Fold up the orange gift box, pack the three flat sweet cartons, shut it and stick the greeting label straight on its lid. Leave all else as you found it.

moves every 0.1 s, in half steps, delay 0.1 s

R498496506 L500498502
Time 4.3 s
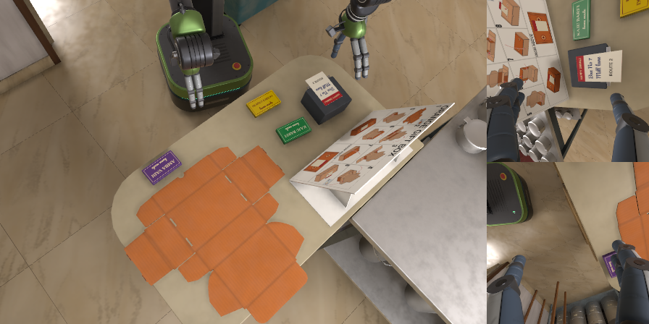C568 R484720393500600500534500406126t500425646i512574647m488574647e465633454 L600709412516588455470548583126t500575645i512426647m488426647e567646504

B501499500
B502495502
L498498502 B504489504
B506484505
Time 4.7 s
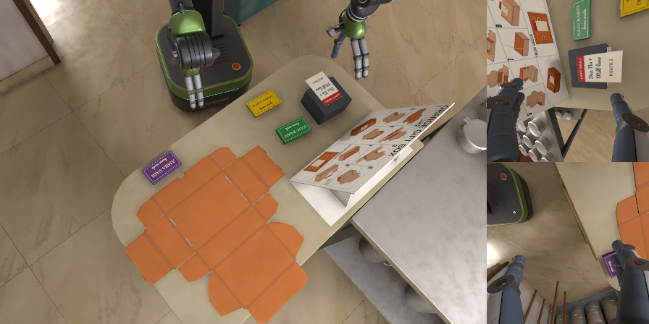C568 R484719393500600500534500406126t500425646i512574647m488574647e464634454 L600709411516588455470548582126t500575645i512426647m488426647e566646503

B508479506
B510474508
B513468510
B515464512
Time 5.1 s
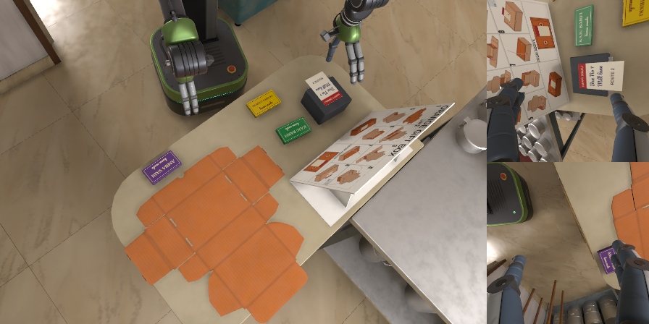C568 R479719386500600500536500407126t500425646i512574647m488574647e459633447 L595709407517588456468548582126t500575645i512426647m488426647e561646499

B517460513
B518456514
B520451516
B521447517
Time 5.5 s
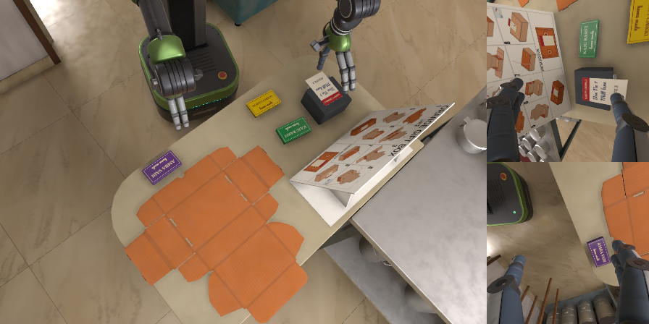C568 R473719373500600500540500408126t500425646i512574647m488574647e451633434 L588709398519588456465548581126t500575645i512426647m488426647e550646489

B523444518
B524441519
B525438520
R498498502 B526436521
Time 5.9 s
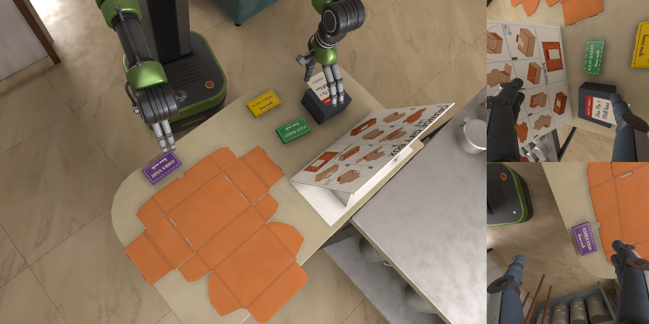C568 R464719355500600500545500411126t500425646i512574647m488574647e439633415 L577709386521588457460548579126t500575645i512426647m488426647e535646476

B528434522
B528432522
B528430522
B529429523
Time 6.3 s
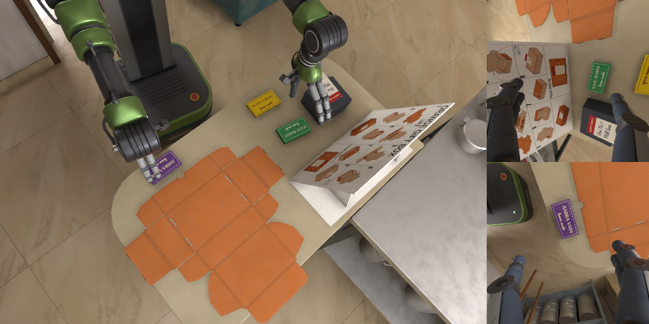C568 R455720333500600500551500414126t500425646i512574647m488574647e427633392 L566709372524588459456548576126t500575645i512426647m488426647e519646459

B530429523
B530429523
B529429523
B529430523
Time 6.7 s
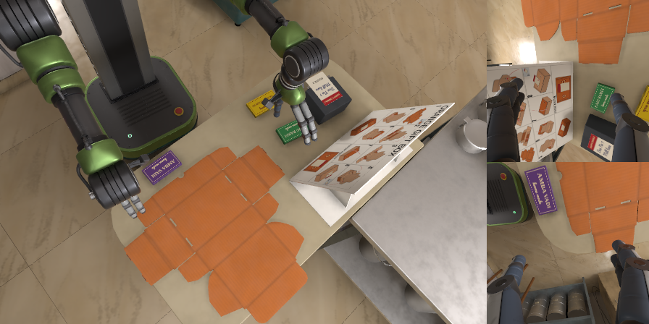C568 R447720309500600500556500417126t500425646i512574647m488574647e415633366 L555709355527588461451548573126t500575645i512426647m488426647e502646439

B528431522
B528433521
B527435521
B526437521
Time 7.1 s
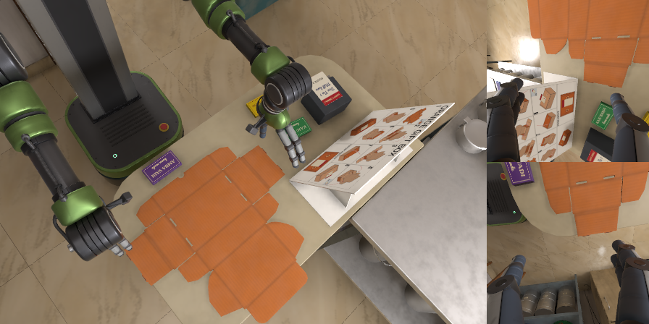C568 R440720285500600500561500421126t500425646i512574647m488574647e405633340 L546709339529588462446548569126t500575645i512426647m488426647e487646419

B525439520
B524442519
B522445517
B520449516
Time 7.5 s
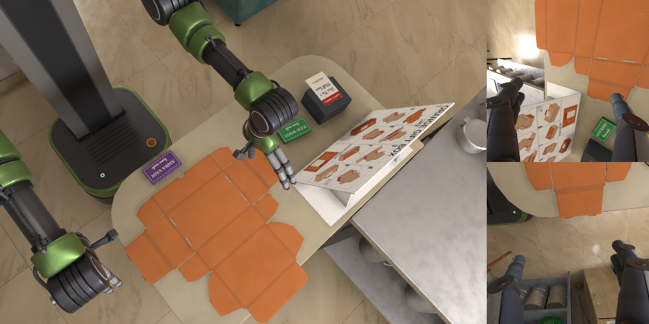C568 R437720264500600500566500425126t500425646i512574647m488574647e398633317 L538709324532588464442548566126t500575645i512426647m488426647e475646400

B519453515
B518457514
B516461513
B514466511
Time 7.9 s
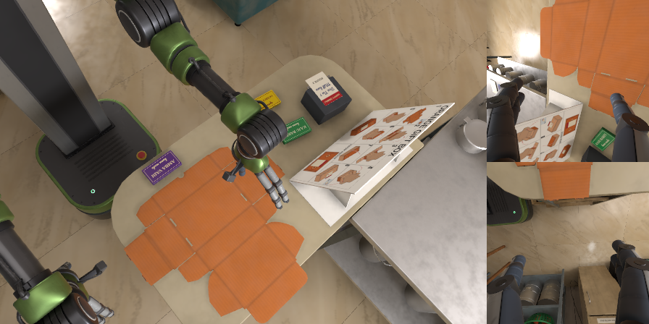C568 R434720248500600500569500428126t500425646i512574647m488574647e393633298 L533709312533588466439548564126t500575645i512426647m488426647e466646385

B511471509
B509476508
B507481506
B506487504
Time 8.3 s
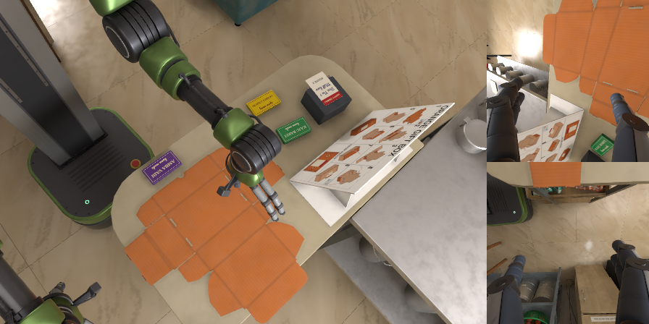C568 R433720238500600500571500430126t500425646i512574647m488574647e390633287 L530709305534588467438548562126t500575645i512426647m488426647e461646375

B504492503
hold
hold
hold
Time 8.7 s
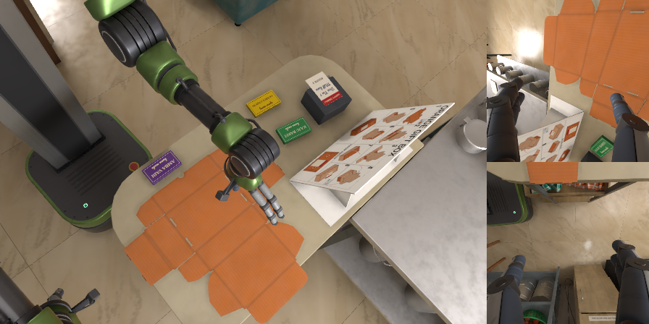C568 R433720236500600500572500430126t500425646i512574647m488574647e389633283 L530709303534588467437548562126t500575645i512426647m488426647e460646372

hold
hold
hold
hold
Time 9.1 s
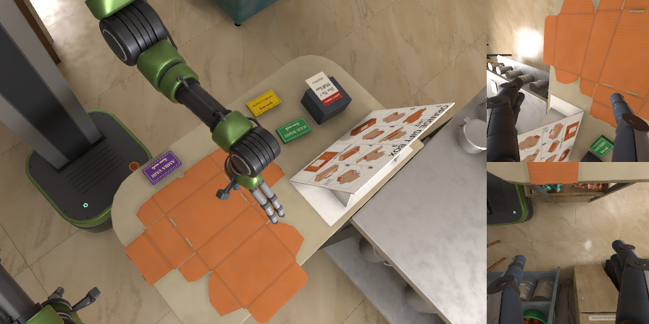C568 R433719237500600500572500430126t500425646i512574647m488574647e390633283 L530709304534588467437548561126t500575645i512426647m488426647e460646372

hold
hold
Rt500501500i500499500m500499500 L496498504500502500500t500499500i500501500m500501500
R496498506500498498500t500509500i500491500m500491500 L488500508496512498500t500491500i500509500m500509500
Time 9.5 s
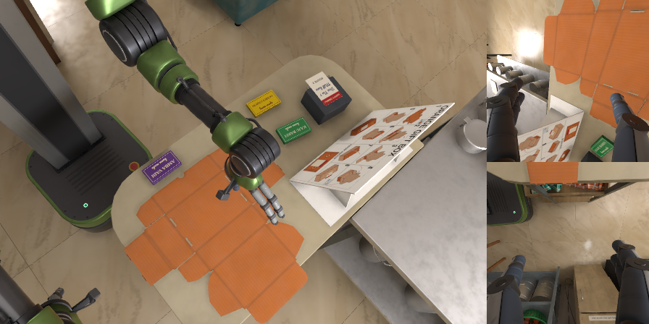C568 R433720236500600500571500430126t500425646i512574647m488574647e390633283 L530709303534588467437548561126t500575645i512426647m488426647e460646372

R498500506502494494500t500512500i500488500m500488500 L478502514494526496500t500488500i500512500m500512500
R498504506506486486500t500511500i500489500m500489500 L460506525488550492500t500489500i500511500m500511500
R500508508508480480500t500510499i500490499m500490499 L444506535484574490500t500489500i500511500m500511500
R500512514510474470500t500511500i500489500m500489500 L429510543480594486500t500489500i500511500m500511500
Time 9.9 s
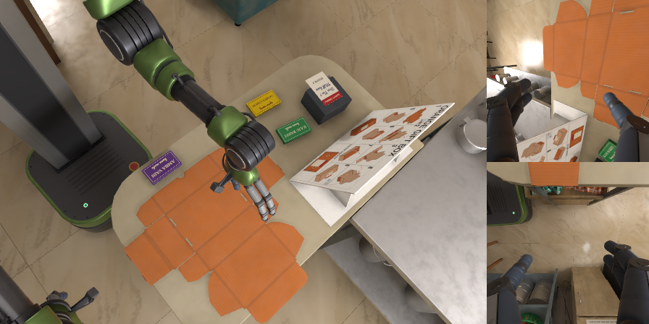C568 R434720237503600502574499433107t500437646i512561647m488561647e389634284 L527710305530586458449551569108t500563646i512438647m488438647e457650375

R502514516509468462500t500511500i500489500m500489500 L421510547480606482500t500489500i500511500m500511500
R502516522507466452500t500503500i500498500m500498500 L417512549482612480500t500489500i500511500m500511500
R500514526503466446500t500513500i500490500m500490500 L415512547486614478500t500497500i500503500m500503500
R498510534497470442500t500501500i500500499m500500499 L415512545488614474500t500486500i500511500m500511500
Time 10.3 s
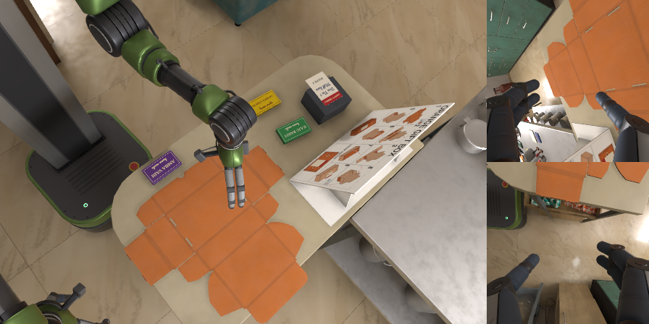C568 R435723239523597509583486445088t500447646i512552647m488552647e382642287 L515711311508579439495562578082t500550646i512451647m488451647e447660388

R493504538489474440500t500513500i500490500m500490500 L415512545492614472500t500499500i500501500m500501500
R491498542483478438500t500498500i500500499m500500499 L415510545494614470500t500486499i500511500m500511500
R487494546479480438500i500499500m500499500 L415510543498614468500t500503500i500498500m500498500
R487490548477482440500i500502500m500502500 L417510543500612466500
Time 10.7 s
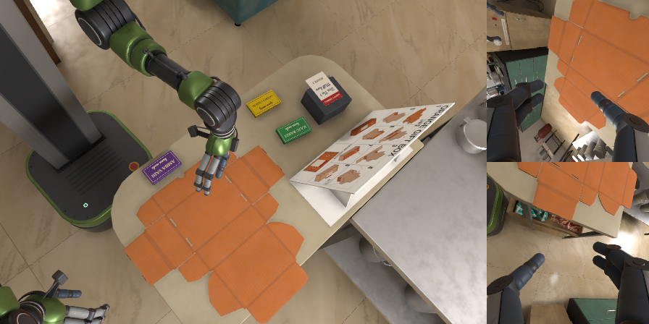C568 R435724244551586509580457459074t500455646i512546646m488546646e369656298 L501713318481576438548562562067t500542646i512457647m488457647e438666396

R487488550477482442500 L417510541501610462500
R487486550475482442500i500501500m500501500 L417510539505608460500
R487486550475482440500 L415510539507608456500
R487486550475480438500 L413510539509608454500
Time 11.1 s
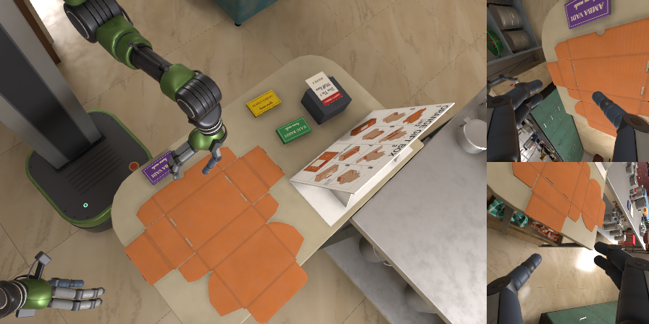C568 R434722252574567506566430473080t500451646i512547646m488547646e356666312 L488715324465583456585548522075t500547646i512454647m488454647e430669402

R487486550475478438500 L411510541511606450500
R487488550475476442500 L411508541513606448500
R489488548477476444500 L409508539515602446500
R491490542479478450500 L411508539515598444500
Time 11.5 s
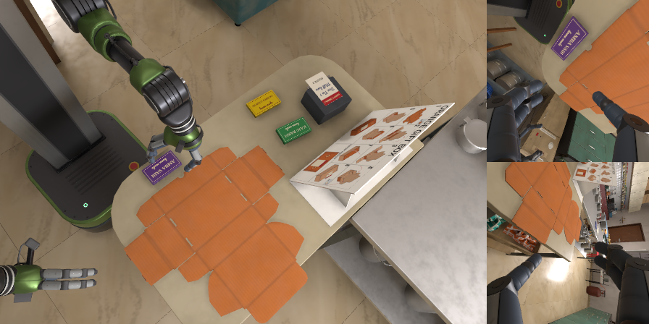C568 R433719259590542509543410490080t500451646i512548646m488548646e345670325 L474717331470594481593524472076t500547646i512454647m488454647e420671410

R493492536483482458500 L417510537515590444500
R494496526488488470500 L430508531513574454500
R496496520492492478500 L448504525509554464500
L470502514506534478500
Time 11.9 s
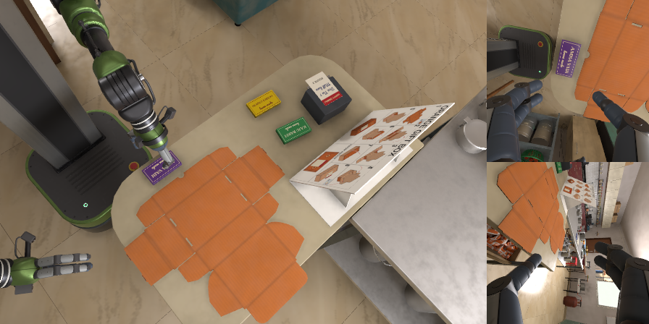C568 R432718265596522516522402502080t500451646i512548646m488548646e341671331 L462718337495600499572502431076t500547646i512454647m488454647e410670425

hold
R500498502498498498500 L494500504
hold
hold
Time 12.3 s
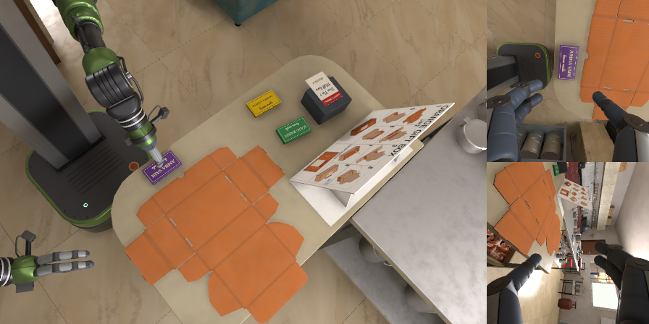C568 R432717266597519517519402503080t500451646i512548646m488548646e341671331 L460718337501600500567500426076t500547646i512454647m488454647e409670427

hold
R498498502
hold
R498498504 L498500502
hold
R498498504 L498498502
hold
L498498502
hold
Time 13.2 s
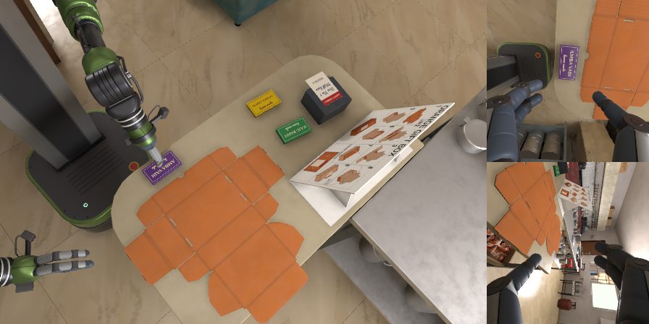C568 R432717266597519517519402504080t500451646i512548646m488548646e341671331 L460718338500600500567500426076t500547646i512454647m488454647e409670427

hold
R498502502 L498504502
R498514502e500516500 L498516502e500516500
R498532502e500534500 L498532502e500534500
R498552502e500550498 L498552502e500550500
R500566502e502556496 L500566502e500556500
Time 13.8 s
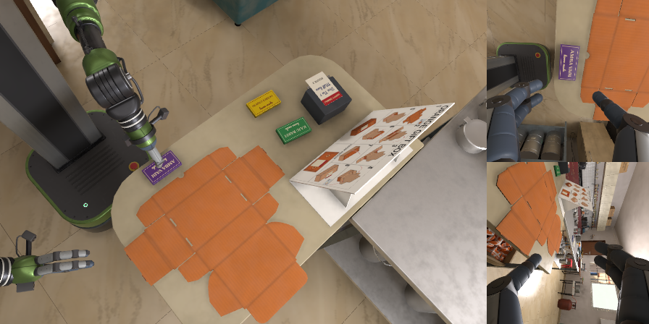C568 R431719266597519517519402504080t500451646i512548646m488548646e341672331 L460721338500600500567500426076t500547646i512454647m488454647e409672428

R500566502e502558496 L500566502e500558500
R500562502e502558498 L500562502e500558500
R498558502e500558498 L500558502e500558500
R498556502e500558498 L498556502e500558500
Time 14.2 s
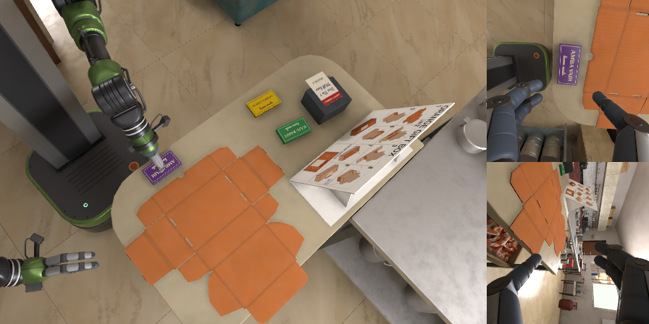C568 R432729266597519517519402504080t500451646i512548646m488548646e341681331 L460731338500600500567500426076t500547646i512454647m488454647e409680428

R498552502e500558500 L498552502e500558498
R500540500e500556502 L498540502e502556498
hold
hold
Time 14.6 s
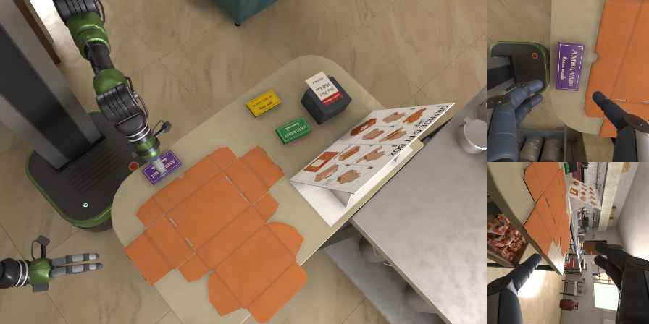C568 R431738266597519517519402504080t500451646i512548646m488548646e341690331 L460739338500600500567500426076t500547646i512454647m488454647e409689428

hold
hold
R498500502
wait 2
L500514500
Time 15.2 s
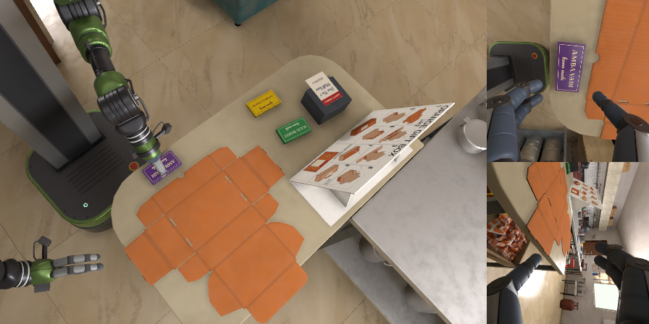C568 R432739266597519517519402504080t500451646i512548646m488548646e341692331 L460740338500600500567500426076t500547646i512454647m488454647e409692428

L500532500t500493499i500506499m500506499
L500560500t500498500i500503500m500503500
L498578500t500491499i500507500m500507500
L498582500t500501500i500500501m500500501
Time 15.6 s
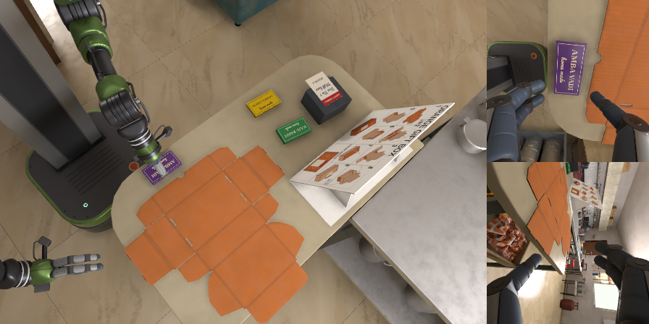C568 R431739266597519517519402504080t500451646i512548646m488548646e341692331 L460746338500600500567500425069t500543646i512457647m488457647e409692428

L498572500i500499500m500499500
L498554502
L498538502
L498522502
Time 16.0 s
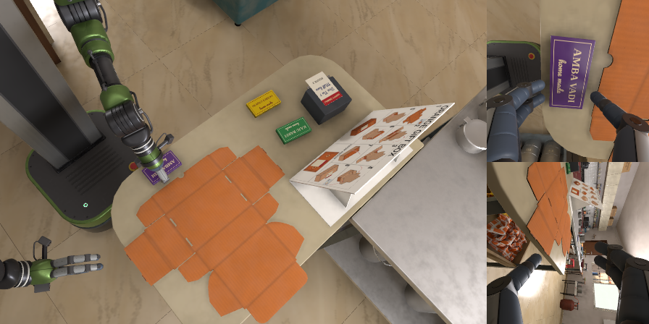C568 R432739266597520517519402504080t500451646i512548646m488548646e341692331 L460756337500600500567500425069t500544646i512457647m488457647e409692427

hold
hold
hold
L500500502
hold
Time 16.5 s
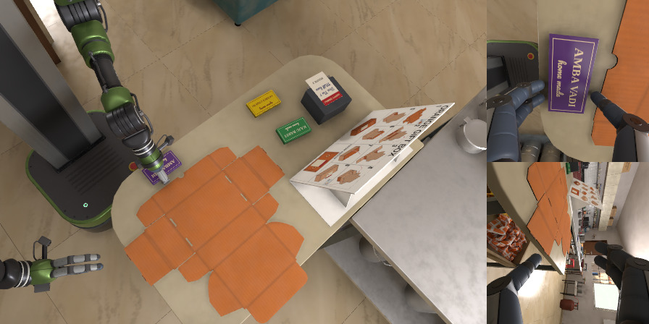C568 R432739266597519517519402504080t500451646i512548646m488548646e341692331 L460759337500600500567500425070t500544646i512457647m488457647e409692427

Lt500496500i500504500m500504500
Lt500495500i500505500m500505500
hold
Lt500495500i500505500m500505500
Lt500495500i500505500m500505500
Lt500495500i500505500m500505500
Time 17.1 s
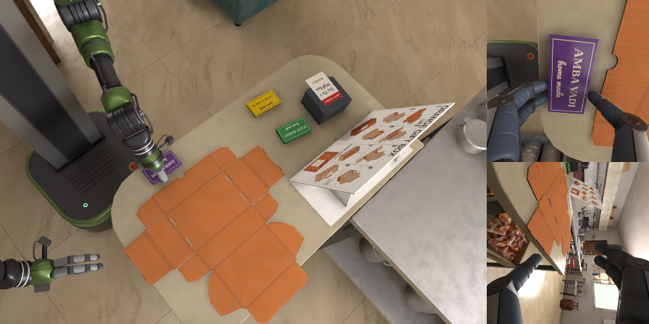C568 R432739266597519517519402504080t500451646i512548646m488548646e341692331 L460759337500600500567500426060t500539646i512461647m488461647e409692427

Lt500495500i500505500m500505500
Lt500497500i500502500m500502500
Lt500492498i500505499m500505499
Lt500487497i500509498m500509498
Lt500486497i500511498m500511498
L498488500t500486497i500512498m500512498
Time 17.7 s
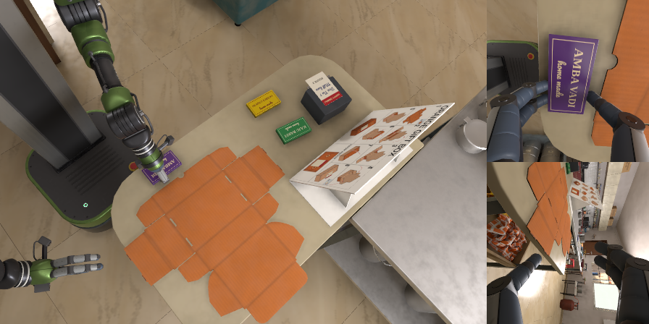C568 R432739266597519517519402504080t500451646i512548646m488548646e341692331 L460759337500600500567500426053t500535645i512464647m488464647e409692427

L500476502500498500500
L512464510500488500500
L530458524500470500500
L559462543500440500500
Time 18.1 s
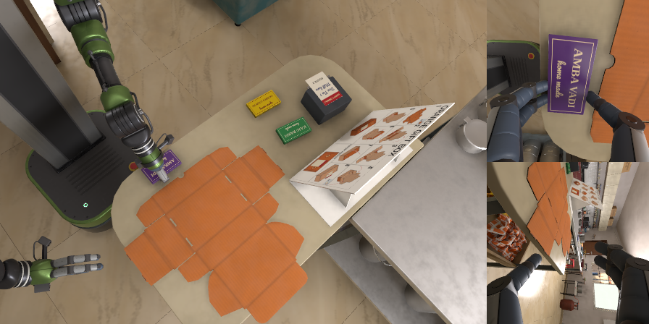C568 R432739266597519517519402504080t500451646i512548646m488548646e341692331 L460756338500600500568500426053t500534645i512465647m488464647e409692427

L585470563500412500500
L605480576500392500500
L615484584500382500500
L619488588502376500500
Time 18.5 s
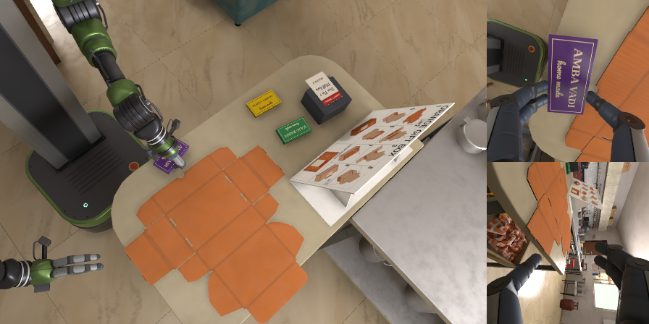C568 R431739266597519517519402504080t500451646i512548646m488548646e341692331 L471751345499600500590501457053t500534645i512465647m488464647e409692426

L621488590502374498500
L619488588502376498500
L619486588502378498500
L619486588504378498500
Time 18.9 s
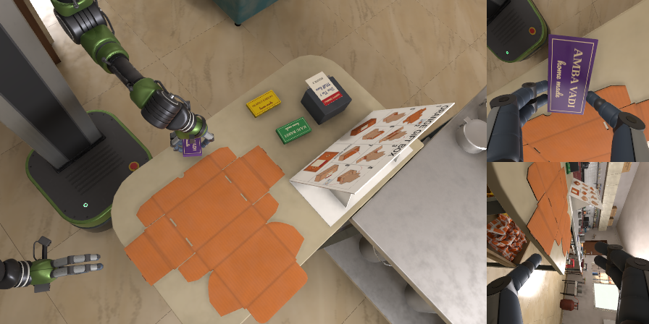C568 R432739266597519517519402504080t500451646i512548646m488548646e341692331 L489750358499600499598502520053t500534645i512465647m488464647e413693418

L619488590504376498500
L621488590504374500500
L621486590502374500500
L619486588502376500500
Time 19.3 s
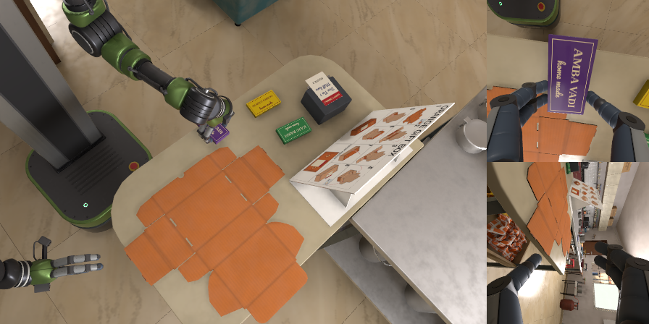C568 R432739266597520517519402504080t500451646i512548646m488548646e341692331 L507748372499600499566501576053t500534645i512465647m488464647e425692409

L613486584504382500500
L597488575504400500500
L577488559504420500500
L549490539502450500500
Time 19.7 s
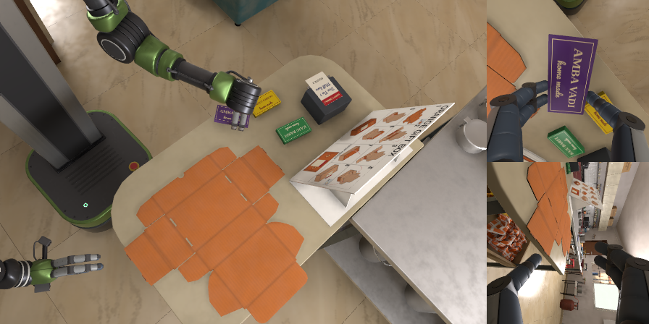C568 R432739266597520517519402504080t500451646i512548646m488548646e341692331 L525747384500600499508501600053t500534645i512465647m488464647e445687403

hold
L508496510
L500496504500496500500
L498498502
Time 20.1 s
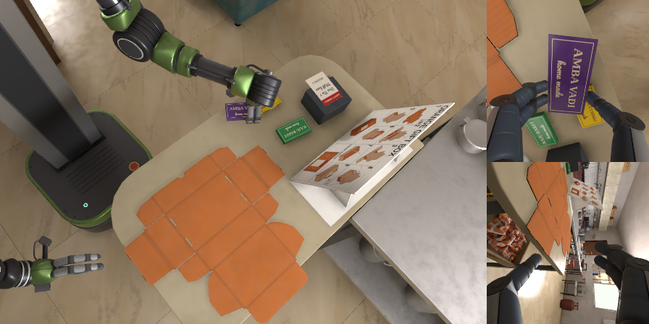C568 R432739266597520517519402504080t500451646i512548646m488548646e341692332 L531746389500600500487500599053t500534645i512465647m488464647e453683402

hold
L500500502500498500500
L508500510500490500500
L520504524500480500500
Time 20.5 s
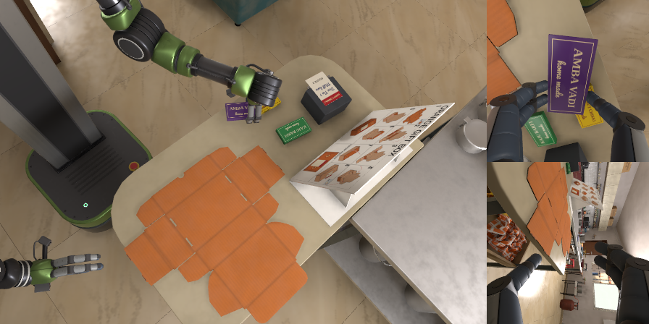C568 R432739266597520517519402504080t500451646i512548646m488548646e341692332 L531746389500600500485500599053t500534645i512465647m488464647e453683402

L541508543500460500500
L559512561500444500500
L569518571500434500500
L567520571500436500500
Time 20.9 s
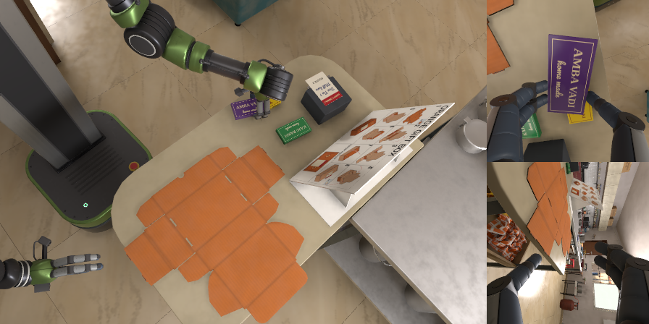C568 R432739266597519517519402504080t500451646i512548646m488548646e341692332 L538748396499600500465500594053t500534645i512465647m488464647e460680403

L549526557500450500500
L529528538500468498500
L512528520
L502522508
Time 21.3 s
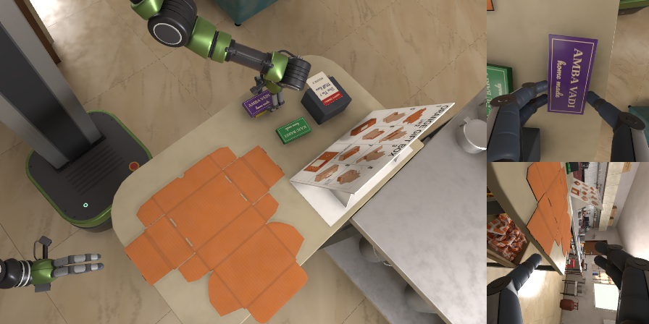C568 R432739266597520517519402504080t500451646i512548646m488548646e341692332 L546753404499600500442500582053t500534645i512465647m488464647e475670405

L500512502
hold
hold
hold
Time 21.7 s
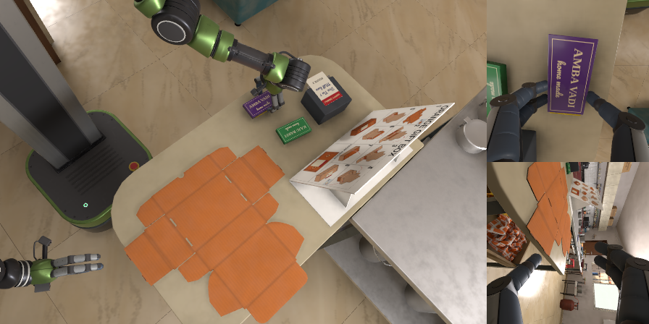C568 R432739266597520517519402504080t500451646i512548646m488548646e341692332 L546755404500600500441500581053t500534645i512465647m488464647e477668405

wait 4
L496496498
hold
hold
hold
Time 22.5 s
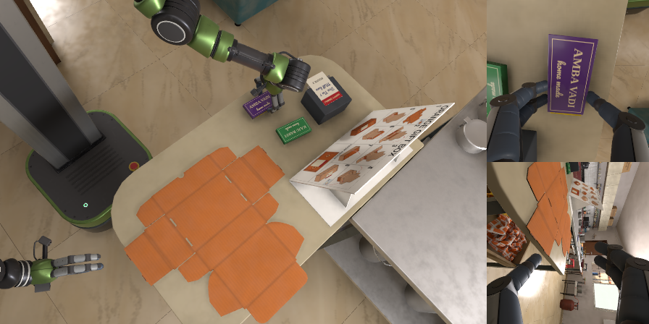C568 R432739266597520517519402504080t500451646i512548646m488548646e341692332 L546755404500600500441500581053t500534645i512465647m488464647e477668405

hold
R498500502 Lt500494499i500506499m500506499
R498502502 Lt500501500i500501500m500501500
R500504502 L498496502t500502500i500498500m500498500
R500506500 L498494502t500502500i500497500m500497500
R500510500 L498484500t500503500i500496500m500496500
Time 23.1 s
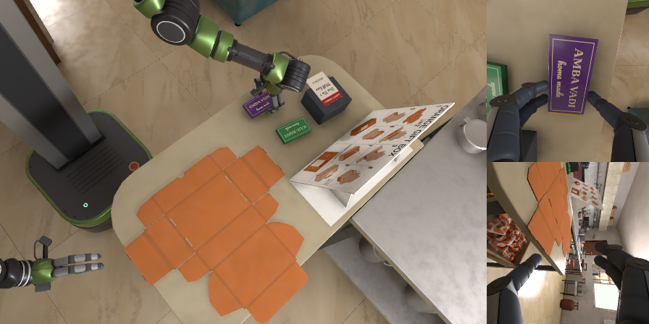C568 R432739266597520517519402504080t500451646i512548646m488548646e341692332 L546755404500600500441500581056t500537645i512463647m488463647e477668405

R502514500 L496472496500502500500t500508500i500492500m500492500
R502518500 L490458474502514500500t500516500i500485500m500485500
R504522500 L481450446502530500500t500523500i500478500m500478500
R504524500 L469458404502552500500t500526500i500476500m500476500
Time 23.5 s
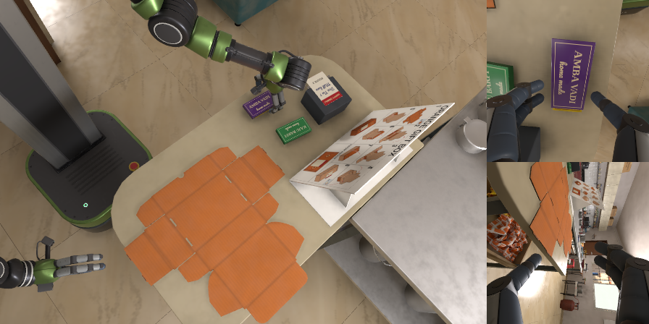C568 R432742266597519517519402504080t500451646i512548646m488548646e341692331 L546751402500600500444500583077t500547645i512453647m488453647e475670405

R504526500 L454474369502570502500t500523500i500480500m500478500
R504528502 L442488343502584502500t500514500m500485499
R506532502 L434494329500588502500t500508500i500492500
R506532502 L425498325500588500500i500496500
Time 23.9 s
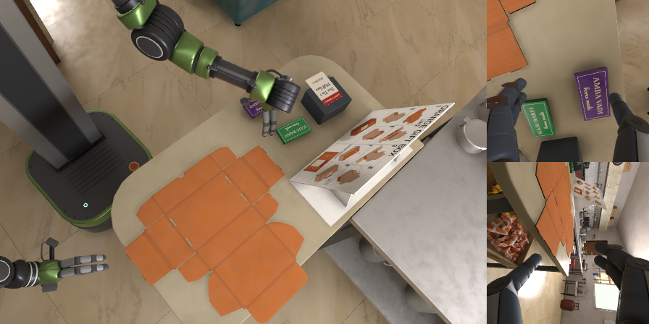C568 R433746266597519517519402504080t500451646i512548646m488548646e342692329 L540747383500600501477499597126t500573646i512430647m488428647e466675398

R506530502 L423500327498586500500t500501500m500499500
R506526502 L419500327496584500500
R506524502 L419502327496582500500
R504522502 L417502327496580500500
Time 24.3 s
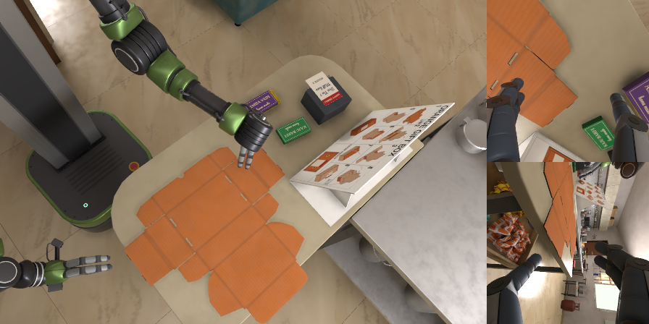C568 R435751266597519517519402504080t500451646i512548646m488548646e343692328 L528747356500600501522499597126t500575646i512426647m488426646e456679389

R504520502502500500500 L418504329498578500500
R502518502 L418504333498576500500
R502512502 L422502343498572500500
R500508502 L434500371498558500500
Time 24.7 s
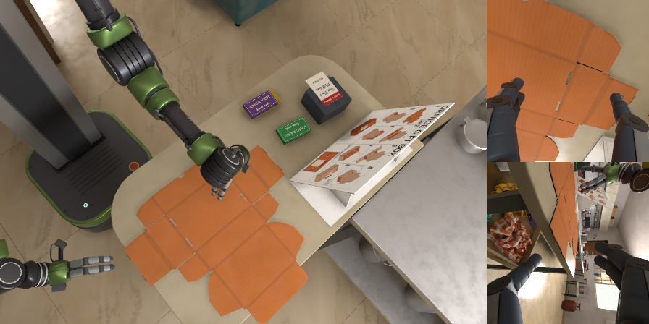C568 R435754266597519517519402503080t500451646i512548646m488548646e344692326 L516748330500600500560500580126t500575646i512426647m488426646e449678380

R500504500 L451500407498542500500
R500502502 L469498444498524500500
hold
hold
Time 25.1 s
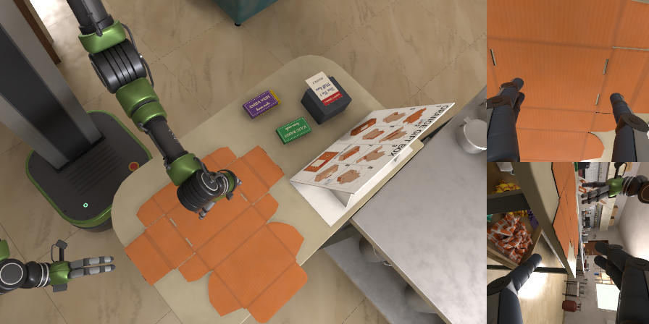C568 R435755266597519517519402503080t500451646i512548646m488548646e345692325 L509748315500600500576500564126t500575646i512426647m488426646e446676373

hold
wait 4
L500500504
hold
hold
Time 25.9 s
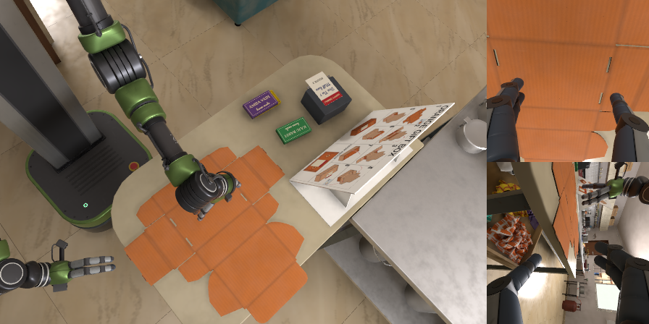C568 R436755266597519517519402503080t500451646i512548646m488548646e345692325 L508748314500600500577501564126t500575646i512426647m488426646e446676372

hold
B500499500
B498491504
B494479510
B492470514
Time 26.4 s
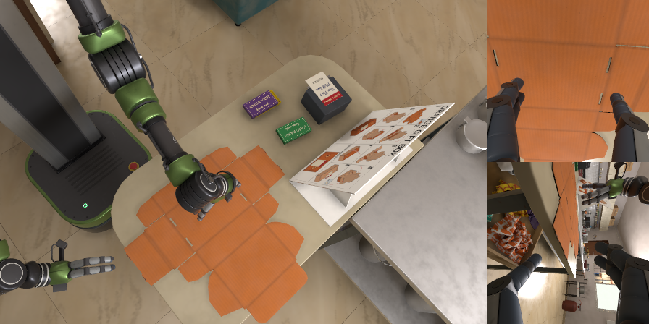C568 R435755266597519517519402503080t500451646i512548646m488548646e344692325 L508748314499600499577501564126t500575646i512426647m488426646e445676372

R492498496500500498500 B492472512
B495484507
hold
hold
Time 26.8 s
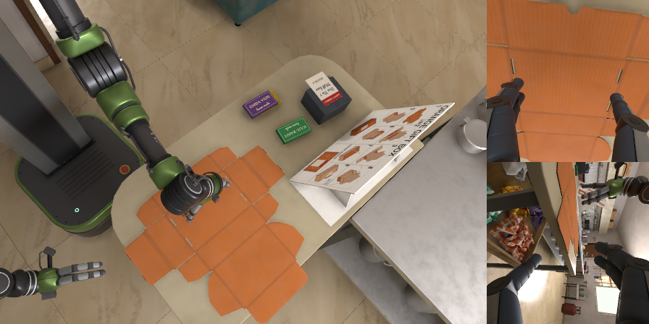C568 R428755262596518521518402503080t500451646i512548646m488548646e337692319 L499747313500600500575500566126t500575646i512426647m488426646e436676370

hold
hold
hold
hold
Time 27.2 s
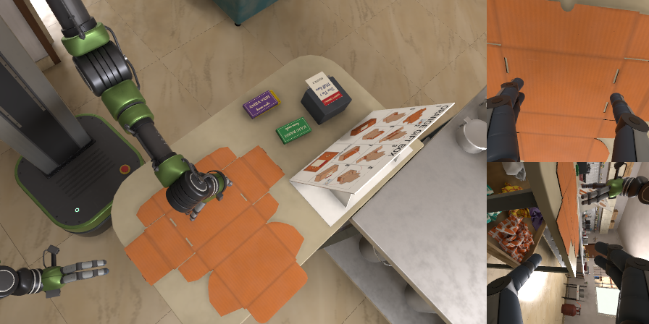C568 R431755264596519521519402504080t500451646i512548646m488548646e337692319 L502749314499600499575501567126t500575646i512426647m488426646e437676370

hold
hold
hold
hold
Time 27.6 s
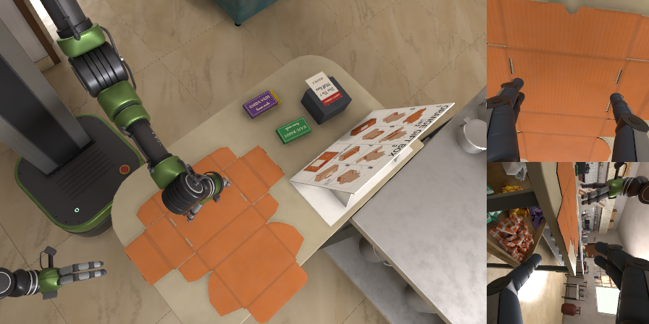C568 R430755263596519521518402503080t500451646i512548646m488548646e337692319 L501748313500600500575500566126t500575646i512426647m488426646e436676370

hold
hold
L498498502
L498500502
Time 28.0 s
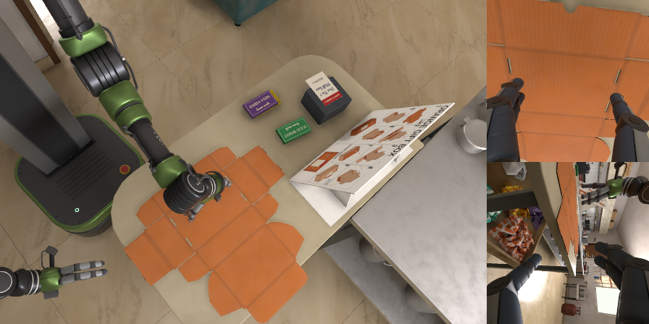C568 R430755263596519521519402504080t500451646i512548646m488548646e337692319 L501748314500600500575501567126t500575646i512426647m488426646e436676370

L500518502
L500540502
L498554502
L498558502
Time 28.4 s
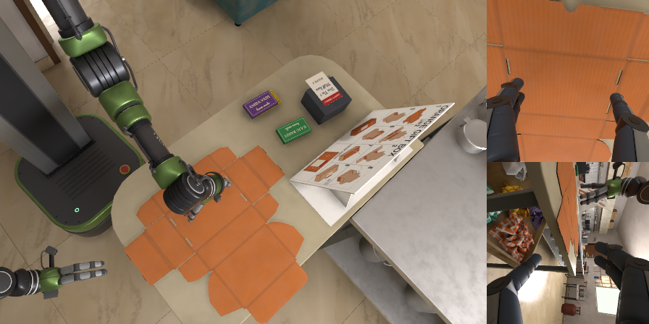C568 R430755263596519521519402504080t500451646i512548646m488548646e337692319 L501750314500600500575500566126t500575646i512426647m488426646e437675369

L498550502
L496540502500502500500
L490524502500504500500
L478514500500508500500
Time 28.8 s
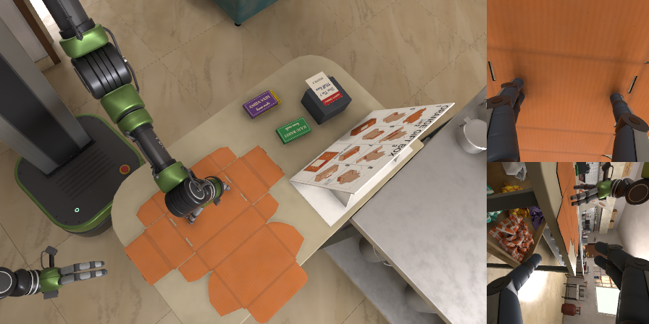C568 R430755263596519521519402504080t500451646i512548646m488548646e337692319 L501759314500600500575500566126t500575645i512426647m488426646e439673367

L456512501500514500500
L434512499500520500500
L414512499500524500500
L402512499502528500500t500496502
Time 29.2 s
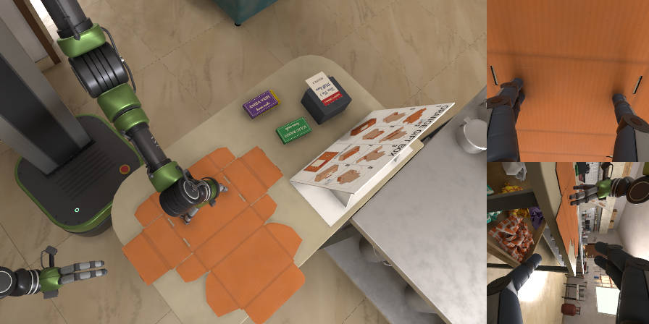C568 R430755263596519521519402504080t500451646i512548646m488548646e337692319 L497759313500600499578501562126t500578644i512426647m488426647e435676369

L396512500502530500500t500495502
L396512498502532500500i500501500
L396512498502532500500t500494503
L396512498502532500500t500494503
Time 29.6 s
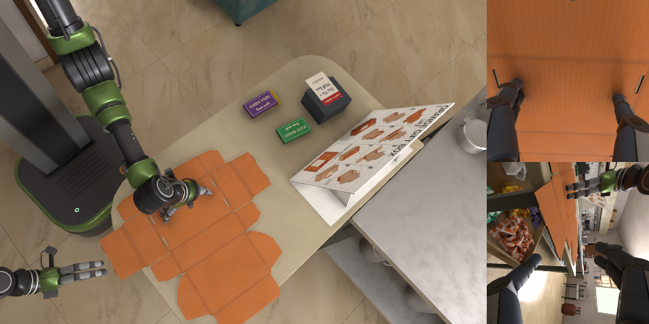C568 R430755263596519521518402504080t500451646i512548646m488548646e337692319 L483759312500600499586501551126t500578644i512425646m488426646e425682376

L398512499502530500500t500493503
L404512499502528500500
L418512501502524502500t500492503i500502501
L436510501502520502500
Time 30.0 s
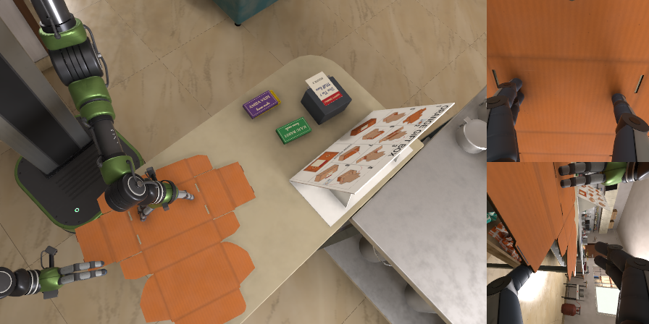C568 R430755263596519521518402504080t500451646i512548646m488548646e337692319 L468759310500600499593500537126t500577645i512425646m488425646e417686382

L458502503i500502501m500501501
L474494504m500501501
L486484504t500492503i500502501
L492476504
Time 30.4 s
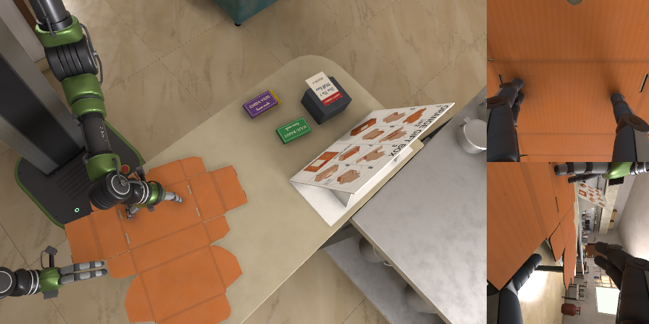C568 R430755263596519521519402504080t500451646i512548646m488548646e337692319 L461759310500600500595500530126t500575646i512426646m488425647e414688384

L496478504500502500500t500496501i500500501
Lt500502499i500499500
L500492502t500505498
Lt500506498m500500499
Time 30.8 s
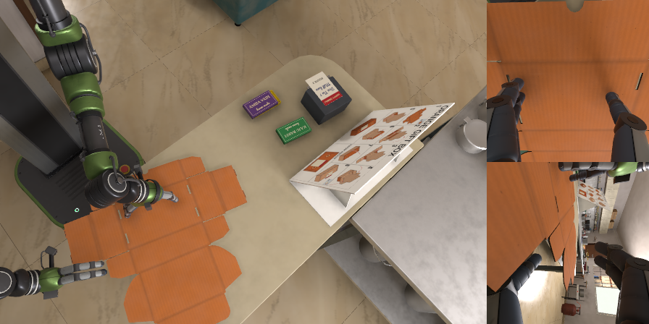C568 R430755263596519521519402504080t500451646i512548646m488548646e337692319 L460756310500600500596500529125t500569647i512426647m488426647e413688386

hold
hold
L514502500500490500500m500499500
L528506500500482500500
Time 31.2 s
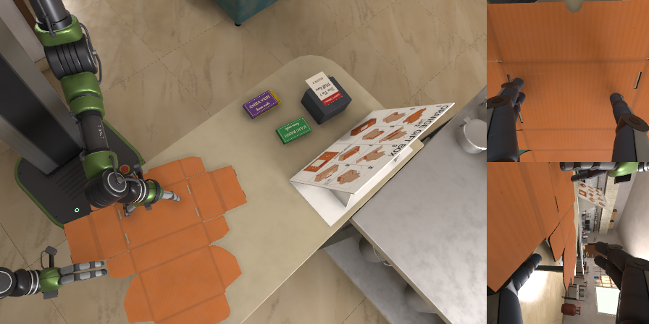C568 R430755263596519521519402504080t500451646i512548646m488548646e337692319 L460756310500600500596500529126t500575646i512426647m488427646e413688386

L532514500500480500500
L526522500500482500500
L516524500
L508522502
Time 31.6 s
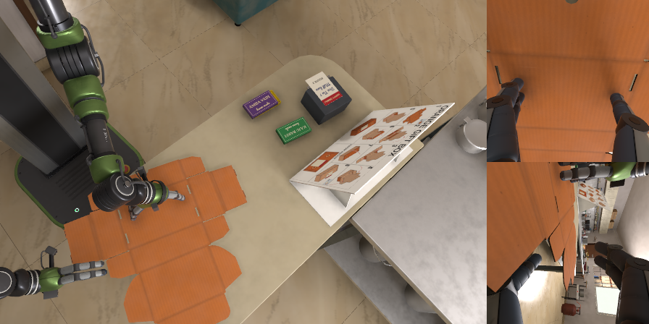C568 R430755263596519521519402504080t500451646i512548646m488548646e337692319 L464757310499600500593501537126t500575646i512426647m488426647e416687382

L498514506498500500500
L492514512498506500500
L482512512500512500500i500501500
L474512514502516500500m500501500
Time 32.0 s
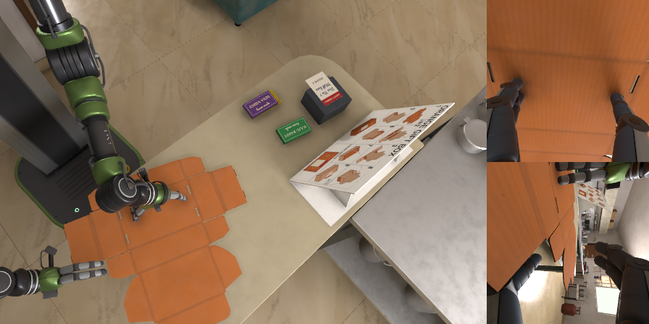C568 R430755263596519521518402504080t500451646i512548646m488548646e337692319 L465759310500600499592500539126t500575645i512425647m488425646e416686382

L470512510502518500500
L472510506502516500500m500501500
L478502504t500496502
L484492502i500502501
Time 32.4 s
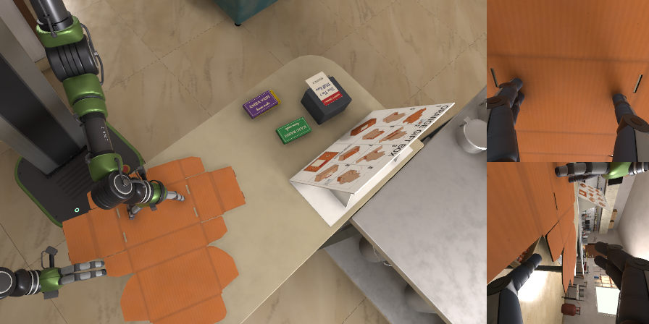C568 R430755263596519521519402504080t500451646i512548646m488548646e337692319 L462759310500600499595501532126t500578644i512425646m488426646e414688385

L490482502t500495503
L494476502t500495502
L498478502
Lt500500499i500499499
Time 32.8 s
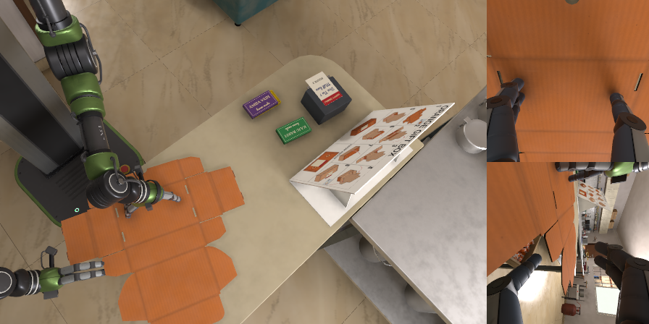C568 R430755263596519521519402504080t500451646i512548646m488548646e337692319 L460757310500600500596500529126t500574646i512427647m488426646e414688385

Lt500502499i500499500
hold
L500498502
hold
L500498502498500500500t500496500i500504500m500505500
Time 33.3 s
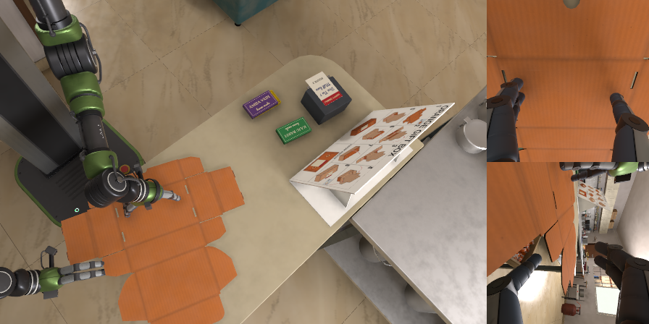C568 R430755263596519521519402504080t500451646i512548646m488548646e337692319 L460756311500600500596500529126t500575646i512426647m488426646e413688386

R504498502 L502498506492500498500t500488500i500512500m500513500
R510498504 L504498510482500496500
R520498506500498500500 L508500516468498494500t500489499i500510499m500511499
R528496510 L510500524456498493500i500508499m500504500
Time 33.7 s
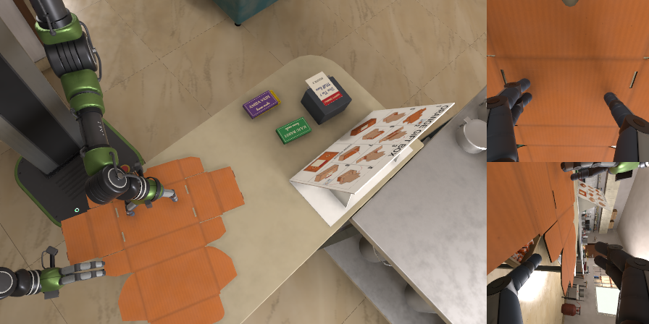C568 R431755263596519521519402504080t500451646i512548646m488548646e337692318 L461756311501600495596501529109t500564646i512437647m488438647e413689388

R534496510500496500500 L512500526446498489500t500496500i500504500m500504500
R536496509 L514500530442498487500t500499500i500501500
R536496509 L514500528440498487500t500494501i500503501m500506501
R536496509500498500500 L514500528440496487500t500498500i500502500m500501500
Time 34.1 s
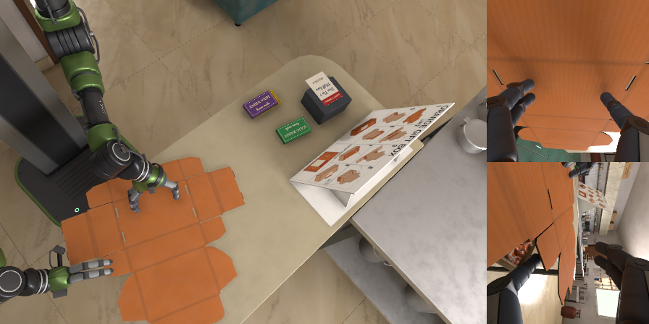C568 R436755264596519522518402504080t500451646i512548646m488548646e339691317 L463756314506595468595503529099t500559645i512442647m488443646e408692402

R536498509500496500500 L512498526440496489500t500495500i500504500m500504500
R538498509 L512500526442496489500t500501500i500500499m500499500
R538496507498496500500 L510506522450498489500
R538496509 L506514518460498491500t500502500i500499500m500498500
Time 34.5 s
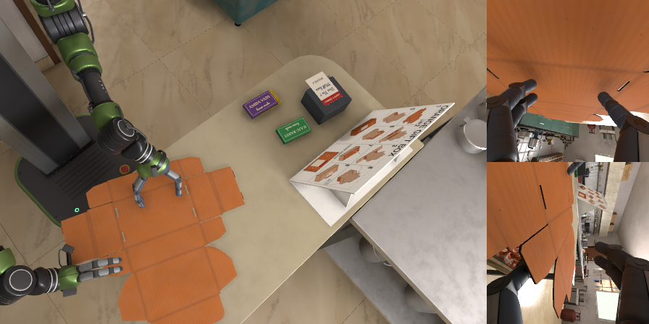C568 R442754266595519524518402504080t500451646i512548646m488548646e342690314 L466756317513580441595507530093t500556646i512445647m488445647e401693417

R536498507 L502522512474500494500
R536496507500496500500 L500528508
R534492508498494498500 L500528504
R528486510494492494500 L498530504
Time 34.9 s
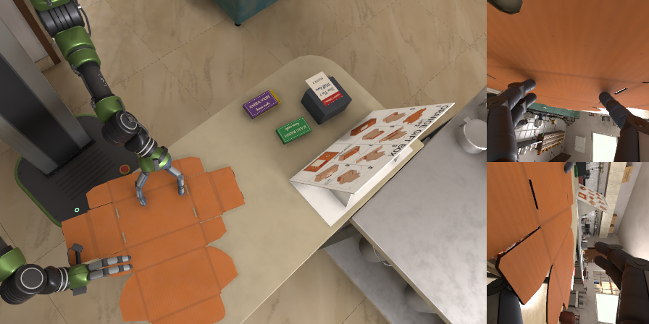C568 R448754267595519525518402505080t500450646i512548646m488548646e346689312 L467757318516570430595507529095t500557646i512444647m488444647e398692422

R518474512482488484500 L498530504
R504464518472482476500t500501499
R494458524460476473500
R488456530450474471500
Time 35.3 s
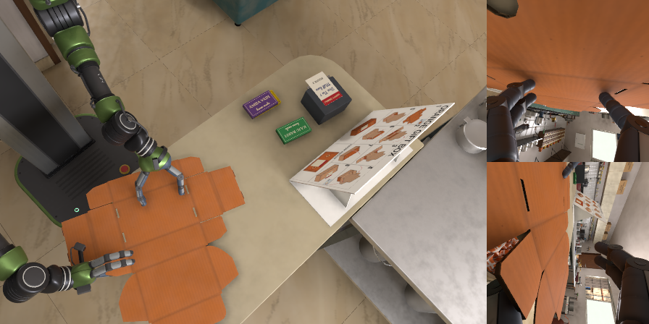C568 R450750269594514530510402515083t500448645i512548646m488548646e347689312 L467758318517569429595507529096t500557645i512444646m488444647e398692422

R485460536444472473500t500505500
R483464542440472475500t500508501
R481468548436474479500t500510501
R481474554434476485500t500512501
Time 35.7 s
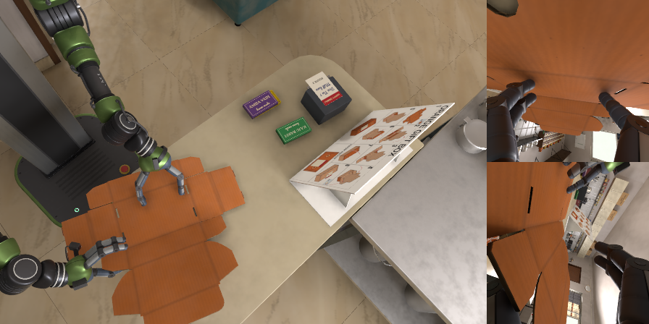C568 R447745274591512540492410543087t500444644i512548646m488548646e341691318 L467758318517569429595507529095t500557645i512443646m488444647e397692422

R481480558432482489500t500513501 Li500501501
R483486558434486491500t500513501
R487490546452490495500t500513501 Lt500501501
R492494528470494496500t500513501
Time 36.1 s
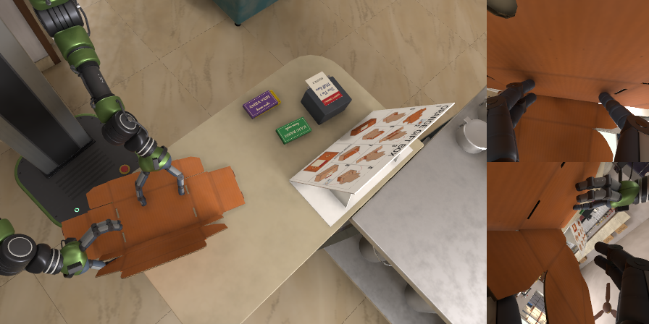C568 R444743282588521543482431571083t500448645i512548646m488548646e334692326 L467758318517569429595507529095t500557645i512443646m488444647e397692422

Li500501502
R500498506t500511500 Lt500502500
Rt500509500 Li500502502
hold
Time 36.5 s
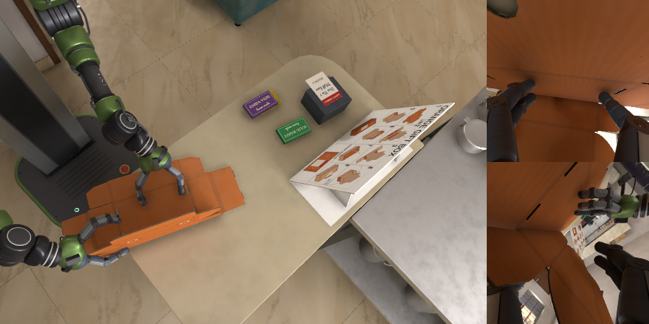C568 R443742285587524542480438576077t500453646i512548646m488548646e330693330 L467758318516569429596507529095t500557646i512444647m488444647e397692422

Rt500506500
R502500504500500500500
R496504520482498498500t500505500 Li500501501
R491510538462498497500t500504500
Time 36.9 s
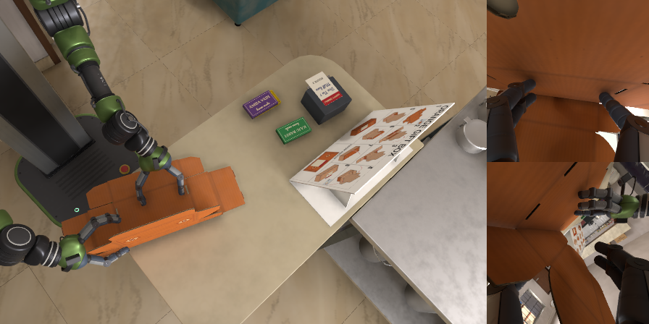C568 R443742285587524542480439577077t500454646i512548646m488548646e330693330 L467758318516569429596507528096t500557645i512444647m488444647e397692422

R485518554444498497500
R483524560438498497500t500503500
R481530560442500499500
R483532556448500501500t500502500 Li500501500
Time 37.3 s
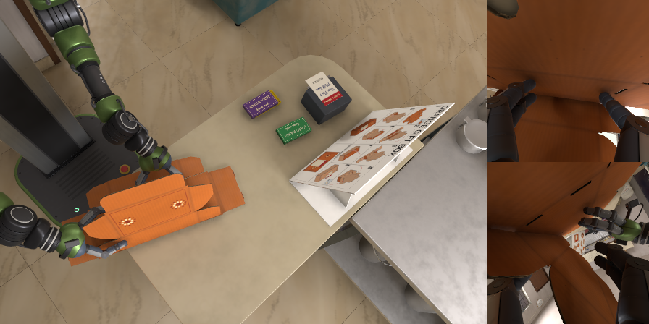C568 R441745292587534535479462590077t500453646i512548646m488548646e323692335 L467758318516569429596507528096t500557645i512444647m488444647e397692422

R485532550458500503500t500502500
R489526542468500502500
R492518530478498500500t500502500
hold
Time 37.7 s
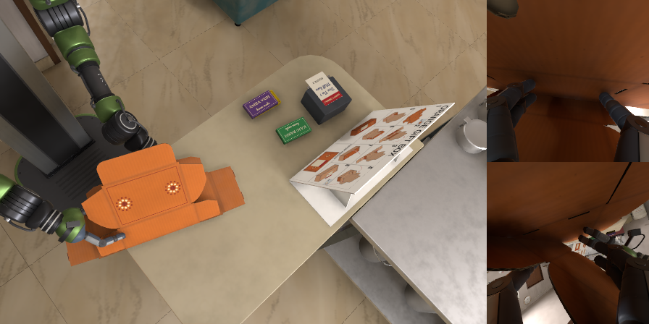C568 R439749298587542526480483596081t500450646i512548646m488548646e316692338 L467758318516569429596507529096t500557645i512444646m488444647e397692422

hold
Rt500504500i500498500m500498500 Li500501501
Rt500508500i500495500m500495500
Rt500513500i500491500m500491500
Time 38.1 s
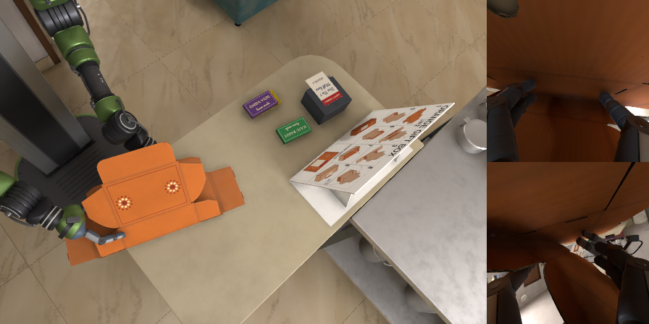C568 R438750300587542525479487597084t500446645i512547646m488547646e315691338 L467758318516569429596507529096t500557645i512444646m488444647e397692422

Rt500517500i500490500m500490500
Rt500505500i500504500m500504500
Rt500504500
Rt500504501 Li500501502
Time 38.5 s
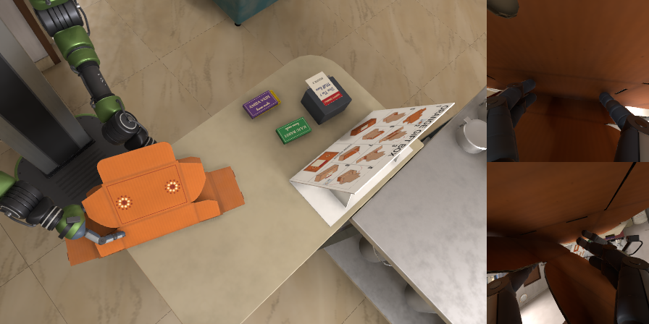C568 R438750300587542525479488597076t500448645i512542647m488542647e315691338 L467758318516569429596507528096t500557645i512444646m488444647e397692422

Rt500506501
Rt500507501
Rt500508501
Rt500509501
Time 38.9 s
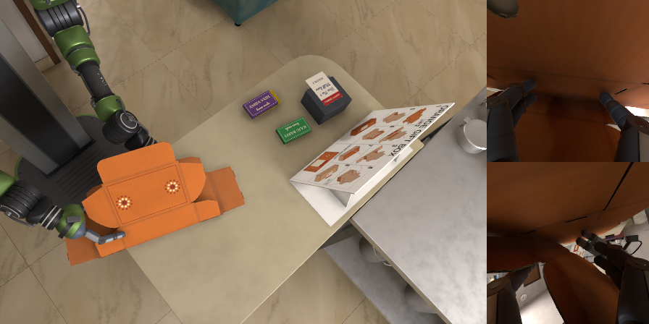C568 R438750300587542525479488597083t500447645i512547646m488547646e315691338 L467758318516569429596507528096t500557645i512444647m488444647e397692422

Rt500510501
hold
R500506504t500510500
Rt500511500
hold
Rt500511500 Li500501500
Rt500512500 Lt500501501
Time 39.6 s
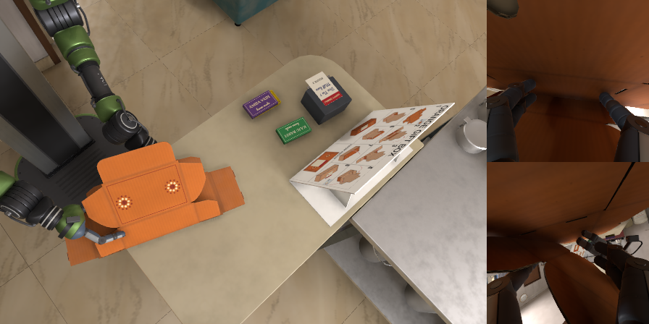C568 R438750300587542525479488597082t500448645i512547646m488547646e315691338 L467758318516569429596507528096t500557645i512444647m488444647e397692422

hold
Rt500512500 Li500500501
R500502498506502502500t500512500
R504496490514500502500t500513500
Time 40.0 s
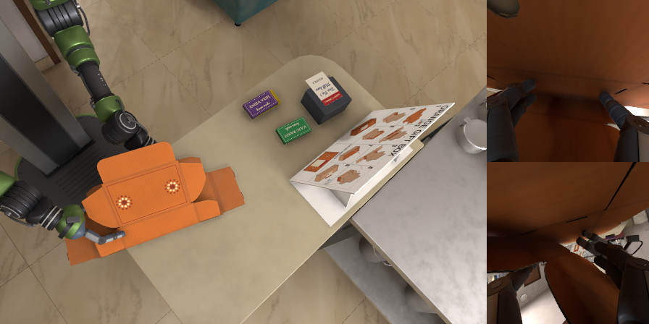C568 R438750300587542525479488597081t500449645i512547646m488547646e315691338 L466758318516569429596507529096t500557646i512444646m488444647e397692422

R508488478524500502500
R512478468534498500500 Lt500502500
R515470458544498497500
R519468448554498499500t500505499m500501500
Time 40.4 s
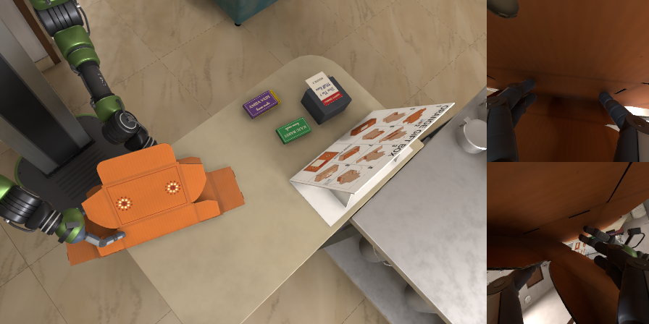C568 R439748297587540528479479596074t500456646i512547646m488548646e317692338 L467758318516569429596507529095t500557646i512444647m488444647e397692422

R523470442562500501500t500502500
R523478436566500503500t500499500
R521486436568502505500t500497500
R519496434566506505500t500495500
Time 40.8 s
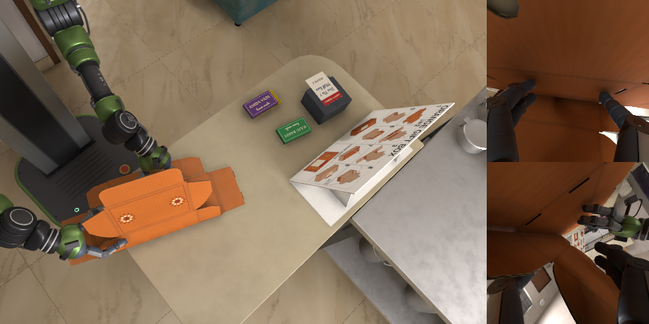C568 R442743289587530538479451585071t500460645i512548646m488548646e326693334 L467758318516568429596507528096t500557646i512444647m488444647e397692422

R511506440562514507500t500494500
R497516448558526509500t500494500 Lt500502499
R475520458550532511500
R450522467540532511500t500497500
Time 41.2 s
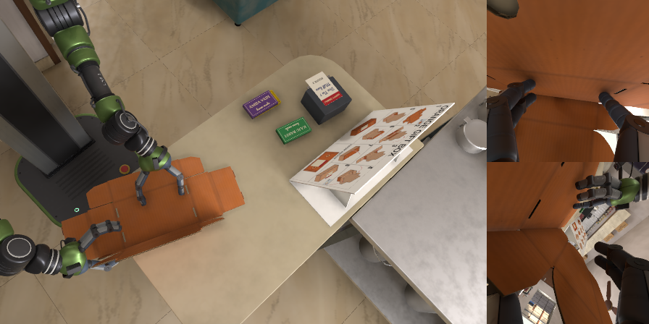C568 R444743280589518541485425564077t500454645i512548646m488548646e334692326 L467758318516569429596507528096t500557646i512444647m488444647e397692422

R436512485530528512500
R434498511522522512500
R451484539516514510500
R475474558510508508500
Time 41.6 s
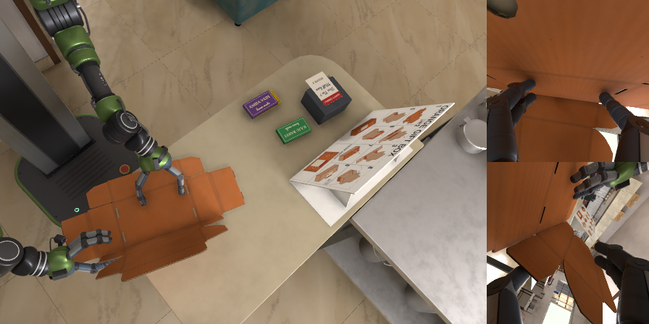C568 R435745277594517530499413550080t500451645i512548646m488548646e330693330 L467758318516569429596507528096t500557645i512444647m488444647e397692422

R505472570
R531472572 Lt500502501
R553478563t500502500
R571488549
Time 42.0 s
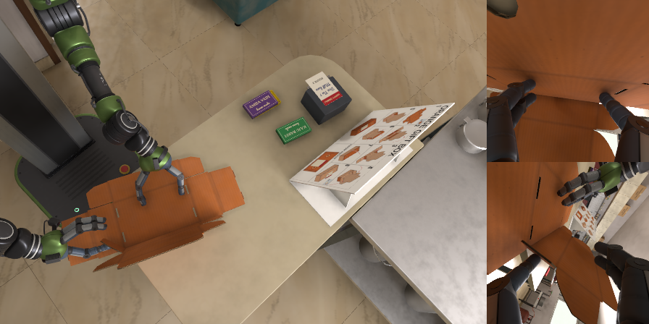C568 R433741286594519527504411546082t500449645i512548646m488548646e323692337 L467758318516569429596507528096t500557645i512444647m488444647e397692422

R582500531
R588512511t500503500
R582520497t500503501
R570522485
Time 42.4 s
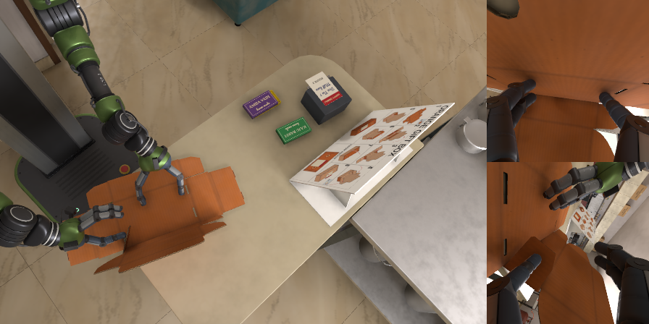C568 R444740292594519527504411546080t500451645i512548646m488548646e325693334 L466758318516569429596507528096t500557646i512444647m488444647e397692422

R550520483 Li500500501
R530514486 Li500501500
Rt500499500 Li500501500
Rt500498500 Li500501500
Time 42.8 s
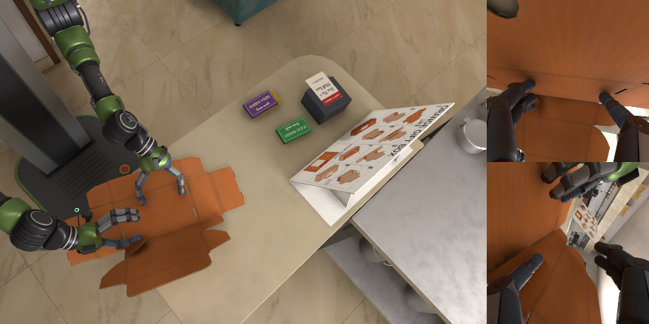C568 R453743290594518528504411546078t500453646i512548646m488548646e333693329 L467758318516569429596507528096t500557646i512444647m488444647e397692422

Li500500501
Rt500497499 Li500500501
hold
hold
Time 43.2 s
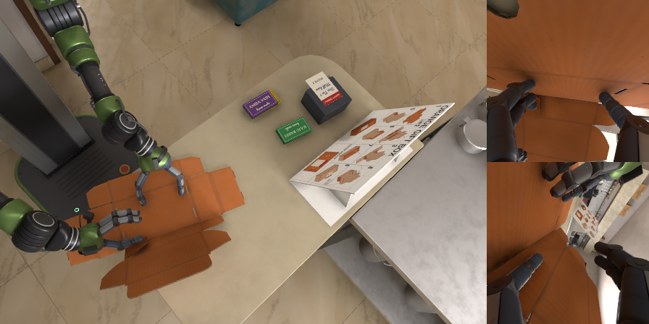C568 R454743290594518528504411546078t500452646i512548646m488548646e333693328 L467758318516569429596507529096t500557646i512444646m488444647e397692422

Rt500498500
hold
R504504496
R506506496 Lt500503499
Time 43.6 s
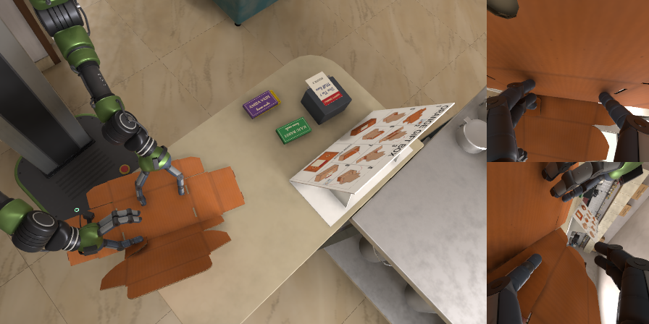C568 R454743290594518528504411546080t500451645i512548646m488548646e333693328 L467758318516569429596507529096t500557646i512444646m488444647e397692422

hold
hold
hold
hold
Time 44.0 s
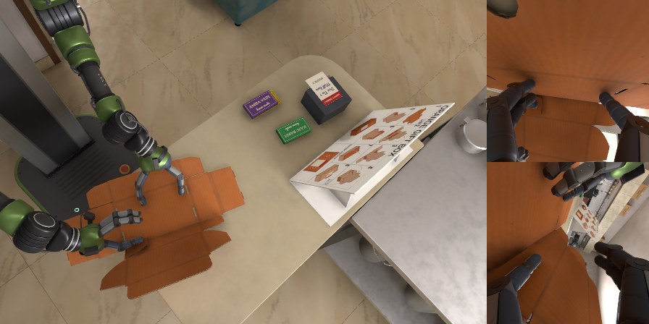C568 R454743290594518528504411546080t500450645i512548646m488548646e334693328 L467758318516569429596507528096t500557645i512444646m488444647e397692422

L502502498500500500500
hold
Lt500502501i500500501
hold
L500502500
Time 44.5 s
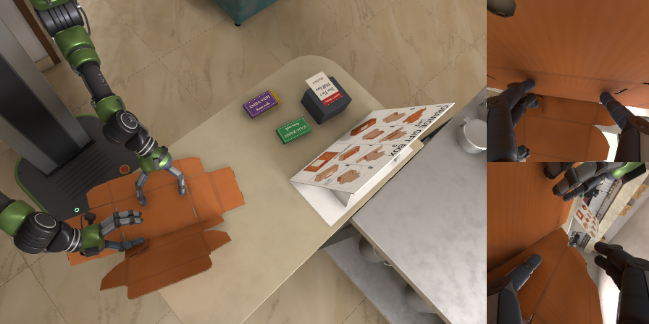C568 R454744289594519528504411546080t500450645i512548646m488548646e334693328 L467758318516568429596507528097t500558645i512443647m488444647e397692422

Rt500500499
Rt500501500 L498498502500500500500t500499500i500502500
hold
hold
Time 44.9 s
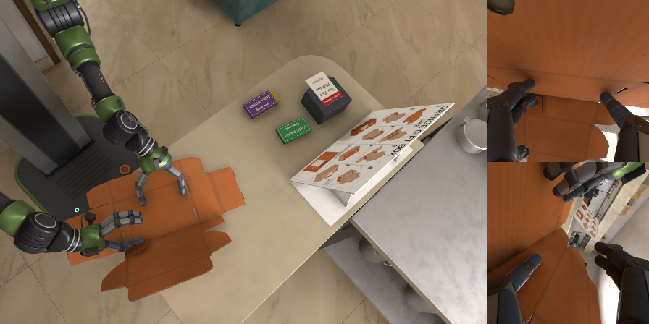C568 R454744289594519528504411546080t500451645i512548646m488548646e334693328 L467757318516568429596507528098t500559646i512443647m488444647e397692422

Rt500499500 Li500500499
Lt500499500
R492498498 Lt500502500i500496500m500497500
R482498496
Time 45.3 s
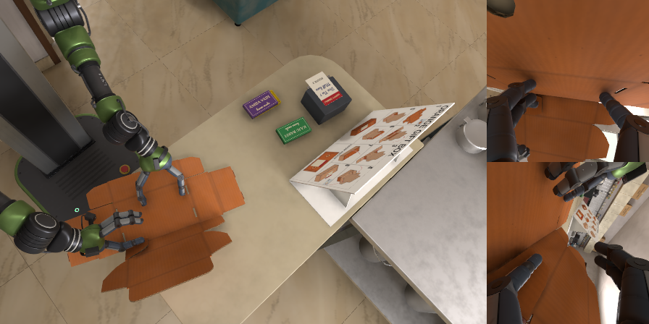C568 R454744289594519528504411546079t500451645i512548646m488548646e334693328 L467757318516568429596507528096t500558646i512445646m488444647e397692423

R464498491 L500500500
R442496485
R420494479 L498502502502500500500
R406492479 L496506504504498502500
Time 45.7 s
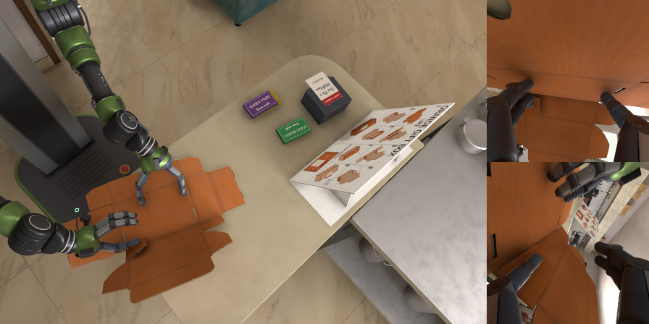C568 R450743288594519528504411546080t500451645i512548646m488548646e331693329 L467757318516568429596507528101t500559646i512441647m488442647e397692422

R402488497504504500500 L496498502508498504500
R402484529508508502500 L500482498516498506500
R411480569512512502500 L506474486530496510500
R422476605516514500500 L514476470550496513500
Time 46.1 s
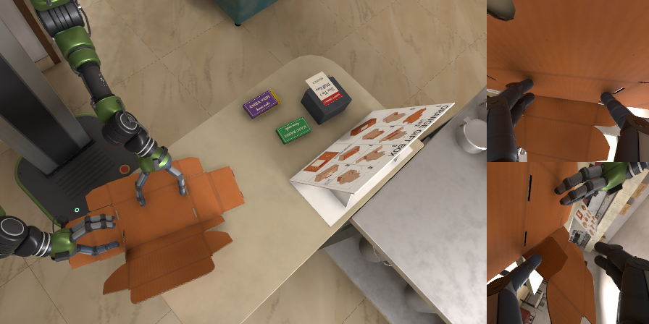C568 R436742287595519526505411544080t500451645i512548646m488548646e323692336 L467757318516571431595507529101t500560646i512441647m488441647e398692422

R432478633522516498500 L517486456570496519500
R442486649528518494500 L517494446582496523500
R448502655538520493500 L517498442586496525500
R452522655550522495500 L517500442584496523500
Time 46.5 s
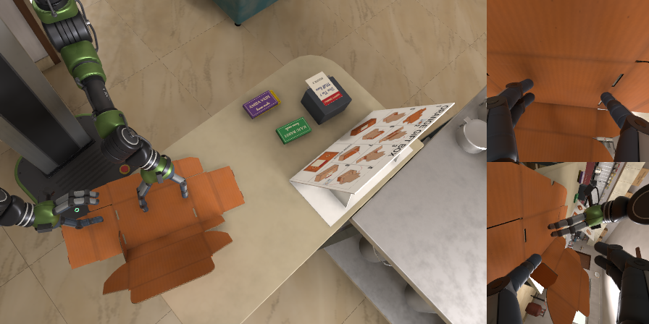C568 R425739304597517520509407535080t500451645i512548646m488548646e306688348 L469755313511589456594505533101t500560646i512441647m488441647e406692407

R460548637554524495500 L513506454570496519500
R472574606550526495500 L510514470550498513500
R483584570536524491500 L504524486
R495578538520518488500 L502526496
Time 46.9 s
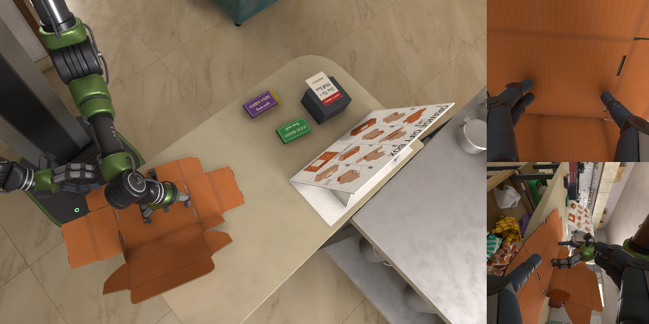C568 R419744325599510510509401509080t500451645i512548646m488548646e290684341 L472757306501600494593501537101t500560646i512441647m488441647e419686380

R502556516508510488500 L500522500
R504534506
hold
Li500501500
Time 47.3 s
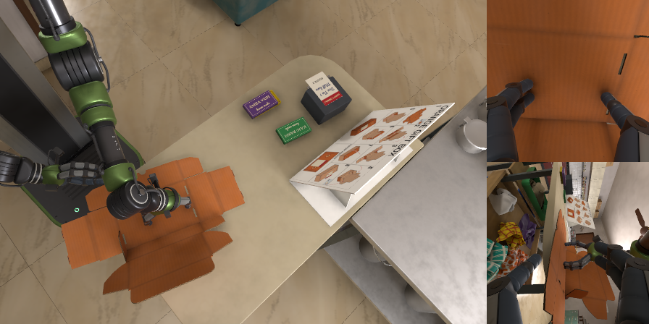C568 R418754330600503503503400500080t500451645i512548646m488548646e293685334 L472758306499600499593501537102t500560646i512440647m488441647e421683375

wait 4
Lm500499500
hold
R502498500
Lm500499501
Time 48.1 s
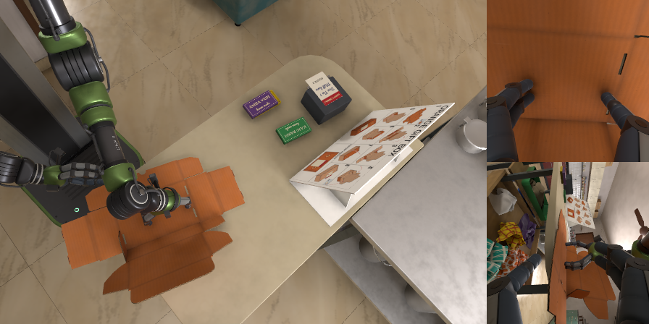C568 R418755330600503503503400500080t500451645i512548646m488548646e294686334 L472758306499600500593501537102t500560645i512440646m488441646e421683375

Li500502501
hold
hold
R510500494 L500522498500496500500
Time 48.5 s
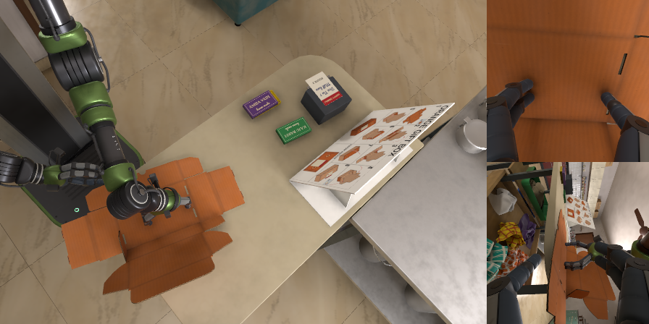C568 R418755330600503503503400500080t500451645i512548646m488548646e294686334 L472758306499600499593501537102t500560645i512441646m488441647e421683375

R518500486 L502522494500494500500
R532500476500498500500
R542496469
R544486469500500502500
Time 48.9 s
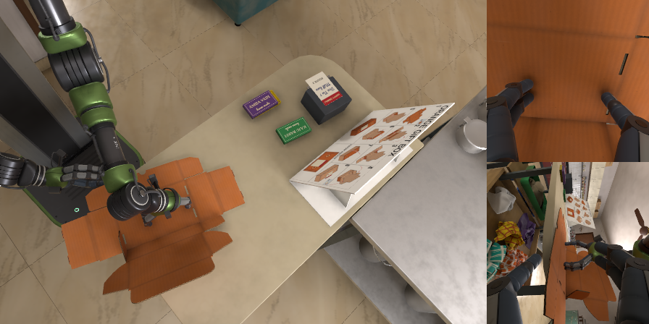C568 R421755328600503504503400500080t500451645i512548646m488548646e295686335 L472758305499600500592501538103t500560645i512441646m488440647e421683374

R540472471502504504500 L502522498
R532458476508510512500
R526446478516516520500
R526440472520518526500t500501500 Lm500501500
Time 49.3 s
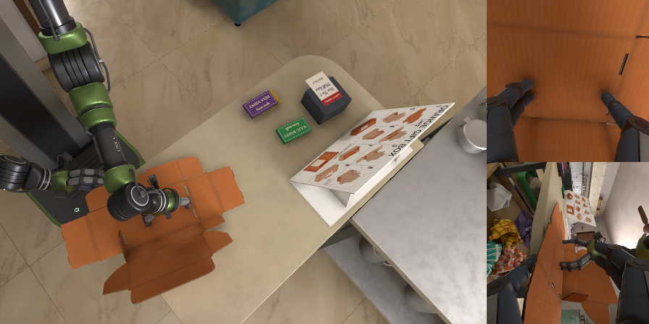C568 R426751324600506502506400497082t500449645i512548646m488548646e299687337 L472758305499600500592501539103t500560645i512441646m488440647e421683374

R529438464522518532500t500504500 Li500503501
R533442456522516534500t500506501
R535448449522514532500t500509501
R537458443520512530500t500510501
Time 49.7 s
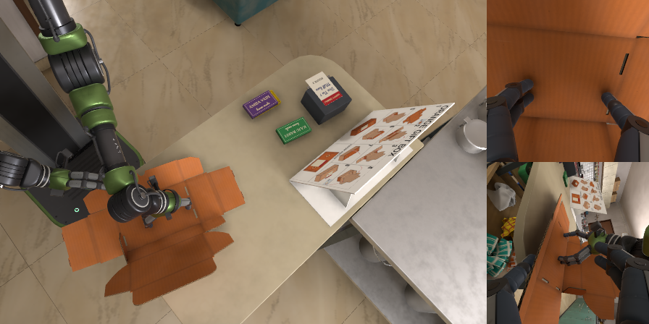C568 R430743319597523495522404484086t500445645i512548646m488548646e299687337 L472758304499600499592501540103t500561645i512441646m488440646e422682373

R539468439518510528500t500510501 Lm500501500
R541478435518510528500t500510501 Lm500502501
R541490433516510526500t500509501
R539500435514508524500t500509501 Lt500498501
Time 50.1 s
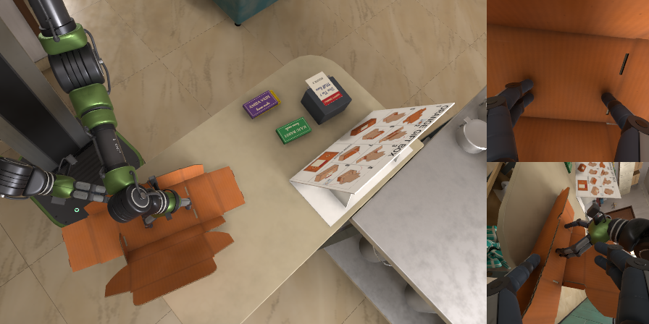C568 R435739310592539493536411473081t500450645i512548646m488548646e308690338 L472758304499600499592501540103t500561645i512441646m488440646e422682373

R537510437512504520500
R531514448510502514500
R523514458508500510500t500506500
R516510474t500504500
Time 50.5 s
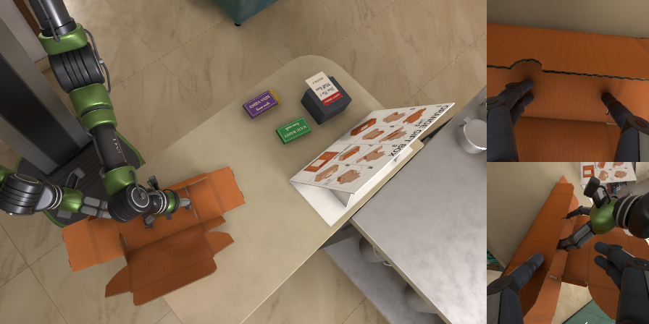C568 R439740301587549494544417465076t500454646i512548646m488548646e320692335 L472758304499600499592501540103t500560646i512441646m488440647e422682373

Rt500502500
Rt500500499 Lm500503500
Rt500499500
Rt500498500
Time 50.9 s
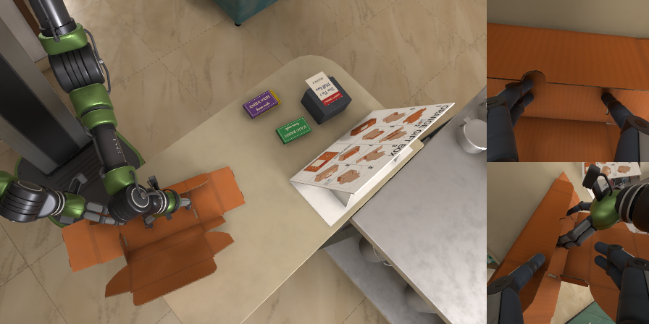C568 R440741299586551495546419464075t500456646i512548646m488548646e323692334 L472758304499600499592501540103t500561646i512441646m488440646e422682373

Rt500498500 Li500504502m500503501
Rt500497500
Rt500496500 Lt500498500
Rt500496500 Li500504501
Rt500495500
Rt500495500 Lt500497501
Rt500494500
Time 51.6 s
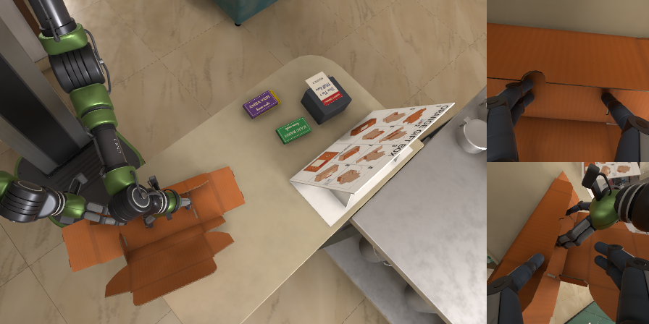C568 R441740299586550494545419464077t500454646i512548646m488548646e324692333 L472758304499600499592501540102t500561645i512441647m488441647e422682373

hold
Rt500494499
hold
Rt500494499
hold
R496500508498500498500t500496500
R492496520494500494500
R483490536490500490500
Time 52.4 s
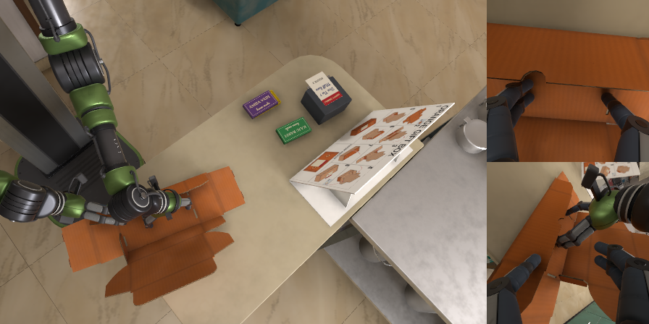C568 R440740299586550494545418464081t500449645i512548646m488548646e323692334 L472758304499600499592501540102t500560645i512441647m488441647e422682373

R477486550488498484500 Li500505501
R471492560486494480500t500499500 Lm500503500
R467498562484490476500
R467510562482488474500t500501500
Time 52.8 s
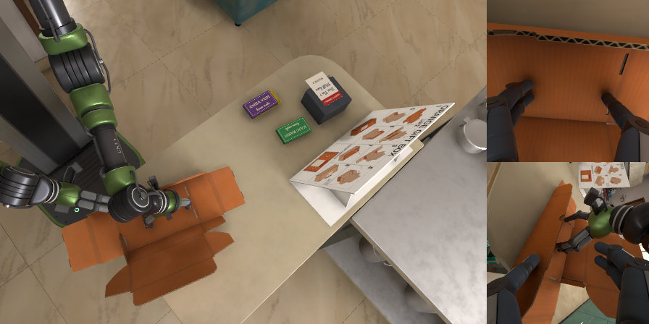C568 R437738307590543492539413470083t500448645i512548646m488548646e315691336 L472758304499600499592501540102t500561645i512441647m488441647e422682373

R463520557478484472500t500502501 Lt500496501
R455530543474482474500t500503500
R442536525470480476500
R434532501470482480500 Lm500503501
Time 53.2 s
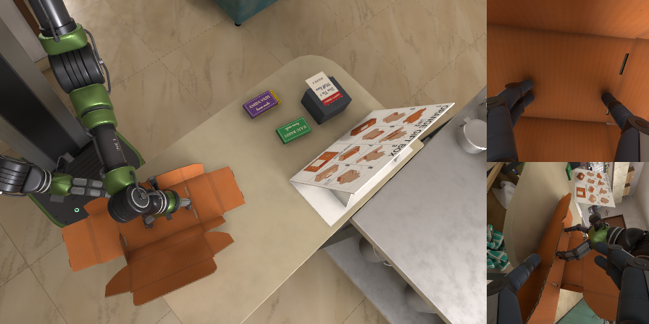C568 R431741315595529496528406484081t500450645i512548646m488548646e304689338 L472758304499600499592501540102t500561645i512441646m488441646e422682373

R432524477470482484500 Lt500496502
R449510453472476486500
R475496436474468488500
R511484434480460492500 Lt500495501
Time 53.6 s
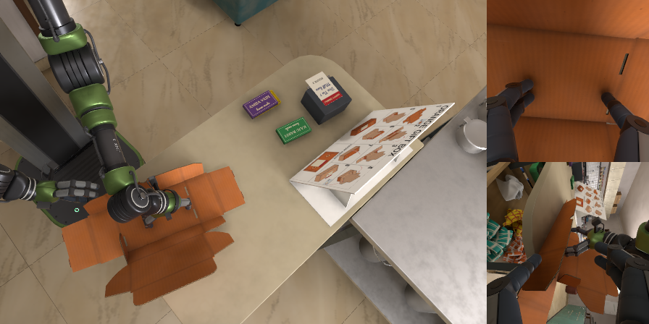C568 R421744311598521503521402502080t500451645i512548646m488548646e298686345 L472758304500600499592501540102t500561646i512441646m488441646e422682373

R541474439486452496500
R565472457492452500500
R580474475496456502500
R584484499498466502500t500502501
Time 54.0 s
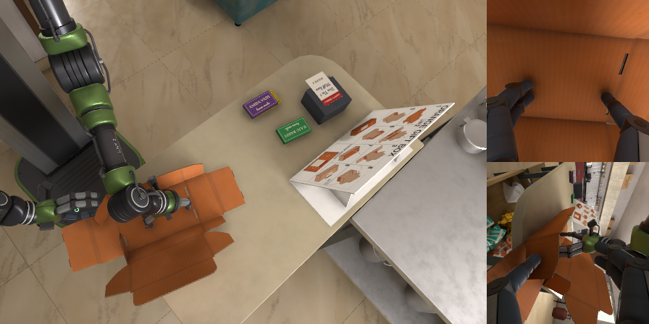C568 R427741304595519524517402513081t500449645i512548646m488548646e310690346 L472758304500600499592501540102t500560646i512441646m488441647e422682373

R584492521498476502500
R575504545
R563514559t500502500
R545520563t500502500 Li500506501
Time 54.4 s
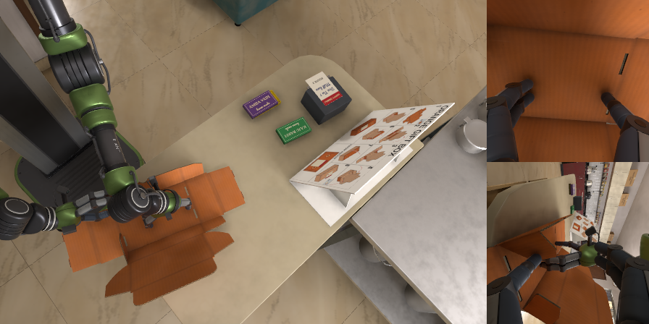C568 R439740307591521536516403516080t500451646i512548646m488548646e321692337 L472758304499600499592501540102t500560646i512441646m488441647e422682373

R529518554
R515514536 Lt500495500
hold
R504504508
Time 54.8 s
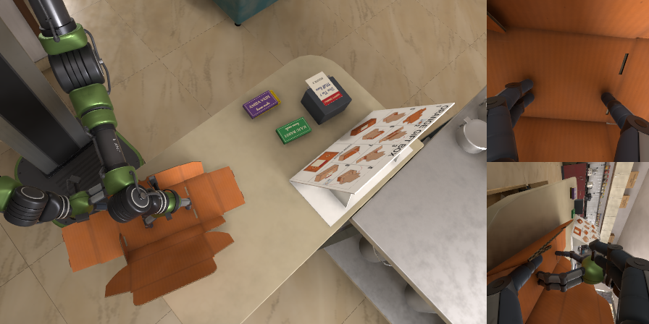C568 R443742314591521536516403516078t500452646i512548646m488548646e321692335 L472758304499600499592501540102t500560645i512441646m488441646e422682373

Rt500499500 Lt500495501i500506502
R502500502
Li500507502
Rt500498500
Lt500495502
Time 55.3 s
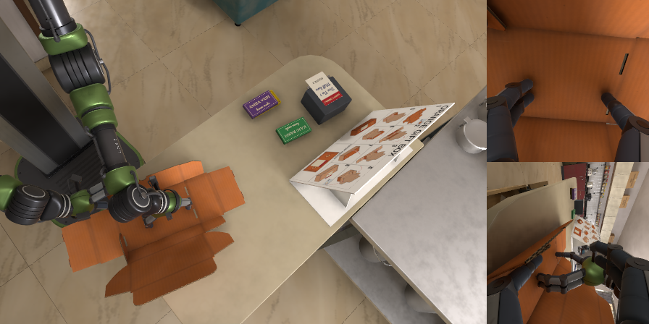C568 R444742315591521536516403516079t500452646i512548646m488548646e321692335 L472758304499600499592501540102t500560645i512440647m488441646e422682373

hold
hold
Rt500498500
hold
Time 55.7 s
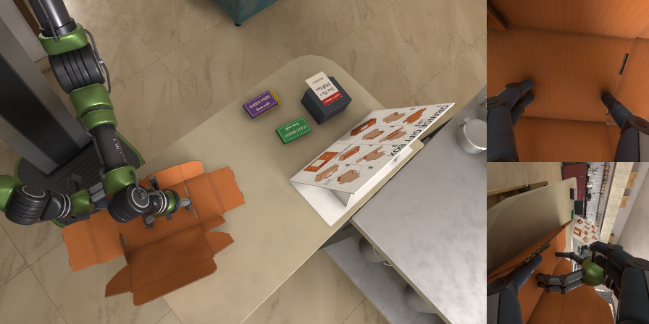C568 R444742315591521536516403516079t500452646i512548646m488548646e321692335 L472758304499600499592501540102t500560646i512440647m488441647e422682373

hold
R500502502
Rt500498499 Li500508501
hold
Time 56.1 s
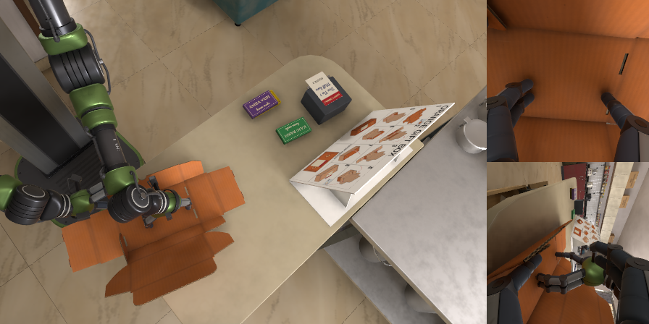C568 R443742315591521536516403516080t500451646i512548646m488548646e321692335 L472758304499600500592501540102t500560646i512440647m488441647e422682373

Lt500494501
L498524506500502500500
hold
Rt500499500
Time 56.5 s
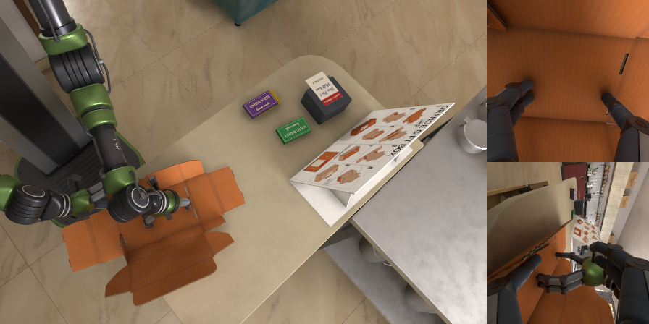C568 R443742315591521536516403516080t500451645i512548646m488548646e321692335 L472758304499600499592501540102t500560645i512441646m488441646e422682373

L500500500500500500500
Li500508502
hold
Lm500503501
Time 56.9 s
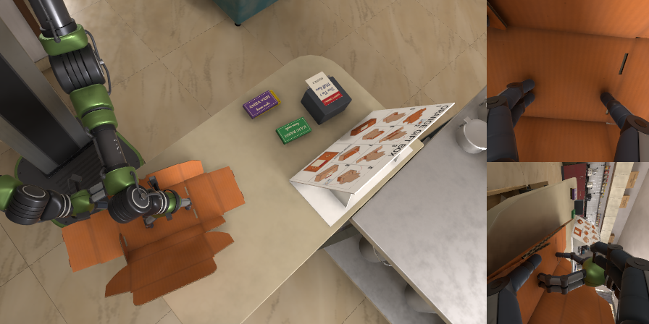C568 R444743315591521536516403516080t500451645i512548646m488548646e321692335 L473758304499600500592501540099t500558646i512443647m488442647e422682373

Lt500497501i500505501m500501501
Rt500500501 Lm500498500
Lt500499500i500503500m500497499
L500498502500500500500t500501500i500501500
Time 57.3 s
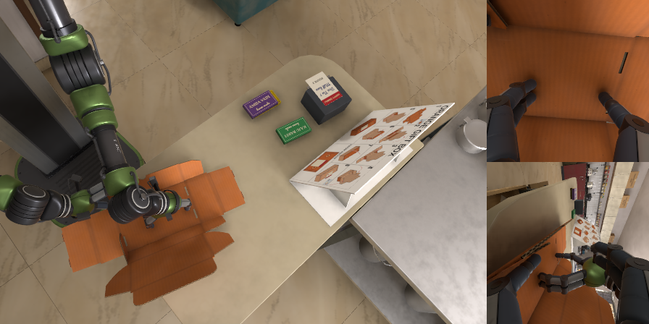C568 R444743315591521536516403516081t500450645i512548646m488548646e321692335 L473758304499600500592501540095t500556647i512445648m488443648e422682373

hold
Lt500502500i500499500
Lt500503499i500496499
R496498500 Lt500507499i500491499m500495500
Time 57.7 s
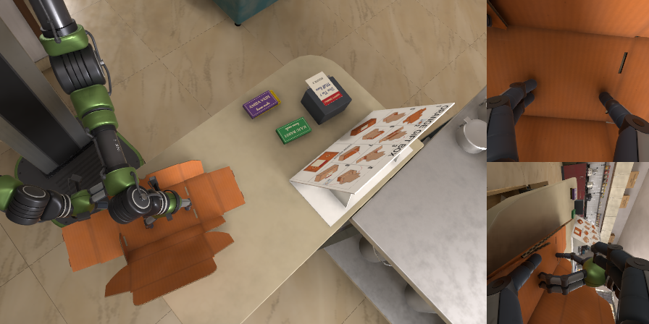C568 R444743315591521536516403516080t500450646i512548646m488548646e321692335 L473758304499600500592501540097t500558646i512445648m488441647e422682373

R484498494 Lt500515499i500484499m500487500
R466494486t500501499 Lt500515500i500484500m500486500
R440492475 Lm500490500
R415488463 L498500502i500495500
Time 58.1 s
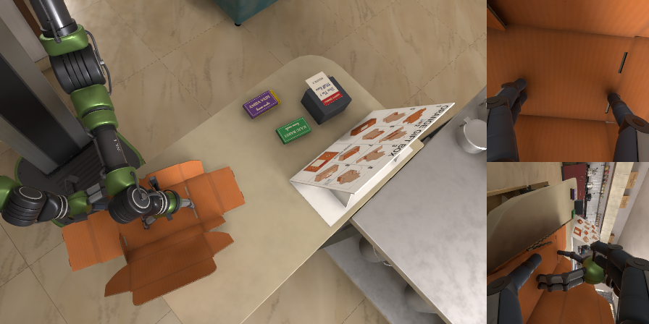C568 R441742314591521536516403516080t500451646i512548646m488548646e320692336 L473758304499600500592501540126t500573646i512428647m488428647e422682373

R397490451504504502500 L496504504t500501500
R387492444508510504500t500499500 L496500508500502500500
R381498434512520508500 L496482508
R379504424516526512500 L496456512
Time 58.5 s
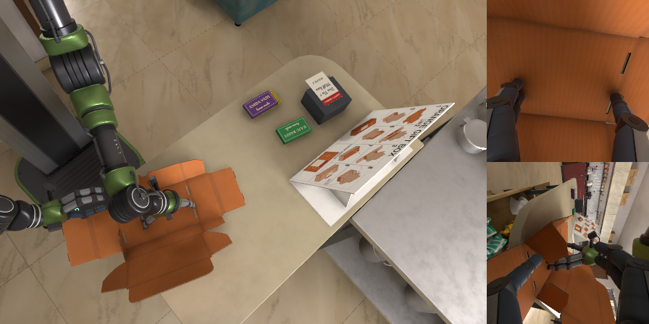C568 R426741306591521534518402513079t500451645i512548646m488548646e314691343 L472758304499600500592501540126t500575646i512426647m488426647e421682374

R379512416512526512500 L492434522498504500500
R385520410506522512500 L487424538494512502500
R395534404490508506500 L483436556488530508500
R405548399474496502500 L483452568482548512500
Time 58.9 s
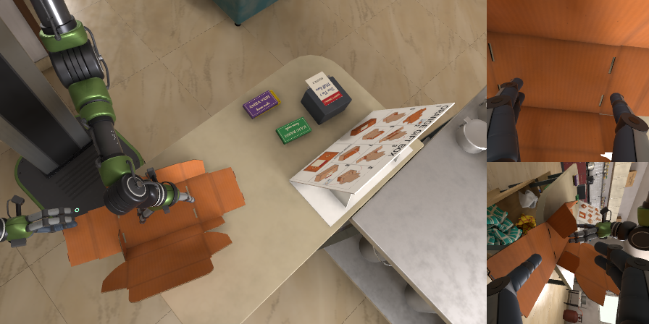C568 R408743293594525524525403505080t500451645i512548646m488548646e316689351 L471749308498600498593502536126t500575646i512426647m488426647e419685379

R416564395458484497500 L485468576476564516500
R428580395448478493500 L485478576472572518500
R450594395440474489500 L487484576470574520500
R472604396434472489500 L487488574470574520500
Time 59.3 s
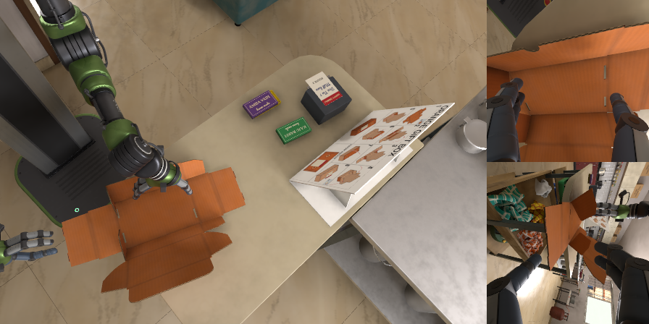C568 R395752277593527526520406526080t500451645i512548646m488548646e324691347 L468744318487599489599514504126t500575646i512426647m488426647e414691395

R505610400430470489500 L487496570470572518500
R531608412428470491500 L489508564472564516500
R557594433436474493500 L493538548478548510500
R569574459448480495500 L496560530486530506500
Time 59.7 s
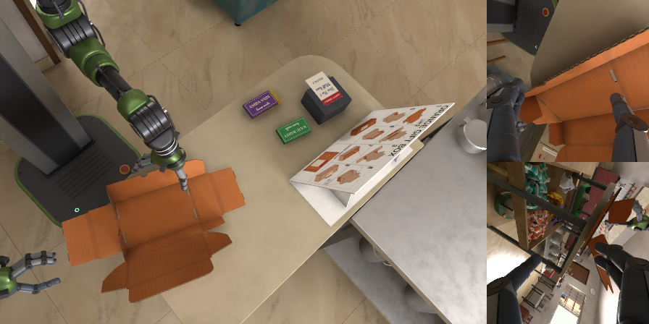C568 R396769262590530531506421560080t500451645i512548646m488548646e329693330 L466744329471594482591521465126t500575646i512426647m488426647e408692407

R566546483 L498570516
R552524499482496500500 L498562508
R532508506 L498546506
L498530504
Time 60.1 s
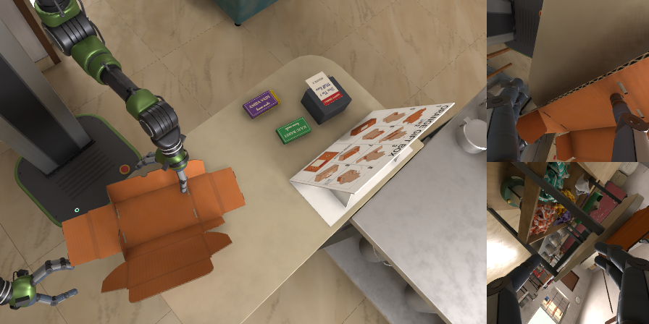C568 R405776259589534531500432574080t500451645i512548646m488548646e333692319 L466754331468593481587522456126t500575646i512426647m488426647e407693410

R506500504498500500500 L498518502
hold
L498514502
hold
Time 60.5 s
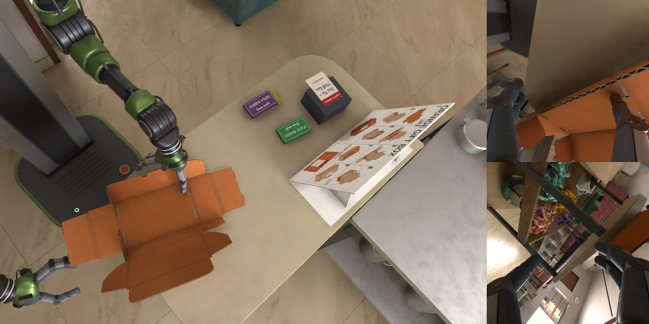C568 R406776259589535531500433574080t500451645i512548646m488548646e334692319 L466755331470593479588519456126t500574646i512426647m488426647e406693410

Lt500501499
hold
Lt500502499
hold
R500498502
Lt500502500
hold
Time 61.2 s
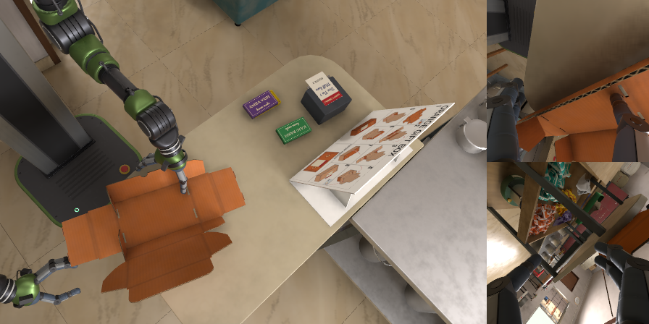C568 R406777259589535531500433574080t500451645i512548646m488548646e334692319 L466755331471593479588518456126t500574645i512426647m488426647e406693410

R500498500 Lt500503499
hold
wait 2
R510496512500502500500 L502512504504504508500
R520492522500504500500 L506512506504506508500
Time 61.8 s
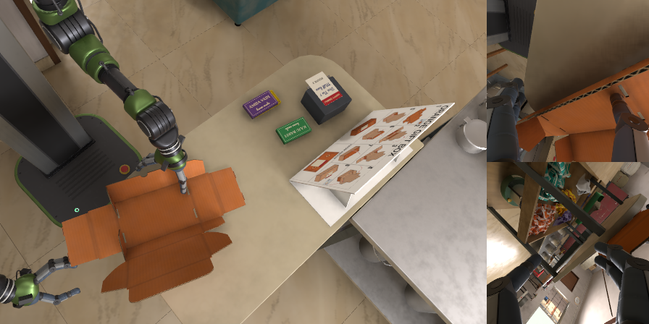C568 R406776259589535531500433574080t500451645i512548646m488548646e334692319 L466755331471593479588518456126t500575646i512426647m488426647e406693411

R532482530500504498500
R542472529502504496500
R546460525502504494500
R546450521504502492500
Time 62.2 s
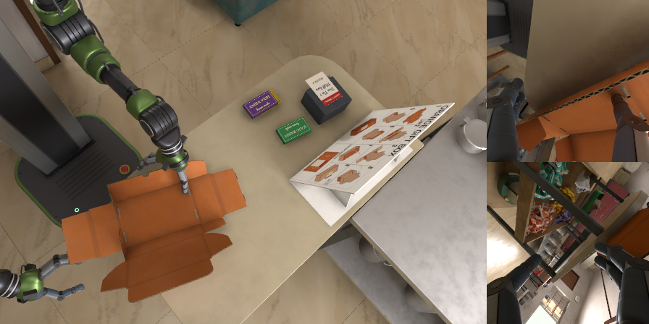C568 R410774263589534529501433574080t500451645i512548646m488548646e333692323 L467755331470593480587518454126t500576645i512426647m488426647e406693410

R544442517504502488500 Lt500501500
R542440515506500486500
R542438513506502482500 Lt500500499
R540438513508500482500 Lt500499500
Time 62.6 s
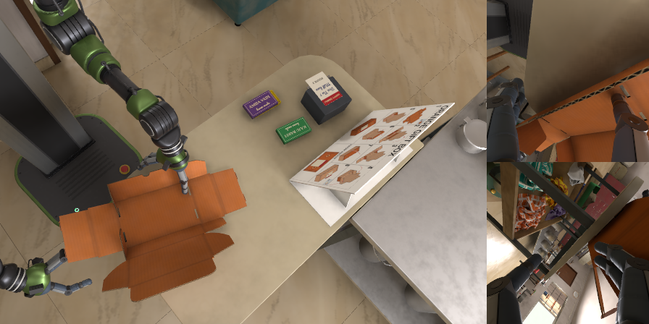C568 R417766266591529529499432573080t500451645i512548646m488548646e331693327 L467755332470593480587518453126t500577645i512426647m488426647e406693410

R542440513508500480500 L498512502
R544442515508500480500
R546444515508500480500 L494510496506490510500
R548448517508500480500 L492508490506480512500t500498501
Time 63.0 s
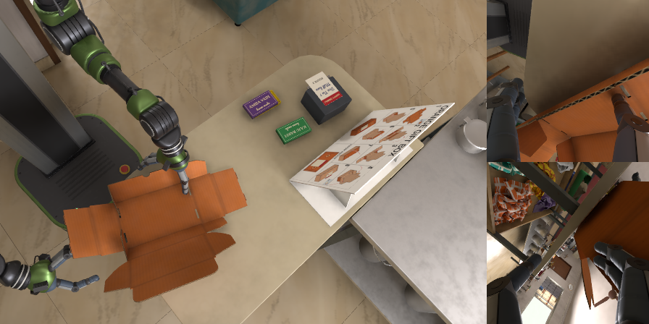C568 R423757267594519530492429570079t500451645i512548646m488547646e331693328 L467755331470593480587518453126t500577645i512426647m488426647e406693410

R552450517508500480500 L490508486506470514500
R558454519508500482500 L490508484506466516500
R562460521508500482500m500503500 L490506484506464516500t500497502
R564466525508500484500 L492506484506464516500t500496502
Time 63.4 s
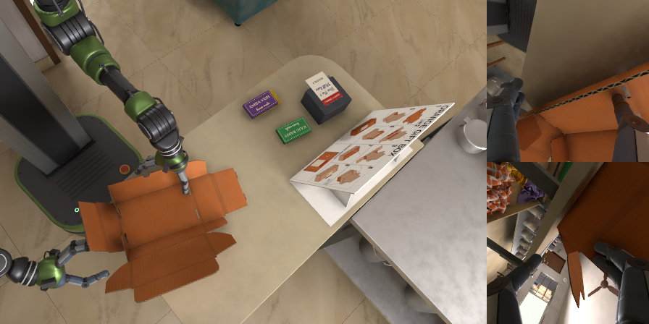C568 R431749270595508530484428567079t500451645i512548646m488547646e331693328 L466755329470593477591521464126t500577644i512426647m488426647e407693409

R562476523514498486500m500503501 L492506484504462516500
R560482519520496488500 L494506484504462518500t500495502
R552488513528494490500m500500501 L494508484504462518500t500495502
R542494511530492492500m500498499 L494508486504464518500t500494502
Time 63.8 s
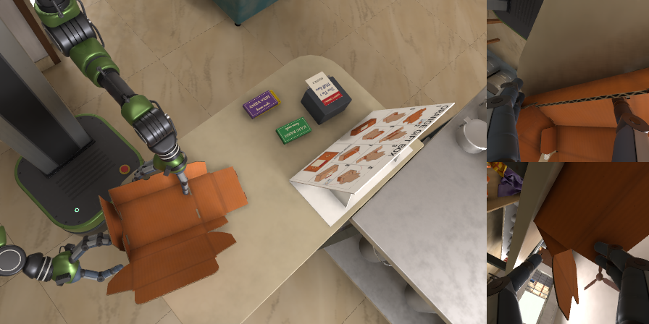C568 R441744273595498531478425563081t500451645i512547646m488550647e334692325 L466754326471591472595525482126t500577645i512426647m488426647e407693408

R526496506524494494500m500498499 L494510492504472516500
Lt500494503
Ri500501500 Lt500493503
L492512506502494510500
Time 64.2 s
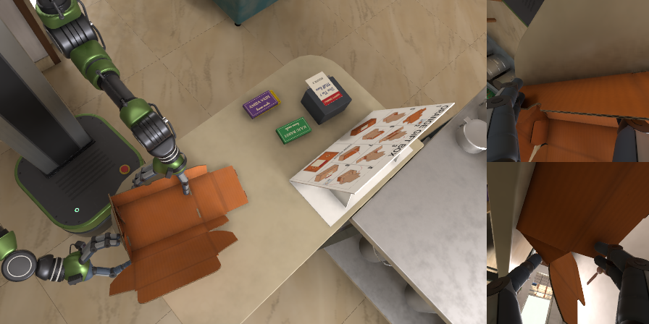C568 R446743274594489533473418551080t500451645i512548646m488548646e339692320 L466753323472590467596528496126t500577644i512426647m488426647e408692407

hold
Ri500501501 Lt500492503
R502498504t500501501
R504498512496498502500 L492512502504492510500
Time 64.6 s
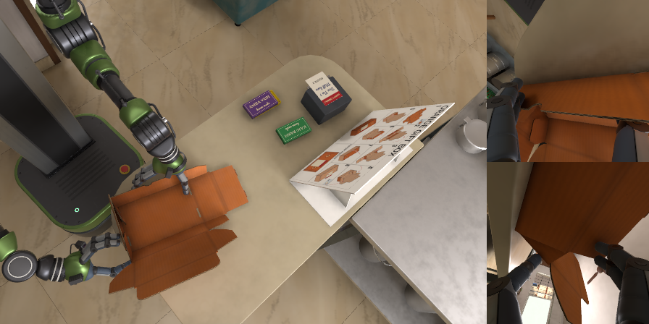C568 R446743274594489533473418550080t500451645i512548646m488548646e339692320 L466753323472590467596528497126t500576645i512426647m488426647e408692407

R508496522490498506500 L492512500504486510500t500492503
R512496534484498510500 L492512496502482510500
R515494542478498514500 L492512496502480510500
R517496544472500520500i500499500 L492514498502484510500t500491504
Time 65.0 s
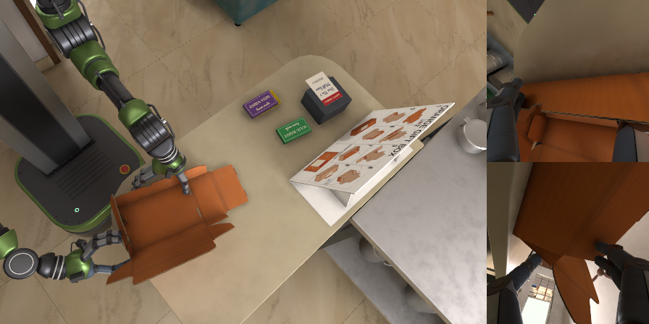C568 R447743276594492534474419553081t500451646i512549647m488548646e338692322 L466753322473590466596529501126t500576645i512426647m488426647e408692407

R517498544466502526500
R517502538460504535500
R516504532455504539500
R516506526451504541500t500503499i500498499
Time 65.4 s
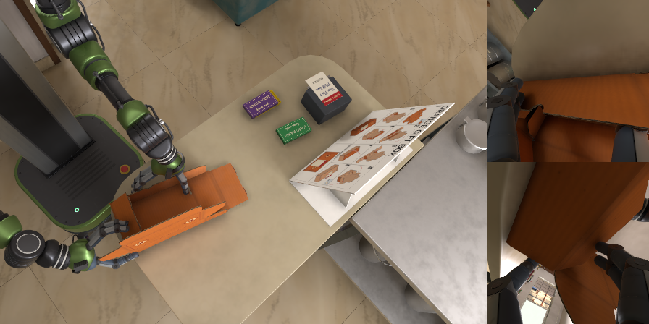C568 R449743282594510534484426565082t500449646i512549647m488548646e334692327 L466753322476590464596528506126t500576645i512426647m488426647e408692407

R514508522449502541500t500504499 Lt500491503
R512510520447498539500 Lm500501500
R508512518447494537500t500505500i500499500 Lt500491503
R504514514444490535500i500499501 Lm500501500
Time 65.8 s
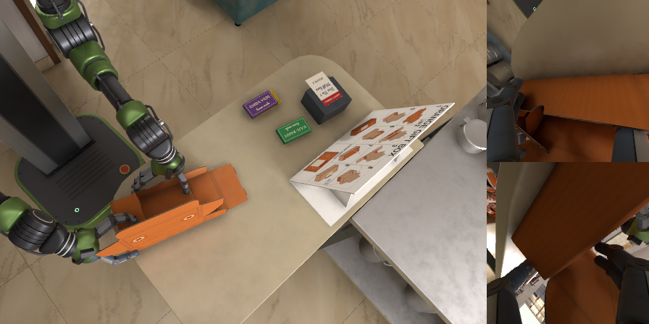C568 R451745285589537527498444583082t500449645i512548646m488548646e331693329 L466753321476590464596528507126t500575645i512426647m488425646e408692407

R502514512444488533500t500505501
R500514510448486529500
R500512510456488525500t500505501
R498510508470492516500
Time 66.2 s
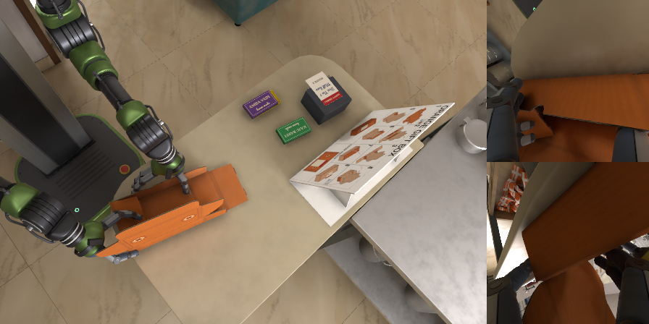C568 R452747287579559519501469595080t500450645i512547646m488548646e332693330 L466753321476590464596528506126t500575645i512426647m488425646e408692407

Lm500502501
Ri500501500
Rt500505500
Lm500503501
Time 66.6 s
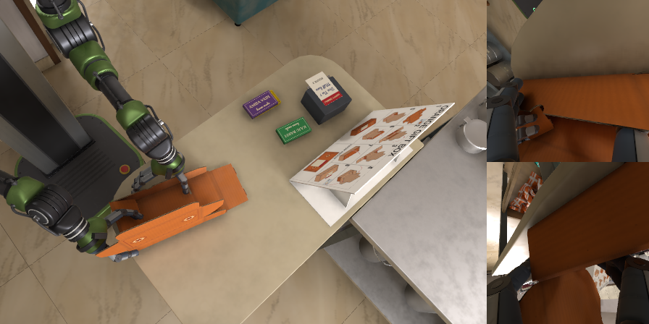C568 R452749287574566514499480598080t500450646i512547647m488548646e332693330 L466753322476590465596528506126t500575645i512426647m488425646e408692407

hold
R498502502498502502500t500502500i500496500m500495500
R496504492496518504500t500501500i500495500
R492504482494538508500t500500501m500494500
R490504474492550510500t500500501i500494500m500495500
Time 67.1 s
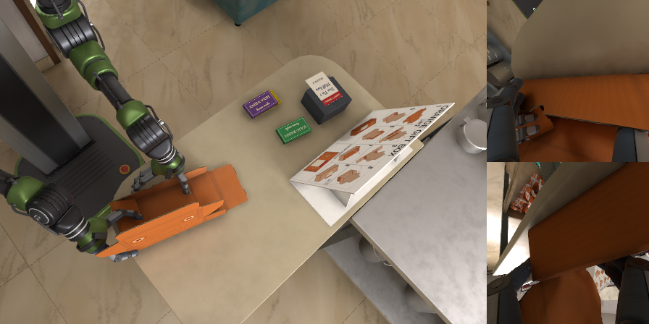C568 R452749287574566512501481598078t500451645i512547646m488545646e332693329 L466753322476590464596528506126t500575645i512426647m488425646e408692407

R488502472490556510500m500495500 Lm500503502
R488502484490558506500t500499499m500495500
R486504498490558504500t500498499i500499500m500495500
R484506512490560504500m500495500
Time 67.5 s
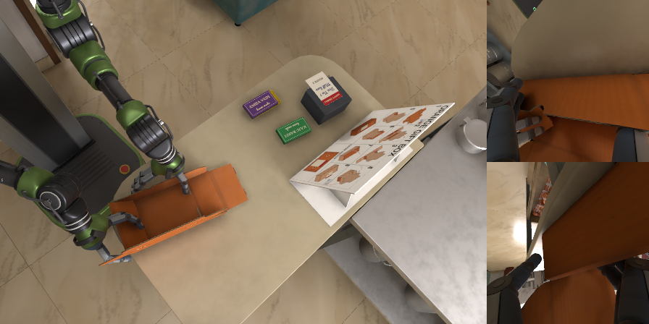C568 R450750283570570490528485595075t500451646i512546646m488539646e334693329 L466753321476590464596528506126t500575645i512426647m488425647e408692407

R484506518492562504500m500495500 Lm500504501
R488508522492558502500m500495500
R492506522492552498500m500495500
R494508524492548498500m500495500 Lm500504501
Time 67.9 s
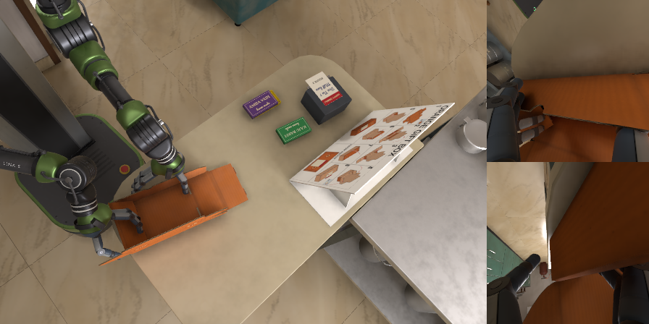C568 R448751284562570466557489581074t500449645i512546646m488534646e339692329 L466753321476590464596528506126t500575645i512426647m488426647e408692407

R496508524492546498500m500495500
R498510520492542498500m500495500
R498510516492534498500m500495500
R498510512490530498500m500495500 Lm500504502
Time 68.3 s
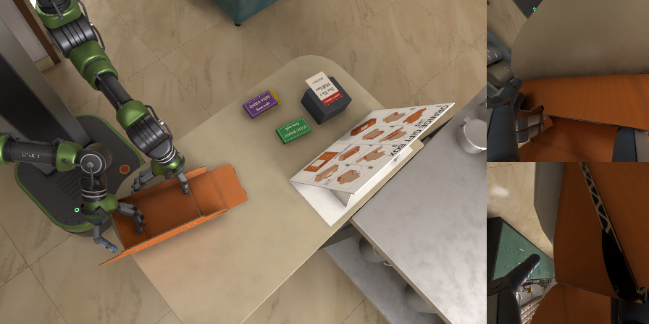C568 R447752287552568448575491565072t500449645i512546646m488529646e347691330 L466753321476590464596528506126t500575645i512426647m488426646e408692407

R498510510490526500500t500506500i500495500m500497499
R494508506490522500500t500519499i500486500m500489497 Lt500492504
R494508504492518502500t500530496i500478498m500481494 Lm500505502
R494506502492516502500t500529494i500478497m500480493
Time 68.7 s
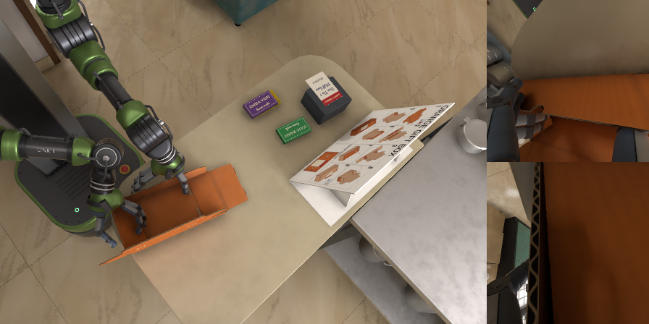C568 R446753289544564437584494553062t500454645i512542646m488525646e355689331 L466753321476590464596528506126t500575646i512426647m488425647e408692407

R492506502492514502500t500528491i500474494m500477492 Lt500493503
R490504500t500520493i500478494m500475492
R492500500498502500500t500518494i500484496m500475493 Lt500493502
R492500500500500498500t500518494i500490498m500477492
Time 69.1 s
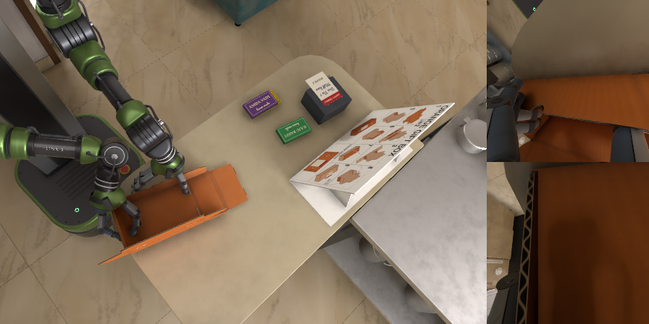C568 R445754289539562431588497547017t500480641i512517643m488511643e359688332 L466753322476590464596528506126t500575646i512426647m488426647e408692407

R492500500502500494500t500519493i500492499m500476491
R492498498508500482500t500520492i500492498m500475489 Lt500493502
R492496498514500472500t500520492i500491498m500474489
R492494498517500464500t500521491m500473487
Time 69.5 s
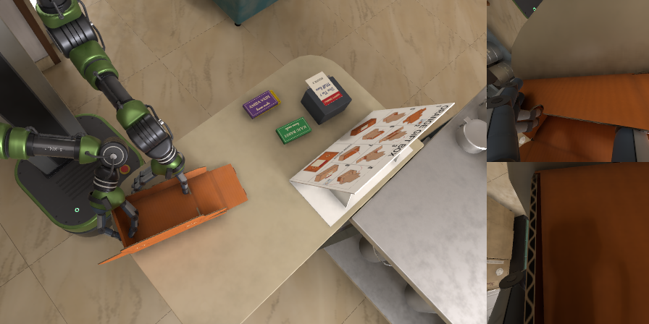C568 R445754289540562432588494547013t500481642i512514643m488509646e357688332 L466753322476590464596528506126t500575646i512426647m488426647e408692407

R492494496517500460500t500521491m500471486
R492492496517500460500
R492492496519502460500m500469483 Lm500506502
R492492496519502460500
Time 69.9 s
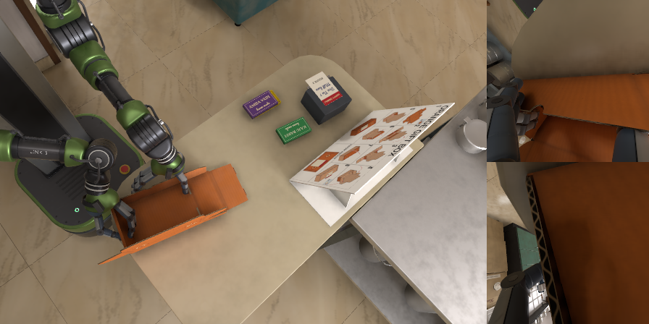C568 R444754289552559438585474546012t500483642i512512644m488511648e348691331 L466753322476590464596528506126t500575645i512426647m488426647e408692407

R492490496519502460500t500519492m500466481 Lt500494503
R492490496519502458500
R492490496519502460500i500495498m500464479
R494492496516502468500
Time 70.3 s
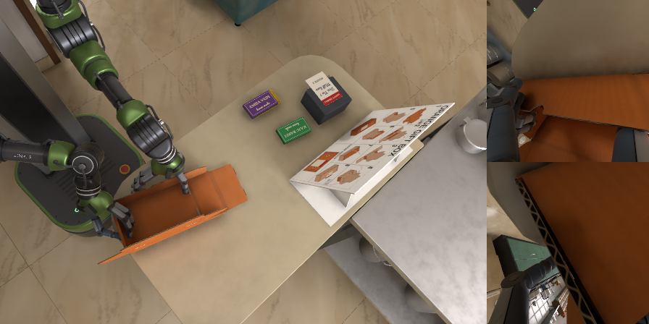C568 R444753288563554443578455543012t500483642i512511644m488513649e339692330 L466753322475590464596528506126t500575646i512426647m488426646e408692407

Lt500494502
Rt500518492i500497499m500465479 L494514504
R498492498
hold
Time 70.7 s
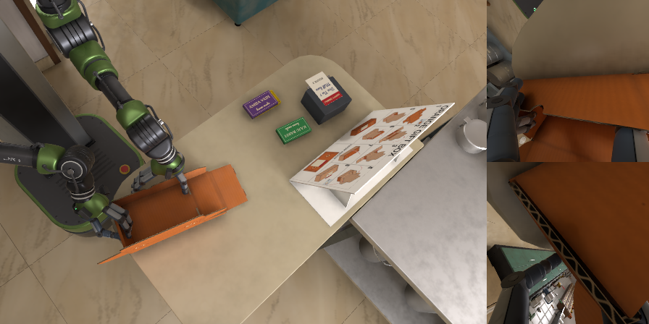C568 R443753288568550447572444540012t500483642i512511644m488514650e335693330 L466753321475590464596528506126t500575646i512426647m488426646e408692407

Rt500518493m500463478
R498492500500504496500 Lt500495502
R500494500492504512500 Lm500507502
R504498500484504530500
R506500502477502546500t500517493i500497499m500459473
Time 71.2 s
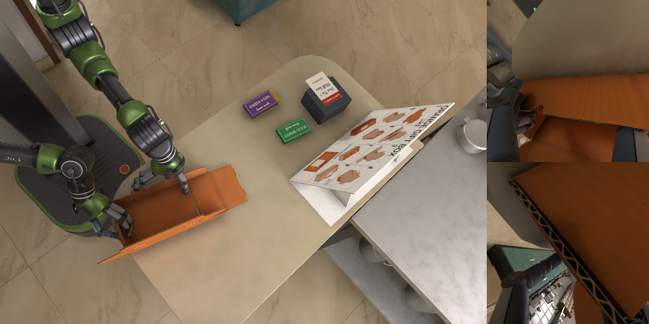C568 R443753288567550446573446541012t500483642i512511644m488514650e335692330 L466753321475590464596528506126t500574646i512426647m488425646e408692407

R506502502473502554500 Lt500495502
R506504502471502558500
R506506504473502554500
R504504502486502530500 Lt500496502
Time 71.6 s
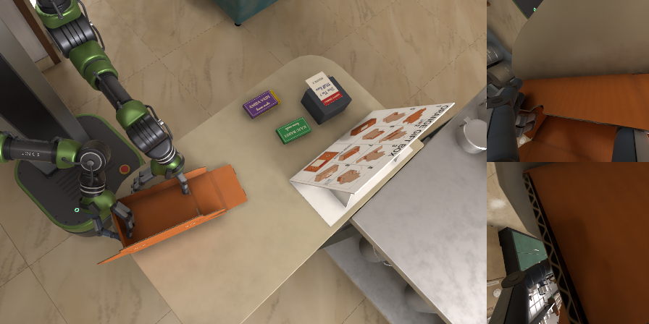C568 R444753288553558438584473547010t500483642i512511644m488510648e347691331 L466753321476590464596528506126t500575646i512426647m488426646e408692407

R500502502502502500500
R496498500514502476500t500519492i500498500m500466477 Lm500506503
R494498498519502462500
R494496498521500458500
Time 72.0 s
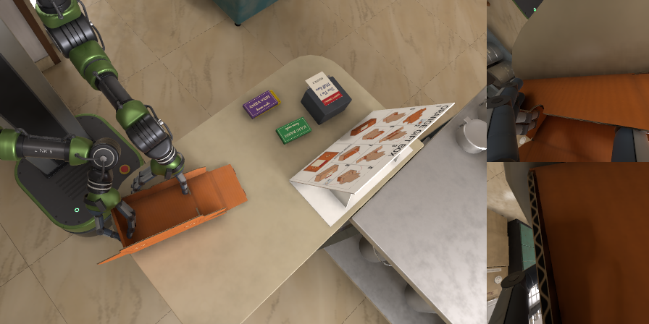C568 R444753288547560435587482547010t500482642i512511644m488508646e351690331 L466753321476590464596528506126t500575646i512426647m488426646e408692407

R492494498521500454500
R492494498523500454500i500499500m500464475 Lt500496501
R492492498521500454500
R494492498518502466500t500518493i500501501m500462474
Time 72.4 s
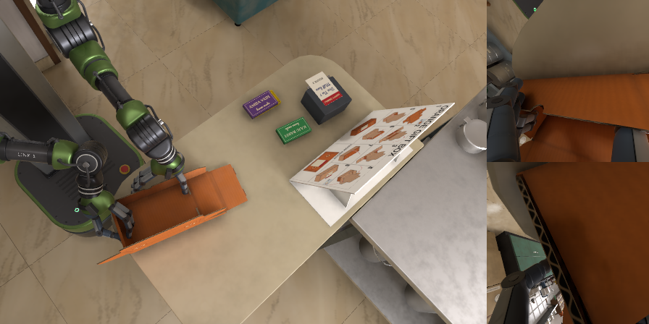C568 R444753288560555442580459544011t500482642i512510644m488511648e342692330 L466753321475590464596528506126t500575646i512426647m488426647e408692407

R496492498510502476500t500516494i500490494m500464476
Lm500507502
hold
Ri500494497
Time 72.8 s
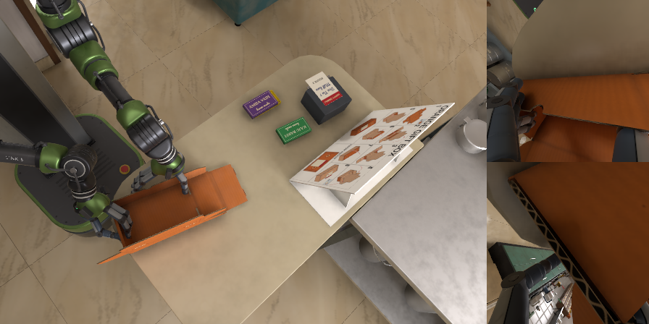C568 R443753288567551445574447541010t500483642i512508643m488512649e336692330 L466753321475590464596529505126t500574645i512426647m488426647e408692407

hold
R498494500500502496500
R500496500494502512500 Lt500497502
R502498502486502528500
R504500502479502542500m500462474
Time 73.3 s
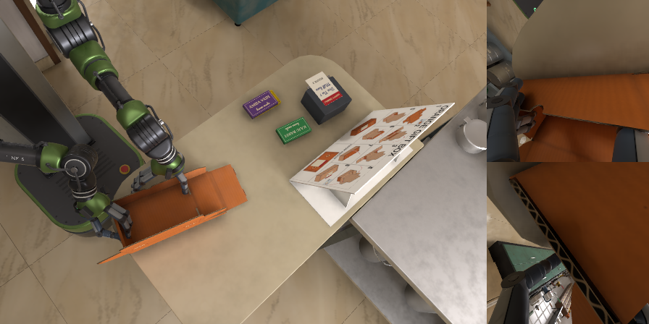C568 R443753288565552445576450542010t500483642i512509643m488512649e337692330 L466753321475590464596529506126t500575646i512426647m488426647e408692407

R506502502475502550500 Lt500497501
R506504504473502554500
R504506504475502550500
R502504502486502526500
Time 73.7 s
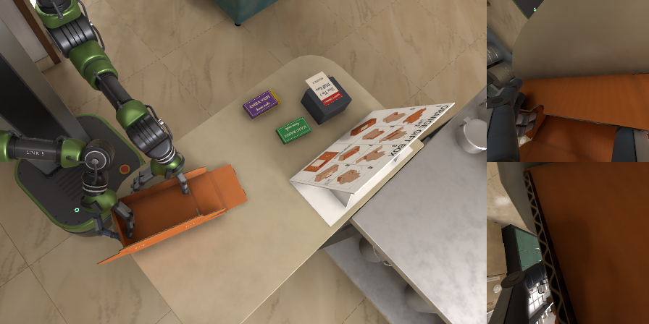C568 R444753288550560437586478547009t500482643i512508643m488508646e348691331 L465753321475590464596528506126t500575646i512426647m488426647e408692407

R498502500500502498500
R496500500514500474500t500518493i500495498m500468478
R494498498519500462500
R492496498521500456500
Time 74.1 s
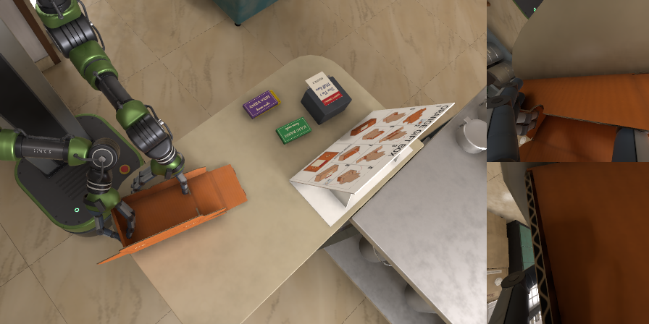C568 R444753288548560436586479546009t500482643i512508643m488507646e352690331 L465753321475590464596528506126t500575645i512426647m488426647e408692407

R492494498521500454500i500496499
R492494498521500454500
R492494498521500456500
R494492498516500466500
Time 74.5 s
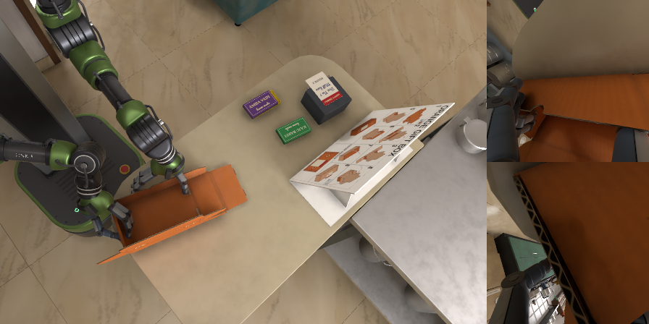C568 R444753288561554442579457543009t500482643i512508643m488510648e342692330 L466753321475590464596528506126t500575645i512426647m488426647e408692407

R496492498510502476500t500517494i500498499m500464475 Lm500506502
R498492498506502486500
hold
Lt500498501
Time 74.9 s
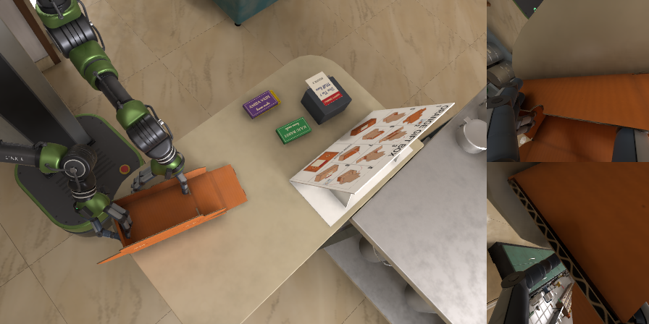C568 R443753288567551445574447541010t500482642i512508643m488511648e336692330 L466753321475590464596528505126t500575645i512426647m488426646e408692407

R498494500i500498500m500463476
R498494500500502496500
R500496500494504508500
R502500500486504524500
R504502502481504536500
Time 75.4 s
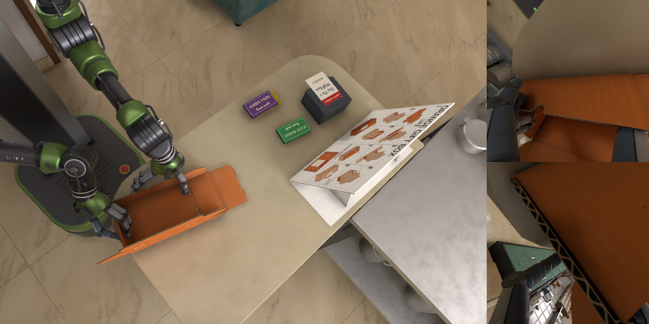C568 R443753288565552445576450542010t500483642i512508644m488511649e337692330 L465753321475590464596529506126t500575645i512426647m488426647e408692407

R504504502479502544500t500515495i500498499m500462474
R504504502477502548500
R504508504477502550500
R504510504475502550500
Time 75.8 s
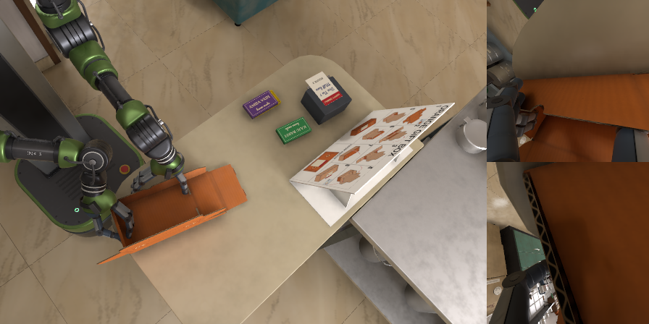C568 R444753288552559438585475546009t500483643i512509644m488508647e346691331 L465753321475590464596528506126t500575645i512426647m488426647e408692407

R504510504477502548500t500516494m500467477
R502510502483500538500
hold
hold
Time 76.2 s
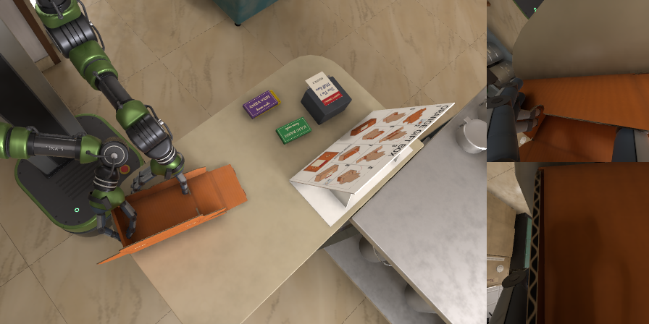C568 R444754288537561430588501547008t500482643i512509644m488505645e359688332 L465753321475590464596528506126t500575645i512426647m488426647e408692407

Lm500505503
hold
hold
Rt500515495i500499500m500473483 L496510504t500494501i500505500m500507501
Rt500510497i500502501m500478488 L496506504t500488500i500512500m500513499
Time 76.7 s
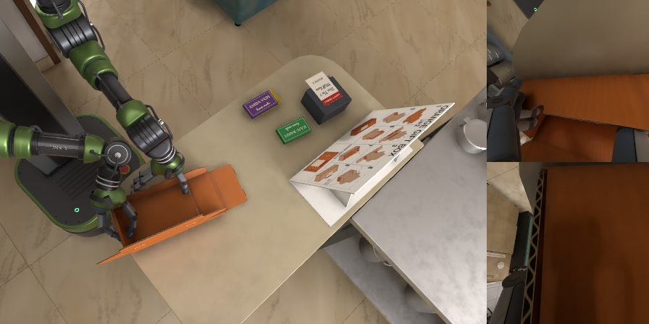C568 R444754288535561429588504547007t500482643i512509644m488504644e361687332 L465753321475590464596529505126t500575645i512426647m488426647e408692407

Rt500507498i500504501m500481490 L496496504m500512499
Rt500505499i500505502m500484493 L496482504t500486501i500510499m500512500
Rt500503499i500501499m500486494 L500462502t500486501i500510500m500513501
Rt500503499i500500499m500488495 L504444500t500487501i500511500m500514501
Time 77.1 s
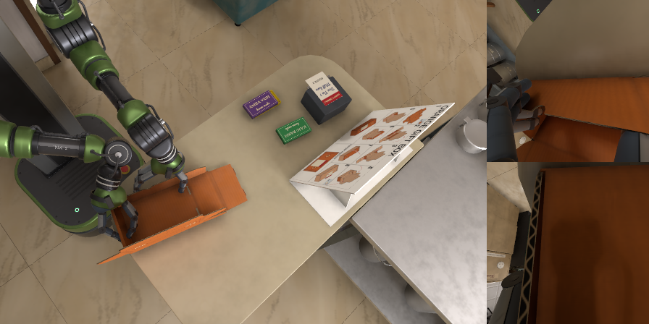C568 R445754289535561429588504547011t500480644i512513645m488504645e361687332 L465752322473590465595531507109t500563645i512439647m488435646e408692407

Rt500503499i500500499m500490496 L508432500500496502500t500488500i500512500m500513501
Rt500504499i500502500m500491497 L512428498t500489500i500511500m500513501
Rt500505499m500492497 L514430490502492500500t500489500i500511500m500512500
Rt500504499 L512440478506490502500t500489500i500512500m500511500
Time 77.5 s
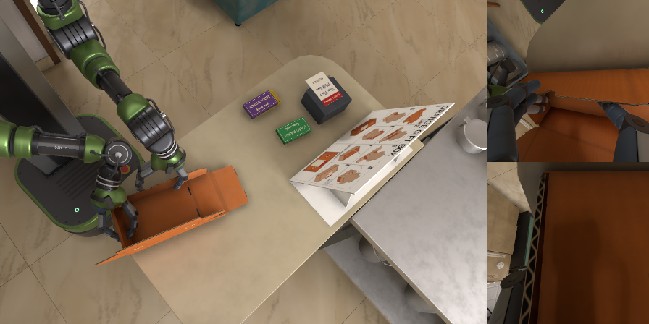C568 R445754289535561429588504547013t500479644i512513644m488504646e361687332 L466743322472589465594532507081t500549646i512453647m488448647e409692406

Ri500501500 L505454460510486502500t500495500i500505500m500511500
L499464442514484502500t500495500i500505500m500510500
L491472430518482500500t500496500i500503500m500505500
Ri500501500m500492496 L485478426520480498500t500499500i500501500m500500499
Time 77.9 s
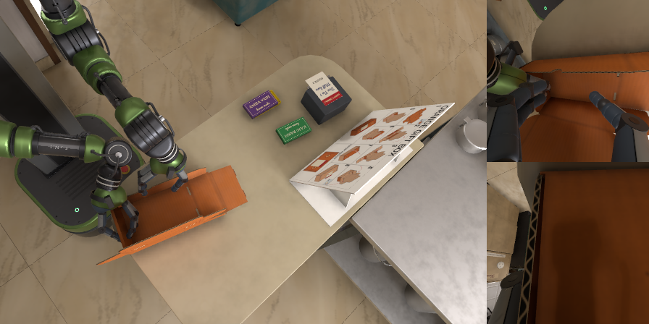C568 R445754289535561429588504547013t500479644i512514644m488504646e361687332 L468736316474591468593532516063t500541646i512461647m488460647e413691401

Rm500492497 L477484424520480496500t500496499i500504499m500502499
L471490426520480492500t500499500i500501500m500502500
L465496427520482488500t500496499i500503499m500503500
L463500429522484482500t500501500i500499500
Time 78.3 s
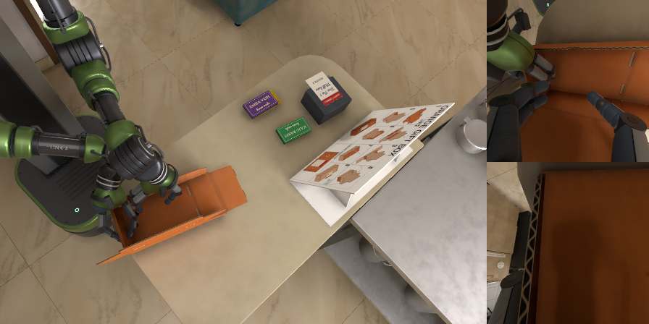C568 R445754289535561429588504547014t500479644i512515644m488504646e361687332 L465734305479595475592528529058t500538645i512463646m488462646e417689389

L459504429522484478500t500501500m500501500
L457506431520486474500i500499500
L457506435518488474500
L461506443516490476500
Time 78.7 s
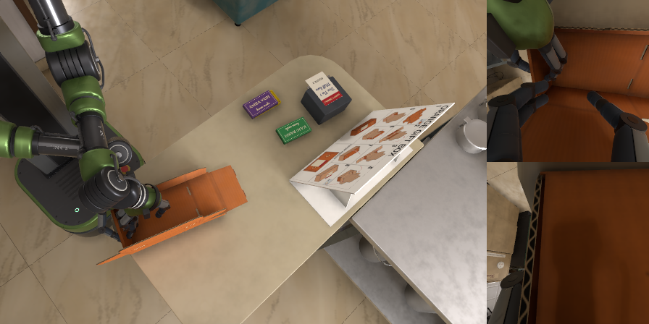C568 R445754289535561429588504547014t500479644i512515644m488504646e361687332 L459735294492599485591513539058t500538645i512463646m488463646e417685378

L469504456512492480500
L478502468508494486500
hold
hold
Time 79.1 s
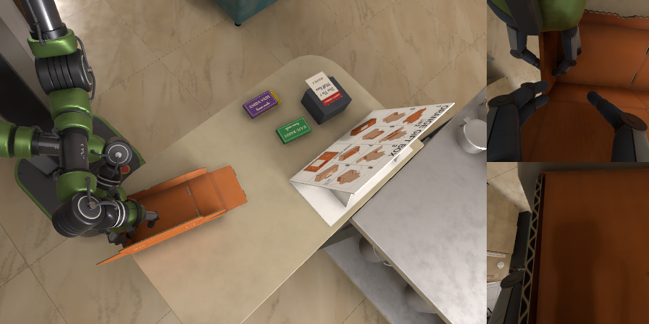C568 R445754289535561429588504547014t500479644i512515644m488504646e361687332 L455736287503600491590501543058t500538645i512463646m488463646e415681369

hold
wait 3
L498500500
L498502500
hold
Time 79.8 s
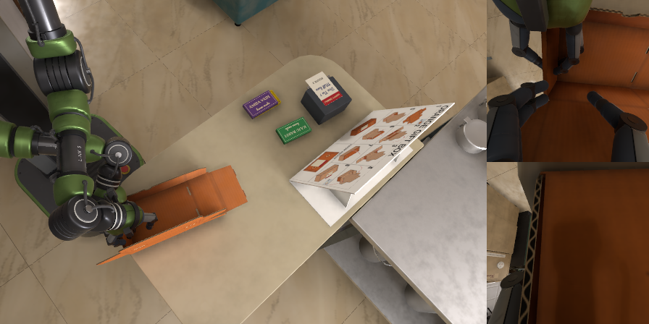C568 R445754289535561429588504547014t500479644i512515644m488504646e361687332 L454736287504600492590500543058t500538645i512463646m488463646e415680367

hold
hold
L500512496
L500524492
L500532492
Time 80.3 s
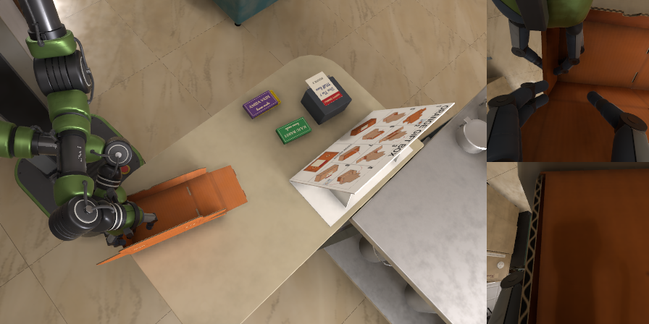C568 R445754289535561429588504547014t500479644i512515644m488504646e361687332 L454736287504600492590500543058t500538645i512463646m488463646e415680367

L500532494
L500528498
L500524500i500499501
Li500497501
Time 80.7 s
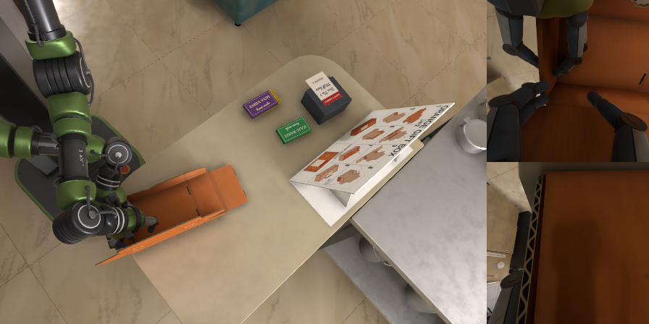C568 R444754289535561429588504547014t500479644i512515644m488504646e361687332 L455741285504600492590500543056t500538645i512465646m488464646e415679366

Lm500499501
Li500494501m500497501
hold
Li500492502m500496501
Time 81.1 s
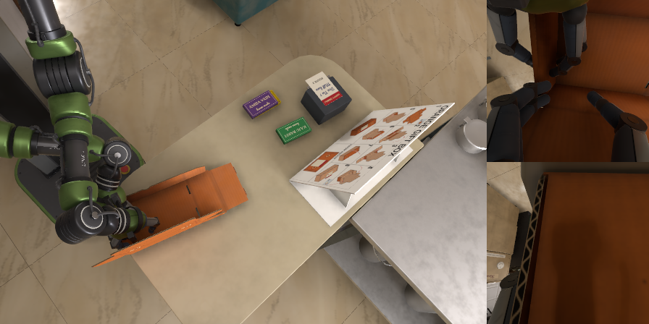C568 R444754289535562429588504547014t500478644i512515644m488503646e361687332 L455742285503600491590501543055t500538645i512467646m488465646e416679366

hold
Li500491502m500495501
Li500491501
Li500491501
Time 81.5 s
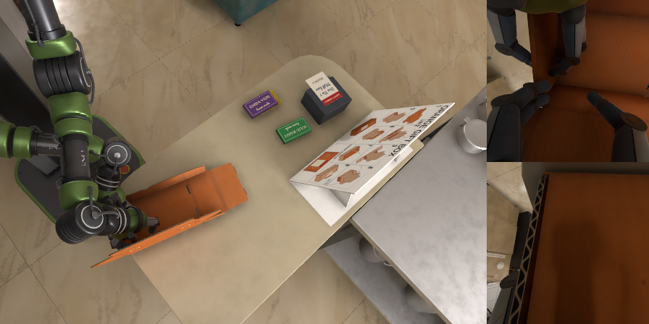C568 R444754288535562430588504547014t500478644i512515644m488503645e360687332 L455742286503600491590501543056t500538645i512466647m488464647e416679366

Li500491501m500496500
Rt500504499i500501501m500494497 L496508500502500498500i500490501
Lm500496500
hold
Rt500506499i500498500m500493498 Li500490500
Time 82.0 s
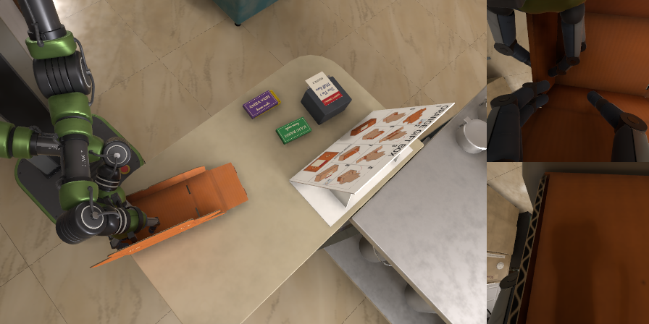C568 R444754288535562430588504548015t500478644i512516645m488503645e360687332 L455742286503600491590501543057t500538645i512465647m488463647e416679366

Li500489500
L496514502
L496518502m500497500
L496520502
hold
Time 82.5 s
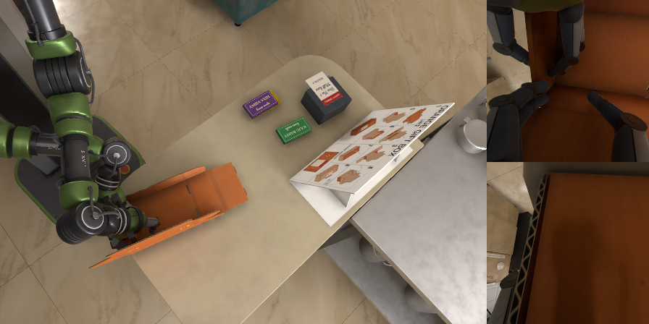C568 R444754288535562430588504548013t500478645i512514645m488502646e360687332 L455743286503600491590501543058t500538645i512464646m488462647e416679366

Li500489501
hold
Rt500507498i500501500m500493497 Lm500498500
Li500488501
hold
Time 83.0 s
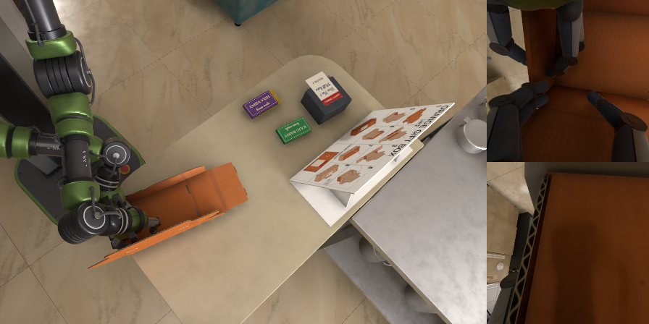C568 R444754288535562430588504548014t500478645i512515645m488502646e360688332 L456743286503600491590502543058t500538645i512464646m488462646e416679366

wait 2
L496518502i500488501m500499500
L496524502
L496524502
Li500487501
hold
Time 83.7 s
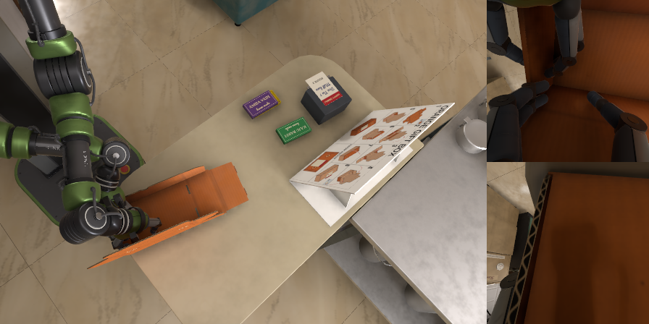C568 R444754288535562430588504548014t500478645i512515645m488502646e360688332 L456744286502600491590502543058t500538645i512464647m488462646e416679365

Lm500500501
hold
L492516502
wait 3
Rt500515495i500496499m500490495 L492502502t500508500i500478499m500492499
Rt500524489i500489496m500483490 L494488504t500517500i500466497m500484499
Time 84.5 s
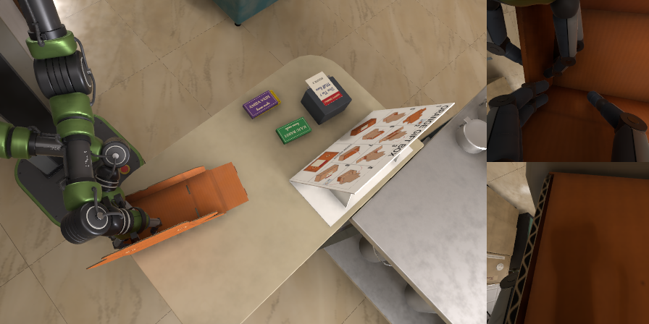C568 R444754288535563431588503548014t500477645i512515645m488501646e360688332 L456745285502600491590502543058t500538645i512463647m488462647e416679365

Rt500528487i500486495m500480488 L496470508502502498500t500524500i500454493m500475499
Ri500485493m500480489 L502454516500508504500t500527500i500447489m500466498
Rt500526488i500490495 L521458538494518520500t500523500i500450486m500465496
L541470563487528536500i500456485m500470494
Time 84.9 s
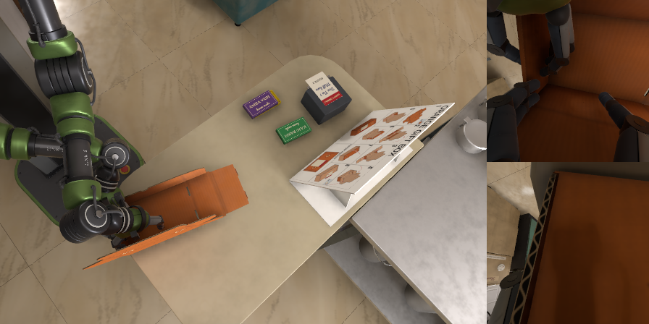C568 R443754288534564431588504547006t500479644i512505642m488498644e359688332 L457741287502600492591501542098t500561646i512447649m488444648e416680367

Rm500481489 L565484589479528550500i500478489m500489497
Rt500522490m500477486 L577492601471524556500i500510506m500504502
L574502607467526544500i500519511m500509504
L560510609464530525500i500517509m500507503
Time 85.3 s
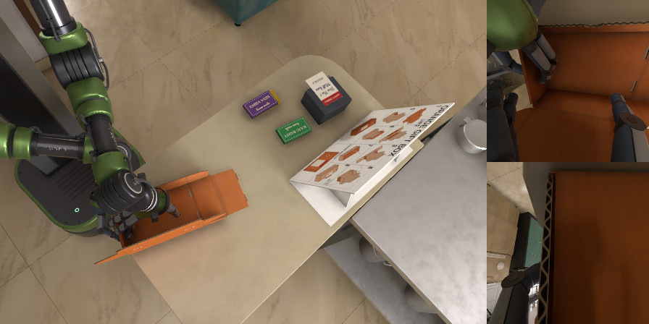C568 R444754288535562430588504547004t500482643i512504641m488501646e361687332 L464738297478596484592526529126t500576646i512408638m488419644e421684378

L538514609466544500500m500504501
L516512610468558484500i500505502
L494508604474570474500
L479506596480574474500i500501500
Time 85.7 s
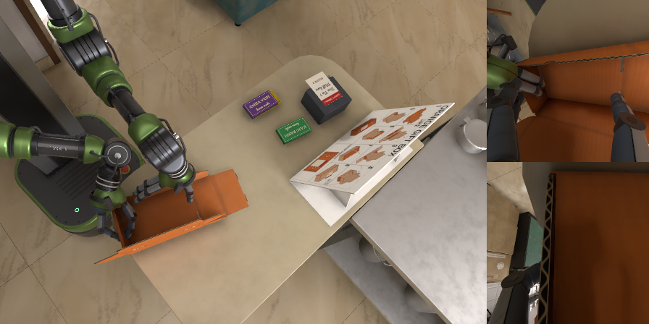C568 R444754288535562430588505547004t500482643i512504641m488501645e361687332 L471740314466590474593537503126t500576646i512425646m488426647e419690394

L475520578488566476500
Rm500476485 L479540558492552482500
L484564534496528490500
L488578512500504498500
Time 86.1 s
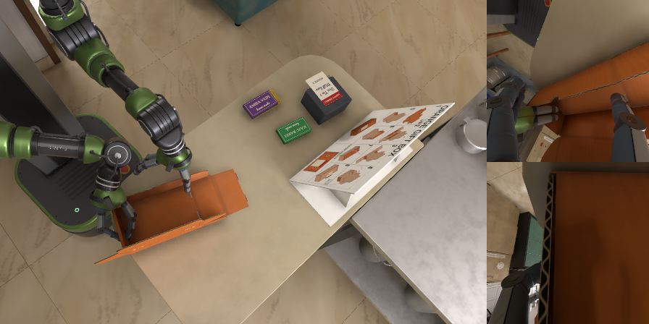C568 R444754288535562430588505547004t500482643i512504641m488501645e361687332 L468742327468592478591524467126t500576646i512426647m488426646e409692406

L490572494502482502500
L492554482502466506500
L492536478500462506500
L492526482500466506500
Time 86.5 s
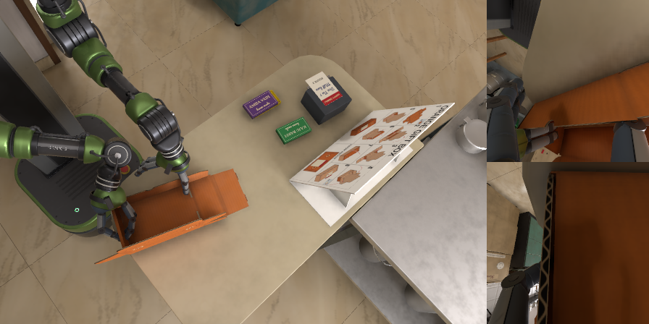C568 R444754288535562430588505547004t500482643i512504641m488501645e361687332 L467753327469592477592523469126t500576646i512426646m488426646e408692408

L494518490500476504500
Lt500500499
hold
Rt500521491i500493497m500475484 Lt500500499
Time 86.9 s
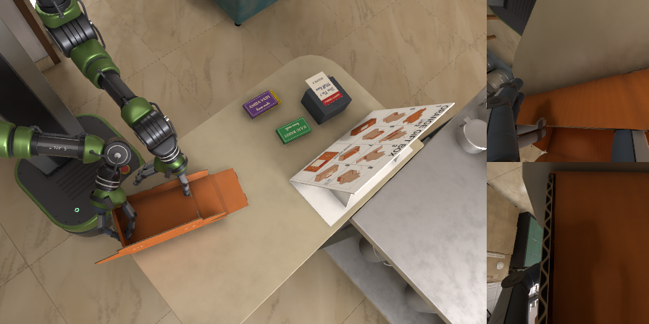C568 R444754288535562430588505548004t500482643i512504641m488501646e361687332 L467754324473592471596523483126t500575646i512426646m488426646e408692408

hold
hold
R498500498504506488500
R496498498510510476500
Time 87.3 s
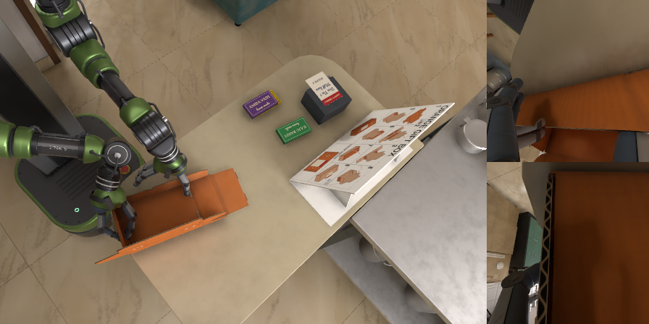C568 R444754289535562430588504548004t500482643i512504642m488501645e361687332 L467755324474592471596522484126t500575645i512426646m488426646e408692408

R496496496515510464500
R496496496517506458500m500474483
R494494496519502454500
R494494496519502454500i500495497m500471481
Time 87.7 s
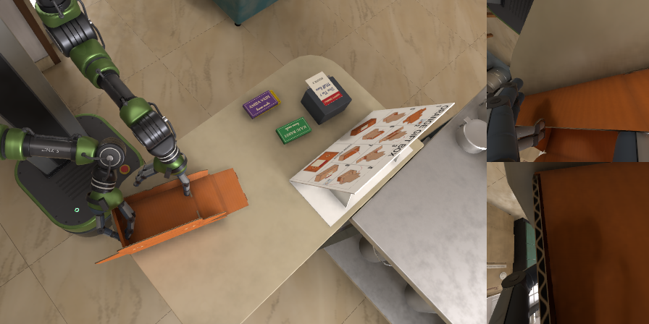C568 R444754288542561433589487544004t500482643i512503641m488503646e356689332 L467755324474592471596522484126t500575645i512426646m488426646e408692408

R494492496521502452500
R494492496521502452500 Lt500501501
R494490496521502452500t500519492m500468479
R494490496519502452500i500496498m500469480
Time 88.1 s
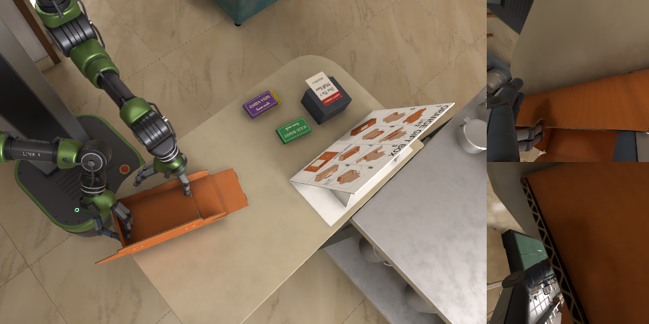C568 R444753288556556439583463541004t500483643i512503641m488506648e346691331 L467754324474592471596522484126t500574646i512426646m488426646e408692408

R494490496515502464500m500469480 L494514504
Lt500502499
hold
R500494496504504490500t500518493i500497498
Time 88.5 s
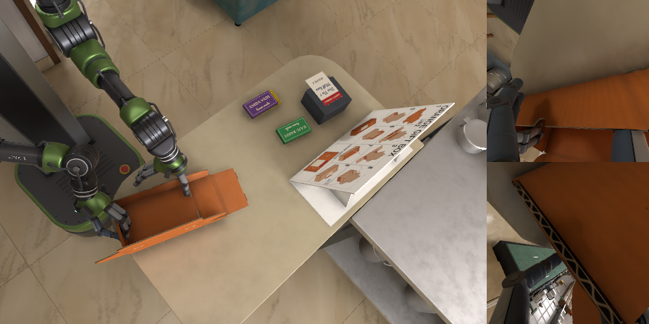C568 R443753288564551443576448539005t500483642i512503642m488508649e338692330 L467754324474592471596522484126t500574646i512426646m488426646e408692408

R500494498 Lt500502499
Rt500517494m500466478
hold
R500494498500504496500 Lt500503498
R502496498494504512500m500465477
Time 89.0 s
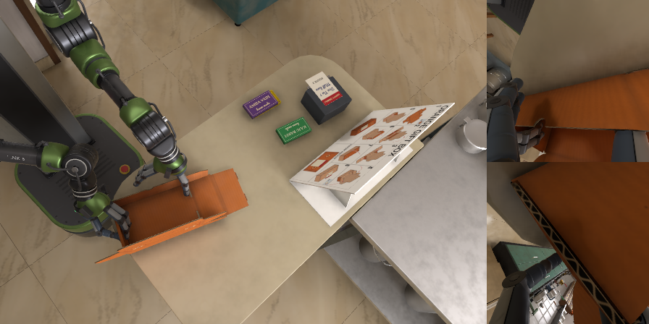C568 R443753288565551443575447538006t500483643i512503642m488509649e337692330 L467754324474592471596522484126t500575646i512426646m488426646e408692408

R504498498486502528500
R506500500481502542500
R506502500477502550500t500516494m500462472
R508504502475504554500m500461471
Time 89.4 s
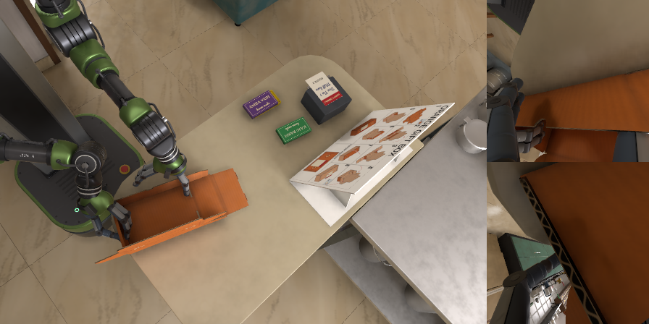C568 R443753288556556439583463542005t500484643i512504642m488507648e342692330 L467754324474592471596522484126t500576645i512426646m488426646e408692408

R506504502477504552500 Lt500501500
R504502502488502526500
R500500500502502498500
R498496498512500474500t500518493i500497499m500466475 Lt500501500
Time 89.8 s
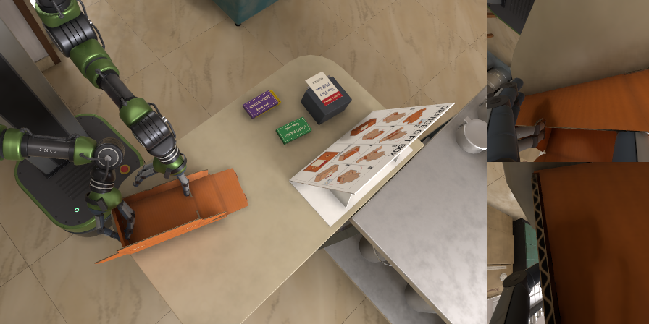C568 R444754288542561432589487544004t500483643i512504641m488503646e355689331 L467754324474592471596522484126t500575645i512426646m488426646e408692408

R496494496517500460500
R494494496519500454500
R494492496521502452500
R494492496521502452500
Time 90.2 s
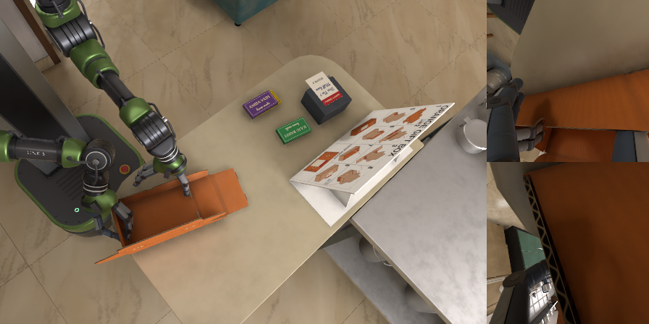C568 R444753288553558437585468542005t500483643i512503641m488505647e348691331 L467754324474592471596522484126t500575645i512426646m488426646e408692408

R494492496519502454500t500517493i500498499m500465475
R494492496515502464500
hold
hold
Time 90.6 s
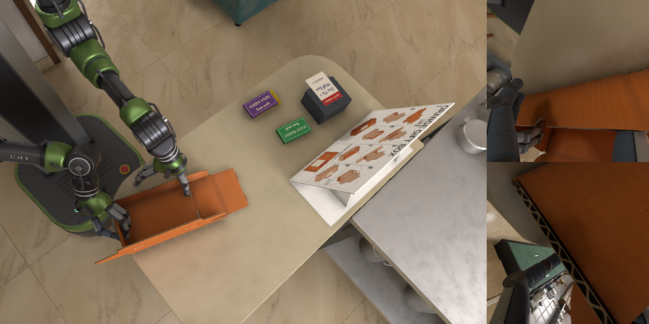C568 R443753288563552443577449539006t500483643i512504641m488508649e339692330 L467754324474592471596522484126t500575646i512426646m488426646e408692408

hold
Rt500516495i500498500m500463474
hold
R500494498500504494500
R502496498494504508500
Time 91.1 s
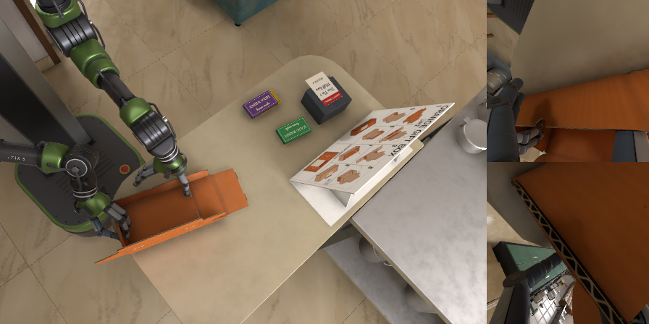C568 R443753288564551443576447538006t500483643i512504642m488509649e337692330 L467754324474592471596522484126t500575646i512426646m488426646e408692408

R504498500488502524500
R506500500483502538500
R506502500479502544500m500461472
R506504502477502548500m500460470
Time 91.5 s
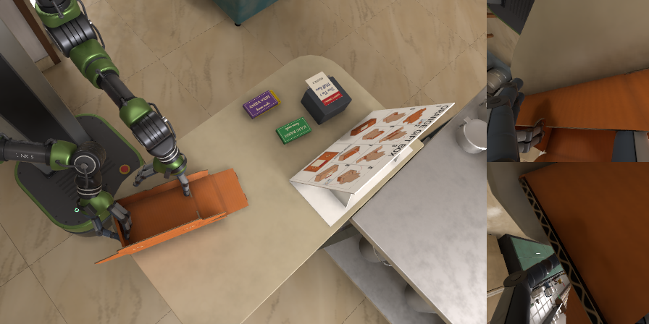C568 R443753288557556440582461541005t500483644i512504642m488507648e342692330 L467754324474592471596522484126t500575646i512426646m488426646e408692408

R506506502477502550500
R506508502477502550500
R504508502479502550500
R504508500485502536500
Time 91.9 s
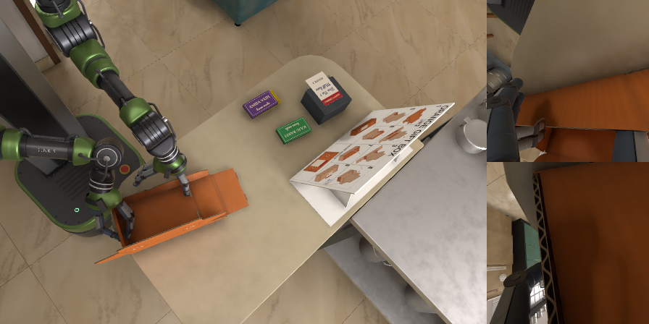C568 R444754288541561432589490544004t500483644i512504642m488503646e354689331 L467754324474592471596522484126t500575645i512426646m488426646e408692408

hold
Rm500467474
hold
hold
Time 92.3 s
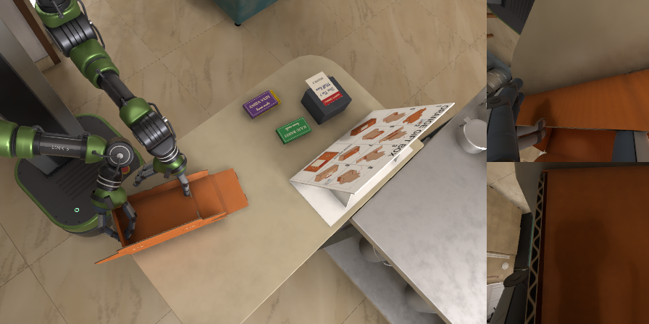C568 R444754288533562428590503544004t500482644i512504643m488501645e363687332 L467754324474592471596522484126t500575645i512426646m488426646e408692408

R498506500500500500500
Rt500515494i500499499m500471479 Lt500496500i500505500m500505500
Rt500510497i500503501m500476485 L496510504t500488500i500512500m500512500
Rt500508498i500505502m500480488 L496504504i500512500m500512500
Rt500506498i500506502m500482490 L496490506t500486501i500511500m500511500
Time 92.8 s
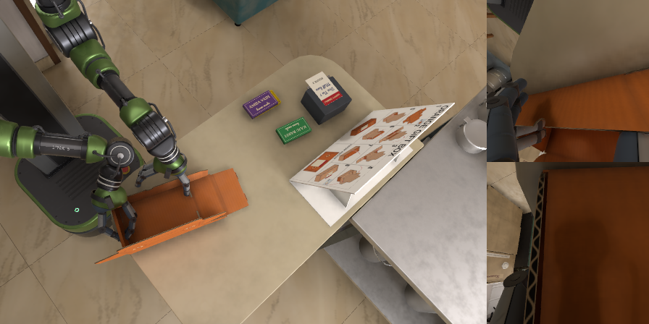C568 R444754288532562428590504544005t500482644i512506643m488502645e363686332 L467755324474592471596522484122t500574644i512434647m488434647e408692408

Rt500504499i500502500m500484492 L494476506t500484502i500511500m500511500
Rt500504499i500501500m500486493 L498454504t500485501i500511500m500512500
Rt500503499i500501500m500487494 L504436502t500487500i500511500m500511500
Rm500488494 L510426500502498502500t500488500i500511500m500511500
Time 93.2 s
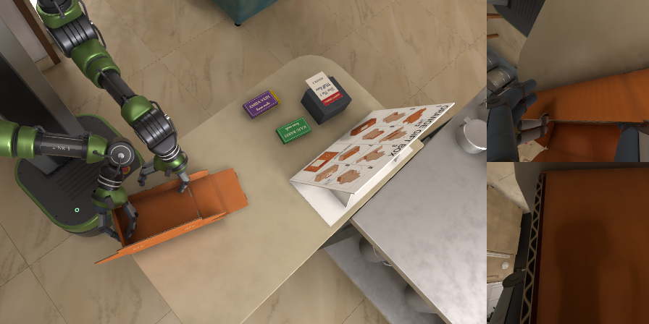C568 R444754288532562428590504544008t500480645i512509644m488501645e363687332 L467751325471592472595525484092t500556646i512447647m488447647e408693408

Rt500503499i500502500m500489494 L512424494502498500500t500488500i500512500m500512500
L512428482504494496500t500488500i500512500m500511500
Ri500502500 L510436466508490494500t500497500i500502500m500502500
L503444448510482490500t500493500i500504500m500505500
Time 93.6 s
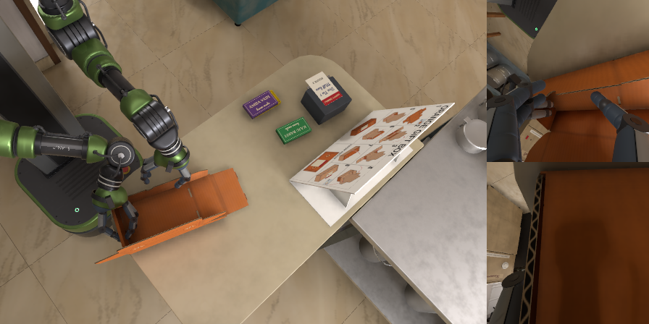C568 R444754288532562428590504544009t500480645i512511644m488501645e363687332 L469740324472592472596525486065t500542645i512460647m488460647e409692406

L495452434514476490500t500499500i500501500m500501500
Rt500503500m500489495 L485460424514472488500t500495500i500504500m500504500
L475466422516470488500t500498500i500502500m500502500
L465474425514470488500t500496500i500502500m500503500
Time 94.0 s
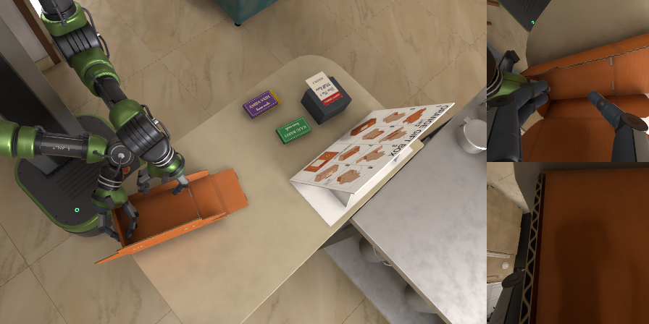C568 R444754288532562428590504544010t500480645i512512644m488501645e363686332 L468733314480595476598520500060t500539645i512462647m488462647e413691399

Rt500503499 L459482425514468488500t500499500m500501500
L455494425514468488500
L455502425516470486500t500501500
L457512425516472486500
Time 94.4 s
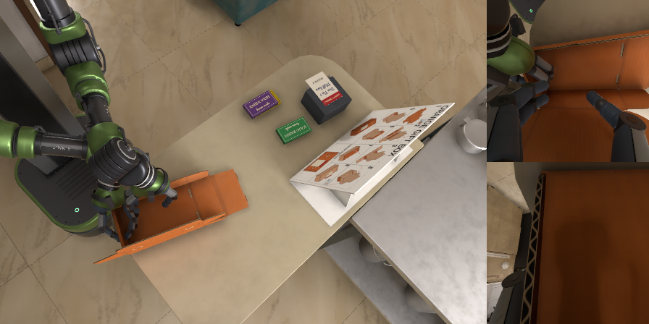C568 R444754288532562428590504544010t500479645i512512644m488500645e363686332 L463730303490598481598513518057t500537645i512463647m488464647e415689389

L459518427514472488500
L461522431514474488500
L465524436512476490500
L471520450510480492500
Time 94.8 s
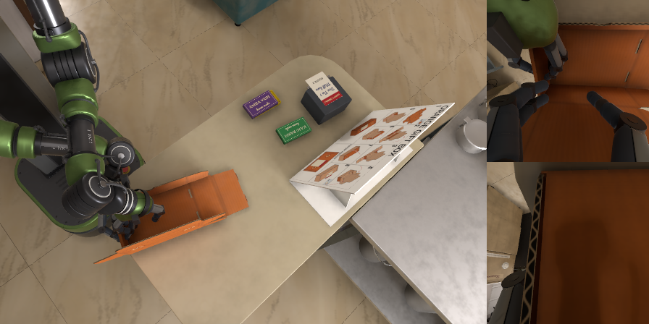C568 R444754288532562428590504544010t500479645i512512644m488500645e363686332 L457733292499599488594504532057t500538645i512463647m488464647e415685376

L479514464506486494500
hold
hold
hold
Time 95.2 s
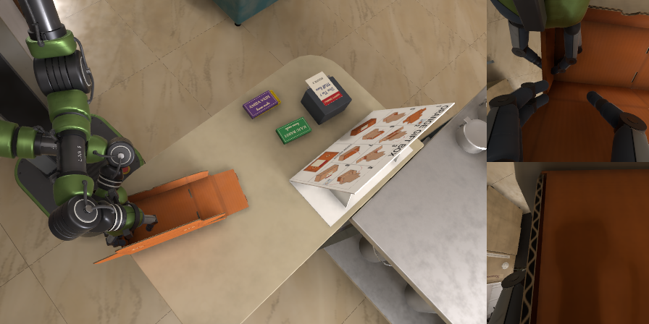C568 R444754288532562428590504544010t500479645i512512644m488500645e363686332 L454736286503600492592500540057t500538645i512463647m488464647e415681368

hold
hold
L498512498
L498524496500502500500
L498532496
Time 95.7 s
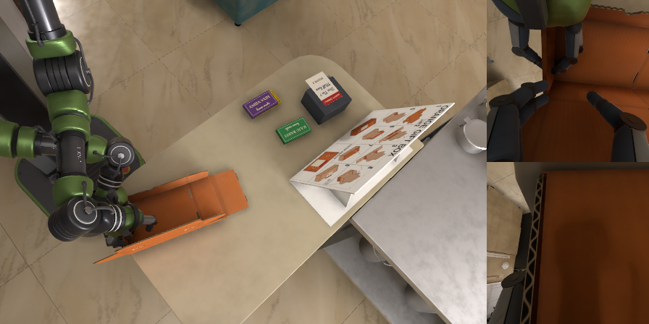C568 R444754288532562428590504544010t500479645i512512644m488500645e363686332 L454737286503600492592500540057t500538645i512463647m488464647e415680367

R498504498 L500532496
L500528498
L500524500i500499500
L500520502i500497500m500499500
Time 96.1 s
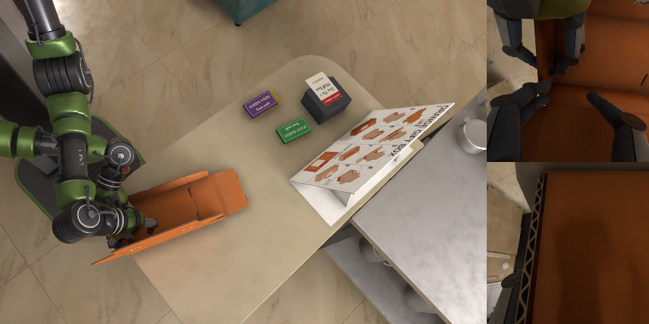C568 R444754288532562428590504544010t500479645i512512644m488499645e363686332 L454741285503600492592500539055t500538645i512466646m488464647e415680366

L498514502
Li500495501
Li500494501m500497500
Li500493501m500496500
Li500492501
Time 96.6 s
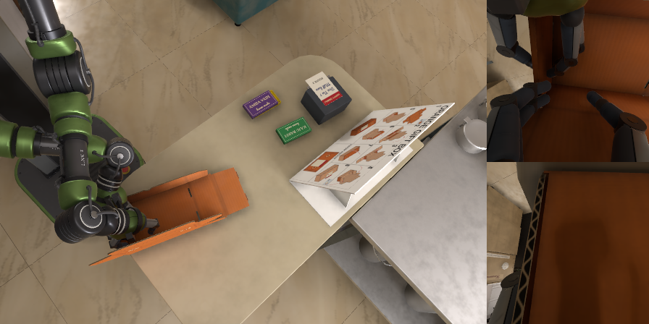C568 R444754288532562428590504544010t500478645i512512644m488499645e363687332 L455742285503600491592501539054t500538645i512467646m488465646e415680366

Lm500495500
Rt500505499m500492496 Li500491502
Lm500496501
Li500491502m500496501
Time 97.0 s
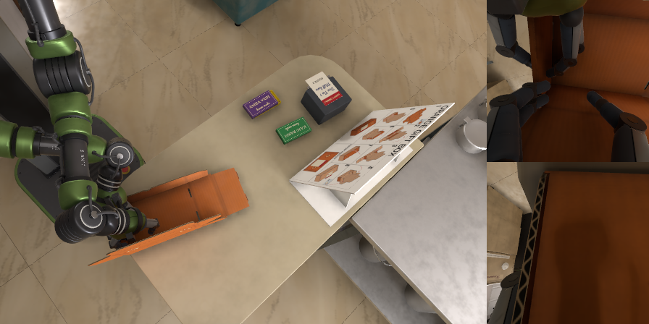C568 R444754288532562429590504544010t500478645i512512644m488499645e362687332 L455742285503600491592501539056t500538645i512466646m488464646e415680366

Li500491501
Li500491501
hold
Li500491500
L496508500i500490500
L496514502
L496518502
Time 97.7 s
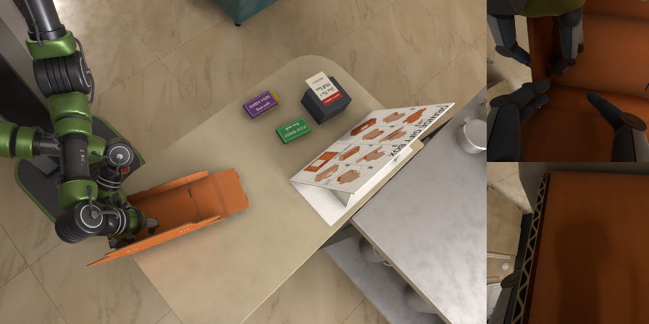C568 R444754288532562429590504544010t500478645i512512644m488498645e362687332 L455742285503600491592501539057t500538645i512464647m488462647e415680366

L496520502i500490501m500498500
Rt500506498m500494496
hold
Rm500495497
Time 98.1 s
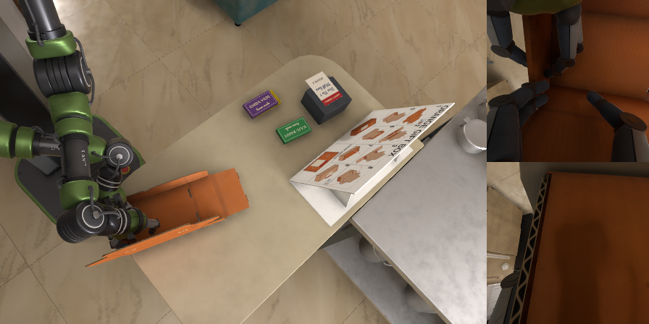C568 R444754288532563429590504544011t500477645i512512644m488498644e362687332 L455743285502600491592501539057t500538645i512464646m488462647e416680366

Rt500507498 Lm500499500
Rm500496498 Li500490501
L494508502m500501500
hold
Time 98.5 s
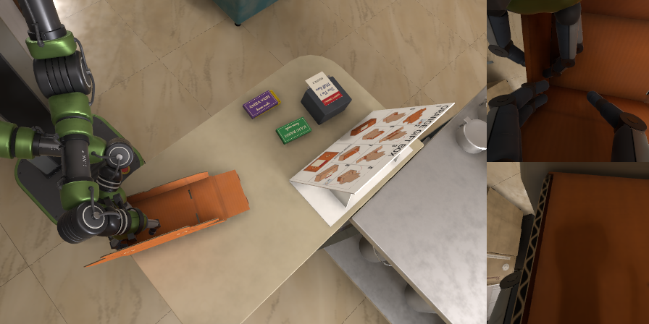C568 R444754288532563429590504544011t500477645i512512644m488497644e362687332 L455744285502600491592501539058t500538645i512463647m488461647e416680366

hold
L496514502m500501500
L496520502i500489501m500501500
L496522504
hold
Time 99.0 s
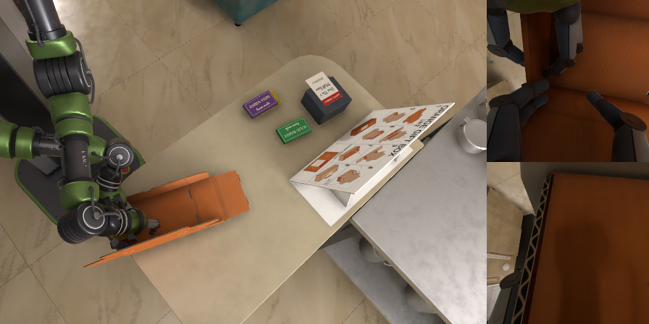C568 R444754288532563429590504543011t500477645i512512644m488497644e362687332 L455744285502600491592501539057t500538645i512464647m488462647e416679366

Ri500501501m500497499
hold
Rt500508498
Li500490500
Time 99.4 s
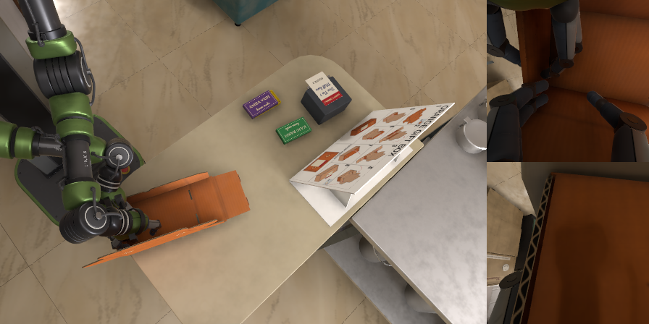C568 R443754288532563429590503544012t500476645i512513645m488498644e362687332 L455745285502600491592502539058t500538645i512463647m488463647e416679366

Ri500499499
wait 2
L494502502i500491500
Ri500501501 L494492502
L492476500
L488462500
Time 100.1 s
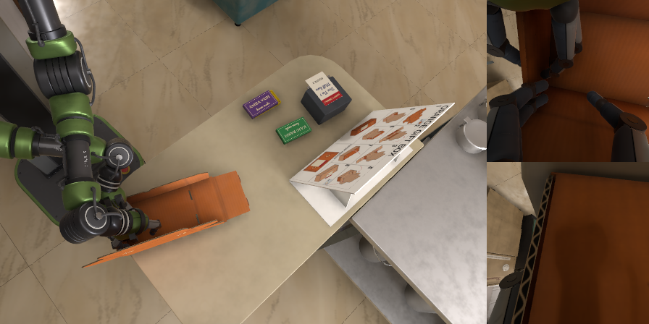C568 R444754288532563429590503543011t500476645i512512644m488497644e362687332 L455745285502600491592502539058t500538645i512463647m488463647e416679366

L488456498i500491499
Ri500499500 L488460500
Rt500509498 L490472500i500495499
Rt500508498 Li500499500
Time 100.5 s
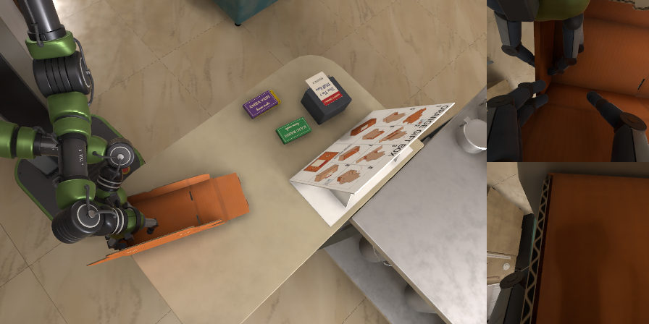C568 R444754288531562428590504543011t500477645i512513645m488498645e363687332 L454739285503600492592501539060t500538645i512457647m488463647e415680366

Rm500493497 Li500506500
Li500507500
Li500507500
hold
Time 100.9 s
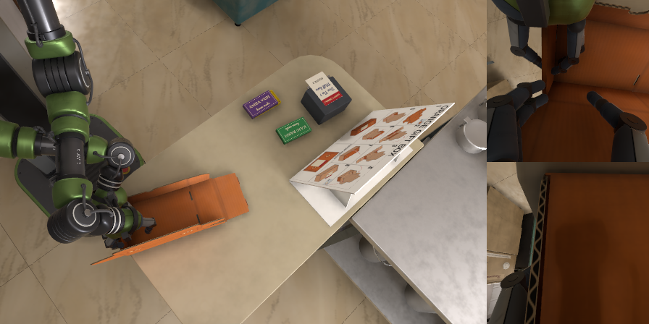C568 R444754288531562428590505543010t500478645i512512645m488499645e363686332 L453737285503600492592500539059t500538645i512459646m488463647e415680366

L500500500i500502500
L498506498500504500500
L496516494500506500500
L494520494500506500500
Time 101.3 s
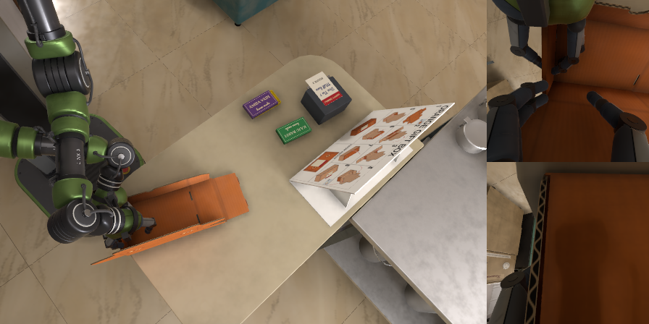C568 R444754288531562428590505543010t500478645i512512645m488499645e363686332 L453738285503600492592500539058t500538645i512463647m488463647e415680366

L496522496
L498520500
L500518500
L500518502
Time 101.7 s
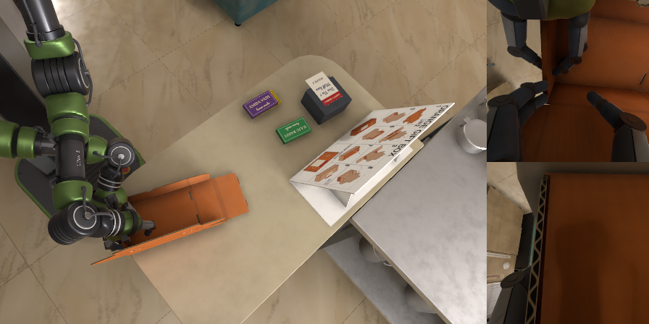C568 R444754288531562428590505543010t500478645i512512645m488499645e363686332 L453740284503600492593501536057t500538645i512463646m488463647e415680366

hold
Li500499502
Li500499503
hold
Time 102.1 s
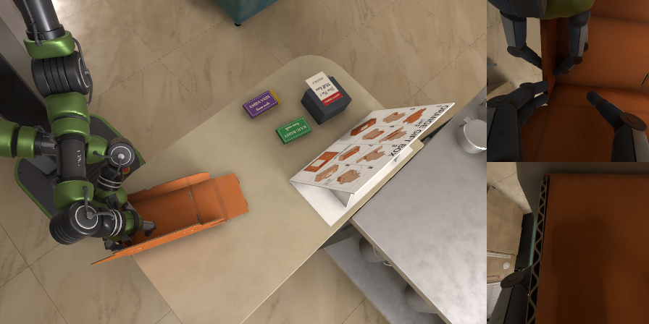C568 R444754288531562428590505543010t500478645i512512645m488499645e363686332 L453740284501600492593502536057t500538645i512464645m488463647e415679366

hold
Li500499504
L500518502
L500520502
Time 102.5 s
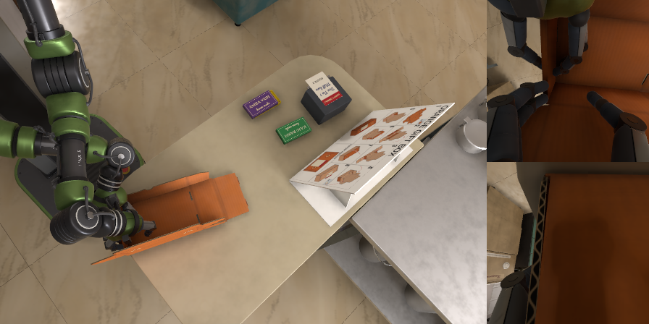C568 R444754288531562428590505543010t500478645i512512645m488499645e363686332 L453740284501600492593502536057t500538645i512464645m488463647e415679365

L500526502i500498503
L502530502
hold
L502530504
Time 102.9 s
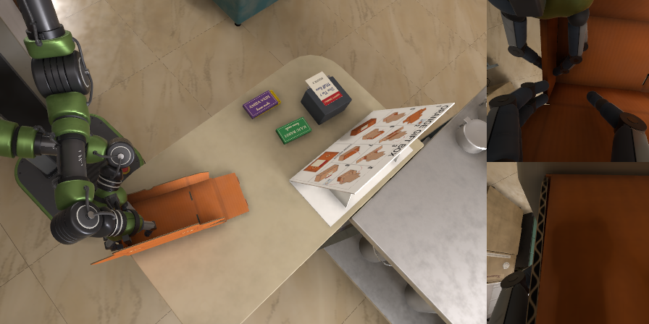C568 R444754288532562428590504543010t500478645i512512645m488500646e363686332 L453740284500600491593503535057t500538645i512464646m488463647e415679365

Li500498503
hold
hold
hold
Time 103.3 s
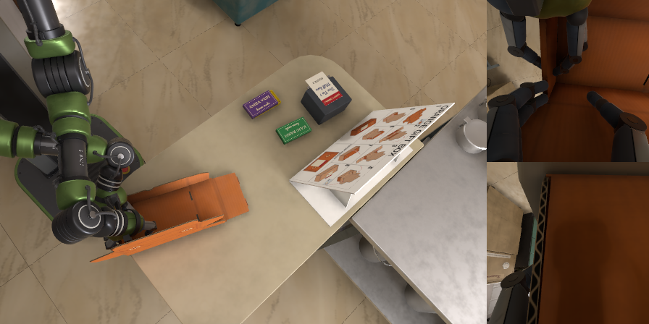C568 R444754288532562428590504543010t500478645i512512645m488500646e363686332 L453740284499600491594504535058t500538645i512463646m488463647e416679365

hold
Li500498504
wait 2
Rt500514496i500494498m500487493 L500522502
Rt500524490i500486494m500480488 L500514504
Rt500527488i500484493m500477486 L508498508
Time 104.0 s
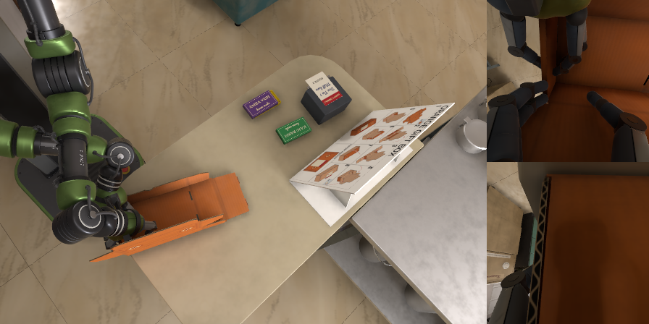C568 R444754288532562428590504543008t500479645i512510644m488499646e363686332 L453740284499600491594504535058t500538645i512463646m488463647e416679365

Rt500527487m500476485 L522480516
R508502506500494498500i500493497 L551466535500494494500
R512502510500486498500m500475484 L579456557496488498500i500500501
R518502514500478498500 L603462583488482508500i500502498
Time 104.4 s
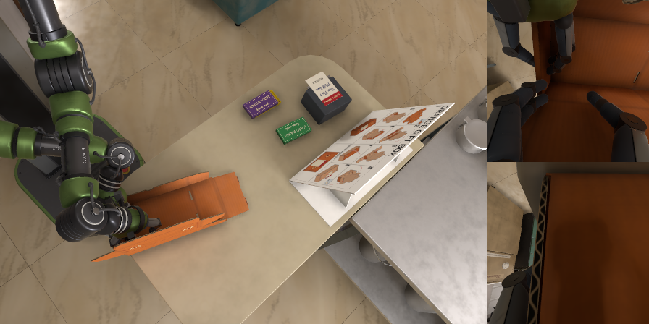C568 R444755288532562428590505544004t500481644i512503641m488500646e363687332 L458738286502600492593502537059t500538645i512460650m488463647e416680367

R524502518500472496500 L618478604480478518500i500503497
R528502522500468498500 L628498624468476528500
R532502526500464498500 L630510638460474535500
R538502527500460498500 L624518652454470535500
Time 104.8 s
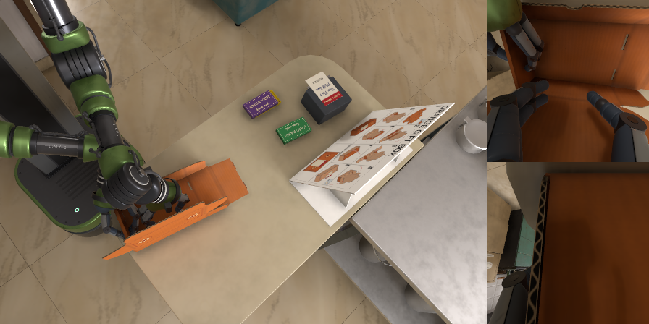C568 R448755290542562434583505556004t500481644i512503641m488500646e360688333 L475734301493598480587516546057t500538645i512463647m488463647e421684377

R542502529500456496500 L616522662450468531500
R544502533502454496500 L607524674446468523500
R547502535502454498500 L597524685444468515500
R549502537502454498500 L587526691440472509500
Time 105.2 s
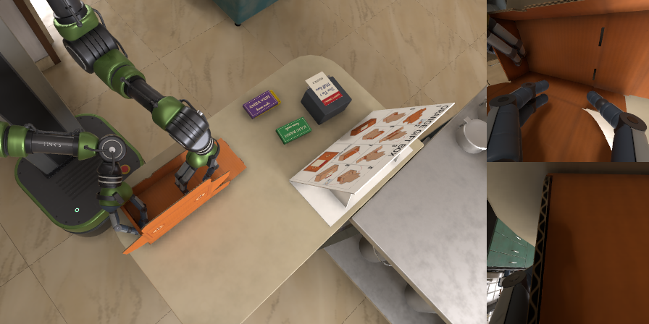C568 R455755295555562444568505573004t500481644i512503642m488500646e356689333 L493738326482587454574543551057t500538645i512463647m488463647e424689394

R549502537500454498500i500495498m500474483 L577528689436478505500
R549502537500456496500 L565532675432486505500
R549502537500458496500 L554534655428492505500
R545502537502460498500 L544532629428496507500
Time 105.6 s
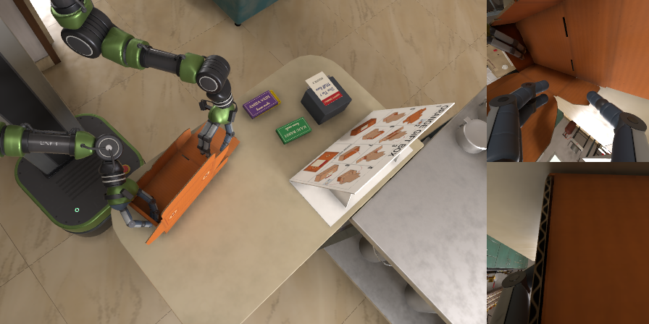C568 R462755301566562458550505587004t500481644i512503642m488500646e354689333 L505742353484565426567562541057t500538645i512463647m488463647e419691408

R543502535502464498500 L534530606430500509500
R536506531502468498500 L523522584442498507500
R530508528502474498500 L511514564456496505500
R520508520502482498500 L505506542474496502500
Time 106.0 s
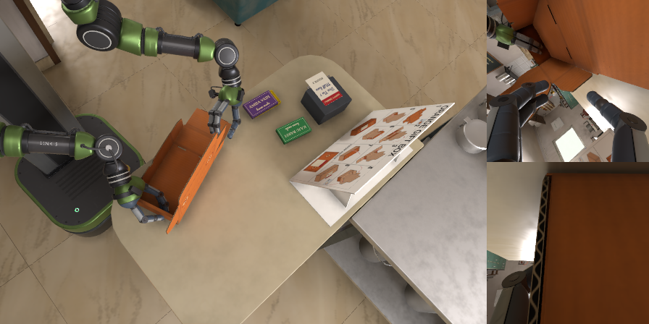C568 R469755306573562471533505594004t500481644i512503642m488500645e354689333 L511746369482534408563576516057t500538645i512463647m488463647e425690413

hold
L498500508
hold
hold
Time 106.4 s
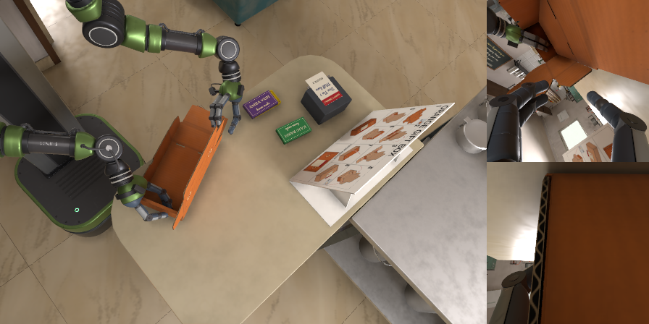C568 R471755308574562475528505596003t500481644i512503642m488499645e354689333 L511746373484526405562578511057t500538645i512463647m488463647e428689415

hold
L492500488
L482500474
Rt500526488i500496498m500473482 L469500456502500502500
L457500451504500508500
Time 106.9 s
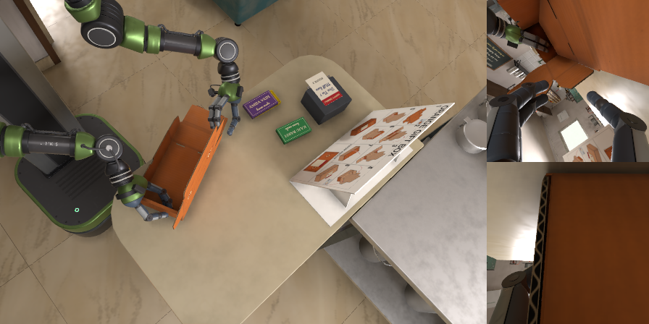C568 R471755308574562475528505596003t500481644i512503642m488499645e354689333 L510747371483527405562578511057t500538645i512463647m488463647e427690415

L445502461508500524500
L436506477515500542500
L434504483521500554500
L432502479523500558500
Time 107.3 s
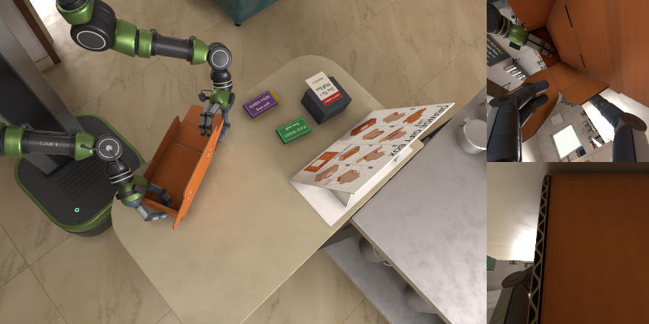C568 R471755308574562475528505596003t500481644i512503642m488499645e355689333 L502747365480529406551584515058t500538645i512463647m488463647e422691413

L433498465519502548500
L437498449513502536500
L447500435
L461500423504500510500
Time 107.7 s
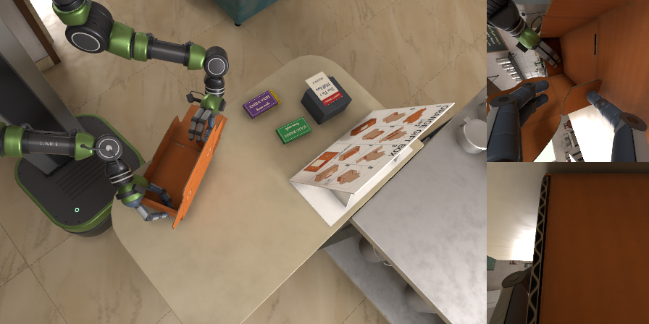C568 R471755308574562475528505596003t500481644i512503642m488499645e354689333 L492747360472532409530593523058t500538645i512463647m488463647e419691412

Ri500497499m500473481 L483498418
L501496418
L517496428
L521496444
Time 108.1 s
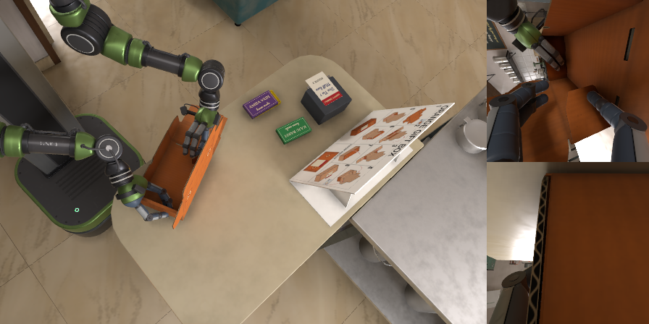C568 R471755308574562475528505596004t500481644i512503642m488499645e355689333 L489747348471532410527593525058t500538645i512463647m488463647e418692410

L517498464
hold
hold
hold
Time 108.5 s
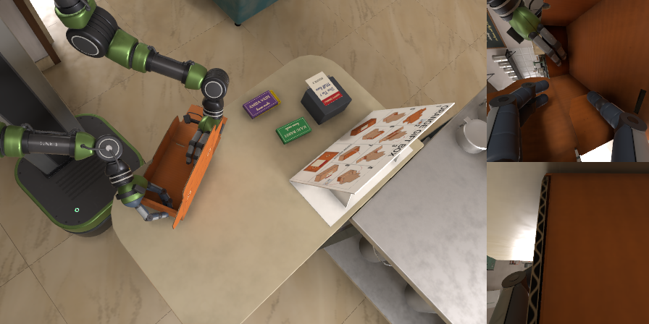C568 R471755308574562475528505596004t500481644i512503642m488499645e354689333 L492747342471532410527593525058t500538645i512463647m488463647e422691408

hold
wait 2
L504498516
Ri500497500m500472480 L511498536
L519496562
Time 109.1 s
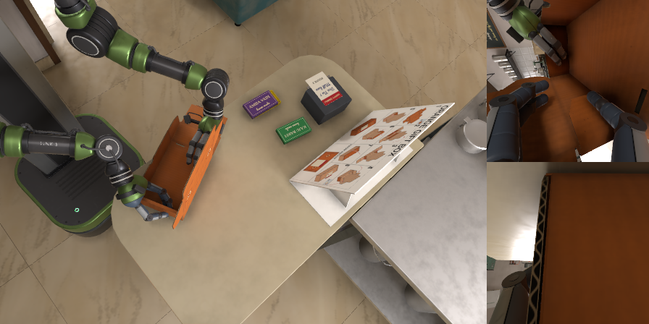C568 R471755308574562475528505596004t500481644i512503642m488499645e354689333 L492747342471532410527593525058t500538645i512463647m488463647e422691408

L523496584
L523494598
L516494606498496500500
L490492612496488498500
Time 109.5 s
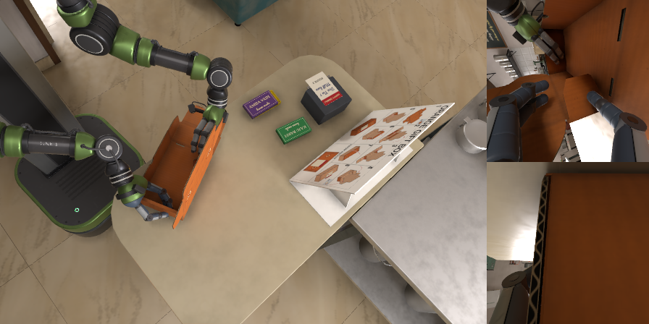C568 R471755308574562475528505596004t500481644i512503643m488499645e354689333 L495746353472532410527593525058t500538645i512463647m488463647e423691410

L458490617494478498500
L430488619494470498500
L412488615494466500500
L395492594496460508500
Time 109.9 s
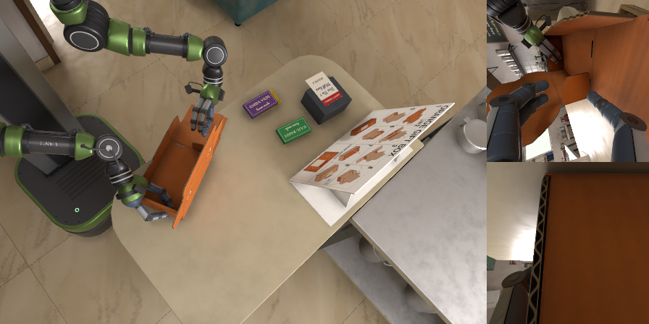C568 R471755308574562475528505596004t500481644i512503643m488499645e354689333 L492745371480530407526593525058t500538645i512463647m488463647e414692413

L387496568498458514500
L392500532500462518500
L412502503500470518500
L452504473502484514500
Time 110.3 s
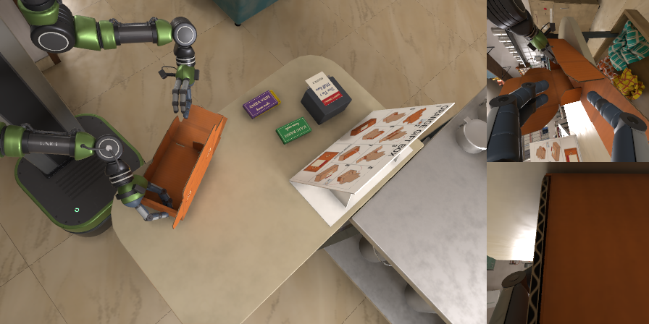C568 R471755308574562475528505596004t500481644i512503643m488499645e355689333 L476744383499528404515595528058t500538645i512463647m488463647e393692410

L489508452502500508500
L527512446502516504500
L551514445502528500500
L561512441502538500500
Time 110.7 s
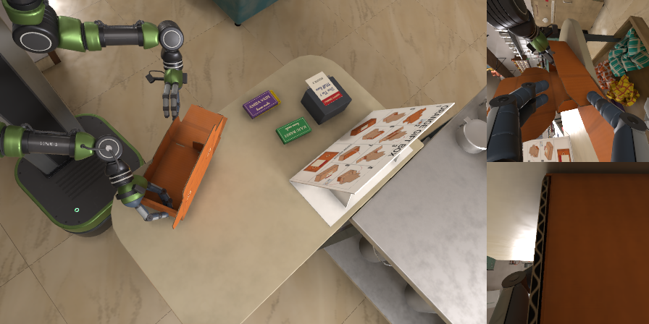C568 R471755308574562475528505596004t500481644i512503643m488499645e355689333 L472745378502530405508595530058t500538645i512463647m488463647e388691409

L557508433504544498500
L541504423504544498500
L521500418504540498500
L497500416502530498500
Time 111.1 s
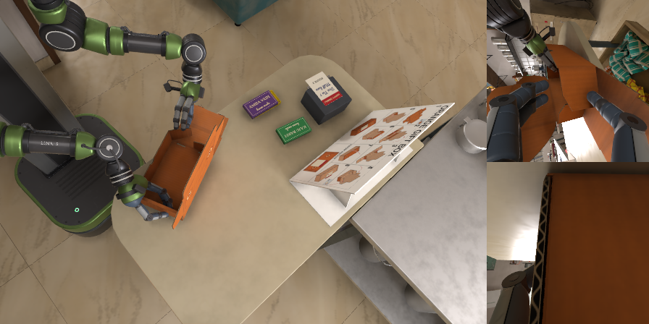C568 R471755308574562475528505596004t500481644i512503643m488499645e355689333 L480747369482531407515595529058t500538645i512463647m488463647e404693412

L477498418502520500500
L455498429
L441496441
L437498459
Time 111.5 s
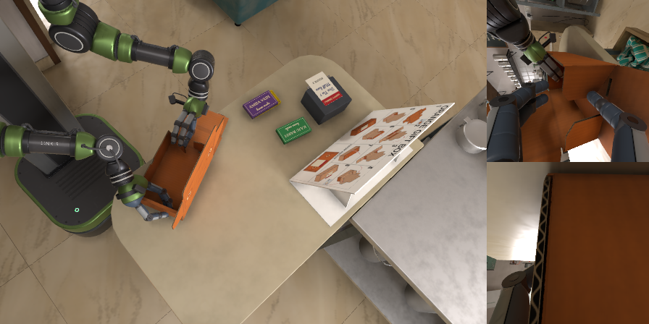C568 R471755308574562475528505596004t500481644i512503643m488499645e355689333 L478747356469532411519594528058t500538645i512463647m488463647e409693412

L444498475
L462498487
L478498494
hold
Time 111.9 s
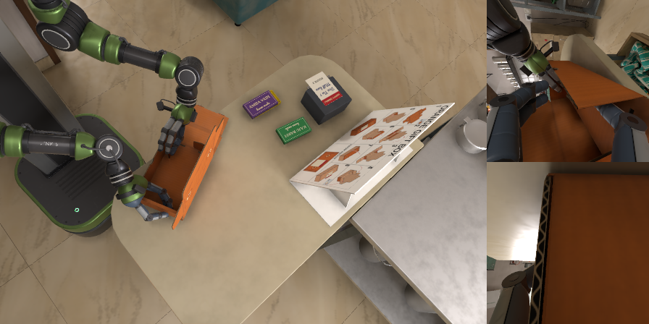C568 R471755308574562475528505596004t500481644i512503643m488499645e355689333 L469747351469533411519594528058t500538645i512463647m488463647e401693413

hold
hold
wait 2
R498500500500500500500
Ri500497498m500471479
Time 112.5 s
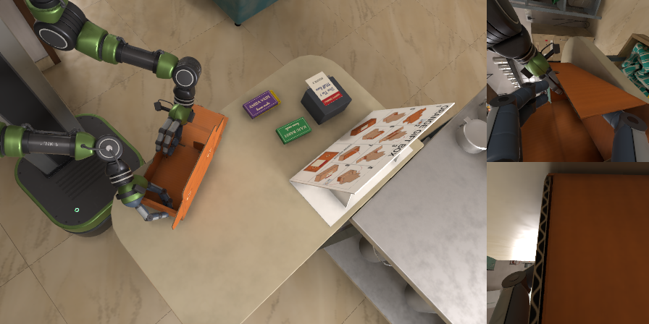C568 R471755308574562475528505596004t500481644i512503643m488499645e355689333 L468747351469532411519594527058t500538645i512463647m488463647e400693413

hold
hold
R498498500500500500500
hold
hold
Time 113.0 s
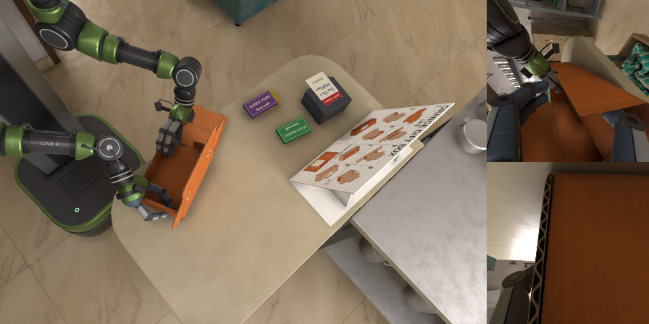C568 R471755308574563475528506596004t500481644i512504643m488499645e355689333 L469747351469532411519594527058t500538645i512463647m488463647e400693413

hold
R500502502502500496500t500518493i500497499m500478486 L502498512
R500506502504498494500t500505499i500499500m500493497 L510498528
R500504502t500499500i500501500m500501500 L523496556
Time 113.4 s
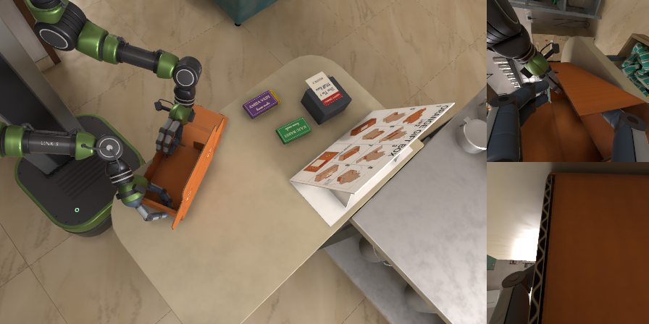C568 R471755308574563475528506596004t500481644i512504643m488500645e355689333 L469747351469532411519594527058t500538645i512463647m488463647e400693413

R500500502t500498500i500503500m500502500 L533494580
R500486500t500498500i500504500m500503500 L537492597
R498466500 L538492607500496502500
R496436502502500498500 L526490618500488508500
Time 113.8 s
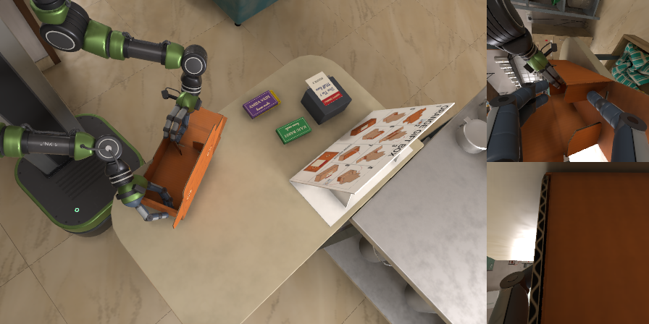C568 R471754308575562476527504596010t500477645i512506643m488503646e354689333 L474746363469532411519594527058t500538645i512463647m488463647e403693412

R494414506504498502500 L512492628500480516500
R498412522516490516500 L498494630500476520500
R507424540528480532500 L490504624500478522500
R515454560543470547500 L487530602496496514500
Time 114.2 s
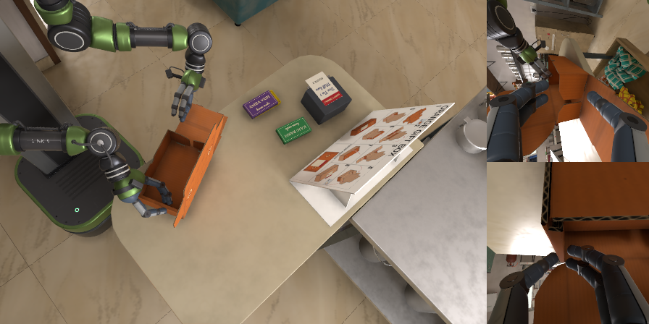C568 R471742310573566480525501597011t500477645i512508643m488503646e350690332 L476745382476530408509595528058t500538645i512463647m488463647e406693413

R521488572551462557500i500504501m500505500 L493556574492514506500
R523526580557458563500t500501500i500507502m500514500 L515572536490524500500
R523556582557456565500t500502501i500508503m500514501 L536572503492524496500
R519574570553460557500t500504501i500507503 L550552485496518496500
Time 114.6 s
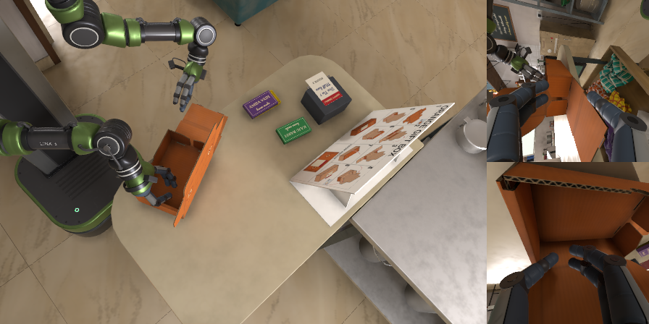C568 R474742321551585512510481598016t500478645i512512644m488510646e359688331 L477753393470525408506597524058t500538645i512463647m488463647e413692416

R513580554545468545500 L548530479
R504570534530480530500t500502500 L534510484
R498554518518490516500
R496538506i500501500
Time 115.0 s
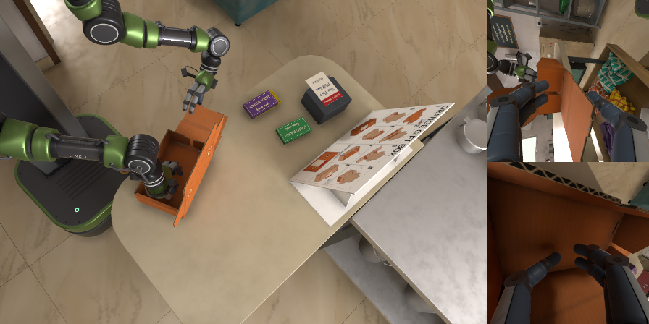C568 R476754330525589538501461592019t500481646i512517646m488517647e376680329 L484758391465524410509597522058t500538645i512463647m488463647e426690418

R496526502
R496520502
hold
Rt500495502
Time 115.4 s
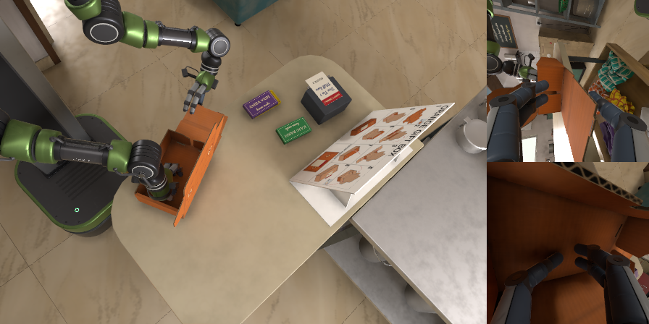C568 R476757330524589540501459591016t500485643i512518646m488517647e379678328 L484758390465524410509597522058t500538645i512463647m488463647e427690418

R494514506t500494503
Rt500491504
Rt500490505
Rt500489505 L498496500
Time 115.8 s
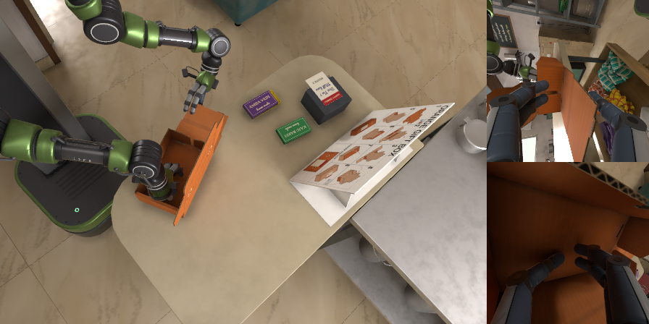C568 R476757330524589540501459591014t500487643i512518646m488517647e380678328 L484758390465524410509597523058t500538645i512463647m488463647e427690418

R494514504t500487505 L496486502502500500500
R494516504t500486505 L494470504504498498500
R494518504t500485505 L494448502506498498500
Rt500484505 L496430494508498496500
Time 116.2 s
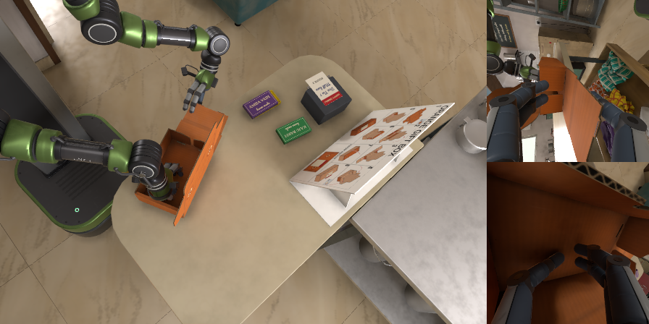C568 R476757330524589540501459591014t500486644i512518646m488517647e380678328 L484756391465525410509597524058t500538645i512463647m488463647e425690418

Rt500483505 L498418478508500498500
Rt500482505 L501414462508500498500
Rt500481505 L505416450502500500500
Rt500480505 L509422440496500502500
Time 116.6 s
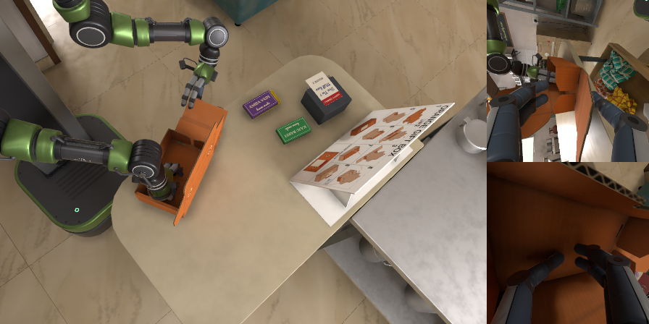C568 R476757330524589540501459591014t500486644i512518646m488517647e380678328 L484744388466531411511595529059t500539646i512463647m488463647e419691416

Rt500479506 L513430432486500504500
Rt500478506 L515440428476500508500t500498500
Rt500477506 L521450422466500512500
Rt500476505 L525464420458500515500
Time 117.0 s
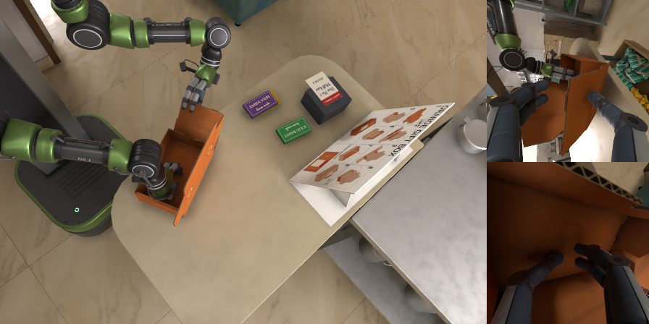C568 R476757330524589540501459591016t500485644i512518646m488517647e380678328 L485733378466524409508597522059t500539646i512463647m488463647e418692414

Rt500476505 L529490426454500517500t500498500
Rt500475505 L531518438456500517500
Rt500475505 L525544456474498510500
Rt500474505 L520558470498496500500
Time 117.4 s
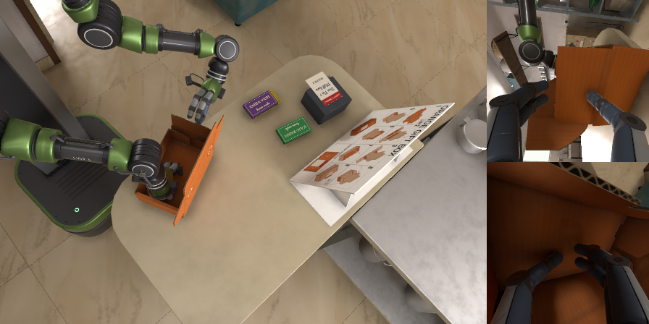C568 R476757330524589540501459591016t500484645i512518646m488517647e380678328 L490731367464499407500600499057t500537646i512463647m488463647e426690414

Rt500473505 L510554476526490488500
L504538476548484479500
Rt500472505 L496522476558476473500t500503500
Rt500472505 L492510474562472467500
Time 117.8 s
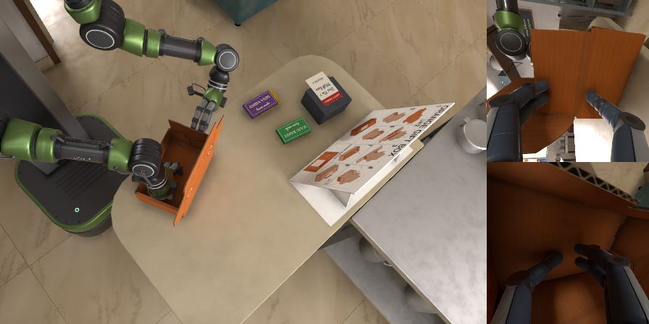C568 R476757331524589540501459591017t500484645i512518646m488517647e380678328 L492739363469512406505599511056t500536645i512463647m488463647e428690413

Rt500471505 L488504474563468461500
L486502476563466457500
Rt500470504 L486502476559466455500
L486502478555468453500i500502500
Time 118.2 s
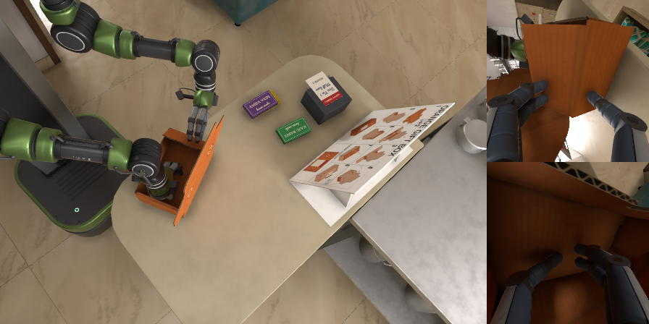C568 R476756331524589540501459591017t500483645i512518646m488517647e380678328 L490742359489547412519587545059t500538645i512462647m488463647e410692412

Rt500470504 L490502482545474457500i500502500
Rt500470504 L492500484535480463500
Rt500470504 L496500490524486476500
hold
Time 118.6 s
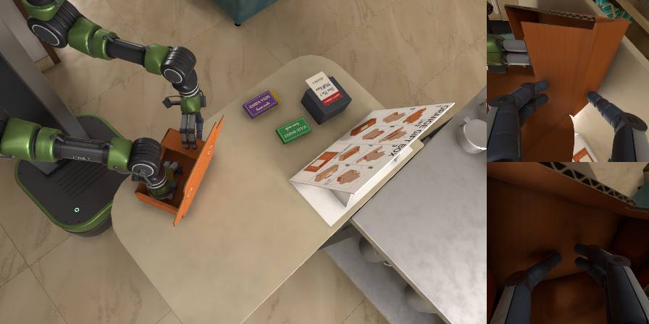C568 R476756331524589540501459591018t500482645i512518646m488517647e380678328 L489742357513566426528569567058t500538645i512463646m488463647e397692415

Rt500470504
hold
hold
hold
Rt500469504 L498510492518494486500t500496500i500505500m500504500
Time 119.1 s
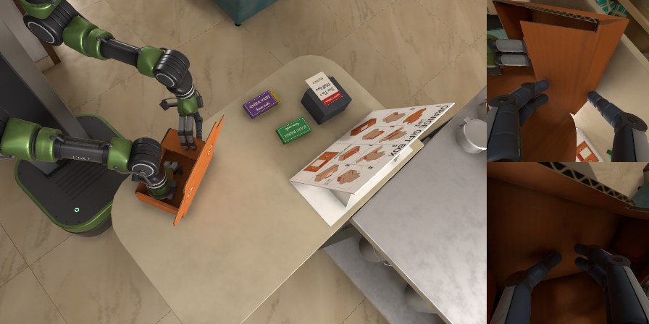C568 R476756331524589540501459591018t500482645i512518646m488517647e380678328 L489742357517568429529565570058t500538645i512463646m488463647e395692416

L496520490534488470500t500495500m500505500
L494528488547486453500t500495500m500505500
L494530490551486447500t500495500i500501500m500505500
L496528492547488445500t500495500i500499500m500505500
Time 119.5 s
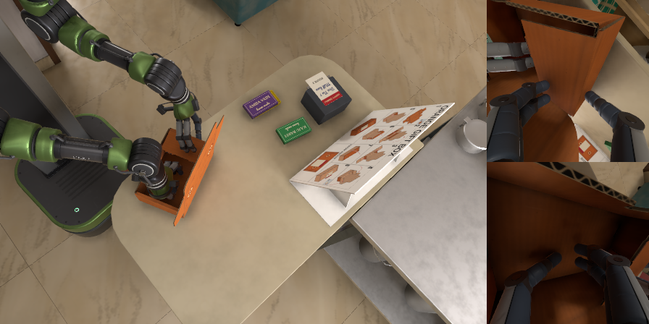C568 R476756331524589540501459591018t500482645i512518646m488517647e380678328 L488745357528575440532552579051t500534645i512465647m488466647e393692419

L496528494541490445500t500495500i500499500m500505500
L498528496535492447500t500495500m500506500
L498530498529496450500t500495500m500506500
L500526500521498458500t500495500i500501500m500506500
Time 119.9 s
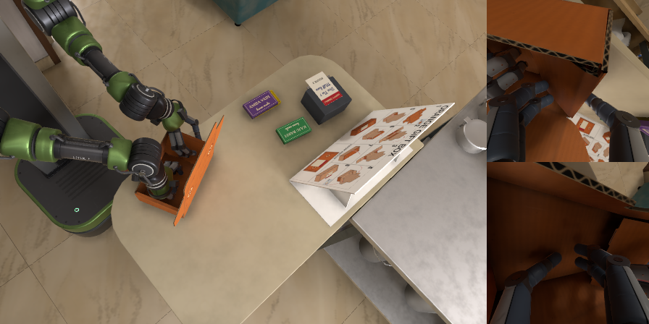C568 R476756331524588540501459591019t500482645i512518646m488517647e380678328 L488749356553575460537522590044t500529645i512463646m488472647e393691423

Rt500468504 L502524504512498466500t500500501m500506500
L502522504506498474500t500501500m500506500
L502520506502500478500t500499499m500501499
L504516506t500487496i500509499m500509497
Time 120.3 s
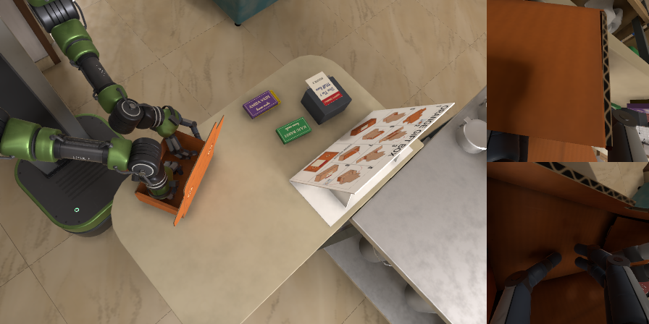C568 R476756331524588540501459591019t500482645i512518646m488517647e380678328 L488752357568566467539506592039t500526646i512463646m488478647e394691425

L504512508t500476491i500518497m500516494
L504508508498498498500t500472487i500523494m500522491
L504506506494498502500t500476489i500518496
L500502504484500508500t500476489i500514496m500520492
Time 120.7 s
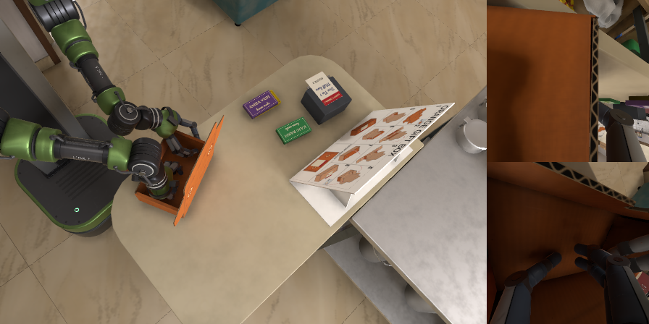C568 R476756331524589540501459591019t500482645i512518646m488517647e380678328 L489754358572561467539503592018t500517643i512477644m488484645e394691426

L500500504472500512500t500477490i500512497
L500498504464500515500
L500496502460500517500m500521492
L500494502460500517500t500479490m500522491
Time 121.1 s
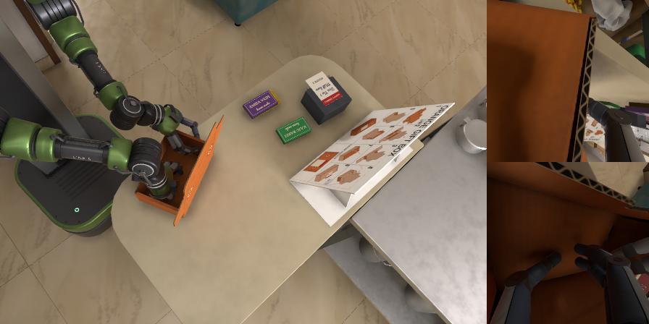C568 R476756331524589540501459591019t500482645i512518646m488517647e380678328 L489754359569560460539515591015t500514642i512480644m488484645e391691427

L500494502458498517500
L500492502458498517500i500504498
Rt500468503 L500492502458498517500t500478489i500504499m500524489
L500490502458500517500t500479490i500505498m500522490
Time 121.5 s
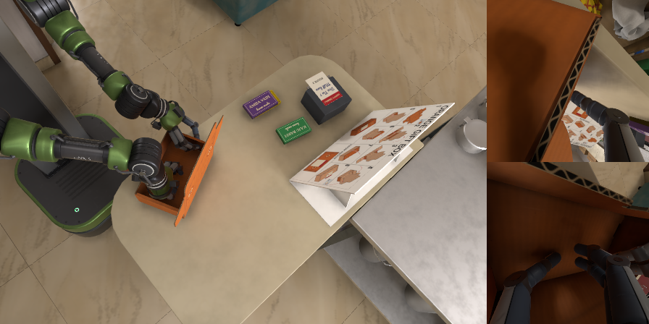C568 R476756331524589540501459591019t500481645i512518646m488517647e380678328 L490753359564556448537536585006t500511642i512489641m488487645e386690428

L502490502460500515500i500505499
L502488502468498510500m500525488
Rt500470504 Lm500527487
Rt500471504
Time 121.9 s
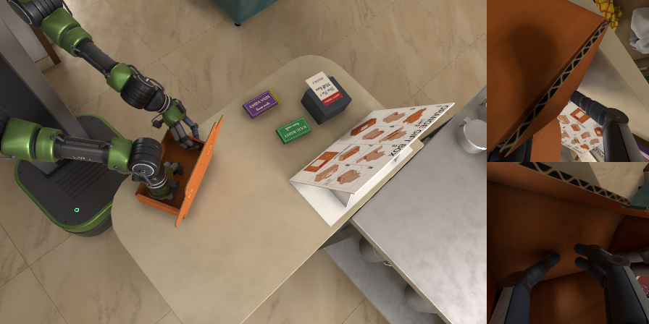C568 R476756331524589540501459591021t500480645i512518646m488517647e380678328 L489753360560551438534554577007t500511642i512490642m488484647e382689427

hold
hold
Rt500472504 Lt500479490m500528485
L500492498498498500500
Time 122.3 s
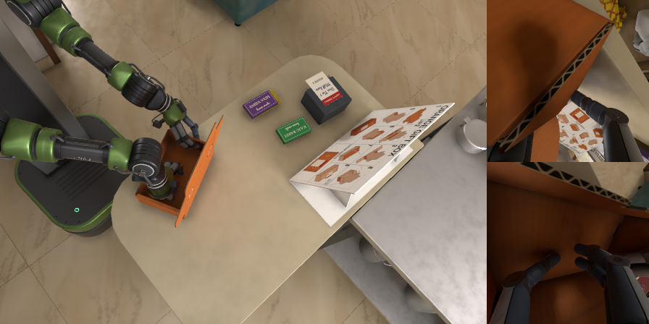C568 R476756331524589540501459591020t500480645i512518646m488517647e380678328 L489753360560549437533557575007t500512643i512491642m488484648e382689427

Rt500473504 L500494498512498496500
L498498496528500490500
L498500494542500483500
Rt500474504 L498502494550500479500
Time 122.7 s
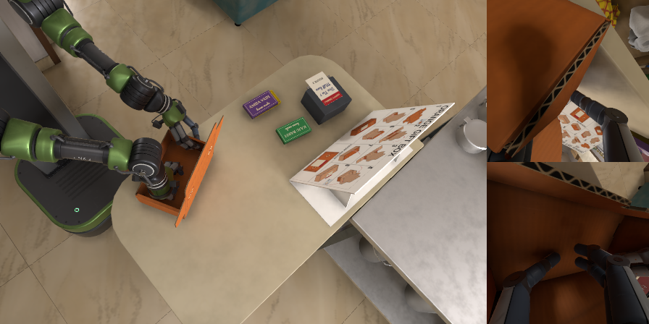C568 R476756331524589540501459591021t500480645i512518646m488517647e380678328 L490753359561553441535548580006t500511643i512491642m488485647e383689427

L496504492554498477500
Rt500475504 L496506492556498477500i500505498
Rt500475505 L496510492558498479500t500479490i500508497m500526487
Rt500476505 L496510492556498479500
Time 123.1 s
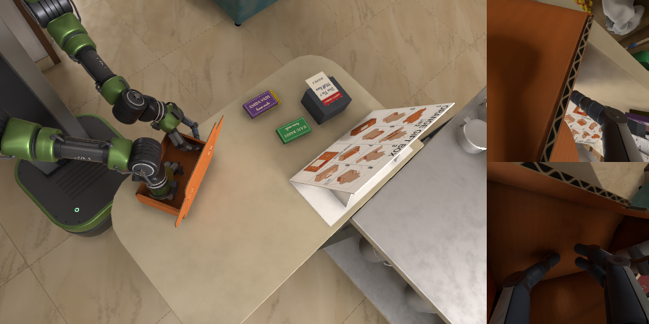C568 R476756331524589539501459591021t500480645i512518646m488517647e380678328 L490753359568559458539520590004t500511643i512490642m488489645e389690428

L496510494542500485500
Lt500478489m500522489
Rt500476504
Rt500476504 Li500508496m500519490
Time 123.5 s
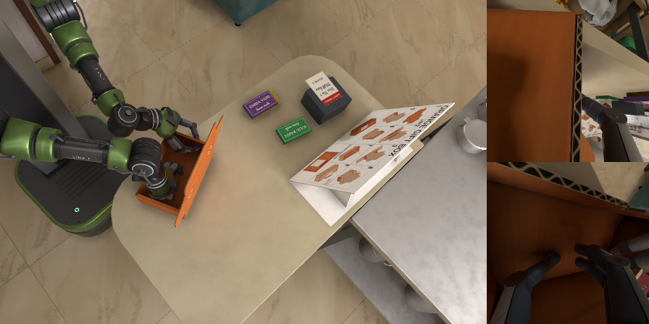C568 R476756331524589539501459591020t500480646i512518646m488517647e380678328 L489753359574561470539498592003t500512644i512490642m488492645e395691425

hold
Rt500477504
R492526500
R492520502
R492512504 L498508498
R492498506502498502500
R490482508 L498508496
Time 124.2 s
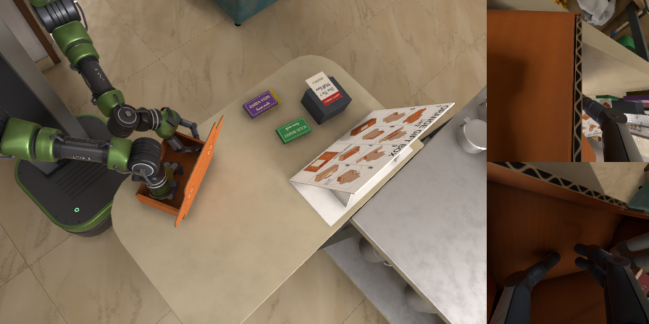C568 R476756331524589539501459591021t500479646i512518646m488517647e380678328 L489754359574561471539497592003t500511644i512490641m488492645e395692425

R488462500502504502500t500481503 L500508488502506502500
R484442490500514502500t500487501 L504508478502514502500i500510496
R482418478500522500500t500497500 L505508462502524502500
R476404468500530500500t500515497 L507508450502530500500
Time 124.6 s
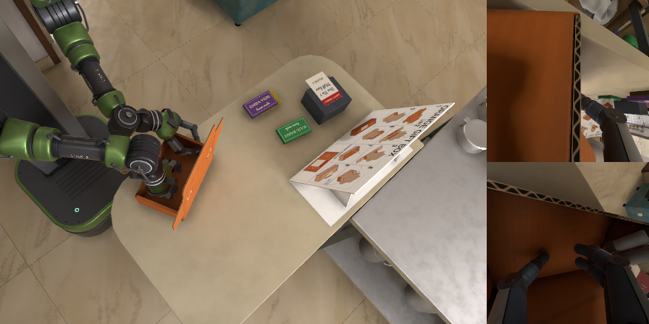C568 R475751331524589540503459591040t500460650i512518646m488517647e377680329 L490754357573561469541497591003t500511644i512490641m488491645e395692424

R459402461500536500500t500519496 L507508440502536500500
R441410455500540500500t500517496 L509508432502540500500
R417420457500542500500 L507508426502542502500
R399430461500542500500t500504499 L507508422502544502500
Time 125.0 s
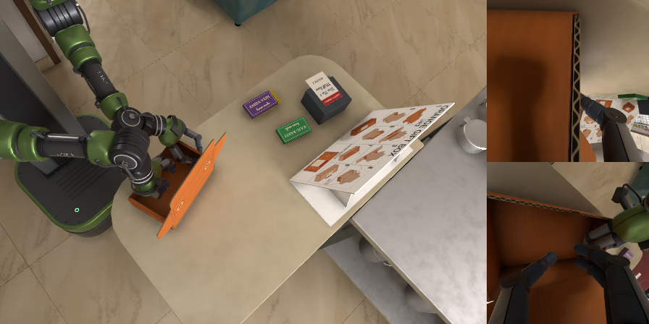C568 R470737326531589535518459589024t500477646i512518646m488518647e370683328 L492754347567561457556497583003t500511644i512489641m488491645e396692422

R392438472502540500500 L505508424502542500500
R394446482502538500500 L503508428502540500500
R412456489500534500500 L501508436502536500500
R434468493500528502500 L499508446502530500500i500511495m500519491
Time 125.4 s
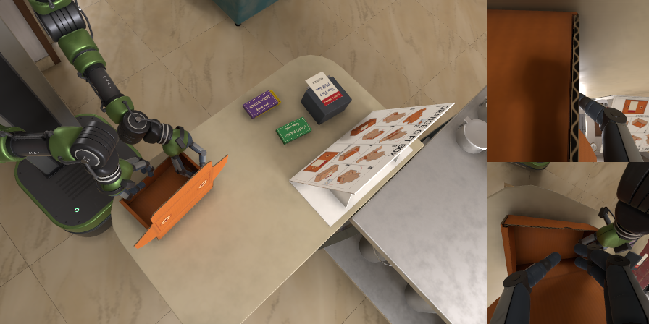C568 R456727321538588528537458583020t500480645i512518646m488518647e357688328 L493753335556561444573497569003t500511644i512489641m488491645e399692419

R460482497500518502500 L500508466
R478492498500510502500
hold
L496508502502502502500
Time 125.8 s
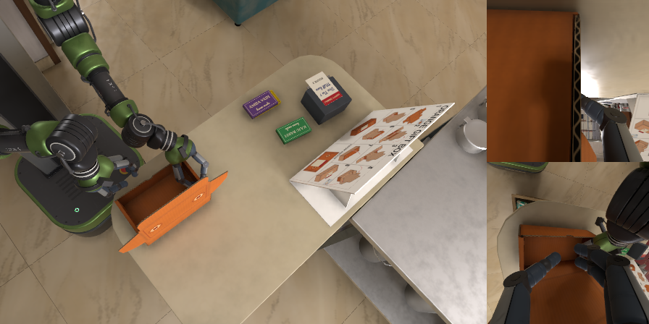C568 R448723319541589523547459578020t500481645i512518646m488518647e351690329 L493753327549561437581496559003t500511644i512489641m488491645e401693416

hold
hold
hold
hold
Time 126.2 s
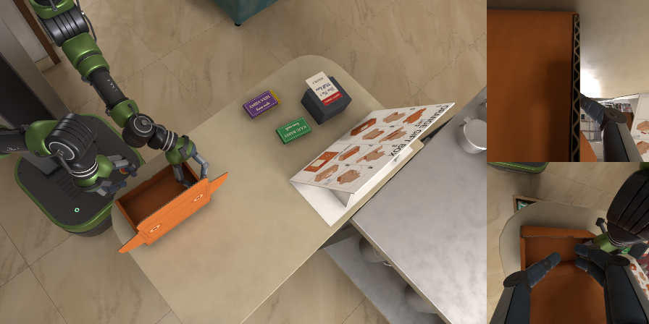C568 R447723319540589522548459578020t500481645i512518646m488518647e351690329 L493753327548561437581497558003t500511644i512489641m488491645e401693416

hold
hold
R496498500
Lt500479489i500512494
hold
hold
R498500500
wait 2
L496506502t500489495i500506497m500510496
Lt500499500i500501500m500501500
L496504502t500502500i500499500m500499500
L496500504t500502500i500497500m500497500
L496488504t500503499i500496500m500496499
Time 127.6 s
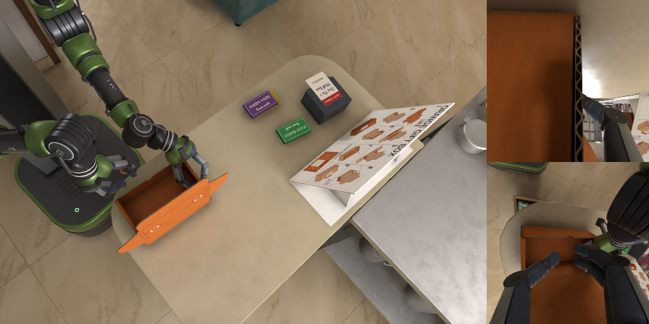C568 R447723319540589522548459578020t500481645i512518646m488518647e350690329 L493754327548561437581496558007t500513644i512488642m488490645e401693416

L496472504t500509500i500490502m500488500
L496444506498500500500t500521501i500480504m500480501
L496424510494496502500t500526502i500471505m500473502
L494418518476484506500t500525501i500472503m500474501
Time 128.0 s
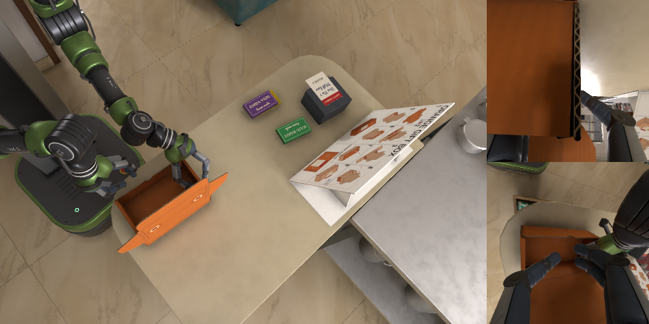C568 R447723319540589522548459578020t500481645i512518646m488518647e350690329 L493749328548561437581497558033t500526645i512475644m488476646e400693417

L494426526458470513500i500482501
L493446536434454521500i500493500
L493462544416442525500
L491476550404432527500
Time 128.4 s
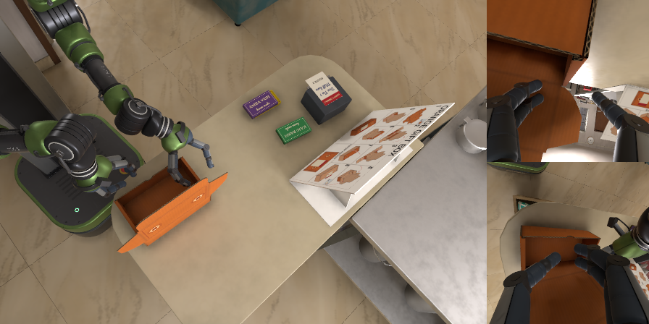C568 R447723319540589522548459578020t500481645i512518646m488518647e350690329 L492738331554550433570517569074t500546645i512454647m488455646e396692422

L491480552400426527500t500501500
L491484554400424527500
L491486552402422525500
L493488554402420525500
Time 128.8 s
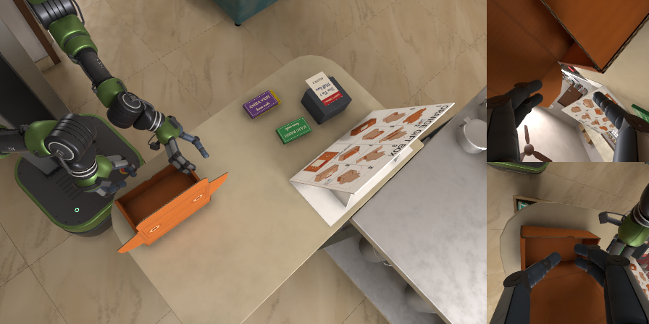C568 R447723319540589522548459578020t500481645i512518646m488518647e350690329 L492734339574525438537563569075t500547645i512454647m488455646e392691427

L493490554402418525500
L493490554402416525500
L495490554404416523500
L495492552406414523500
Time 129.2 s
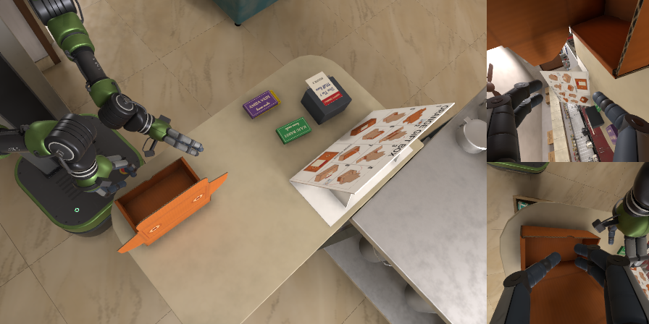C568 R447723319540589522548459578020t500481645i512518646m488518647e350690329 L491732348594511466502594535075t500547645i512454647m488454646e391690430

L495492552408414523500
L495494552410412525500
L495494552410412525500
L497496552410410527500
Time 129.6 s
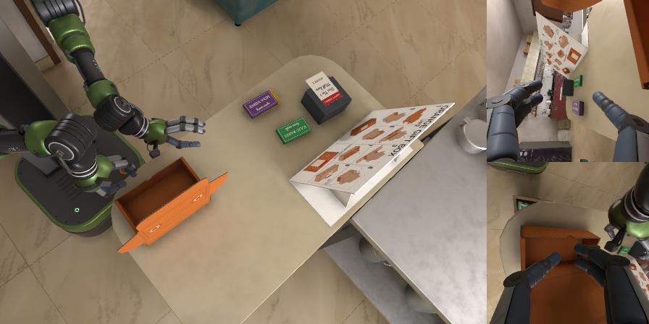C568 R447723319540589522548459578020t500481645i512518646m488518647e350690329 L491731357599516505485598484075t500547645i512454647m488454646e393691429

L499496552410410527500
L499496552412410529500
L499498552414410529500
L499498554414410531500
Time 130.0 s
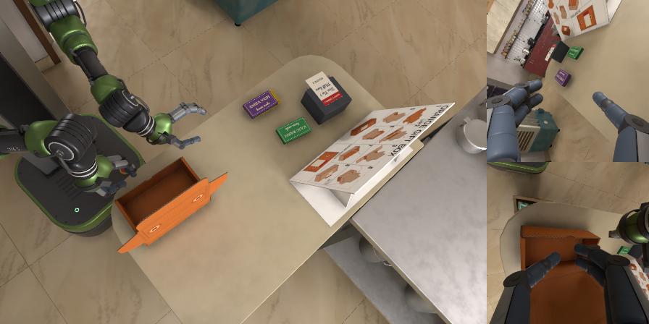C568 R447723319540589522548459578020t500481645i512518646m488518647e350690329 L491731366584540537492576435075t500547645i512454647m488454646e394691426

L501500556414408531500
L503500556414408533500
L503502558417408535500
L503502560417408537500
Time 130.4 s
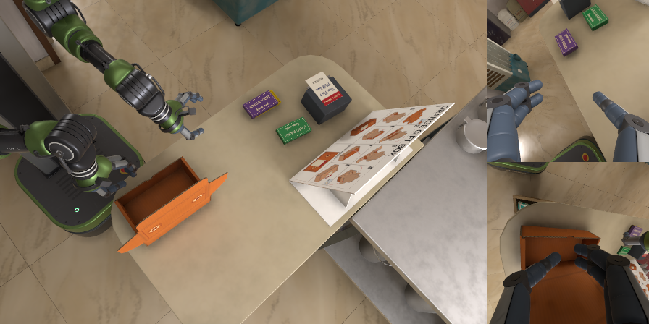C568 R447723319540589522548459578020t500481645i512518646m488518647e350690329 L491733374553572545521540411075t500547645i512454647m488454646e393692422

L503504562417410539500
L501506564419412539500
L501506560425420539500
L501506550438434533500
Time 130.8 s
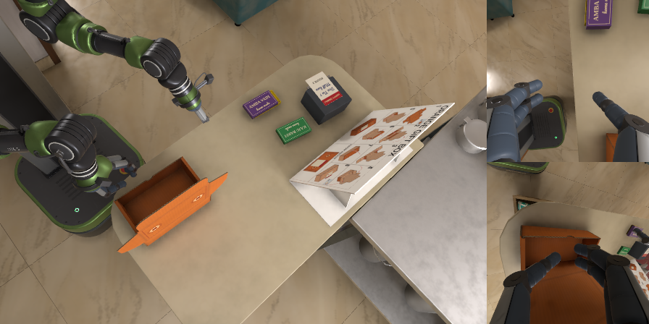C568 R447723319540589522548459578020t500481645i512518646m488518647e350690329 L490734384517596523558510419075t500547645i512454647m488454646e392692418

L501504538454452525500
L500502524472470514500
hold
hold
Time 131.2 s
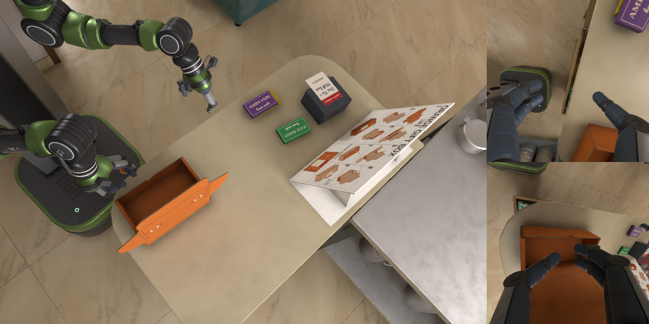C568 R447723319540589522548459578020t500481645i512518646m488518647e350690329 L490735389500600501576500435075t500547645i512454647m488454646e392692415

hold
hold
hold
B500506497
B500516492
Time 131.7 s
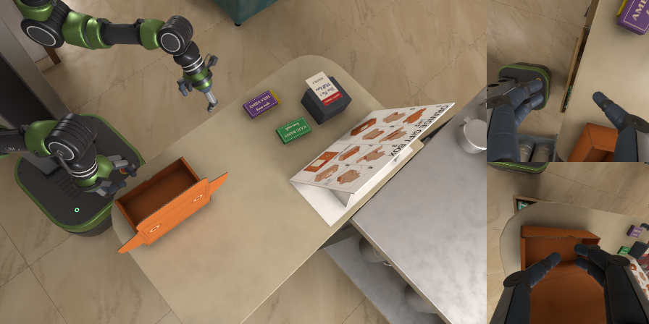C568 R447723319540589522548459578020t500481645i512518646m488518647e350690329 L490735389500600500577500437075t500547645i512454647m488454646e392692414

B500528485
B500538479
B501547474
B501554471
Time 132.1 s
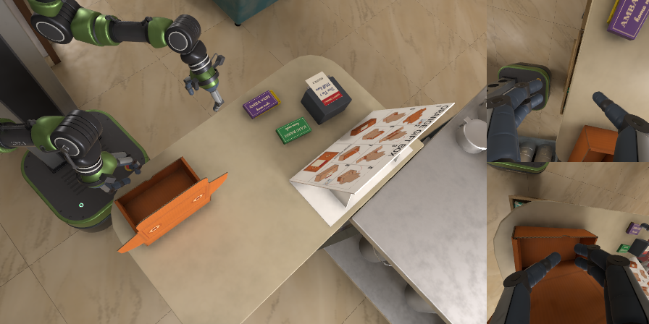C568 R451723323541589521551458576020t500481645i512518646m488518647e355690336 L497735390500600500575500434075t500547645i512454647m488454646e400692420

B501559468
B501561466
B502561466
B502560468
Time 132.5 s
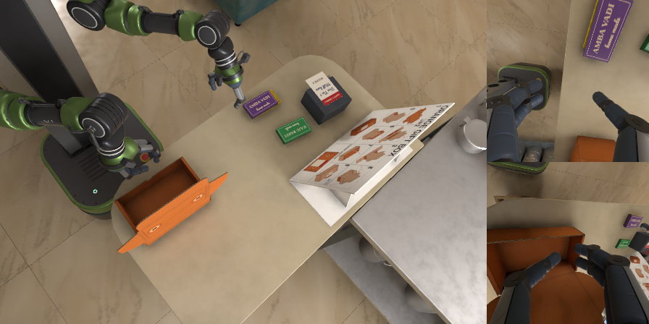C568 R462723332543589517557459571020t500481645i512518646m488518647e367690353 L514735395500600500568500427075t500547645i512454647m488454646e420692433

B501556470
B501549473
B501541477
B500532482
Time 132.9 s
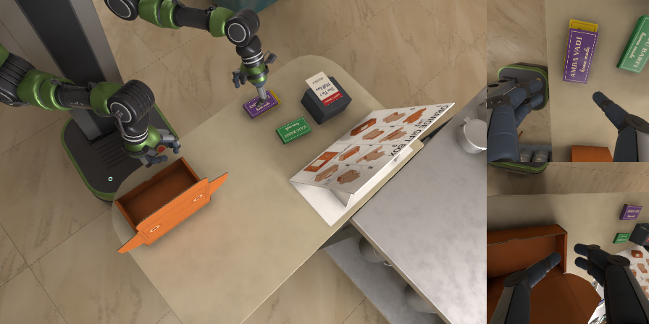C568 R474723339544589513564459565020t500481645i512518646m488518647e381690369 L531736398500600500562500421075t500547645i512454647m488454646e441692443

B500521488
hold
hold
hold
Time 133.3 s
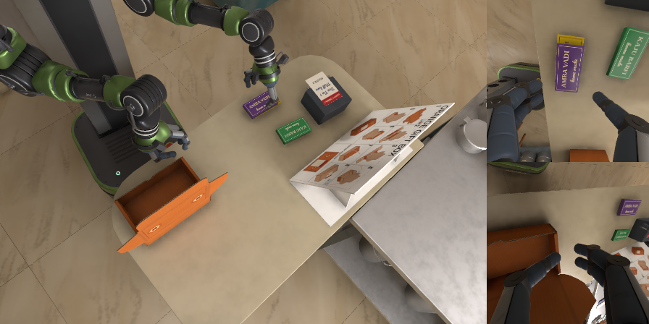C568 R478723342544589511566459563020t500481645i512518646m488518647e387690375 L538736398500600500559500419075t500547645i512454647m488454646e449692447

hold
hold
hold
hold
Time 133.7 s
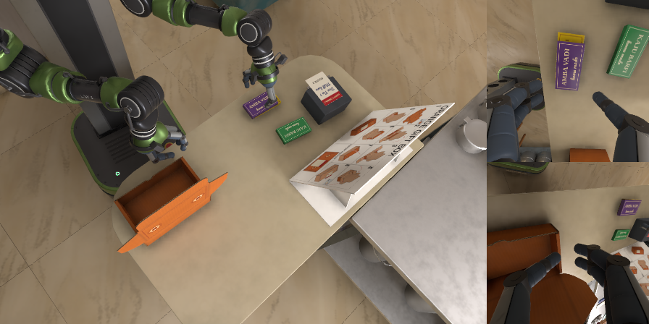C568 R477723341545589511566459563020t500481645i512518646m488518647e387690375 L537735397500600500559500419075t500547645i512454647m488454646e449692447

hold
hold
L496516500t500497500i500503500m500503500
L496536500t500494500i500504500m500505500
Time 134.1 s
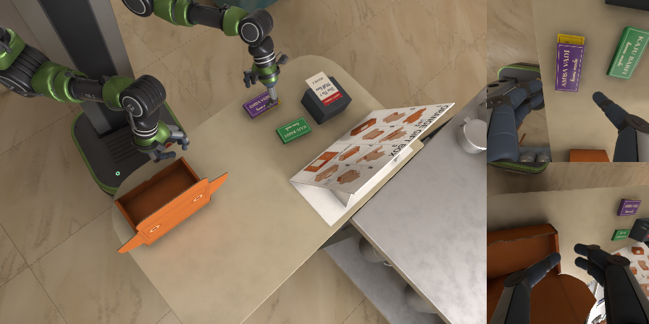C568 R478723341545589511566459563020t500481645i512518646m488518647e387690375 L538735398500600500559500419075t500547645i512454647m488454646e449692447

L496564498t500497500i500503500m500502500
L496582498t500492500i500506500m500506500
L496584498t500501500i500501500m500499500
L496574500m500499500
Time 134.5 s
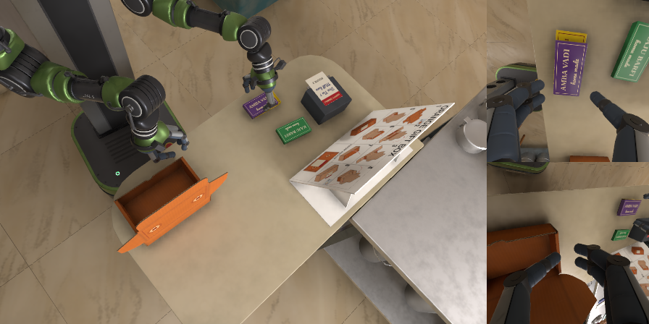C568 R478723341545589511566459563020t500481645i512518646m488518647e387690375 L537743397500600500559500419067t500542645i512457647m488458646e449692447

L496556500i500498500
L496540500
L498524500
hold
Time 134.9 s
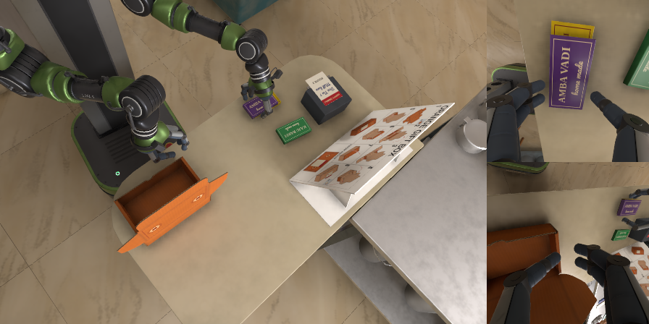C568 R478723341545589511566459563020t500481645i512518646m488518647e387690375 L537753397500600500559500419069t500543645i512458647m488457646e448692447

hold
hold
hold
Rt500491500i500509500m500509500 Lt500495500i500505500m500505500
Rt500483500i500517500m500518500
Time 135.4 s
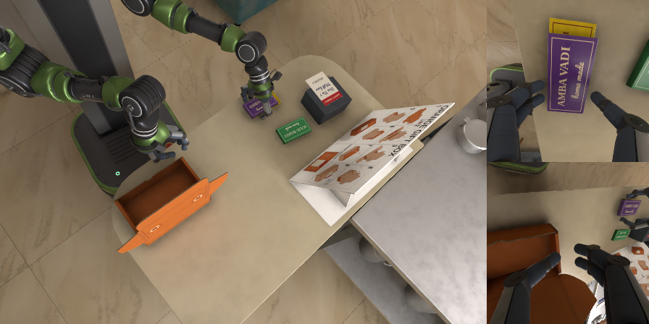C568 R478723341545589511566459563020t500481645i512518646m488518647e387690375 L537755397500600500559500419069t500544645i512457647m488457646e449692447

Rt500476500i500525500m500525500 Lt500495500i500505500m500505500
Rt500473500i500528500m500528500 Lt500495500i500505500m500505500
Rt500480500i500522500m500521500 Lt500495500i500505500m500505500
Lt500495500i500505500m500505500
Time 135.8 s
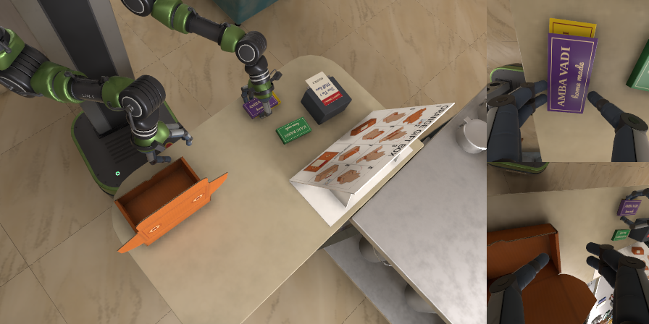C568 R478723341545589511566459563065t500458646i512540647m488540647e387690375 L537755397500600500559500419059t500538645i512462647m488462646e449692447

Rt500495500 Lt500499500i500501500m500501500
Lt500495499i500504499m500503499
Lt500490498i500508499m500507499
Lt500486497i500511498m500510498
R492498492502500496500 L498494500m500510499
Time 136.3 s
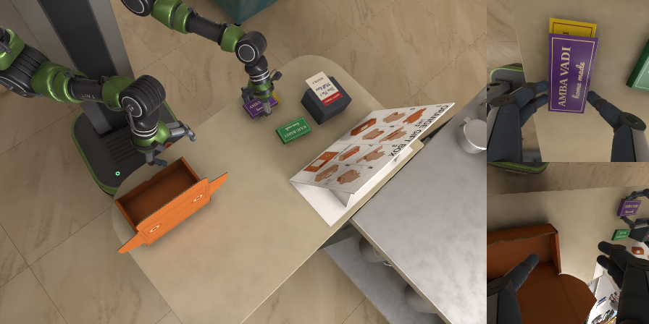C568 R478723341545589511566459563089t500446646i512553647m488552647e387690375 L537755397500600500559500419054t500536645i512464647m488464646e449692447

R482496478504500490500 L498486500t500487498i500511498m500511499
R463496451508498478500 L490472494500506500500
R441492419511498462500 L478456480500514500500
R418492387515498448500 L455444455500526500500m500511498
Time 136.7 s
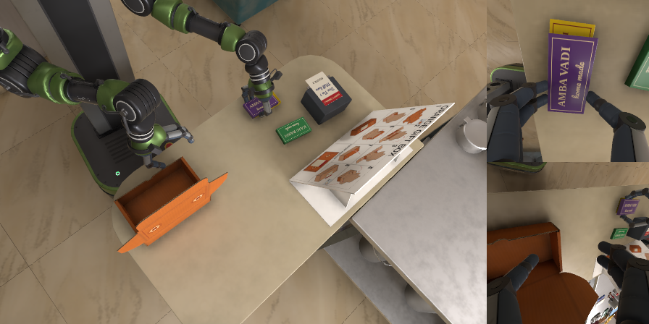C568 R476723338548587513564455562089t500446646i512553647m488552647e384691375 L537754397500600500558500419053t500535645i512465647m488465647e448692447

R404490365519498438500 L429436421502544500500
R396488353519498432500 L404436395502556500500
R396488349519498432500 L390440378500566500500
R396488349519498432500 L384446370498570500500
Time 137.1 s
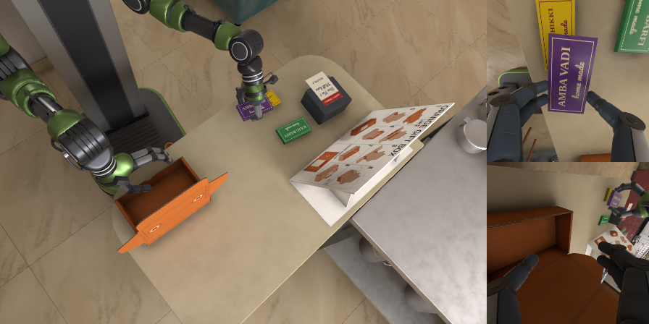C568 R464721320570567523546433558090t500446646i512553647m488552647e373692376 L528745387500600501542501409053t500535645i512465647m488465646e448692449

R396488347521498430500 L380450368498572500500
R396490349521500430500 L376456368498574502500
R398490353519500432500 L372464368498576502500
R410490373515500442500 L368470368498580502500
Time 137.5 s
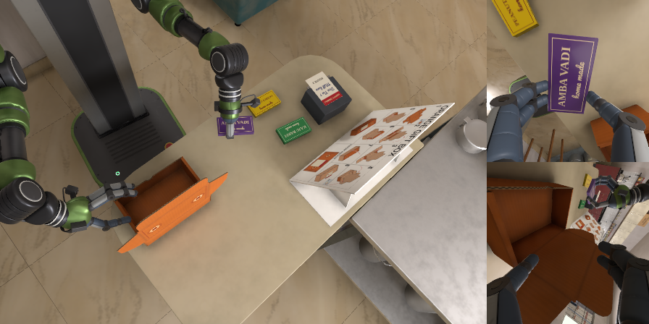C568 R449719297589535530517414549090t500446646i512553647m488552647e372692369 L511737367501600501506501400053t500535645i512465647m488465646e453692449

R429490401511500454500 L364478370500582502500
R451490435508500470500 L364486368500584504500
L364494366500584504500
R488496486502502492500 L370500364500580504500
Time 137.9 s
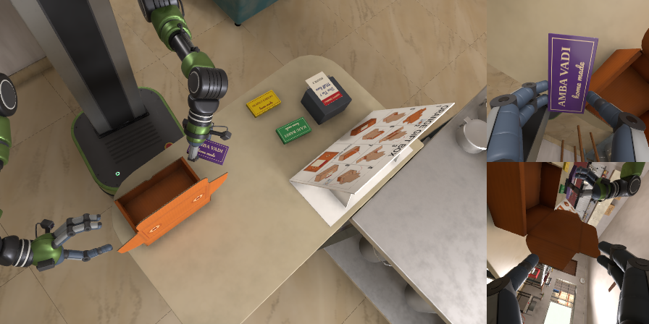C568 R437718280594507533492409542090t500446646i512553647m488552647e371688354 L491734346501600501464501407053t500535645i512465647m488465646e461693440

L378504364498572502500
L396506379498560502500
L421504403498546502500
L447502435498530502500
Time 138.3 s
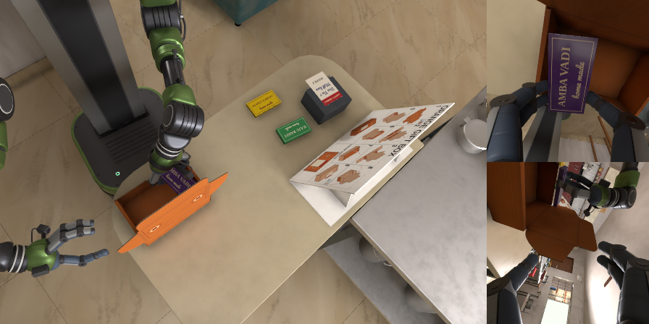C568 R436717278595503532489409541090t500446646i512553647m488552647e371688352 L472734326501600501431501428053t500535645i512465647m488465646e464690422

L471500464
hold
hold
hold
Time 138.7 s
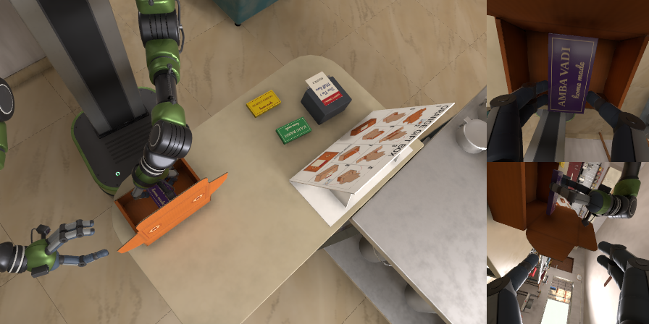C568 R436717277595503532489409541090t500446646i512553647m488552647e371688352 L466735317500600501422501437053t500535645i512465647m488465646e465688413

hold
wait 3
R502496504 L502498504
hold
hold
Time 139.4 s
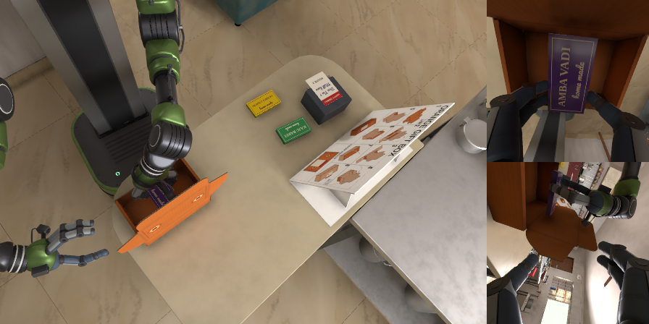C568 R436717278595503532489409541090t500446646i512553647m488552647e371688352 L466735317500600500422500437053t500535645i512465647m488465646e465688413

R502498504
hold
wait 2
L502518502
L502542502
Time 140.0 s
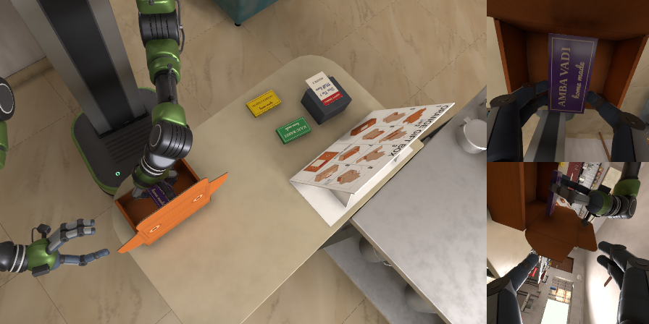C568 R436717278595503532489409541090t500446646i512553647m488552647e371688353 L466735317500600500422500437053t500535645i512465647m488465646e465688413

L502574502
L502594502
L502598504
L500588504
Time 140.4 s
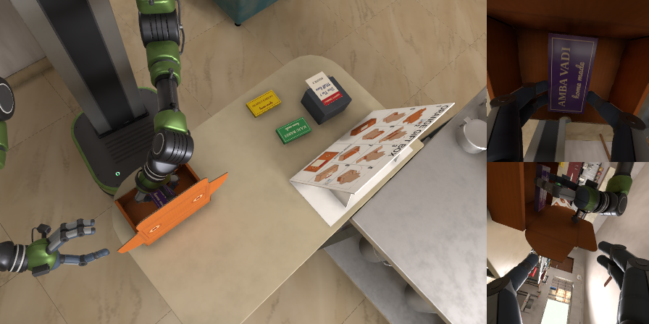C568 R436717278595503532489409541090t500446646i512553647m488552647e371688353 L466746317500600501422500437053t500535645i512465647m488465646e465688413

L500568504
L500546502
L500526502
L500512502
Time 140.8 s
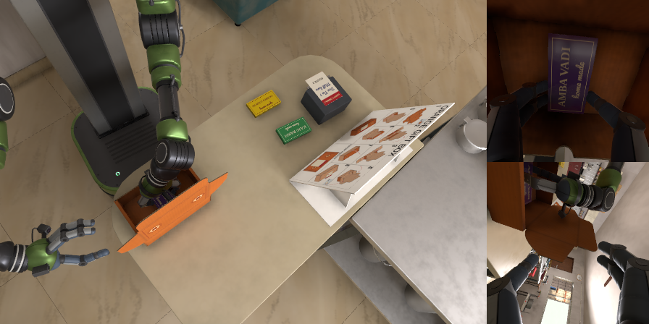C568 R436717278595503532489409541090t500446646i512553647m488552647e371688353 L466757317500600500422500437053t500535645i512465647m488465646e465688413

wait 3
Lt500493499i500506499m500506499
Lt500499500i500500501m500501500
Lt500502500i500498500m500498500
Lt500503500i500497500m500497500
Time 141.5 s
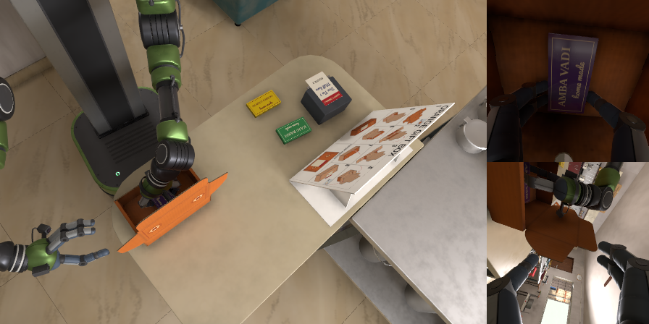C568 R436717278595503532489409541090t500446646i512553647m488552647e371688353 L466758317500600500422500437055t500536645i512463647m488464647e465688412

Lt500504500i500496500m500496500
Lt500508500i500493500m500492500
Lt500509500i500492500m500492500
hold
hold
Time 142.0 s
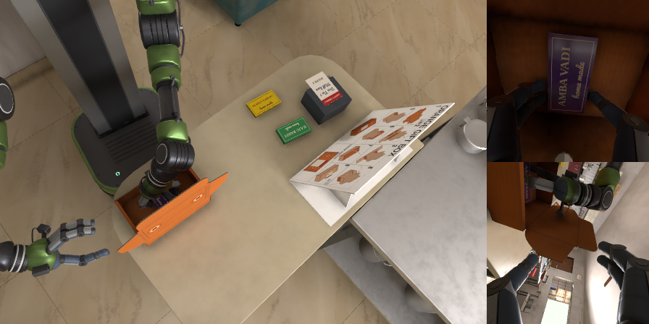C568 R436717278595503532489409541090t500446646i512553647m488552647e371688353 L466758317500600500422500437069t500543645i512457647m488457647e465688412

hold
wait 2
L500490502
L500476502
L502450504
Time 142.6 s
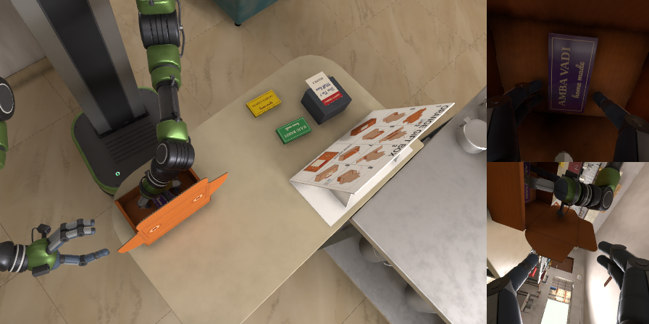C568 R436717278595503532489409541090t500446646i512553647m488552647e371688353 L466757317500600500422500437075t500547645i512454647m488454646e465688413

L502420506500498498500
L514400520498492496500
L533398540494480494500
L561410569492466492500
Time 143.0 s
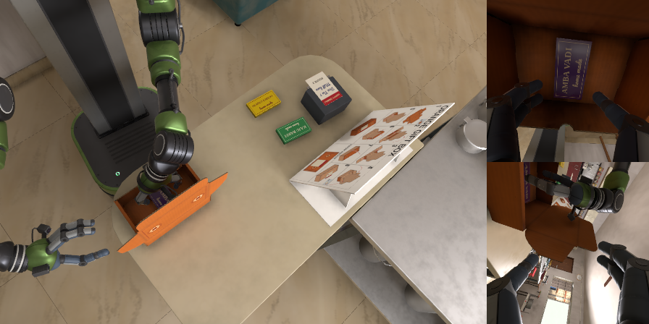C568 R436717278595503532489409541090t500446646i512553647m488552647e371688353 L467746318501600499423500436075t500547645i512454647m488454646e464688415

L591430599490450490500
L618448616492440492500
L638462624496434498500
L652474620500432504500
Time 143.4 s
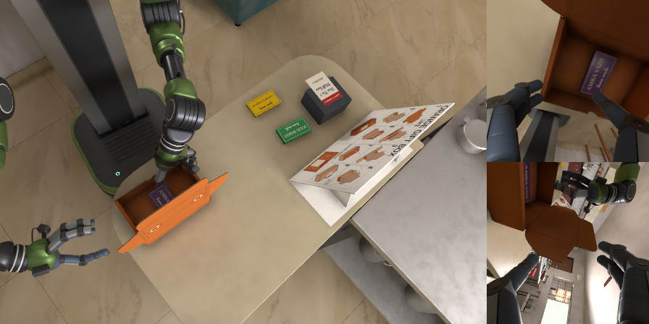C568 R436717278595503532489409541090t500446646i512553647m488552647e371688353 L481735332506600495442500419075t500547645i512454647m488454646e463692429

L662486614504432510500
L668496606506432512500
L671504600506434510500
L673510595506434506500
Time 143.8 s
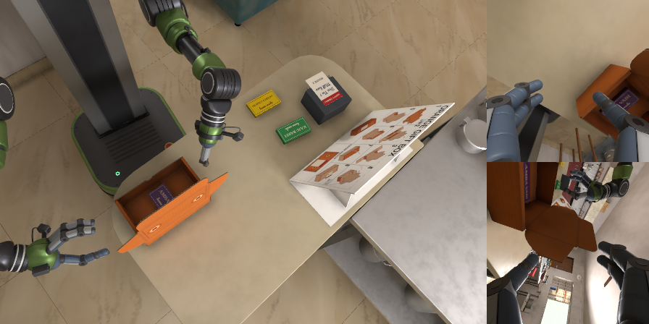C568 R436717278595503532489409541090t500446646i512553647m488552647e371688352 L505733349502600498474498403075t500547645i512454647m488454646e462693438

L675514593504432502500
L675518589502432500500
L675522583500434498500
L673526579500436496500
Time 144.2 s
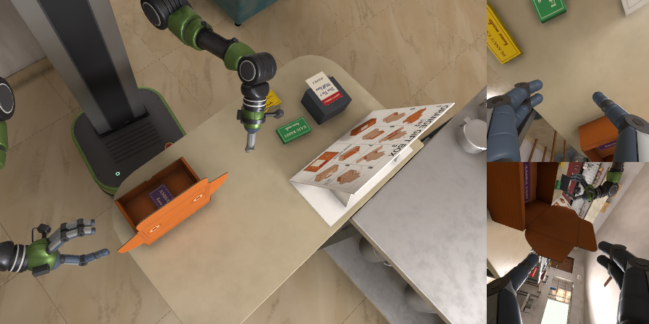C568 R436717278595503532489409541090t500446646i512553647m488552647e371688353 L531735363499600500509500400075t500547645i512454647m488454646e465692437

L671530574500438496500
L655528564500444498500
L625524550502456498500
L585516535502470498500
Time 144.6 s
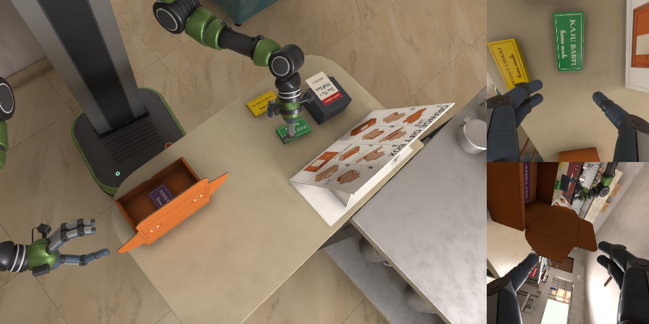C568 R436717278595503532489409541090t500446646i512553647m488552647e371688353 L556739373500600499540499408075t500547645i512454647m488454646e474691434

L546508519502482498500
L522502510
hold
hold
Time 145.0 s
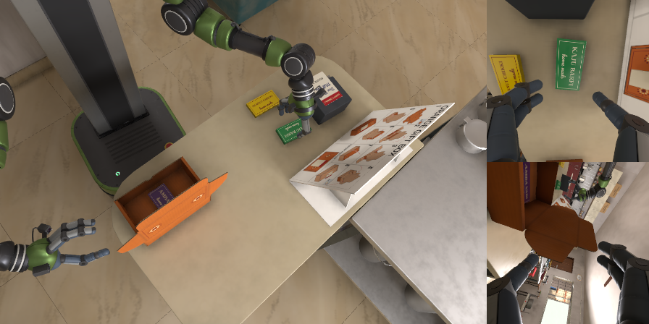C568 R436717278595503532489409541090t500446646i512553647m488552647e371688353 L564741376500600500549500413075t500547645i512454647m488454646e479690432

L500500502
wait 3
L496498500
hold
hold
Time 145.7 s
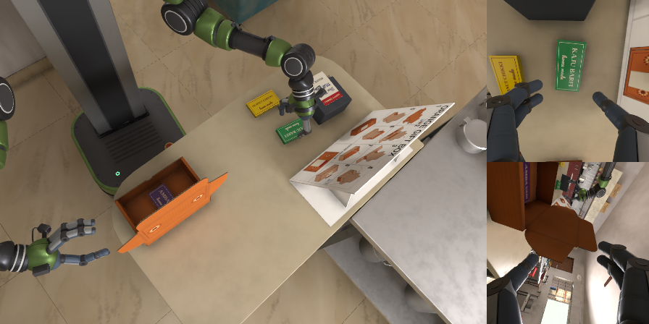C568 R436717278595503532489409541090t500446646i512553647m488552647e371688353 L565741376500600500549500413075t500547645i512454647m488454646e479690432

hold
hold
L500514502t500497500i500501500m500502500
L500530502t500493500i500505500m500505500
L502556502t500497500i500501500m500502500
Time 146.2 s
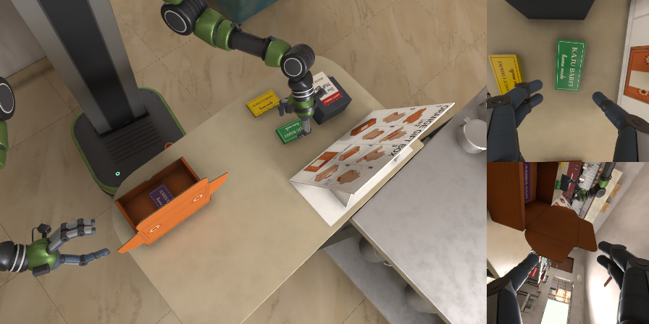C568 R436717278595503532489409541090t500446646i512553647m488552647e371688353 L565742376500600500549500413074t500546645i512454647m488455646e479690432

L504574502t500492500i500506500m500506500
L504578502t500502500i500501500m500499500
L502570502m500499500
L500552502i500499500m500498500
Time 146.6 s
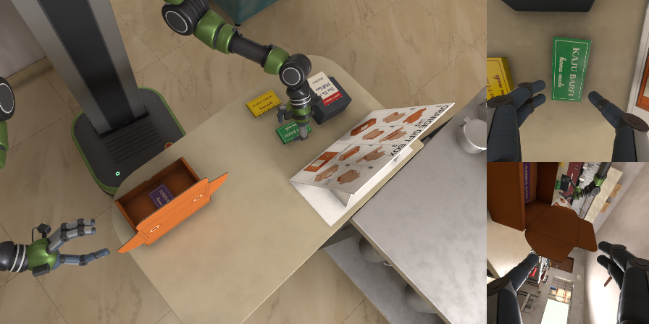C568 R436717278595503532489409541090t500446646i512553647m488552647e371688353 L565752376500600500549500413065t500541645i512458647m488459646e480690432

L498536502
L498520502i500499500
hold
hold
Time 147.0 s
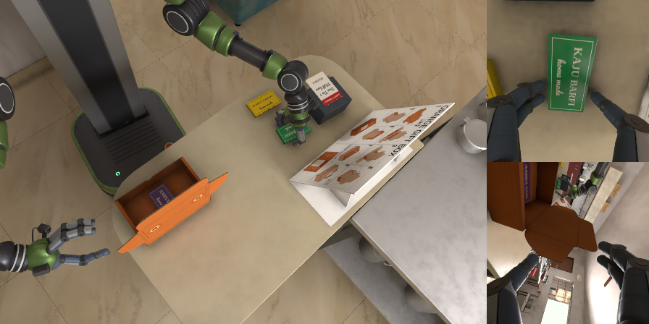C568 R436717278595503532489409541090t500446646i512553647m488552647e371688353 L565758376500600500549500413069t500544645i512458647m488457646e481690431

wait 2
Lt500495500i500505500m500505500
hold
Lt500495500m500505500
Lt500495500i500505500m500505500
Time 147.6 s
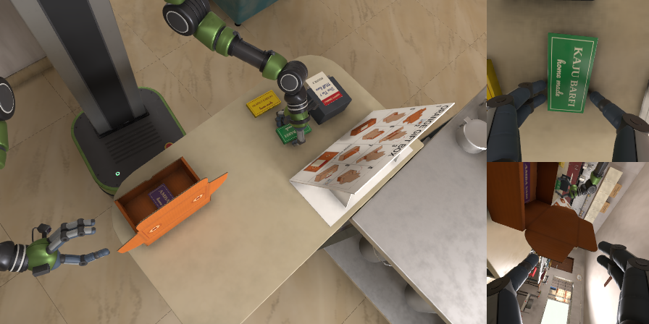C568 R436717278595503532489409541090t500446646i512553647m488552647e371688353 L565759376500600500549500413063t500541645i512460647m488460646e481690431

Lt500495500i500505500m500505500
Lt500495500i500505500m500505500
Lt500500501i500501500m500505500
Lt500496500i500503500m500503500
Lt500490498i500507499m500506499
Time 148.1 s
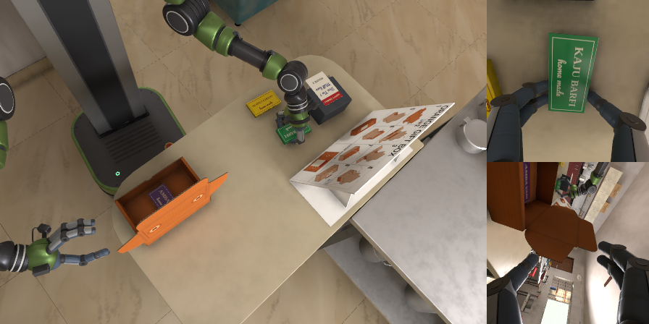C568 R436717278595503532489409541090t500446646i512553647m488552647e371688353 L565759376500600500549500413056t500537646i512464647m488465647e481690431

Lt500485497i500511498m500509498
L500494502
L500486502t500486497i500512498m500511498
L490472500500502500500
L472456494500508500500
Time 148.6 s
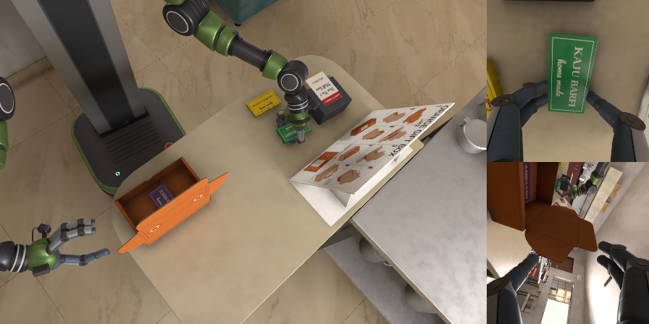C568 R436717278595503532489409541090t500446646i512553647m488552647e371688353 L565758376500600500549500413053t500535645i512465647m488465646e481690431

L442444483500520500500
L404438469500534500500
L371438458500546500500
L351440448500552500500
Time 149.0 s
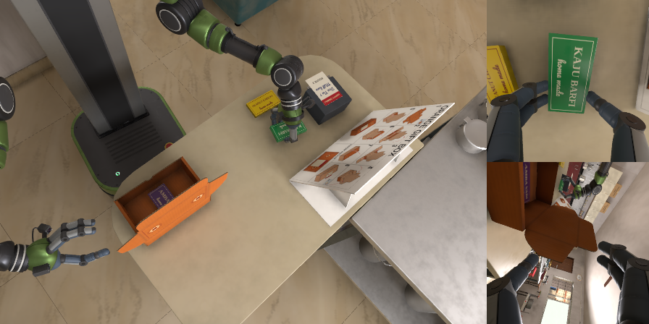C568 R436717278595503532489409541090t500446646i512553647m488552647e371688353 L556750373501600500539500408053t500535645i512465647m488465646e476691433

L341442440500556500500
L337446434500560502500
L337452430500560502500
L339458428500562502500
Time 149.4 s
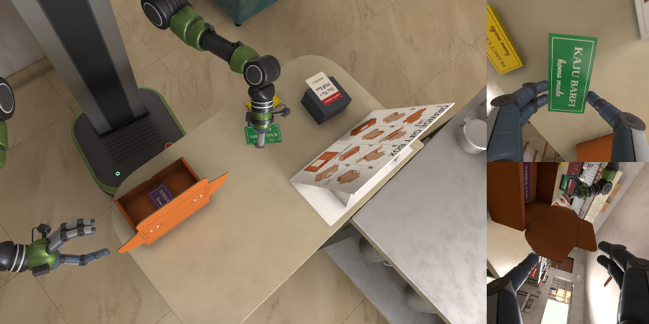C568 R436717278595503532489409541090t500446646i512553647m488552647e371688353 L532741364501600501511500401053t500535645i512465647m488465646e466692437

L339464426500562502500
L339468422500564502500
L337472418500566504500
L337478412500566504500
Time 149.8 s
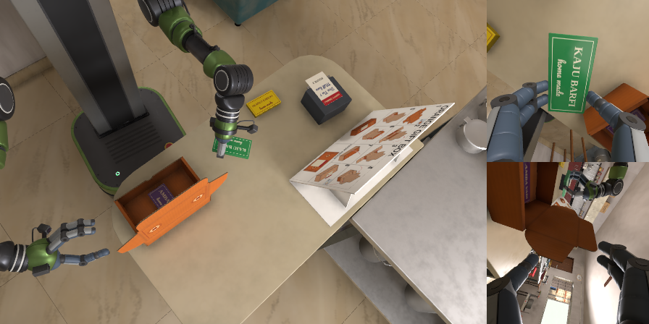C568 R436717278595503532489409541090t500446646i512553647m488552647e371688352 L508736352501600501478501403053t500535645i512465647m488465646e462693439

L343484404500568504500
L348492392500568502500
L358498384500566502500
L370502378498560502500
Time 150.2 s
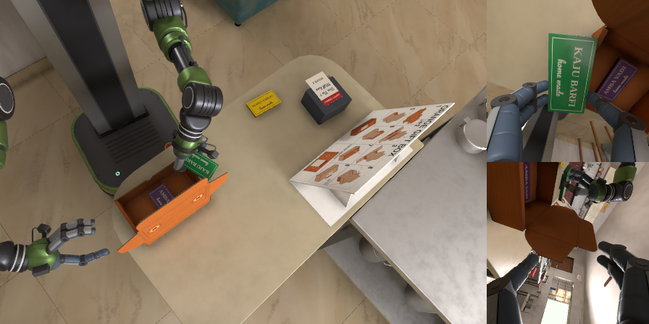C568 R436717278595503532489409541090t500446646i512553647m488552647e371688352 L484734337501600501445502416053t500535645i512465647m488465646e463692433

L392504388498552502500
L419504407498540502500
L447504437496526502500
L471502464
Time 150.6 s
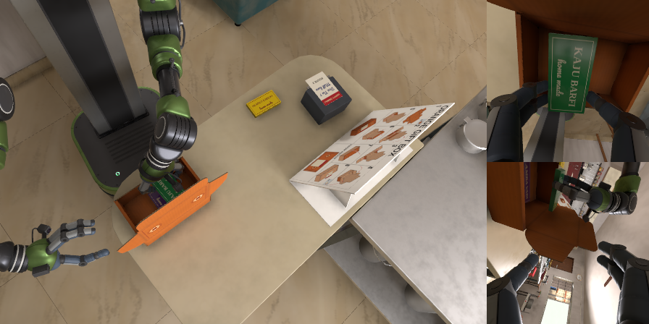C568 R436717278595503532489409541090t500446646i512553647m488552647e371688353 L468735320501600501425502434053t500535645i512465647m488465646e465689417

L488500486498506502500
hold
hold
hold
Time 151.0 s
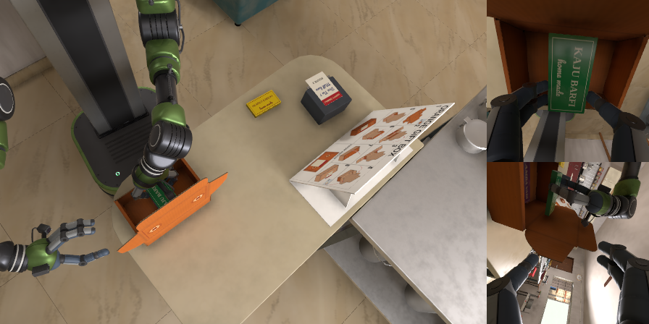C568 R436717278595503532489409541090t500446646i512553647m488552647e371688353 L466735317500600500422500437053t500535645i512465647m488465646e465688413

hold
L500498502
hold
L502496502
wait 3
L500516504
L500534504
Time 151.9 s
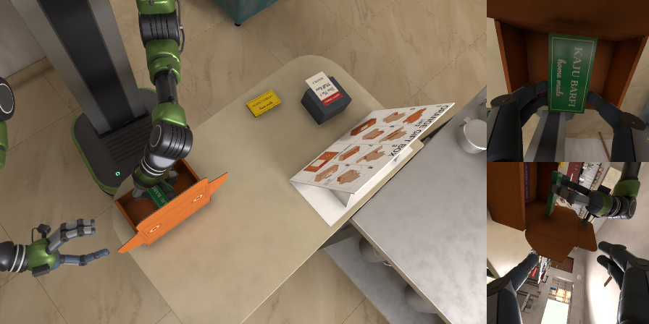C568 R436717278595503532489409541090t500446646i512553647m488552647e371688353 L466735317500600500422500437053t500535645i512465647m488465646e465688413

L500564504
L500582502
L500586502
L500576502
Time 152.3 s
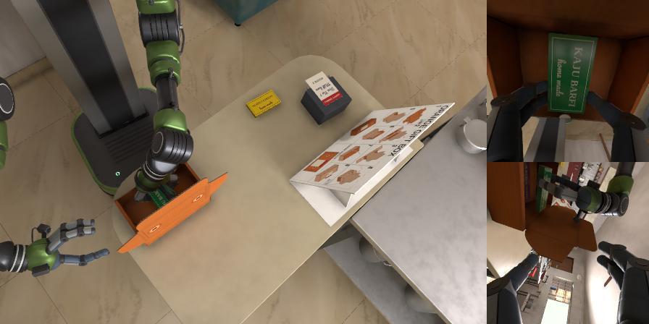C568 R436717278595503532489409541090t500446646i512553647m488552647e371688353 L466744317500600501422500437053t500535645i512465647m488465646e465688413

L500556502
L500538504
hold
hold
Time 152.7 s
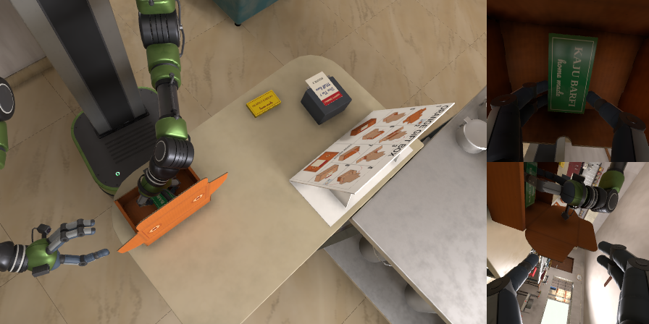C568 R436717278595503532489409541090t500446646i512553647m488552647e371688353 L466754317500600501422500437053t500535645i512465647m488465646e465688413

hold
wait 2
L502500502t500493499i500506499m500506499
Lt500499500i500501500m500501500
L500498502t500502500i500498500m500498500
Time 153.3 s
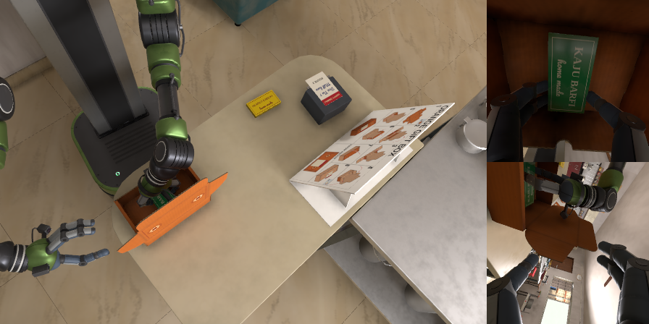C568 R436717278595503532489409541090t500446646i512553647m488552647e371688353 L466754317500600500422500437053t500535645i512465647m488465646e465688413

L500498502t500503500i500497500m500497500
Lt500503500i500496500m500496500
Lt500508500i500492500m500492500
Lt500509500i500492500m500492500
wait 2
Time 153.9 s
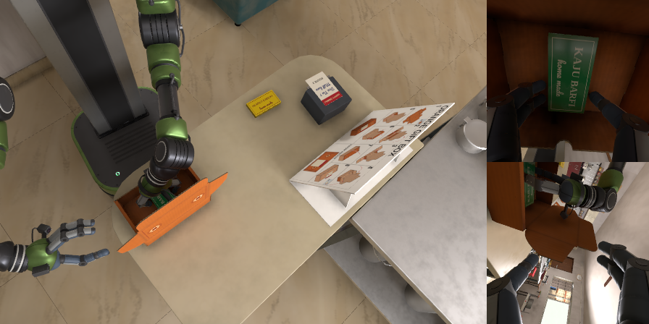C568 R436717278595503532489409541090t500446646i512553647m488552647e371688353 L466754317500600500422500437068t500543645i512457647m488458647e465688413

hold
Lm500499500
L500498502
L500490502
L500478502
L502456506
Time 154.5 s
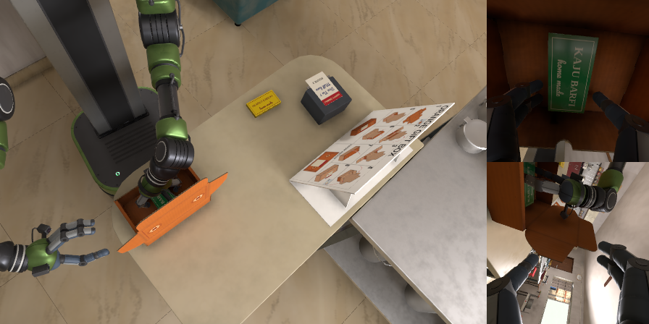C568 R436717278595503532489409541090t500446646i512553647m488552647e371688353 L466754317500600500422500437075t500547645i512455647m488454646e465688413

L506430512498496498500
L518414528498488496500
L539412553496474494500
L563424583496458494500
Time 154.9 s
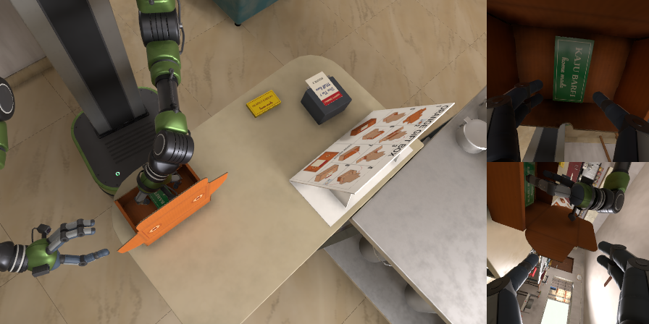C568 R436717278595503532489409541090t500446646i512553647m488552647e371688353 L467746318501600500423500436075t500547645i512455647m488454646e464689415

L586438611496444496500
L604450627496436498500
L616462634498430500500
L622472636502430504500
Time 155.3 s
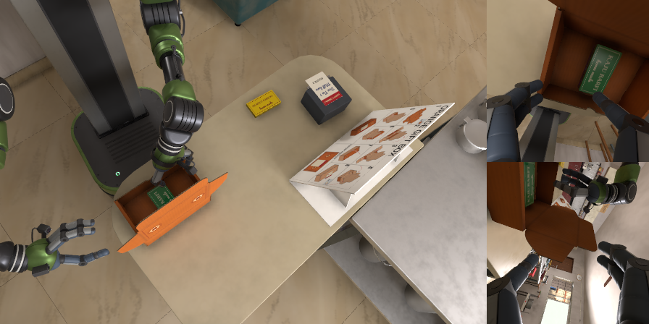C568 R436717278595503532489409541090t500446646i512553647m488552647e371688353 L478735332503600498442500419075t500547645i512455647m488454646e463692430

L626482636504430506500
L628490636504430506500
L628498636504428506500
L628506636502428502500
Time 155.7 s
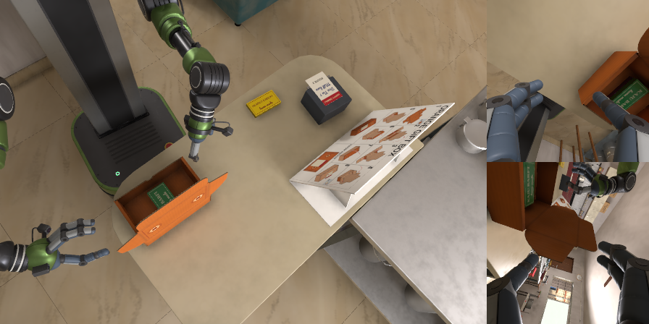C568 R436717278595503532489409541090t500446646i512553647m488552647e371688352 L497731353501600499475499403075t500547645i512455647m488454646e459693444

L626514638502428500500
L624522638502428498500
L620530638500428496500
L618534634500430496500
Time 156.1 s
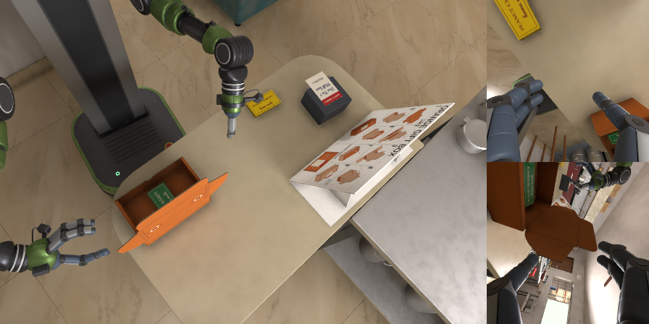C568 R436717278595503532489409541090t500446646i512553647m488552647e371688352 L516733373499600499513500401075t500547645i512455647m488454646e452692449

L612538630502432498500
L600536615502442498500
L579530591502454498500
L555522563502468498500
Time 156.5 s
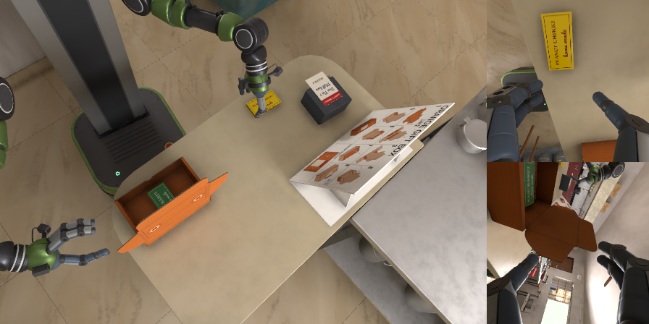C568 R436717278595503532489409541090t500446646i512553647m488552647e371688352 L533738393500600499547499412075t500547645i512455647m488454646e449692448

hold
L514506518
hold
hold
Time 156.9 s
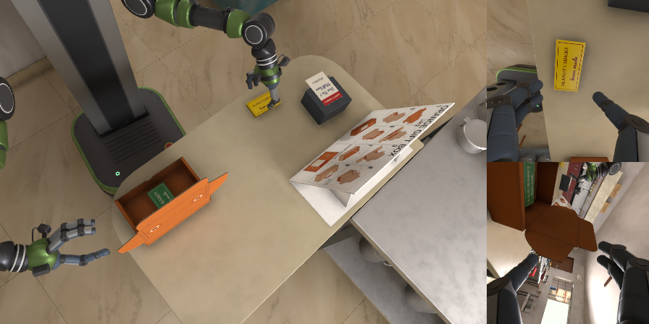C568 R436717278595503532489409541090t500446646i512553647m488552647e371688352 L540741400500600499558499419075t500547645i512455647m488454646e450692446

hold
hold
L500514502t500497500i500501500m500502500
L498530500500502500500t500492500i500505500m500505500
L498556500t500497500i500502500m500502500
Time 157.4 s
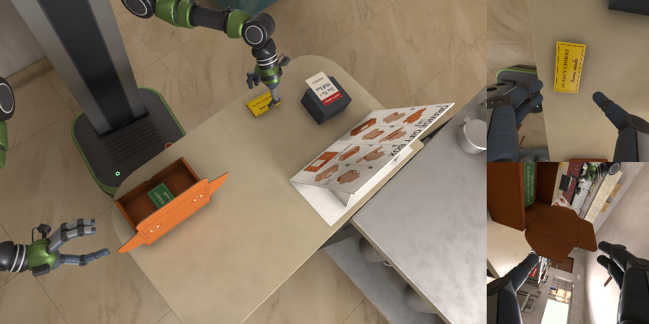C568 R436717278595503532489409541090t500446646i512553647m488552647e371688352 L541741400500600500559500419075t500547645i512455647m488454646e450692446

L498574498500504500500t500492500i500507500m500506500
L498578500t500502500i500499500m500499500
L498570500i500499500m500499500
L498552502m500498500
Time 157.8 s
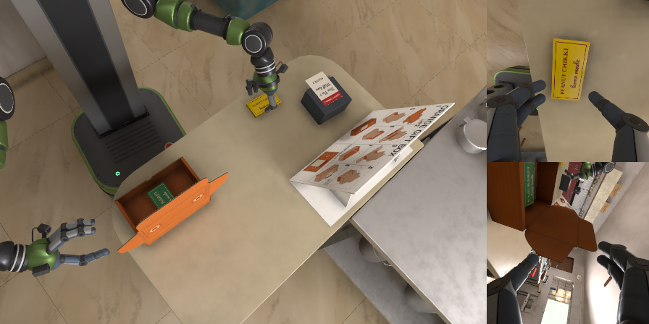C568 R436717278595503532489409541090t500446646i512553647m488552647e371688352 L540751400500600500557500418063t500540645i512459647m488459647e450692446

L498536502
L500520502
hold
hold
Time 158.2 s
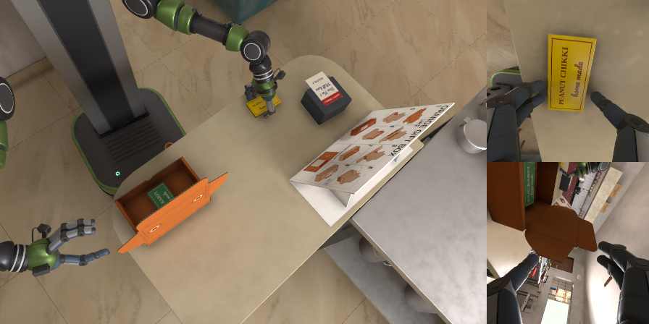C568 R436717278595503532489409541090t500446646i512553647m488552647e371688352 L540758400500600500557500418069t500544645i512457647m488457646e450692446

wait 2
Lt500495500i500505500m500505500
hold
Lt500495500m500505500
Lt500495500i500505500m500505500
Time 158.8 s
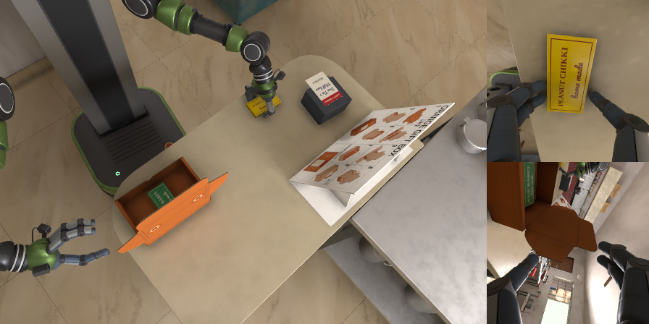C568 R436717278595503532489409541090t500446646i512553647m488552647e371688352 L540758400500600500557500418063t500541645i512460647m488460647e450692446

Lt500495500i500505500m500505500
Lt500495500i500505500m500505500
Lt500500501i500501500m500501500
Lt500495499i500504499m500503499
Lt500490498i500508499m500507499
Lt500486497i500510498m500510498
L498494502i500510498
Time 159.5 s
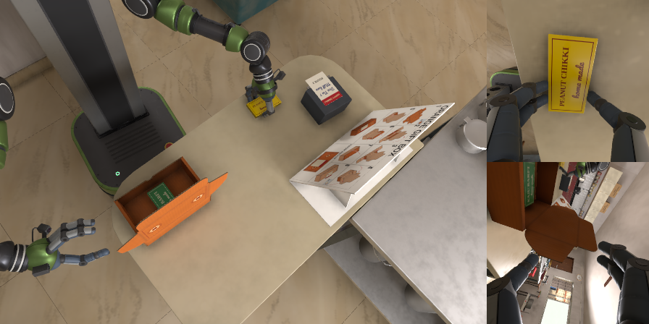C568 R436717278595503532489409541090t500446646i512553647m488552647e371688352 L540758400500600500557500418054t500536645i512464647m488464646e450692446

L498486502t500487497i500512498m500512498
L490470492500506500500
L478454476500514500500t500487498
L453440449500528500500
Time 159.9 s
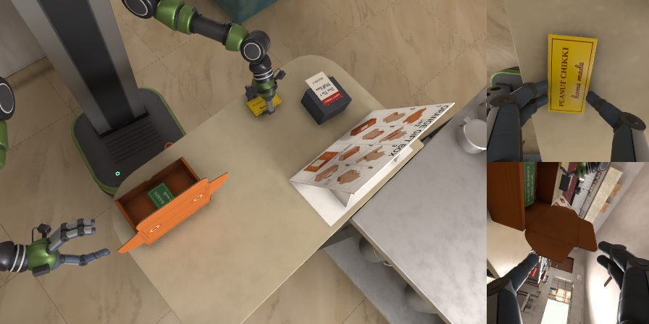C568 R436717278595503532489409541090t500446646i512553647m488552647e371688352 L540757400500600500557500418053t500535645i512465647m488465646e450692446

L425432419502544500500
L402430391502556500500
L388432376500564502500
L380438366498568502500
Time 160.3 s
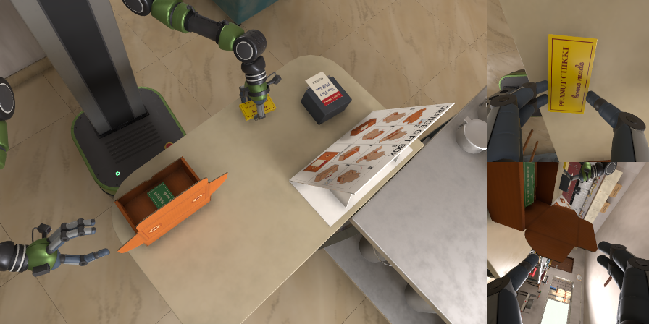C568 R436717278595503532489409541090t500446646i512553647m488552647e371688352 L531747389501600501540501408053t500535645i512465647m488465646e449692448

L376444362498570502500
L374450362498572500500
L370456364498574502500
L366464366498578502500
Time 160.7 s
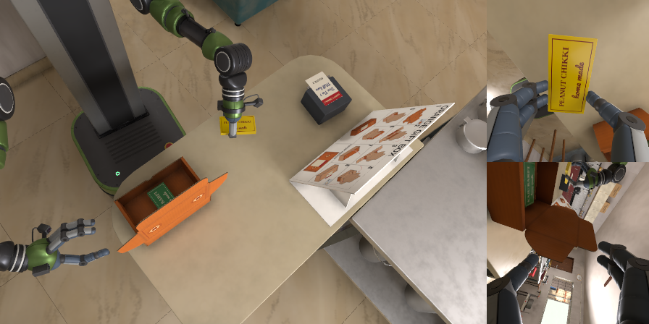C568 R436717278595503532489409541090t500446646i512553647m488552647e371688352 L513739369501600501505501400053t500535645i512465647m488465646e453692449

L362472368498582502500
L360482366500582502500
L360488364500582502500
L364496360500578502500
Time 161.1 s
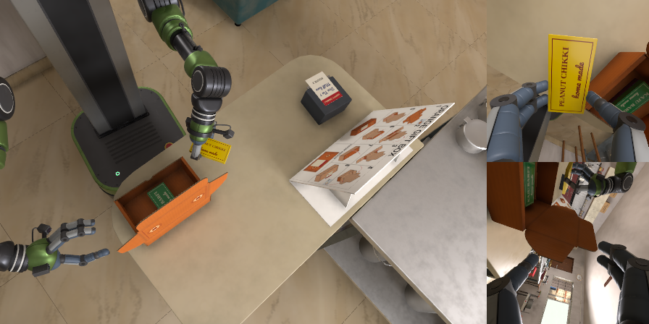C568 R436717278595503532489409541090t500446646i512553647m488552647e371688352 L493734348501600501464501407053t500535645i512465647m488465646e460693440

L372500358498572504500
L390504372498560504500
L414504395498546502500
L443502431498530502500
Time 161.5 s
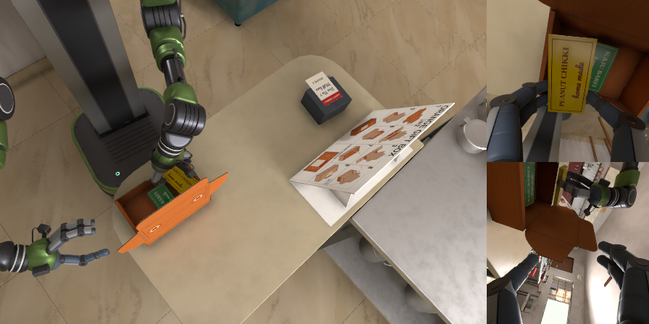C568 R436717278595503532489409541090t500446646i512553647m488552647e371688353 L473734326501600501431501427053t500535645i512465647m488465646e464690422

L467500462
L486500484498508502500
hold
hold
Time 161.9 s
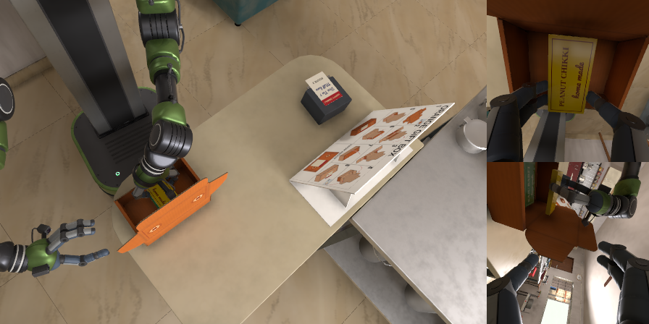C568 R436717278595503532489409541090t500446646i512553647m488552647e371688353 L466735318500600501422501437053t500535645i512465647m488465646e465688413

hold
L500498502
L500508502
L500526502
L500550504
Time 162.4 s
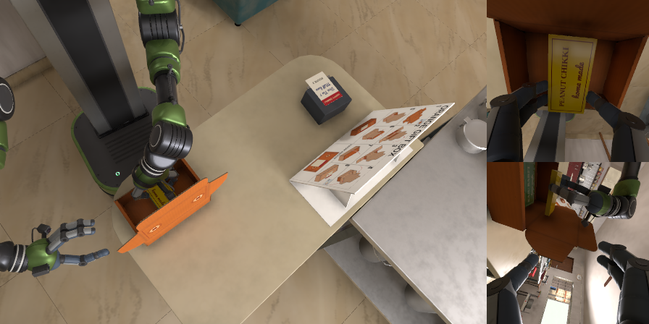C568 R436717278595503532489409541090t500446646i512553647m488552647e371688353 L466735317500600500422500437053t500535645i512465647m488465646e465688413

L502572504
R508500500 L502578502
R522500494 L502570502
R544502487 L500554502
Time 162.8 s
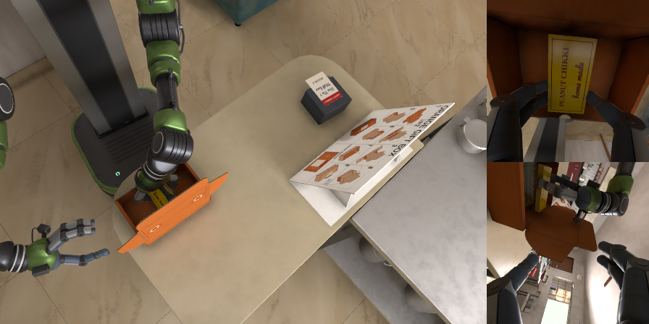C568 R436717278595503532489409541090t500446646i512553647m488552647e371688353 L466744317500600500422500438053t500535645i512465647m488465646e465688413

R566504479 L500540502
R574504489 L500528504
R566502511
R545502535
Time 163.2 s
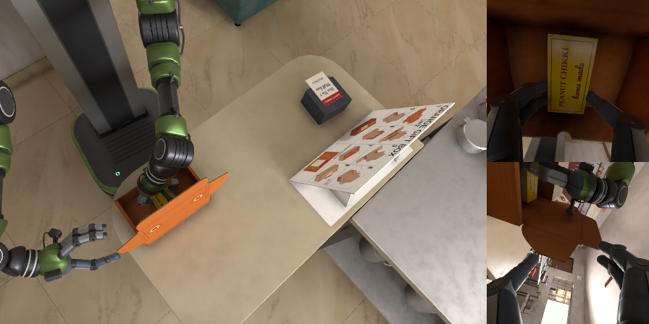C568 R444718275595503532489409541090t500446646i512553647m488552647e373686348 L466751317500600500422500437052t500535645i512465646m488465646e465688413

R517502554 L500514504
R497500566
R487500574
R495498578
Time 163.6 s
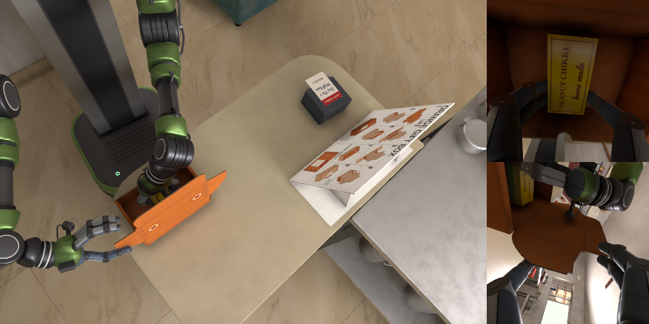C568 R449718281595503532489410541090t500445646i512553647m488552647e374688354 L466751317500600500422500437052t500535645i512465646m488465646e465688413

R511498580
R531498576502498500500
R551498563t500503500
R567498547t500504500
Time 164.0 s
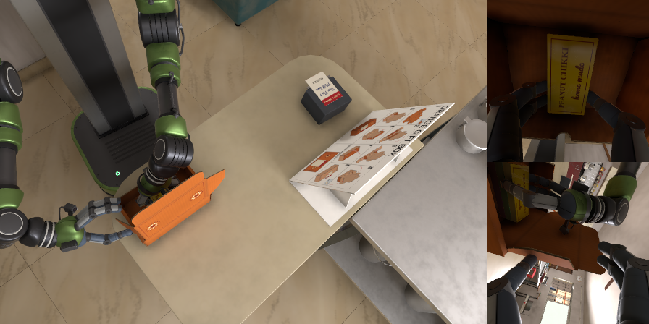C568 R449718292595504531490410542093t500443645i512553647m488552647e372691365 L466751317500600499422500437052t500535645i512465646m488465646e465688413

R576498525t500505500
R574500509
R562500493
R544498489
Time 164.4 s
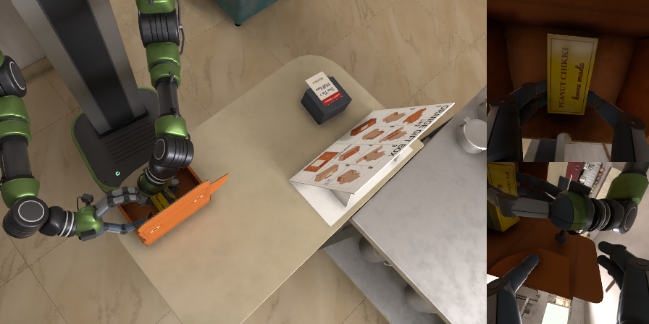C568 R459718298595504532490409541089t500447645i512553647m488552647e373691367 L466751317500600499422500437052t500535645i512465646m488465646e465688413

R526498492t500500501
hold
hold
Rt500499500
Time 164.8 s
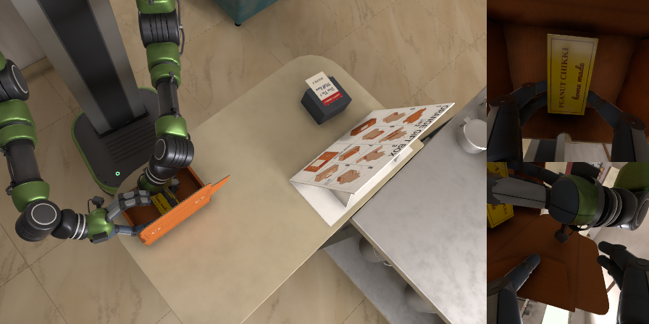C568 R465718296595503532489409541087t500448646i512553647m488552647e375691364 L466751317500600499422500437052t500535645i512465646m488465646e465688413

Rt500498500
R502500500
Rt500497500
hold
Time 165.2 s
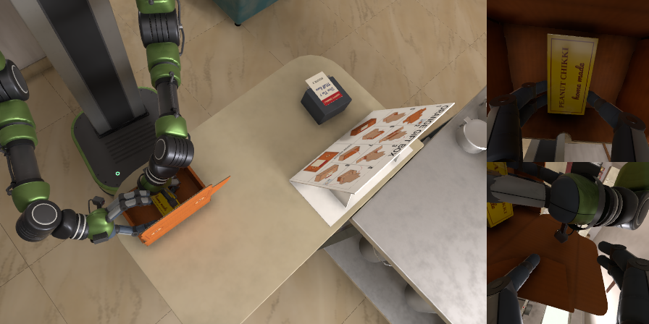C568 R465718296595503532489409541088t500448646i512553647m488552647e375691364 L466751317500600499422500437052t500535645i512465646m488465646e465688413

hold
Rt500497499
hold
Rt500497499
hold
R492498506t500497500
R480498514
R460500519
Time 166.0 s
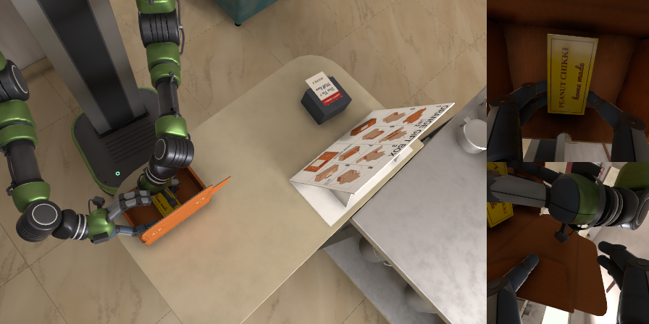C568 R465718296595503532489409541090t500446645i512553647m488552647e375691364 L466751317500600499422500437052t500535645i512465646m488465646e465688413

R442500517
R428500505
R424500485
R425500465t500500499
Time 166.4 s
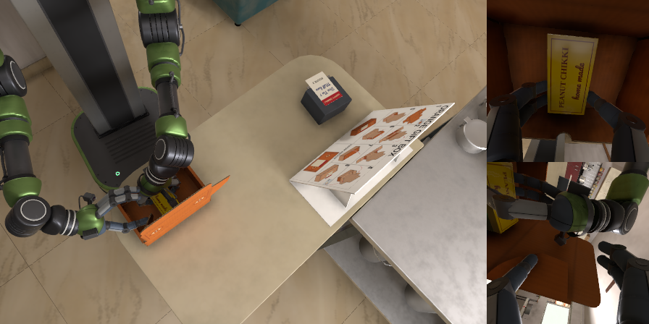C568 R457718298595503532490409541092t500444645i512553647m488552647e372692368 L466751317500600499422500437052t500535645i512465646m488465646e465688413

R431500449t500501500
R441500445t500502500
R449500447
R463498459
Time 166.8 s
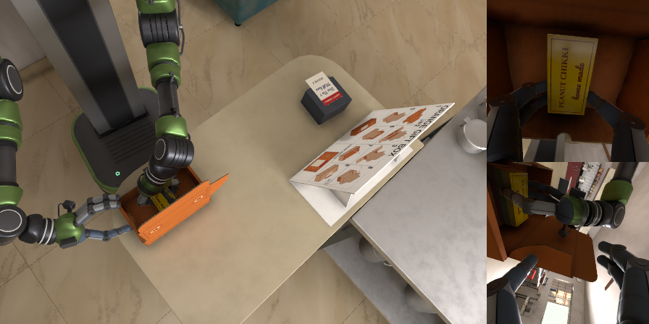C568 R446718292595503532489409541091t500445645i512553647m488552647e371691365 L466751317500600499422500437052t500535645i512465646m488465646e465688413

R478498474
hold
hold
hold
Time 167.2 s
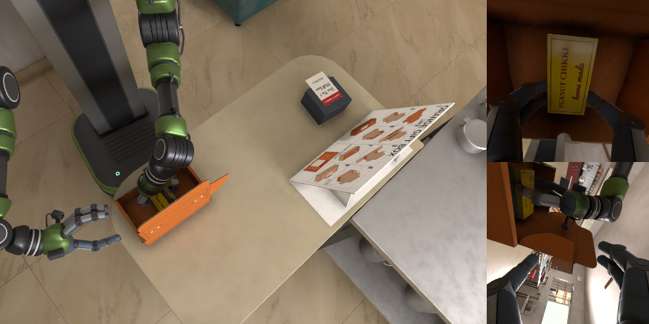C568 R442718287595503532489409541090t500446645i512553647m488552647e371690360 L466751317500600499422500437052t500535645i512465646m488465646e465688413

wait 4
R500500500
hold
hold
hold
Rt500495500i500505500m500506500 L500508506t500493499i500506500m500505500
L500504506t500501500i500501500m500501500
Rt500496500 L500500506t500502500i500499500m500499500
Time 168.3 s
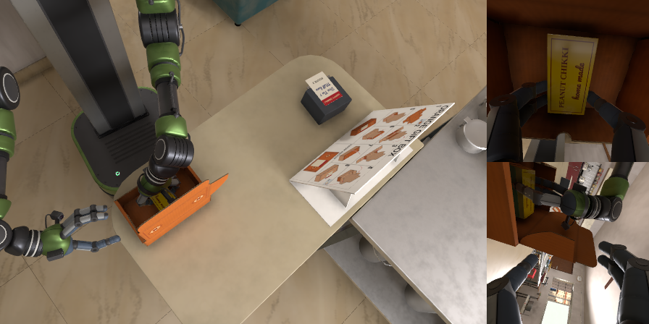C568 R442718286595503532489409541094t500444645i512555647m488555647e371690360 L466751317500600499422500437053t500535645i512464646m488465646e465688413

L500494504t500503500i500497500m500497500
L500480504t500503500i500496500m500496500
R500498506500502500500 L502464506
R502498516504510504500 L506438512498496502500t500502500i500498500m500498500
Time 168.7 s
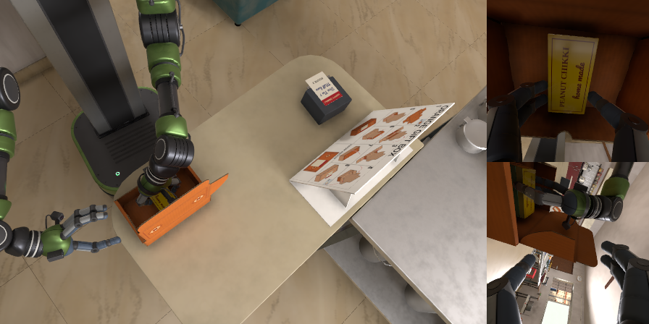C568 R442718286595503532489409541100t500441645i512558647m488558647e371690360 L466750317500600500422500437059t500539645i512462646m488462646e465688413

R506500530508522510500 L512414520498490508500t500502500
R517502556518546520500 L525396538494476524500
R529504576528566526500 L537388555491458544500
R543508587534584528500 L553392569487442562500
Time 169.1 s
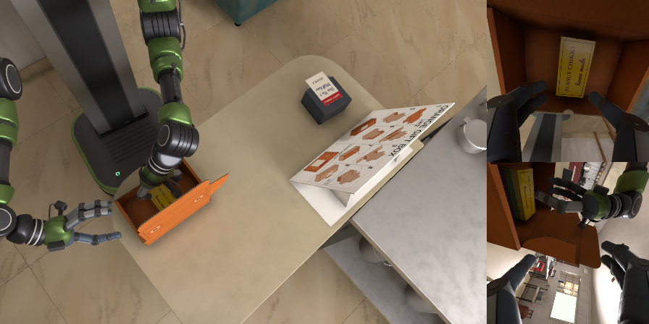C568 R443719290598508519501407536100t500441645i512558647m488558647e370692368 L468738320494600498427494432062t500540645i512461646m488461646e465689416

R555510589536592525500 L567398571485432576500
R565516577536592521500 L583414565485432582500
R573522565534590516500 L593428557485434584500
R581530553534588514500 L609444552487436582500
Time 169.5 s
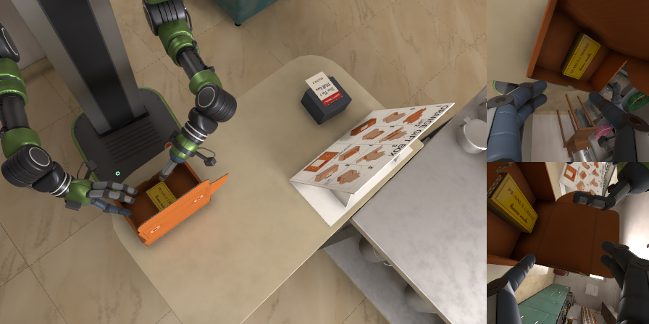C568 R452722303594523476526404510100t500441645i512558647m488558647e362692391 L477723330460590482461466414063t500541645i512461646m488461646e466691429

R587538547534586516500 L627458550487438580500
R587542541534584516500 L645474546487436580500
R583546537532578518500 L659492538485436580500
R566548531526566516500 L660512514485434582500
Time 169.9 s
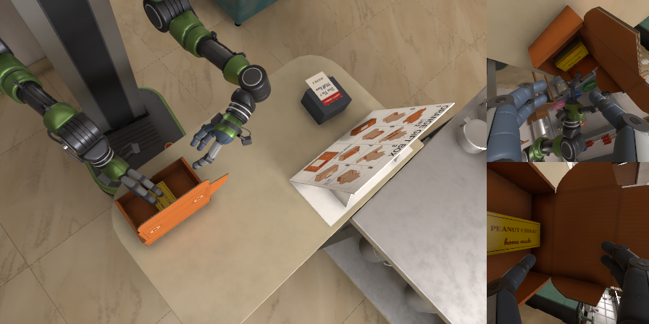C568 R465728308573538444532408479100t500441645i512558647m488558647e359692388 L496716336436565459509454412063t500541645i512461646m488461646e467692434

R544546521518546510500 L652534480485432582500
R522542512510526506500 L633552442487430582500
R508532504 L607564412491432576500
R500522502 L579564403495440568500
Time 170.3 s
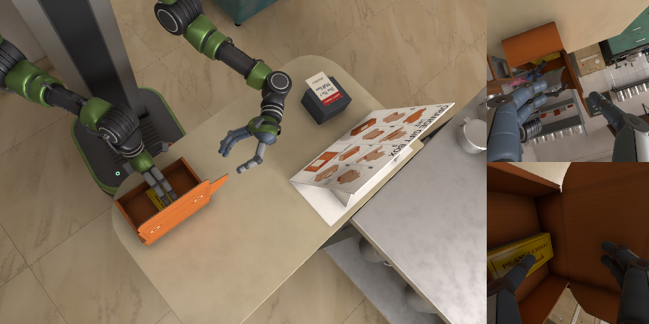C568 R472736311555548432530412463099t500441645i512558647m488558647e368693381 L519720332434530432557462427063t500541645i512460646m488461646e475691432

L551556413497452552500
Rt500495500 L531544436501466536500
R498508500t500493500 L515528460
Rt500491499 L506514480
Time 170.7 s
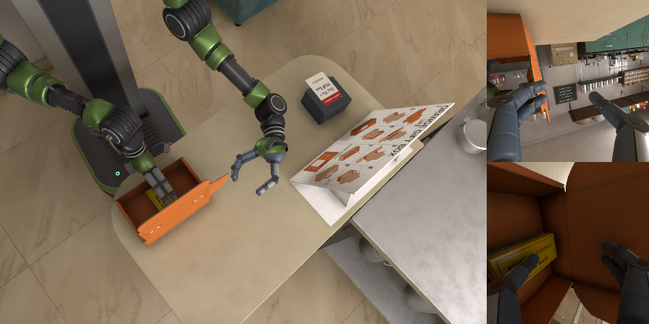C568 R472737312554549432530413462094t500447646i512558647m488558647e370693381 L528727320446511416581480445063t500541645i512460646m488461646e482688425

Rt500489499
Rt500488498
Rt500487498
Rt500486497
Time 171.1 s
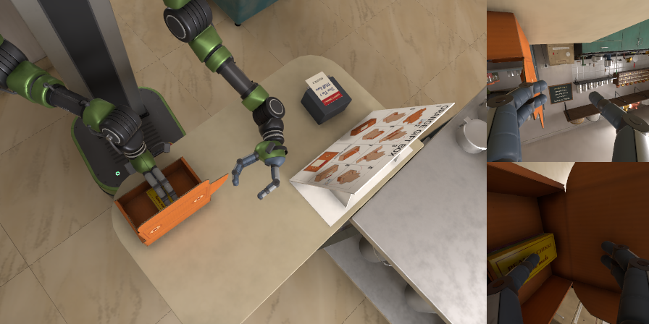C568 R472737312554548432530413462094t500447647i512558647m488558647e370693381 L528728318448511415583483447063t500541645i512460646m488461646e482688424

Rt500485497
Rt500484497
Rt500483496 L498498498
Rt500482496
Rt500482496
Rt500481496
Rt500481495
Rt500480495
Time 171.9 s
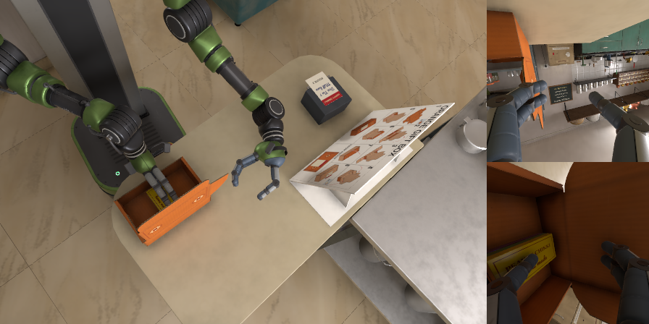C568 R473736311555548431530412462096t500445646i512558647m488558647e370693381 L528728318448511415583483447063t500541645i512460646m488461646e482688424

hold
Rt500479495 L498498500
R496512500t500479494 L488498494
R498512498 L478500490
Rt500478494 L460500491
L446500495
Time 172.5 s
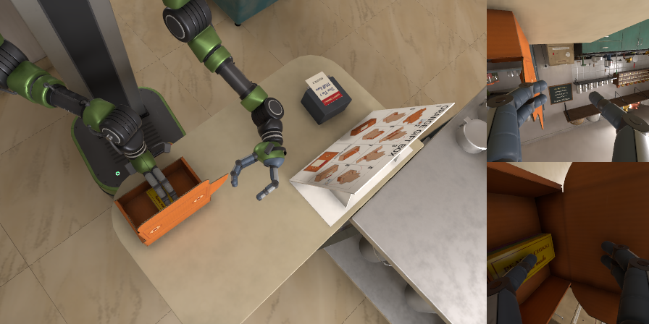C568 R473736311555548431530412463098t500443646i512558647m488558647e370693381 L527728317448511415583483447063t500541645i512460646m488461646e482688424

Rt500479494 L436498509
L430500523t500500501m500498501
Rt500478494 L424498527
R494514502 L420500521498498500500
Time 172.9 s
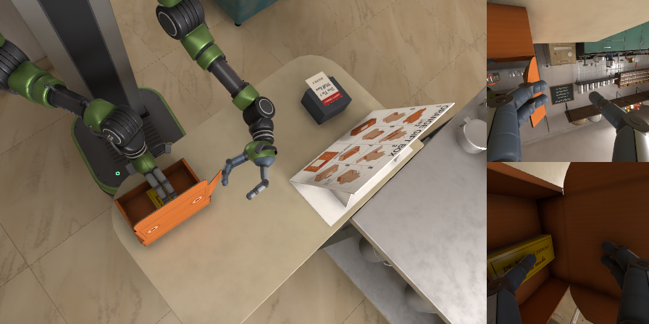C568 R473736311554548431531412463099t500442645i512558647m488558647e370693380 L520728318448511415583483447062t500541645i512460646m488462646e476690428

L422500507
L424500491
L432498471m500497500
Rt500478494 L439498455
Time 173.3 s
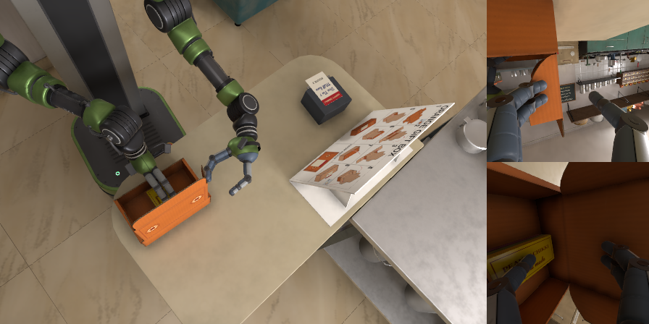C568 R473736311555548431530412463099t500442646i512558647m488558647e370693380 L508728320448511415583482447062t500541646i512460646m488462647e467692434

L455498439m500495501
Rt500478493 L473500432m500495501
Rt500478493 L489500436
L501500446m500499500
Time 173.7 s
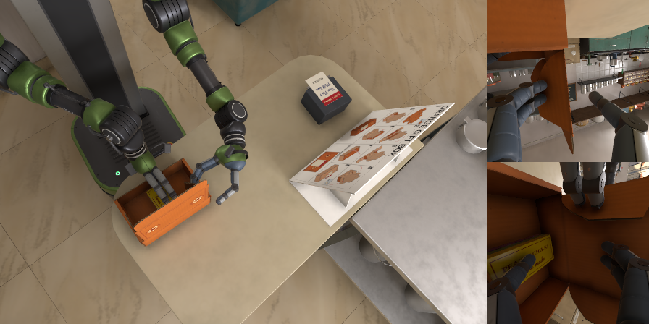C568 R473736311555548431530412463100t500441646i512558647m488558647e370693380 L500728312448510415583482447064t500541646i512460646m488459647e467692432

L503498464m500501499
Lm500502500
Lm500502500
Li500501501m500501500
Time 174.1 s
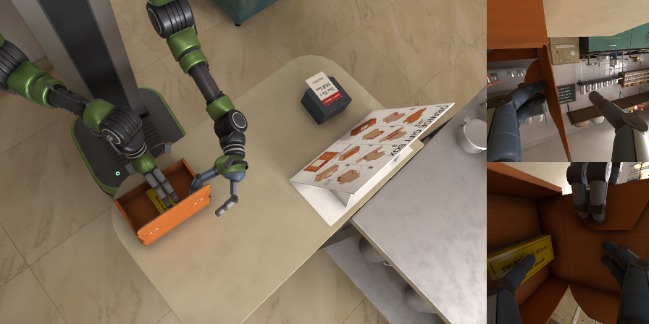C568 R473736311555548431530412463100t500441645i512558647m488558647e370693380 L501728305448510415583482447064t500541646i512459646m488459647e470691427

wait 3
Li500502500
Rt500477493 Li500503500
hold
hold
Li500503500
hold
L498500502i500503500
L494500514
L490500530i500503500
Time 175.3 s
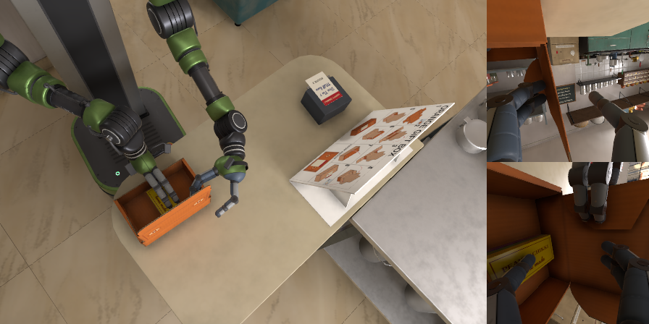C568 R473736311555548431530412463100t500441645i512558647m488558647e370693380 L501728305448510415583482447064t500541646i512459647m488460647e470691427

L493500550i500503500
L501500566
L519500572
L539500569
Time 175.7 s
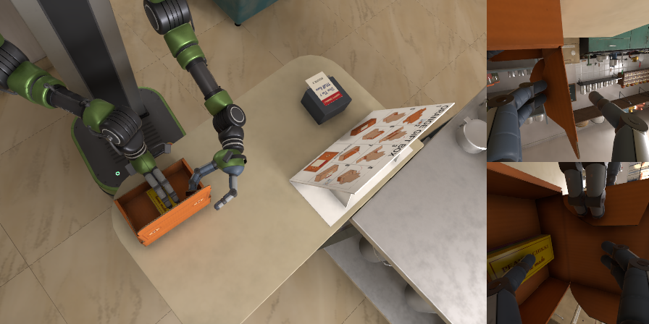C568 R473736311555548431530412462100t500441645i512558647m488558647e370693380 L500728311449511415583482447063t500541646i512461647m488460647e467692432

L557498561
L567500553i500499500
L567500543i500498500
L559500535
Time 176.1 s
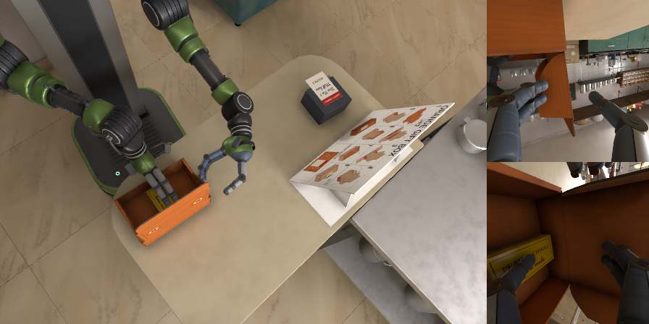C568 R473736311555548431530412463100t500441645i512558647m488558647e370693380 L507728321449510415583482448063t500541646i512462647m488460647e466692436

L540500523
hold
hold
hold
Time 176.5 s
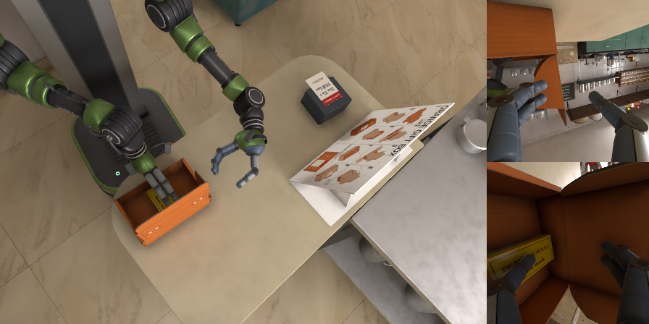C568 R473736311555548431530412463100t500441645i512558647m488558647e370693380 L514728326448510415583482447063t500541646i512461647m488460647e469692434

hold
L506482490498506498500t500497500i500503500m500503500
L512460478494514496500t500495500i500505500m500510500
L521426456488524492500m500506500
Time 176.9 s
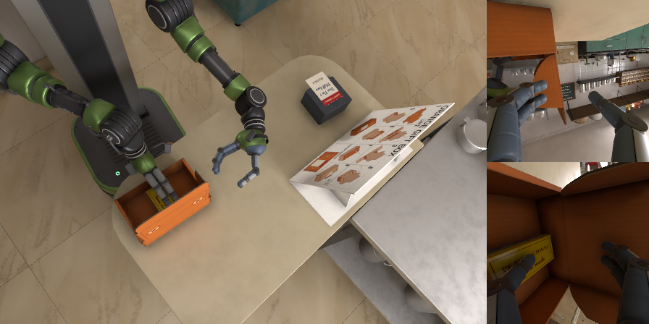C568 R473736311555548431530412463100t500441645i512558647m488558647e370693380 L515727325447510416582482446061t500540646i512461647m488461647e469692434

L525400438482530488500t500495500i500505500m500505500
L525386418480530488500t500495500i500505500m500504500
L517384404482528488500t500499500i500501500m500502500
L499396398484522492500t500495499i500504499m500505499
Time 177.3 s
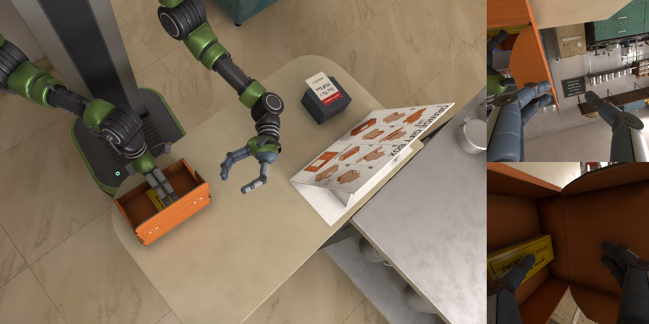C568 R473736311555548431530412463100t500441645i512558647m488558647e370693380 L519713316436506423573472437049t500534646i512467647m488468647e478689426

L476414396488518494500t500498500i500503500m500502500
L449440401t500494499i500504499m500504499
L429462407t500499500i500501500m500500501
L419478433m500499500
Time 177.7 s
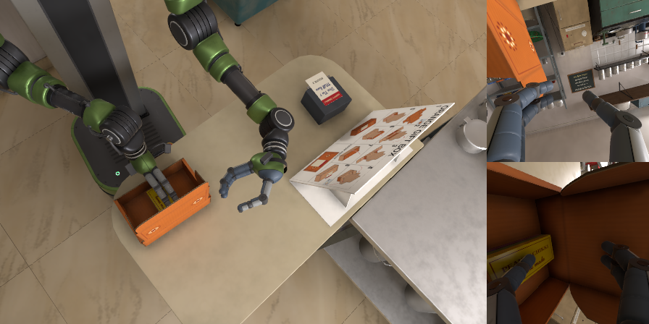C568 R473736311555548431530412462100t500441645i512558647m488558647e370693380 L515700300429504429566466433042t500530645i512470646m488471646e486684414

L423488465m500499500
Rt500476493 L432494505t500501500
L440498535
L447496553
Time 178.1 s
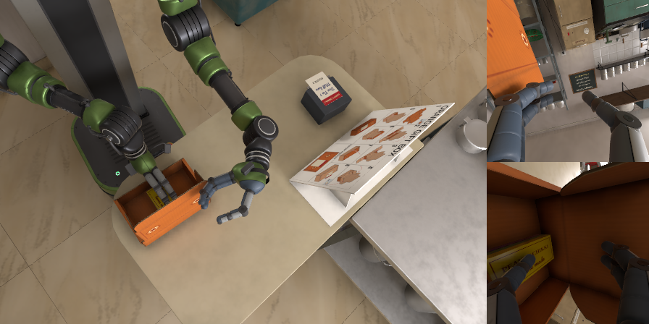C568 R473736311555548431530412462100t500441646i512558647m488558647e370693380 L504698295429504430565466432043t500531645i512470646m488470647e482685413

L449492561
L451486561
Rt500478493 L451484561m500499500
Rt500477492m500501500 L449488561m500498500
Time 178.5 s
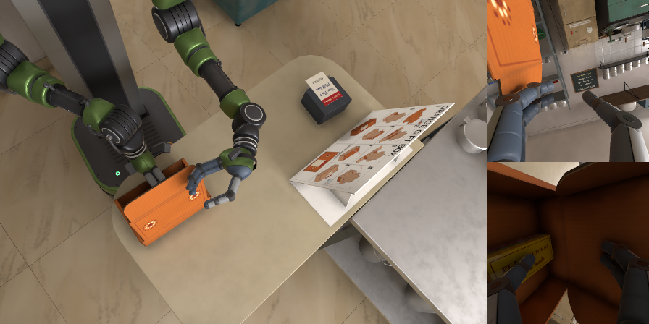C568 R473736311555547431529412463099t500441646i512557647m488557647e370693381 L496697304429504429565466433042t500531645i512472646m488471646e474689423

L447496559m500499500
Ri500503500m500504500 L451516555i500495500
L457534547i500494500
Ri500504500m500505500 L469544536i500493500
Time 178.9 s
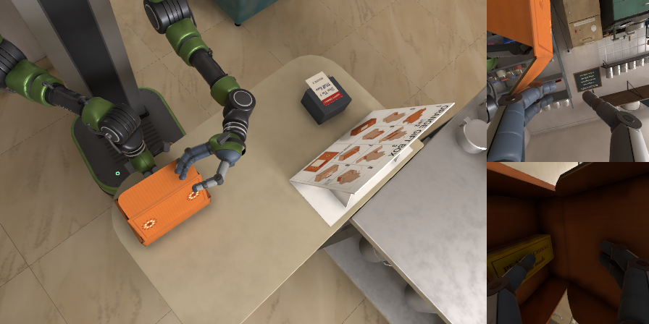C568 R472736311555546430528411464097t500441646i512556647m488555647e369693381 L489696313429504430565465432041t500531645i512474646m488470646e467692431

Rm500506500 L478542524i500493501
Ri500504499 L488532514i500493501
Rm500505499
Rm500505499
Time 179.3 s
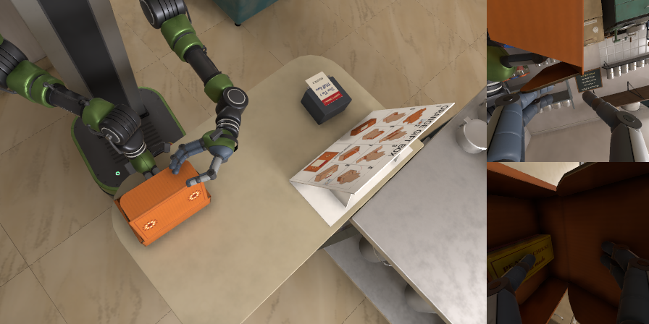C568 R473736311555547431529412463099t500441646i512558647m488557647e370693381 L486701317429504430565466432044t500531645i512470647m488470646e464692436

Ri500501500 L500506500i500496500
hold
hold
R494506498502502502500t500502499i500491500m500493500 Li500497500
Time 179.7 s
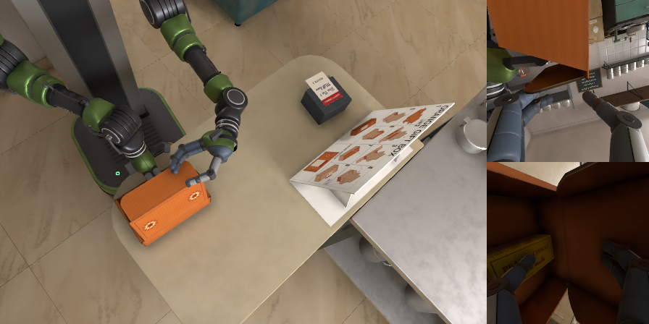C568 R473736311555548431530412463100t500441645i512559646m488558647e370693380 L486702317429504430565466432044t500531645i512469647m488470646e464692436

R492494500502504502500t500510500i500487500m500489500 Li500498500
R482482512t500512500m500488500
R472464528500504498500t500513500i500487500m500488500 Li500501500
R459460549t500512500i500487500m500488500
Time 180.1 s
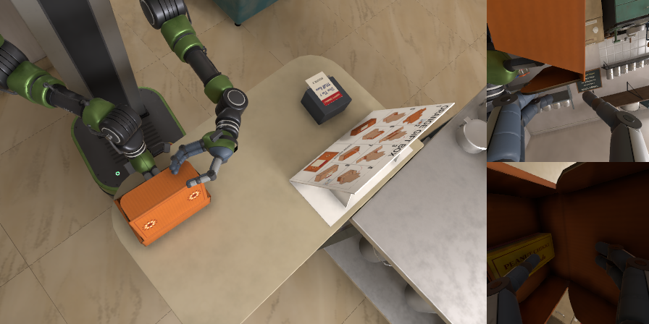C568 R472735311553549431530413461080t500450645i512547646m488548647e370693381 L486702316429504430566467432045t500531645i512467647m488470646e464693437

R449460563t500512500i500488500m500488500
R435466573t500512500i500488500m500488500 Li500502500
R423468577t500512500i500488500m500488500
R405472571t500511500i500490500m500489500 Li500502499
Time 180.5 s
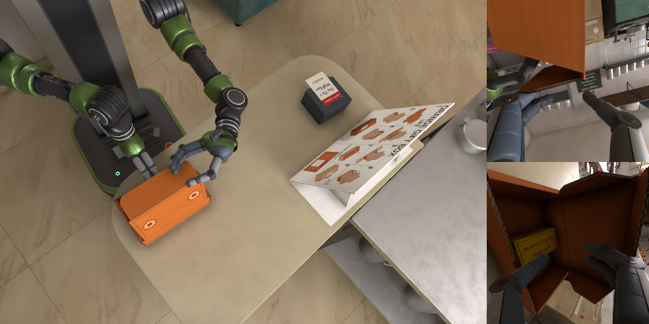C568 R464729321553549430529413461053t500464645i512534646m488534647e361692384 L486702317429504430566466432044t500531645i512468647m488470646e464692437

R389474558t500504500i500497500m500497500 L500502500
R368478528t500502500i500498500m500497500 L498506504
R360478498500498500500t500503500i500498500m500497500 L494512506i500501500
R396462470506486502500t500508498i500494499m500493499 L490520512
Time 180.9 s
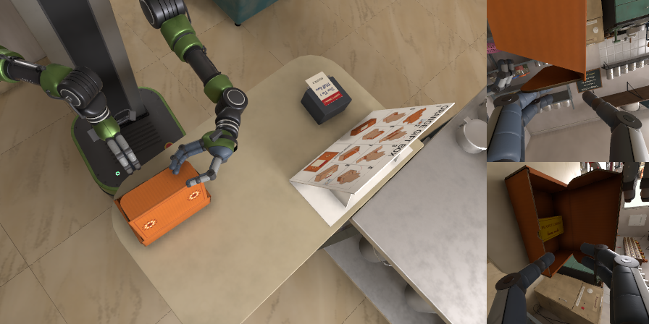C568 R446725329553549431529413461039t500471645i512527646m488528647e344689390 L486703317429504429566466432043t500531645i512470646m488470646e464692437

R451440449510472504500t500502500i500499500m500498500 L486528518500500500500
R515416434512454504500t500506499i500495499m500495499 L484534524502500502500
R561404425510440506500t500498501i500501500m500502500 L482536526504500504500i500500501
R591402423498426510500 L480538526506500508500
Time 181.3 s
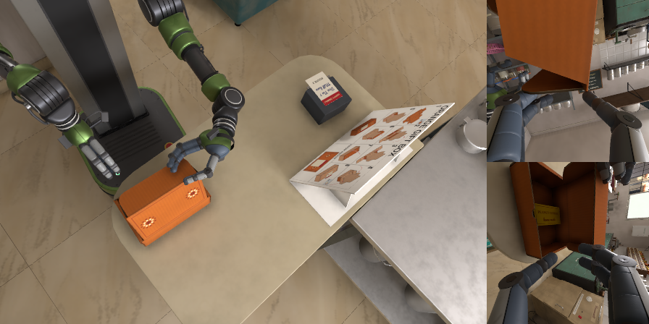C568 R439716322562553442536415461029t500477645i512523646m488523646e342688400 L484706320429504429566467432043t500531645i512471646m488470646e462693438

R607406424484414514500i500502501 L478538528508500508500i500499501
R611424434468408522500 L478536528508500510500
R611446442458408529500 L478534528508500508500i500498500
R613484446461412541500 L482528524508500508500
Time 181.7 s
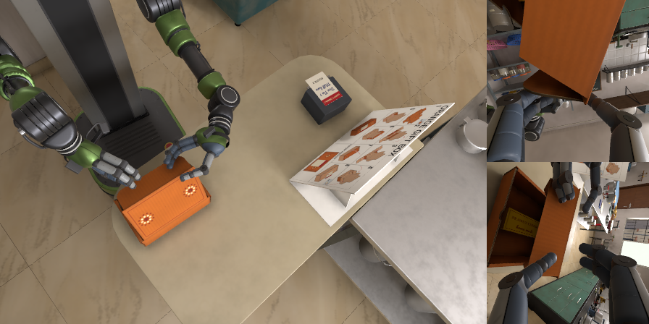C568 R456703311577555469555417489034t500474645i512525647m488525646e365693384 L481712324429503430567473431043t500531645i512471647m488470646e460693442

R617522448471416550500 L486522520i500498500
R619562452491422550500
R615594456511428546500
R608616468524432534500 L498504502i500499500
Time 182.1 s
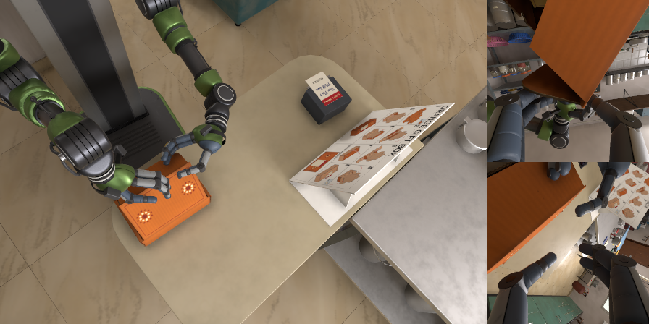C568 R474707303570571495569433528034t500474645i512525647m488525646e384690366 L479715326429504430568477430044t500531645i512469647m488470646e458693445

R598624479532436522500
R584620489532440510500
R568606495528448502500 Li500501500
R544572499518464498500
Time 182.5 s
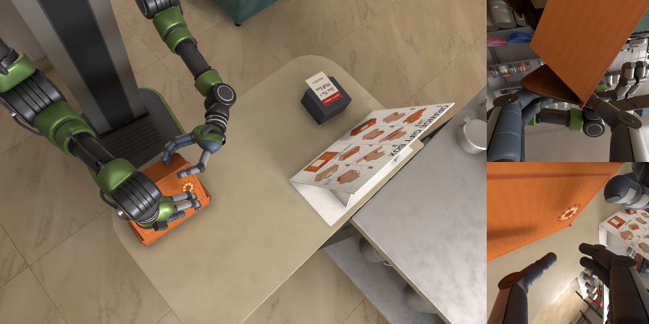C568 R489726300557577529565436541034t500474645i512525647m488525646e403680350 L479715326429504430568477430044t500531645i512468647m488470646e457693445

R522540502 Li500502500
hold
hold
Li500502500
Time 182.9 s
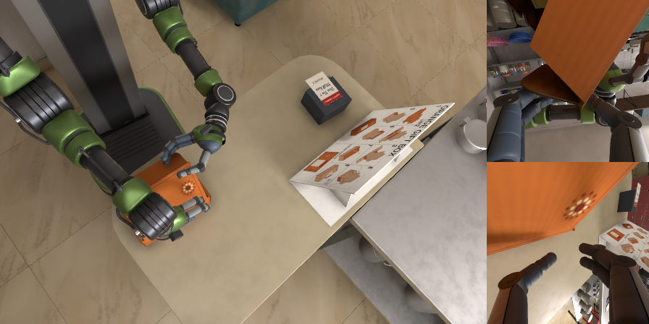C568 R493733300554574540559433545034t500474645i512525647m488525646e410673344 L479715327429504430568477430044t500531645i512469647m488470646e457693445

Li500502500
R498502502 Li500502500
R496514504
R494526508
R492540512 Li500503500
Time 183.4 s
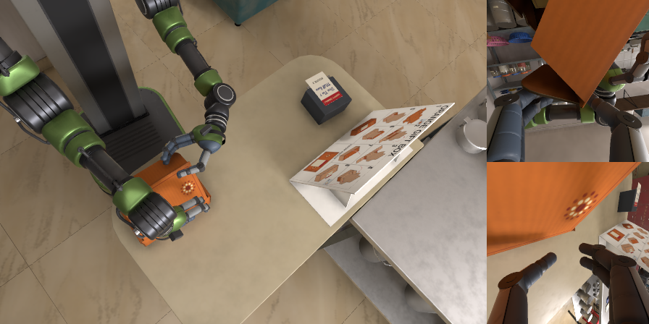C568 R493734300554574540559433545034t500474645i512525647m488525646e410673344 L479715327429503430568477430044t500531645i512469647m488470646e457693445

R490546514 L500502500500498500500
R488540514 L498510502502498502500
R488530512500500500500 L496520504504498504500
L494536506506498506500
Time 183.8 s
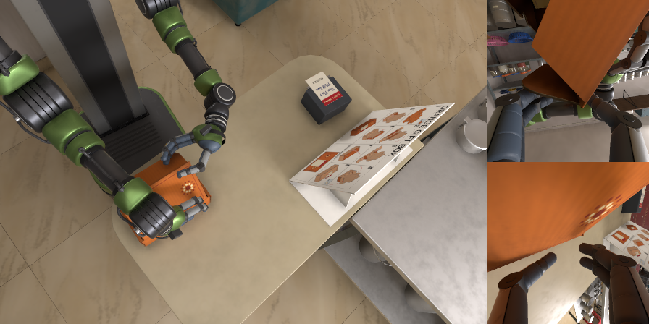C568 R492740302554574540559433545034t500474645i512525647m488525646e409674345 L479715327429503430568478430044t500531645i512470647m488470646e457693445

R494508506 L492548508508498506500
L490556510
L490558510504500502500i500503499
L492552506500500498500
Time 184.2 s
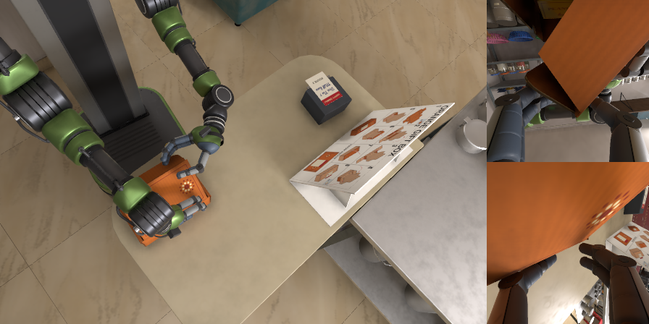C568 R491742303554574540559433545034t500474645i512525647m488525646e408675345 L478721328429503429569483430044t500531645i512469647m488470646e457693446

L496546502496500496500
L502540496492500492500i500506499
Rt500499500 L504536492488500488500
L502532496484500482500i500508499
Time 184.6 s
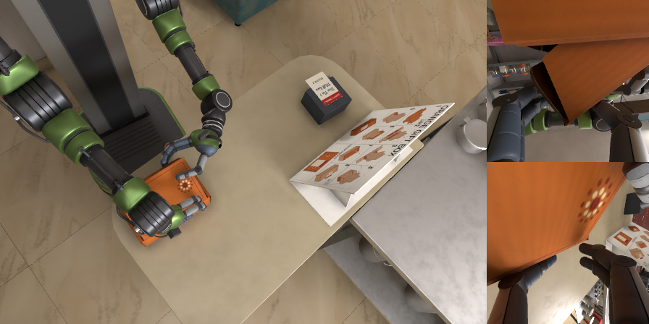C568 R491742303553574540559433545034t500474645i512525647m488525646e408675345 L477728329429503430569482430045t500531645i512467647m488470646e458693444

L498530500480500478500
L496526504480500478500i500509499
L496522506482498482500
L498514504488498488500i500510499
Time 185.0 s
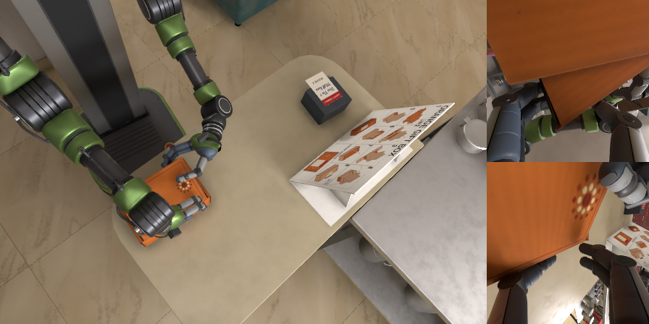C568 R491742303553574540559433545034t500474645i512525647m488525646e408675345 L476733329429504430566470432045t500531645i512467647m488470646e461693441

Li500510499
L500502498496500496500i500510499
hold
hold
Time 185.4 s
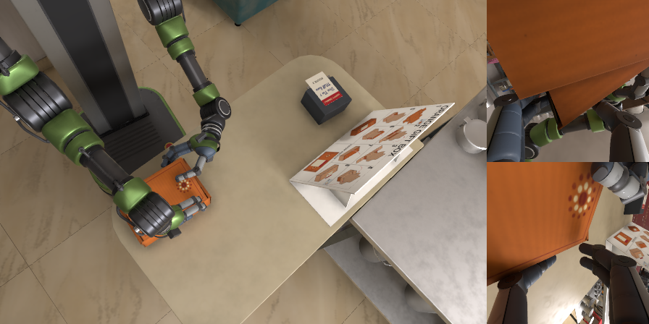C568 R491742303553574540559433545034t500474645i512525647m488525646e408675345 L476735330430504429565463434044t500531645i512469647m488470646e461693440

Li500509498
L502498498
Lt500504500i500505499m500496500
Rt500500501 L498500502504496498500t500509500i500498499m500491500
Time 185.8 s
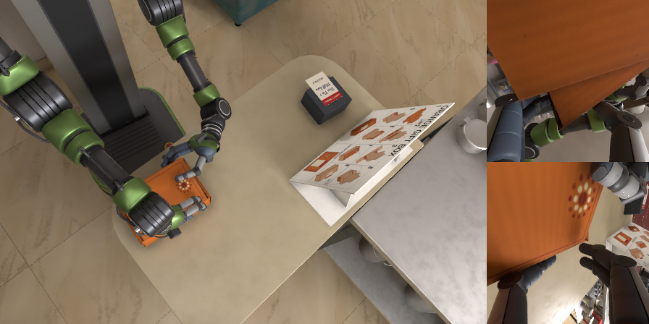C568 R491742303553574540559433545034t500474645i512525647m488525646e408675345 L476735330429504429565463433044t500531645i512470647m488470646e461693440

L494502508510494500500i500496499
L492502510514494504500i500496499
L490504512516494510500i500497500
Rt500501500 L488506512516496514500i500498500
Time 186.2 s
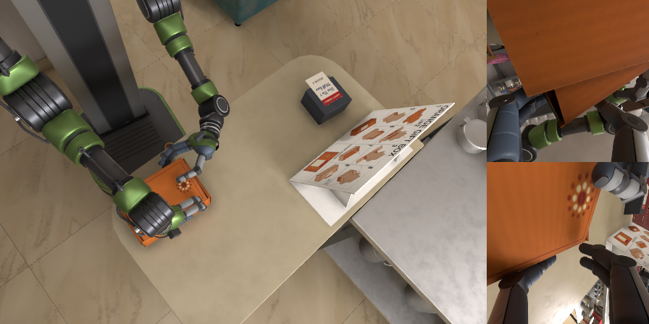C568 R491742303553574540559433545034t500474646i512525647m488525646e408675345 L475736331431507428567467433059t500539645i512465646m488462646e460693442

R500496502 L486510514514498514500i500497500
R502476494 L486518516514498510500i500497500
R506454486500502500500t500500499 L486524518514500502500
R506434486 L486530518516500494500i500499501
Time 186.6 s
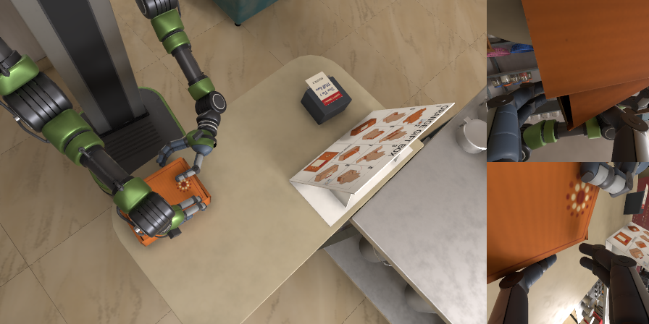C568 R492741303553574540559433545034t500474646i512525647m488525646e408675345 L474738332431508428569477432062t500541645i512462646m488461646e457693445

R502428492 L488534516518500490500
R498444500 L490532514518500486500
L492528512516500486500
L494524510512500488500t500497500
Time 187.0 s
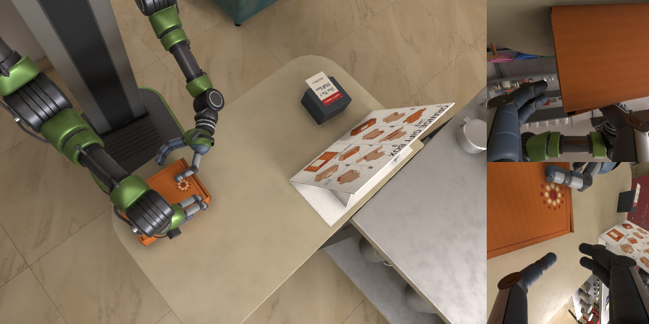C568 R492731301554574540560433545034t500474645i512525647m488525646e408674345 L472743335432518429568479430063t500542645i512461647m488461646e456692448

R498494502 L496520506508500492500
L498512504506500496500t500496500
hold
L498506502
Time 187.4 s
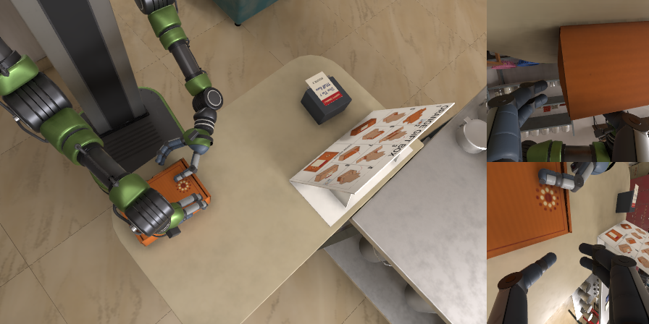C568 R492730302554574540560433544034t500474645i512525647m488525646e408675345 L472745335433524430567479429063t500541645i512461647m488461646e455692449

Lt500496500
hold
hold
Lt500495500
hold
R498498500
hold
Lt500495500
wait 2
L498496506t500490500i500508500m500508500
R498500506 L500486512502500500500t500488500i500512500m500512500
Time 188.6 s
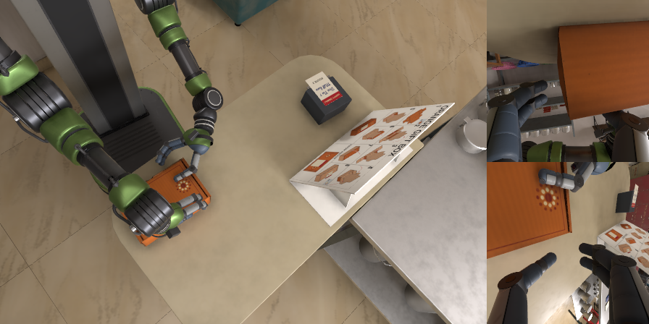C568 R492730301554574540560433544034t500474645i512525647m488525646e408675345 L472745335433524430567479429062t500541646i512461647m488461646e455692449

R498500528504500502500 L508468524502500494500t500488500i500512500m500512500
R501502556506500504500 L523452536502504484500t500487500i500513500m500512500
R503502592510500508500 L549448555501510460500t500497500i500502500m500501500
R506504616512498510500 L575456575503516436500t500491497i500507498m500507498
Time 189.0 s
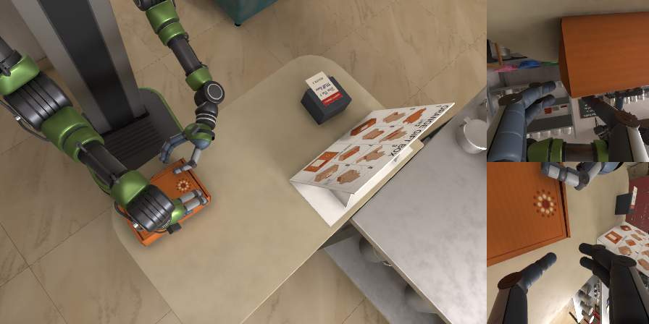C568 R492731306553574541561433543034t500474645i512525647m488525646e408676346 L474741339434528430566476428035t500527646i512475647m488475647e452692452

R506508630514498510500 L599468591503522414500t500496500i500504500m500503500
R506512626514498510500 L613478600503528398500t500492498i500507498m500506499
R503524596512498508500 L620484604500534390500t500484494i500513496m500512497
R501534558 L620488604498540386500t500499500i500501500m500501500
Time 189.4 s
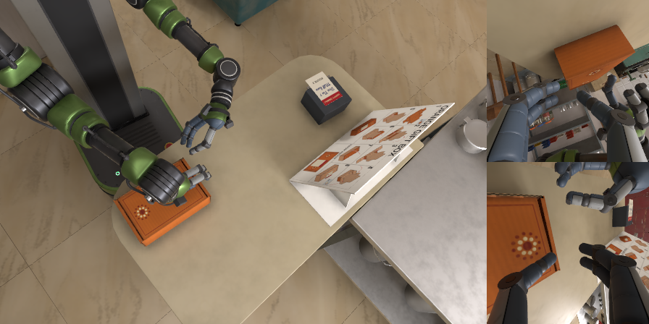C568 R493732325549574546564434539034t500474645i512525647m488525646e406679354 L489736352445556438541453422023t500521645i512481646m488479646e447691453

R498536526 L615490602496544384500t500492498i500507499m500507499
R496534510 L611492598492546382500t500508504i500494503m500496502
R496528502 L605492596490546382500
R496522502 L601492593490546382500
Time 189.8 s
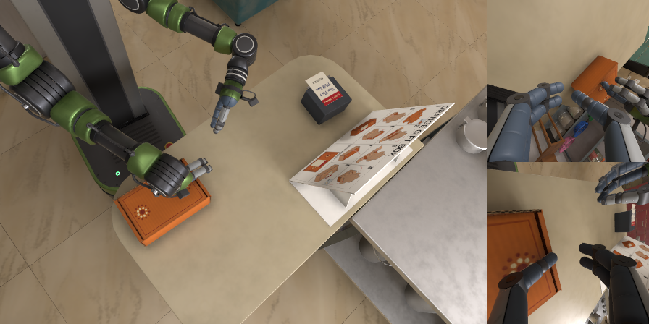C568 R493737330547573549565434538031t500477644i512525647m488525646e406680356 L507736368475580445489441420015t500516644i512484646m488483645e445691449

R496518502t500495502 L599494591490546382500
Rt500492503 L599496589492546380500i500499500
Rt500490504 L597498587494546380500
Rt500487504 L595498587498544380500
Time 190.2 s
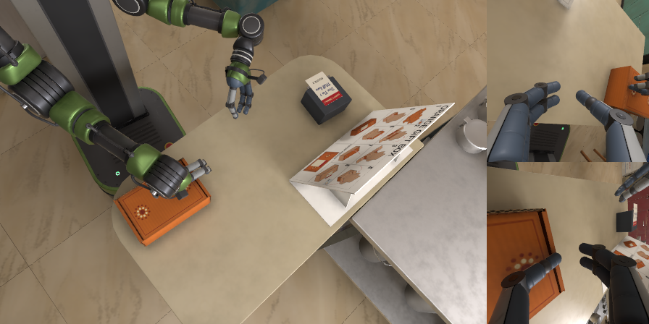C568 R493738329547574548565434538026t500482643i512525647m488525646e406680356 L524735382514580442439461431023t500521645i512480647m488481646e443691446

Rt500485504 L593498585502544382500
Rt500483504 L593498585506542382500
Rt500482505 L593498587514542382500
Rt500481505 L595500589520542384500
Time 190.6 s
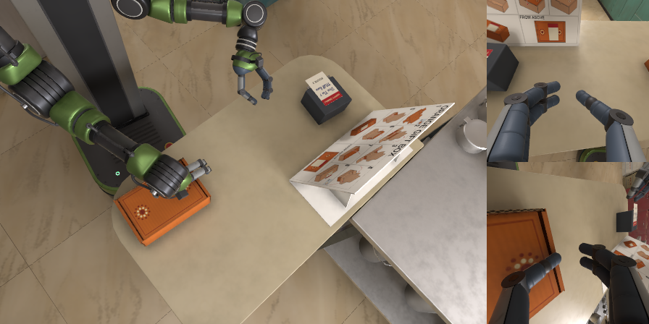C568 R493738329547574548565434538027t500481643i512525647m488525646e406680356 L539735395545562436415509448023t500521645i512480647m488480646e443691443

R502504504t500480505 L599500591528544386500
R502498504t500479504 L603500593536546389500
R500492504t500478504 L607498596546550395500
R500486504t500479503 L611496600555552401500
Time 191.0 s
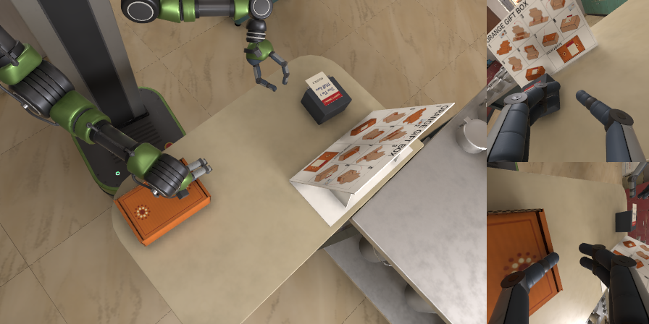C568 R493737330547574548565434538031t500477645i512525647m488525646e406680356 L555734409560538430428563472023t500521645i512480647m488480646e448692441

R498476504t500481502 L613494602561554411500
R492466498t500483501 L609494600563552421500
R478466480t500487501 L591492585557544439500
R461468457t500500499 L567494563545534457500
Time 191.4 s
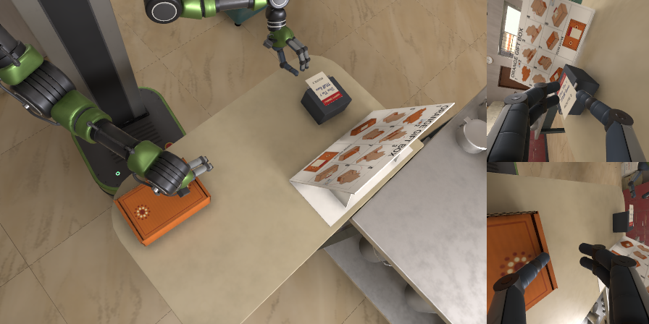C568 R494734330547574549565434538048t500460648i512525647m488525646e406680357 L572734424556532424463592512023t500521645i512480647m488480646e462693443

R443472429t500513499 L541494537530522476500
R427472407t500515498
R416472393t500512499
R412472389t500506499 L502498502
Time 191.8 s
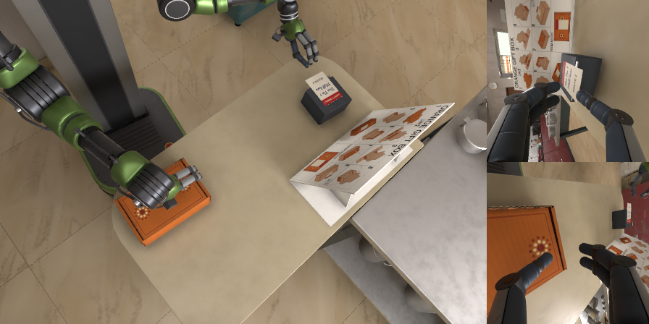C568 R485729319547573549565434538038t500470646i512525647m488525646e404681354 L579734431552537423479593530023t500521645i512480647m488480646e470692445

R412472389
R412472389
R412472389 L498498502
R412472391
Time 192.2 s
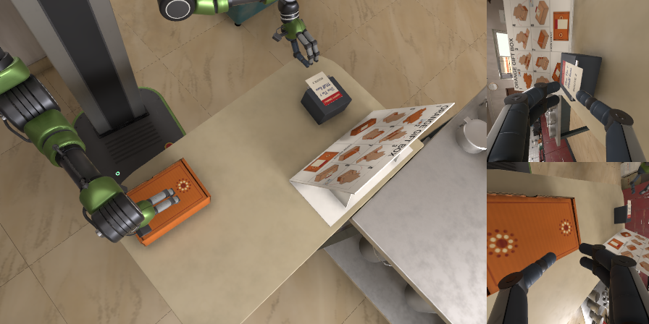C568 R472725302547573549564433537034t500474646i512525647m488525646e400679346 L579734431552537423479593531023t500521645i512480647m488480646e471692445

R421474401
R433478417
R453486445
R474492470
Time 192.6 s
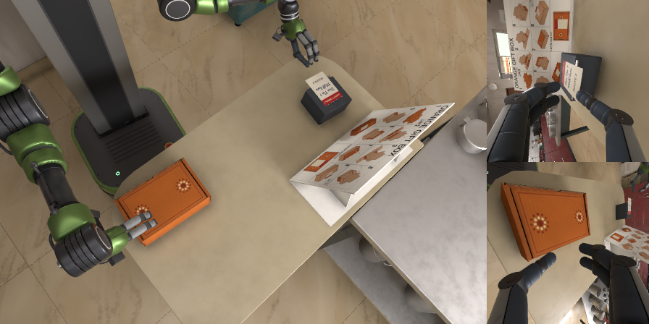C568 R461721287547573549564433537034t500474646i512525647m488525646e397676338 L579733431552537423479593531023t500521645i512480647m488480646e471692445

R488496488
hold
hold
hold
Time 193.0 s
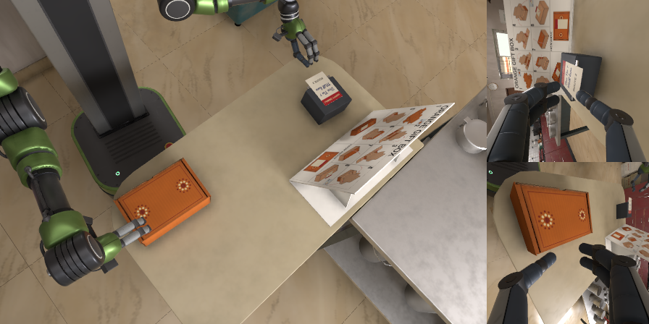C568 R459721284547573549565434538034t500474646i512525647m488525646e397675336 L579733431552537423479593531023t500521645i512480647m488480646e471692445

L502514498488500492500
L506532494476500482500
L512552488458500473500
L518560484450500467500
L522552476456498471500
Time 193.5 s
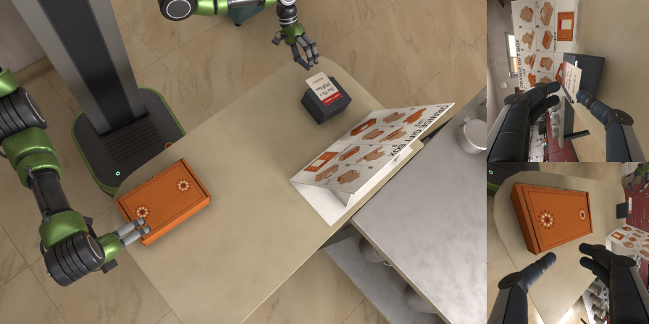C568 R459721284547573549565434538034t500474646i512525647m488525646e397675336 L580737429553526419486597522023t500521645i512480647m488480646e472692446

L526536472468496478500
L522518470482496486500
L518506474
L510502482
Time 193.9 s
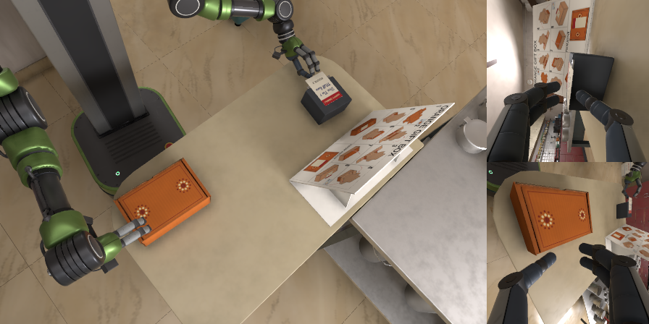C568 R459721284547574549565434538034t500474646i512525647m488525646e397675336 L584743425556501417499600501023t500521645i512480647m488480646e478691448

L504498490
hold
hold
hold
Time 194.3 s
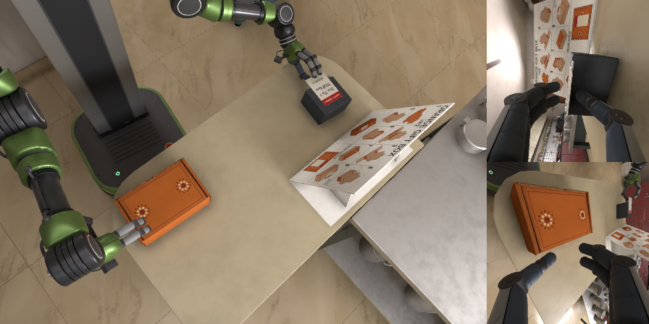C568 R459721284547573549565434538034t500474646i512525647m488525646e397675336 L586744423556500417500600500023t500521645i512480647m488480646e479691448

Lt500496500i500505500m500503500
Lt500495500m500504500
Lt500495500i500505500m500504500
Lt500495500i500505500m500504500
Lt500495500i500505500m500504500
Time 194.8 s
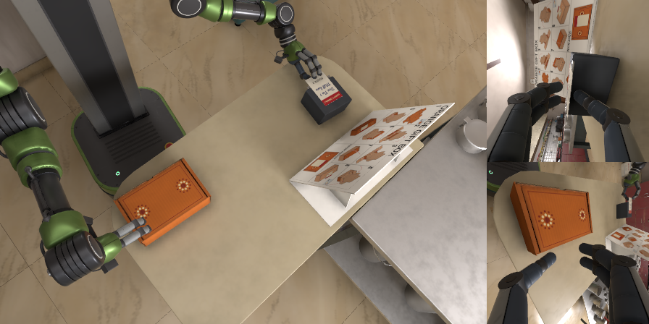C568 R459721284547573549565434538034t500474646i512525647m488525646e397675336 L586744423556500417500600500016t500517646i512484647m488484646e479691448

Lt500495500i500505500m500504500
Lt500495500i500506500m500504500
Lt500495500i500506500m500504500
Lt500495500i500506500m500504500
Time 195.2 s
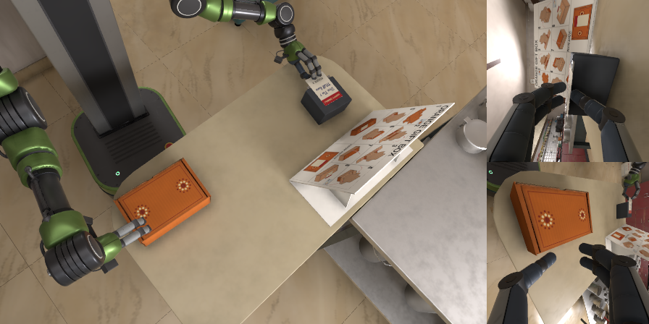C568 R459721284547573549565434538034t500474646i512525647m488525646e397675336 L586744423556500417500600500004t500511646i512491647m488488646e479691448

Lt500495500m500504500
Li500501499m500504500
L498494500m500505500
L498488502t500497498i500505498m500501499
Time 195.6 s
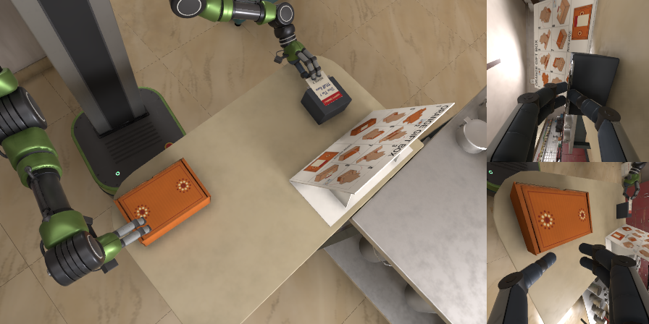C568 R459721284547573549565434538034t500474646i512525647m488525646e397675336 L586744423556500417500600500000t500508646i512492648m488491647e479691448

L494472504496502498500t500494497i500508497m500503498
L488458504494502498500t500490495i500510496m500505497
L472444496492504502500
L454434483494506508500i500507497m500506497
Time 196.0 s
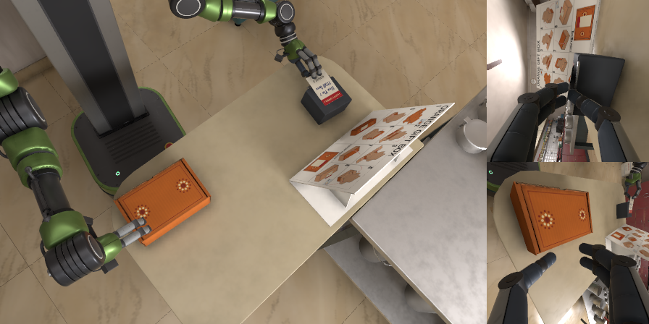C568 R459721284547573549565434538034t500474646i512525647m488525646e397675336 L586741423556499417501600499000t500507646i512494647m488492646e477691448

L429428457502512520500
L411426433508516530500
L397428413519516536500m500506498
L389430404525516538500
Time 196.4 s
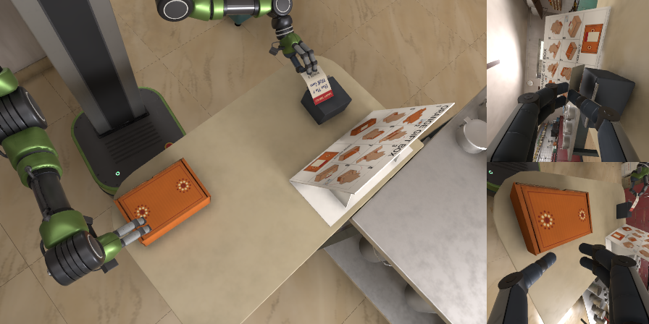C568 R459721284547573549565434538034t500474646i512525647m488525646e397675336 L577731418552503415492600499000t500506645i512494647m488492646e468692445

L385434402531512538500
L383438402535510536500
L383446400538508531500
L381452400542506525500
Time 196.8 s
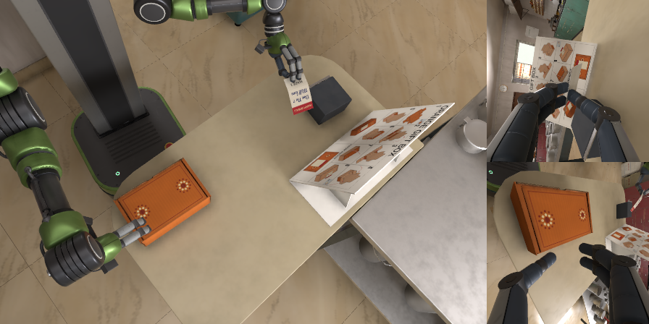C568 R459721284547573549565434538034t500474646i512525647m488525646e397675336 L560721403543525413473595514000t500506645i512494647m488492646e454693442

L381458398542504519500
L379464398542502515500
L377472398540500507500
L377478398536500499500
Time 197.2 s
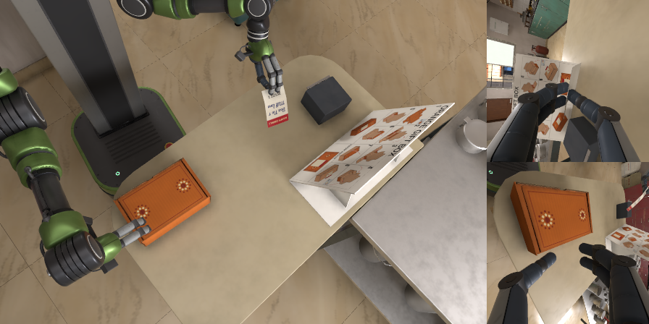C568 R459721284547573549565434538034t500474646i512525647m488525646e397675336 L542715387537550421462585536000t500506645i512494647m488492646e446692446

L375484398530498492500
L374490396522498484500
L373496398514496478500
L373500398506496470500
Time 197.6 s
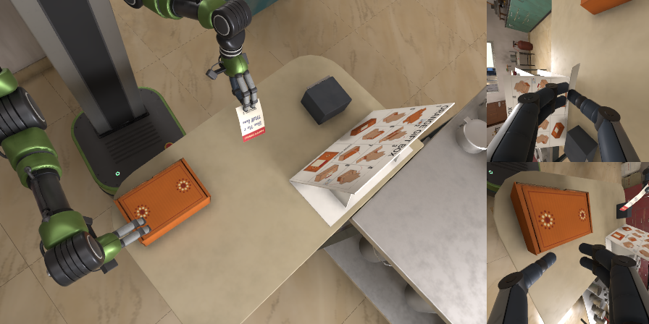C568 R459721284547573549565434538034t500474646i512525647m488525646e397675336 L523713371539562433462578550000t500506645i512494647m488492646e446691454

L373506398498494466500
L371512398489494462500
L368518396479496460500
L368524396471498460500
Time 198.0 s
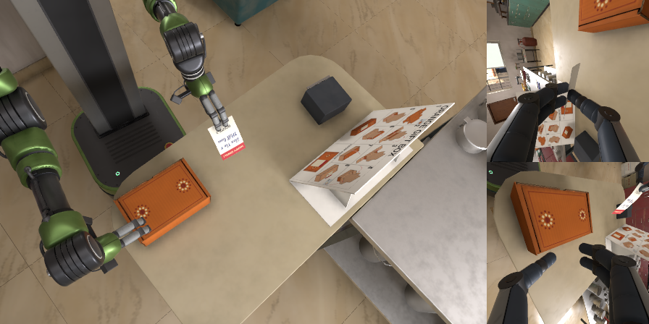C568 R459721284547573549565434538034t500474646i512525647m488525646e397675336 L504713356552556436474582551000t500506645i512494647m488492646e453691461

L369530398465500464500
L371536398460502469500
L373542400456504475500
L377548402454508481500
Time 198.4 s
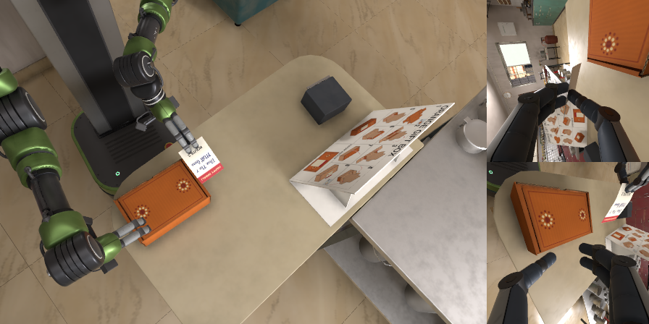C568 R459721284547573549565434538034t500474646i512525647m488525646e397675336 L485717339563534430491592537000t500506645i512494647m488492646e461691457

L381550406452510489500
L389550412454512495500
L409544429462512501500
L433534447472512502500
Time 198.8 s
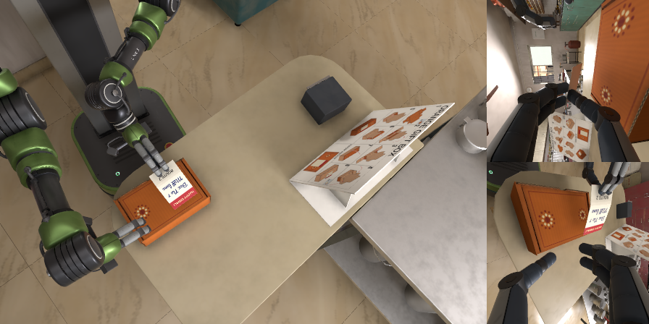C568 R459721284547573549565434538034t500474646i512525647m488525646e397675336 L467723324563509423501599513000t500506645i512494647m488492646e461693446

L462522469482508502500i500506498m500507497
hold
hold
hold
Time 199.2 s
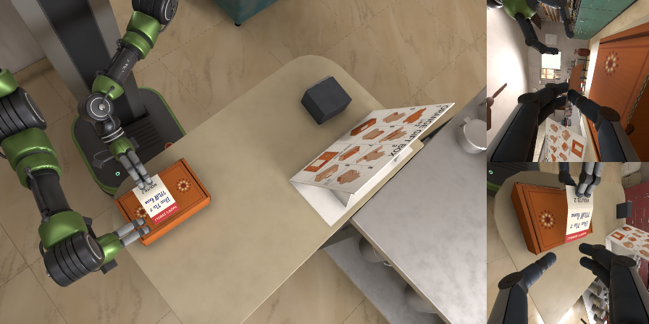C568 R459721284547573549565433538034t500474646i512525647m488525646e397675336 L459727317560500420501600500000t500506645i512494647m488493646e459693440

hold
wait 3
L502498504
hold
hold
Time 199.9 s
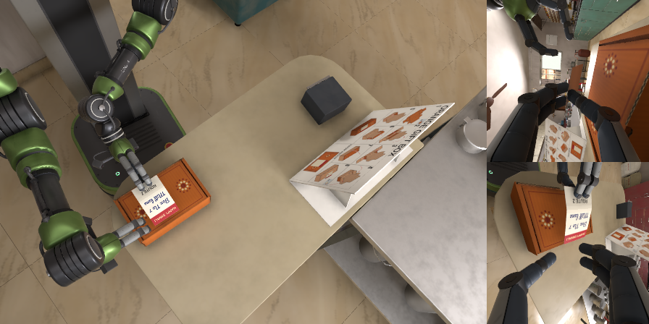C568 R459721284547573549565433538034t500474646i512525647m488525646e397675336 L459728317559500419500600500000t500506645i512494647m488493646e459693440

hold
hold
R510502514 L500508502504500502500
R524508528 L500518502508500506500
R545514549 L500528500516500512500
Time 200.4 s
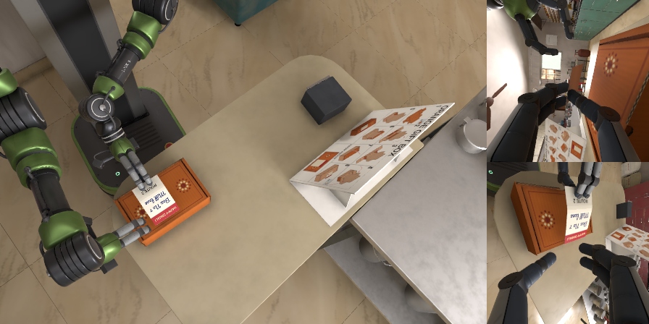C568 R459721284547573549565433537034t500474646i512525647m488525646e397675336 L459728317559500419500600500000t500506645i512494647m488493646e459693440

R563520567 L500534502524500518500
R573526579 L500530502534500526500
R571530579 L500526502540500531500
R557536567500502500500 L500520502547500535500
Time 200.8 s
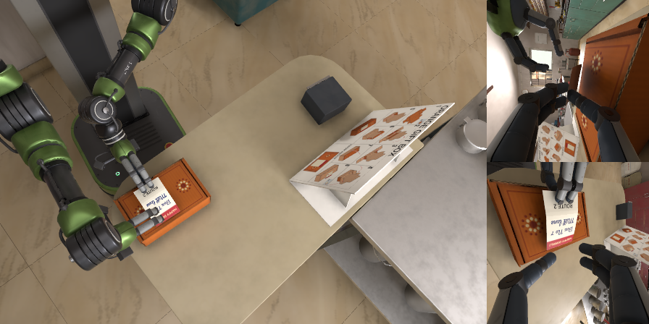C568 R467724293547573549565434538034t500474646i512525647m488525646e399677340 L459733317559513420492599511000t500506645i512494647m488493646e458693439

R537542549 L498516502549500535500
R518548532 L496512502544502533500
R504550520 L494510502536502527500
R500546512 L496506502524502518500
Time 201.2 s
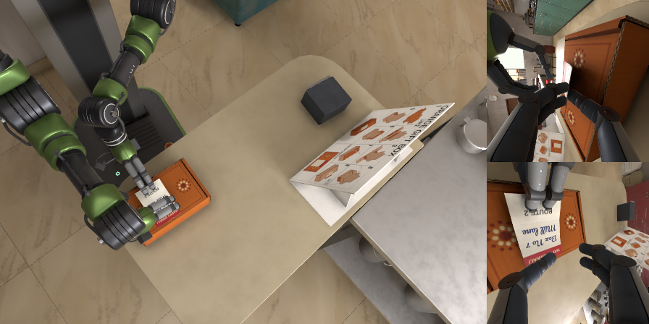C568 R474730301547574549565434537034t500474646i512525647m488525646e401678345 L459737318554542427475591534000t500506645i512494647m488493646e457692435

R498542508 L498504502514500510500
R498532504 L498500502
R498524502
R498516502
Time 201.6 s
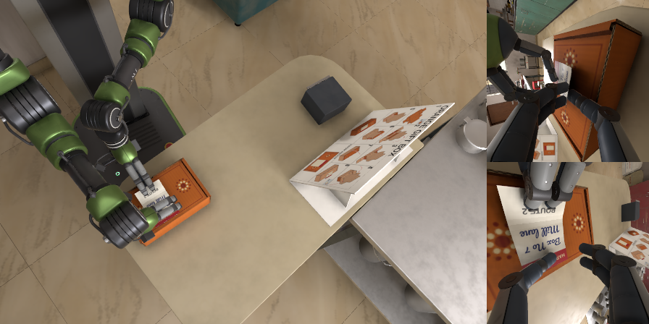C568 R475737302547573549565434537032t500476645i512525647m488525646e401678345 L458738318550554432468584544000t500506645i512494647m488493646e457692432

Rt500495501
Rt500493502
Rt500491503
Rt500489503
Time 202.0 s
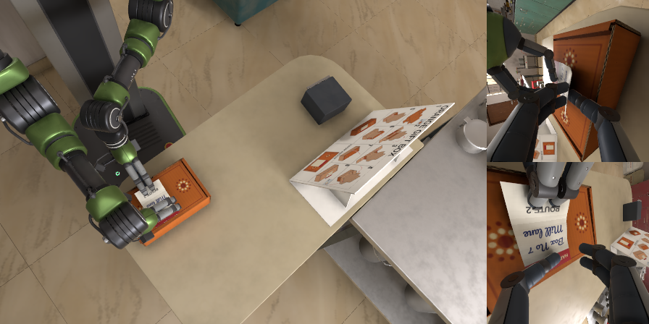C568 R474738302547574548565434537028t500480643i512525647m488525646e401678345 L458738318550555432468584544000t500506645i512494647m488493646e457692432

Rt500488503
R502508504t500487503 Lt500493497i500505498m500505498
R502512504t500486504 L500496500t500498499i500502499m500502499
R500516504t500485504 L502494498t500501500i500499500m500499500
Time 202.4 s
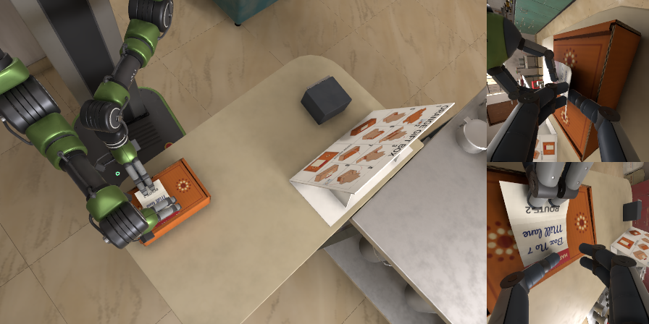C568 R474738302547574548565434537029t500479644i512525647m488525646e401678345 L458738318550554432468584544000t500506645i512493647m488493646e457692432

Rt500484504 L504492498t500502500i500498500m500497500
R502516504t500482504 L502494500t500503500i500497500m500496500
Rt500481504 L498496506t500505500i500495500m500495500
Rt500479504 L490498516t500509500i500493500m500494501
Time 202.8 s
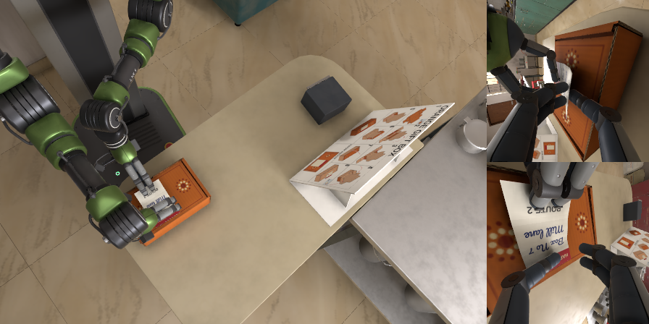C568 R474738302547574548565434537027t500481644i512525647m488525646e401678345 L458737318550554432468584544000t500508646i512492647m488491646e457692431

Rt500478504 L480498528t500509499
Rt500476504 L473498540
Rt500475504 L469496544i500499499
Rt500474504 L471498540
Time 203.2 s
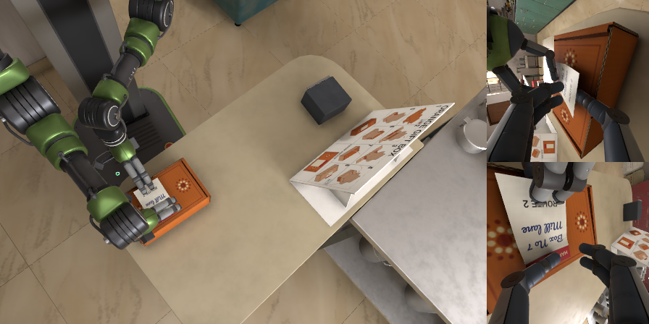C568 R474738302547574549565434537028t500480644i512525647m488525646e401678345 L457737319550554432468584544016t500519646i512485647m488486647e457692433

Rt500473504 L478498528
Rt500472504 Lt500499499
hold
Rt500471504 Lt500498500
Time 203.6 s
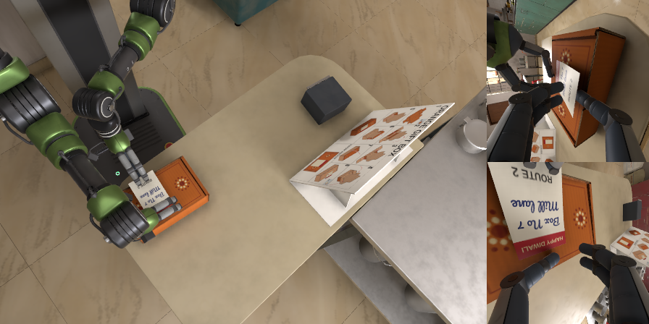C568 R475738302548574548565434538029t500479644i512525647m488525646e401678345 L453737325550554432468584544016t500519645i512486646m488485647e458692437

Rt500470503 Lt500498500
Rt500469503 Lt500498500
Rt500468503 Lt500498500
Lt500498501
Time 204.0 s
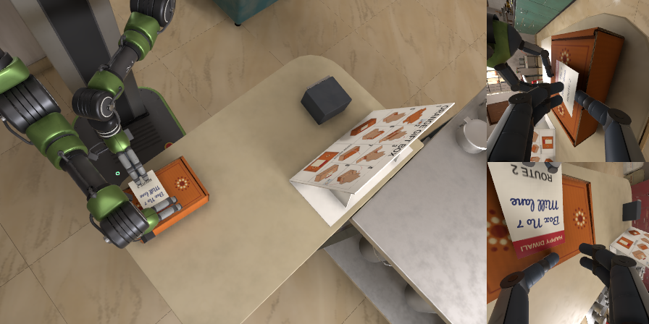C568 R475738302548574548565434538030t500478644i512525647m488525646e401678345 L453737325550554432468584544014t500517645i512485646m488485647e458692437

Rt500467503 L500500498
R496520504
Rt500466502
hold
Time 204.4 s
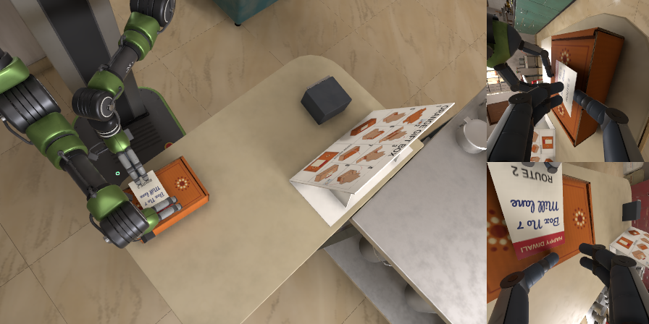C568 R475737302548574548565434538030t500478645i512525647m488525646e401678345 L453737325550554432468584544012t500515646i512485646m488485647e458692436

Rt500465502 Lt500501500
hold
hold
Rt500464501 Lt500499500i500504500m500505500
Lt500499500
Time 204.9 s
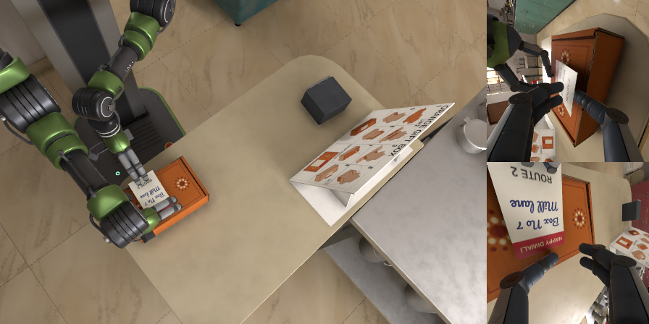C568 R475737302548574548565433538031t500477645i512525647m488525646e401678345 L453737325550554432468584544013t500516646i512485646m488485647e458692436

Li500504500m500505500
Li500504500m500505500
Li500504500m500505500
Li500504500m500505500
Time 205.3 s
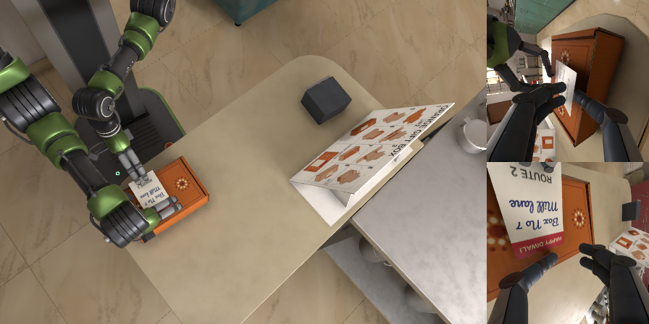C568 R475737302548573548564433538032t500476645i512525647m488525646e401678345 L453737325550554432468584544008t500515646i512490646m488490647e458692436

Li500505500m500504500
Lt500498499i500500499m500501499
Lt500495498i500502499m500503498
Lt500493497i500502498m500503497
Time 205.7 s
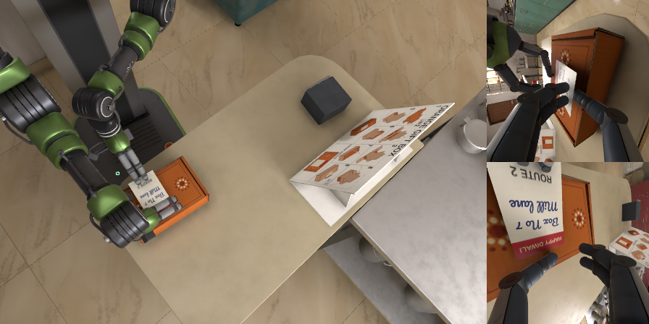C568 R475737302548573548564433538032t500476645i512525647m488525646e401678345 L453737325550554432468584544003t500515645i512494646m488495647e458692436

Lm500503499
hold
hold
Lt500497499i500502499m500503498
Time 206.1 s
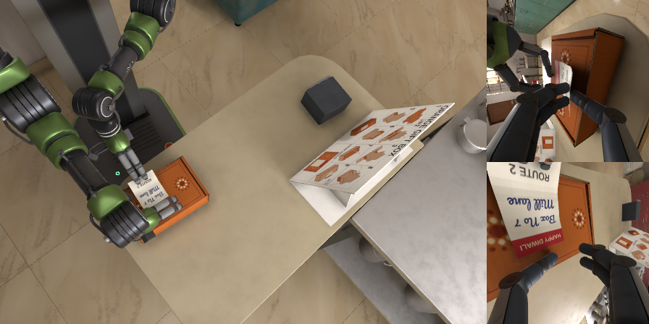C568 R475737302548573548564433538032t500476645i512525647m488525646e401678345 L453737325550554432468584544000t500510644i512495645m488497645e458692436

hold
hold
L500500498498500500500i500503499m500503499
L500498498494500496500
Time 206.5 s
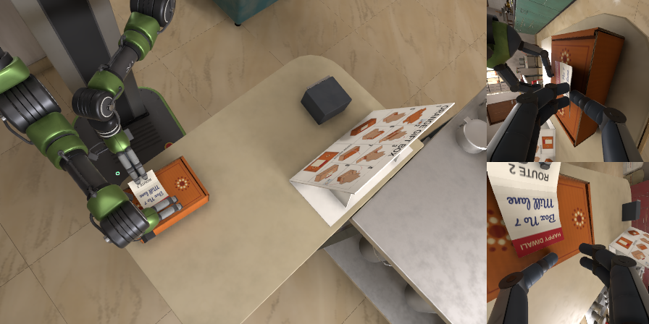C568 R475737302548573548564433538032t500476645i512525647m488525646e401678345 L453737325550554432468584544000t500510644i512495645m488497645e458692436

L500496498486500490500
L500492498476500482500
L500488498466500474500
L500484498460500469500
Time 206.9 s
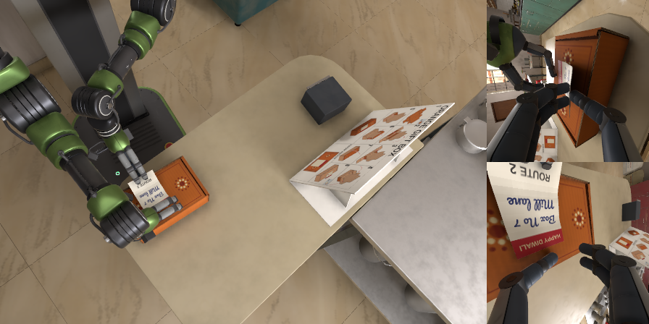C568 R475737302548573548564433538032t500476645i512525647m488525646e401678345 L453736325552548429471588539000t500510644i512495645m488497645e458693438

R494520504 L500484498456500467500
R494508504 L500480496454502467500
R494490502 L502478494456502469500
R494466500 L502478494464502475500
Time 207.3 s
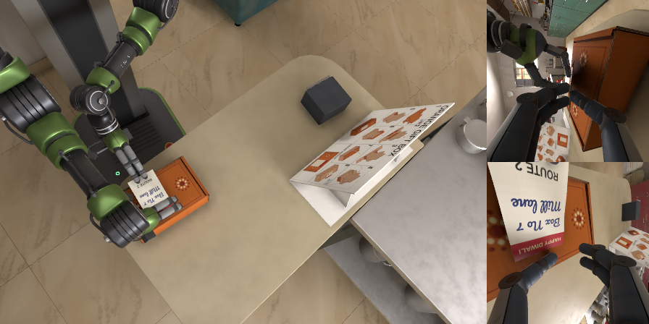C568 R475737302548573548564433538033t500475645i512525647m488525646e401678345 L454733324558522422487597518000t500510644i512495645m488497645e459693442

R494446496502502502500 L500478496472502480500
R496434494500504500500t500477500 L498484498
R498432494500504500500t500489500
R500448496t500517501 L498496502496500496500
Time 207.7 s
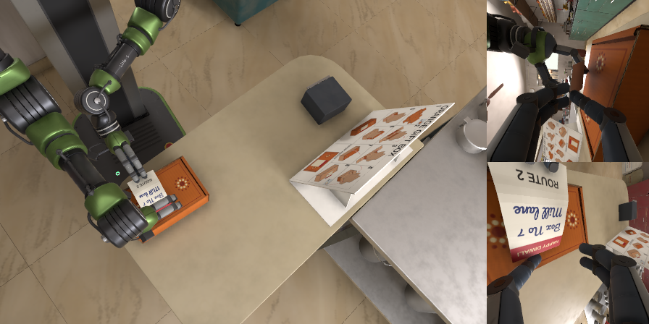C568 R475731302548574548565434537062t500446647i512525647m488525646e401678345 L454729323559502419499600502000t500510644i512495645m488497645e460693443

R500468500t500526500
Rt500526499
Rt500516498
hold
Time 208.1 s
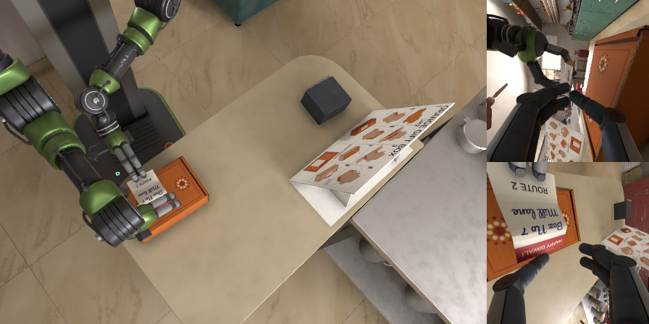C568 R475724301548574547566434536042t500466647i512525647m488525646e401678345 L454729323559500419500600500000t500510644i512495645m488497645e460693443

hold
hold
R500500502
L498498504
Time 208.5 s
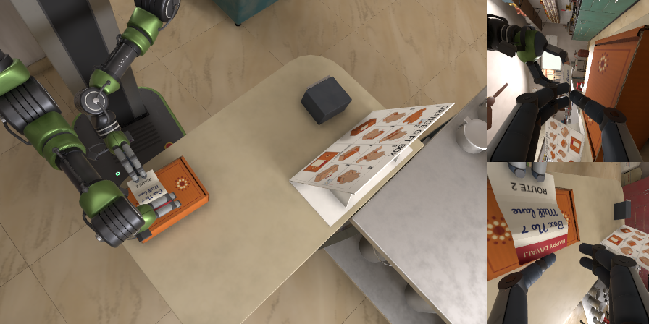C568 R475724301548574547566434536035t500473646i512525647m488525646e401678345 L454729323559500419500600500000t500510644i512495645m488497645e460693443

hold
hold
hold
R504498492
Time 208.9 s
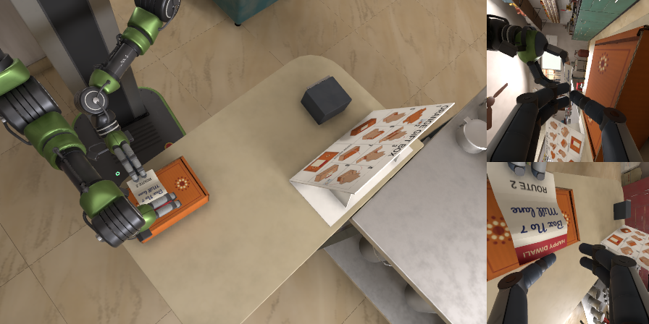C568 R475724301548574547566434536035t500473646i512525647m488525646e401678345 L454729323559500419500600500000t500510644i512495645m488497645e460693443

R510496480
R514496472
R516496470 L500500502
R512496478
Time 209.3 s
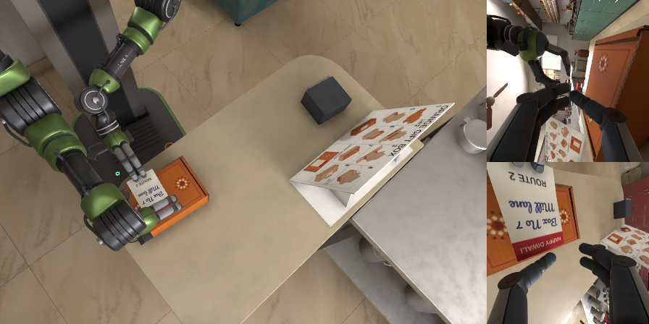C568 R476724299548573548566434536035t500473646i512525647m488525646e403676343 L454729323559500419500600500000t500510644i512495645m488497645e460693443

hold
R502498496
hold
hold
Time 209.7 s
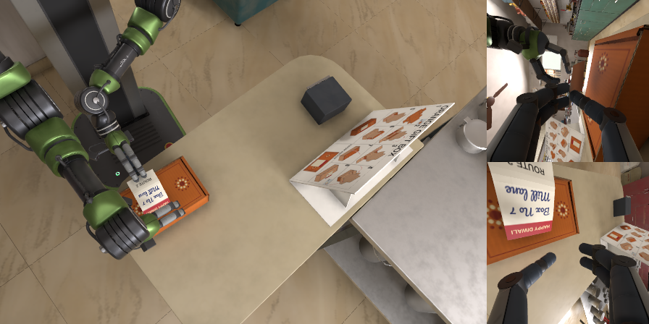C568 R478724296548573548566434536035t500473646i512525647m488525646e405674340 L454729323559500419500600500000t500510644i512495645m488497645e460693443

hold
L504502496504498498500m500504498
L508506490506496498500
L512512486512494498500
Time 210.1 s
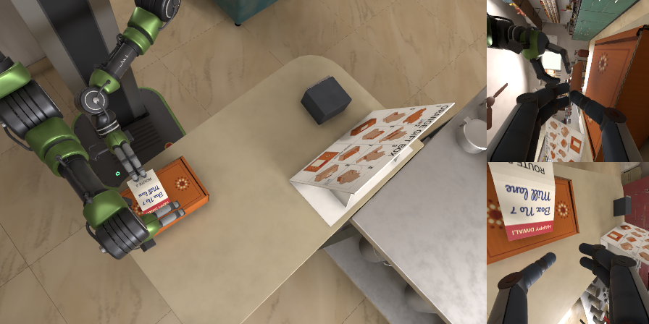C568 R478724296548574547566434536035t500473646i512525647m488525646e405674340 L454729323559500419501600500000t500510644i512495645m488497645e460693443

R498498504 L512520484518494502500
R492502512502500502500 L510524488526496510500
R484508526506500504500 L506522494532498520500
R477516542510500508500 L502518498538500527500
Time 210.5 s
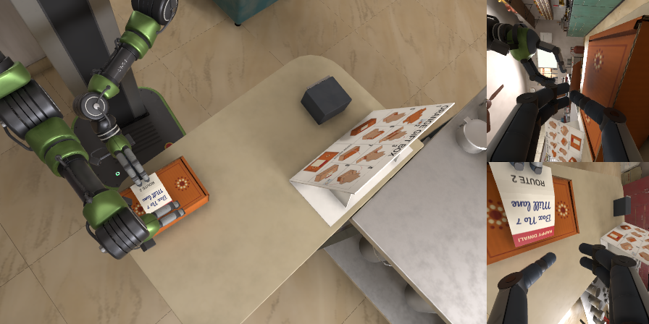C568 R478724296548574548566434536035t500473646i512525647m488525646e405674340 L456732321561507421500600508000t500510644i512495645m488497645e458693440

R471524552514500510500 L500516500542500531500
R471536550516500512500 L498514502545500535500
R475548540516500512500 L498512502545500535500
R482552528514500510500 L498510500538500531500
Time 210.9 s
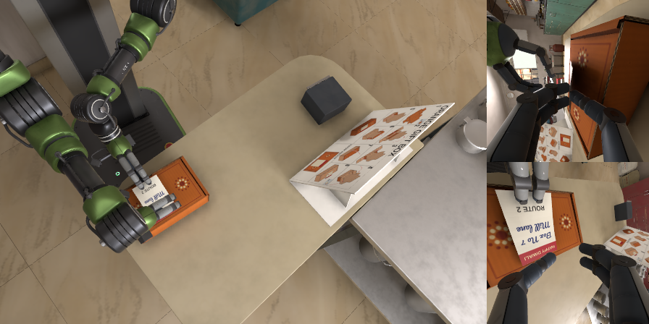C568 R474727302545573552569435532035t500473646i512525647m488525646e403677343 L457735321559532426485595529000t500510644i512495645m488497645e457693437

R490550516 L498506500528500524500
R494544510 L498504502518500514500
R496540508502500502500
R496534506
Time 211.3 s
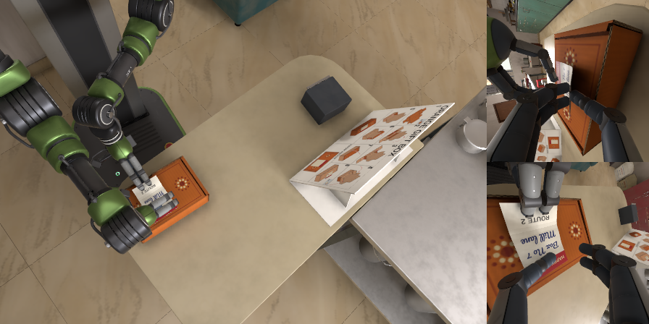C568 R472735306542571556571436528035t500473646i512525647m488525646e403677343 L456737321553552433472585545000t500510644i512495645m488497645e457692433

R496526504 Lm500503499
R498520504
Rt500493502
Rt500490503
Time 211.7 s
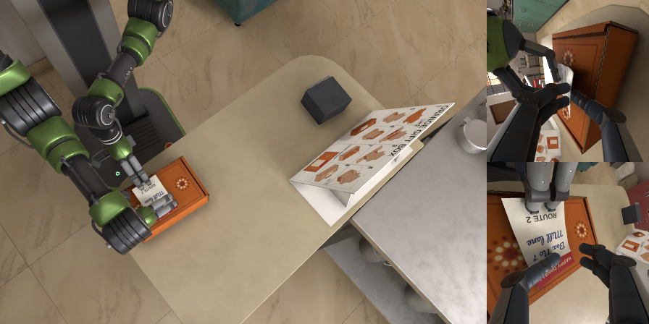C568 R471739306542571557572436527027t500481643i512525647m488525646e403676343 L456737321552554434472584546000t500511644i512495645m488497645e456692432

Rt500488504
Rt500486504
Rt500484504
Rt500482504
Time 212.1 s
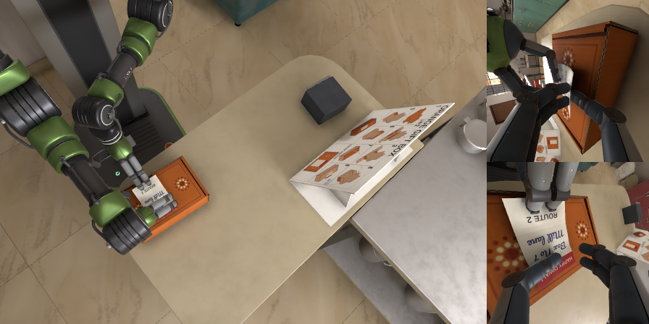C568 R471739306541571557572436527026t500482643i512525647m488525646e403676342 L456737321552554434472584546000t500511644i512495645m488497645e456692432

R502504504t500481505
R502500504t500479505
R502500504t500478505 L502500502500502502500
Rt500478504 L504500504500506502500m500504498
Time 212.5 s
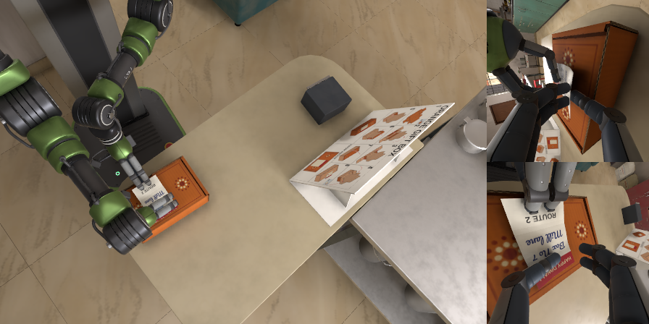C568 R471738306541571557572436528028t500480644i512525647m488525646e403676342 L456737321552554434472584546000t500511644i512495645m488497645e456692432

Rt500479503 L506498506500508500500
Rt500479502 L508498506500510500500
Rt500479502 L508500506500508500500
Rt500479502 L506500506500508500500
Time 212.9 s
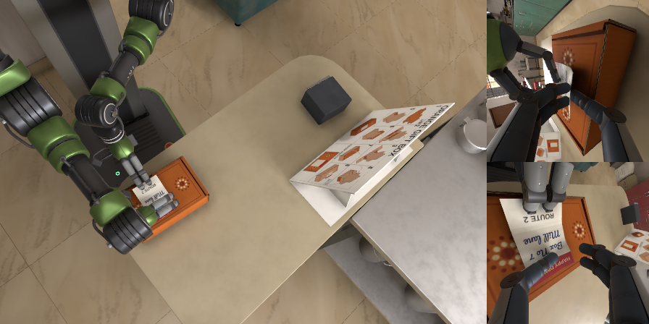C568 R472737306542571557572436527032t500476645i512525647m488525646e403676343 L456737321550554432473584547000t500511644i512495645m488497645e457692434

L504500504
Rt500479502
hold
hold
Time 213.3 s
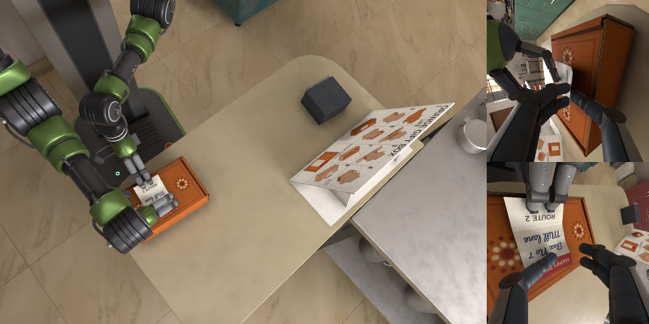C568 R472737306542571557572436527033t500475645i512525647m488525646e403676343 L457737322547554431475584548000t500511644i512495645m488497645e458692435

Rt500479502 L500500500
L498500500500498500500
L498500498500496500500
Rt500479502 L496498498
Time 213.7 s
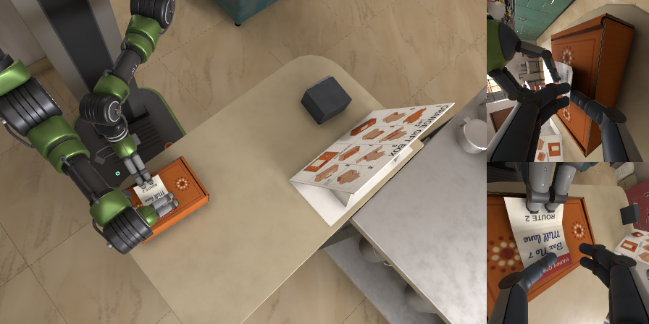C568 R472737306542571557572436527033t500475645i512525647m488525646e403676342 L457737322547554431475584548000t500511644i512495645m488497645e458692435

Rt500478502 L498498498500496500500
hold
Li500501500
L498500500
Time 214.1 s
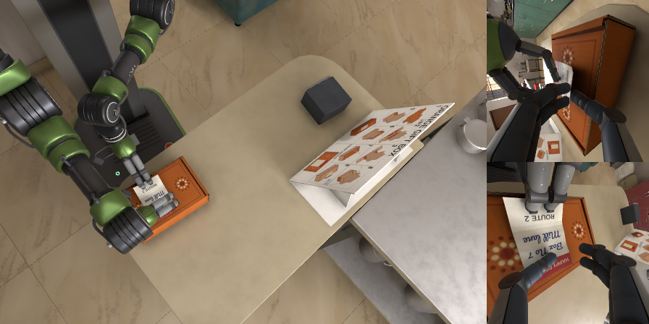C568 R472737306542571557572436527034t500474645i512525647m488525646e403676342 L457737322549554432474584548000t500511644i512495645m488497645e457692434

hold
hold
Li500502499
hold
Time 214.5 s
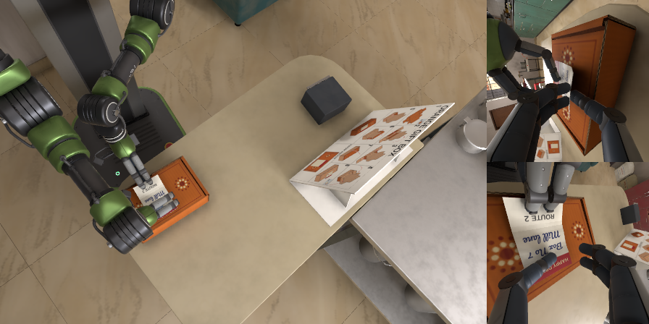C568 R472737306542571557572436528034t500474645i512525647m488525646e403676342 L457737322549554432473584548000t500511644i512495645m488497645e457692434

L498500498
hold
hold
R496518502 L500496496t500497499i500501500m500503499
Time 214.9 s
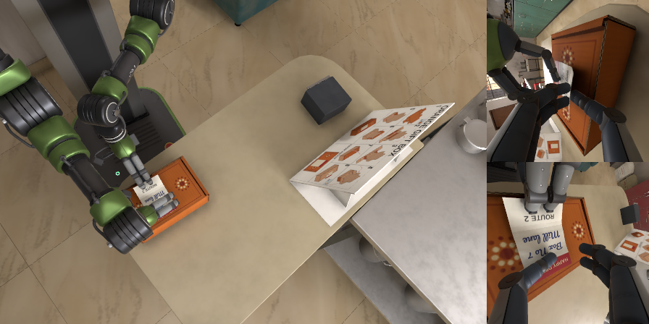C568 R472737306542571557572436528034t500474645i512525647m488525646e403676342 L457737321549554432473584548000t500511644i512496645m488497645e457692434

R496522502t500478502 L500492494t500499500m500501500
Lt500501500i500499500m500499500
Rt500477502 L500494494t500502500i500498500m500498500
Rt500476502 L500498496t500504500i500496500m500496500
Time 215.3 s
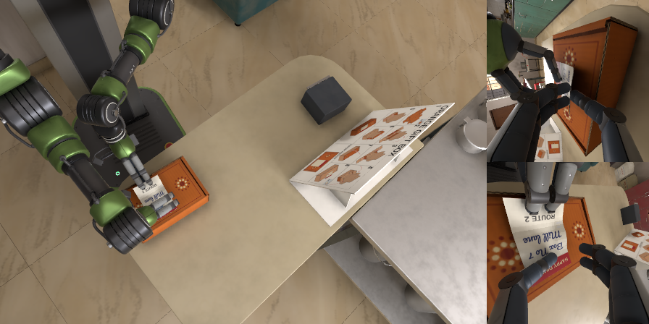C568 R472737306542571557572436528033t500475645i512525647m488525646e403676342 L457737321549554432473584548000t500511644i512495645m488497645e457692433

Lt500504500i500496500m500496500
L498500502
Rt500474503 L494500506t500502500
L490500512
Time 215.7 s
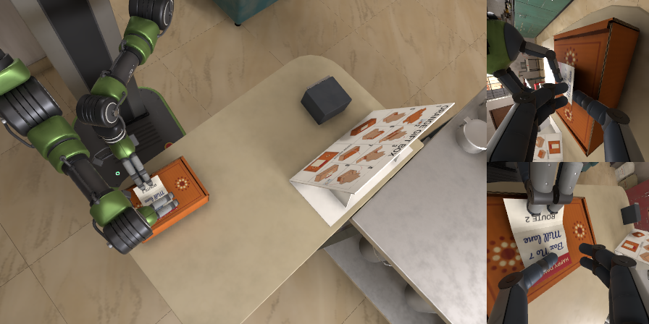C568 R472737306541571557572436527032t500476644i512525647m488525646e403676342 L457736321549554432473584548005t500515644i512492645m488493645e457692433

Rt500473503 L488500514t500501500
L486500518
Rt500472503 L482498522t500499499
R498518502 L482498524
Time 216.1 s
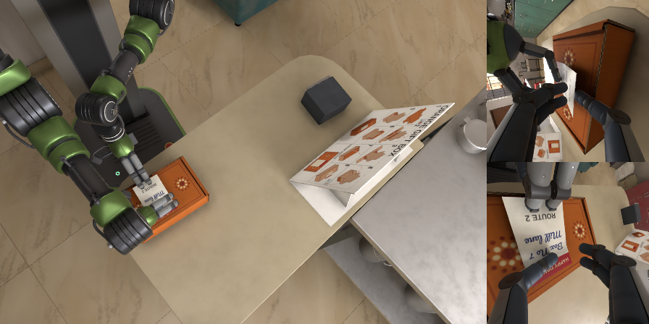C568 R471737306541571557572436527032t500476644i512525647m488525646e403676342 L456737322549554432474584547009t500518645i512491645m488492645e457692434

R498518502t500471503 L482498524t500497498
L484498522t500496497
Rt500470503 Lt500498498i500497500m500496500
Lt500499501i500495501m500494501
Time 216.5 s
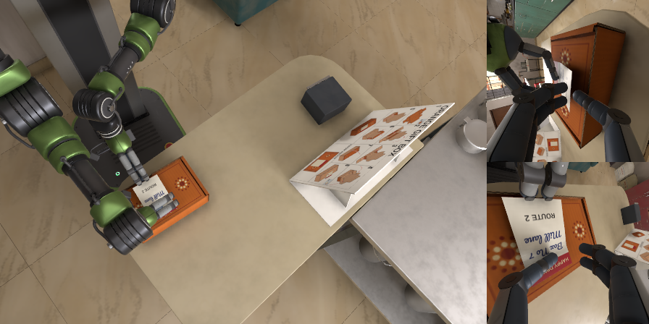C568 R472737306541571557572436527032t500476645i512525647m488525646e403676342 L454736325549554432474584547007t500516644i512491645m488492645e458692437

Lt500500502m500494501
Lt500501502
Rt500470502 Li500498501m500497501
hold
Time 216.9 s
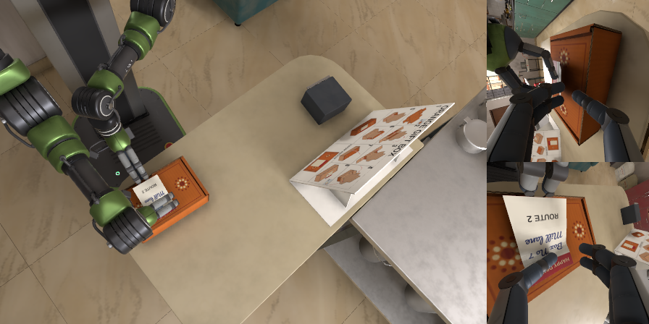C568 R472737306542571557572436528033t500475645i512525647m488525646e403676342 L453736325549554432473584548011t500515645i512487646m488487646e458692437

hold
Li500499500
L502500498
hold
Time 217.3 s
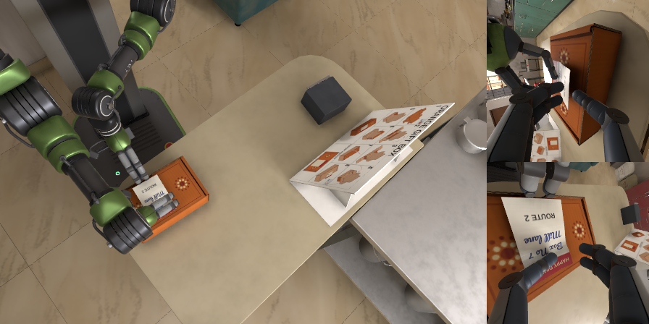C568 R472737306542571557572436528033t500475645i512525647m488525646e403676342 L454736325549554432473584548013t500516645i512485647m488485647e458692437

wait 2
L492512510498504500500
L484524524494506502500
Rt500469502 L475538538490510502500
L471548542488512502500
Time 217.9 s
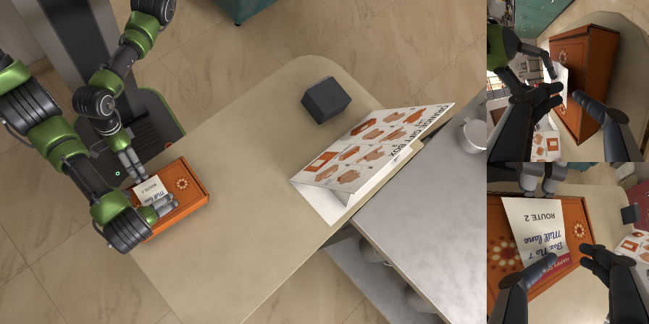C568 R472737306542571557572436528033t500475645i512525647m488525646e404676342 L453738326548554431474584547013t500516645i512485647m488485647e458693438

R496516510494500496500 L478558532490510502500
R494510516488500492500 L488564518
R484508528484500488500 L498556502496504502500
R475510540482500486500 L504542494
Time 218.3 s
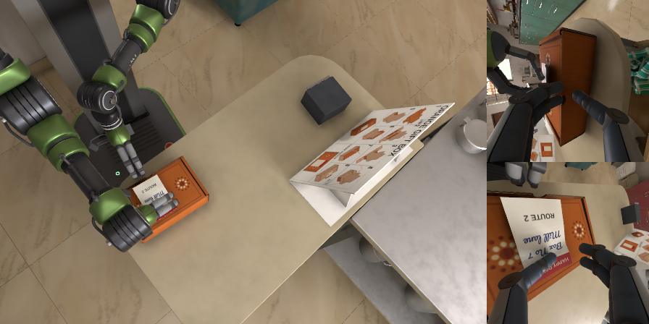C568 R472737306543572555571436529034t500474645i512525647m488525646e402677344 L449745332544550425475586544013t500516645i512485647m488485647e461693445

R463512555484500486500 L504524494
R455514567486500488500t500473501
R449514573488500490500t500475501
R451516575492500492500t500477501
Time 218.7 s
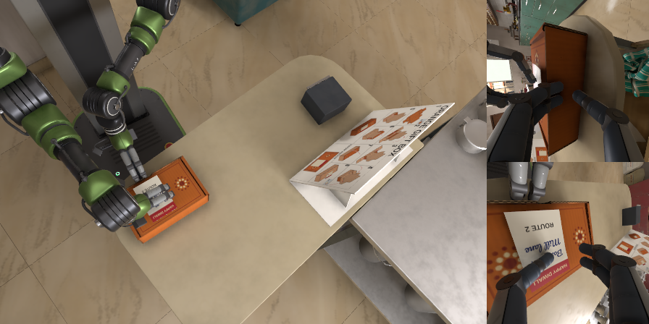C568 R468736311548574547566434536039t500469646i512525647m488525646e394684354 L450751331543550425475587543013t500516645i512485647m488486647e460693444

R471516572496500494500t500478501
R495516562498500496500t500480501
R518514532502500498500t500482501
R534516500506500502500t500484501
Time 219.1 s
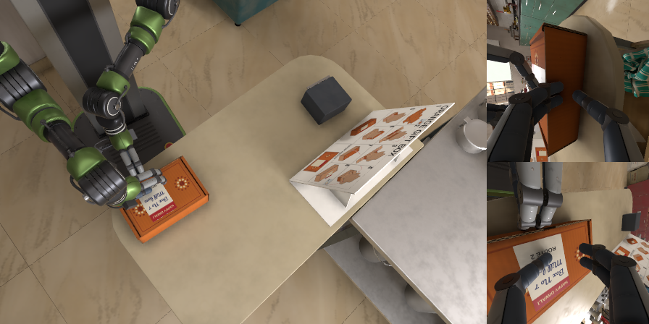C568 R463736321551575542563434540041t500467647i512525647m488525646e385689364 L450751331543550425475587543013t500516645i512485647m488486647e460693444

R546516471510500502500t500487501 L502500500
R553516451510500502500t500489501
R557514437508500502500t500489502
R551512431508500502500t500490502
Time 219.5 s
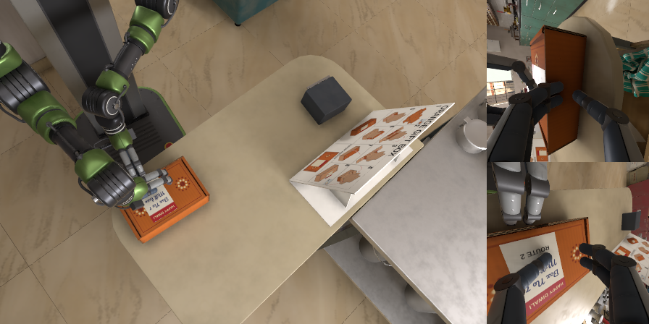C568 R468736319550575544565434539040t500467646i512525647m488525646e390687360 L449751331543550425475587543013t500516645i512485647m488485647e460693444

R539510429506500502500t500490502
R521508434t500489502
R493506440t500489502
R465506450
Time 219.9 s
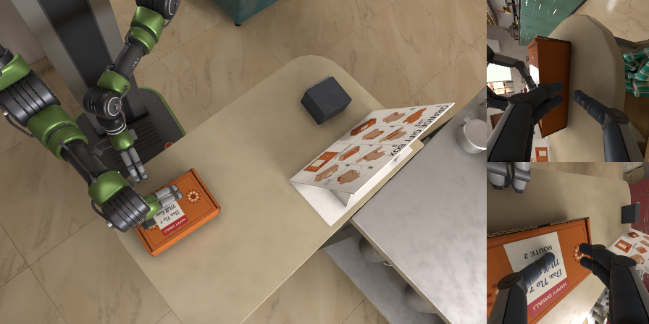C568 R475737309548574547566434536036t500472646i512525647m488525646e399681350 L450751331543550425475587543013t500516645i512485647m488485647e460693444

R450506479498502498500t500489501
R444506511494500496500t500489501
R443508541494500496500t500490501
R445508561494500496500
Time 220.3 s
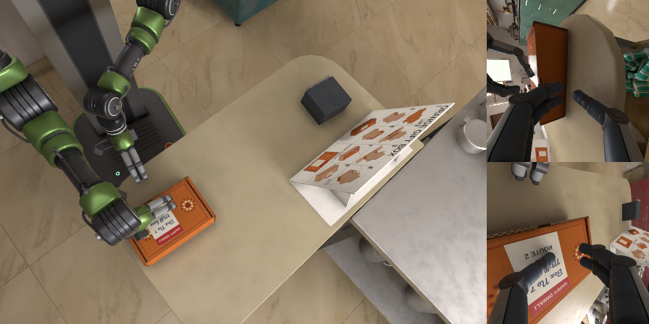C568 R470737303549574547565433537036t500472647i512525647m488525646e397681348 L450751330543550425475587543013t500516645i512485647m488485647e460693444

R447508569t500491501
R449508571496500498500
R453508569498500498500t500492500
R457508563498500498500t500493500
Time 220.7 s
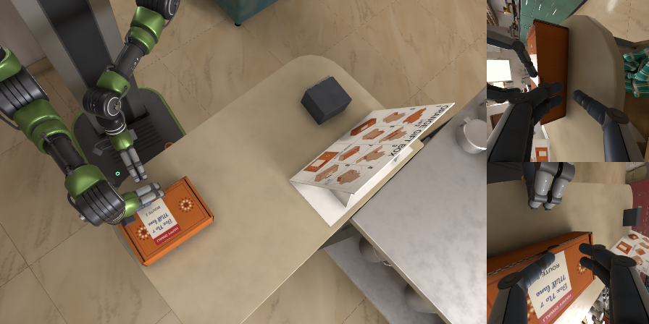C568 R462737312551574544564433539037t500471646i512525647m488525646e388687358 L450751331543550425475587543013t500516645i512485647m488485647e460693444

R469508546t500494500
R480506530
Rt500494501
hold
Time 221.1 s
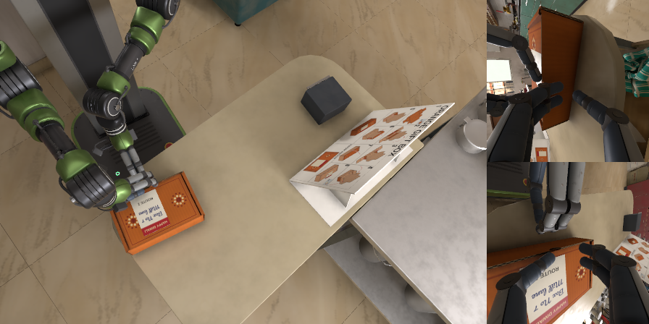C568 R457737319552574542563433540036t500472645i512525647m488525646e382690366 L450751330543550425475587543013t500516645i512485647m488485647e460693444

Rt500495502
hold
Rt500496502
hold
Rt500496501 L498498504
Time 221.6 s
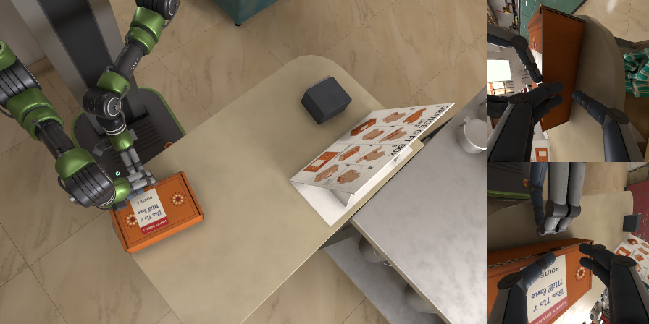C568 R457737319552574543563433540035t500472646i512525647m488525646e381690366 L450751330543550425475587543013t500516645i512485647m488485647e460693444

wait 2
R498504506t500496501
hold
Rt500497501
hold
Rt500497500
R500496504 L498498494500508500500
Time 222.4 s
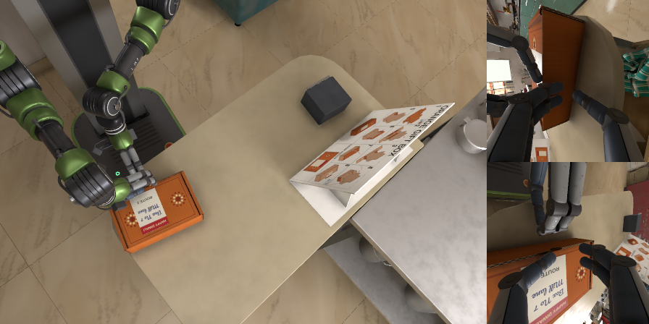C568 R457737319551574543563433540035t500473646i512525647m488525646e381690366 L450751331543550425475587543013t500516645i512485647m488485647e460693445

R500480498 L496498478500520500500
R506472480504504500500 L496498466500526500500
R511472454504508502500t500499500 L499498462500524500500
R517480430504512502500t500502500 L502500470500518500500
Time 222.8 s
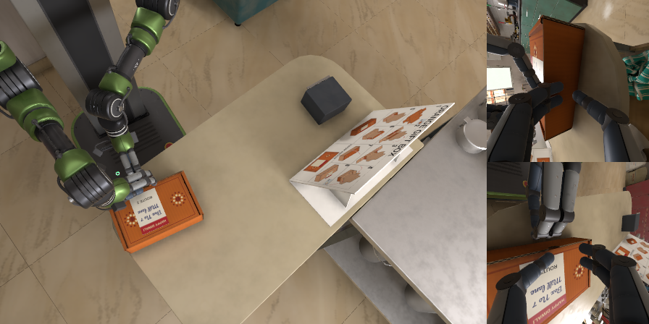C568 R457735318552574543563433539038t500470646i512525647m488525646e382690365 L449751327536550421479587545013t500516645i512485647m488485647e460693444

R521488418506514504500t500503500
R523492414506514504500
R523492414506514504500
R521496420504514504500
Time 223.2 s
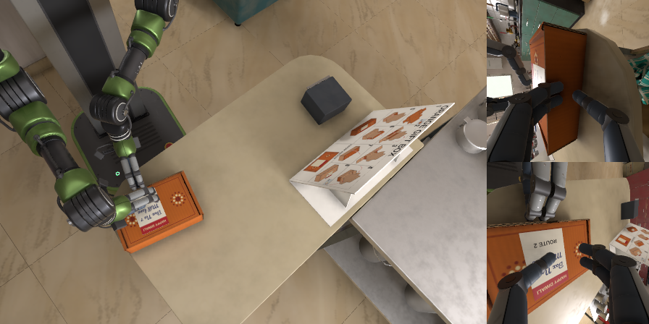C568 R461733305553573542567433532035t500473646i512525647m488525646e388687356 L449751324531550419482586547013t500516645i512485647m488485647e460693442

R519500428504514502500
R515512442502510502500
R511522458
R506528482
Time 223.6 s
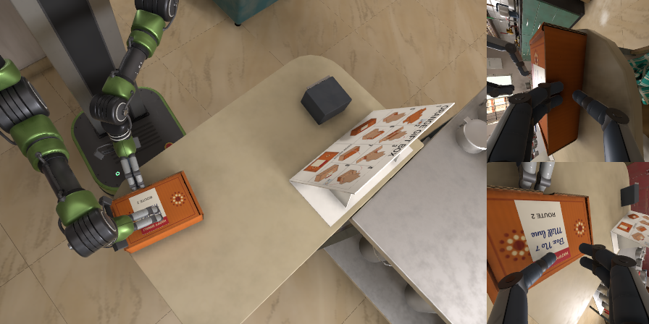C568 R464734294555573540570433526035t500473646i512525647m488525646e393682347 L449751324531550419482587547013t500516645i512485647m488485647e460693442

R496522508498502500500
R484514532496500498500
R475508554494500498500t500499500
R465508571494500498500
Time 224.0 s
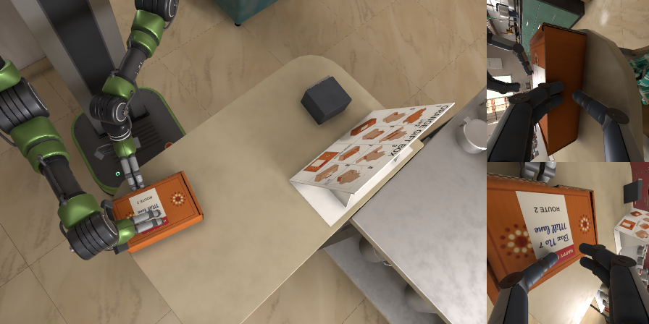C568 R463737294555573539570433526031t500476645i512525647m488525646e394681346 L449751324531550419482587547013t500516645i512485647m488485647e460693442

R459506581494500496500t500496501
R457504583494500496500
R459502579494500496500t500495501
R467502564t500494501
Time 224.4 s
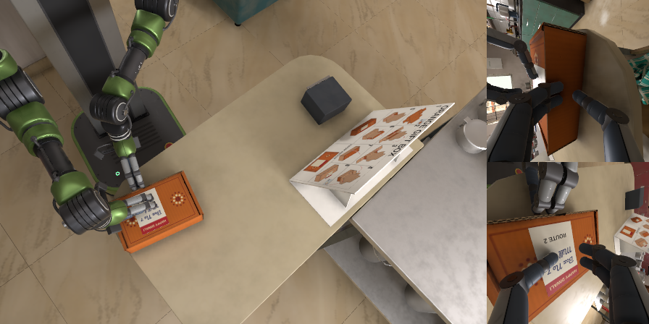C568 R458738305557574536569433529031t500477645i512525647m488525646e386687357 L449751324531550419482587547013t500516645i512485647m488485647e460693442

R479502542
R490502524t500494501
hold
Rt500494501
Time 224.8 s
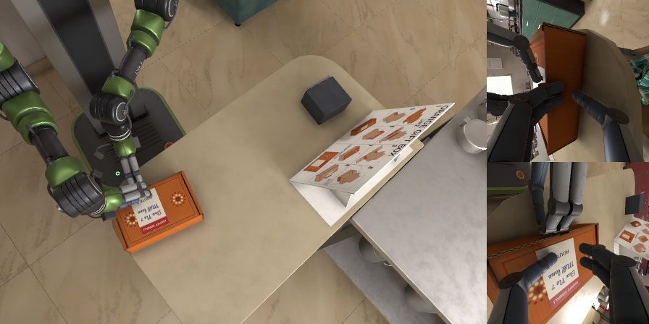C568 R454738311557574535568433530033t500475645i512525647m488525646e381690364 L449751324531550419482587547013t500516645i512485647m488485647e460693442

R498502506500500500500
Rt500494502
Rt500493502
R500494500
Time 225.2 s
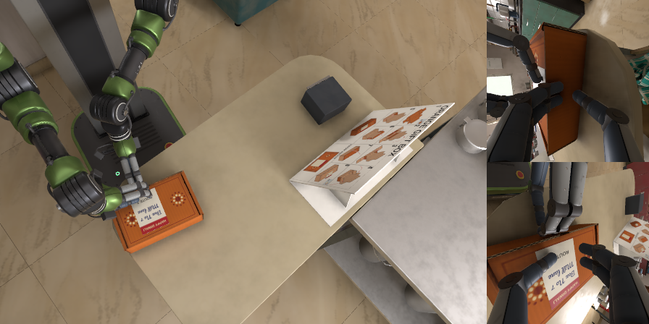C568 R454738311558574535568433530033t500475645i512525647m488525646e381690365 L449751324531550419482587547013t500516645i512485647m488485647e460693442

R504480492502500502500
R514474472504500502500
R525474446506500502500
R535480425506500504500t500502499
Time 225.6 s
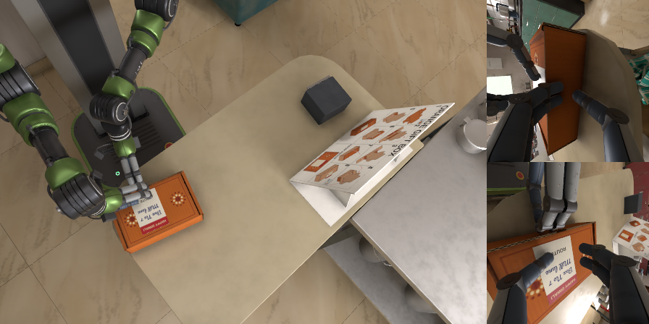C568 R455735309557574536569433529039t500469647i512525647m488525646e382690363 L449751324531550419482587547013t500516645i512485647m488485647e460693442

R541486415508500504500t500505499
R539496417508500504500
R535508425
R527520444
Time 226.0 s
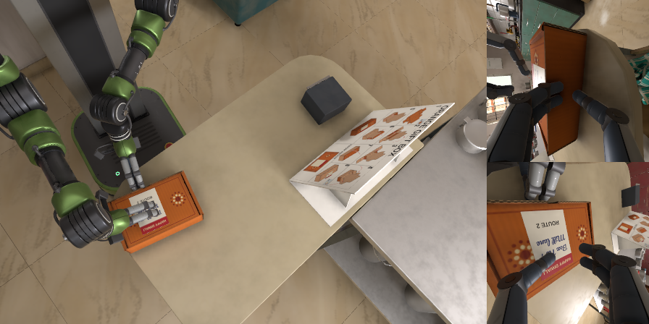C568 R461734297556573539570433526035t500473646i512525647m488525646e390684351 L449751324531550419482587547013t500516645i512485647m488485647e460693442

R516526466500500502500
R508524486
hold
R502502502
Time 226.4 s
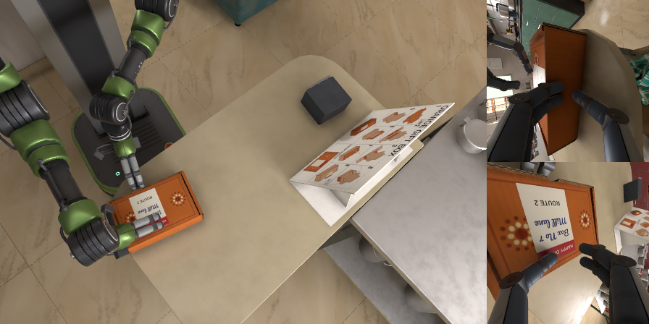C568 R464737291555573540570434526031t500477645i512525647m488525646e395680343 L449751324531550419482587547013t500516645i512485647m488485647e460693442

R506484504t500496501
R520476512t500495501
R540476521t500496501
R550486529t500499500
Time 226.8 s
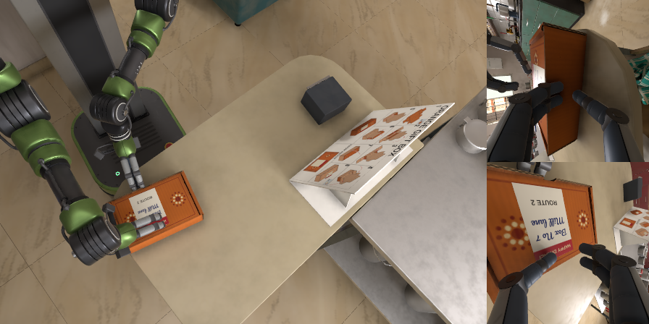C568 R466736291555574540570434526034t500474646i512525647m488525646e396679343 L449751324531550419482586547013t500516645i512485647m488485647e460693442

R550502529
R538514523t500501500
R524522514
R512522508
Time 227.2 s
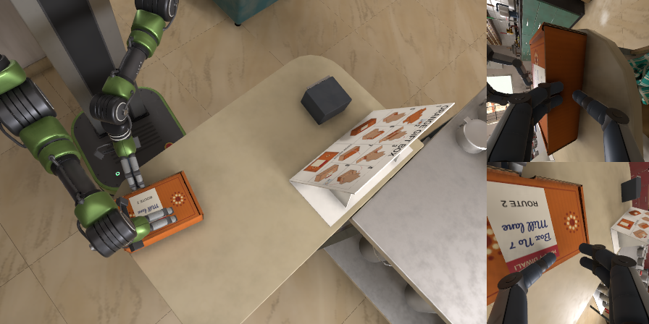C568 R473736295555574540571434526035t500473646i512525647m488525646e399678344 L449751324531550419482587547013t500516645i512485647m488485647e460693442

hold
R500510504
Rt500496501
Rt500494501
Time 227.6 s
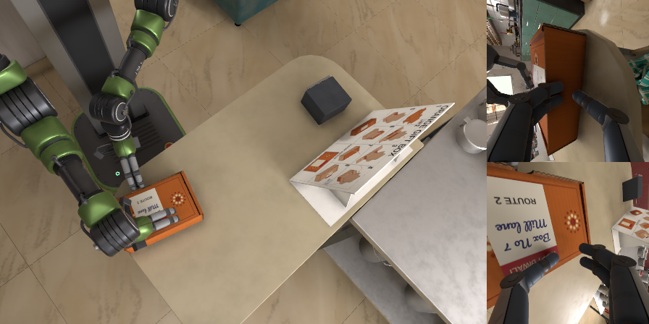C568 R474738295555574539570434526030t500478644i512525647m488525646e400678344 L449751324531550419482587547013t500516645i512485647m488485647e460693442

hold
Rt500492502
Rt500491502
hold
R500498504t500481502i500508500m500508500 L498494506t500509500i500492500m500491500
R498486504t500473501i500513500m500513500 L492486518t500515500i500485500m500485500
R490470502500500498500t500471501 L495472536t500514500
R476452500498500498500t500472500 L501454554
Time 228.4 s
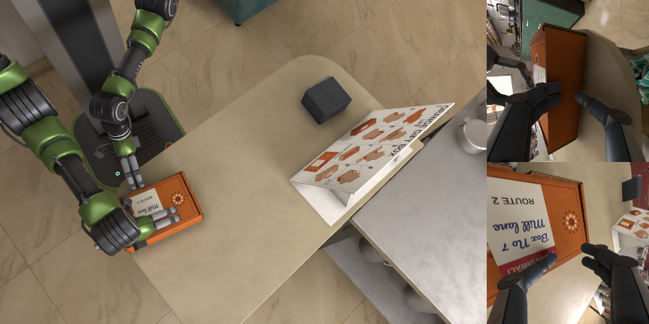C568 R474737296555574539570434526041t500473644i512530647m488531646e400678344 L449750325531550419482587547026t500522645i512479647m488479647e460693443

R450440499492502494500t500477499 L517436564
R420434497484500488500t500485499 L537424567
R392432498476500482500t500505501 L551418567
R374432498470500478500t500514501 L561416567
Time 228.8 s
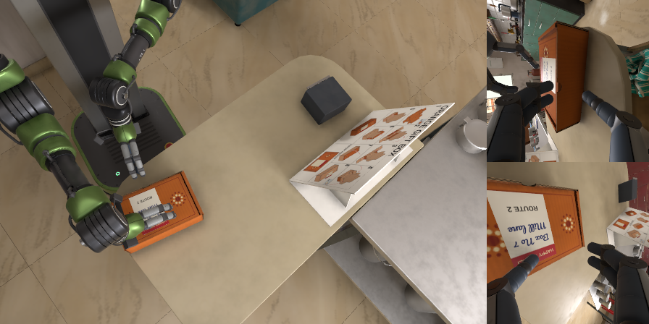C568 R469729295557574536569433528075t500445644i512537647m488538646e395681347 L451742333531550419482586547043t500531645i512470647m488471647e463692452

R368432498468500476500t500515501 L563416567
R366434498468500476500t500510500 L565416567
R378442498472500478500 L559424559
R396450498476500482500 L549438549
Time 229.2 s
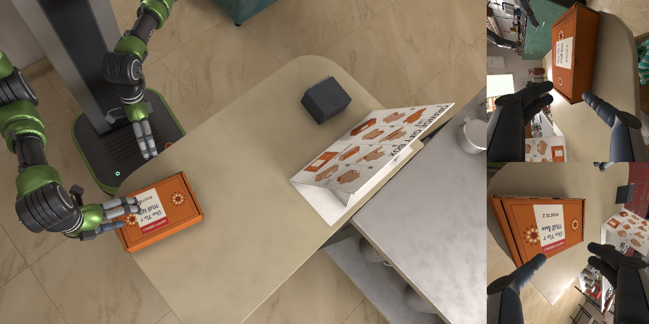C568 R450719294566571525561431539062t500459646i512538647m488538646e381689359 L460729343530550419482586547043t500531645i512470647m488470647e464690465

R426464499482500488500 L534456534
R456478501
hold
R492496500 L502496504
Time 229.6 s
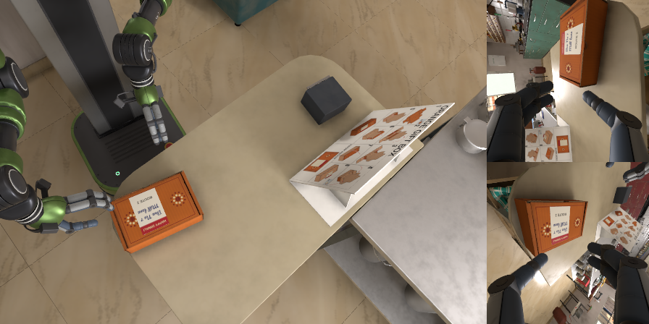C568 R436712293571568517555431546060t500461645i512538647m488538646e374691366 L467721350531550419482586547043t500531645i512470647m488470647e463688471

hold
hold
hold
hold
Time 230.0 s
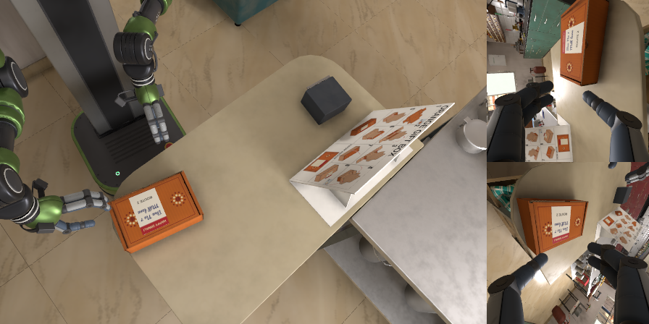C568 R436712293571568516555431547060t500461645i512538647m488538646e374691367 L467721350531550419482586547043t500531645i512470647m488470647e463688472

hold
hold
hold
hold
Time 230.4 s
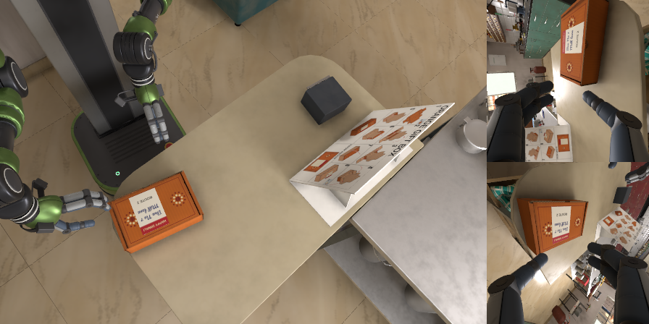C568 R436712293571568516555431547060t500461645i512538647m488538646e374691367 L467721350531550419482587547043t500531645i512470647m488470647e463688472

hold
hold
hold
hold
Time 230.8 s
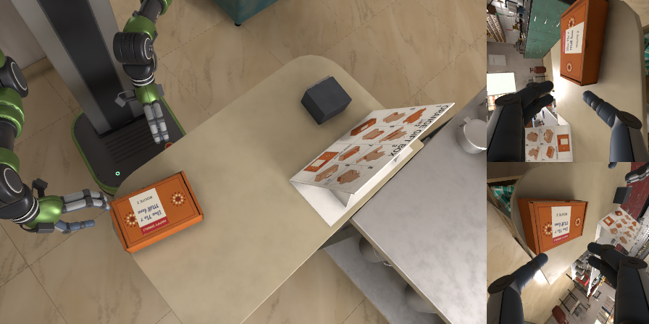C568 R436712293571568516555431547060t500461645i512538647m488538646e374691367 L467721350531550419482587547043t500531645i512470647m488470647e463688472

done
